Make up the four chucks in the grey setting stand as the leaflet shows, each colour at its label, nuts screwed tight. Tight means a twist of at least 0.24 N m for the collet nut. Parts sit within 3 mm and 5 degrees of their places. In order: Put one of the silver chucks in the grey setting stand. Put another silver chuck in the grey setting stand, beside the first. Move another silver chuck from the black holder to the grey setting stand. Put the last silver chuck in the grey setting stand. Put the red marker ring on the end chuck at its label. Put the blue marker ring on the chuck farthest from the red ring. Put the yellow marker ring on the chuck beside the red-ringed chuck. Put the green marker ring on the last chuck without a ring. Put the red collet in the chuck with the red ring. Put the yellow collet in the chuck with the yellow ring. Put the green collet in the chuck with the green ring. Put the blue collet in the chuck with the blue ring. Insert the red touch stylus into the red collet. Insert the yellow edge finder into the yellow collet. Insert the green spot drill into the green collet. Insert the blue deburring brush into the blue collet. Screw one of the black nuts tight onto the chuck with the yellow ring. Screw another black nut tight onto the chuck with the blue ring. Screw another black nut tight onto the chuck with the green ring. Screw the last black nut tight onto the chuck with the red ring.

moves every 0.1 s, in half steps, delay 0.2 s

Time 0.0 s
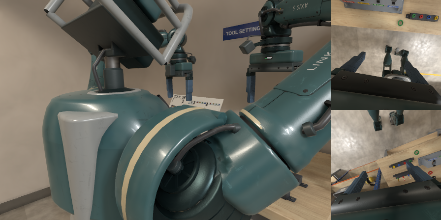C511 R568524378500600500448500586110e568483304 L512527440500600501552501415110e439480456

hold
R500494500 L500494500
R500482500e500482500 L500482500e500482500
R500464500e500464500 L500464500e500464500
R500452500e500452500 L500452500e500452500
R500446500e498452501 L500446500e499452498
R500448500e498454501 L500448500e499454498
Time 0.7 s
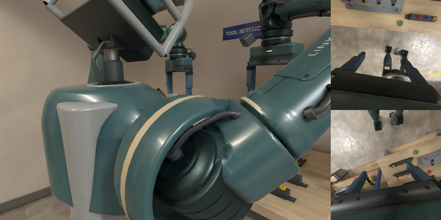C511 R568519378500600500448500586110e568479304 L512521440500600501552501415110e439476456

R500454500e500456500 L500454500e500456500
R500458500e500456500 L500458500e500456500
R500466500e502458499 L500466500e501458502
R500482500e504472499 L500482500e499472504
L500496500
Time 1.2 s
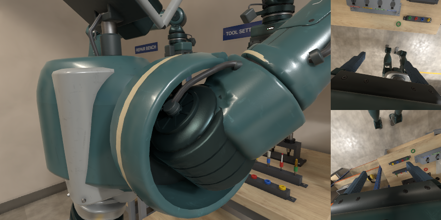C511 R568506378500600500448500586110e568467305 L512509440500600501552501415110e439464456

hold
hold
hold
hold
R500498500 B501502502
B504505506
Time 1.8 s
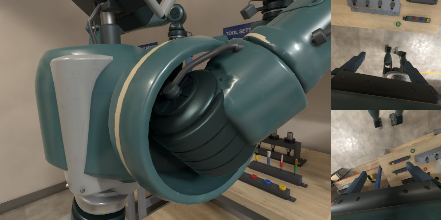C511 R568505378500600500448500586110e569464304 L512508440500600501552501415110e439460456

B508510511
B512515516
B516520522
B520524527
B522528531
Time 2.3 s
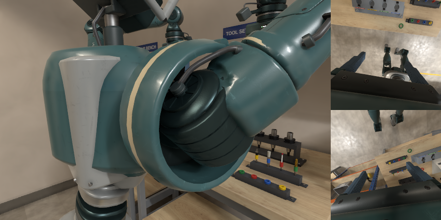C511 R567505387500600501445499584110e570463312 L509507447500600501555501416110e437460460

B525532534
B527535537
B528537540
B529539542
B530540543
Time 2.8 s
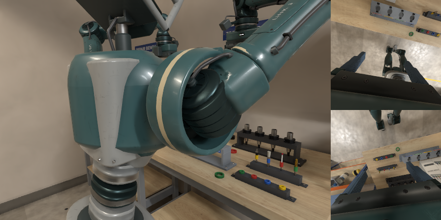C511 R563505419500600500436500577110e575463343 L499507472500600501565501424110e426460475

B531541543
B531540543
B530539542
B528537541
B527536539
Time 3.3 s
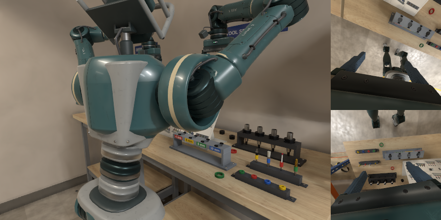C511 R552505460500600500425500566110e576463385 L480508501500600501576501435110e407460493

B525533536
B523529532
B519525527
B516521523
B513517518
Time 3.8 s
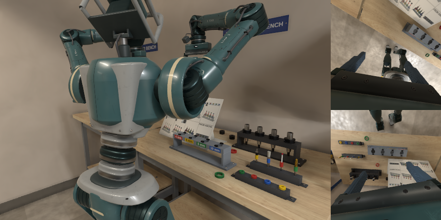C511 R538505491500600500417500555110e571463422 L461508523500600500584501445110e390460505

B510512513
B506507508
hold
hold
hold
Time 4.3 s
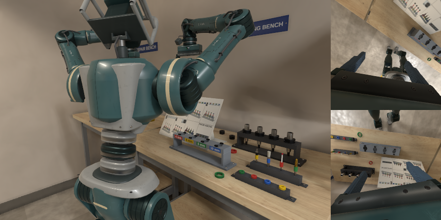C511 R531505503500600500414500551110e567463438 L453508531500600500586501450110e381460510

hold
hold
R518516504500524500460
R540532505500552500460
R562548507500576500460
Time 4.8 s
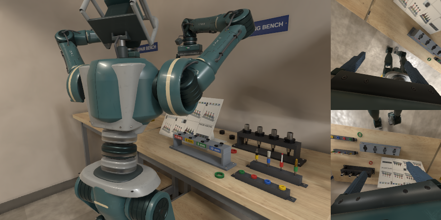C511 R532505503500600500415500552110e567463438 L453507530499600501586501450110e381460510

R575556509500592500460e519510481
R581562511500600500460e517510481
R581562511502602499460e516512486
R581562511502602499500e516514492
R581562511500602500500e514516497
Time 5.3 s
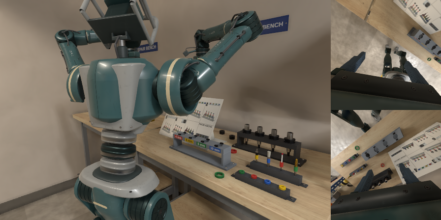C511 R549519505500600500474500597069e572466434 L453507530500600501586501450110e381460510

R581562511500600500500e522530503
R579562512499600498500e525540506
R581564511501602497500e528546507
R581564511501602497500e526550508
R581562511502602499500e522548509
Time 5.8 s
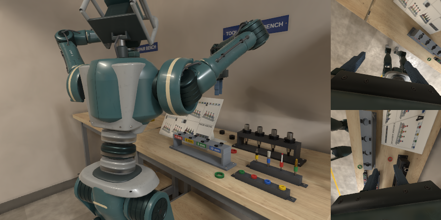C511 R570535509500600500560500580042e577473434 L453507530500600501586501450110e381460510

R579562512500600500500e517548513
R579562512500600500500e514548516
R581562511502602499500
R581562511501602497500e509550520
R578562510499600498500
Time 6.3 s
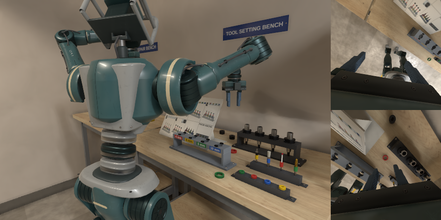C511 R591552512500600500600500501042e582486438 L453507530500600501586501450110e381460510

R567560510500592500500
R557554509502580499500
R532544507502554499500
R511534502501528497500
R501518502501510497500
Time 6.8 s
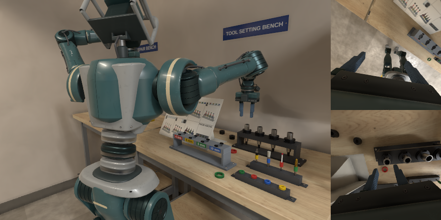C511 R609567514500600500569500428042e583498444 L453507531499600501586501450110e381460510

hold
R500500500
hold
hold
R499518498
R501536496
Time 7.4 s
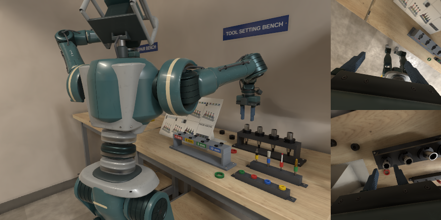C511 R609570514501600500564500423042e583500445 L453507530499600501586501450110e381460510

R501550496499500503500
R500550500
R498540501
R500526500
R500512500
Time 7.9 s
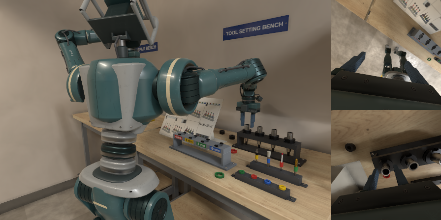C511 R609580514500600500564500423042e583504446 L453507530499600501586501450110e381460510

hold
hold
R500500500500500500470
hold
hold
hold
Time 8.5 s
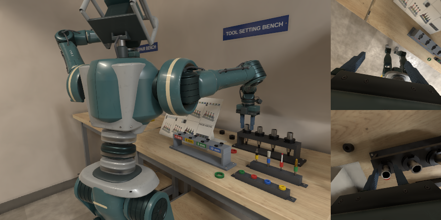C511 R609583514500600500564500423040e583506447 L453507530499600501586501450110e381460510

hold
hold
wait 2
R500482500
R500462500
R500438500
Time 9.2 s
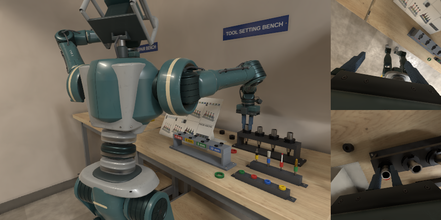C511 R609583514500600500564500423024e583506447 L453507530499600501586501450110e381460510

R498426501
R494408502
R484400502
R454414502e494446483
R420442503499500498500e494450483
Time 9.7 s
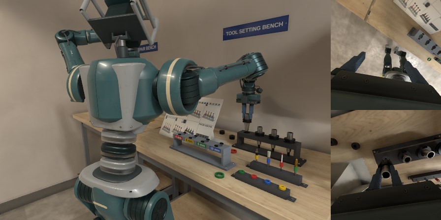C511 R609565514500600500564500423024e583499445 L453507531499600501586501450110e381460510

R400468504e493458486
R393480504e493468492
R393486504e489472500
R393484504e485472505
R391486505e483474511
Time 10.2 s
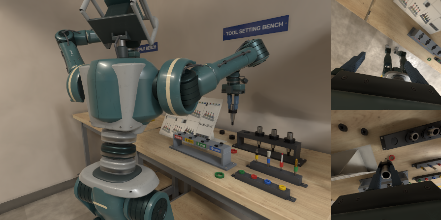C511 R586554515501600500564499423024e581488441 L453507531499600501586501450110e381460510

R391488505e481478518
R392494507e477478523
R391500505e474480528
R393504504e471484532
R393506504e467486537
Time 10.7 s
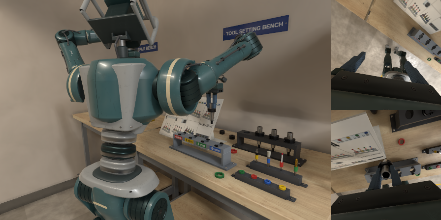C511 R558552516501600500564499423024e577481444 L453507530499600501586501450110e381460510

R391508505e462486541
R393508504e458488543
R403508503e459492540
R418510504e462496537
R448516502e475500526
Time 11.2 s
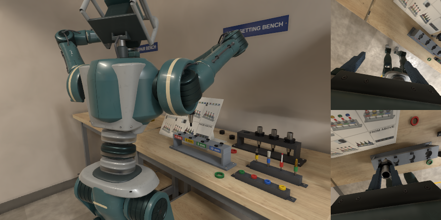C511 R531555517501600500564499423024e567478454 L453508531499600501586501450110e381460510

R477522500e488506515
R497514499e498506505
Re501502502
hold
R500496500
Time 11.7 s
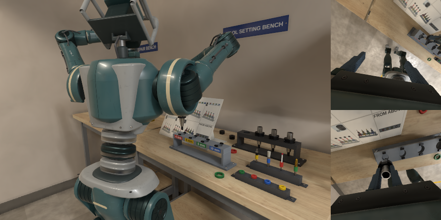C511 R521559517500600500564500423024e562478460 L453508531499600501586501450110e381461510

hold
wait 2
R499516503
R500536506
R499552504
R501554502
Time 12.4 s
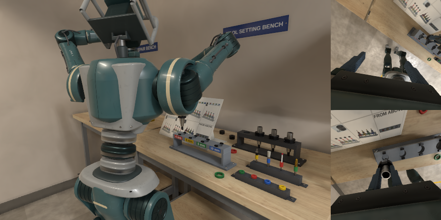C511 R521560518500600500564500423024e562479460 L453507530499600501586501450110e381460510

R499558498
R499552498
R500540500
R500524500
R499510498
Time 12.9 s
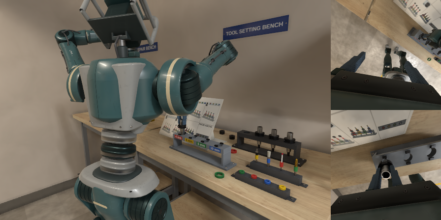C511 R521575518500600500564500423024e561486465 L453507530499600501586501450110e381460510

hold
hold
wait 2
R500502500
R500510500
R497514499
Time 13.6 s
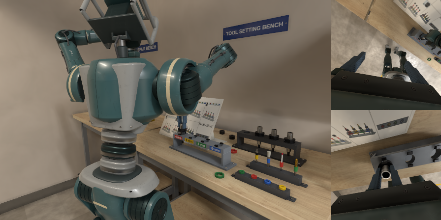C511 R521579518500600500564500423024e561488466 L453507531499600501586501450110e381460510

R497514499
R500512500
R500510500
hold
R499502498
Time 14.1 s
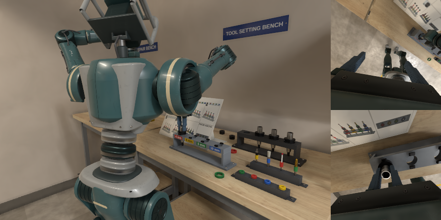C511 R521582518500600500564500423024e561490467 L453507531499600501586501450110e381460510

hold
hold
R499504498500500500515
hold
hold
hold
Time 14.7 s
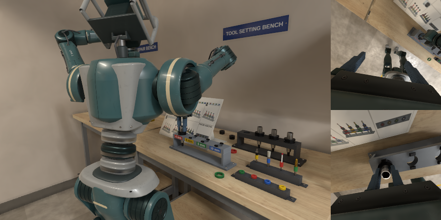C511 R521583518500600500564500423032e561490467 L453507530499600501586501450110e381460510

hold
hold
R500474500500500500503
R508448499
R540442494
R576454486e539476450
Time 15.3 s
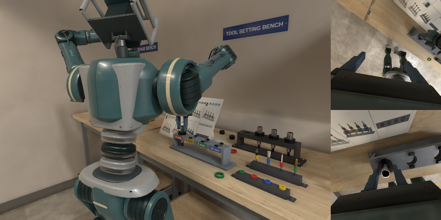C511 R521580518500600500564500423042e561489466 L453507531499600501586501450110e381460510

R600472481e547486443
R606486481
R608494480
R608496480e550522444
R610496480e549530442
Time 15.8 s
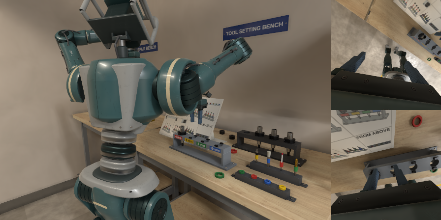C511 R543571514500600500564500423042e572485454 L453507530500600501586501450110e381460510

R610496480
R610496480
R610496480
R608496480
R608494480e520528467
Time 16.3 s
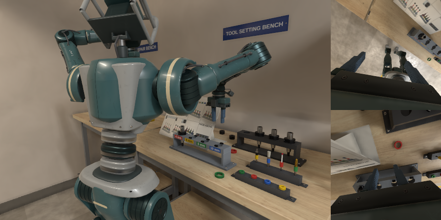C511 R571570509500600500564500423042e583490440 L453507530500600501586501450110e381460510

R608494482e518532472
R610496480e512524481
R610496480
R608496480
R600500483
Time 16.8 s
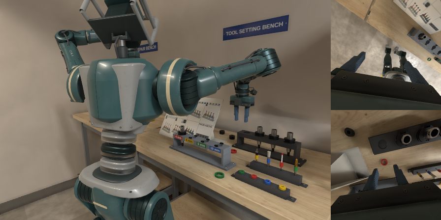C511 R600569504500600500564500423042e588497432 L453507530499600501586501450110e381461510

R584506485
R550518492
R520524497
R503518501
R501506502
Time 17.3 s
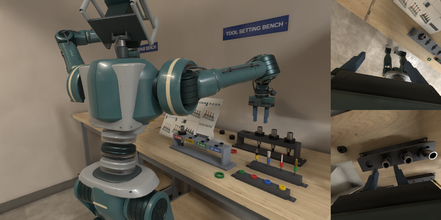C511 R620571500499600500564500423042e588502434 L453507530499600501586501450110e381461510

hold
hold
hold
R500516500
R500532500
R500542500
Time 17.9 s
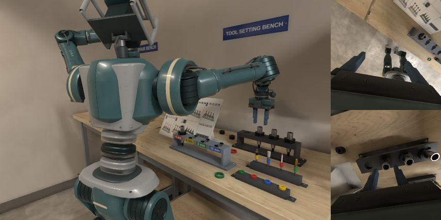C511 R620573500500600500564500423042e588503434 L453507530499600501586501450110e381461510

R500540500
R498532501
R500520500
R500510500
hold
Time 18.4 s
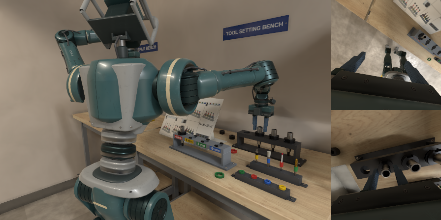C511 R620582500500600500564500423042e588507435 L453507530499600501586501450110e381461510

hold
R500500500500500500470
hold
hold
hold
hold
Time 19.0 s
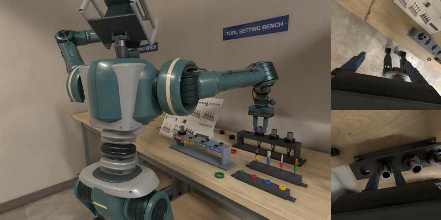C511 R620583500500600500564500423031e588508435 L453507530499600501586501450110e381461510

hold
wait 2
R500480500
R500458500
R500432500
R496416501
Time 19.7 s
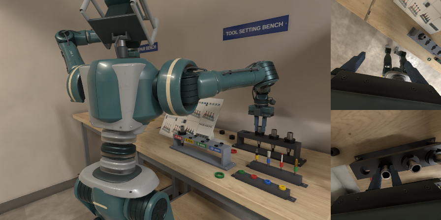C511 R620581500500600500564500423024e588507435 L453508531499600501586501450110e381461510

R488400502e495450487
R471400502e494444483
R437428501
R404466500
R386488503
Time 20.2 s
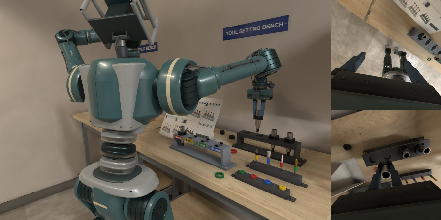C511 R616559500500600500564500423024e588497432 L453507531499600501586501450110e381460510

R382494504
R382496504
R382496504
R382498504e490480514
R382498504e487478522
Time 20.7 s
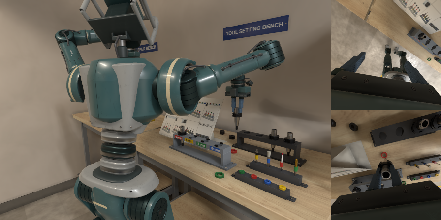C511 R587557501500600500564500423024e588491427 L453507531499600501586501450110e381460510

R382498504e483478530
R382496504e481478535
R382496504e477478542
R384496503e472478546
R393498503e470480547
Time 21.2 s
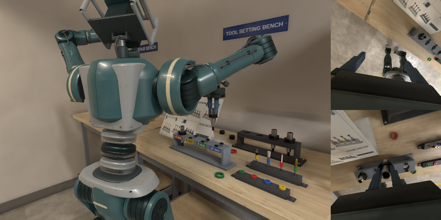C511 R557556502500600500564500423024e584486433 L453507531499600501586501450110e381460510

R407502502e471486544
R439510503e479494535
R473520501
R494514500
hold
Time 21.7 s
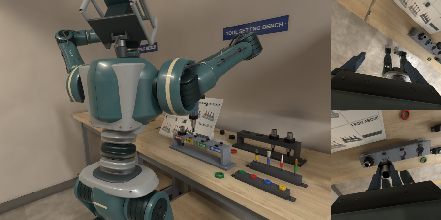C511 R534558502500600500564500423024e577482444 L453507531499600501586501450110e381460510

hold
hold
R500498500
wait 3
R500516500
R501534502
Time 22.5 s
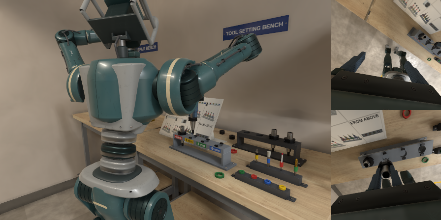C511 R534560502500600500564500423024e577482445 L453507531499600501586501450110e381460510

R500550500
R501554502
R500556500
R499550498
R499538498
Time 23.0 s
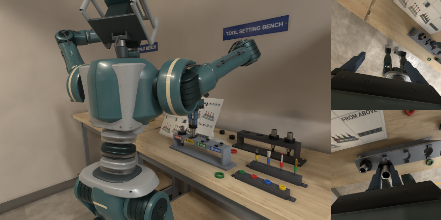C511 R534571503500600500564500423024e577487448 L453507531499600501586501450110e381460510

R500524500
R500510500
hold
hold
hold
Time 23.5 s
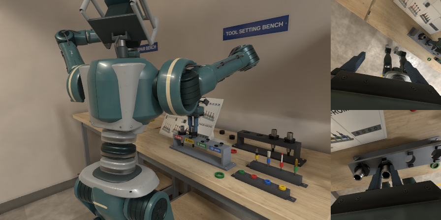C511 R534579503500600500564500423024e577491450 L453507531499600501586501450110e381460510

hold
R500502500
R500508500
R499512498
R500512500
R500512500
R500508500
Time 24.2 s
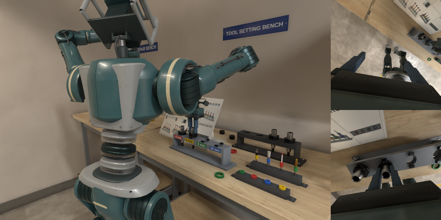C511 R534581502500600500564500423024e577492451 L453507531499600501586501450110e381460510

R500504500
hold
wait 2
R500504500500500500515
Re495494504
hold
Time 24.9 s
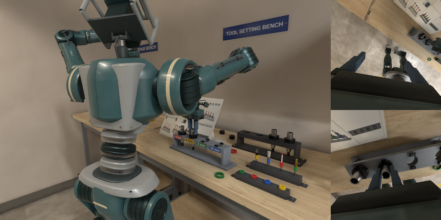C511 R534583503500600500564500423024e577494451 L453507530499600501586501450110e381460510

hold
hold
hold
R500474500500500500503
R506450498
R538442493
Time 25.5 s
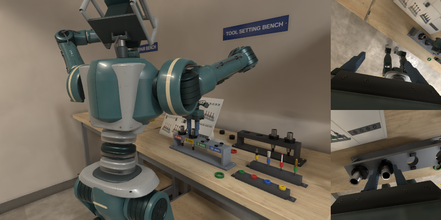C511 R534583503500600500564500423039e577493452 L453507530499600501586501450110e381460510

R572452487
R596470484
R604488482
R608496482
R608496482
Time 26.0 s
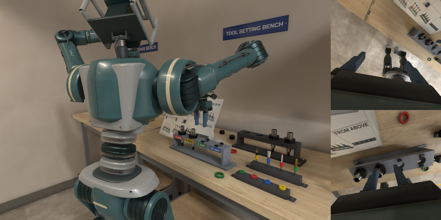C511 R547572501500600500564500423042e582489440 L453507530500600501586501450110e381460510

R608494482e518508449
R608496482e517518453
R607494483e516526456
R606496481e513528466
R608496482e508518476
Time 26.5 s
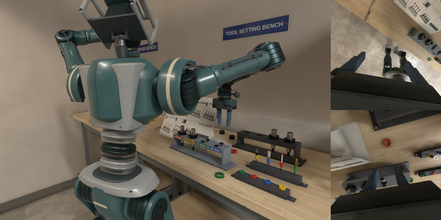C511 R575570496500600500564500423042e589493426 L453507530500600501586501450110e381460510

R608496482
R608496482
R607496483
R607496483
R607496483
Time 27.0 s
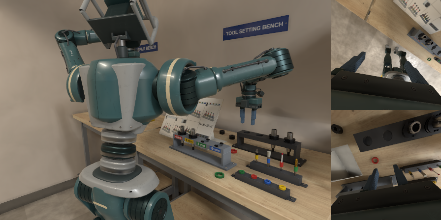C511 R603569491499600500564500423042e591498419 L453507530500600501586501450110e381460510

R598500484
R583506487
R549516493
R519524500
R503518501
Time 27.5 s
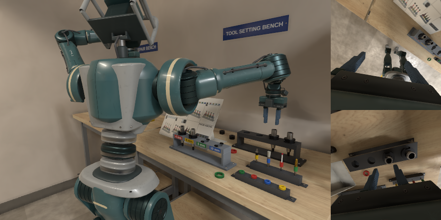C511 R629569487499600500564500423042e591503424 L453507530500600501586501450110e381460510

hold
hold
hold
hold
R499516498
R499532498
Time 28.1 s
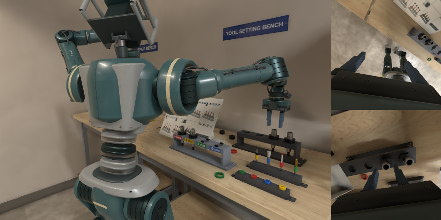C511 R631572487500600500564500423042e591504425 L453507530499600501586501450110e381460510

R499542498
R498540501
R498532501
R501522502
hold
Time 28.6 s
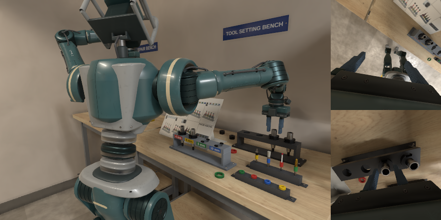C511 R631581486500600500564500423042e591508425 L453507530499600501586501450110e381460510

R500504500
hold
R500500500500500500470
hold
hold
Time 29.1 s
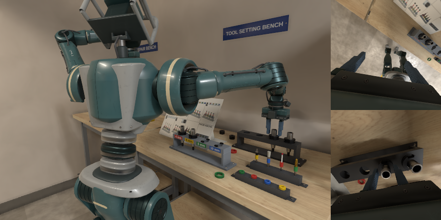C511 R631583486500600500564500423042e591509426 L453507530499600501586501450110e381460510

hold
hold
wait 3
R500480500
R500458500e498474494
R500434500
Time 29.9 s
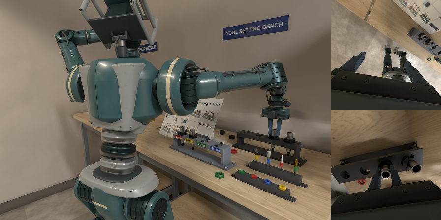C511 R631583486500600500564500423024e591509426 L453507530499600501586501450110e381460510

R497416499
R489402500
R473400501
R439428501
R407462502
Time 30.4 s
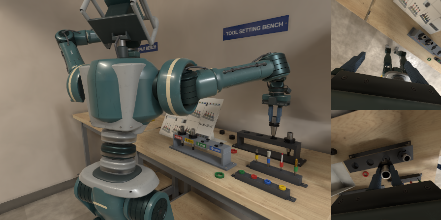C511 R630564486500600500564500423024e591501424 L453507531499600501586501450110e381460510

R389486499
R386494501e499484467
R384496501
R384498501
R384498501
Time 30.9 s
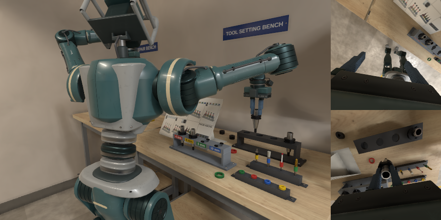C511 R605556487500600500564500423024e591495414 L453507530499600501586501450110e381460510

R384498501
R382496502e495482515
R382496504e492478524
R384498501e491478533
R386500503e489478540
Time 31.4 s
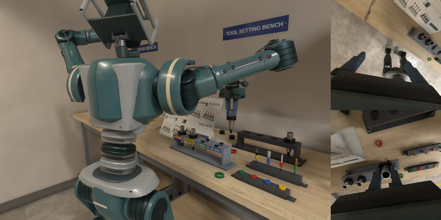C511 R575556487500600500564500423024e590492413 L453507530499600501586501450110e381460510

R394500502e487478545
R407502502e485482546
R439510501e491492533
R470518500e496500518
R492516501
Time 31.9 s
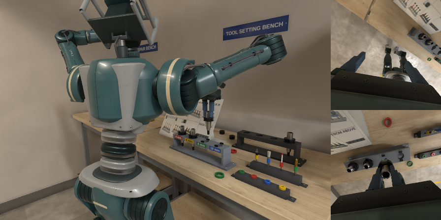C511 R549557487500600500564500423024e587486423 L453508531499600501586501450110e381460510

hold
hold
hold
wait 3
R500524500
R500550500
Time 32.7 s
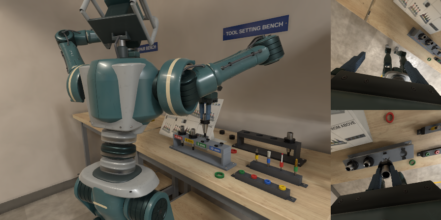C511 R547560487500600500564500423024e586487426 L453507530499600501586501450110e381460510

R499570498
R500570500
R499558498
R500540500
R500518500
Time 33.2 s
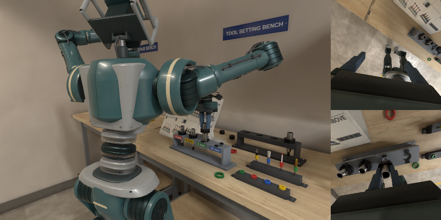C511 R547573487500600500564500423024e587492429 L453507531499600501586501450110e381460510

hold
hold
hold
R500498500
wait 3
R500502500e496496506
R500510500
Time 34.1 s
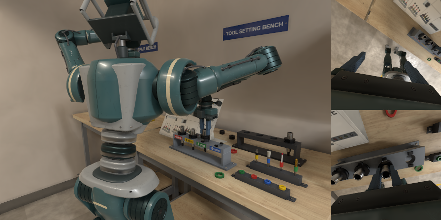C511 R547579487500600500564500423024e588495431 L453507531499600501586501450110e381460510

R500512500
R499514498
R500512500
R500510500
hold
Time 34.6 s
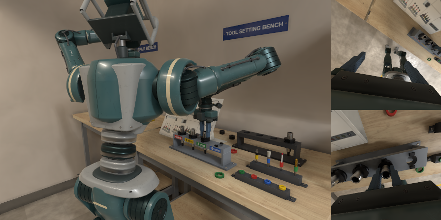C511 R547582487500600500564500423024e587496432 L453507530499600501586501450110e381460510

hold
hold
R500504500500500500515
hold
hold
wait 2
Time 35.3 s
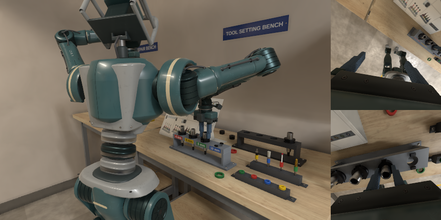C511 R547583487500600500564500423035e587496432 L453507530499600501586501450110e381460510

hold
R500476500500500500503
R506452498
R536442493
R571452489
R595470487e514500431
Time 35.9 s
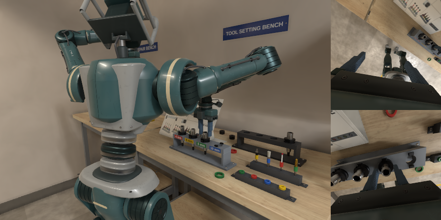C511 R547578487500600500564500423042e588495431 L453507531499600501586501450110e381460510

R605486484e511508436
R607494483
R607496483e510530450
R605496486e508530457
R605496486e504520464
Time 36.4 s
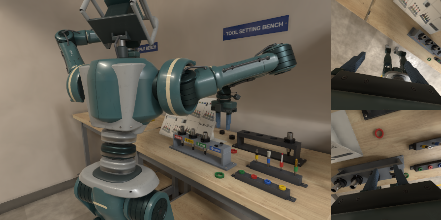C511 R571571484500600500564500423042e591495414 L453507530500600501586501450110e381460510

R607494485e501510474
R607494483
R605496484
R605496484
R607496485
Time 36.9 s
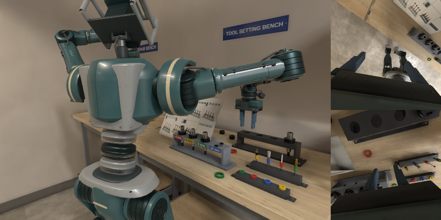C511 R598570479499600500564500423042e592501406 L453507530500600501586501450110e381461510

R607494485
R605496486
R603496486
R595500487e499506545
R581508488e497508546
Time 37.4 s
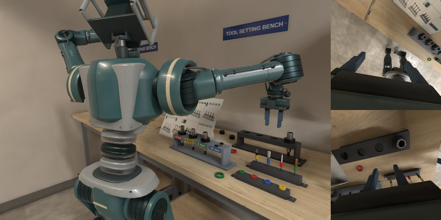C511 R626569475499600500564500423042e592503409 L453507530500600501586501450110e381460510

R549518495e498510535
R519524500
R503516501
R500506500
hold
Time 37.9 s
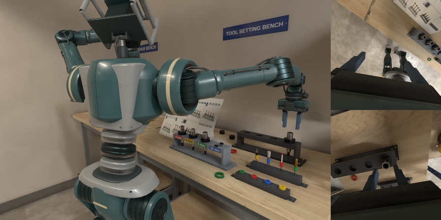C511 R642572473499600500564500423042e592505419 L453507530499600501586501450110e381460510

hold
hold
R498516501
R500532500
R500544500
R501542502
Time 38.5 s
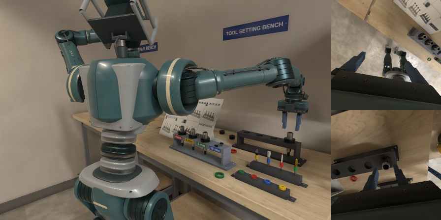C511 R642573473500600500564500423042e592506419 L453507530499600501586501450110e381460510

R500532500
R500520500
R500510500
hold
hold
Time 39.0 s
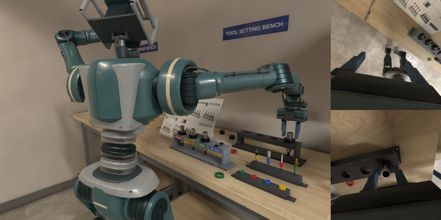C511 R642582473500600500564500423042e592510420 L453507530499600501586501450110e381460510

R500500500500500500470
hold
hold
hold
hold
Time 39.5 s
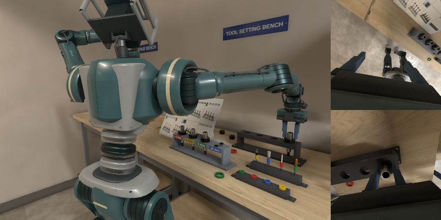C511 R642583473500600500564500423030e592510420 L453507530499600501586501450110e381460510

hold
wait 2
R500480500
R500460500
R500434500
R498418501
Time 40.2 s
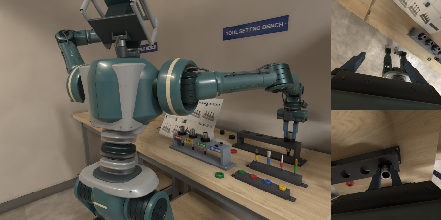C511 R642581473500600499564500423024e592510420 L453507531499600501586501450110e381460510

R492402501
R477400500
R442426499
R408460499e499478437
R389484499e496484436
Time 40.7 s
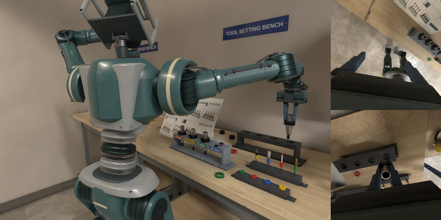C511 R639560473500600500564500423024e592502416 L453507531499600501586501450110e381460510

R387492498
R385498499
R385498499
R385498499
R385498499
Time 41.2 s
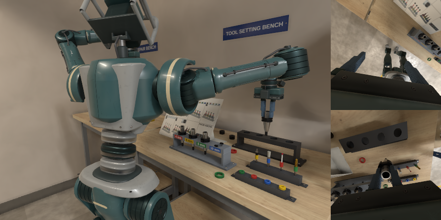C511 R611557472500600500564500423024e591499401 L453507530499600501586501450110e381460510

R385498499
R385498499e498490501
R385498499e498482511
R386498501
R394500500
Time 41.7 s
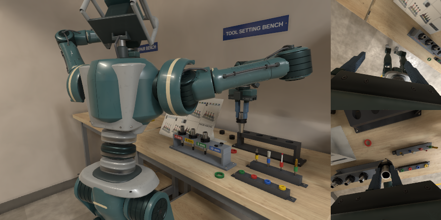C511 R582556472501600500564500423024e591499397 L453507530499600501586501450110e381460510

R408504499
R441512500
R472520499
R492516501
hold
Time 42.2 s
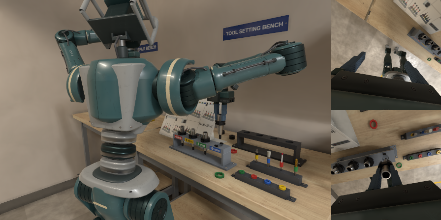C511 R560558472500600500564500423024e591495403 L453507531499600501586501450110e381460510

hold
hold
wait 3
R497516499
R497534499
R497550499
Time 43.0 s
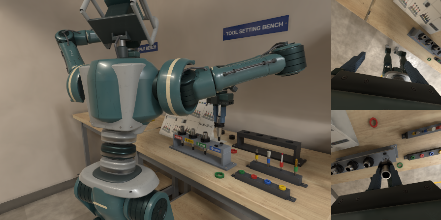C511 R560560472500600500564500423024e591496404 L453507530499600501586501450110e381460510

R500554500e503510509
R499556498
R500552500
R498538501
R498524501
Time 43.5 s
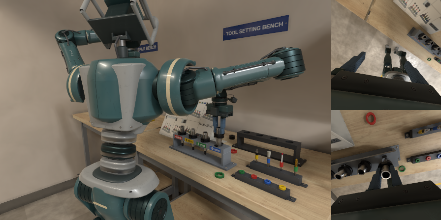C511 R560574471500600500564500423024e592499406 L453507531499600501586501450110e381460510

R500510500
hold
hold
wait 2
R500502500
R502508499
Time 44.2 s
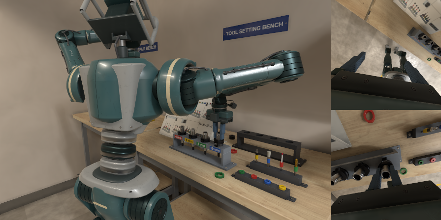C511 R560579472500600500564500423024e592501408 L453507530499600501586501450110e381460510

R502512499e502516499
R500512500e504520494
R500510500e503514497
R500508500e501504502
hold
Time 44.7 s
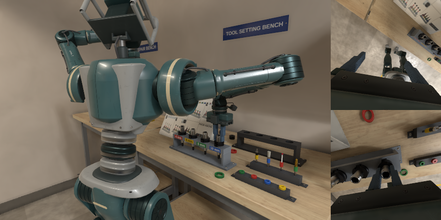C511 R560582471500600500564500423024e593504408 L453507530499600501586501450110e381461510

hold
hold
R500504500502500499515
hold
hold
hold
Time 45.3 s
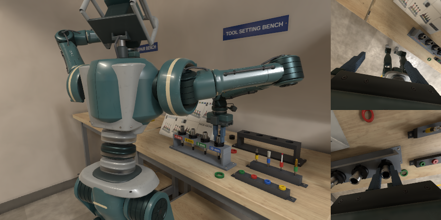C511 R560583472500600500564500423026e593504408 L453507530499600501586501450110e381460510

hold
hold
R500476500
R504456505500500500516
R522460526
R545486550
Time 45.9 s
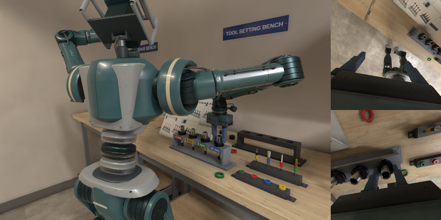C511 R560582472500600501564500423039e593504408 L453507530499600501586501450110e381461510

R557520563
R558546566e499506556
R557558563
R557560563500500500500
R557562563
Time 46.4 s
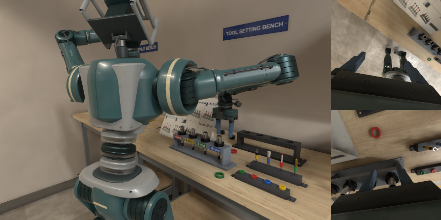C511 R570581483500600500564500423055e592503415 L453507530499600501586501450110e381460510

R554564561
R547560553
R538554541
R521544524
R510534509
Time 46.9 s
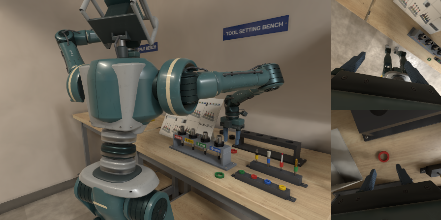C511 R584597499500600500564500423055e590511431 L453507531499600501586501450110e381460510

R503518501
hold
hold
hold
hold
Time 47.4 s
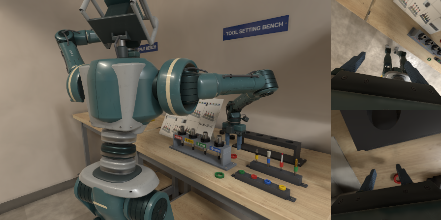C511 R587604502500600500564500423055e589515435 L453507530499600501586501450110e381460510

R491502476
R482506451e512490464
R480514437e515492452
R479518442e512496457
R486524462
R495524487
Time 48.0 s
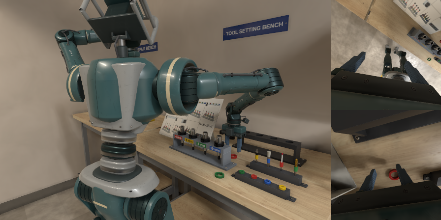C511 R584605494500600500564500423055e591514429 L453507530500600501586501450110e381460510

R499518498
hold
hold
R500500500500500500474
hold
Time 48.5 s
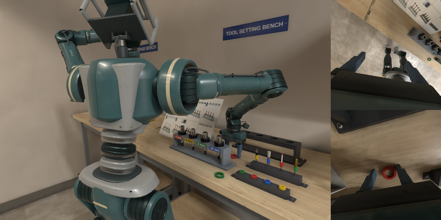C511 R583610489500600500564500423055e591515426 L453507531499600501586501450110e381460510

hold
hold
hold
hold
hold
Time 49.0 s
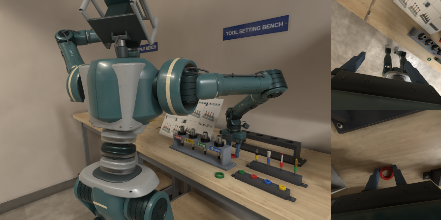C511 R583610489500600500564500423036e591515426 L453507530499600501586501450110e381460510

R500500500500500500490
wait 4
R494480502
R486460507
R462444518
R438438529
R426436535
R422436537e486466543
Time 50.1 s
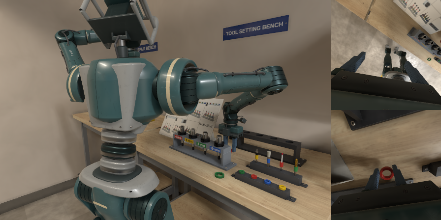C511 R577601492500600500564500423036e591512426 L453507530499600501586501450110e381460510

R422436537
R422436537
R424436536
R422438537
R419442540
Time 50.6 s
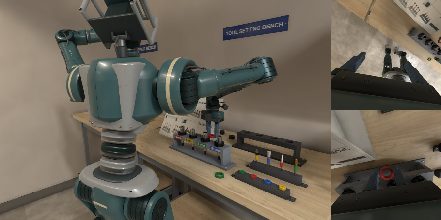C511 R557584501500600500564500423036e588504436 L453507530499600501586501450110e381460510

R417448541e460470561
R412458544e453472566
R409470543
R414480539
R426488535
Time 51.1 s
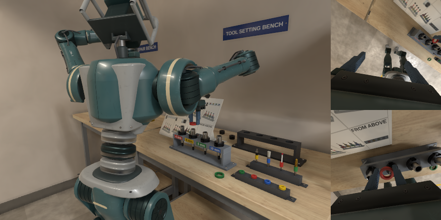C511 R535571512500600500564500423036e578496451 L453507530499600501586501450110e381461510

R453504523
R479516512
R497516503
hold
hold
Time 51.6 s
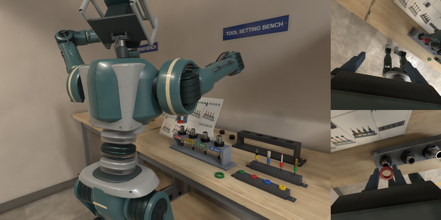C511 R522571518500600500564500423036e569496462 L453507530499600501586501450110e381460510

hold
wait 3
R506512506
R510524511
R510530509
R504528505
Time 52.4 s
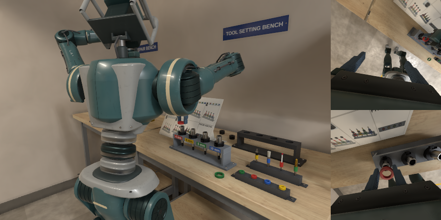C511 R523573519500600500563500423036e569497463 L453507530500600501586501450110e381461510

R501532502
R500536500
R500532500
R500524500
R500512500
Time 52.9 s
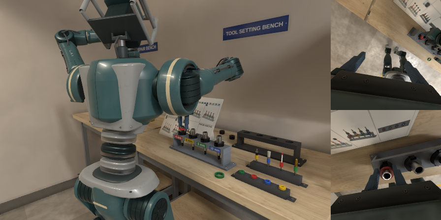C511 R523581520500600500564500423036e568502464 L453507530499600501586501450110e381461510

hold
hold
R499504498500500500517
hold
R500502500
hold
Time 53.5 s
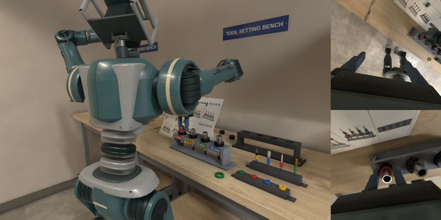C511 R523583520500600500564500423040e568503465 L453507530499600501586501450110e381461510

hold
hold
R501472497500494500500
R505444490500488500500
R521430463500480500500
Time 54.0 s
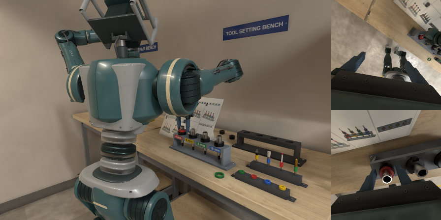C511 R523583519500600500564500423053e568504465 L453507530499600501586501450110e381461510

R536434434500472500500
R545442414500470500500e554460415
R549450406498470501500
R550456403498470501500
R550458403498470501500
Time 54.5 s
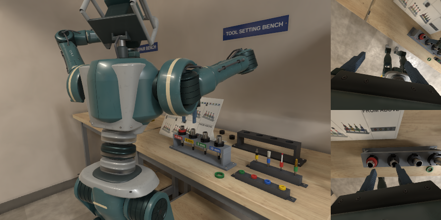C511 R531567505500600501579501438053e577495452 L453507530499600501586501450110e381461510

R550458403498468501500
R550456403497468499500
R550456403497470499500
R550458403499470498500e515512376
R548460408500472500500e504518382
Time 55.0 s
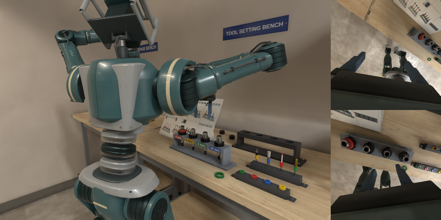C511 R544556481500600501593500462053e589492424 L453507530500600500586501450110e381461510

R541464419498476501500
R531474440498484501500
R521484463497490499500
R510492481
hold
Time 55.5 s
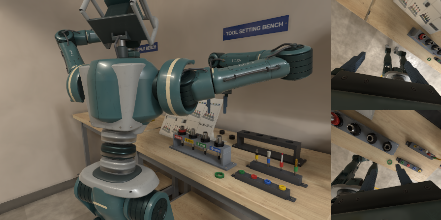C511 R555547461499600501598501482053e591498396 L453507530500600501586501450110e381460510

hold
hold
B499501498
B499503492
B498507484
B497511475
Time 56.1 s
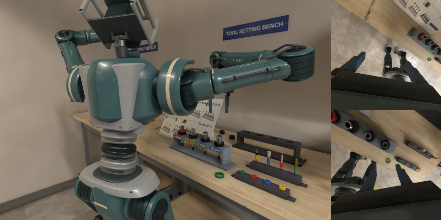C511 R555546459500600500598500482053e590499393 L453507530499600501586501449110e381460510

B496516466
B495520458
B495523451
B494526444
B494529437
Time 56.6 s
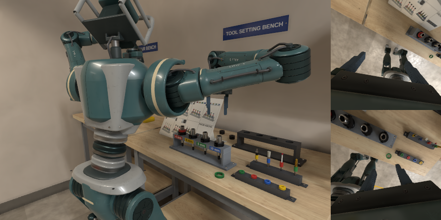C511 R551546450500600500596500471053e580499383 L458507533499600501580501440110e383460520

B493532431
B493534426
B492536422
B492538418
B492539416
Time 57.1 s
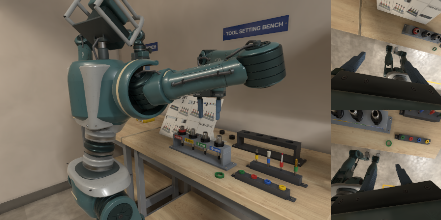C511 R539546433500600500586500449053e552499362 L468507536500600501563501422110e392460540

B492540414
B492540414
B492540414
B492540415
B493539417
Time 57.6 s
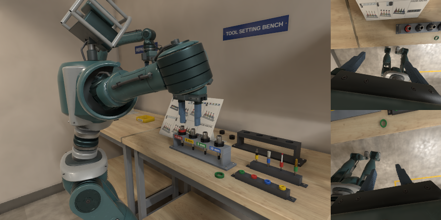C511 R518546417500600500566500425053e509499345 L482507537500600501536501407110e411460563

B493537420
B493535425
B493533429
B493530434
B494527441
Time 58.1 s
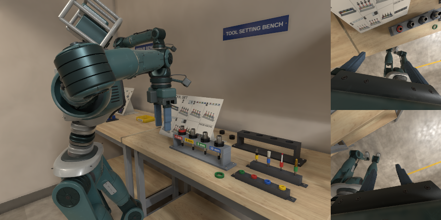C511 R495546409500600500542500409053e465499342 L494507534500600501508501400110e434460580

B494524448
B495521455
B496517463
B497513471
B498509480
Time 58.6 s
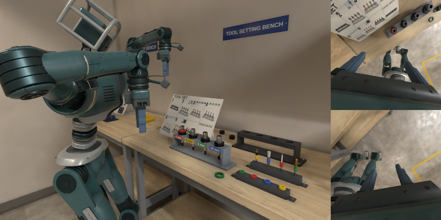C511 R478546407500600500524500403053e434499348 L502507529500600501489501401110e453460587

B498505489
hold
hold
hold
hold
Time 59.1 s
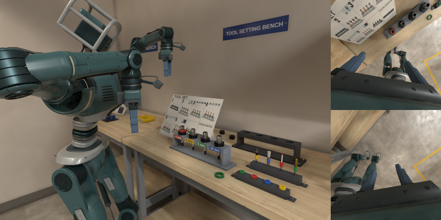C511 R474546407500600500519500402053e425499351 L504507528500600501484501401110e459460588

hold
hold
L501500502
L505496507499498498500
L509492518501494496500
L515490529500490494500e481500511
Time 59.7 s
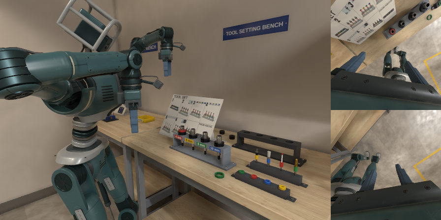C511 R474546407500600500519500402053e425499351 L504507528500600501484501401110e459461588

L519486540501488491500e473500514
L522482549500484489500e471504519
L522480560500482487500e466508525
L523478570499480485500e461510527
L523476581499476485500e457514528
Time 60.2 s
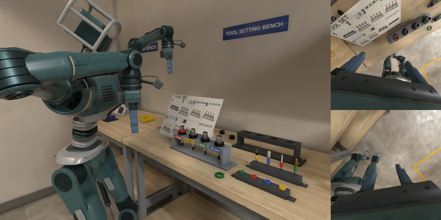C511 R474546407500600500519500402053e425499351 L508504538508600501495502400110e454461591

L520478591498474484500e456520531
L517480600498474484500e453526534
L513484608497472486500e453530534
L508490612497470486500e455536533
L503496616495470487500e456542533
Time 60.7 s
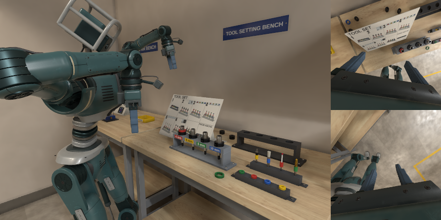C511 R474546407500600500519500402053e425499351 L513498561521598502517498401110e443466599

L500504617496470489500e461548533
L496516614495472491500e467552531
L495526610495474493500e472556529
L497536603494476496500
L498544594495476498500
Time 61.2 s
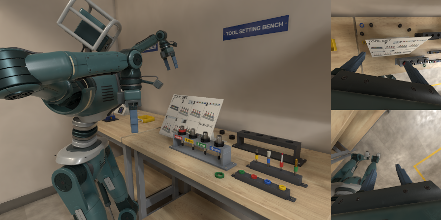C511 R474546407500600500519500402053e425499351 L513499591530595503541490409110e432478608

L499550585494478500500e493560522
L501554574494482502500e505562519
L507558561497486503500e514560516
L513560553499488504500e515554512
L517556541499490504500e524548508
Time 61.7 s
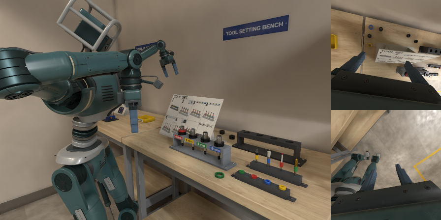C511 R474546407500600500519500402053e425499351 L512512613531595503557484419110e429494614

L520552531499494504500e525544506
L521546524502496506500e531540504
L524540519505496507500e532532501
L526534514506498506500e534526500
L527528509508498505500e531518497
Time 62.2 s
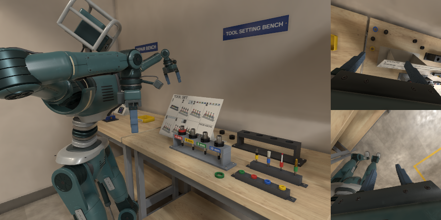C511 R474546407500600500519500402053e425499351 L517525623527596504563486423110e435506616

L525522506508500504500e531512497
L525516504508500504500e526510497
L523510505508500504500e528508494
L520506503508500504500
L516504503507500502500
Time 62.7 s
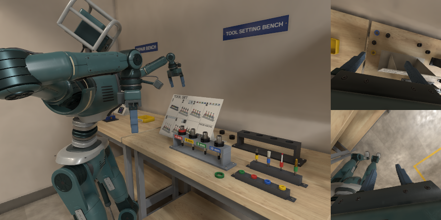C511 R474546407500600500519500402053e425499351 L523532625522597510564494423110e443511616

L513500502507500502500
L511500500507500502500
L509500501
hold
hold
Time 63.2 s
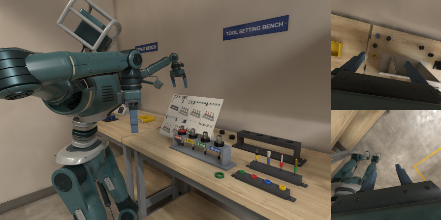C511 R474546407500600500519500402053e425499351 L527532625520597516564500423110e449512615

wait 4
L499502498
hold
L500500500
hold
L501504502500500500460
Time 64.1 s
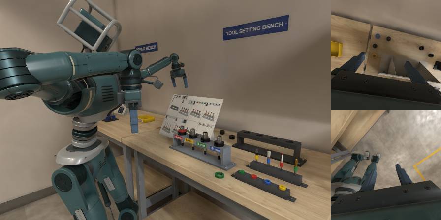C511 R474546407500600500519500402053e425499351 L527532625520597517564500423110e449512615

L505522513500500500460
L509546526500500500460
L515570541500500500460
L518586551500500500467
L520592555
L520594556
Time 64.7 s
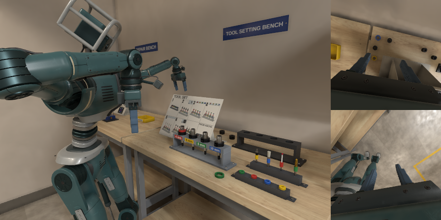C511 R474546407500600500519500402053e425499351 L529541630520597516564500423079e448512615

L520594555
L519596553
L518600544
L514602540
L512604532
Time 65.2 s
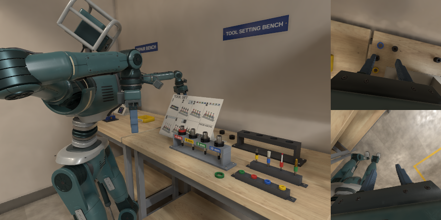C511 R474546407500600500519500402053e425499351 L534565645520597516564500423055e452516614

L510606528
L508600523
L507588519
L504564511
L503540503
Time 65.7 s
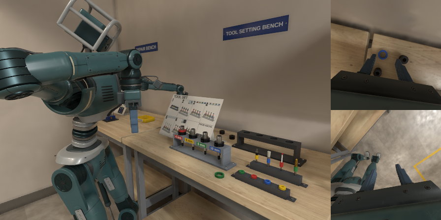C511 R474546407500600500519500402053e425499351 L537591653520597516564500423055e461525610

L500518500
L500506500
hold
hold
hold
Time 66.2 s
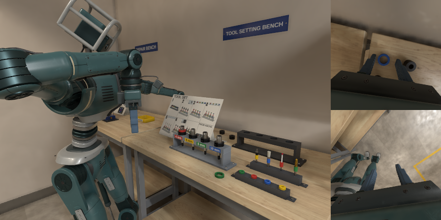C511 R474546407500600500519500402053e425499351 L538601655520597517564500423055e465530607

hold
hold
L500498500
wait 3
L496516501
L490532502
L492536501498500501500
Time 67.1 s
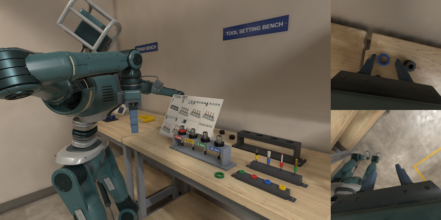C511 R474546407500600500519500402053e425499351 L538601655520597517564500423055e465530607

L496526501
L500514500
hold
hold
L500498500500500500474
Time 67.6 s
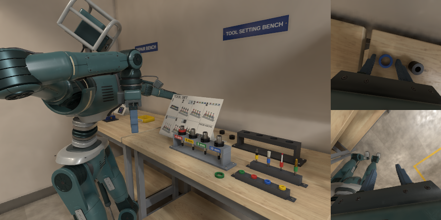C511 R474546407500600500519500402053e425499351 L536608655520597516564500423055e466533605

hold
hold
hold
hold
hold
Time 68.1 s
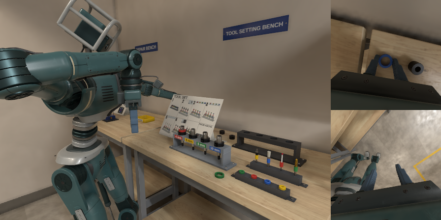C511 R474546407500600500519500402053e425499351 L536608655520597516564500423037e466533605

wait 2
L501478497e493480509
L502452493
L502422487
L503404478500500500500
L503392473
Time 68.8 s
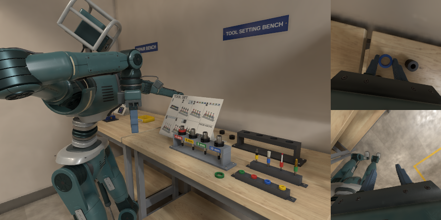C511 R474546407500600500519500402053e425499351 L537601654520597516564500423037e465529607

L504390471
L506390470
L505394466
L505404449
L508416429
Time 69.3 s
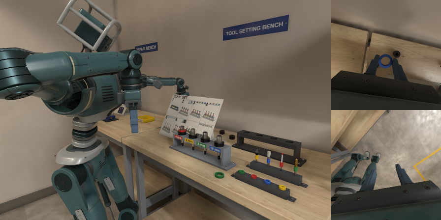C511 R474546407500600500519500402053e425499351 L538573647520597516564500423037e457519612

L511432413
L512442404500500500500
L514448402
L513448400
L513448400
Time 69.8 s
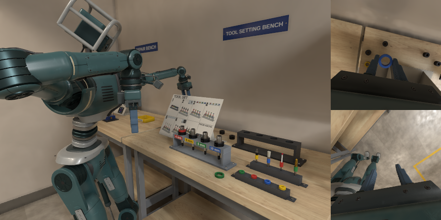C511 R474546407500600500519500402053e425499351 L540554626520597517564500423037e456516613

L511448400e540494486
L511450400
L512454398
L513466393
L513478389
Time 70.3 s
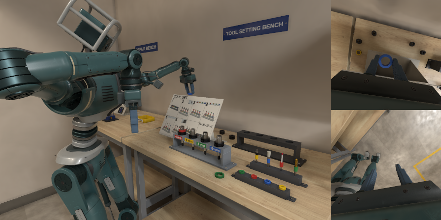C511 R474546407500600500519500402053e425499351 L544540600520597517564500423037e464516609

L513490387
L513498387e552494462
L513506387e547484464
L513512389e547480460
Re498496501 L511520390e544480457
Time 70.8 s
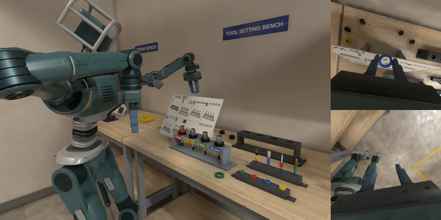C511 R474546407500600500519500402053e425499351 L548537572520597517564500423037e479516600

L512528392e544486452
L512532392
L512532392
L512534392e543496436
L512532392e538492435
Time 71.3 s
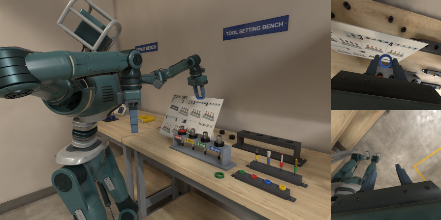C511 R474546407500600500519500402053e425498351 L551543543520597517564500423037e491512588

L512532392e541500424
L510534392e537512421
Re502502499 L512532392e533510416
L510534392e528510411
L512532392e522510407
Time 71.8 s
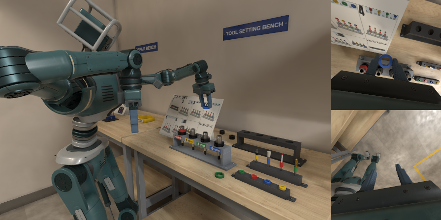C511 R474546407500600500519500402053e425498351 L555551515520597517564501423037e502513569

L512532392
L512532392
L511534394
L510532403
L510532416
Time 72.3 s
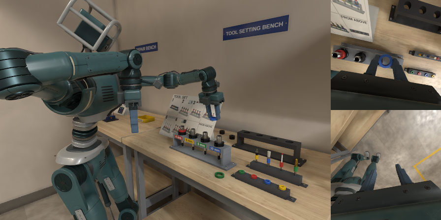C511 R474546407500600500519500402053e425499351 L559560487520597517564501423037e508515543

L506530447
L502528476
L502518495
L502508499498500501500
hold
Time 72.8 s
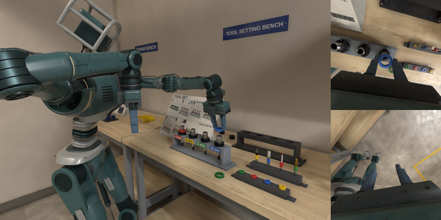C511 R474546407500600500519500402053e425499351 L560568472520596517564500423037e507519524

hold
hold
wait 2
L500512506
L502524510
L502530510
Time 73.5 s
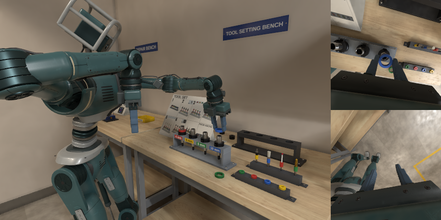C511 R474546407500600500519500402053e425499351 L561568472520597516564500423037e507519524

L502526506e499504509
L501526502e499508503
L500526500e497510503
L498532501
L500532500
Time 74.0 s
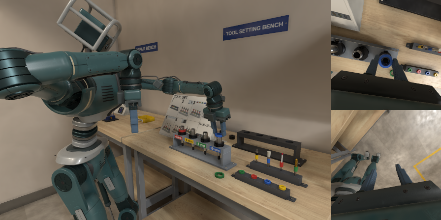C511 R474546407500600500519500402053e425499351 L561575474520597516564500423037e507522526

L500526500
L500518500
L500510500
hold
hold
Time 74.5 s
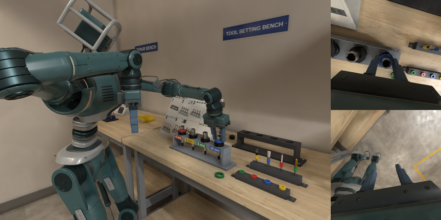C511 R474546407500600500519500402053e425499351 L561581474520597517564500423037e506525525

L500502500498500501517
hold
hold
L500500500
hold
hold
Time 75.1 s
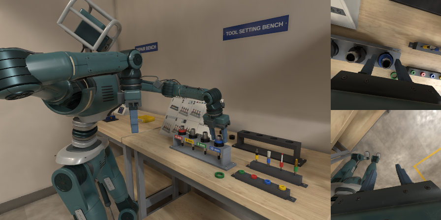C511 R474546407500600500519500402053e425499351 L561582474520597516564500423054e506526525

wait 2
L499474504500508500500
L498448511501516502500
L491436541499524503500
L484444574499530503500
L481454596497534503500e502482625
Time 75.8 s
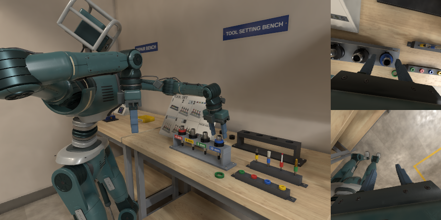C511 R474546407500600500519500402053e425499351 L560575475520597514558500418054e507523528

L477462602498534505500e492482624
L476464604499532504500e481486619
L476466604499532504500e474488611
L476468604499534504500e468484605
L476468604499534504500
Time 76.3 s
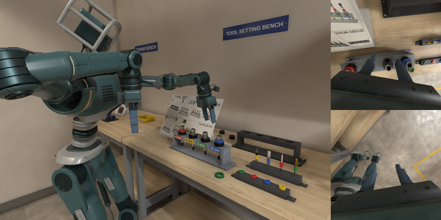C511 R474546407500600500519500402053e425499351 L555564500521598507532499405054e506519557

L475466602501534504500
L473466603501534504500
L473466603501532504500
L474466605500532506500
L473466603502532506500
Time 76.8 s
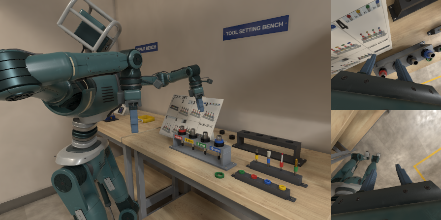C511 R474546407500600500519500402053e425500351 L547555527519598500502500400054e495516583

L473466603501534504500
L473466601501534504500e434486558
L471468604501532504500
L471468604503532503500
L471468602504534505500
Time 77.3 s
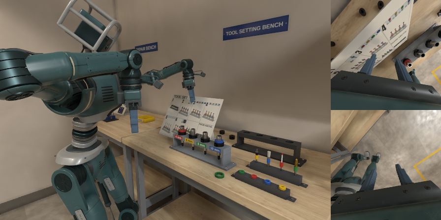C511 R474546407500600500519500402053e425499351 L540546553515599495472500404054e478513601

L469470603504534505500
L468474605501532504500
L466484606501532504500
L466492606503534503500
L464500606505534502500
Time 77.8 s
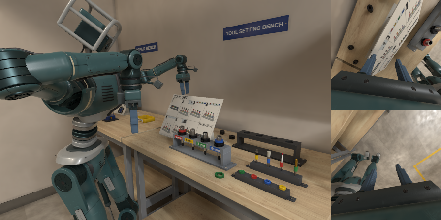C511 R474546407500600500519500402053e425499351 L531539580510599493446499416054e463512610

L462504607505534502500
L459508604503534503500
L458516602503534503500
L457530598505534502500
L458546590505534502500
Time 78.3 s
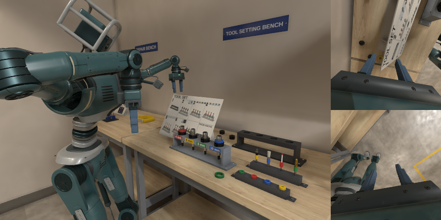C511 R474546407500600500519500402053e425499351 L520539607506600493423500437054e449512615

L462568571505534502500
L468588554505536502500e460504506
L474600539504536501500e468506505
L480606528503534501500
L487608517503532501500
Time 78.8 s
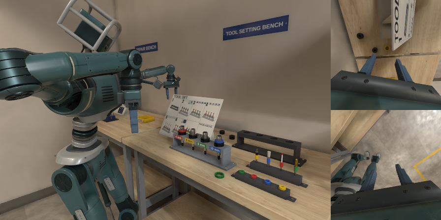C511 R474546407500600500519500402053e425499351 L510556626502600495407500463054e437512617

L491612510504532501500
L495612504504534501500
L496610501504534499500
L498602501504530499500
L497590503504526499500
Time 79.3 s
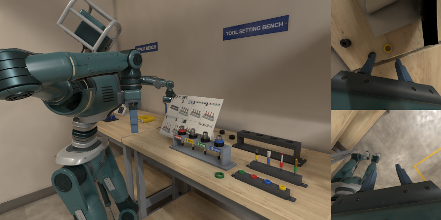C511 R474546407500600500519500402053e425499351 L507585630500600498400499493054e436513617

L498566501502518499500
L500542500
L500520500500502500500
L500506500
hold
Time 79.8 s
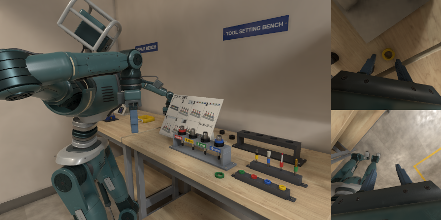C511 R474546407500600500519500402053e425499351 L507603630500600500400500509054e442515616

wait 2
L494514494
L488528490
L488532491
L494522496
L497512499
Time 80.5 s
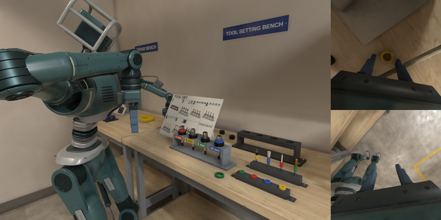C511 R474546407500600500519500402053e425499351 L506606629500600500400500509054e442515616

L500504500
hold
L500500500500500500475
L500500500
hold
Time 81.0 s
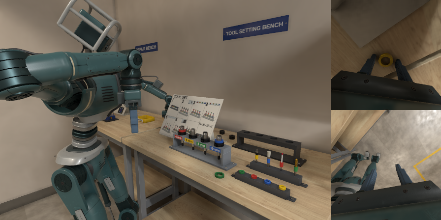C511 R474546407500600500519500402053e425499351 L505609629500600500400500509054e443515616

hold
hold
hold
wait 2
L500476500
L500450500
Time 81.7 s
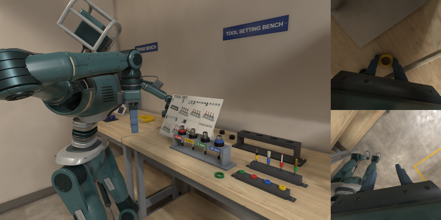C511 R474546407500600500519500402053e425499351 L505609629500600500400500509038e443515616

L501418502
L501398502
L500388500500500500500e462492505
L500386500e470502505
L500386500e478500499
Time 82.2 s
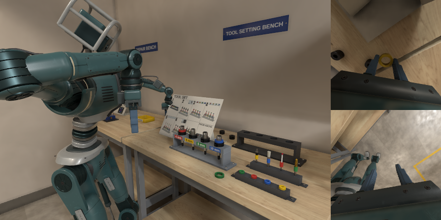C511 R474546407500600500519500402053e425499351 L505591629500600500400500509038e437512617

L499386496e487498500
L488392483
L478398463
L471416438
L471438415
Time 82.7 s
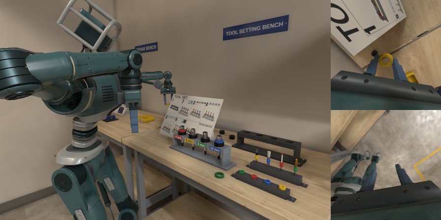C511 R474546407500600500519500402053e425499351 L504562626500600500400500509038e430512617

L480470397
L490494389
L500510383
L509516382
L516518384
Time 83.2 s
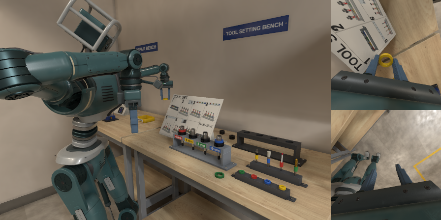C511 R474546407500600500519500402053e425499351 L499552603500600501400500509038e427511617

L521518386
L527518386
L530518387
L533518390
Re500500500 L535518392e601510468
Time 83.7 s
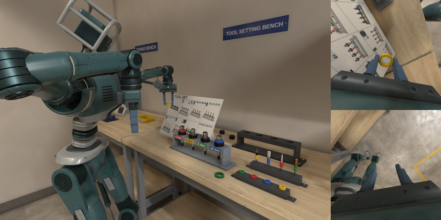C511 R474546407500600500519500402053e425499351 L505556573500600500400500509038e442512616

L538516393
L541514394
L541516394
L542518393
L543516395e585508429
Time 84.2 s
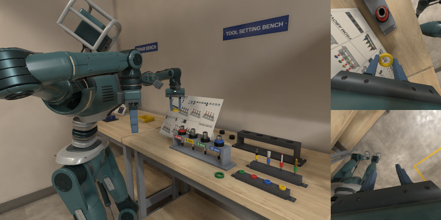C511 R474546407500600500519500402053e425499351 L515560546500600501400499509038e469515607

L545516395e579506423
L548516396e573506414
L548518398
L545518405
L539518418
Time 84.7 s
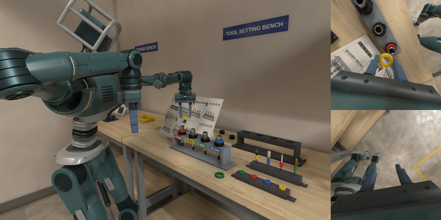C511 R474546407500600500519500402053e425499351 L528565519499600501400499509038e492518586

L524522449497500499500
L511526477
L505518496
hold
L500500500
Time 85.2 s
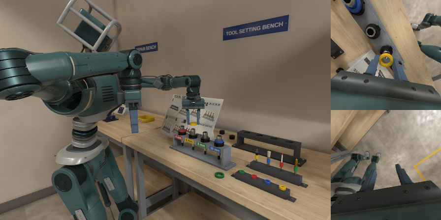C511 R474546407500600500519500402053e425499351 L535570504500600500400500509038e501521571

hold
hold
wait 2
L497514497
L494526496
L494530496
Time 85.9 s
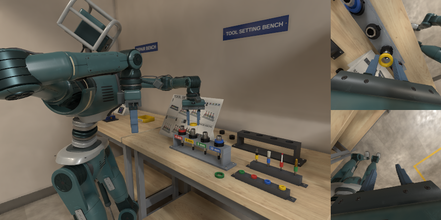C511 R474546407500600500519500402053e425499351 L535571504500600500400500509038e501521571

L497528499
L500532500
L500538500
L500532500
L500522500
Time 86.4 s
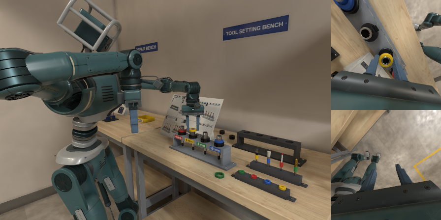C511 R474546407500600500519500402053e425499351 L534579503500600500400500509038e501525570

L500510500
hold
L500502500
hold
L500502500500500500516
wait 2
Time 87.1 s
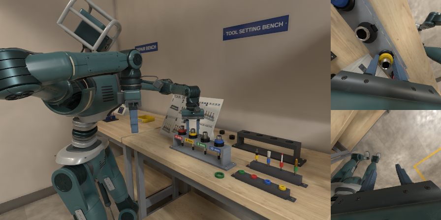C511 R474546407500600500519500402053e425499351 L534583503500600500400500509038e501527570

hold
hold
hold
L498472501500490500500e501482504
L494446506500478500500e500472511
L473430527500460500500e489468534
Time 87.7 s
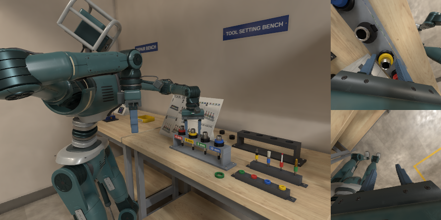C511 R474546407500600500519500402053e425499351 L534583503500600500400500509054e501527570

L449432548501446502500
L433436562501440502500
L428442566501440502500
L427446569500440500500
L425448569501440502500
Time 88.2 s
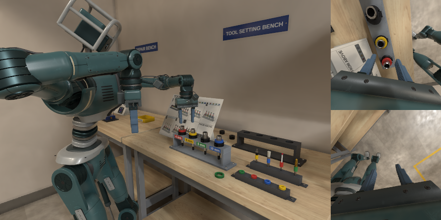C511 R474546407500600500519500402053e425499351 L525567512500600500404500473054e496520580

L425448569501440502500
L426448567501442502500
L431450563501446502500
L439456556501452502500
L455468542501468502500
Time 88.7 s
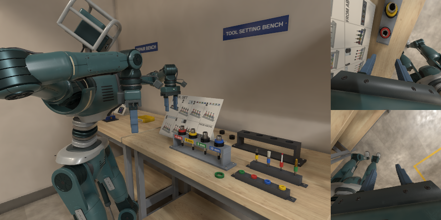C511 R474546407500600500519500402053e425499351 L505554529501600500431500428054e481515598

L472480527501484502500
L488490513
L495496504501498502500
L500500500
hold
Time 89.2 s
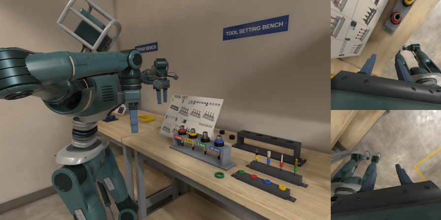C511 R474546407500600500519500402053e425499351 L495546538500600500451500413054e471512606

hold
hold
B501499503
B502496510
L500500500 B504493521
B506489533
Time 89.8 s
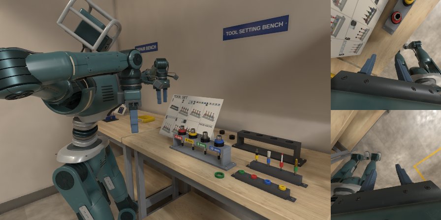C511 R474546407500600500519500402053e425499351 L495546538500600500451500413054e471512606

B509485544
B511482553
B513480561
B514478569
B516475575
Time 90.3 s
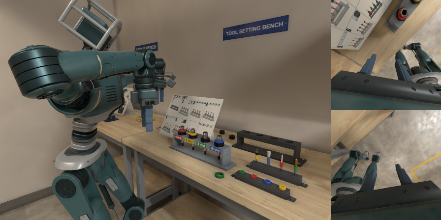C511 R486546409500600500531500405053e445499347 L490546542500600500463500407054e458512606

B517474579
B517473582
B517473583
B517474582
B517474579
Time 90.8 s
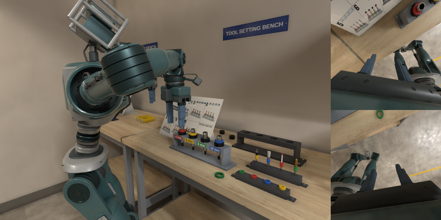C511 R511546419500600500556500417053e487499349 L479546548500600500489500401054e430512601

B516476575
B515477569
B513480563
B511482554
B509485545
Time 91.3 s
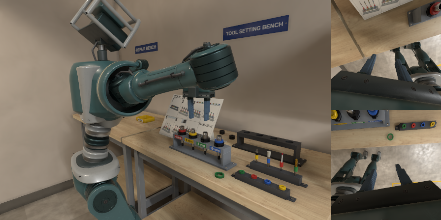C511 R532546436500600500577500436053e529499362 L466546551500600500517500401054e404512588

B507488534
B504493523
B502497511
hold
hold
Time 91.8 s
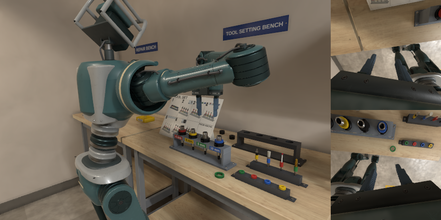C511 R541546447500600500585500448053e550499374 L459546551500600500532500405054e392512579

hold
hold
hold
R506522498500504500500
R511548494500508500500
R514574493500514500500
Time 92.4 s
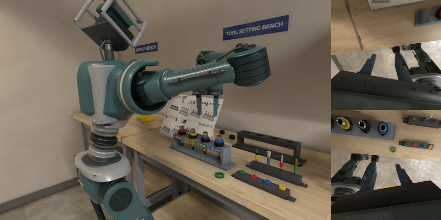C511 R541546448500600500586500448053e550499374 L458546551500600500532500405054e392512579

R518588491500516500500
R519598489500518500500
R521598488502518499500
R522598490502518499500
R522598490500518500500e503518503
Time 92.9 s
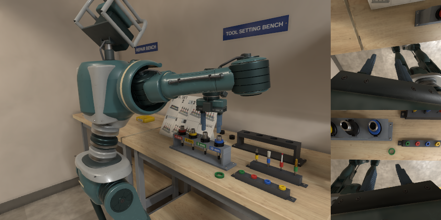C511 R545565446500600499579500439053e550506372 L458546551500600500532500405054e392512579

R522598490500518500500e507514508
R520594491502518499500e508516510
R516588492502516499500e510520509
R512576493500512500500e509526512 Le501502502
R508554497
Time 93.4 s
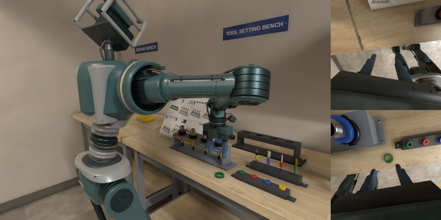C511 R551591443500600500568500427053e551511373 L458546551500600500532500405054e392512579

R502534499
R500516500
hold
hold
hold
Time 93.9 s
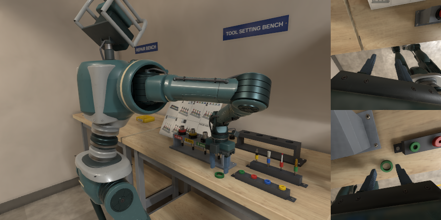C511 R553604442500600500564500423053e553516376 L458546551500600500532500405054e392512579

hold
R501514497
R503528497502502499500
R501532497
R499522498
R499512498
hold
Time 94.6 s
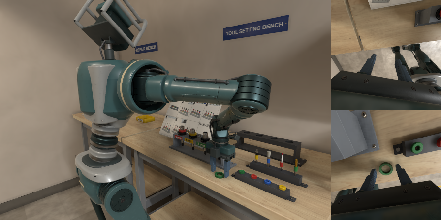C511 R553608442500600500563500423053e553517376 L458546551500600500532500405054e392512579

hold
R500500500500500500475
hold
hold
hold
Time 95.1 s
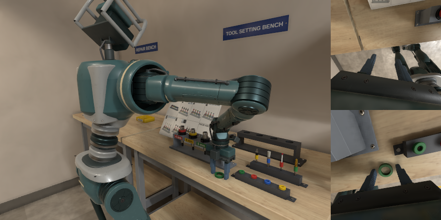C511 R553610442500600500563500423049e553517377 L458546551500600500532500405054e392512579

hold
hold
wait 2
R500476506
R499452515
R495428538
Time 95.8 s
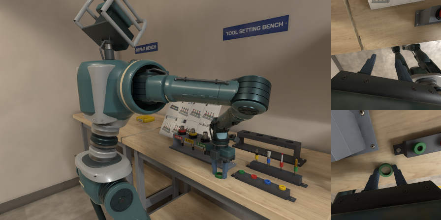C511 R553610442500600500563500423038e553517377 L458546551500600500532500405054e392512579

R492418556e519472536 Le499500498
R490412567
R491410569
R490412572
R492418577
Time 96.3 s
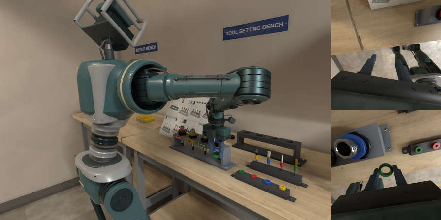C511 R551590454500600501563500423038e556512381 L458546551500600500532500405054e392512579

R491432586498500501500
R488444596e521466599
R486460598e514468599
R489472589
R493496558
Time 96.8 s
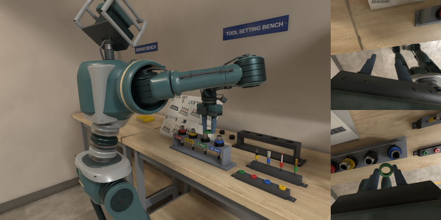C511 R548571476500600500563500423038e562503401 L458546551500600500532500405054e392512579

R498514529502500499500
R500516506
R500506500
hold
hold
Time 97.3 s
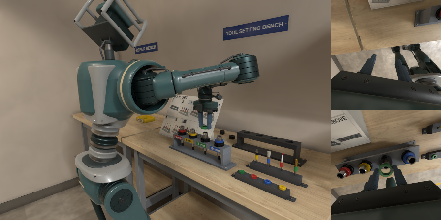C511 R547571487500600500563500423038e563502415 L458546551500600500532500405054e392512579

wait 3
R502514499
R502528499
R500532500
R500528500
R500532500
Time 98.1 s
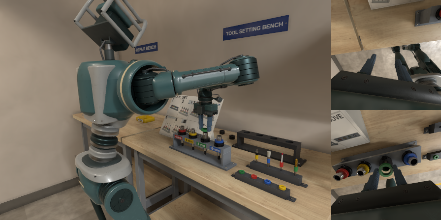C511 R547575487500600500563500423038e563503415 L458546551500600500532500405054e392512579

R500536500
R500532500
R500522500502500499500
R500510500
R500504500
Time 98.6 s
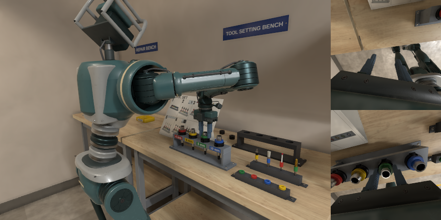C511 R547583487500600500563500423038e563507416 L458546551500600500532500405054e392512579

hold
hold
R500502500500500500516
hold
hold
hold
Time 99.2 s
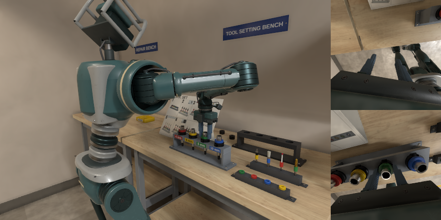C511 R547583487500600501563501423044e563508416 L458546551500600500532500405054e392512579

R500500500
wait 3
R500474500
R504450494500500500484
R518440468
R534452435e491478422
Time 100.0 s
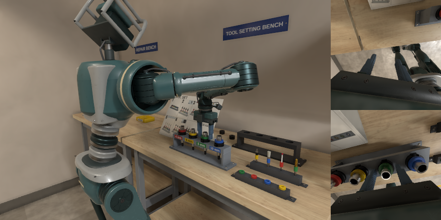C511 R547582487500600501563500423054e563507416 L458546551500600500532500405054e392512579

R545472414e485486405
R550492408
R553506406
R553514406
R550528408
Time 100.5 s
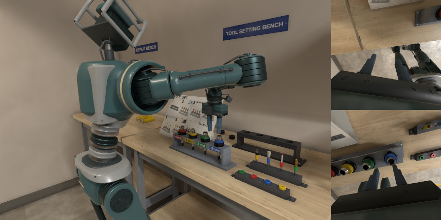C511 R556572471500600501563501423038e561503397 L458546551500600500532500405054e392512579

R547540411
R548548415
R548550415
R546552415
R545552418
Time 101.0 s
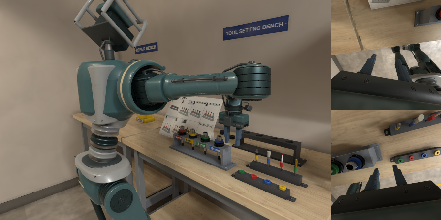C511 R569580447500600501563501423038e552510375 L458546551500600500532500405054e392512579

R542550428
R535548438
R521542463497500499500
R508534487
R501518502
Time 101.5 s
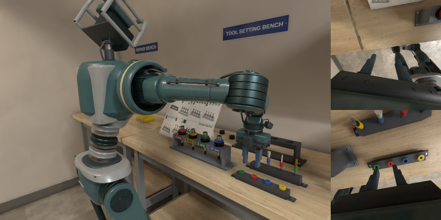C511 R580593427500600501563501423038e545514365 L458546551500600500532500405054e392512579

hold
hold
hold
hold
R499514498
R499526496
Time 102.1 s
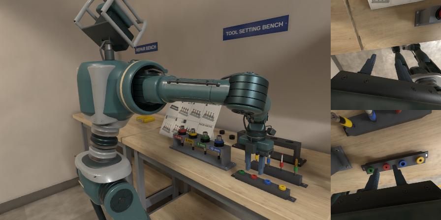C511 R581598426500600500563500423038e546515366 L458546551500600500532500405054e392512579

R499528496e508498505
R500520500e506496506
R501510502
hold
hold
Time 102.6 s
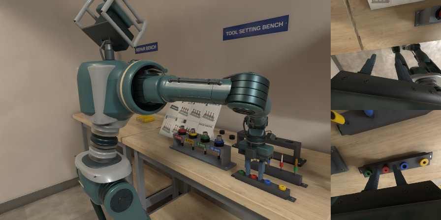C511 R581603425500600500563500423038e547515367 L458546551500600500532500405054e392512579

R500500500500500500474
hold
hold
hold
hold
hold
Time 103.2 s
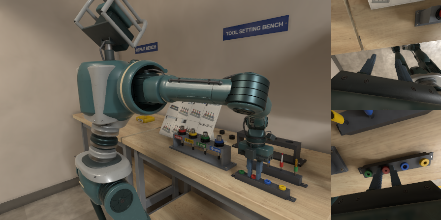C511 R581603425500600500563500423019e547515367 L458546551500600500532500405054e392512579

hold
R500500500500500500490
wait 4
R499482498
R498462501
R491448510
R480446522
R460450542
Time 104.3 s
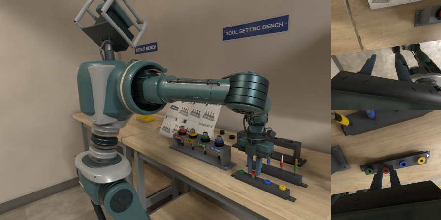C511 R581598425501600500563500423019e546515366 L458546551500600500532500405054e392512579

R441458561
R432464576
R430468578e531480544
R433470579e537480557
R435470581e539480560
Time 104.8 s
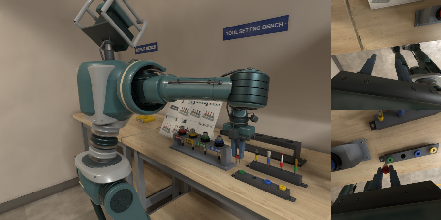C511 R568587440501600500563499423019e548513368 L458546551500600500532500405054e392512579

R436470582e539482573
R439470584e537478580
R441472585e534480588
R442468587e529478598
R444470588e523478600
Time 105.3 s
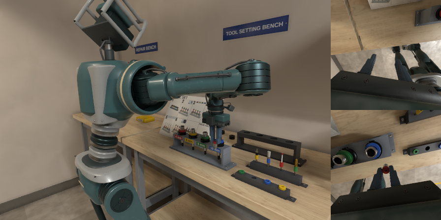C511 R551579461501600500563499423019e558508386 L458546551500600500532500405054e392512579

R447470589e514476605
R450470590
R450470592
R453470593
R455474593
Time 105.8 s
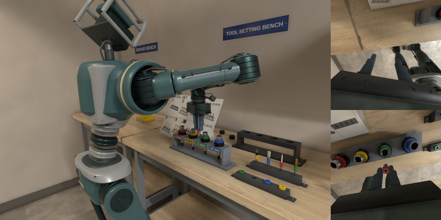C511 R537571484500600500563499423019e563502413 L458546551500600500532500405054e392512579

R458476596
R458480596
R462484590e469492590
R468490577e468492575
R482504549
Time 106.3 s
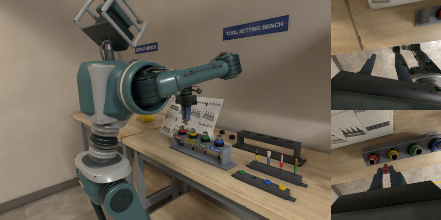C511 R525565509500600500563500423019e558499440 L458546551500600500532500405054e392512579

R493518522
R501516504
hold
R500500500
hold
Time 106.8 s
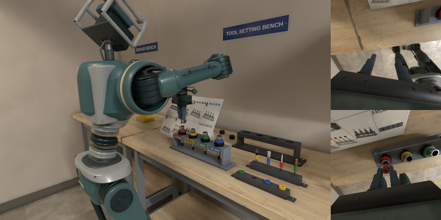C511 R522566517500600500563500423019e553499451 L458546551500600500532500405054e392512579

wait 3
R500510500
R501520502
R501524502
R500522500
R499524498
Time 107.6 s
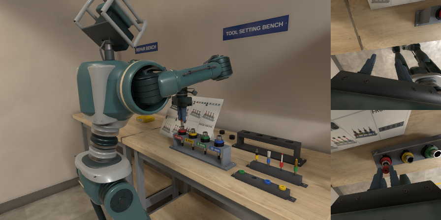C511 R522569518500600500563500423019e553500451 L458546551500600500532500405054e392512579

R500526500
R500522500
R500516500
R500508500502500499500
hold
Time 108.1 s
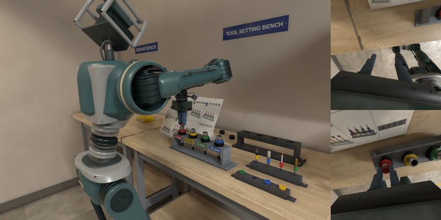C511 R522575518500600500563500423019e554503452 L458546551500600500532500405054e392512579

R500502500
hold
R500502500500500500517
hold
hold
hold
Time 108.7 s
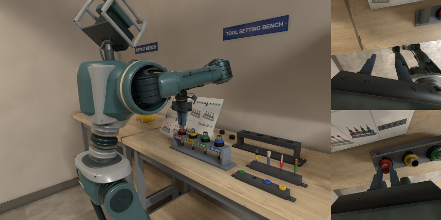C511 R522575518501600501563500423020e554504452 L458546551500600500532500405054e392512579

hold
hold
R505480492
R515462477
R535466449
R551486422
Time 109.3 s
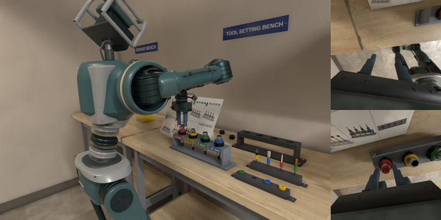C511 R522575517501600501563500423036e554503451 L458546551500600500532500405054e392512579

R559500411
R560504408498500501500
R560504408e518500396
R560504408e510500397
R560506408e503506395
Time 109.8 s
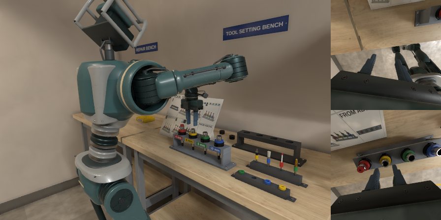C511 R535570499500600501563501423036e561501430 L458546551500600500532500405054e392512579

R560506408e496510393
R561506410e489514393
R561506410e482512396
R560510408
R561514410
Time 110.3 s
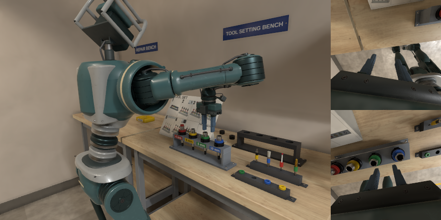C511 R551572475500600501563500423036e562503402 L458546551500600500532500405054e392512579

R559522411
R557528411
R558530413
R558532413
R560532413
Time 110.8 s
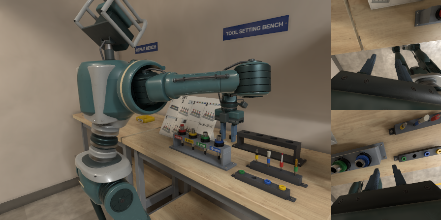C511 R566576451500600500563500423036e554508378 L458546551500600500532500405054e392512579

R558532413
R558532413
R559532415
R560532413
R558532413
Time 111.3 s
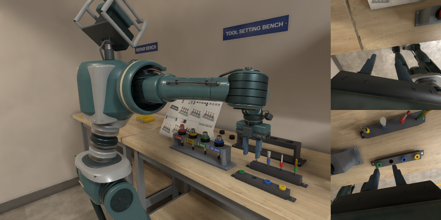C511 R582585428500600500563500423036e545513365 L458546551500600500532500405054e392512579

R553534422
R543534436
R527534463
R510530486
R502518499
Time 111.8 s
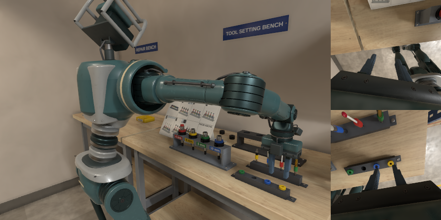C511 R596593408500600500563500423036e542515361 L458546551500600500532500405054e392512579

hold
R500500500
hold
hold
R500514500
R500526500
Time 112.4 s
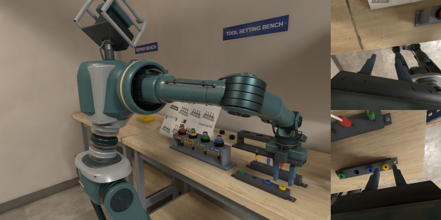C511 R597598406500600500563500423036e543515362 L458546551500600500532500405054e392512579

R500528500
R500520500
R500510500
hold
hold
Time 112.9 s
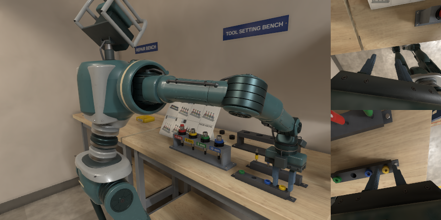C511 R597603406500600500563500423036e544516363 L458546551500600500532500405054e392512579

R500500500500500500476
hold
hold
hold
hold
hold
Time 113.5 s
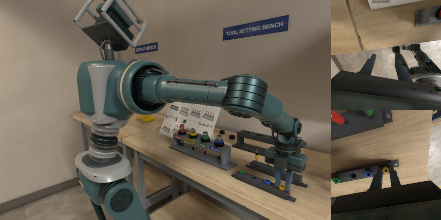C511 R597603406500600500563500423019e544516364 L458546551500600500532500405054e392512579

hold
R500500500500500500490
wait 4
R499482498
R498462501
R492446513
R483440530
R466444553
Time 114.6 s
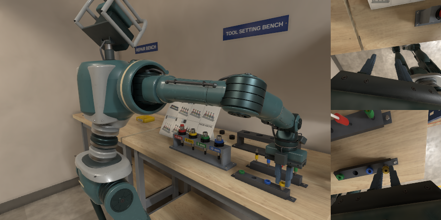C511 R597598406501600500563500423019e543516362 L458546551500600500532500405054e392512579

R452450575
R444458586
R443460589
R443462589
R443462591
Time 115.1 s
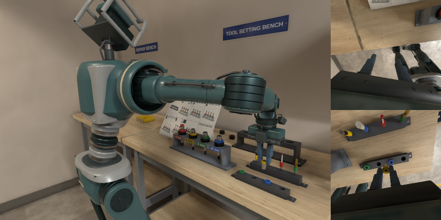C511 R586585423501600500563499423019e543514362 L458546551500600500532500405054e392512579

R443462589e535484545 Le499500498
R443462589e536480553
R443462589
R443462589
R443462589
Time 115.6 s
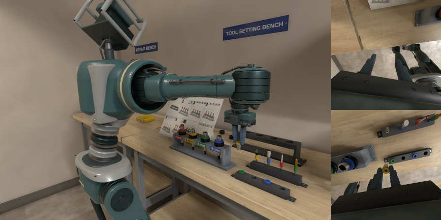C511 R571575446501600500563499423019e551511372 L458546551500600500532500405054e392512579

R443466589
R441472591e531476587
R442478593e527476599
R440486594e521480601
R440490594e514486605
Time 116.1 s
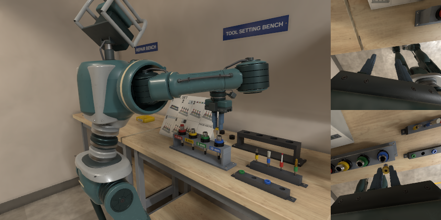C511 R556566469501600500563499423019e560506392 L458546551500600500532500405054e392513579

R440492594e507490608
R440492594e499488609
R444494586
R452498575
R470510547
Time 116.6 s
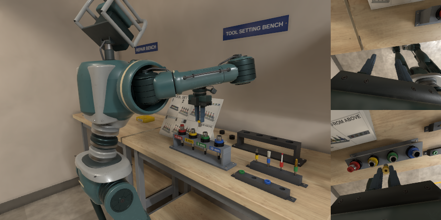C511 R540564494501600500563499423019e563502420 L458546551500600500532500405054e392513579

R487520522
R498516505
hold
hold
hold
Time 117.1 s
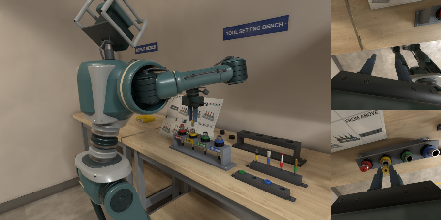C511 R534566502500600500563500423019e561503433 L458546551500600500532500405054e392513579

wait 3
R500510500
R500520500
R499524498
R500522500
R500524500
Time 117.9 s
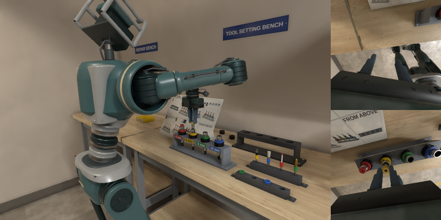C511 R534569502500600500563500423019e561504433 L458546551500600500532500405054e392513579

R500526500
R500522500
R500516500
hold
R500504500
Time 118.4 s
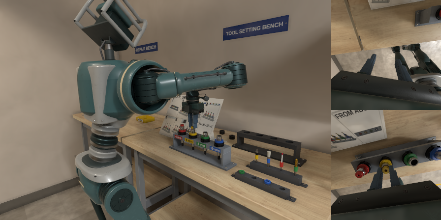C511 R534575502501600500563500423019e561507433 L458546551500600500532500405054e392513579

R500502500
hold
R500502500500500500517
hold
hold
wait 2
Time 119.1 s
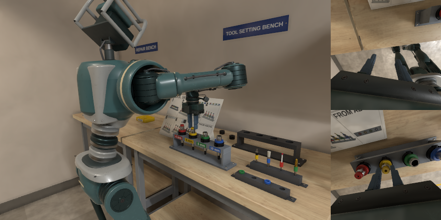C511 R534576502501600500563500423030e561508433 L458546551500600500532500405054e392513579

hold
R507480489
R514462474
R533468444
R547488417
R556504401e504498388
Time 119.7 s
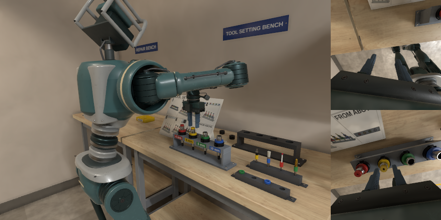C511 R536572500501600500563500423036e562506430 L458546551500600500532500405054e392513579

R555508399
R556510401
R557512403
R555518404
R553526404
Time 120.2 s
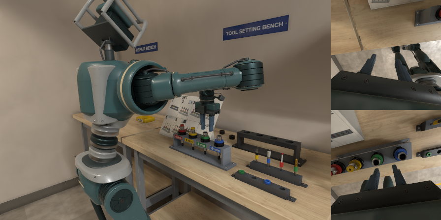C511 R549572476501600501563500423036e562506403 L458546551500600500532500405054e392513579

R550540410
R549552412
R549560417498500501500
R547562419
R542560428e474508458
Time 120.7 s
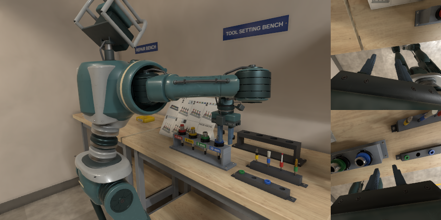C511 R563580452500600500563500423036e554512378 L458546551500600500532500405054e392513579

R535556438500500500500
R523546462
R507538485
R502520499
hold
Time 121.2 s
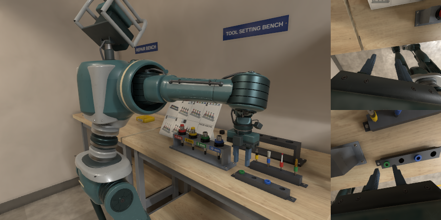C511 R573595435500600500564500423036e548515369 L458546551500600500532500405054e392513579

R500500500
hold
hold
R501514502
R501526502
R501528502
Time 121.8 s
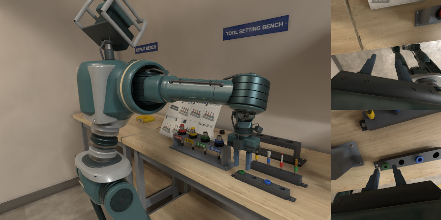C511 R573598435500600500564500423036e549516369 L458546551500600500532500405054e392513579

R500520500
R500510500
hold
hold
R500500500500500500476
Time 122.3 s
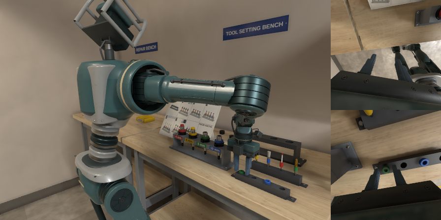C511 R573603435500600500564500423036e550517371 L458546551500600500532500405054e392513579

hold
hold
hold
hold
hold
hold
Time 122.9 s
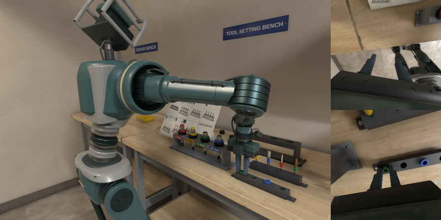C511 R573603435500600500564500423019e550517371 L458546551500600500532500405054e392513579

R500500500500500500490
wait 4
R500482500
R499462503
R495446510
R490440520
R481436541
R470430560
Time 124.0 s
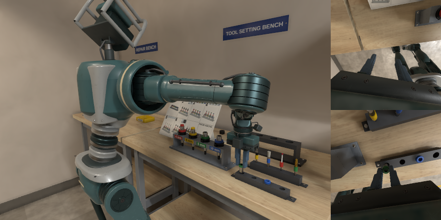C511 R573595436500600500564500423019e549516370 L458546551500600500532500405054e392513579

R464430570e528478543 Le500502500
R462434573e531476551
R463436575e531474557
R461438576e530472566
R461442580
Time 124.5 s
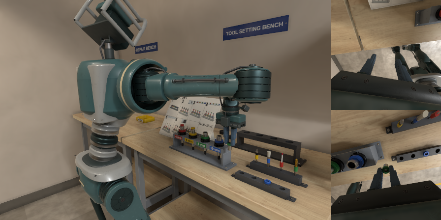C511 R564577452500600500564500423019e554511377 L458546551500600500532500405054e392513579

R458452583
R457466588
R456478590
R458486585
R462494573
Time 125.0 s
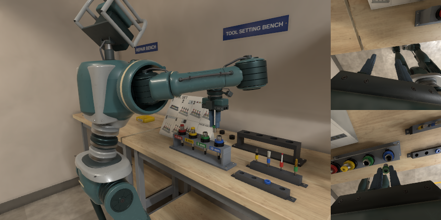C511 R554565474500600500563500423019e561505397 L458546551500600500532500405054e392513579

R478506544e504496541 Le496490499
R490518519e501500521
R499516503
hold
R500500500
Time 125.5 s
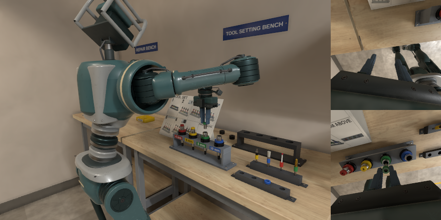C511 R547566487500600500563500423019e563503414 L458546551500600500532500405054e392512579

hold
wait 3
R500510500
R501520502
R500524500
R500522500502500499500
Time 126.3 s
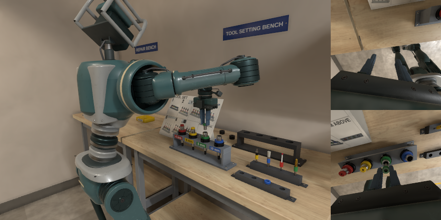C511 R547568487500600500564500423019e563504414 L458546551500600500532500405054e392512579

R500524500
R500526500
R502524499
R500518500
hold
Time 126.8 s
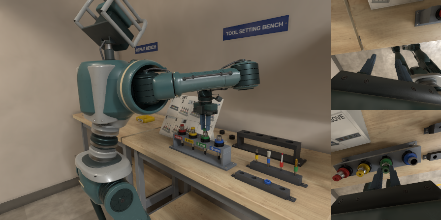C511 R547574487500600501564501423019e563507414 L458546551500600500532500405054e392512579

hold
R500502500500500500517
hold
hold
hold
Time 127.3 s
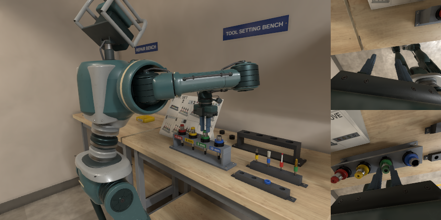C511 R547576487500600501564501423027e563508414 L458546551500600500532500405054e392512579

hold
hold
R507478489
R516462473
R534470441500500500503
R550492414
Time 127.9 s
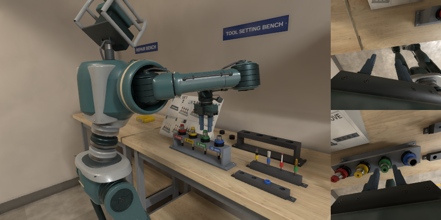C511 R548573485500600501564501423036e563507413 L458546551500600500532500405054e392512579

R558506401
R558514401
R557526403e468510410
R557534403
R557538405
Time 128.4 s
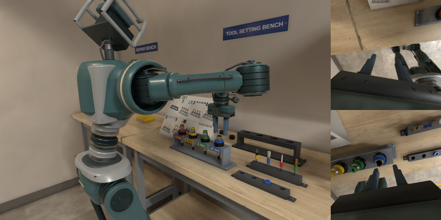C511 R561572463500600501564501423039e559508390 L458546551500600500532500405054e392512579

R555540406
R555542406
R555542406
R555542406
R554544408
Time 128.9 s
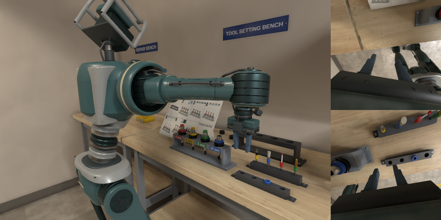C511 R576583438500600501564501423039e550513371 L458546551500600500532500405054e392513579

R551544416
R542542428
R526538454e497498497
R512534481
R504520499
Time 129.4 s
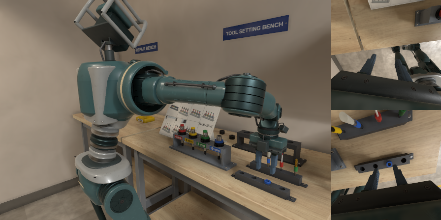C511 R589594416500600501564501423039e543516362 L458546551500600500532500405054e392513579

hold
hold
hold
hold
R498514501
R498526501
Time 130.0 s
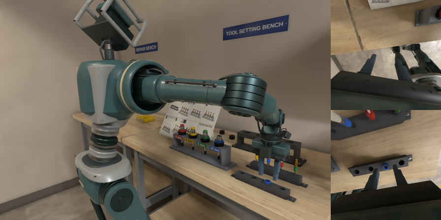C511 R589598415500600500564500423039e543515363 L458546551500600500532500405054e392512579

R498528501
R500520500
R500510500
hold
hold
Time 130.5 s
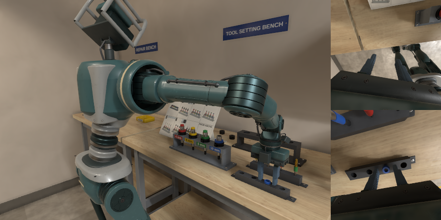C511 R589603416500600500564500423039e544516364 L458546551500600500532500405054e392512579

R500500500498500501473
hold
R500500500500500500500
hold
hold
hold
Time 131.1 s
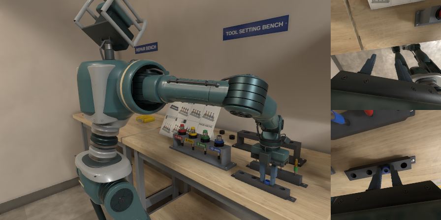C511 R589603416500600500564500423019e545516364 L458546551500600500532500405054e392512579

hold
R500500500500500500490
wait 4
R500482500
R499464503
R494448513
R486442526
R472442553
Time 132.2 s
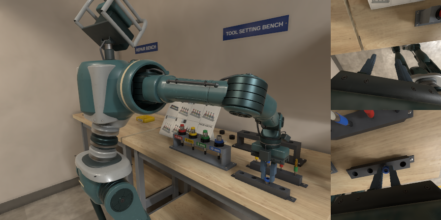C511 R589599416500600500564500423019e544516363 L458546551500600500532500405054e392512579

R462446573
R458450583
R456452586e531486538 Le499500498
R455454586e533482545
R455454586e535480551 Le499498498
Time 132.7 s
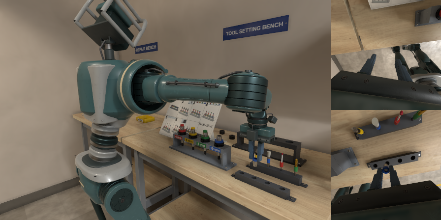C511 R582585430500600500564500423019e546514366 L458546551500600500532500405054e392512579

R455454586
R455454586
R455454586
R456454584e529474570
R460458578
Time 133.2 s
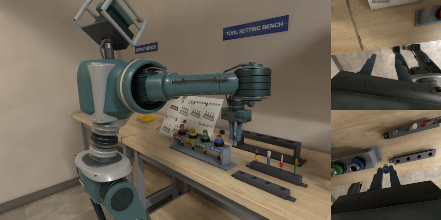C511 R570573452500600500563500423019e555509380 L458546551500600500532500405054e392512579

R465468568
R478492544
R490512520
R498514505
hold
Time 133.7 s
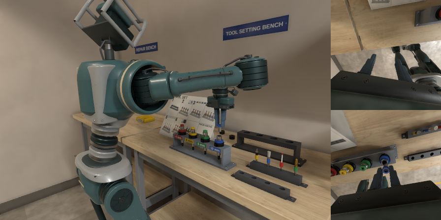C511 R560564471500600500564500423019e561504396 L458546551500600500532500405054e392512579

hold
hold
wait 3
R502510499
R502520499
R502524499
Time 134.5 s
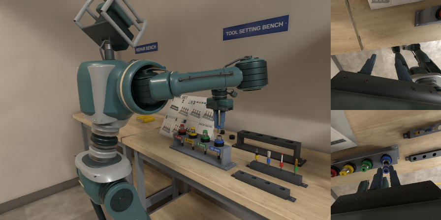C511 R560566471500600500564500423019e561505397 L458546551500600500532500405054e392512579

R500522500
R500524500
R500528500
R500524500
R500516500
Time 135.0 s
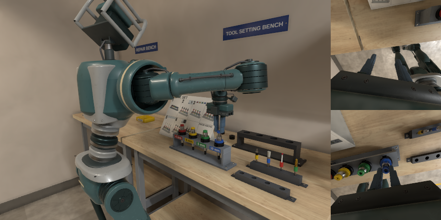C511 R560573471500600500564500423019e561507397 L458546551500600500532500405054e392512579

R500508500
hold
hold
R500502500500500500517
hold
hold
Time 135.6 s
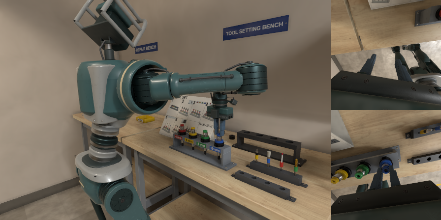C511 R560575471500600500564500423019e561509397 L458546551500600500532500405054e392512579

hold
hold
hold
R507480495500500500496
R519464487
R546470469
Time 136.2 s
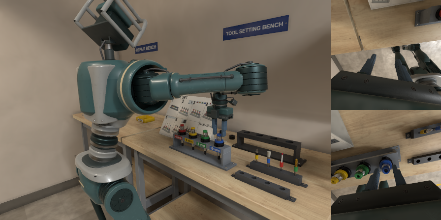C511 R560576471500600500564500423036e561509397 L458546551500600500532500405054e392512579

R570490452e486496456
R583502442e486498460
R585508440
R585510440
R585512440
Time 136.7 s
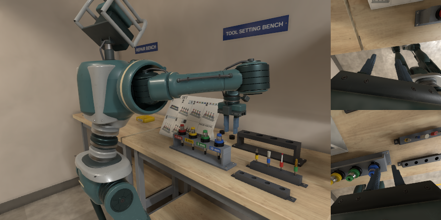C511 R573571462500600500563500423032e559507389 L458546551500600500532500405054e392513579

R585512442
R585512442
R585512442
R583512442
R573516448
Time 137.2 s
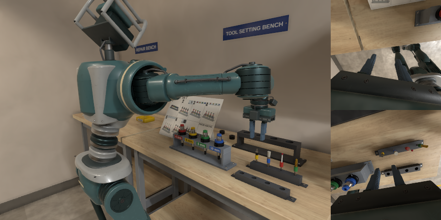C511 R595574447500600500564501423032e557510383 L458546551500600500532500405054e392513579

R560520459
R536522476
R514524491
R502516499
hold
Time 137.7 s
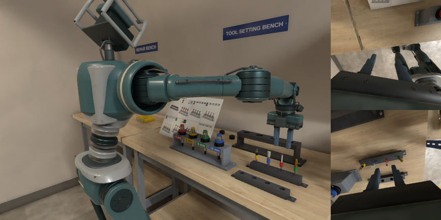C511 R612578435499600500564501423032e558512385 L458546551500600500532500405054e392513579

hold
hold
hold
R499518498e501498504
R499538498
R497552499
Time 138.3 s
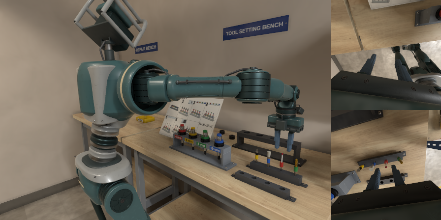C511 R612580435500600500564500423032e558513385 L458546551500600500532500405054e392513579

R498556501
R500556500
R500552500
R500540500
R500526500
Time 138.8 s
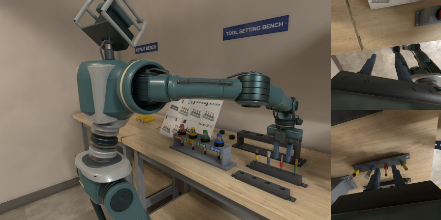C511 R612593435500600500564500423032e558516387 L458546551500600500532500405054e392512579

R500512500
hold
hold
R500500500500500500475
hold
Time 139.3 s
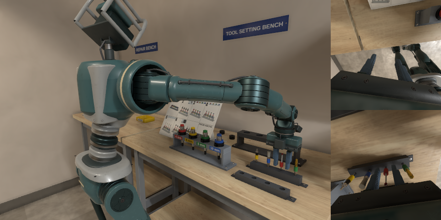C511 R612599435500600500564500423032e559518389 L458546551500600500532500405054e392512579

hold
hold
hold
hold
hold
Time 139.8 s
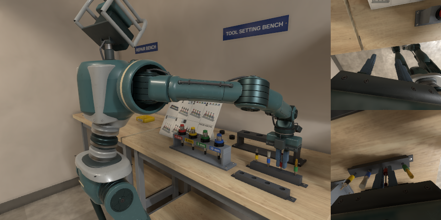C511 R612599435500600500564500423011e559518389 L458546551500600500532500405054e392512579

hold
R500480500
R500460500
R496438501
R490426508
R480412520
R467406531
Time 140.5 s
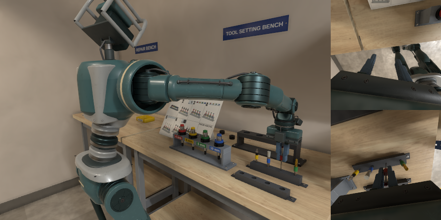C511 R612589435500600500564500423011e558516387 L458546551500600500532500405054e392512579

R449420548e496470495
R432440560e502476506
R421462571e505482513
R419476576
R417484577
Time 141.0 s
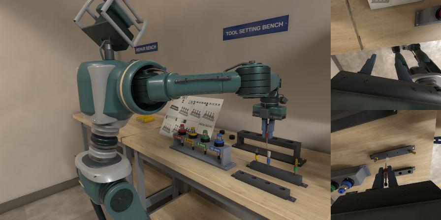C511 R599570446501600500564500423011e557509384 L458546551500600500532500405054e392513579

R417482577
R417482577
R417484577
R415484577e514480563
R415484577
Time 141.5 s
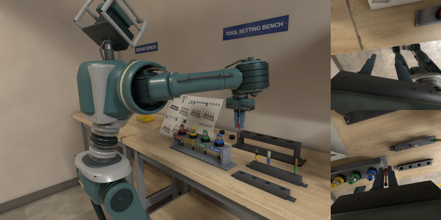C511 R578565466500600500563500423011e560506392 L458546551500600500532500405054e392512579

R417482577
R417482577
R417484577
R417486577
R417488577e492480590
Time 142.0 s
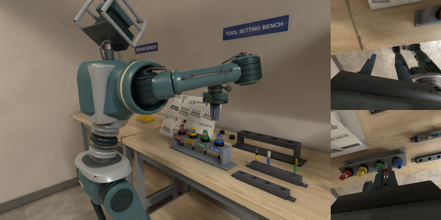C511 R556560486500600500563500423011e562502410 L458546551500600500532500405054e392512579

R417490577
R418488578500500500500
R418490578
R422492573
R433496562
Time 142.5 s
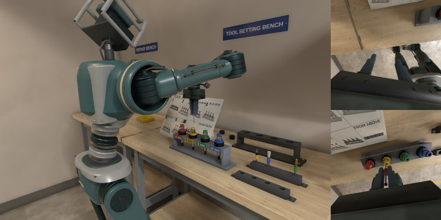C511 R534557506500600500563500423011e560498433 L458546551500600500532500405054e392513579

R457508539
R479518518
R495516504
hold
hold
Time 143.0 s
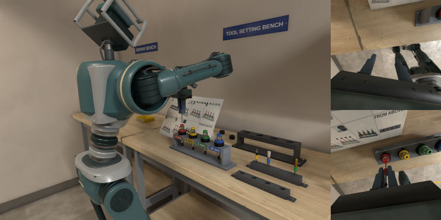C511 R522559517500600500563500423011e553498450 L458546551500600500532500405054e392513579

R500500500
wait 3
R501510502
R501518502
R501522502502500499500
R498520501
R500526500
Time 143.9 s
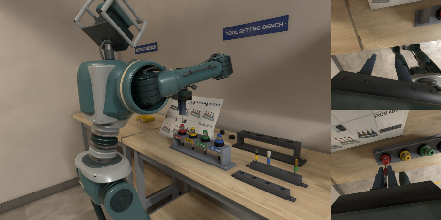C511 R522561518500600500564500423011e554499450 L458546551500600500532500405054e392513579

R500532500
R500534500
R500532500
R500528500
R501520502
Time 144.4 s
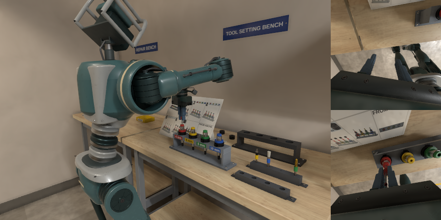C511 R522568518501600501564500423011e554503451 L458546551500600500532500405054e392513579

R500510500
hold
hold
R500504500498500501516
hold
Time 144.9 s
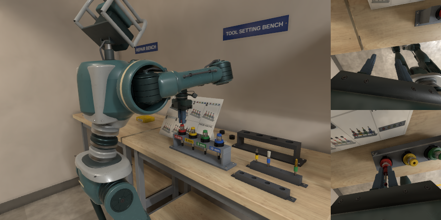C511 R522572518501600501563501423011e554505451 L458546551500600500532500405054e392512579

hold
hold
hold
hold
hold
hold
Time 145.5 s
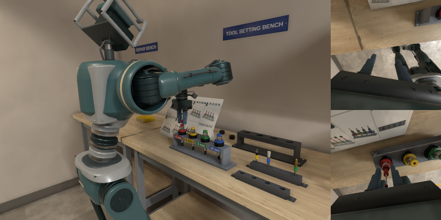C511 R522573518501600500564500423027e554505451 L458546551500600500532500405054e392513579

R500474500
R500446500500500500505
R507420495
R518412485e503452473
R542438464e515466448
R564478443e527490427
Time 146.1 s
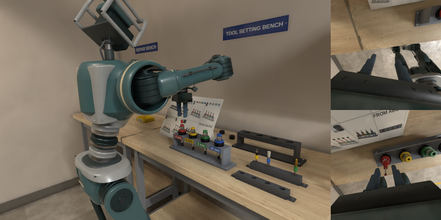C511 R523561517501600501563500423032e554500450 L458546551500600500532500405054e392513579

R579512431e531510415
R581524430
R579530429
R577528432
R579530431
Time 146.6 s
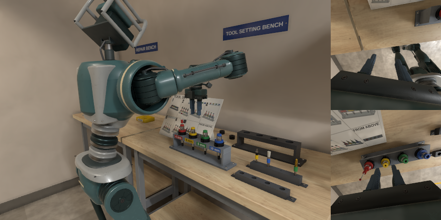C511 R540558502500600501563500423032e560498432 L458546551500600500532500405054e392513579

R579530431
R579528431
R579528431
R579528431e494512436
R579528431
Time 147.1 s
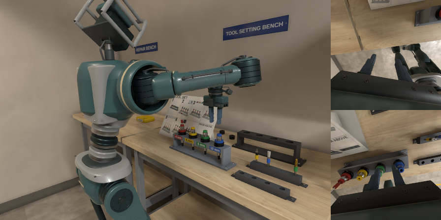C511 R561566484500600501564500423032e563504411 L458546551500600500532500405054e392513579

R580528433
R580530433
R580528433
R578528434
R569530439
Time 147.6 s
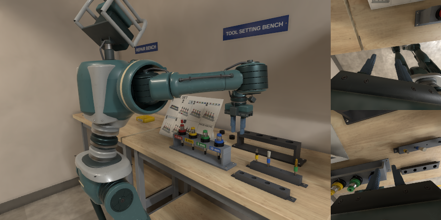C511 R582573466500600500564500423032e561508396 L458546551500600500532500405054e392512579

R560532449
R536532470
R515528488
R502518499
hold
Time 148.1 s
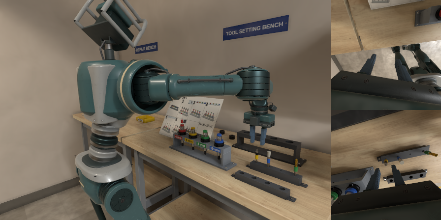C511 R596581454500600500564500423032e559512390 L458546551500600500532500405054e392512579

hold
hold
hold
R498522501
R499546503e506508511
R499564503499500503500
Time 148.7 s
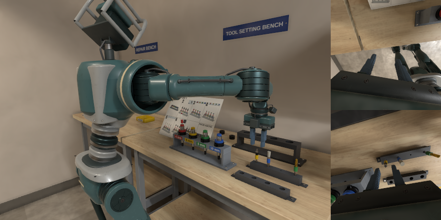C511 R596583454501600500564500423032e560513390 L458546551500600500532500405054e392512579

R501562502
R499552498500500500500
R499534498
R500516500
hold
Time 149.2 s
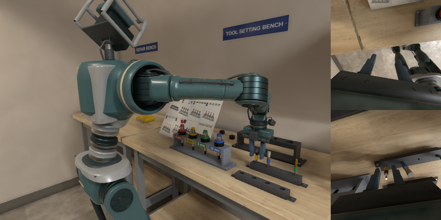C511 R596597454500600500564500423032e560517394 L458546551500600500532500405054e392512579

hold
R500500500500500500475
hold
hold
hold
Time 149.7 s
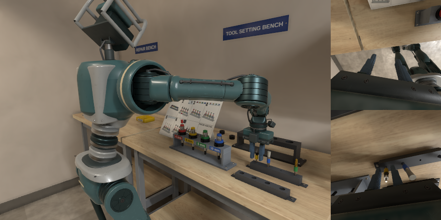C511 R596599454500600500563500423022e561517394 L458546551500600500532500405054e392512579

hold
hold
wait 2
R500480500
R500460500
R495438504
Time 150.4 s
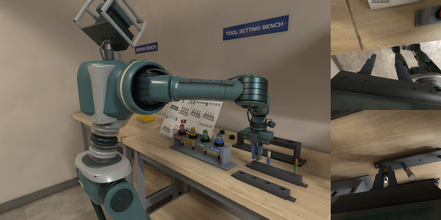C511 R596599454500600500564500423011e561517394 L458546551500600500532500405054e392512579

R485428512
R460426531
R438434548
R424444559e506474521
R417450564e508472535
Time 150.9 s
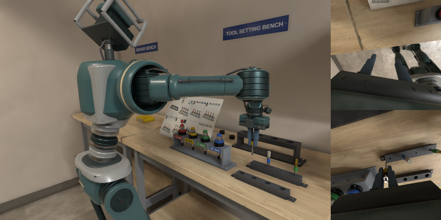C511 R591582458500600500563500423011e560513392 L458546551500600500532500405054e392512579

R416454567
R417454566
R417454566
R417454564
R415456565
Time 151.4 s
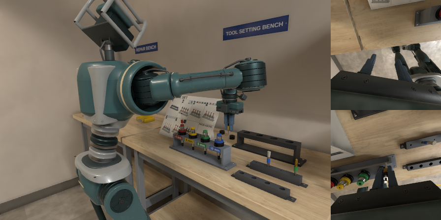C511 R570569475500600500563500423011e562506400 L458546551500600500532500405054e392513579

R417458566
R416464568
R414472567e494472583
R417482564
R427490558
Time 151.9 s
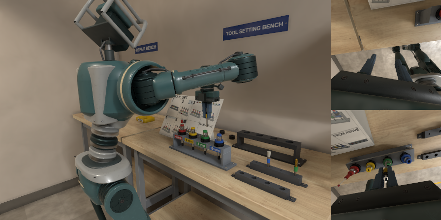C511 R548559492500600500563500423011e562501417 L458546551500600500532500405054e392513579

R453506536
R478516516
R495516504
hold
hold
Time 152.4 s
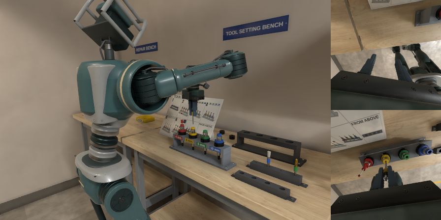C511 R534559502500600500563500423011e560498432 L458546551500600500532500405054e392512579

hold
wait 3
R500510500
R500518500
R500522500
R500520500
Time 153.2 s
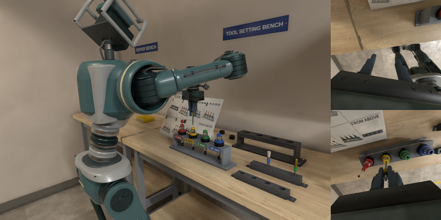C511 R534560502500600500563500423011e560499432 L458546551500600500532500405054e392512579

R500526500
R500532500
R500534500
R500532500
R500528500
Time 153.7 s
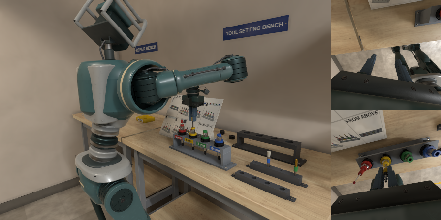C511 R534566502500600500563500423011e561502433 L458546551500600500532500405054e392512579

R500520500
R500510500
hold
hold
R500504500500500500516
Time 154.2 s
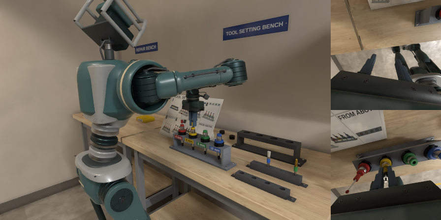C511 R534572502500600500563500423011e561505433 L458546551500600500532500405054e392512579

hold
hold
hold
hold
hold
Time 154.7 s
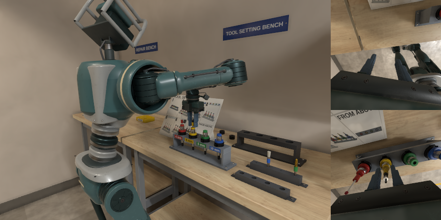C511 R534573502500600500563500423027e561505433 L458546551500600500532500405054e392512579

R500474500
R501446497500500500505
R514424486
R530424472
R555452453e505478437
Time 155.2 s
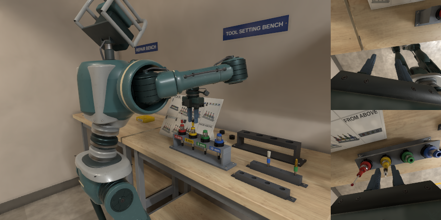C511 R535566502500600500564500423032e561503433 L458546551500600500532500405054e392512579

R571488436e507496419
R580514427e506512411
R580520427
R580522427
R581522429
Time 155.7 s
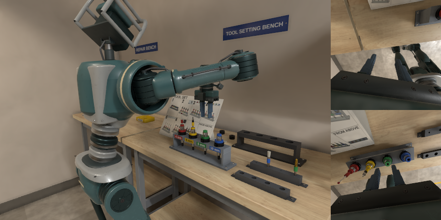C511 R551559487500600501563501423032e562499416 L458546551500600500532500405054e392513579

R581522429
R580522427
R580522427
R581520429
R581520429e486510456
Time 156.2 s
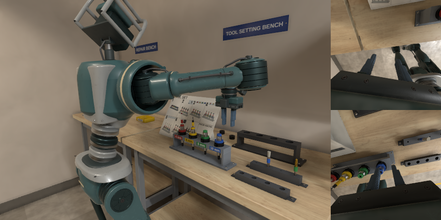C511 R572565468500600500564500423032e561505396 L458546551500600500532500405054e392512579

R581522429e487508464
R581522429e487504469
R581522429
R581518429
R580522427
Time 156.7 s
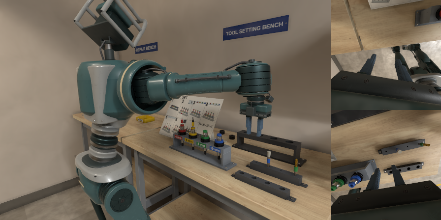C511 R593570450500600500563500423032e557508385 L458546551500600500532500405054e392513579

R581522429
R579522429
R573522436
R561526446
R538530469
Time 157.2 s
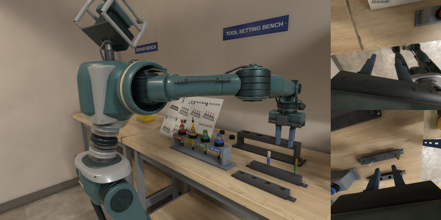C511 R614576431499600500563500423032e557511383 L458546551500600500532500405054e392513579

R515530488
R500518500
R499506503
hold
hold
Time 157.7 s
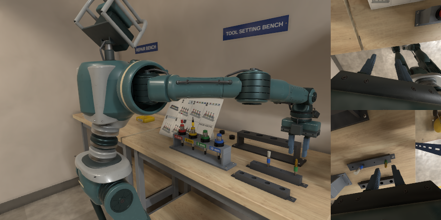C511 R620582425500600500563500423032e558514386 L458546551500600500532500405054e392513579

R500500500
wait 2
R499516498
R497534499
R497548499
R500552500
R500552500
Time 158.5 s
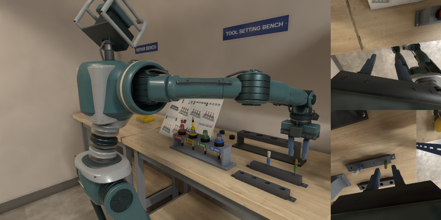C511 R620585425500600500563500423032e558515386 L458546551500600500532500405054e392513579

R500546500
R500536500e504506511
R500524500
R500510500
hold
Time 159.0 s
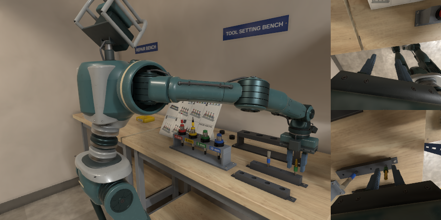C511 R620597425500600500563500423032e559519389 L458546551500600500532500405054e392513579

hold
R500500500500500500475
hold
hold
hold
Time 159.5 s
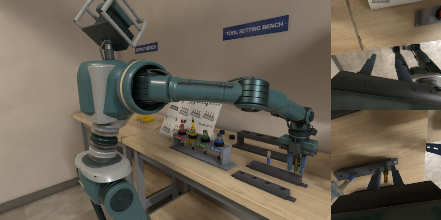C511 R620599425500600500563500423024e559519389 L458546551500600500532500405054e392512579

hold
hold
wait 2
R500480500
R500460500
R497442503
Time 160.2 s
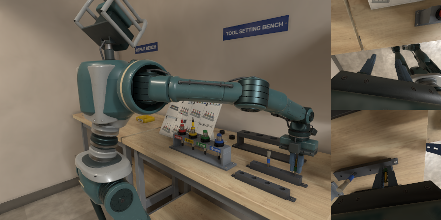C511 R620599425500600500564500423011e559519389 L458546551500600500532500405054e392512579

R488434509
R470428528
R451428541
R437436555
R428446560
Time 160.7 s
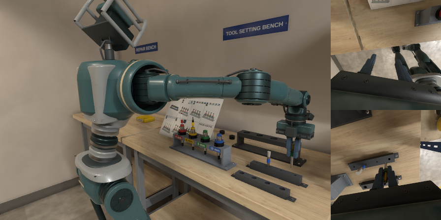C511 R616583429500600500563500423011e557514385 L458546551500600500532500405054e392512579

R424456566
R422462566
R421468569e504484511
R419472570e506480517
R419474570
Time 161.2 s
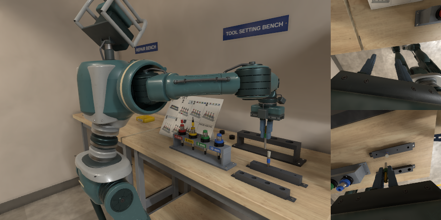C511 R597570445501600500563500423011e556510382 L458546551500600500532500405054e392512579

R419472570
R421472569
R418474568
R419474570
R419476570
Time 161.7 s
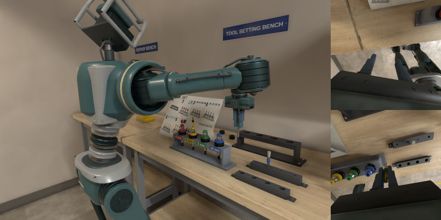C511 R576563463500600500563500423011e558505389 L458546551500600500532500405054e392513579

R419478570
R420482567e510476569
R425486563
R435494555
R460508536
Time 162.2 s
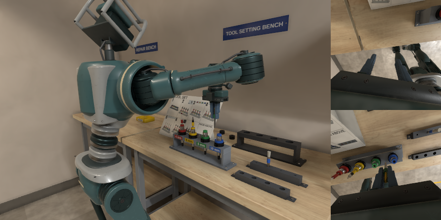C511 R555557480500600500563500423011e562501404 L458546551500600500532500405054e392513579

R483518517
R495516504
hold
hold
hold
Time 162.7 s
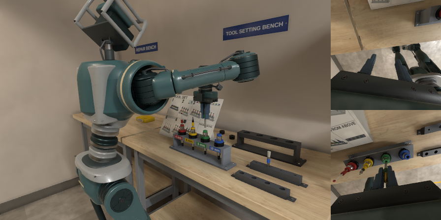C511 R547559487500600500563500423011e562500414 L458546551500600500532500405054e392513579

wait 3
R502510499
R502518499
R500522500
R500520500502500499500
R500526500
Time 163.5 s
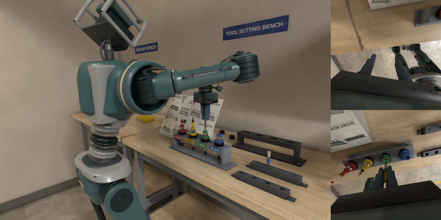C511 R547561487500600500563500423011e562501414 L458546551500600500532500405054e392513579

R500530500
R500534500
R500534500
R498528501
R498520501
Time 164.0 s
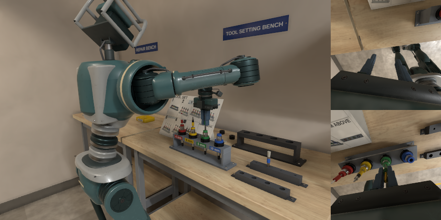C511 R547568487500600501563500423011e563504414 L458546551500600500532500405054e392513579

R500512500
hold
hold
hold
R500504500500500500516
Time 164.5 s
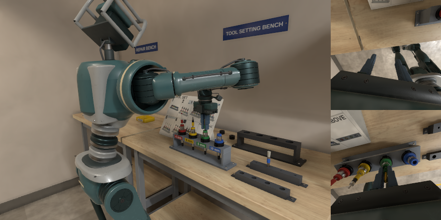C511 R547572487500600501563500423011e563506414 L458546551500600500532500405054e392513579

hold
hold
hold
hold
hold
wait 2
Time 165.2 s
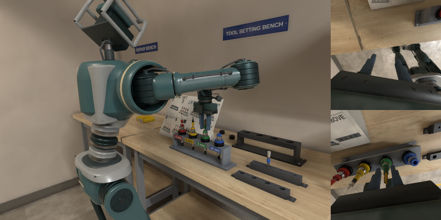C511 R547573487500600501563500423027e563506414 L458546551500600500532500405054e392513579

R502470499
R503442497500500500505e495468493
R515420488
R532420476
R558454456
R578500440
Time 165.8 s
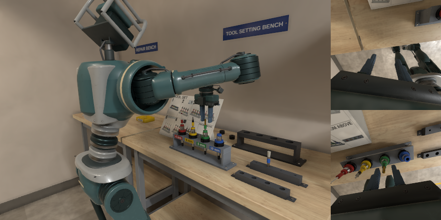C511 R549561485500600501564501423032e562501412 L458546551500600500532500405054e392513579

R589530434498500501500
R587538435
R587540435
R587540435e488514455
R587540435
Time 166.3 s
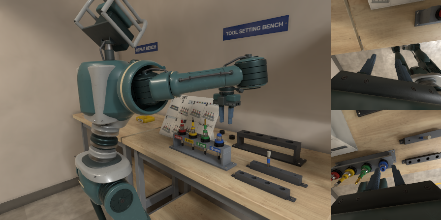C511 R570562470500600500564500423032e561504397 L458546551500600500532500405054e392513579

R587536435
R587538435
R585540435
R579540442
R567540450
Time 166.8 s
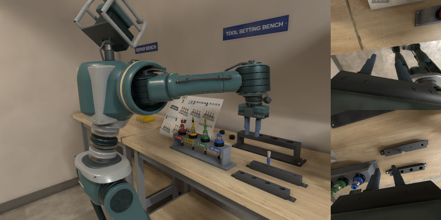C511 R592573453500600500564500423032e558509387 L458546551500600500532500405054e392513579

R542538470
R517532488
R502520499
hold
hold
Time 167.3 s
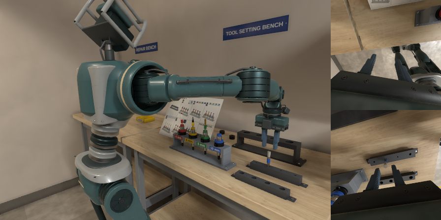C511 R604582444500600500564500423032e558512387 L458546551500600500532500405054e392513579

R500500500
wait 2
R500522500
R501546502
R501564502e505514513
R501564502e505514515
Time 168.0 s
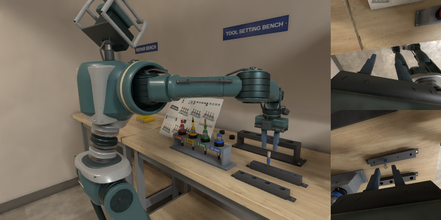C511 R604584444500600500564500423032e558513387 L458546551500600500532500405054e392513579

R500552500
R499536498
R500518500
hold
hold
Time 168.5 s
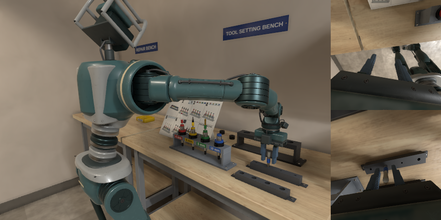C511 R604598444500600500564500423032e559517390 L458546551500600500532500405054e392513579

R500498500500500500475
hold
hold
hold
hold
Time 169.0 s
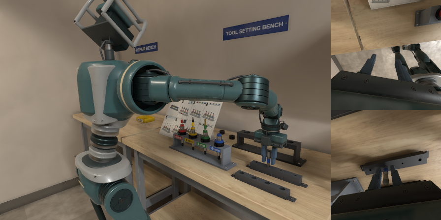C511 R604599444500600500564500423021e559517390 L458546551500600500532500405054e392513579

hold
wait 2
R500482500
R500460500
R495438504
R484428510
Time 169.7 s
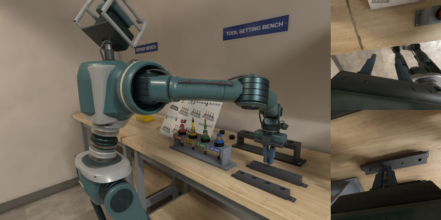C511 R604598444500600500564500423011e559517390 L458546551500600500532500405054e392513579

R460424525
R437430538
R421436547
R416442551
R415444552e504476511
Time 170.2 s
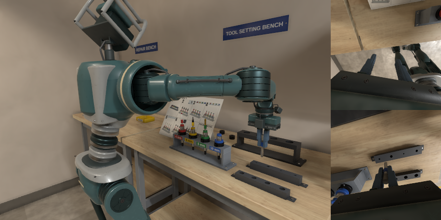C511 R597580449501600500564500423011e558512386 L458546551500600500532500405054e392513579

R415446552e506470523
R415446554e508472527
R415448552
R422448549
R432460541
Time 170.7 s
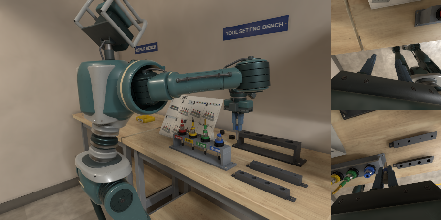C511 R575565462501600500564500423011e559505389 L458546551500600500532500405054e392513579

R454484527
R478508514
R493514505
hold
hold
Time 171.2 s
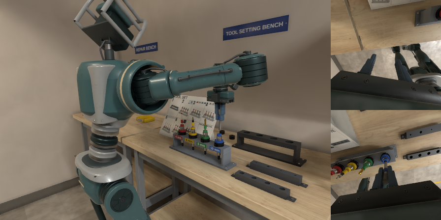C511 R560558471500600500563500423011e560502396 L458546551500600500532500405054e392512579

hold
R500500500
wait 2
R500510500
R499518498
R499522498
R500520500
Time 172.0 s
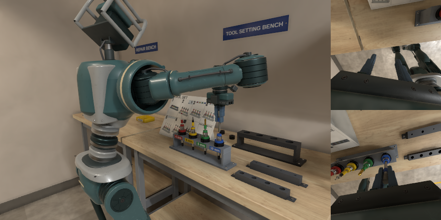C511 R560560471500600500564500423011e561503396 L458546551500600500532500405054e392512579

R500524500
R500530500
R500534500
R500534500
R500528500
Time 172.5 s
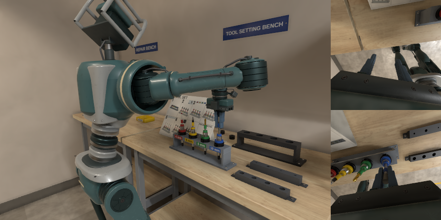C511 R560567471500600500564500423011e561505396 L458546551500600500532500405054e392512579

R500520500
R500510500
hold
hold
R500504500500500500516
hold
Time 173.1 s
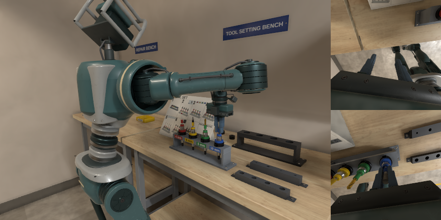C511 R560572471500600500564500423011e561508397 L458546551500600500532500405054e392512579

hold
hold
hold
hold
R500480500
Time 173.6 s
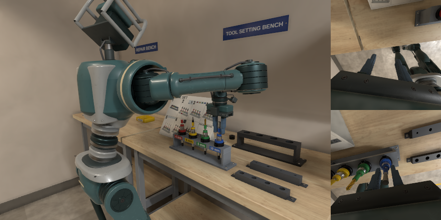C511 R560573471500600500564500423027e561508397 L458546551500600500532500405054e392512579

R500460500500500500523e497478499
R500436500
R500426500
R500426500
R500438500
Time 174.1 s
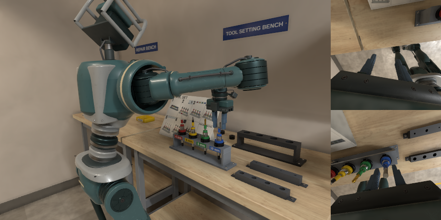C511 R560565471500600500564500423039e561504396 L458546551500600500532500405054e392512579

R500456500
R500472500
hold
R500496500
hold
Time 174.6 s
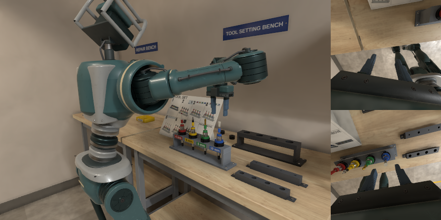C511 R560551471500600500564500423050e560500396 L458546551500600500532500405054e392512579

hold
B500500502
B499498508
B497495516
B496492526
B495490535
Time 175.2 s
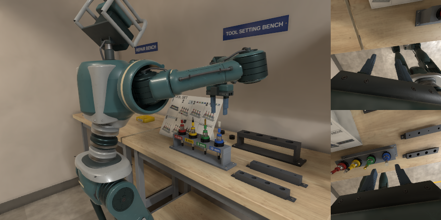C511 R560550472500600500565500424050e560499397 L457546551500600500533500406054e391512578

B494487544
B492485551
B491483559
B491481565
B491479571
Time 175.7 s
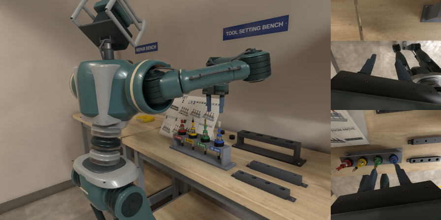C511 R557551483500600500575500434050e568499407 L444546546500600500547500412054e376512564

B490477576
B489476580
B489475583
B489475585
B488475586
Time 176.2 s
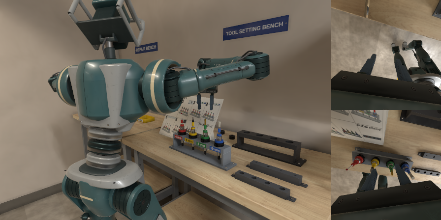C511 R548550501500600500590500457050e579499430 L422546531500600500569500428054e353512532

B488475585
B489475585
R500500500502500499500 B489475583
B489476580
B490477576
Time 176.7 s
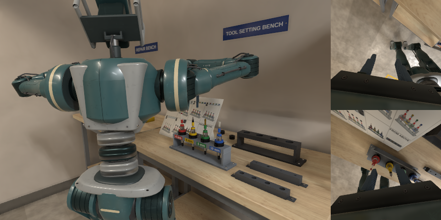C511 R533550518500600500599500486050e584499460 L404546508500600500588500452054e337512488

B491479571
B491481565
B491483558
B492485551
B494487544
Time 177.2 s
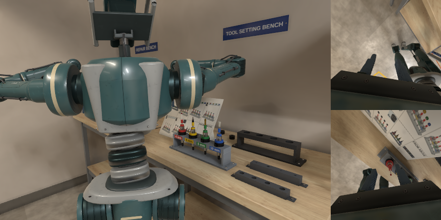C511 R516551528500600501599500512050e580499486 L394546485500600500597500476054e335512447

B495490535
B496493526
B497495517
B499498509
hold
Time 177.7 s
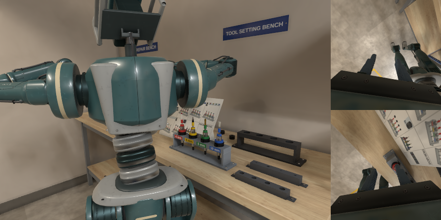C511 R507550531500600501597500525050e576499499 L392546473500600500599500489054e339512425

hold
hold
hold
hold
hold
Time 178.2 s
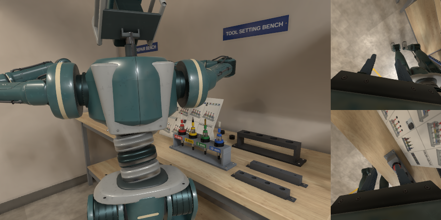C511 R506550532500600501597500526050e575499501 L391546472500600500600500490054e339512423

R524494513503500501500
R550486527505498502500
R576480541510496503500
R590478549511496502500
R597476552511496502500
R598474554510496503500
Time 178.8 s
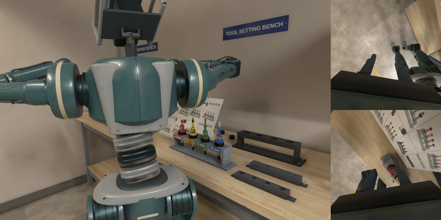C511 R515548536498600505596500528050e580501496 L391546472500600500600500490054e339512423

R598472554511496502500
R598474554511498502500
R600478553511498502500e518502474
R599482551511496502500e515500477
R598488554511496502500
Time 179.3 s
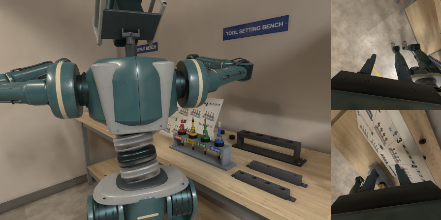C511 R541541550495599514595500531050e590504486 L391546472500600500600500490054e339512423

R598498554511496502500
R596518553512496504500
R587538547512496504500
R572566540512496504500
R554588532511496502500
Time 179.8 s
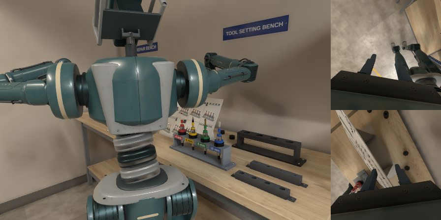C511 R566540564491597523594501534050e592505482 L391546472500600500600500490054e339512423

R544602527511498502500
R540604524512496504500
R539604524513496506500
R540606524512496504500
R539606524510496505500
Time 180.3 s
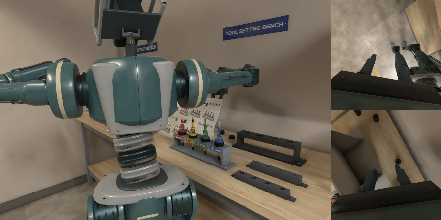C511 R581562573487594532593500538050e594511480 L391546472500600500600500490054e339512423

R537604525510496505500e482524528
R533596522510498505500
R528586518510498503500
R514568510
R504546505503500503500
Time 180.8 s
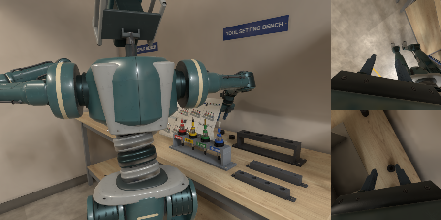C511 R592588579482590540591500541050e591518486 L391546472500600500600500490054e339512423

R499522503503500501500
hold
hold
hold
hold
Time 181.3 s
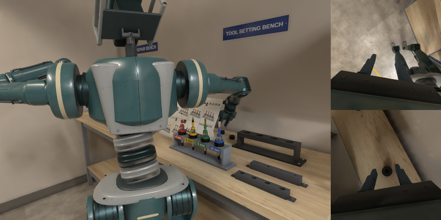C511 R594598580481588543591500542050e588523489 L391546472500600500600500490054e339512423

R501514497
R501528497
R499538498
R498536501
R500528500
R500518500
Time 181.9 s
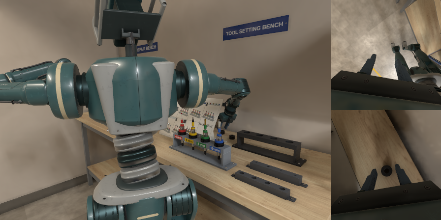C511 R594603580481588543591500541050e587525490 L391546472500600500600500490054e339512423

hold
hold
R502500499
R502500499500500500471
hold
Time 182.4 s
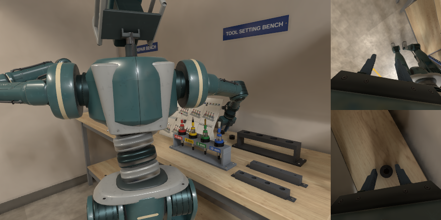C511 R594607580481588543591500542050e585528491 L391546472500600500600500490054e339512423

hold
hold
hold
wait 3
R497478499500496500500
R494452496500488500500
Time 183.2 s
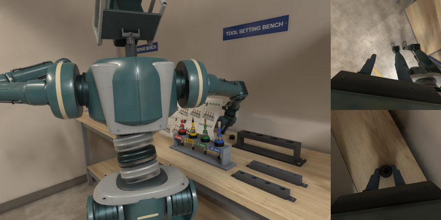C511 R594607580481588543591500542033e585528491 L391546472500600500600500490054e339512423

R486422484500472500500
R475406473500456500500
R469396467500448500500
R468394465500446500500
R467394463498446501500
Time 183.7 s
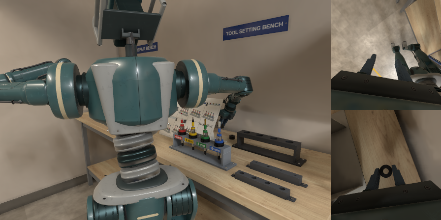C511 R591593577474588539582499557033e590521486 L391546472500600500600500490054e339512423

R467394461498446501500
R467394461501446502500
R469394460501446502500
R467394461498444501500
R466396459498444501500e490470514 Le500502500
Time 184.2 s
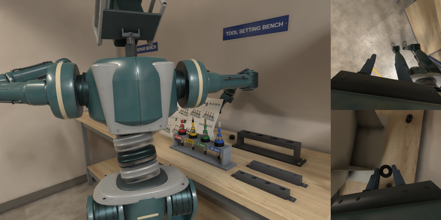C511 R583566567459588522547500588033e594514481 L391546472500600500600500490054e339512423

R462402452500444500500e493470511
R454414442500444500500e498476501
R442440427500444500500 Le501498497
R433468416498444501500
R430496411498444501500
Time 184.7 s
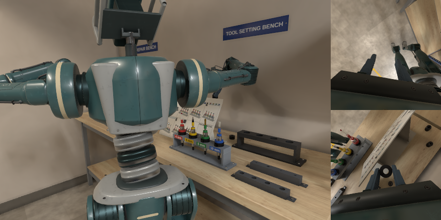C511 R574541555453588500499500600033e593508482 L391546472500600500600500490054e339513423

R429512409498444501500
R429522409498446501500
R429524409498446501500
R430524411499446503500
R431524410499446503500
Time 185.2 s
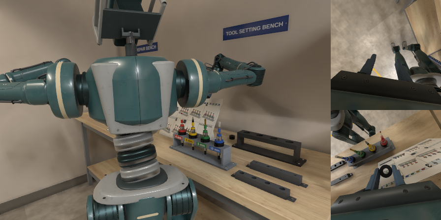C511 R556539533460589478452500588033e597510475 L391546472500600500600500490054e339513423

R431526410498446501500
R432526412498448501500
R437526419498450501500
R447526430498456501500
R465526455498470501500
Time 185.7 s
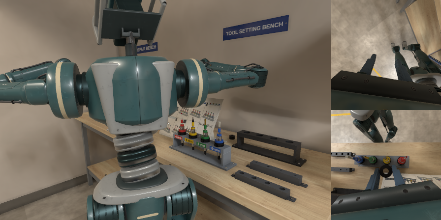C511 R539546510474589462417500556033e598511472 L391546472500600500600500490054e339513423

R484526480499484503500
R496518495499492503500
hold
hold
hold
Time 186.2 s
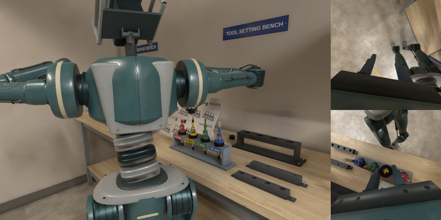C511 R532552499483588456406500535033e597512475 L391546472500600500600500490054e339513423

hold
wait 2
R506516506
R514534514498500501500
R513548512
R506552506
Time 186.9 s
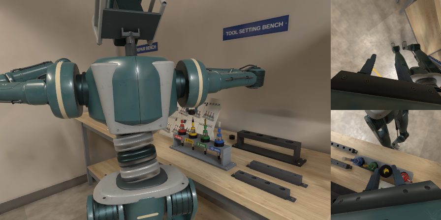C511 R532554500484588456406500535033e597512475 L391546472500600500600500490054e339513423

R503550501
R500546500
R500538500
R500530500
R500528500
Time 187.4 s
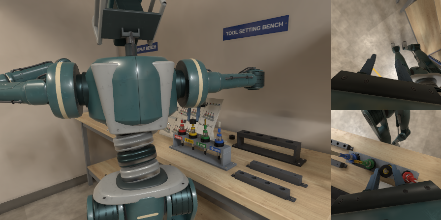C511 R534567502483588455406500535033e597514475 L391546472500600500600500490054e339513423

R500530500
R498524501
R500518500
R500510500
hold
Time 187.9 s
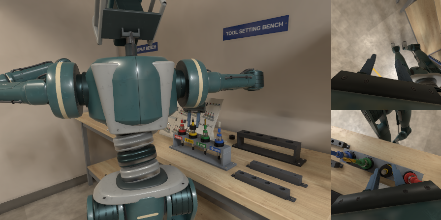C511 R534574502484588455406500535033e597515475 L391546472500600500600500490054e339513423

hold
R500510500500502500513
hold
hold
hold
R500498500504500499500
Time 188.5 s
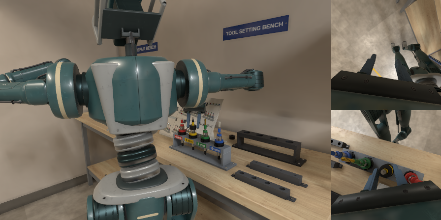C511 R534575502483588455406500535045e597515475 L391546472500600500600500490054e339513423

R500500500515498495500
R500500500528494490500
R499500498535472490500
R502500499537448491500
R503504503538434495500
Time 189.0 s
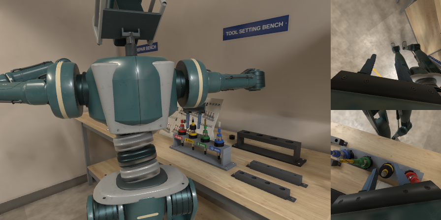C511 R534575502487592464406500533046e598515474 L391546472500600500600500490054e339513423

R502504506538432499500
R501502504531432504500
R499502504524432506500
R499502503515432505500
R500500500505436502500
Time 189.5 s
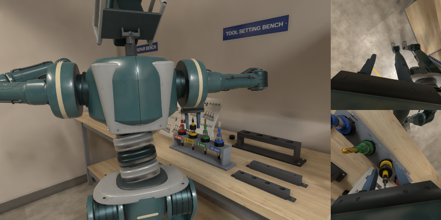C511 R534576502501600494402500480046e599514470 L391546472500600500600500490054e339513423

R500500500500460500500
hold
R500500500500498500500
R500500500
hold
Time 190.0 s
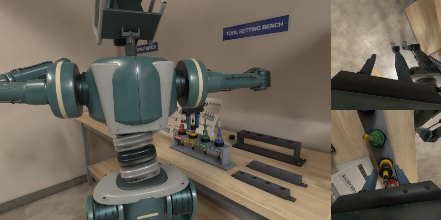C511 R534576503500600500419500441046e600514468 L391546472500600500600500490054e339513423

hold
R500496500
R500492500500500500476
hold
hold
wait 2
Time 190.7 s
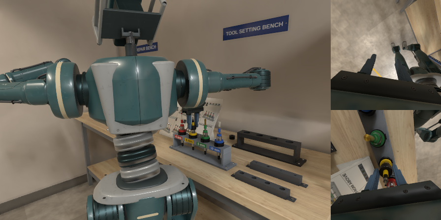C511 R534575503500600500419500441034e600514467 L391546472500600500600500490054e339513423

hold
R500502500
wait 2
R500502500500528500500
R500502500500558500500
R500502500500590500500
R499504498500612500500
R499504498500624500500
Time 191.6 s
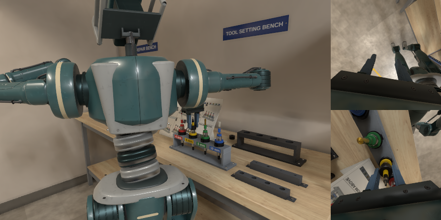C511 R534575503500600500410500457033e600514467 L391546472500600500600500490054e339513423

R499504498498626501500
R499504498498626501500
R499504498498626501500
R499504498498626501500
R499502498498626501500
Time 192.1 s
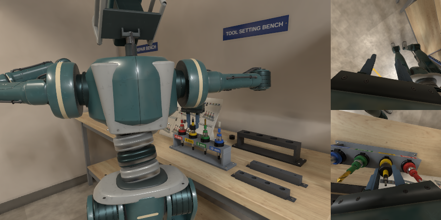C511 R534575503500600500418500558033e600514467 L391546472500600500600500490054e339513423

R499502498498626501500
R499502498498626501500
R500502500498626501500
R500502500498624501500
R500502500498626501500
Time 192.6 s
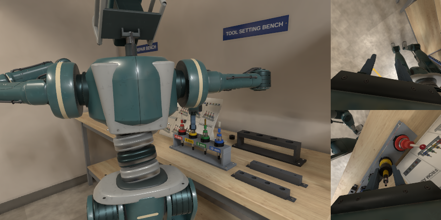C511 R534575503500600500517500599033e600514467 L391546472500600500600500490054e339513423

R500504500498626501500
R500504500498626501500
R500502500498624501500
R500502500498624501500
R500502500500626500500
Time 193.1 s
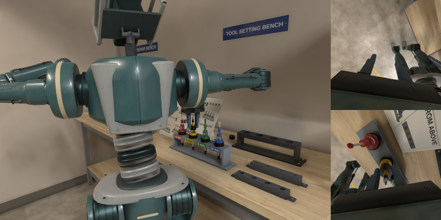C511 R534575503500600500596500528033e600514467 L391546472500600500600500490054e339513423

R500502500500626500500
R500502500500626500500
R500502500498626501500
R500502500498622501500
R500502500500602500500
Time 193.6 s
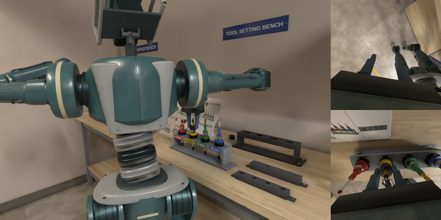C511 R534575503501600500567500426033e600515468 L391546472500600500600500490054e339513423

R500502500500578500510
R500502500500544500508
hold
R500500500500502500500
R500500500500496500500
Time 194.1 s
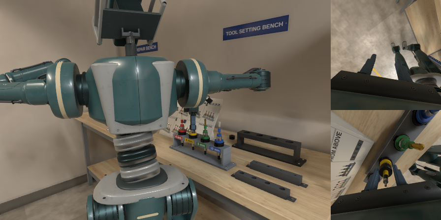C511 R534575503500600500493500400041e600515467 L391546472500600500600500490054e339513423

R500500500500472500500
R500500500500444500500
R500500500500412500500
R500500500500388500500
R500500500500376500500
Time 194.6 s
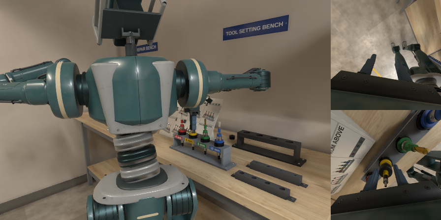C511 R534575503500600500512500401041e600515467 L391546472500600500600500490054e339513423

R500500500500376500500
R500500500500376500500
R500500500500374500500
R500500500500374500500
R500500500501376502500
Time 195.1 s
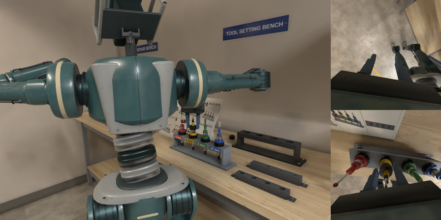C511 R534575503500600500592499461041e600515468 L391546472500600500600500490054e339513423

R500500500501376502500
R500500500500376500500
R500500500500374500500
R500500500500374500500
R500500500501376502500
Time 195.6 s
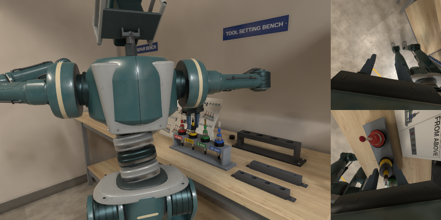C511 R534575502500600500575500566041e600515468 L391546472500600500600500490054e339513423

R500500500501376502500
R500500500500374500500
R500500500500374500500
R500500500500374500500
R500500500500376500500
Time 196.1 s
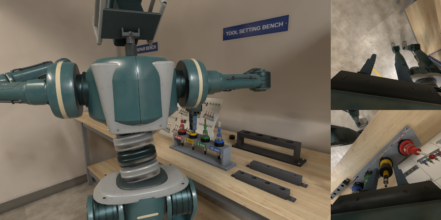C511 R534575502500600500473500596041e600515468 L391546472500600500600500490054e339513423

R500500500500376500500
R500500500501376502500
R500500500501376502500
R500500500500378500500
R500500500502396499500e500498500
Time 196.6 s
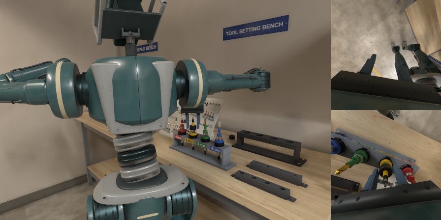C511 R534575503500600500402500517041e600515467 L391546472500600500600500490054e339513423

R500500500500422500481
R502500499500456500500
R500502500
hold
hold
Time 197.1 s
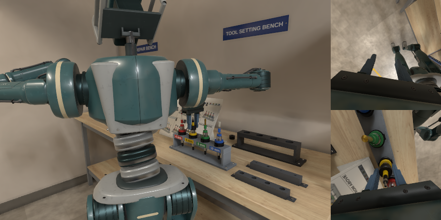C511 R534575503500600500419500441033e600515467 L391546472500600500600500490054e339512423

hold
R500502500500528500500
R500502500500560500500
R500502500500592500500
R500502500500612500500
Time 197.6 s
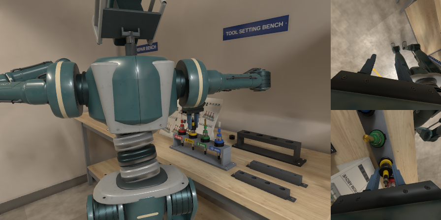C511 R534575503500600500416500446033e600515467 L391546472500600500600500490054e339512423

R500502500500624500500
R500502500500626500500
R500502500498626501500
R500502500498626501500
R500502500500626500500
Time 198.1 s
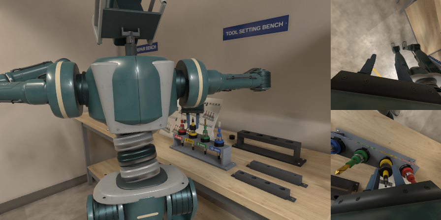C511 R534575503500600500408500538033e600515467 L391546472500600500600500490054e339512423

R500502500499626498500
R500502500498626501500
R500502500498624501500
R500502500500624500500
R500502500500626500500
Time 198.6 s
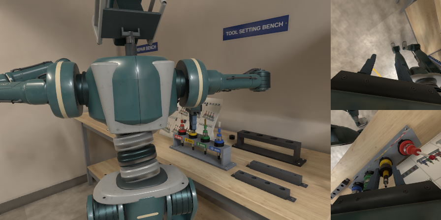C511 R534575503500600500495500600033e600515467 L391546472500600500600500490054e339512423

R500502500498626501500
R499502498498626501500
R499502498498624501500
R499502498498624501500
R499502498500626500500
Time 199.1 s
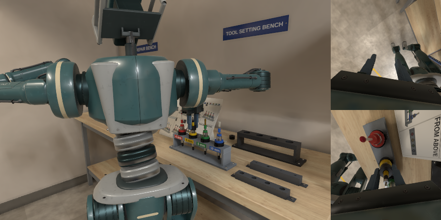C511 R534575503500600500588499548033e600515468 L391546472500600500600500490054e339512423

R499502498500626500500
R499502498498626501500
R499502498498624501500
R499502498500624500500
R499502498500622500500
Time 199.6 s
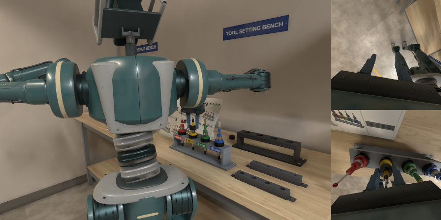C511 R534575503501600500582500442033e600515468 L391546472500600500600500490054e339512423

R500502500500604500500
R500502500498578501510
R500502500500544500508
hold
hold
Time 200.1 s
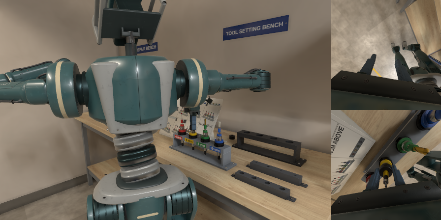C511 R534576502500600500500500400036e600515467 L391546472500600500600500490054e339512423

R500498500500494500500
R500498500500472500500
R500500500500444500500
R500500500500412500500
R500500500500388500500
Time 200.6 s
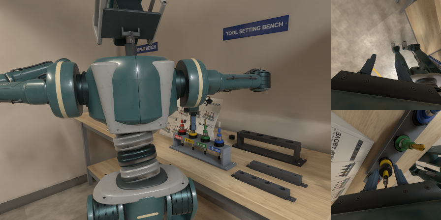C511 R534576503501600500500500400041e600515467 L391546472500600500600500490054e339512423

R500500500500378500500
R500500500500376500500
R500500500500376500500
R500500500500374500500
R500500500500374500500
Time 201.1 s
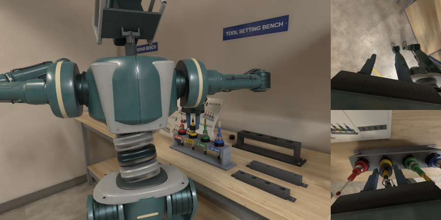C511 R534576503501600500582499442041e600515467 L391546472500600500600500490054e339512423

R500500500501374502500
R500500500501376502500
R500500500500376500500
R500500500500376500500
R500500500500374500500
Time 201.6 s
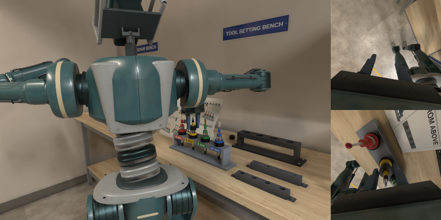C511 R534576502500600500587500548041e600515467 L391546472500600500600500490054e339512423

R500500500500374500500
R500500500500374500500
R500500500500376500500
R500500500501376502500
R500500500501374502500
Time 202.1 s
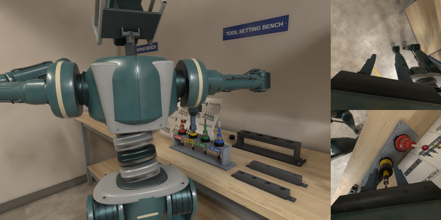C511 R534576502501600500494500600041e600516468 L391546472500600500600500490054e339512423

R500500500500374500500
R500500500500376500500
R500502500500376500500
R500500500500376500500
R500500500500378500500
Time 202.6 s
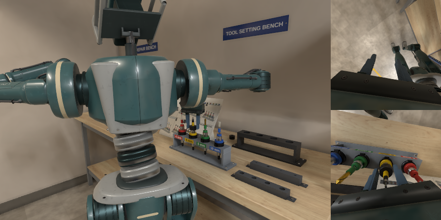C511 R534576502500600500408500539041e600516467 L391546472500600500600500490054e339512423

R500500500500396500500
R500500500500422500481
R500500500500456500500
hold
hold
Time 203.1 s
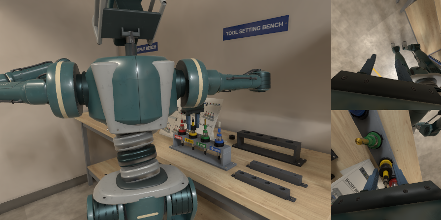C511 R534576502501600500415500447041e600516467 L391546472500600500600500490054e339512423

hold
hold
hold
hold
hold
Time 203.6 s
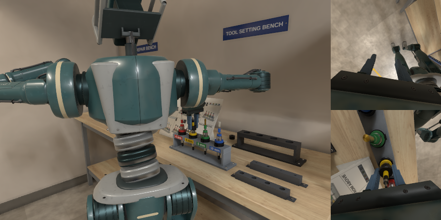C511 R534576502501600500419500441033e600516468 L391546472500600500600500490054e339512423

hold
R500500500500528500500
R500500500500558500500
R500500500500590500500
R500500500500612500500
R500500500500622500500
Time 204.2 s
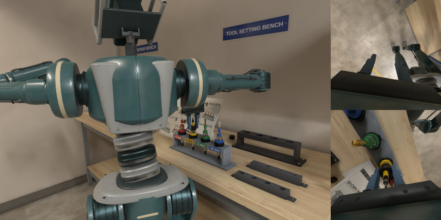C511 R534576502500600500407500465032e600516467 L391546472500600500600500490054e339512423

R500500500500624500500
R500500500500626500500
R500500500499626498500
R500500500499626498500
R500500500500626500500
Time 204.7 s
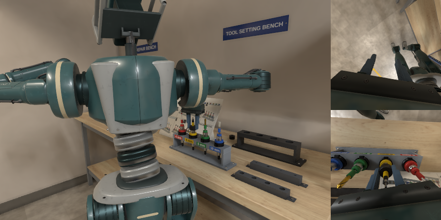C511 R534576502500600500426500567032e600516467 L391546472500600500600500490054e339512423

R500500500500626500500
R500500500500624500500
R500500500500624500500
R500500500500626500500
R500500500500626500500
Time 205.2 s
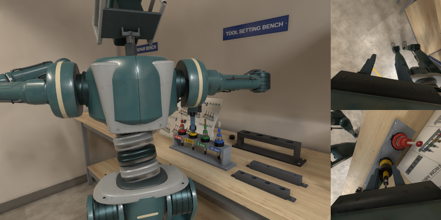C511 R534576503501600500527500596032e600516468 L391546472500600500600500490054e339512423

R500500500500624500500
R500500500500624500500
R499500498500626500500
R499500498500626500500
R499500498500626500500
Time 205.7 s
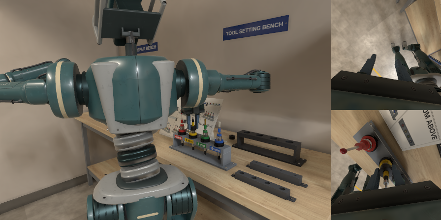C511 R534576503501600500598499517032e600516468 L391546472500600500600500490054e339512423

R499500498498626501500
R499500498498624501500
R499500498500624500500
R499500498500622500500
R500500500500604500500
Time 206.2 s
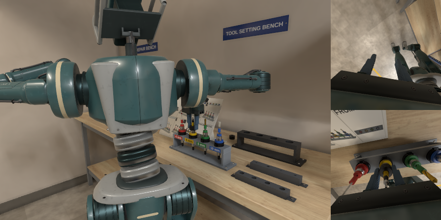C511 R534576503500600500558500419032e600516467 L391546472500600500600500490054e339512423

R500500500500578500510
R500500500500544500508
hold
hold
R500500500500496500500
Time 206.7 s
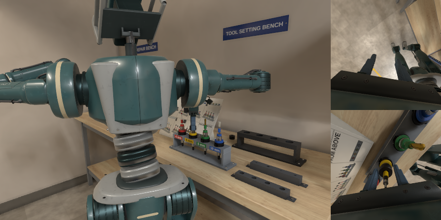C511 R534576502500600500493500400040e600516467 L391546472500600500600500490054e339512423

R500500500500472500500
R500500500500444500500
R500500500500412500500
R500500500500388500500
R500500500500378500500
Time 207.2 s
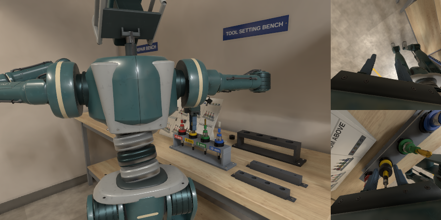C511 R534576502500600500519500402040e600516467 L391546472500600500600500490054e339512423

R500500500500376500500
R500500500500376500500
R500500500500374500500
R500500500500374500500
R500500500501374502500
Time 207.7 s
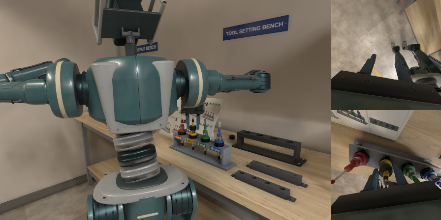C511 R534576502501600500596499472040e600516467 L391546472500600500600500490054e339512423

R500500500501376502500
R500500500500376500500
R500500500500374500500
R500500500500374500500
R500500500500374500500
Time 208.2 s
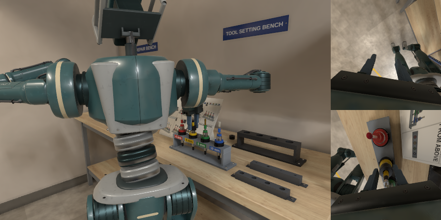C511 R534576502501600500567500574040e600516467 L391546472500600500600500490054e339512423

R500500500500376500500
R500500500501376502500
R500500500501376502500
R500500500500374500500
R500500500500374500500
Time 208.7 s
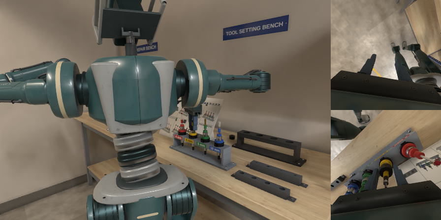C511 R534576502500600500462500593040e600516467 L391546472500600500600500490054e339512423

R501500502500374500500
R500500500500376500500
R500500500500376500500
R500500500500378500500
R500500500500396500500
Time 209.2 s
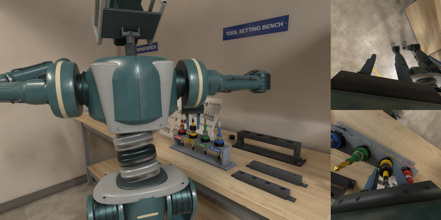C511 R534576502501600500400501506040e600517467 L391546472500600500600500490054e339512423

R500500500500422500481
R500500500500458500500
R500500500500484500500
hold
hold
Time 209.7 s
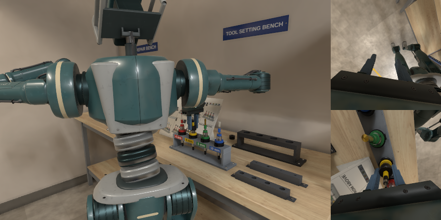C511 R534576503501600500419500441032e600517467 L391546472500600500600500490054e339512423

hold
R500500500500528500500
R500500500500560500500
R500500500500592500500
R500500500500612500500
R500500500500622500500
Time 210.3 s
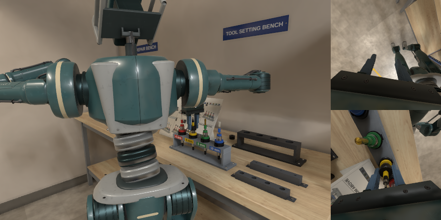C511 R534576503501600500409501458032e600517467 L391546472500600500600500490054e339512423

R500500500500624500500
R500500500500624500500
R500500500500624500500
R500500500500626500500
R500500500500626500500
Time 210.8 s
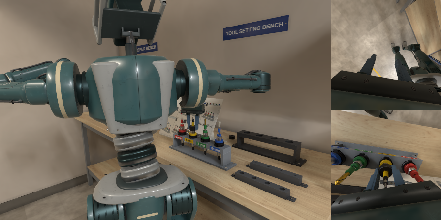C511 R534576503500600500419500558032e600517467 L391546472500600500600500490054e339512423

R500500500500624500500
R500500500500624500500
R500500500500626500500
R500500500500626500500
R500500500498624501500
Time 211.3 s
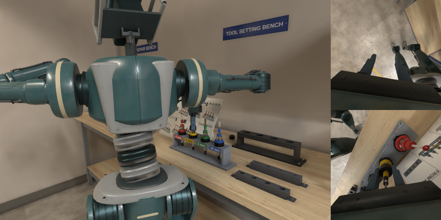C511 R534576503500600500516500599032e600517467 L391546472500600500600500490054e339512423

R500500500498624501500
R499500498500626500500
R499500498500626500500
R500500500498626501500
R500500500498626501500
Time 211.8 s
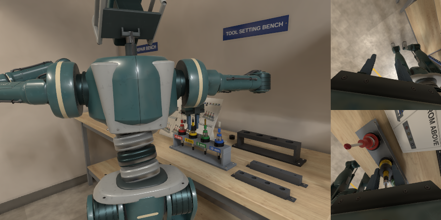C511 R534576503501600500596499528032e600517467 L391546472500600500600500490054e339512423

R499500498500626500500
R499500498500626500500
R500500500498624501500
R500500500498620501500
R500500500500602500500
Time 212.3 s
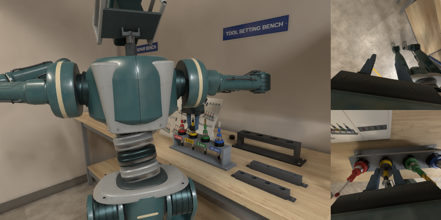C511 R534576503501600500567500426032e600517467 L391546472500600500600500490054e339512423

R500500500500578500510
R500500500500544500509
R500500500500518500500
hold
R500500500500496500500
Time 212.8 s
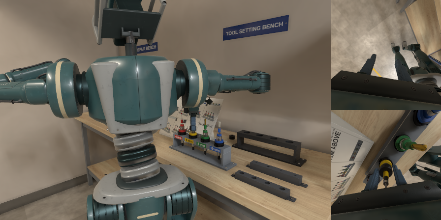C511 R534576503501600500494500400041e600517467 L391546472500600500600500490054e339512423

R500500500500472500500
R500500500500442500500
R500500500500410500500
R500500500501388502500
R500500500501378502500
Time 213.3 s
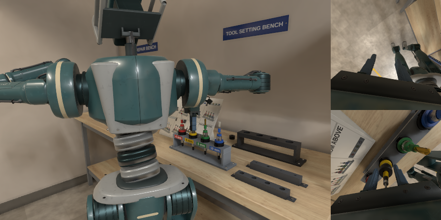C511 R534576503501600500512500401041e600517467 L391546472500600500600500490054e339512423

R500500500500376500500
R500500500500376500500
R498500501500376500500
R500500500500374500500
R500500500500374500500
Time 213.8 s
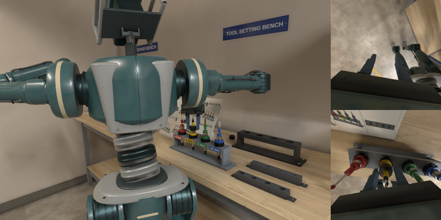C511 R534576503500600500592500462041e600517467 L391546472500600500600500490054e339512423

R500500500501374502500
R500500500501376502500
R500500500500376500500
R500500500502376499500
R500500500500374500500
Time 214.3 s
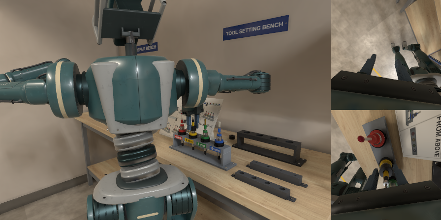C511 R534576503500600500575500567041e600517467 L391546472500600500600500490054e339512423

R500500500500374500500
R500500500500376500500
R500500500501376502500
R500500500500374500500
R500500500500374500500
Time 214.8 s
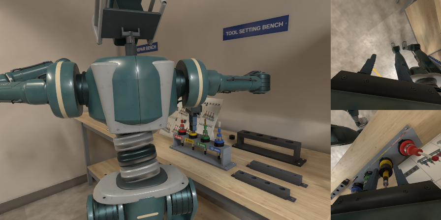C511 R534576503501600500473500596041e600518467 L391546472500600500600500490054e339512423

R500500500500374500500
R500500500500376500500
R500500500500376500500
R500500500500378500500
R500500500500398500500
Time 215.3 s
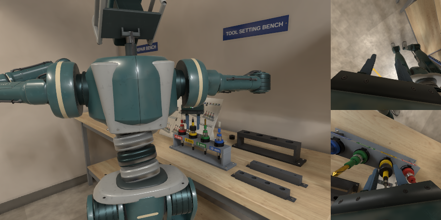C511 R534576503500600500401500517041e600517467 L391546472500600500600500490054e339512423

R500500500500422500480
R500500500500456500500
hold
R500500500500498500500
hold
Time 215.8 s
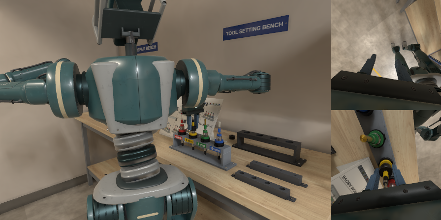C511 R534576503500600500419500442033e600517467 L391546472500600500600500490054e339512423

hold
R500500500500526500500
R500500500500556500500
R500500500500586500500
R500500500500608500500
R500500500500618500500
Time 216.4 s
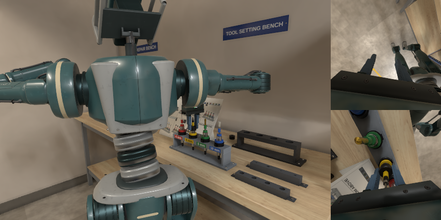C511 R534576503500600500410500456033e600517467 L391546472500600500600500490054e339512423

R500500500500620500500
R500500500500620500500
R500500500500620500500
R500500500498620501500
R500500500498620501500
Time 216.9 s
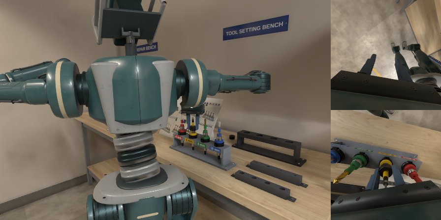C511 R534576503500600500416500554033e600517467 L391546472500600500600500490054e339512423

R500500500500620500500
R500500500499620498500
R500500500499620498500
R500500500500620500500
R500500500500620500500
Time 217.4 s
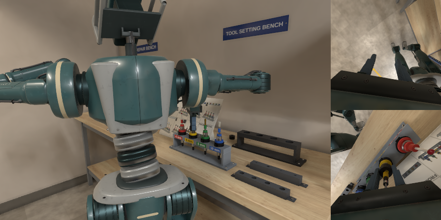C511 R534576503500600500507500600033e600517467 L391546472500600500600500490054e339512423

R500500500500620500500
R500500500500620500500
R500500500500620500500
R500500500500620500500
R499500498500622500500
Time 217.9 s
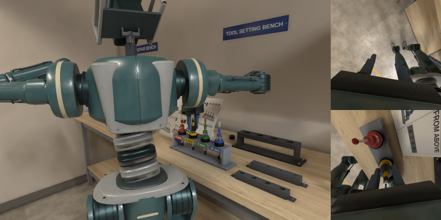C511 R534576503501600500591499542032e600518467 L391546472500600500600500490054e339512423

R500500500500624500500
R500500500500618500500
R501500502500600500500
R500502500500578500500
R500502500500544500500
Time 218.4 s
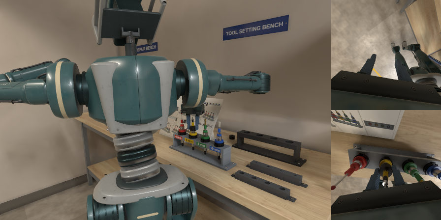C511 R534576502501600500581499442034e600518467 L391546472500600500600500490054e339512423

R500500500500516500500
hold
hold
hold
R500500500500518500500
R500500500500536500500
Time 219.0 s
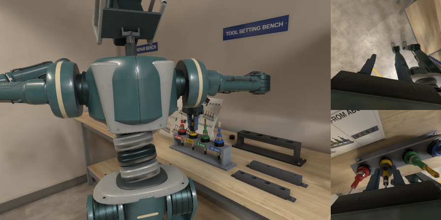C511 R534576503501600500556500417032e600518467 L391546472500600500600500490054e339512423

R500500500500554500500
R500500500500564500500
R500500500500560500500
R500500500500546500500
R500500500500524500500
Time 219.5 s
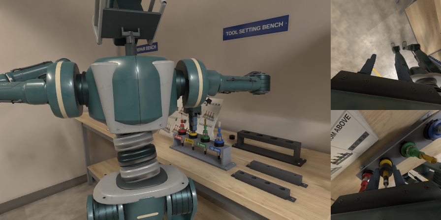C511 R534576503501600500521500402032e600518467 L391546472500600500600500490054e339512423

hold
hold
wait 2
R500500500500504500516
hold
hold
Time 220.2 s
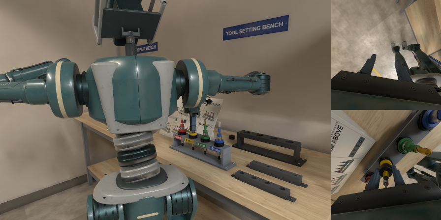C511 R534576503501600500507500400032e600518467 L391546472500600500600500490054e339512423

hold
hold
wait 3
R500472500500496500503
R506448500500490500500
R539452501500472500500
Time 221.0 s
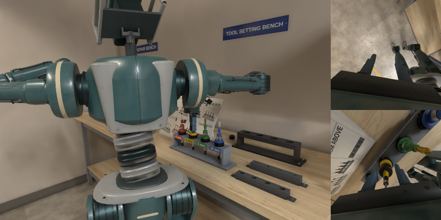C511 R534576503501600500505500400048e600518467 L391546472500600500600500490054e339512423

R573472503498454501500e512360426
R598496507498448501500e499358415
R608514510501450502500e489396423
R613524513503450501500e488434438
R614526516502450499500
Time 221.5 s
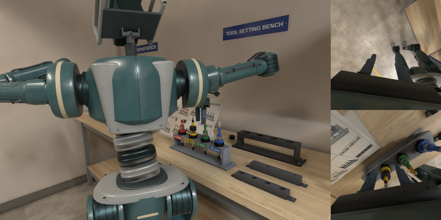C511 R547568503501600499533499405051e601495456 L391546472500600500600500490054e339513423

R612528521500450500500
R609528527500450500500
R608528534500450500500
R607526542501450497500
R597528557501448497500
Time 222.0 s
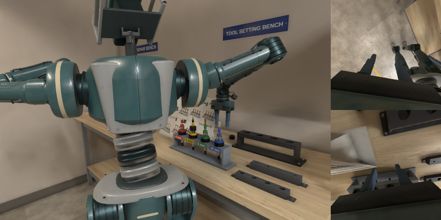C511 R576575508500600500570500428051e600486446 L391546472500600500600500490054e339512423

R590528567501448497500
R572532582500448500500
R555534595500448500500
R530544602501448497500
R511552602501450497500
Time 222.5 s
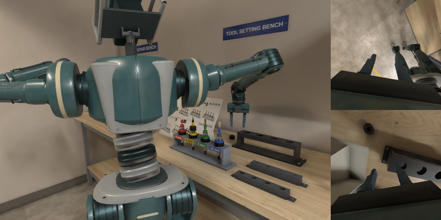C511 R601582524500600500594500466051e602498455 L391546472500600500600500490054e339512423

R494556596502452499500
R484556585502456499500
R482548557501468497500
R489540527501482497500
R496524508
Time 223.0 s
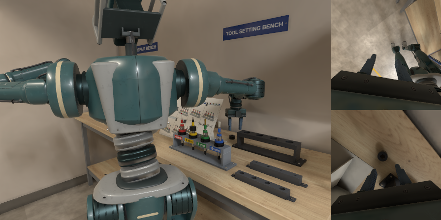C511 R604595548500600500600500509051e596526475 L391546472500600500600500490054e339512423

hold
R498500501500500500500
R498500501
hold
hold
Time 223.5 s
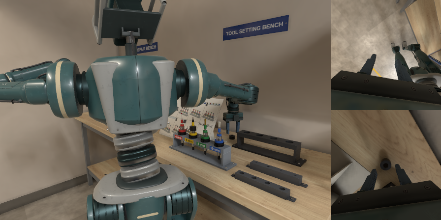C511 R603601551501600500599499517051e593531478 L391546472500600500600500490054e339512423

R499518504
R501536508
R501538508
R501528504
R498514501
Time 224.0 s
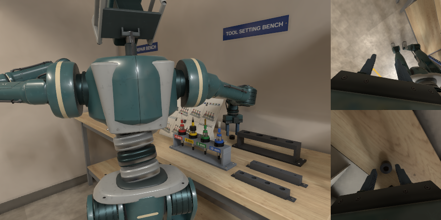C511 R603605552500600500599500517051e591533480 L391546472500600500600500490054e339512423

hold
hold
R500500500500500500470
hold
hold
hold
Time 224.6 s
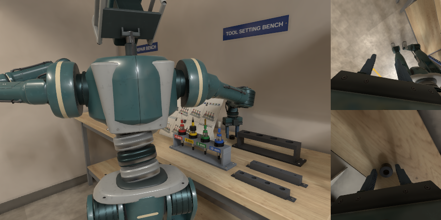C511 R602608552500600500599500517050e590535481 L391546472500600500600500490054e339512423

hold
hold
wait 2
R500478500
R500454500
R503422501
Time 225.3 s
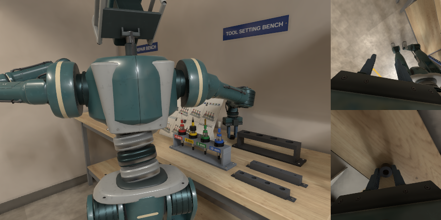C511 R602608552500600500599500517033e590535481 L391546472500600500600500490054e339512423

R500406500
R500400500
R499410498
R500434500
R500458500
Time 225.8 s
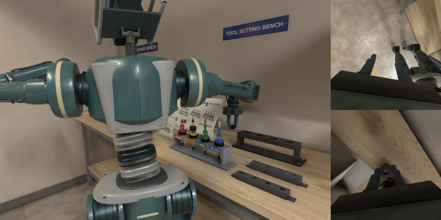C511 R602589552501600500599499517033e594527478 L391546472500600500600500490054e339512423

R500480500
hold
hold
hold
B500501499
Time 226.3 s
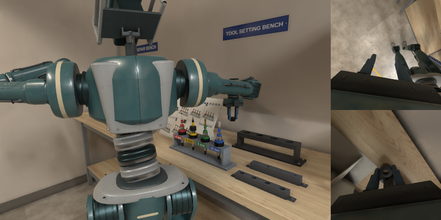C511 R602579552500600500599500517033e595524478 L391546472500600500600500490054e339512423

B501502495
B501505488
B501508481
B502511475
B503513470
B504515464
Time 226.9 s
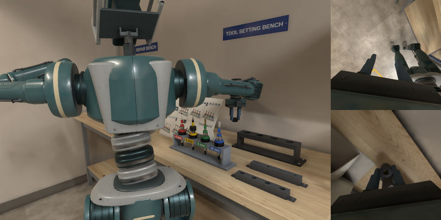C511 R605579547500600500599500513033e594524474 L391546475500600500599500486054e338512427

B504518458
B505520452
R500498500 B505523447
B506525442
B506527438
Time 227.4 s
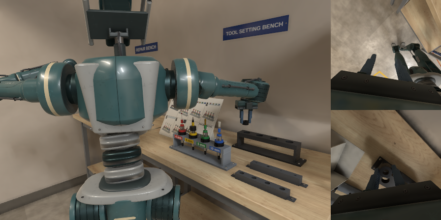C511 R614579526500600500600500498033e593524457 L392546487500600500596500472054e332512446

B507528433
B507530429
B508532425
B509533422
B509534419
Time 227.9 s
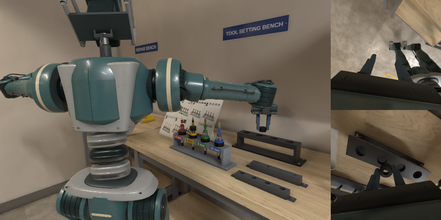C511 R622579491500600500597500474033e585524429 L396546505500600500587500450054e328512478

B509535417
B510536415
B510537413
B510537412
B510538411
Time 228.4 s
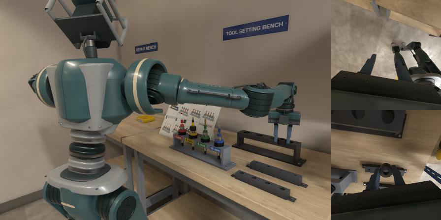C511 R619579445500600500585500447033e566524398 L408546526500600500568500427054e335512520

B510538410
B510537411
B510537411
B510537413
B510537414
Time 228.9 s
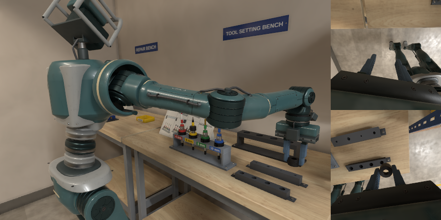C511 R601578400500600500563500423033e536524372 L426546543500600500541500409054e355512560

B510535416
B509534418
B509533422
B508532425
B508531428
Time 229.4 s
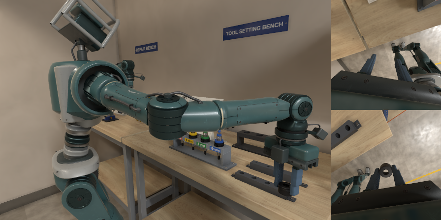C511 R572579364500600500537500407033e501524357 L448546553500600500512500401054e386512592

B507529432
B507527436
B506525441
B505523446
B504520451
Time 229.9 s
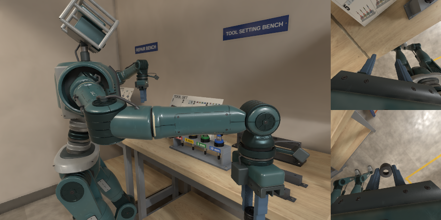C511 R541579343500600500513500401033e469524353 L468546556500600500487500401054e418512609

B504518456
B504516462
B503514469
B502511475
B502508481
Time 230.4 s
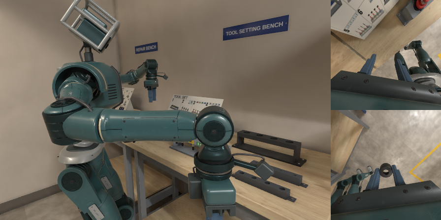C511 R518579333500600500497500400033e448524355 L481546556500600500471500404054e441512616

B501506487
B500503493
hold
hold
hold
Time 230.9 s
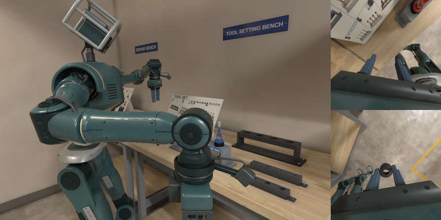C511 R510579331500600500491500400033e440524357 L485546555500600500466500406054e450512618

hold
hold
hold
R501498504500498500500
R509492526500482500500
R520486555500462500500
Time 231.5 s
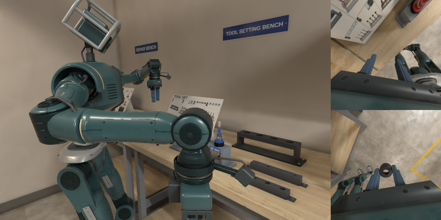C511 R510579331500600500492500400033e440524357 L485546555500600500466500406054e450512618

R530480583500444500500
R536476600500432500500
R539474607500426500500
R539472607500426500500
R539472607500426500500
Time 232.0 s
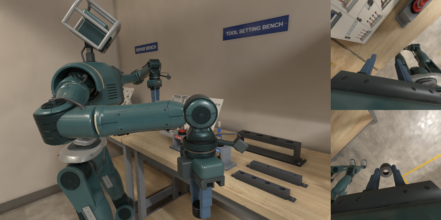C511 R517574349500600499535499406033e442525357 L485546555500600500466500406054e450512618

R539472607502426499500
R539472607503426501500
R539472607501426502500
R539474609500426500500
R539474609499426498500e561490533
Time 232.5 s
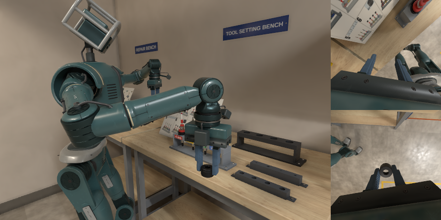C511 R526567377500600500586500448033e453529362 L485546555500600500466500406054e450512618

R537474608500426500500e561472533
R538472605500428500500e562462537
R539472607502426499500e563468545
R539472607502426499500e564472554
R539474607500426500500e565470562
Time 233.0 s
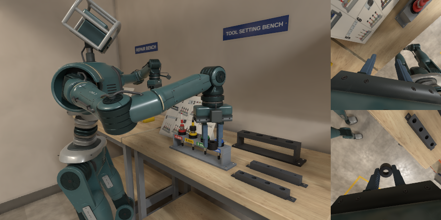C511 R536560405500600499599500513033e470525372 L485546555500600500466500406054e450512618

R539474607500426500500e563470569
R539472607500426500500e558462573
R539472607500426500500e554460578
R539472607501426497500
R539474607502426499500
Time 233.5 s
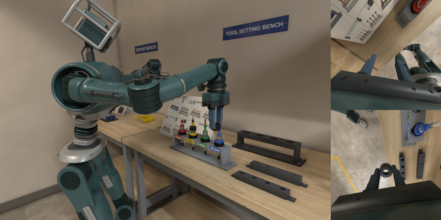C511 R546553433499600500570501572033e486517389 L485546555500600500466500406054e450512618

R539474607500426500500
R539472607499426498500
R536476600499430498500
R531482587499438498500
R523500558501456497500
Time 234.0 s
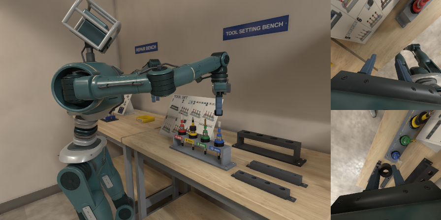C511 R556546461499600500510500599033e497509415 L485546555500600500466500406054e450512618

R512514528501474497500
R504516505
hold
R500502500500500500500
hold
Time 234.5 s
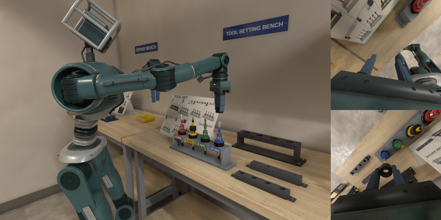C511 R560547472500600500482500598033e499506430 L485546555500600500466500406054e450512618

hold
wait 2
R499520496501500502500
R498542494
R498556494499500503500
R499554496
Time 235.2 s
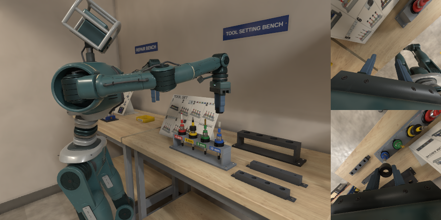C511 R560549472500600500482500598033e499507430 L485546555500600500466500406054e450512618

R500546500
R500536500
R500534500
R498540501
R500538500
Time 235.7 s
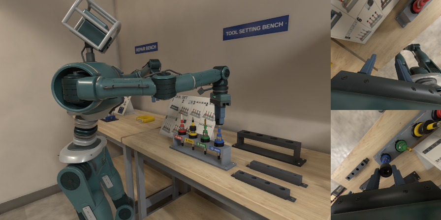C511 R559561471499600500482500598033e499514428 L485546555500600500466500406054e450512618

R500532500
R500530500
R500532500
R500528500
R500520500
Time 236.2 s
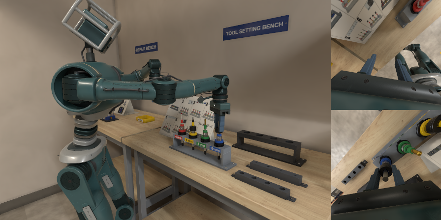C511 R559571471499600500482500598033e499518428 L485546555500600500466500406054e450512618

R500510500
hold
hold
R500504500500528500500
R500504500500558500500
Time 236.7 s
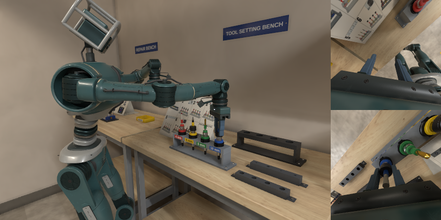C511 R559575471499600500482500598033e498520428 L485546555500600500466500406054e450512618

R500504500500590500500
R500504500500612500500
R500504500500624500500
R500504500503626501500
R500504500503626501500
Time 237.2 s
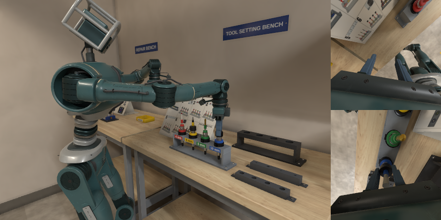C511 R559575471499600500548500588033e498521428 L485546555500600500466500406054e450512618

R500504500500628500500
R500504500500628500500e500514500
R500504500500626500500
R500504500500626500500
R500504500501626502500
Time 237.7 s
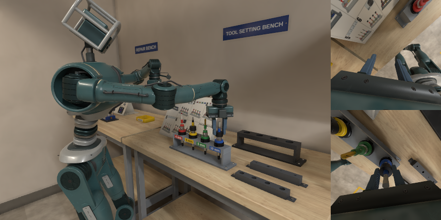C511 R559575471500600501600500494033e498522427 L485546555500600500466500406054e450512618

R500504500501626502500
R500504500500626500500
R500504500500626500500
R500504500501626502500
R500504500501628502500
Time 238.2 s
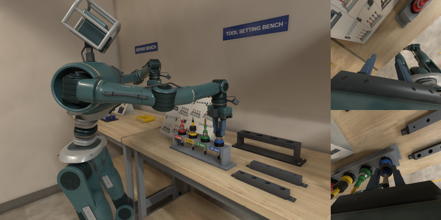C511 R560575471501600500539500408033e498524427 L485546555500600500466500406054e450512618

R500504500502628499500
R500504500502626499500
R500504500500626500500e496516506
R500504500501626502500
R498502501501626502500
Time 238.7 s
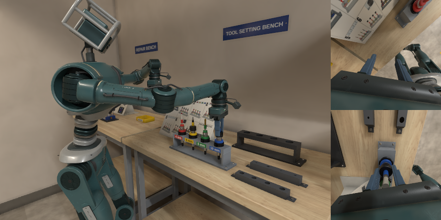C511 R559575471501600499434500425033e498525428 L485546555500600500466500406054e450512618

R498502501500626500500
R498502501500622500500
R500502500500604500500
R500504500500578500510
R500504500500544500508
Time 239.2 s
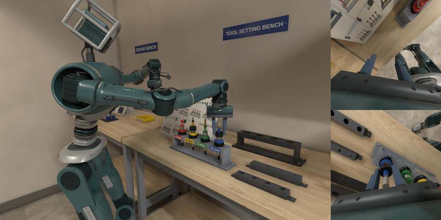C511 R559575470500600499403500525033e497528430 L485546555500600500466500406054e450512618

hold
hold
R500498500502496499500
R500498500502472499500
R500500500500444500500
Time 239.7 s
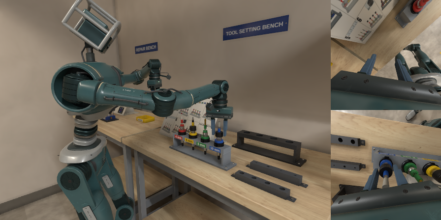C511 R559576471499600499413500550041e497529430 L485546555500600500466500406054e450512618

R500500500500412500500
R500500500500388500500
R500500500500378500500
R500500500500376500500
R501500502500374500500
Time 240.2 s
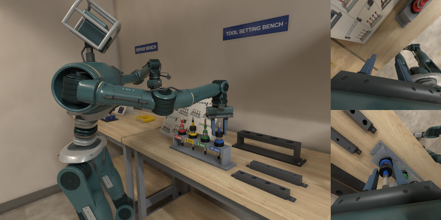C511 R559576470500600500401500483041e497527429 L485546555500600500466500406054e450512618

R503500501499374498500
R500500500499376498500
R500500500500376500500
R500500500500376500500
R500500500500374500500
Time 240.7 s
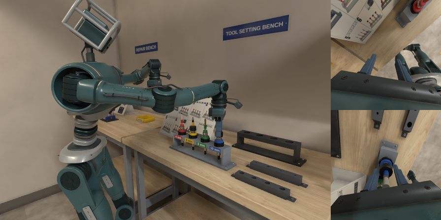C511 R559576471501600500472500404041e498525428 L485546555500600500466500406054e450512618

R500500500500374500500
R500500500500374500500
R500500500500376500500e498504501
R500500500500376500500
R500500500500376500500
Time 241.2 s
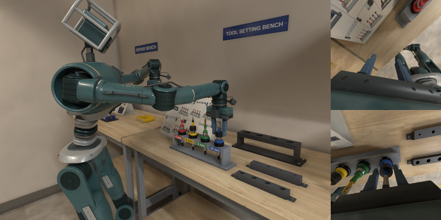C511 R559576471500600500575500433041e498523428 L485546555500600500466500406054e450512618

R500500500499376498500
R499500498499374498500
R500500500500374500500
R500500500500374500500
R500500500498376501500
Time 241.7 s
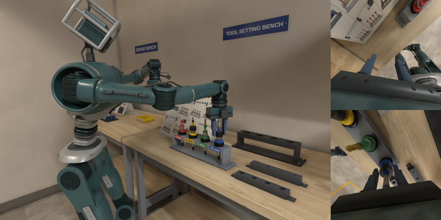C511 R559576471500600500593500538041e498523427 L485546555500600500466500406054e450512618

R500500500500376500500
R500500500500378500500
R500500500500396500500
R500500500499422498481
R500500500500456500500
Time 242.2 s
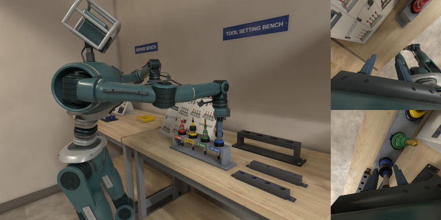C511 R559576471500600500509500600041e498521427 L485546555500600500466500406054e450512618

hold
R500500500500498500500
hold
hold
R500500500500528500500
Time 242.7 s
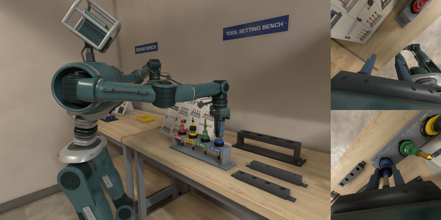C511 R559576471500600500481500598032e498521427 L485546555500600500466500406054e450512618

R500500500500560500500
R500500500500590500500
R500500500500612500500
R500500500500622500500
R500500500500624500500
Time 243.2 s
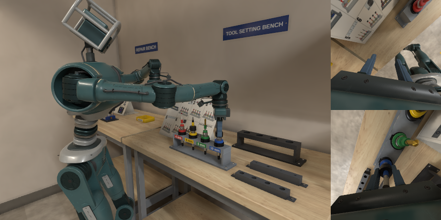C511 R559576471500600500529500596032e498521427 L485546555500600500466500406054e450512618

R500500500500624500500
R500500500500626500500e499510503
R500500500500626500500
R500500500500626500500
R500500500500626500500
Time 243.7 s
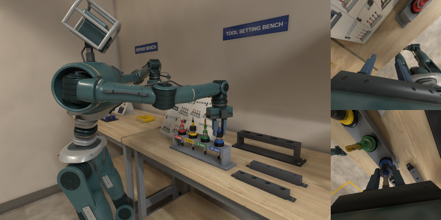C511 R559576471500600500599500517032e498522428 L485546555500600500466500406054e450512618

R500500500500624500500
R500500500500626500500
R498500501500626500500
R498500501502624499500
R498500501502624499500
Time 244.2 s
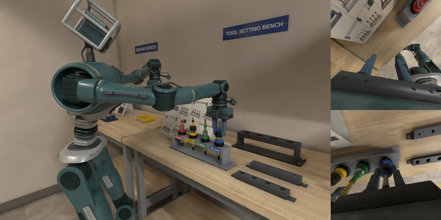C511 R559576471500600499557500418032e498524428 L485546555500600500466500406054e450512618

R500500500503626501500
R501500502501626502500e496512508
R501500502500626500500
R499500503500624500500
R499498503502624499500
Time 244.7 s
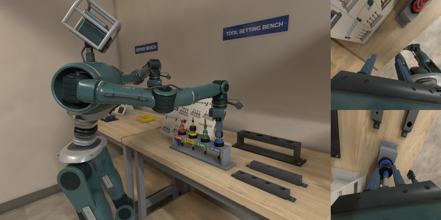C511 R559576470499600499451499413032e498525429 L485546555500600500466500406054e450512618

R501498502502624499500
R501498502502626499500
R501498502502622499500
R501498502500604500500
R501498502500578500510
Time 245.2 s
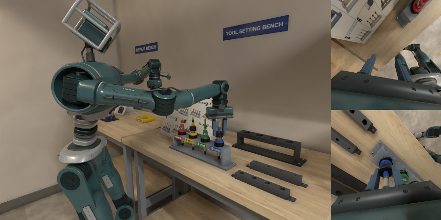C511 R559576470500600500400500505032e497527429 L485546555500600500466500406054e450512618

R501498502502544499509
hold
hold
R499502498500494500500
R499502498500472500500
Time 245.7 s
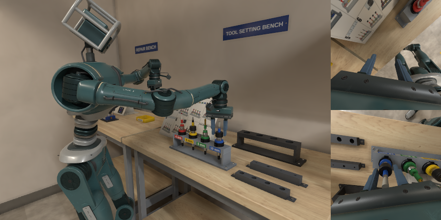C511 R559576471500600500414500550041e497528430 L485546555500600500466500406054e450512618

R500500500500444500500
R500500500499412498500
R500500500499388498500
R499500498498378501500
R500500500498376501500
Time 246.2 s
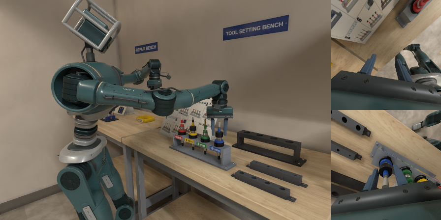C511 R559576471500600500400500505041e497528429 L485546555500600500466500406054e450512618

R501500502500374500500
R500500500500374500500
R500500500500376500500e497500497
R500500500500374500500
R500500500500374500500
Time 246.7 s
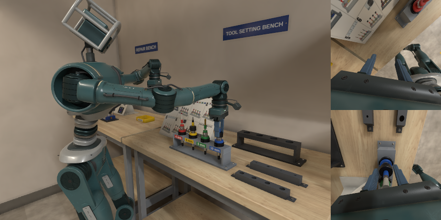C511 R559576471500600500452500412041e498525429 L485546555500600500466500406054e450512618

R500500500500376500500
R500500500500376500500
R500500500502374499500
R500500500502374499500
R500500500500376500500
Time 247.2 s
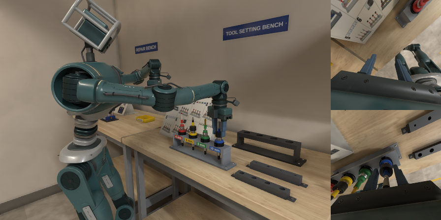C511 R559576471499600500558500418041e498524428 L485546555500600500466500406054e450512618

R500500500499376498500
R500500500500374500500
R499500498500374500500
R500500500500374500500
R500500500500376500500
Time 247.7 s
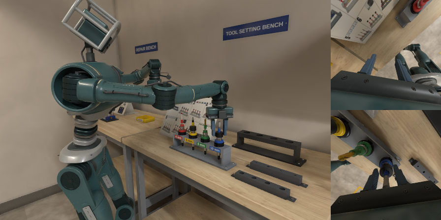C511 R559576471500600500599500516041e498523428 L485546555500600500466500406054e450512618

R500500500500376500500
R500500500500376500500
R500500500500378500500
R500500500500396500500
R500500500500422500480
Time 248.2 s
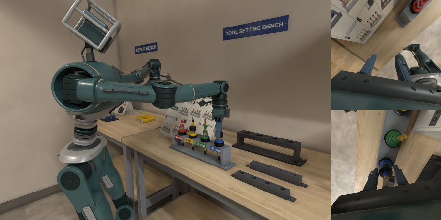C511 R559576471500600500529500596041e498521427 L485546555500600500466500406054e450512618

R500500500500456500500
hold
hold
hold
hold
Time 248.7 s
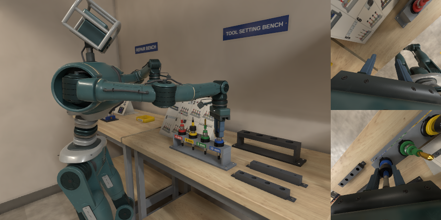C511 R559576471500600500482500598033e498520427 L485546555500600500466500406054e450512618

R501500502500528500500
R501500502500558500500
R500500500500590500500e498512501
R500500500500612500500
R500500500500622500500
R500500500500624500500
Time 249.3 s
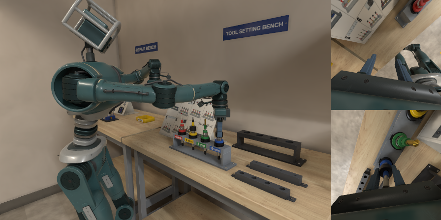C511 R559576471500600500529500596032e498521428 L485546555500600500466500406054e450512618

R500500500500626500500
R500500500500626500500
R500500500500626500500
R500500500500624500500
R500500500500626500500
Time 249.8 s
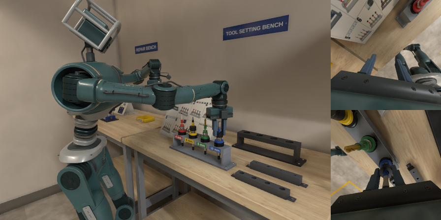C511 R559576471500600500599500516032e498523428 L485546555500600500466500406054e450512618

R500500500500626500500
R498500501500626500500
R498498501500624500500
R498498501500624500500
R498498501500626500500
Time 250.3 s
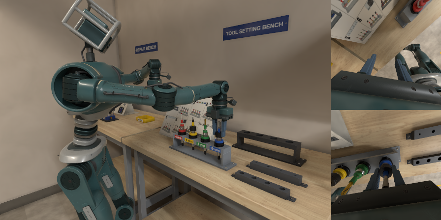C511 R560576471500600500558500418032e498524428 L485546555500600500466500406054e450512618

R498498501502626499500
R498498501503624501500e499514503
R498498501501624502500
R499498503501626502500
R499498503500626500500
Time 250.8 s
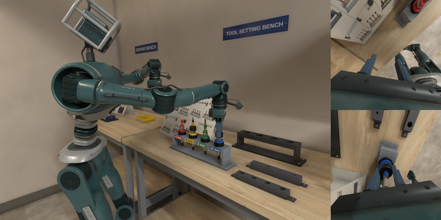C511 R559576470500600500452500412032e498526428 L485546555500600500466500406054e450512618

R499498503502626499500
R499498503502624499500
R501498502502622499500
R501498502501604502500
R501498502502578499510
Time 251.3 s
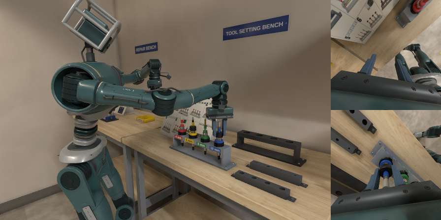C511 R559576470500600500400500505032e497528429 L485546555500600500466500406054e450512618

R501498502502544499509
hold
hold
R499500498500494500500
R499500498500472500500
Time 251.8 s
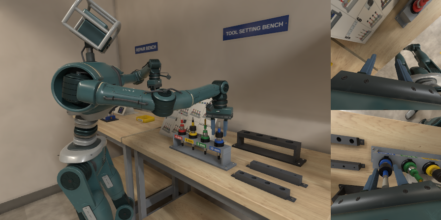C511 R559576471500600500414500550041e497528430 L485546555500600500466500406054e450512618

R499502498500444500500
R500500500500412500500
R500500500500388500500
R500500500499378498500
R500502500499376498500
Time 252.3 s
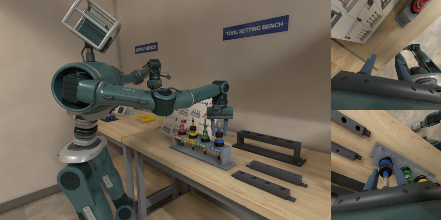C511 R559576471499600500400499505041e497528429 L485546555500600500466500406054e450512618

R500500500499374498500
R500498500500374500500
R500500500500374500500
R500500500500376500500
R500500500500376500500
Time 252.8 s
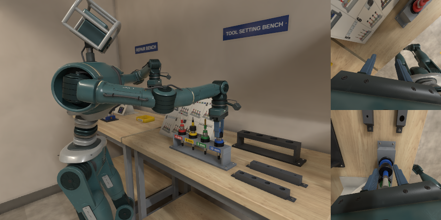C511 R559576471500600500452500412041e498526428 L485546555500600500466500406054e450512618

R500500500500376500500e501500502
R500500500500374500500
R500500500500374500500
R502500499499376498500
R500500500500376500500
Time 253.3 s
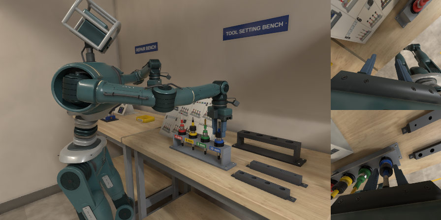C511 R559576471499600500558500418041e498525428 L485546555500600500466500406054e450513618

R500500500500376500500
R500500500500376500500
R500500500500374500500
R500500500500374500500
R500500500500374500500
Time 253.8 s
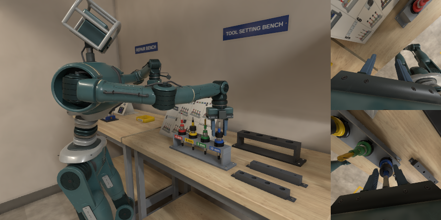C511 R559576471500600500599500516041e498523428 L485546555500600500466500406054e450512618

R500500500500376500500
R500500500500376500500
R500500500500378500500
R500500500500396500500
R500500500500422500480
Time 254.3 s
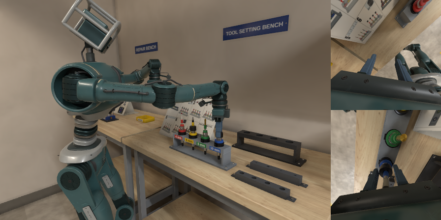C511 R559576471500600500529500596041e498521427 L485546555500600500466500406054e450512618

R500500500500458500500
R500500500500484500500
hold
hold
hold
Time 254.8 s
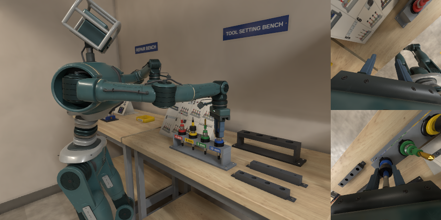C511 R559576471500600500481500598033e498521427 L485546555500600500466500406054e450512618

R500500500500528500500
R500500500500560500500
R500500500500592500500
R500500500501612502500
R500500500501622502500e496510501
R500500500500624500500
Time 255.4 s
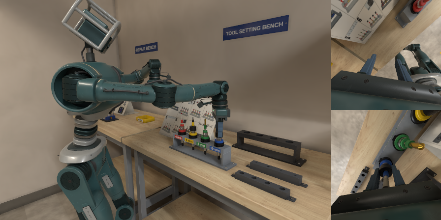C511 R559576471500600500519500598032e498521427 L485546555500600500466500406054e450512618

R498500501500624500500
R500500500500626500500
R500500500502626499500
R500500500502626499500
R500500500502626499500
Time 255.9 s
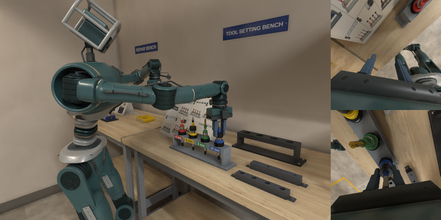C511 R559576471500600499596500527032e498523428 L485546555500600500466500406054e450512618

R500500500501626502500
R500500500500624500500
R498500501500624500500
R498500501502624499500e500514500
R500500500502626499500
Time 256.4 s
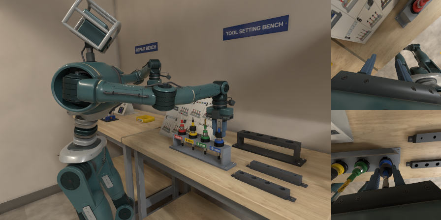C511 R559576471500600500566500425032e498523428 L485546555500600500466500406054e450512618

R500500500500626500500
R500500500500626500500
R500500500500624500500
R500500500500626500500
R501500502500626500500
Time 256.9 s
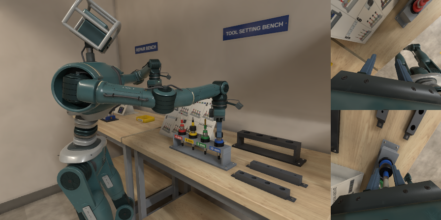C511 R559577471500600500462500408032e498526429 L485546555500600500466500406054e450512618

R501498502500624500500
R500498500500624500500
R500498500500622500500
R500498500500604500500
R501498502500578500510
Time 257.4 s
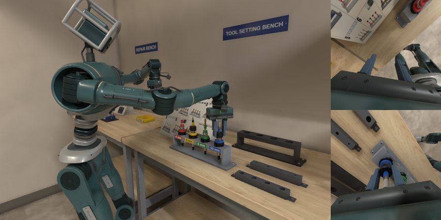C511 R559577471499600500400499494032e497527429 L485546555500600500466500406054e450512618

R501498502500544500509
hold
hold
R499502498500494500500
R499502498500472500500
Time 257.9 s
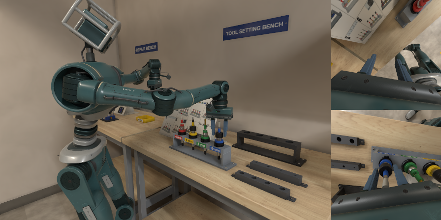C511 R559576471499600500414500550041e497528430 L485546555500600500466500406054e450512618

R499500498500444500500
R500500500500412500500
R500500500500388500500
R500500500500378500500e497502499
R500500500499376498500
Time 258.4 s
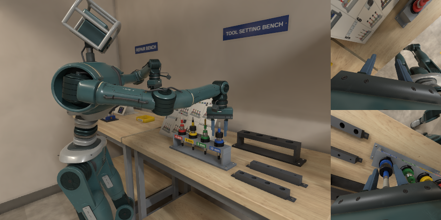C511 R559577471499600500401499515041e497527429 L485546555500600500466500406054e450512618

R499500503500374500500
R500500500500374500500
R500500500500376500500
R500500500500376500500
R500500500500374500500
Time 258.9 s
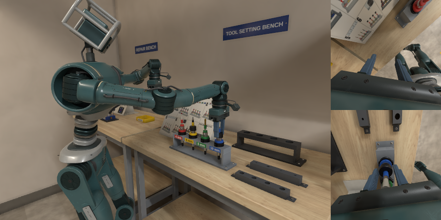C511 R559577471499600500442499418041e498526429 L485546555500600500466500406054e450512618

R500500500500374500500
R500500500502376499500
R500500500500376500500
R500500500500376500500
R500500500500374500500
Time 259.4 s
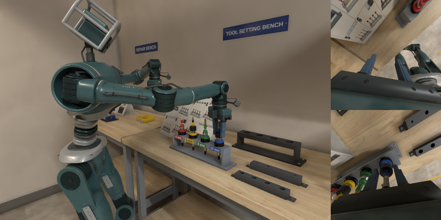C511 R559577471500600500548500412041e498524428 L485546555500600500466500406054e450512618

R500500500500374500500
R500500500500374500500
R500500500500376500500
R500500500500376500500
R500500500500376500500
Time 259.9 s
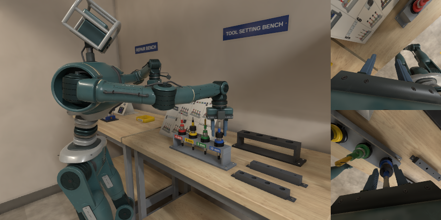C511 R559577471500600500600500505041e498523428 L485546555500600500466500406054e450512618

R500500500500376500500
R500500500500374500500
R500500500500378500500
R500500500500398500500
R500500500500422500480
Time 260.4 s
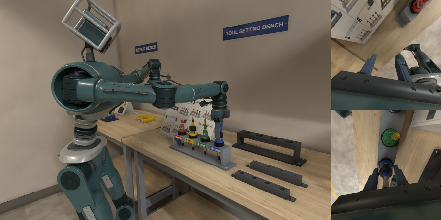C511 R559577471500600500539500592041e498521427 L485546555500600500466500406054e450512618

R500500500500456500500
hold
R500500500500498500500
hold
hold
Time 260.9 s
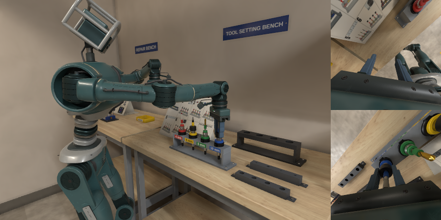C511 R559577471500600500482500598033e498521427 L485546555500600500466500406054e450512618

R500500500500526500500
R500500500500556500500
R500500500500586500500e501508504
R500500500500608500500
R500500500500618500500
R500500500501620502500
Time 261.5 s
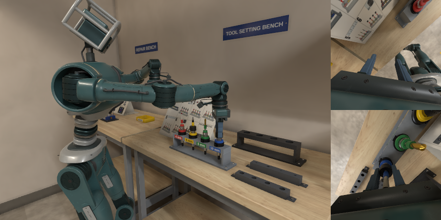C511 R559577471500600500517500599032e498521427 L485546555500600500466500406054e450512618

R500500500501620502500
R500500500500620500500
R500500500500620500500
R500500500502620499500
R500500500502620499500
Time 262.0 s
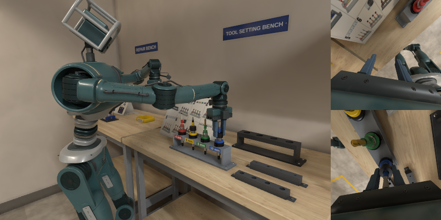C511 R559577471500600500594500533032e498522428 L485546555500600500466500406054e450512618

R500500500502620499500
R500500500501620502500e497510503
R498500501500620500500
R498500501500620500500
R498500501502620499500
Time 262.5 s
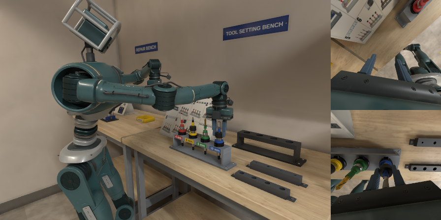C511 R560577471500600500574500433032e498524428 L485546555500600500466500406054e450512618

R498500501503620501500
R498500501501620502500
R498500501501620502500
R499500503500622500500
R501500502500624500500
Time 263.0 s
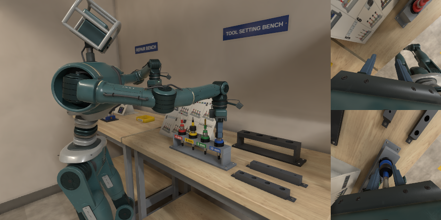C511 R559577470500600500477500403032e498525428 L485546555500600500466500406054e450512618

R502500499500620500500
R500500500502600499500e501510502
R500500500500576500500
R500500500500544500500
R500500500
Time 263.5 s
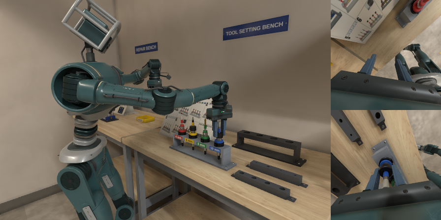C511 R559577471500600500405500468034e497527429 L485546555500600500466500406054e450512618

hold
hold
hold
R499500498500518500500
R499500498500536500500
R500500500502554499500
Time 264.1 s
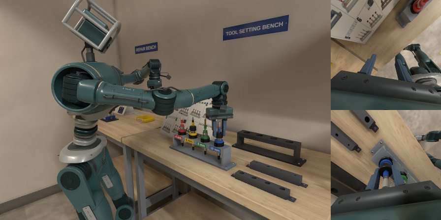C511 R559577471500600500401500486032e497527429 L485546555500600500466500406054e450512618

R501500502502564499500
R500500500500558500500
R500500500500544500500
R500500500500526500500
hold
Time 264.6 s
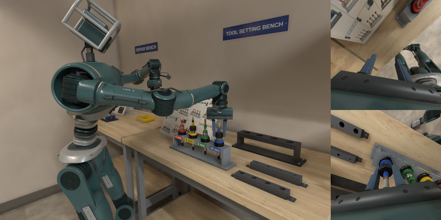C511 R559577471500600500404500528033e497528429 L485546555500600500466500406054e450512618

hold
hold
hold
R500500500500502500516
hold
hold
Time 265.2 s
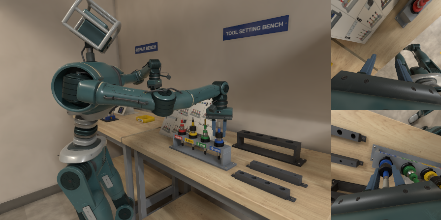C511 R559577471500600500407500538033e497528429 L485546555500600500466500406054e450512618

hold
hold
hold
R500472500500498500500 L518496521499498498497
R497442497500490500500 L538492546498496494500
R486418479499460498500 L557488571497496491500
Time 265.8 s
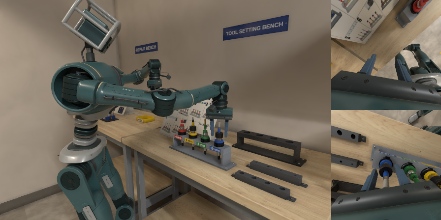C511 R559577471500600500408500539048e497528429 L485546555500600500466500406054e450512618

R472418459500432500500 L568484582496496489500
R451436435498420501500 L574482586498494488500
R432460424498418501500e477474383 L574484588498494488500
R415478424498418501500e465466372 L575484590498494488500
R407482429499420503500e455460380 L575484590498494488500
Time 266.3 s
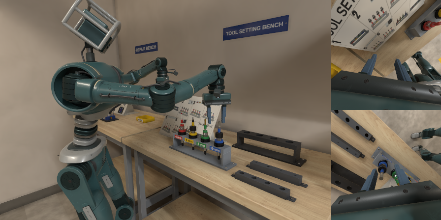C511 R552558461501600500400501492048e497522418 L500542575508600497470500405051e442512621

R401484438499420504500e450472397 L577484589498494488500
R400486440501420504500e442484404 L577486589498494488500e515500495
R399486443501420502500 L577490589498494488500e519498493
R399484445501422502500 L576498587500494487500e524498491
R398484447499422503500 L574518586500492487500e524504491
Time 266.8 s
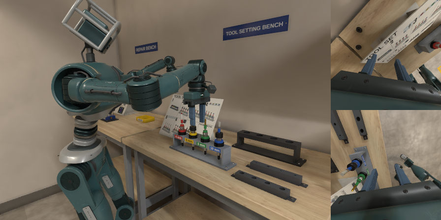C511 R528554444501600500430501428048e486515388 L519539599518598494475499403051e442513620

R396484448499420503500 L570540581499492485500
R395484451499420503500 L559566568497494486500
R396486452499422503500 L549586555497494486500
R402486457499426503500 L542598545500494487500
R412488463501436502500 L538602541500494487500
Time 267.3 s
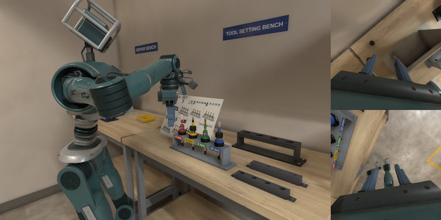C511 R502549430501600500494500400048e468514369 L536548619528596494481499402051e448514619

R435490472501456502500 L538604540498494488500
R458494483501478502500 L537606538497494486500
R480498492499492503500 L537606538499494485500
L536606536500494487500e529534481
L533598533498494490500
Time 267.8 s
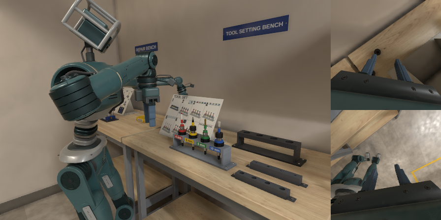C511 R485546423501600500534500406048e451513360 L545574631539592494486500401051e450522617

L527588528498494490500
L516568515499496492500
L508546504
L503522497
hold
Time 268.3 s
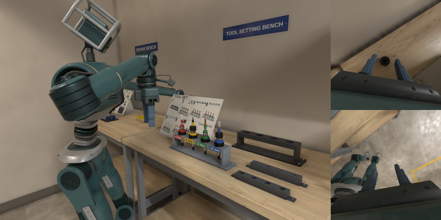C511 R485546423500600499534499406048e451513360 L551596638546589495490500401051e458531611

hold
hold
hold
L497522499
L493542498
L493546498
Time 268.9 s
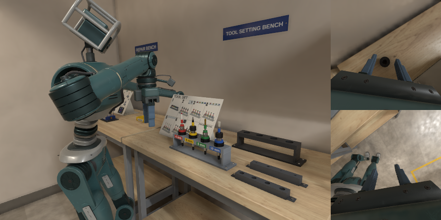C511 R485547423500600499534499406048e451513360 L551598638547588496490500400051e459532611

L497534499
L500518500500498500500
L499506498
hold
L498500501500500500471
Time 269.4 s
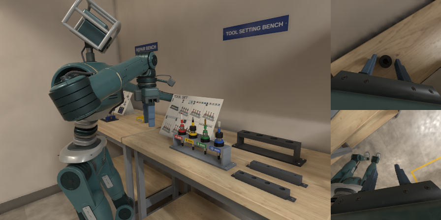C511 R485547423500600499534499406048e451513360 L551606637547588496491500400051e460536609

hold
hold
hold
hold
hold
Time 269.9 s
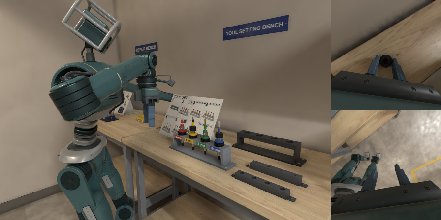C511 R485547423500600499534499406048e451513360 L550606638547588496491500400033e460536609

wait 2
L501476497
L502450493
L502418487500498500500
L501400478
L500388477500496500500e473446527
L499388475
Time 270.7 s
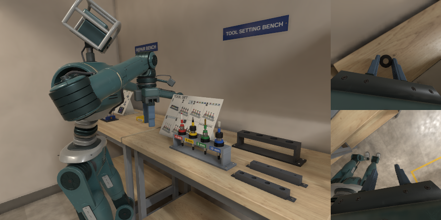C511 R485547423500600499534499406048e451513360 L550597636547588496491500400033e457532612

L499388475499496498500
L499390473500496500500
L499392462500494500500
L500400447500492500500
L499418426500490500500
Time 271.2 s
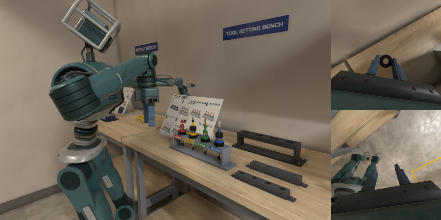C511 R485547423500600499534499406048e451513360 L550568629547588498495500400033e451521617

L498434411498488501500
L499444403498486501500
L498446401500486500500
L498446399500486500500
L498450399500484500500e536482483
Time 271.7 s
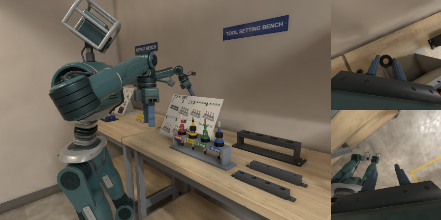C511 R485547423500600499534499406048e451513360 L550548610547588502505500400033e452516617

L496458395498484501500
L496466393500484500500
L496482389500484500500
L496494389500482500500
L496506389498484501500
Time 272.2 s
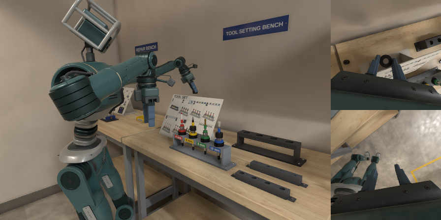C511 R485546423500600499534499406048e451513360 L549536583546588509519500402033e462513612

L495510387498484501500e561498446
L495516387498484501500e562498437
L495516387500484500500e562498431
L496518389500484500500e556498425
R500498500 L496516389499484498500
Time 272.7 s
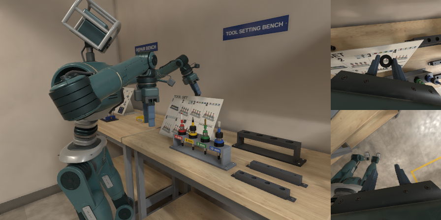C511 R485546423500600499534499406048e451513360 L549537554544588516534500406033e478513598

L496516389498482501500
Re502500499 L494518388498484501500e545482407
L494518388500484500500e539472401
Re496498499 L494516388499484498500e531468402
L494516389500484500500e524480396
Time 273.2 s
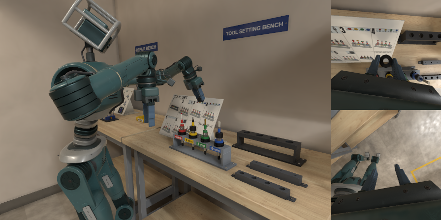C511 R485546423500600499534499406048e451513360 L549542525541589522548500412033e492512577

L497514391500484500500e516488392
L495518398498484501500
L495518408497488499500
R500500500 L496524442499492498500
L499524475
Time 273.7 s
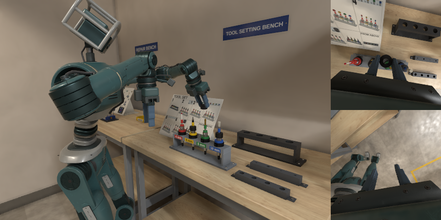C511 R485546423500600499534499406048e451513360 L548546497537588529561500421033e498507549

L501516496
hold
L500500500
hold
L500500500
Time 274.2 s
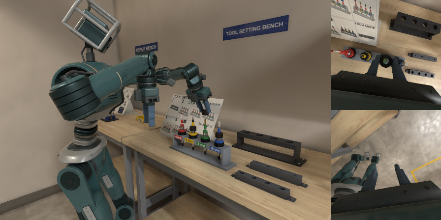C511 R485546423500600499534499406048e451513360 L548550489537588530564499423033e498510541

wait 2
L500520500
L501540502499500503500
L501552502
L503552501
L500548500
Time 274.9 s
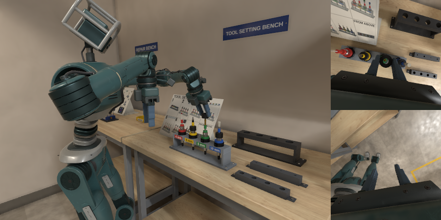C511 R485546423500600499534499406048e451513360 L548556489536589529564500423033e498512541

L500544500e499516503
L500536500
L498530501
L497528499
L499528498
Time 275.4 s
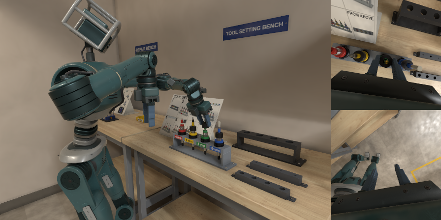C511 R485546423500600499534499406048e451512360 L548567489536589529564500423033e498518541

L500524500
L500518500
hold
hold
hold
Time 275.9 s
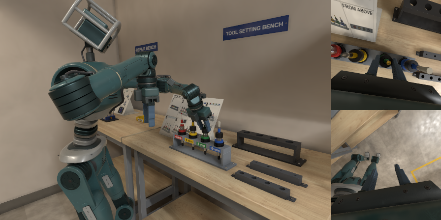C511 R485546423500600499534499406048e451512360 L548573489536589529564500423033e498521541

L500504500500500500513
hold
L500504500
hold
L499500503494482506500
L499500503481452518500
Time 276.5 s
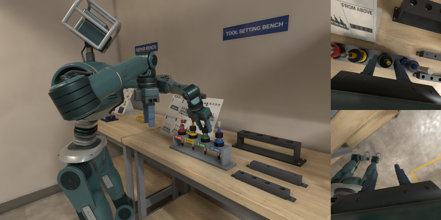C511 R485546423500600499534499406048e451512360 L548574489536588529563500423046e498521541

L499500503471428525500
L499502503466420525500e497508486
L497504499462420518500
L496504495460422512500
L498502494466420506500
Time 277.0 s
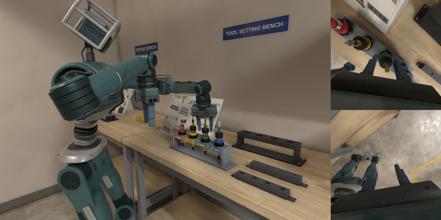C511 R485546423500600499534499406048e451512360 L548574489508598520593500464046e497523537

L501500496479420501500
L501500497489438500500e500504517
L500502500496468499500
hold
hold
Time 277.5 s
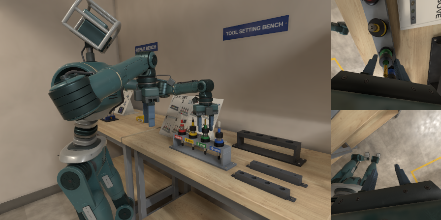C511 R485546423500600500534499406048e451512360 L547574488500600500597500526046e497528543

hold
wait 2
L497500499500500500476
hold
L500500500
hold
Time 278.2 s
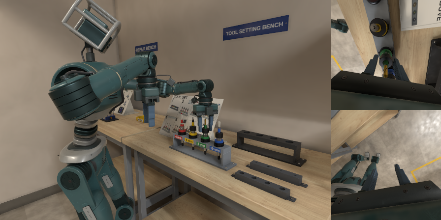C511 R485546423500600499534499406048e451512360 L547574488500600500596500527038e497528544

hold
L500502500
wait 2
L500502500500528500500
L500504500500560500500
L500504500500590500500
L500504500500612500500
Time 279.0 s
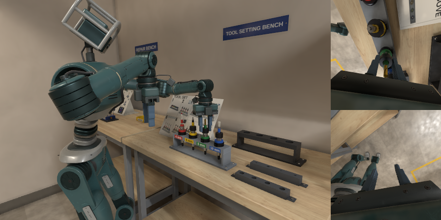C511 R485546423500600499534499406048e451512360 L547574488500600500599500515033e497528544

L500504500500624500500
L500504500499626498500
L500504500499624498500e502490506
L500504500499626498500
L501504502500626500500
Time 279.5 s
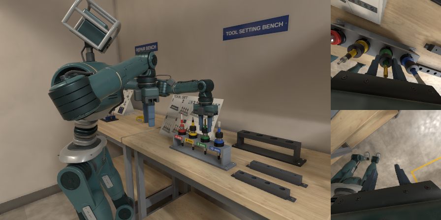C511 R485546423500600499534499406048e451512360 L547574488500600500565500424033e497527544

L501504502500626500500
L501504502499626498500e503490503
L501504502499626498500
L501504502499626498500
L501504502500624500500
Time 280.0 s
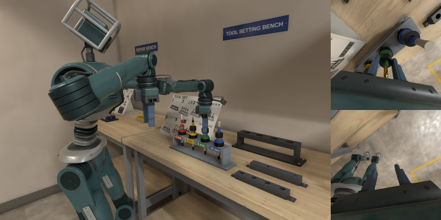C511 R485546423500600500534499406048e451513360 L547574488500600500460500409033e498524544

L501504502500626500500
L501504502500626500500e501492502
L501504502500624500500
L501504502500624500500
L501504502500626500500
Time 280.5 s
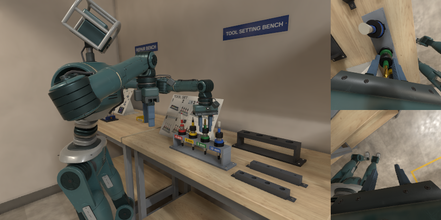C511 R485546423500600499534499406048e451513360 L547575488500600500400500497033e498523544

L501504502500626500500e501492502
L501504502499626498500
L501504502499626498500
L501504502500624500500
L501504502500620500500
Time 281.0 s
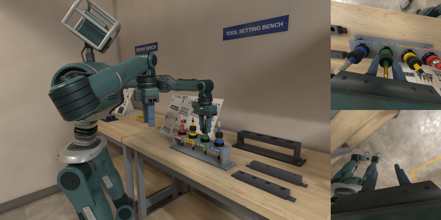C511 R485546423500600499534499406048e451513360 L547575488500600500453500588033e498521545

L501504502499602498500e501494504
L501504502498580501510
L501504502498544501508
L500502500500516500500
hold
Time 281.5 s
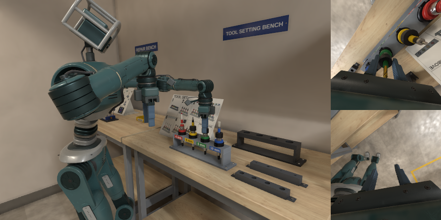C511 R485546423500600499534499406048e451512360 L547575489499600500539500592040e498520545

L502498499500496500500
L502500499500472500500
L500500500500444500500
L498500501500412500500
L500500500500388500500
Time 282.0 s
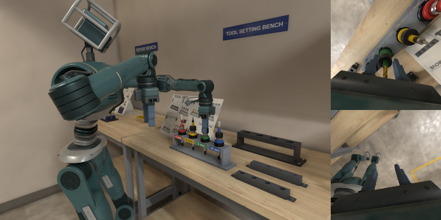C511 R485546423500600499534499406048e451512360 L547575488500600500530500595041e498520545

L500502500500378500500e502498499
L500500500500376500500
L501498502500374500500
L500500500501374502500
L500502500501374502500
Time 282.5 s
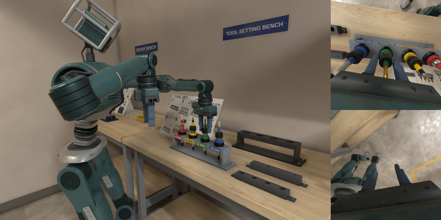C511 R485546423500600499534499406048e451513360 L547575488500600500435500576041e498521545

L500500500500376500500e500504500
L500500500500376500500
L500500500500374500500
L500500500501374502500e499500498
L500500500501374502500
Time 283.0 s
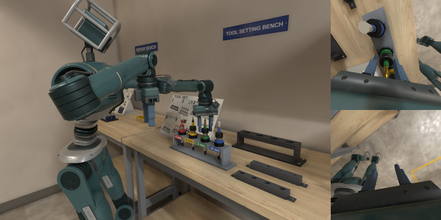C511 R485546423500600499534499406048e451512360 L547575489500600500403500475041e498523545

L500500500500376500500
L500502500500376500500
L500500500500376500500
L500500500501376502500e499506496
L499500498501376502500
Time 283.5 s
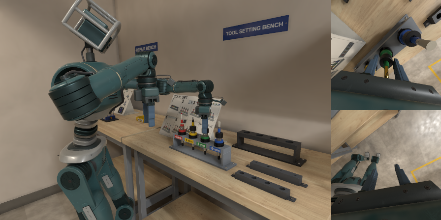C511 R485546423500600499534499406048e451513360 L547575489500600500481500402041e498524544

L500500500500374500500
L500500500500374500500e499504503
L500500500500374500500
L500498500500376500500
L499500498500378500500
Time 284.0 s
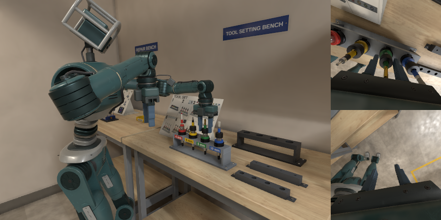C511 R485546423500600499534499406048e451513360 L547575489500600500580500440041e497526544

L500500500500396500500
L500502500500422500481e500502500
L500500500500458500500
L501498502500484500500
hold
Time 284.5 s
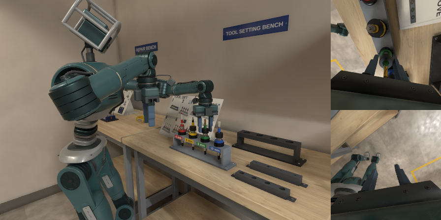C511 R485546423500600499534499406048e451513360 L547575488500600500597500525036e497528543

hold
L500500500
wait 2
L500500500500528500500
L500500500500558500500
L500500500500590500500
L500500500500612500500
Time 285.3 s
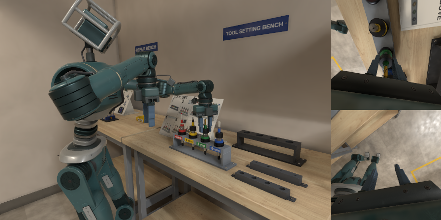C511 R485546423500600499534499406048e451513360 L547575489500600500598500521033e497528544

L500500500500624500500
L500500500500626500500e501486504
L500500500500624500500
L500500500500624500500
L500500500500626500500
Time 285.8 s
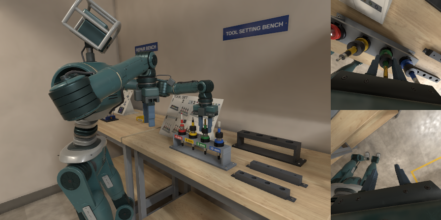C511 R485546423500600499534499406048e451512360 L547575489500600500573500431033e497526544

L498500501500626500500
L498500501500626500500e501490504
L498500501500626500500
L498500501498626501500
L500500500498624501500
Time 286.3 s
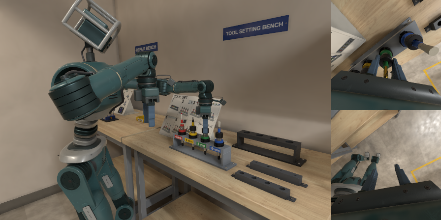C511 R485546423500600499534499406048e451512360 L547575488500600500470500405033e498524544

L500500500500624500500e501488502
L498500501500624500500
L498500501500626500500
L498500501498626501500
L500500500498626501500
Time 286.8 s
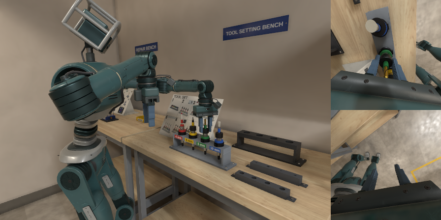C511 R485546423500600499534499406048e451513360 L547575488500600500401500485033e498522544

L500500500500624500500e500494500
L500500500499624498500
L501500502499626498500
L501500502500626500500e501490502
L500500500500622500500
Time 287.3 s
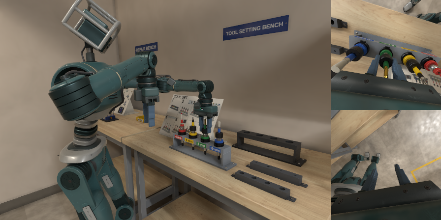C511 R485546423500600499534499406048e451512360 L547575488500600500443500582033e498522545

L500500500500602500500
L500500500500578500510
L500500500498544501508
L500500500
hold
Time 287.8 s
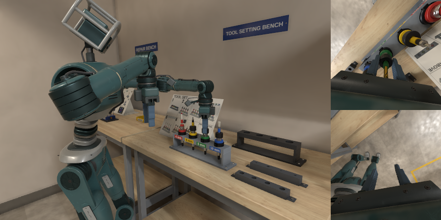C511 R485546423500600499534499406048e451513360 L547575489500600501535499594038e498520544

L500500500500496500500
L500500500500472500500
L500500500500444500500
L500500500500412500500
L500500500502388499500e500496500
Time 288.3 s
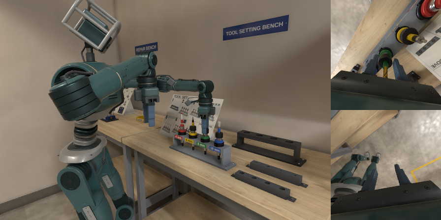C511 R485546423500600499534499406048e451513360 L547575489500600500535500594041e498521545

L500500500502376499500
L500500500500376500500
L500500500498376501500
L501500502501374502500
L500500500501374502500e499500498
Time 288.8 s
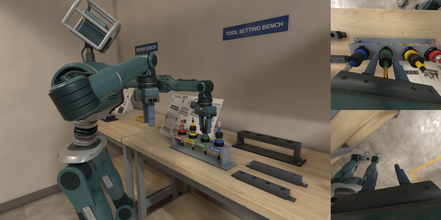C511 R485546423500600499534499406048e451513360 L547575488500600500444500583041e498521545

L500500500501376502500
L500500500500376500500
L500502500500374500500
L500500500500374500500e501504497
L500500500501374502500
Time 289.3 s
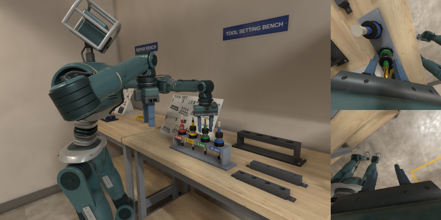C511 R485546423500600499534499406048e451513360 L547575489500600500401500486041e498523545

L500500500501376502500
L500500500501376502500
L500500500500374500500e500504500
L499500498500374500500
L500500500500376500500
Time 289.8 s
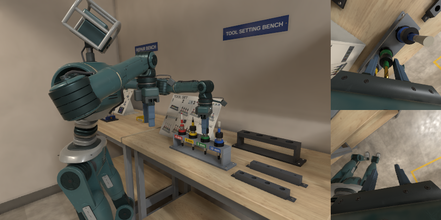C511 R485546423500600499534499406048e451513360 L547575489499600500470500405041e498525544

L500500500500376500500e499508498
L500500500500376500500
L500500500500374500500
L500500500501374502500e497504499
L500500500501378502500
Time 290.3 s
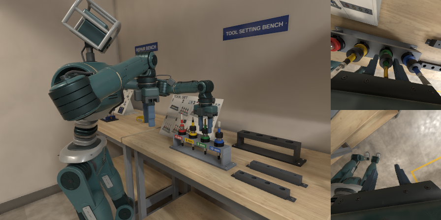C511 R485546423500600499534499406048e451512360 L547575489500600500573500431041e497526544

L500500500500398500500
L499500498500422500481
L500500500500456500500
hold
hold
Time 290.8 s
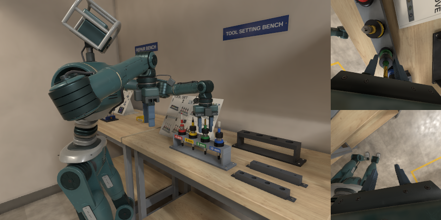C511 R485546423500600499534499406048e451512360 L547575489500600500598500520041e497528543

hold
hold
hold
hold
hold
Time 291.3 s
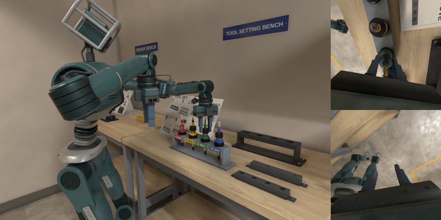C511 R485546423500600499534499406048e451512360 L547575488500600500596500527034e497529543

hold
L500500500500528500500
L500500500500558500500
L500500500500590500500e501490504
L500500500499612498500
L500500500499622498500
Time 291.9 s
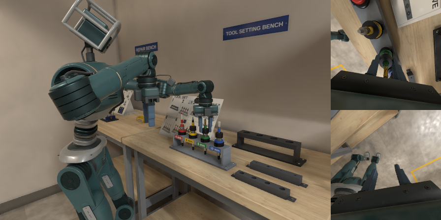C511 R485546423500600499534499406048e451512360 L547575488500600500600500500033e497528543

L500500500500624500500
L500500500500624500500e501486504
L500500500500626500500
L500500500498626501500
L500500500500626500500
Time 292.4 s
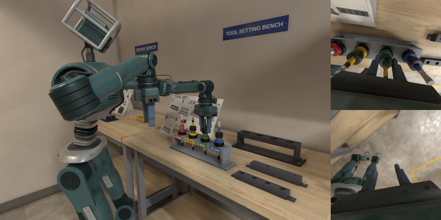C511 R485546423500600499534499406048e451513360 L547575488500600500547500412033e497526544

L498500501499624498500
L498500501497626499500e504490505
L500500500498626501500
L500500500500624500500
L498500501500624500500
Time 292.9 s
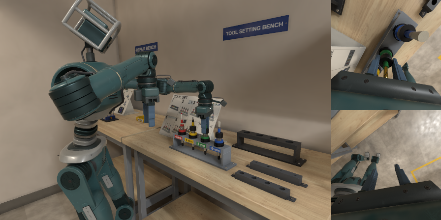C511 R485546423500600499534499406048e451513360 L547575488500600500440500420033e498524545

L498500501500626500500
L498500501500626500500e501492502
L498500501500626500500
L498500501500624500500
L500500500500624500500
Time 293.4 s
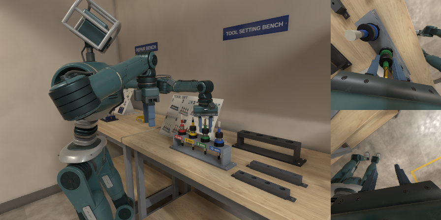C511 R485546423500600499534499406048e451512360 L547576488500600500402500519033e498523545

L501500502500626500500e501494502
L501500502500626500500
L501500502500626500500
L500500500500622500500e499494503
L500500500500602500500
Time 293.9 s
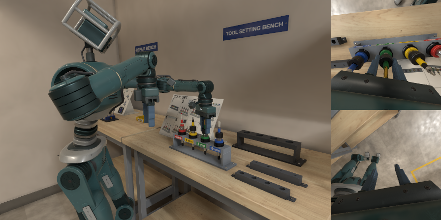C511 R485546423500600499534499406048e451513360 L547576488500600500474500597033e498522545

L500500500500578500510
L500500500500544500508
hold
hold
L500500500500496500500
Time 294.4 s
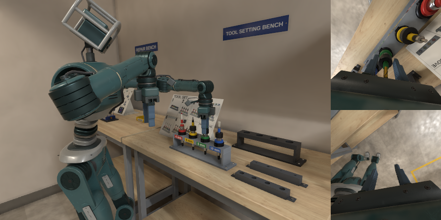C511 R485546423500600499534499406048e451513360 L547576489500600500542500591041e498521545

L500500500500472500500
L500500500500444500500
L500500500500412500500e499500503
L500500500500388500500
L500500500500378500500
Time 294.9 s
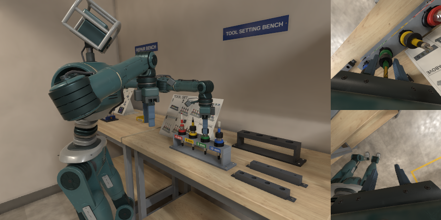C511 R485546423500600499534499406048e451513360 L547576488500600500516500599041e498521545

L500502500500376500500e500502500
L500500500501374502500
L501498502501374502500
L498500501501376502500
L500500500500376500500e499504503
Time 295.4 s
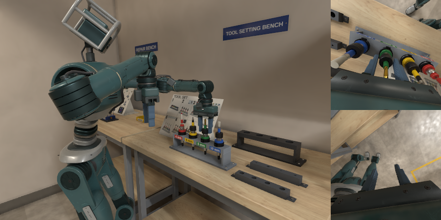C511 R485546423500600499534499406048e451512360 L547576489500600500419500559041e498522545

L499500498500376500500
L500500500500374500500
L500500500501374502500e499502498
L501500502501374502500
L500500500500376500500
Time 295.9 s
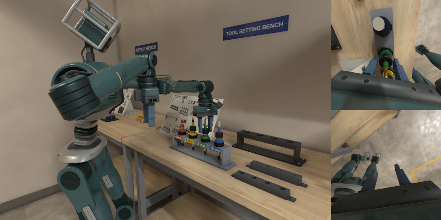C511 R485546423500600499534499406048e451512360 L547576488500600500411500454041e498524545

L499502498500376500500
L500500500500374500500e500504500
L500500500501374502500
L500500500501376502500
L500500500500376500500
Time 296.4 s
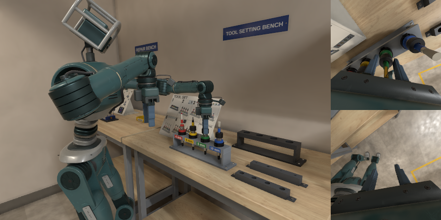C511 R485546423500600499534499406048e451512360 L547576489500600500503500400041e498525544

L500500500500376500500e500504500
L500500500500374500500
L500500500500374500500
L500500500501378502500
L500500500501398502500e499506496
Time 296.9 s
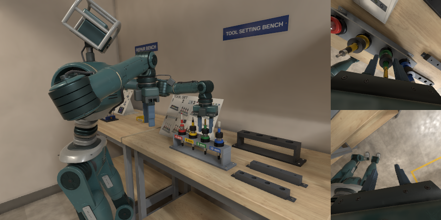C511 R485546423500600499534499406048e451512360 L547576489500600500591500460041e497527544

L500500500500422500481
L500500500500456500500
L500500500500484500500
hold
hold
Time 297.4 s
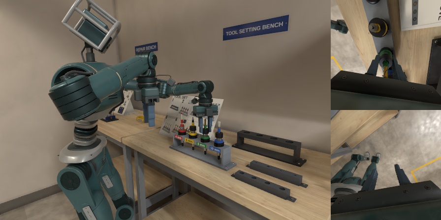C511 R485546423500600499534499406048e451513360 L547576488500600500596500527034e497529543

hold
L500500500500528500500
L500500500500560500500
L500500500500590500500e501488504
L500500500500610500500
L500500500500622500500
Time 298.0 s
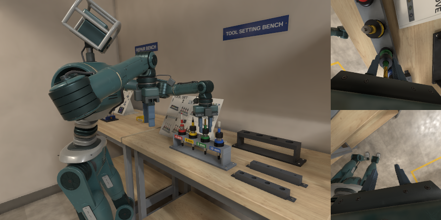C511 R485546423500600499534499406048e451513360 L547576488500600500600500508033e497528543

L500500500499626498500
L500500500499626498500
L500502500499626498500e502488506
L500502500500626500500
L500502500500626500500
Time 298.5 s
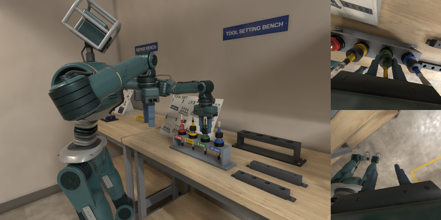C511 R485546423500600499534499406048e451512360 L547576488500600500556500417033e497526544

L498502501500624500500
L498502501500624500500
L498502501500626500500e501490504
L498502501500626500500
L498502501498626501500
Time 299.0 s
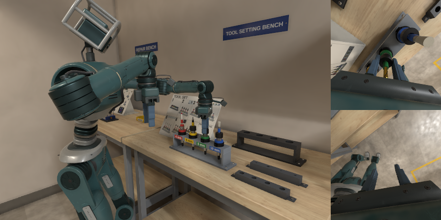C511 R485546423500600499534499406048e451512360 L547576488500600501450501413033e498524544

L498502501498624501500
L498502501500624500500
L499502503500626500500e503490501
L501502502500626500500
L501502502500626500500
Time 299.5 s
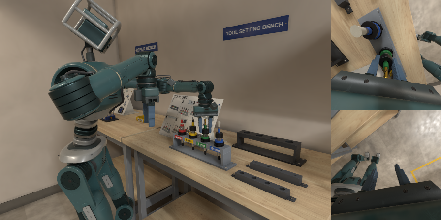C511 R485546423500600499534499406048e451512360 L547576488500600500400500507033e498523545

L501502502500624500500
L501502502500624500500
L501502502499624498500e501494504
L500502500499622498500
L500502500500604500500
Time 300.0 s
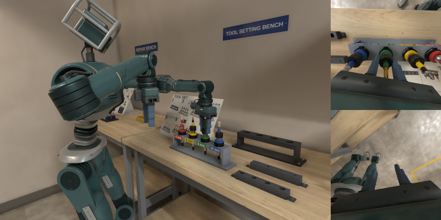C511 R485546423500600500534499406048e451512360 L547576488500600500463500593033e498522544

L500502500500578500510
L500502500498544501508
hold
L500498500
L500498500500494500500
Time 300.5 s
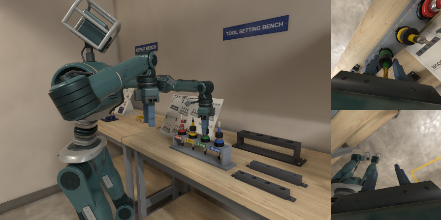C511 R485546423500600499534499406048e451513360 L547576489500600500541500591041e498521545

L500500500500472500500
L500500500500444500500
L500500500500412500500e501496502
L500500500502388499500
L500500500502378499500
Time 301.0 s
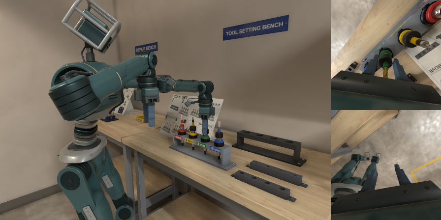C511 R485546423500600499534499406048e451513360 L547576488500600500524500597041e498522545

L499500498501376502500
L500500500500374500500e500502500
L500500500500374500500
L501498502500376500500
L500500500501374502500
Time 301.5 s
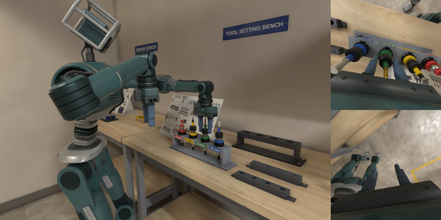C511 R485546423500600499534499406048e451513360 L547576488500600500427500568041e498522545

L500500500501374502500e499502498
L500500500500376500500
L500500500500376500500
L500500500500376500500
L500502500500374500500e501502497
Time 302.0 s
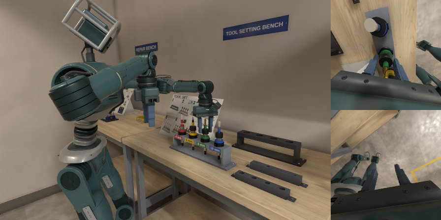C511 R485546423500600499534499406048e451513360 L547576489500600500407500464041e498523545

L500500500500374500500
L500500500501376502500
L500500500499376503500
L500500500500374500500
L500500500500374500500e500504500
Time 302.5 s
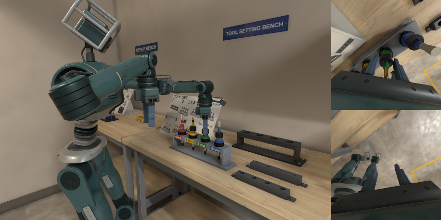C511 R485546423500600499534499406048e451513360 L547576489500600500492500400041e498525544

L500500500500376500500
L500498500500376500500
L500500500500376500500
L500500500500378500500e499506498
L500502500500396500500
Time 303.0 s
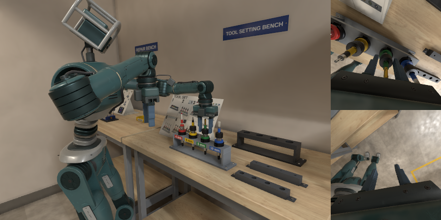C511 R485546423500600499534499406048e451512360 L547576489500600500586500449041e497527544

L500502500500422500481
L499500498500456500500
hold
L500498500
hold
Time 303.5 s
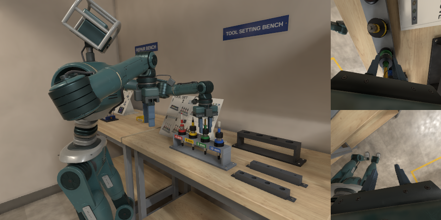C511 R485546423500600499534499406048e451512360 L547576489500600500596500526033e497529543

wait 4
L501496502
hold
hold
L500496500500500500500
L500496500500504500500
L500496500500526500500
L500498500500554500500
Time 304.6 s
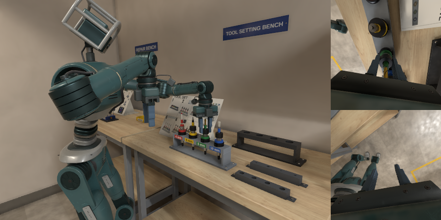C511 R485546423500600499534499406048e451512360 L547576489500600500596500527033e497529544

L500498500500584500500
L500498500500606500500e501488504
L500498500500618500500
L500498500500620500500
L500498500499620498500e503488503
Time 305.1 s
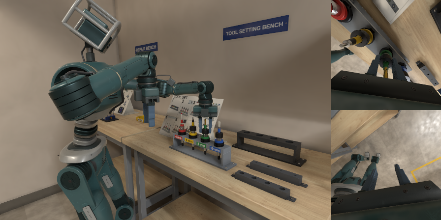C511 R485546423500600499534499406048e451512360 L547576489500600500592500462033e497528544

L498498501499620498500
L498498501500620500500
L498498501500620500500
L498498501500620500500
L498498501500620500500e503486501
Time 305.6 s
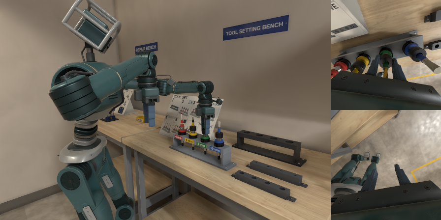C511 R485546423500600499534499406048e451513360 L547576489500600500511500401033e498525544

L498498501500620500500
L498498501500620500500
L499498503500620500500
L499498503500618500500
L499498503500620500500
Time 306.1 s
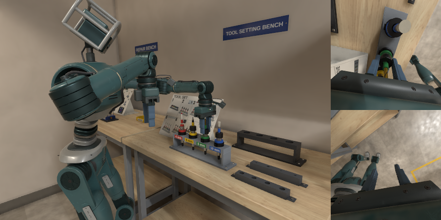C511 R485546423500600499534499406048e451513360 L547576488500600500418500443033e498524545

L499498503502620499500e502488499
L499498503502620499500
L500498500500622500500
L499500498500622500500
L497500499499620498500
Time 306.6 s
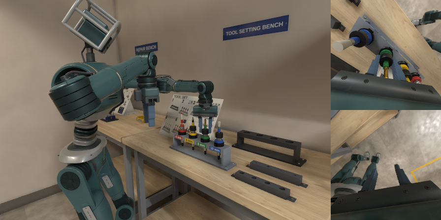C511 R485546423500600499534499406048e451513360 L547576489500600500410500544033e498522545

L497500499499604498500e501492504
L498500501500576500500
L501500502500542500500
hold
L499500503500506500500
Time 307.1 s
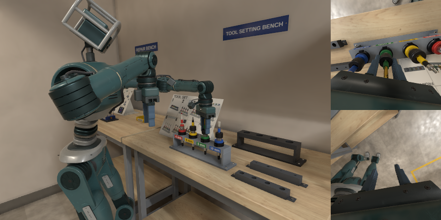C511 R485546423500600499534499406048e451512360 L547576488500600500474500596034e498521545

hold
hold
L499500503500516500500
L499500503500534500500
L501500502500552500500
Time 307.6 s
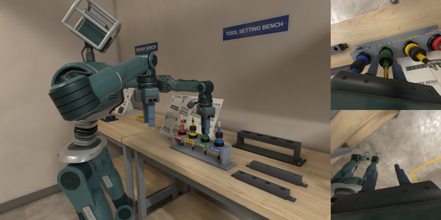C511 R485546423500600500534499406048e451512360 L547576488500600500478500598033e498521545

L501500502500562500500
L501502502500558500500
L501502502500544500500
L499502503500528500500
hold
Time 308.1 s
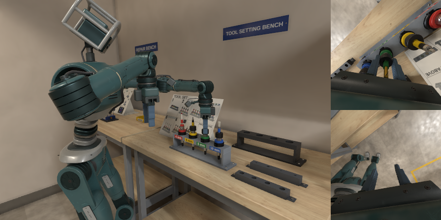C511 R485546423500600500534499406048e451512360 L547576488500600500522500598033e498521545

hold
hold
hold
L501500502500500500516
hold
hold
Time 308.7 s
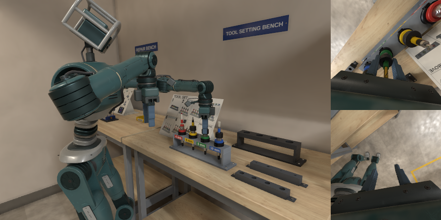C511 R485546423500600500534499406048e451512360 L547576488500600500530500595034e498521545

hold
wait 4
L499502498
hold
hold
hold
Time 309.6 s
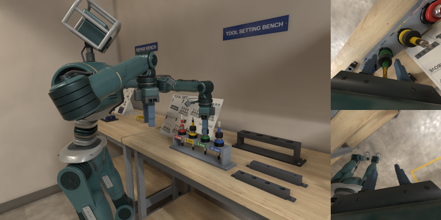C511 R485546423500600499534499406048e451512360 L547576489500600500530500595049e498521545

L500472500
L501442504500494500500
L502414516500470500500e504452516
L501404533501446502500e503448526
L503414563503432501500e497454550
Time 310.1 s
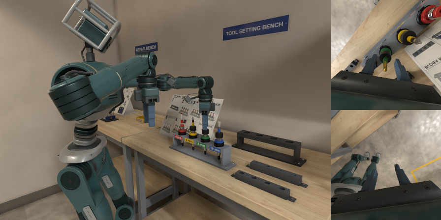C511 R485546423500600499534499406048e451512360 L547569489500600500526500597049e498519545

L506436587501428502500
L506460604500430500500
L506470611500432500500
L503478614501434502500
L503478614501434502500
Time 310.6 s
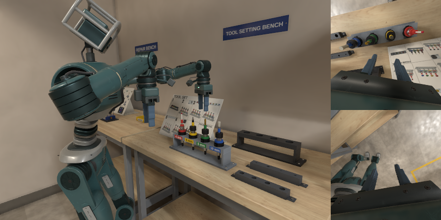C511 R485546423500600500534500406048e451513360 L548551509501600500467500594049e497509560

L503478614501434502500e470488577
L502476612502434499500
L502474612502434499500
L500476613501434502500
L498476613501434502500
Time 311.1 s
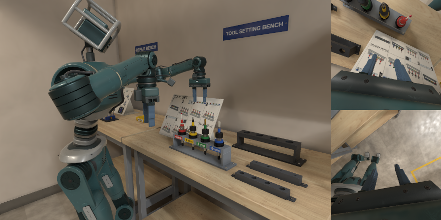C511 R485546423500600500534499406048e451512360 L548545538501600500419500559049e490507580

L498476613500434500500
L496480614502434499500e466490546
L494486615501434502500e464490543
L493494615500434500500e467494539
L492498613500434500500e467500537
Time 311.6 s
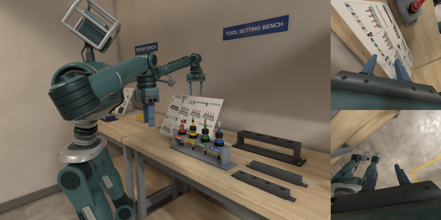C511 R485546423500600500534499406048e451512359 L546539568500600500400500503049e481506594

L490500614502434499500e467500533
L486502614502434499500
L483512612500432500500
L482522609500432500500
L481546600503432501500
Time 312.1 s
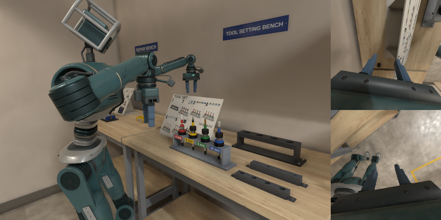C511 R485546423500600500534499406048e451513360 L543539597500600500416500445049e472506603

L479564588502434499500
L478580580500434500500
L476586575500434500500
L474588569500434500500e471524519
L472590563502434499500
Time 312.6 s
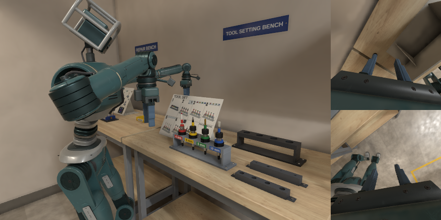C511 R485546423500600500534499406048e451513360 L537554621500600500463499407049e465511610

L469592560502434499500
L466596555500434500500
L463596551500434500500
L461596546500434500500
L464592536499438498500
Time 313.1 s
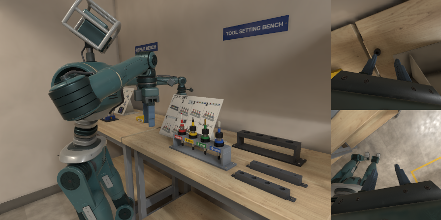C511 R485546423500600499534499406048e451513360 L529578637500600500522500402049e459518613

L470584528500446500500
L480564516500464500500
L491542505500482500500
L500520500
hold
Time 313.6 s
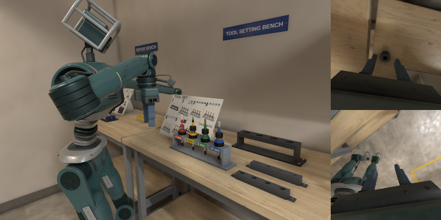C511 R485546423500600499534499406048e451513360 L521599645500600500562500422049e456526614

L500500500502500499500
hold
L500500500500500500500
hold
hold
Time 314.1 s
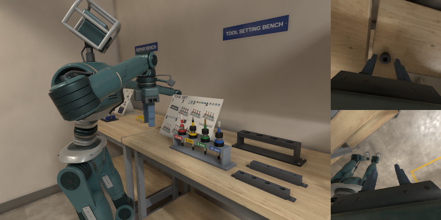C511 R485546423500600499534499406048e451513360 L521600645500600500564500423049e456527614

hold
L494518494
L488534491
L489538493e498506501
L497528497
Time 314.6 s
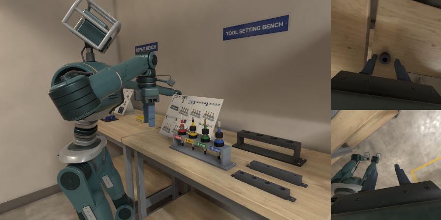C511 R485546423500600499534499406048e451513360 L521603644500600500564500423049e456528614

L499514498
hold
hold
L501500502500500500473
hold
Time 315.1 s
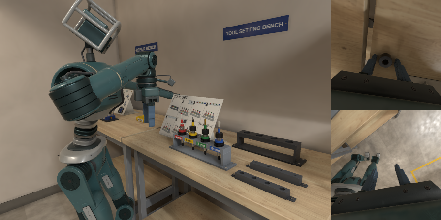C511 R485546423500600499534499406048e451513360 L520608643500600500564500423049e455529614

hold
hold
hold
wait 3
L497478497500498500500
L490452495500496500500
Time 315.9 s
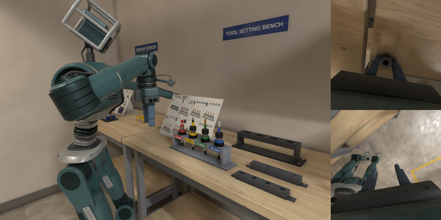C511 R485546423500600499534499406048e451513360 L520608643500600500564500423033e456529613

L478424491500490500500
L467408484500486500500
L463398479500484500500
L461394476500482500500
L463394473498482501500
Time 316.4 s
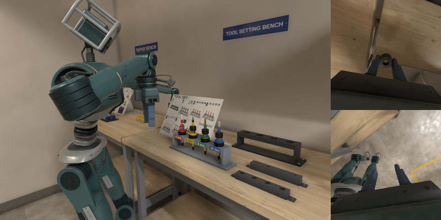C511 R485546423500600499534499406048e451513360 L516594641500600500568500427033e446522619

L465398468498482501500
L464404458498482501500
L460412447500482500500
L458428430498482501500
L460446412499482503500
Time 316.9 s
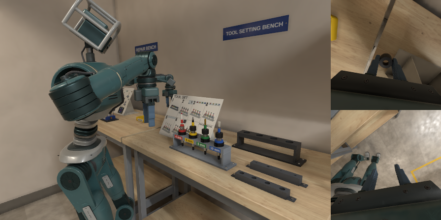C511 R485546423500600499534499406048e451513360 L506568633500600500579500439033e432514623

L468462399499482503500
L478472391498482501500
L487482388498482501500
L497488386498482501500
L507492385498482501500
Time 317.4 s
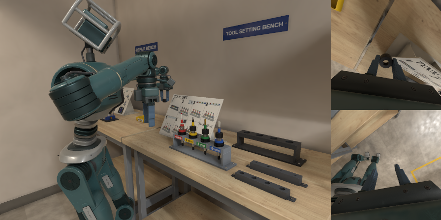C511 R485546423500600499534499406048e451513360 L497555610500600501588500452033e425512623

L514494385498482501500e567504491
L516494386498484501500e577502485
L520492389498484501500e586502478
L525492391498482501500e591504469
L529492392499482498500e598500458
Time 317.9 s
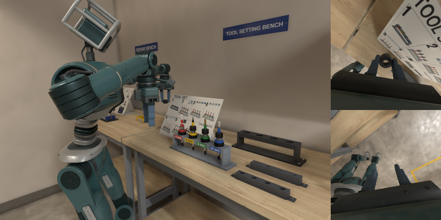C511 R485546423500600499534499406048e451512360 L500552581500600500594500467033e439513621

L533492390499482498500
L534494392500482500500
L536492394498482501500
L538492393498482501500
Re502500499 L539492395499484498500e577482425
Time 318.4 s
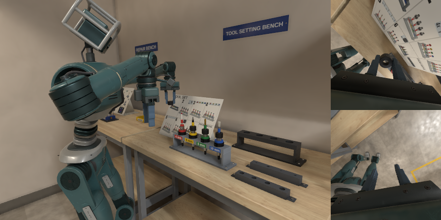C511 R485546423500600499534499406048e451513360 L508550553500600501598500482033e464514610

L539494397499484498500e567470425
L538496405499484498500e556474427
L536500417500486500500
L523510447500490500500
L511520477497494499500
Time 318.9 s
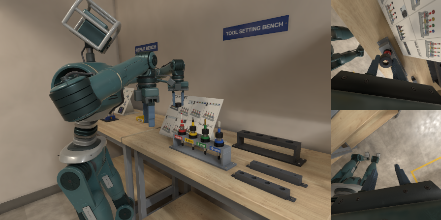C511 R485547423500600499534499406048e451513360 L518549526500600500600500497033e484509591

L503516497
hold
hold
hold
hold
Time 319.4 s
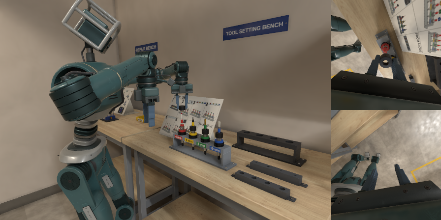C511 R485546423500600499534499406048e451513360 L522552519500600500600500503033e488510585

hold
hold
L496518495
L494538494498500501500
L494552496
L497554499
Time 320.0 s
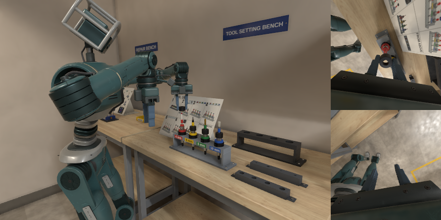C511 R485546423500600499534499406048e451513360 L521554519500600500600500503033e488511585

L500552500
L500546500
L500538500
L500530500
L500528500
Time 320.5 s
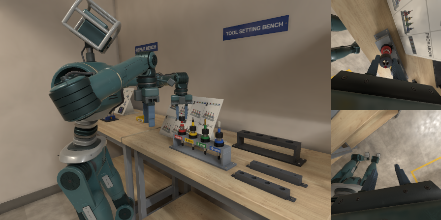C511 R485546423500600499534499406048e451513360 L521567519500600499600500502033e488518585

L500528500
L500526500
L500518500
L500508500
hold
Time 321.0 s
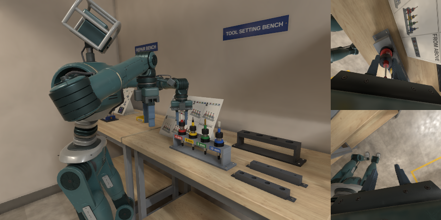C511 R485546423500600499534499406048e451513360 L521574519500600499600500502033e487522586

hold
L499502498500528500500e502492499
L499502498500558500500
L499502498500590500500
L499502498500612500500
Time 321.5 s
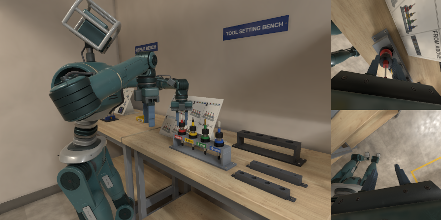C511 R485546423500600499534499406048e451513360 L521574519500600499599500490033e487521586

L497504499500624500500e501496497
L497504499499626498500
L499504498499626498500
L499504498498626501500
L499504498500626500500e502492499
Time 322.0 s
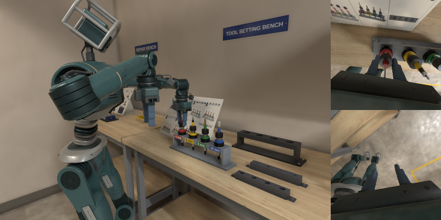C511 R485546423500600499534499406048e451512360 L521575519499600500544500410033e488520585

L497502499500626500500
L497502499500626500500
L497502499500626500500
L497502499500626500500e500496500
L497502499500626500500
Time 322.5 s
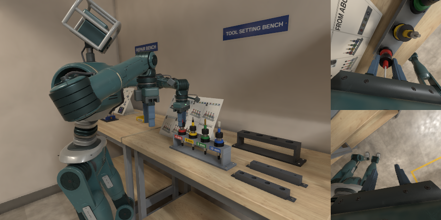C511 R485546423500600499534499406048e451513360 L521575519500600501439501421033e488519585

L497502499500626500500
L497502499500628500500e499496503
L498504501500628500500
L498504501498626501500
L498504501498626501500e499496503
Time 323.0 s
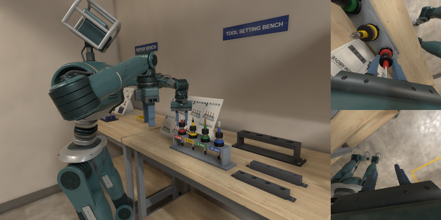C511 R485546423500600499534499406048e451512360 L521575519501600502402500521033e488518585

L497502499500626500500
L497502499499626498500
L500502500500626500500
L500504500498626501500e499496503
L499502498500622500500
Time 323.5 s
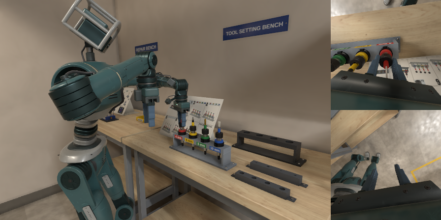C511 R485546423500600499534499406048e451512360 L521575519501600500476500597033e488517585

L497502499499604498500
L498504501498580501510
L498504501498544501508
L500502500500516500500
hold
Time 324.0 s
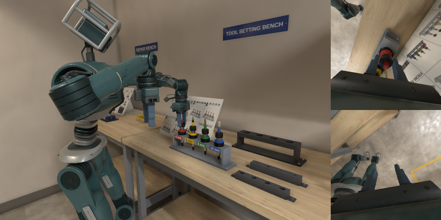C511 R485546423500600499534499406048e451513360 L521575519500600499561500579041e487516586

L502498499500496500500
L500500500500472500500
L500500500500444500500
L500500500500412500500e500498500
L502498499500388500500
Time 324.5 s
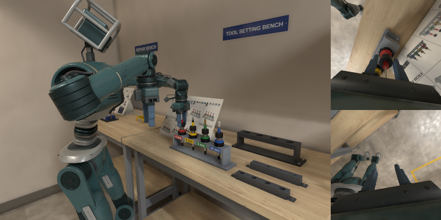C511 R485546423500600499534499406048e451513360 L521575519501600500553500585041e487517586

L499500498500376500500
L500502500501374502500e501502497
L500500500501374502500
L500498500500376500500
L500500500500376500500e500504500
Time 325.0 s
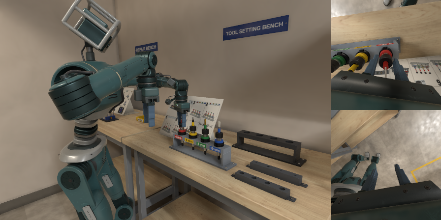C511 R485546423500600499534499406048e451512360 L521575519501600500455500589041e488517585

L500500500500374500500
L500500500500374500500e500502500
L500500500501376502500
L500502500499376503500e499500503
L500500500500374500500
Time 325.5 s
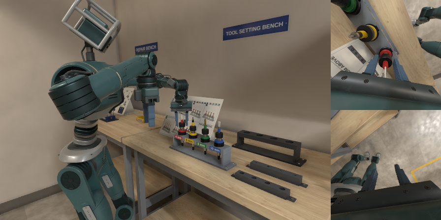C511 R485546423500600499534499406048e451512360 L521575519501600501400501499041e488518585

L500500500500374500500
L500500500500376500500
L501500502500376500500e499502503
L500500500500374500500
L500500500500374500500
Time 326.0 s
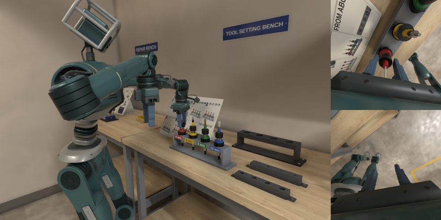C511 R485546423500600499534499406048e451512360 L521575519500600501457500410041e488520585

L500500500500376500500e500502500
L500500500500376500500
L500500500500374500500
L500500500500374500500
L500500500500378500500e498506501
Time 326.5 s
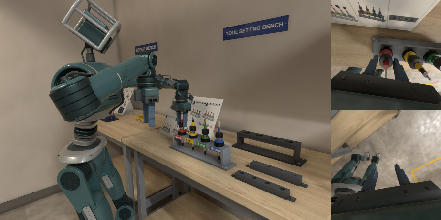C511 R485546423500600499534499406048e451513360 L521575519500600501563500422041e488520585

L500500500500398500500
L500500500500424500481
L500502500500456500500
L500500500
hold
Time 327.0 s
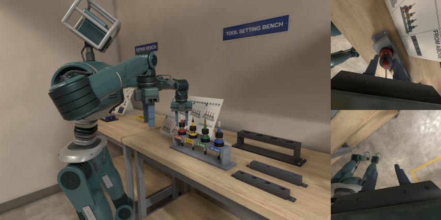C511 R485546423500600499534499406048e451512360 L521575519500600500600500500035e487522585

hold
hold
L499500498500528500500
L499500498500558500500e501492502
L499500498500590500500
L498500501500612500500
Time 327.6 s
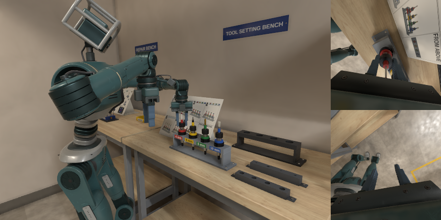C511 R485546423500600499534499406048e451512360 L521575519500600500600500496033e487522585

L498500501498624501500e499494503
L499500498498624501500
L499500498500624500500
L499500498500626500500
L499500498498626501500e501490502
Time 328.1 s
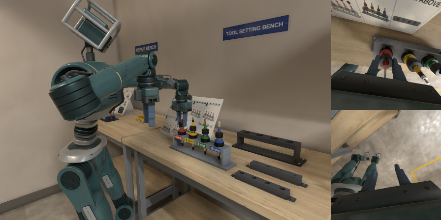C511 R485546423500600499534499406048e451512360 L521575519500600500554500416033e487520585

L499500498498626501500
L499500498497626499500
L499500498497624499500
L497500499498624501500e499496503
L497500499500626500500
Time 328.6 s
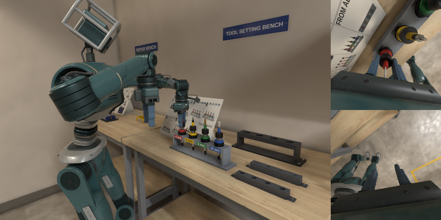C511 R485546423500600499534499406048e451513360 L521575519500600501447500415033e488519585

L497500499500626500500
L497500499500624500500e500496500
L499500498500624500500
L499500498500626500500
L497500499498626501500e500496500
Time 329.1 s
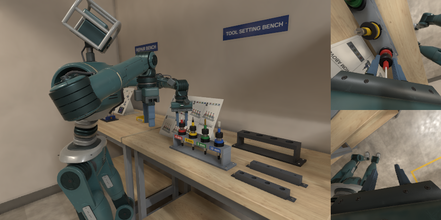C511 R485546423500600499534499406048e451513360 L521575519500600501400500510033e488518585

L497500499498626501500
L497500499500626500500
L499500498500624500500
L499500498498624501500e501492502
Re499504498 L499500498498622501500
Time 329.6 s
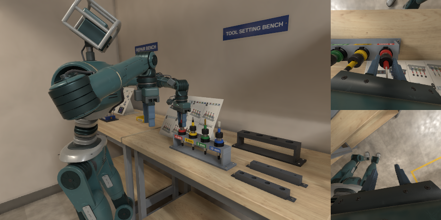C511 R485546423500600499534499406048e451512359 L521575519500600501466499594033e488517585

L497500499498604501500
L497500499500578500510
L497500499498544501508
hold
L503500501
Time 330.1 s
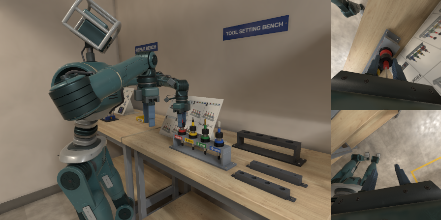C511 R485546423500600499534499406048e451512360 L521576519500600501557500582037e488516585

L503500501500494500500
L500500500500472500500
L500500500500444500500
L500500500500412500500
L500500500500390500500
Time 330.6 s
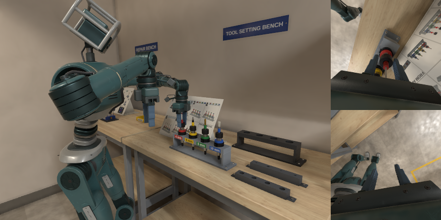C511 R485546423500600499534499406048e451513360 L521575519500600500557500582041e488516585

L500500500500378500500
L500500500501374502500e500500500
L500500500501374502500
L500500500503376501500
L500500500500376500500
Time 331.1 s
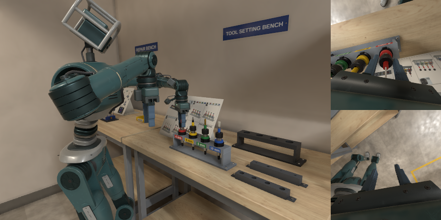C511 R485546423500600499534499406048e451512360 L521575519500600500466500594041e488517585

L500500500500376500500e500500500
L500500500501374502500
L500500500501374502500
L500500500500374500500
L500500500500376500500e500500500
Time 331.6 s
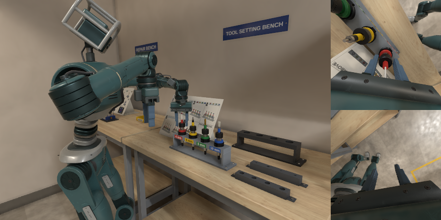C511 R485546423500600499534499406048e451512360 L521575519500600500401500511041e488518585

L500500500500376500500
L500500500501376502500
L500500500501374502500
L500500500500374500500e500500500
L500500500500374500500
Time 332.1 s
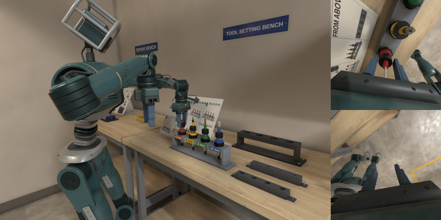C511 R485546423500600499534499406048e451513360 L521575519500600500447500415041e488519585

L500500500500376500500
L500500500501374502500
L500500500500374500500e500502500
L500500500500374500500
L500500500500378500500
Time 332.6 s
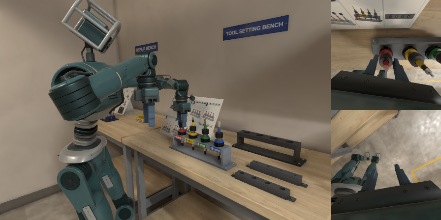C511 R485546423500600499534499406048e451513360 L521575519500600500553500415041e488521585

L500500500500398500500
L500500500500422500481
L500500500500458500500e500496500
L500502500500484500500
hold
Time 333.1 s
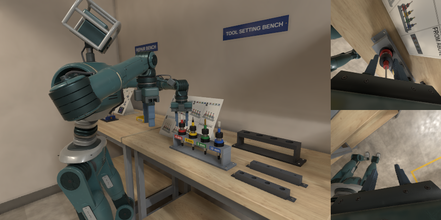C511 R485546423500600499534499406048e451513360 L521575519500600500600500496036e487522585

hold
hold
L498502501500528500500
L498502501500560500500
L498502501500592500500
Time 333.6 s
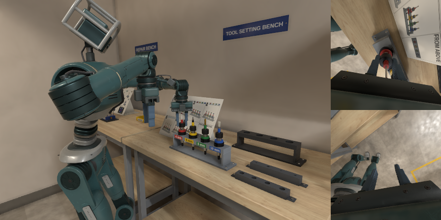C511 R485546423500600499534499406048e451512360 L521575519500600500600500502033e487521585

L500502500500612500500
L500502500500622500500e502490499
L500502500500626500500
L500502500499626498500
L500502500499626498500
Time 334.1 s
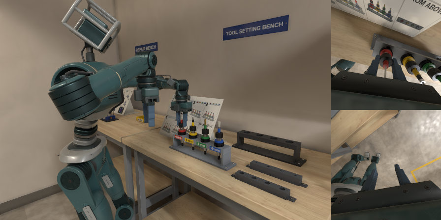C511 R485546423500600499534499406048e451512360 L521575519500600500563500422033e488521585

L500502500500626500500
L502502499500624500500e502490499
L501502497500624500500
L501502497500626500500
L499502498500626500500
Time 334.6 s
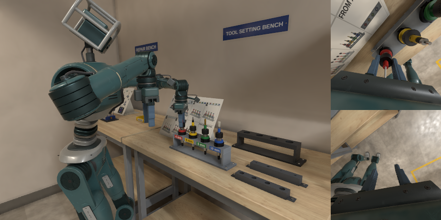C511 R485546423500600499534499406048e451513360 L521575519500600500457500409033e488519585

L499502498498626501500e500494500
L499502498498626501500
L499502498500624500500
L499502496500624500500
L499502496500626500500
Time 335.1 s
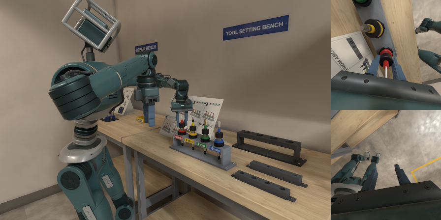C511 R485546423500600499534499406048e451512360 L521576519500600500400500499033e488518585

L497502497498626501500e500494500
L497502499498626501500
L497502499498626501500
L497502499500626500500
L497502499500626500500e502494499
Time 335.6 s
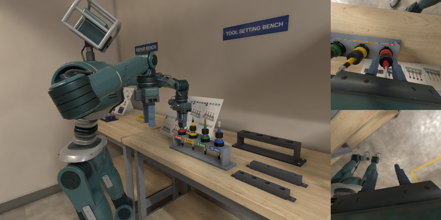C511 R485546423500600499534499406048e451512359 L521576519500600500455500590033e488517585

L497502499498622501500
L497502499498602501500
L497502499500578500510
L497502499500544500508
hold
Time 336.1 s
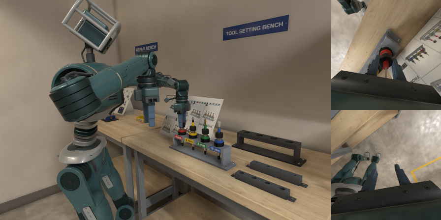C511 R485546423500600500534499406048e451513360 L521576519500600500552500585033e488517585

L500500500498502501500
L501498502500496500500
L501498502500472500500
L500500500500444500500e500494500
L500502500500412500500
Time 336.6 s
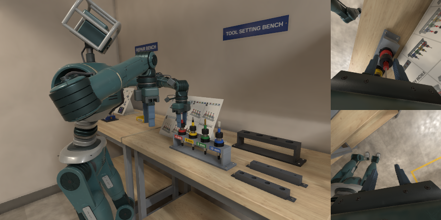C511 R485546423500600499534499406048e451513360 L521576519500600500561500579041e488517585

L500500500500388500500
L500500500500378500500
L500500500500376500500e500500500
L500500500501376502500
L500498500501374502500
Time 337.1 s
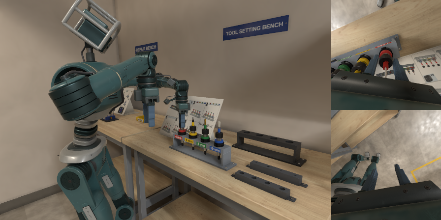C511 R485546423500600499534499406048e451513360 L521576519500600500477500597041e488517585

L499500498500374500500
L500500500500374500500e500500500
L500500500500376500500
L501500502501376502500
L500500500501374502500
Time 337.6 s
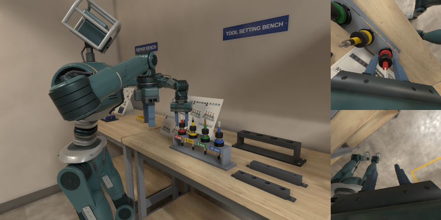C511 R485546423500600499534499406048e451513360 L521576519500600500402500521041e488518585

L500500500500374500500e500500500
L499500498500376500500
L500500500500376500500
L500502500501374502500
L500500500500374500500e500502500
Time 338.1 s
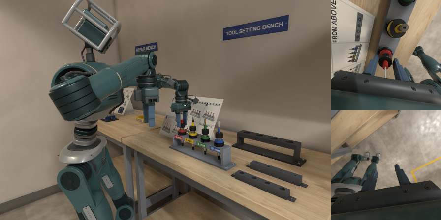C511 R485546423500600499534499406048e451513360 L521576519500600500438500422041e488519585

L500500500500374500500
L500500500500374500500
L500500500499376503500e500502500
L500500500498376501500
L500500500500376500500
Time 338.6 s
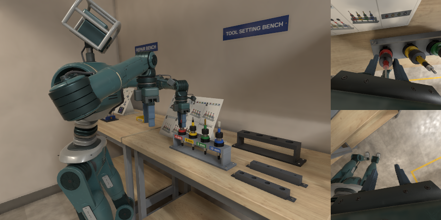C511 R485546423500600499534499406048e451513360 L521576519500600500544500410041e488521585

L500500500501378502500
L500500500500396500500
L500500500500422500481
L500500500500458500500
L500500500500484500500
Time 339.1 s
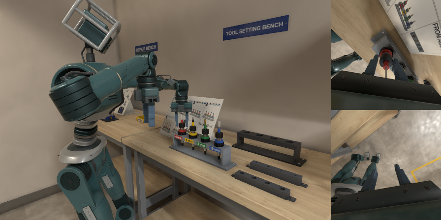C511 R485546423500600499534499406048e451513360 L521576519500600500599500490041e487522585

hold
hold
hold
L500500500500528500500e500492500
L500500500500560500500
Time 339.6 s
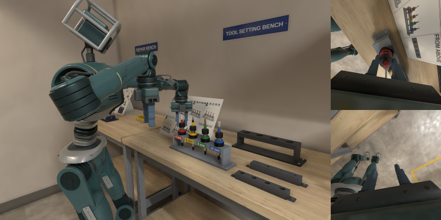C511 R485546423500600499534499406048e451513360 L521576519500600500600500503033e487523585

L500502500500590500500
L500502500500610500500
L500500500499622498500e501490502
L500500500499626498500
L500502500499626498500
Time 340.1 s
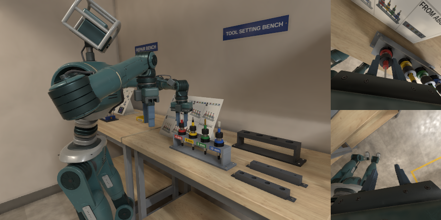C511 R485546423500600499534499406048e451512359 L521576519499600500579501438032e487522585

L500502500499624498500
L499502498499624498500e502490499
L501502497499626498500
L499502498498626501500
L499502498498626501500
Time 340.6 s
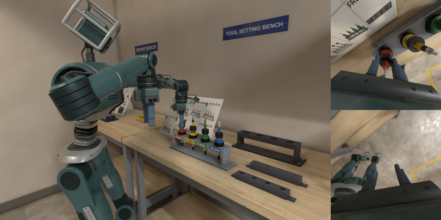C511 R485546423500600499534499406048e451513360 L521576519500600501479501402033e488520585

L499502498498624501500
L499502498498626501500e500494500
L499502498498626501500
L499502498498624501500
L499502498498624501500
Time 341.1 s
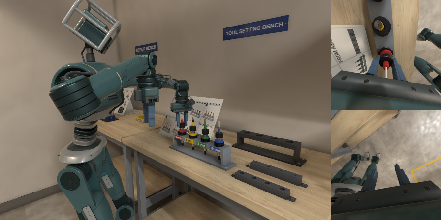C511 R485546423500600499534499406048e451513360 L521576519500600501403500477032e488519585

L497502499498626501500e500496500
L497502499498626501500
L497502499498626501500
L497502499498626501500e500498500
L497502499500626500500
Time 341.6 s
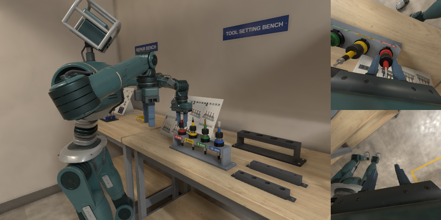C511 R485546423500600499534499406048e451512360 L521576519500600500437500577032e488518585

L497502499500624500500
L497502499498622501500
L497502499498604501500e499496503
L497502499500578500510
L497502499500544500509
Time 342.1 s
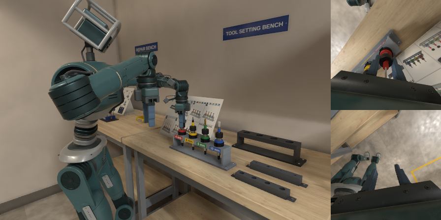C511 R485546423500600499534499406048e451512359 L521576519500600500540500592032e488517585

hold
L501498502
L501498502498494501500
L500500500500472500500
L500500500500444500500
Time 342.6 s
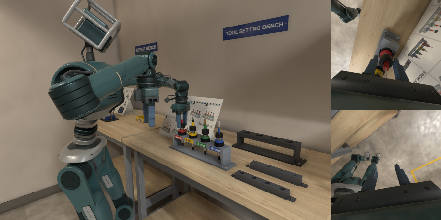C511 R485546423500600499534499406048e451512359 L521576519500600500563500578041e488517585

L500500500500412500500e500500500
L500500500500388500500
L500500500501378502500
L500500500501376502500e500502500
L500500500500376500500
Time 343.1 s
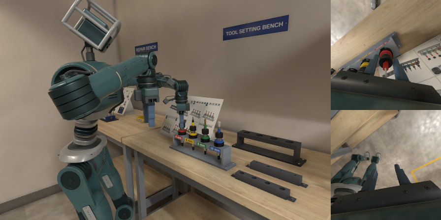C511 R485546423500600499534499406048e451512359 L521576519500600500499500600041e488517585

L500500500500374500500
L500500500500374500500e500502500
L500500500501374502500
L500500500501376502500
L500500500500376500500e500502500
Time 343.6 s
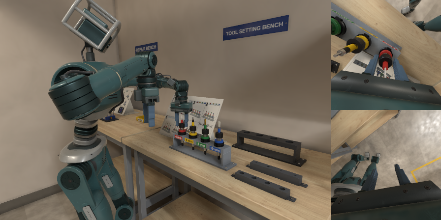C511 R485546423500600499534499406048e451512359 L521576519500600500409500542041e488518585

L500500500500376500500
L500500500500374500500
L500500500501374502500e500502500
L500500500501376502500
L502500499500376500500
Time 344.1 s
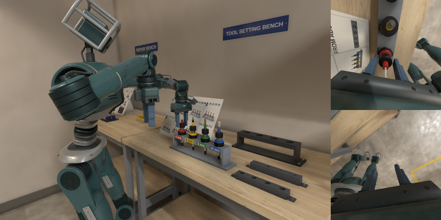C511 R485546423500600499534499406048e451513360 L521576519500600500422500437041e488519585

L500500500500374500500
L500500500500374500500e500500500
L500500500500374500500
L500500500500376500500
L500500500500376500500
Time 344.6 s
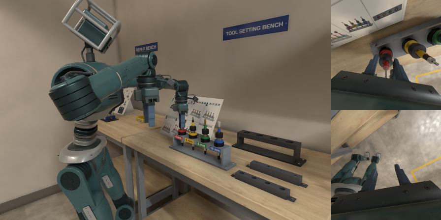C511 R485546423500600499534499406048e451513360 L521576519500600500523500403041e488520585

L500500500500376500500e500502500
L500500500498378501500
L500500500498396501500
L500500500500422500480
L500500500500456500500
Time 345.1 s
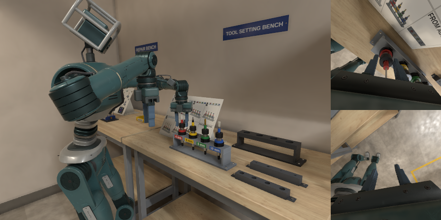C511 R485546423500600499534499406048e451513360 L521576519500600500597500476041e487521585

hold
hold
hold
hold
L500500500500526500500
L500500500500556500500
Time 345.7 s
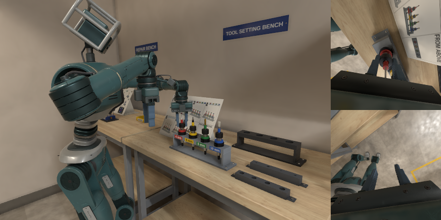C511 R485546423500600499534499406048e451513360 L521576519500600500600500503033e487522585

L499500498500586500500e503488497
L500502500500606500500
L500502500500618500500
L500502500499620498500
L500502500499620498500
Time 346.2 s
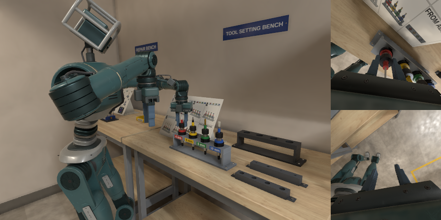C511 R485546423500600499534499406048e451513360 L521576519500600500586500449033e487521585

L500502500499620498500e500494500
L499502498499620498500
L499502498499620498500
L499502498499620498500e502492499
L499502498499620498500
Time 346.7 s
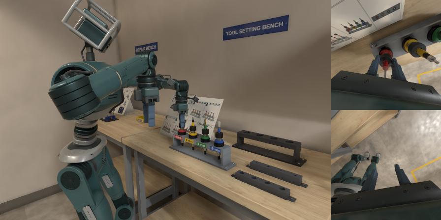C511 R485546423500600499534499406048e451512359 L521576519500600500497500400033e487520585

L499502498498620501500
L499502498498622501500
L499502498500620500500
L499502498500620500500e500494500
L499502498498620501500
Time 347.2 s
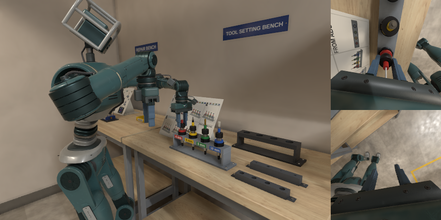C511 R485546423500600499534499406048e451513360 L521576519500600500411500455033e488519585

L497502499498622501500
L497502499500620500500
L497502499500622500500e502490499
L497502499500624500500
L500500500500620500500
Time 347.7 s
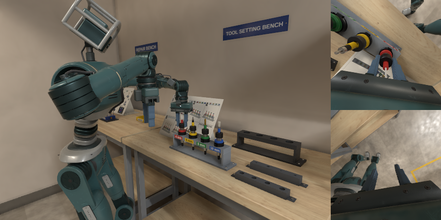C511 R485546423500600499534499406048e451512359 L521576519500600500417500556033e488518585

L500500500500600500500
L500500500500578500500
L500500500500544500500
L502500499
hold
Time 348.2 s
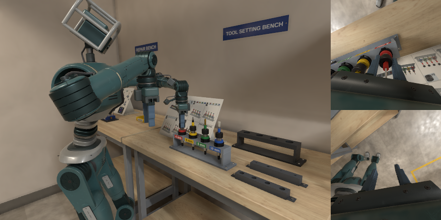C511 R485546423500600499534499406048e451513360 L521576519500600500496500600033e488517585

hold
hold
L502500499499518498500
L502500499499536498500
L500500500500554500500e500494500
L499500498500564500500
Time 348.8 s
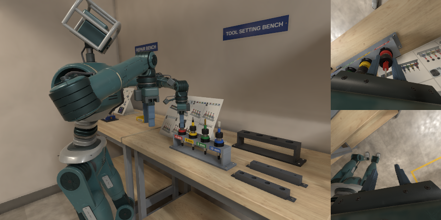C511 R485546423500600499534499406048e451513360 L521576519500600500508500600033e488517585

L499500498500558500500
L499500498498546501500
L499500498498526501500
L499500498500510500500
hold
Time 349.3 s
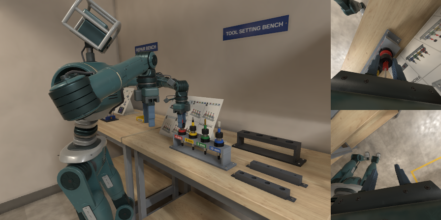C511 R485546423500600499534499406048e451513360 L521576519500600500551500586033e488517585

hold
hold
L499500498500502500516
hold
L500500500500502500500
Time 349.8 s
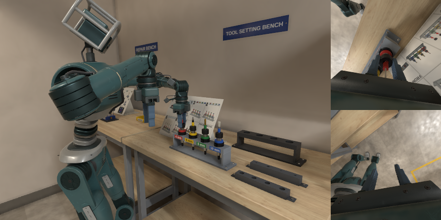C511 R485546423500600499534499406048e451513360 L521576519500600500552500585034e488517585

hold
hold
hold
L500476500
L498450501
L492424503
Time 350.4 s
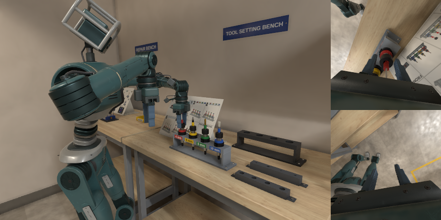C511 R485546423500600499534499406048e451513360 L521576519500600500553500585049e488517585

L481412507e493456511
L456418514e485458523
L432434518e476464534
L414454522
L409464524
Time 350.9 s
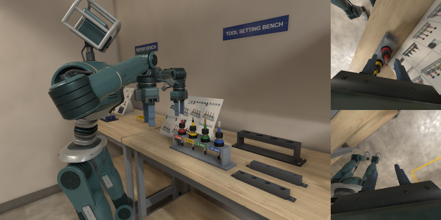C511 R485546423500600499534499406048e451512359 L517558520500600500553500585049e486508588

L413474525
L425478521
L445484513
L465490508
L484496504
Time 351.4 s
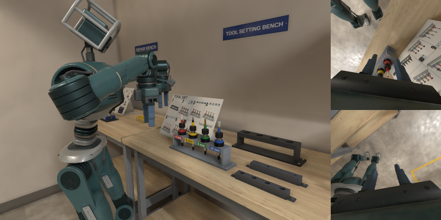C511 R485546423500600500534499406048e451512360 L495549525501600500553500585049e478504597

L494498502
hold
L500500500
hold
hold
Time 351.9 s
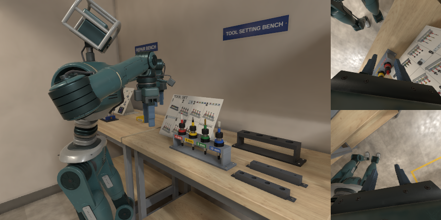C511 R485546423500600499534499406048e451512360 L490547526500600500553500585049e477503599

hold
hold
hold
hold
hold
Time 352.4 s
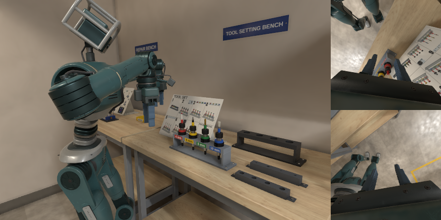C511 R485546423500600499534499406048e451512360 L490548526500600500553500585049e477503599

done
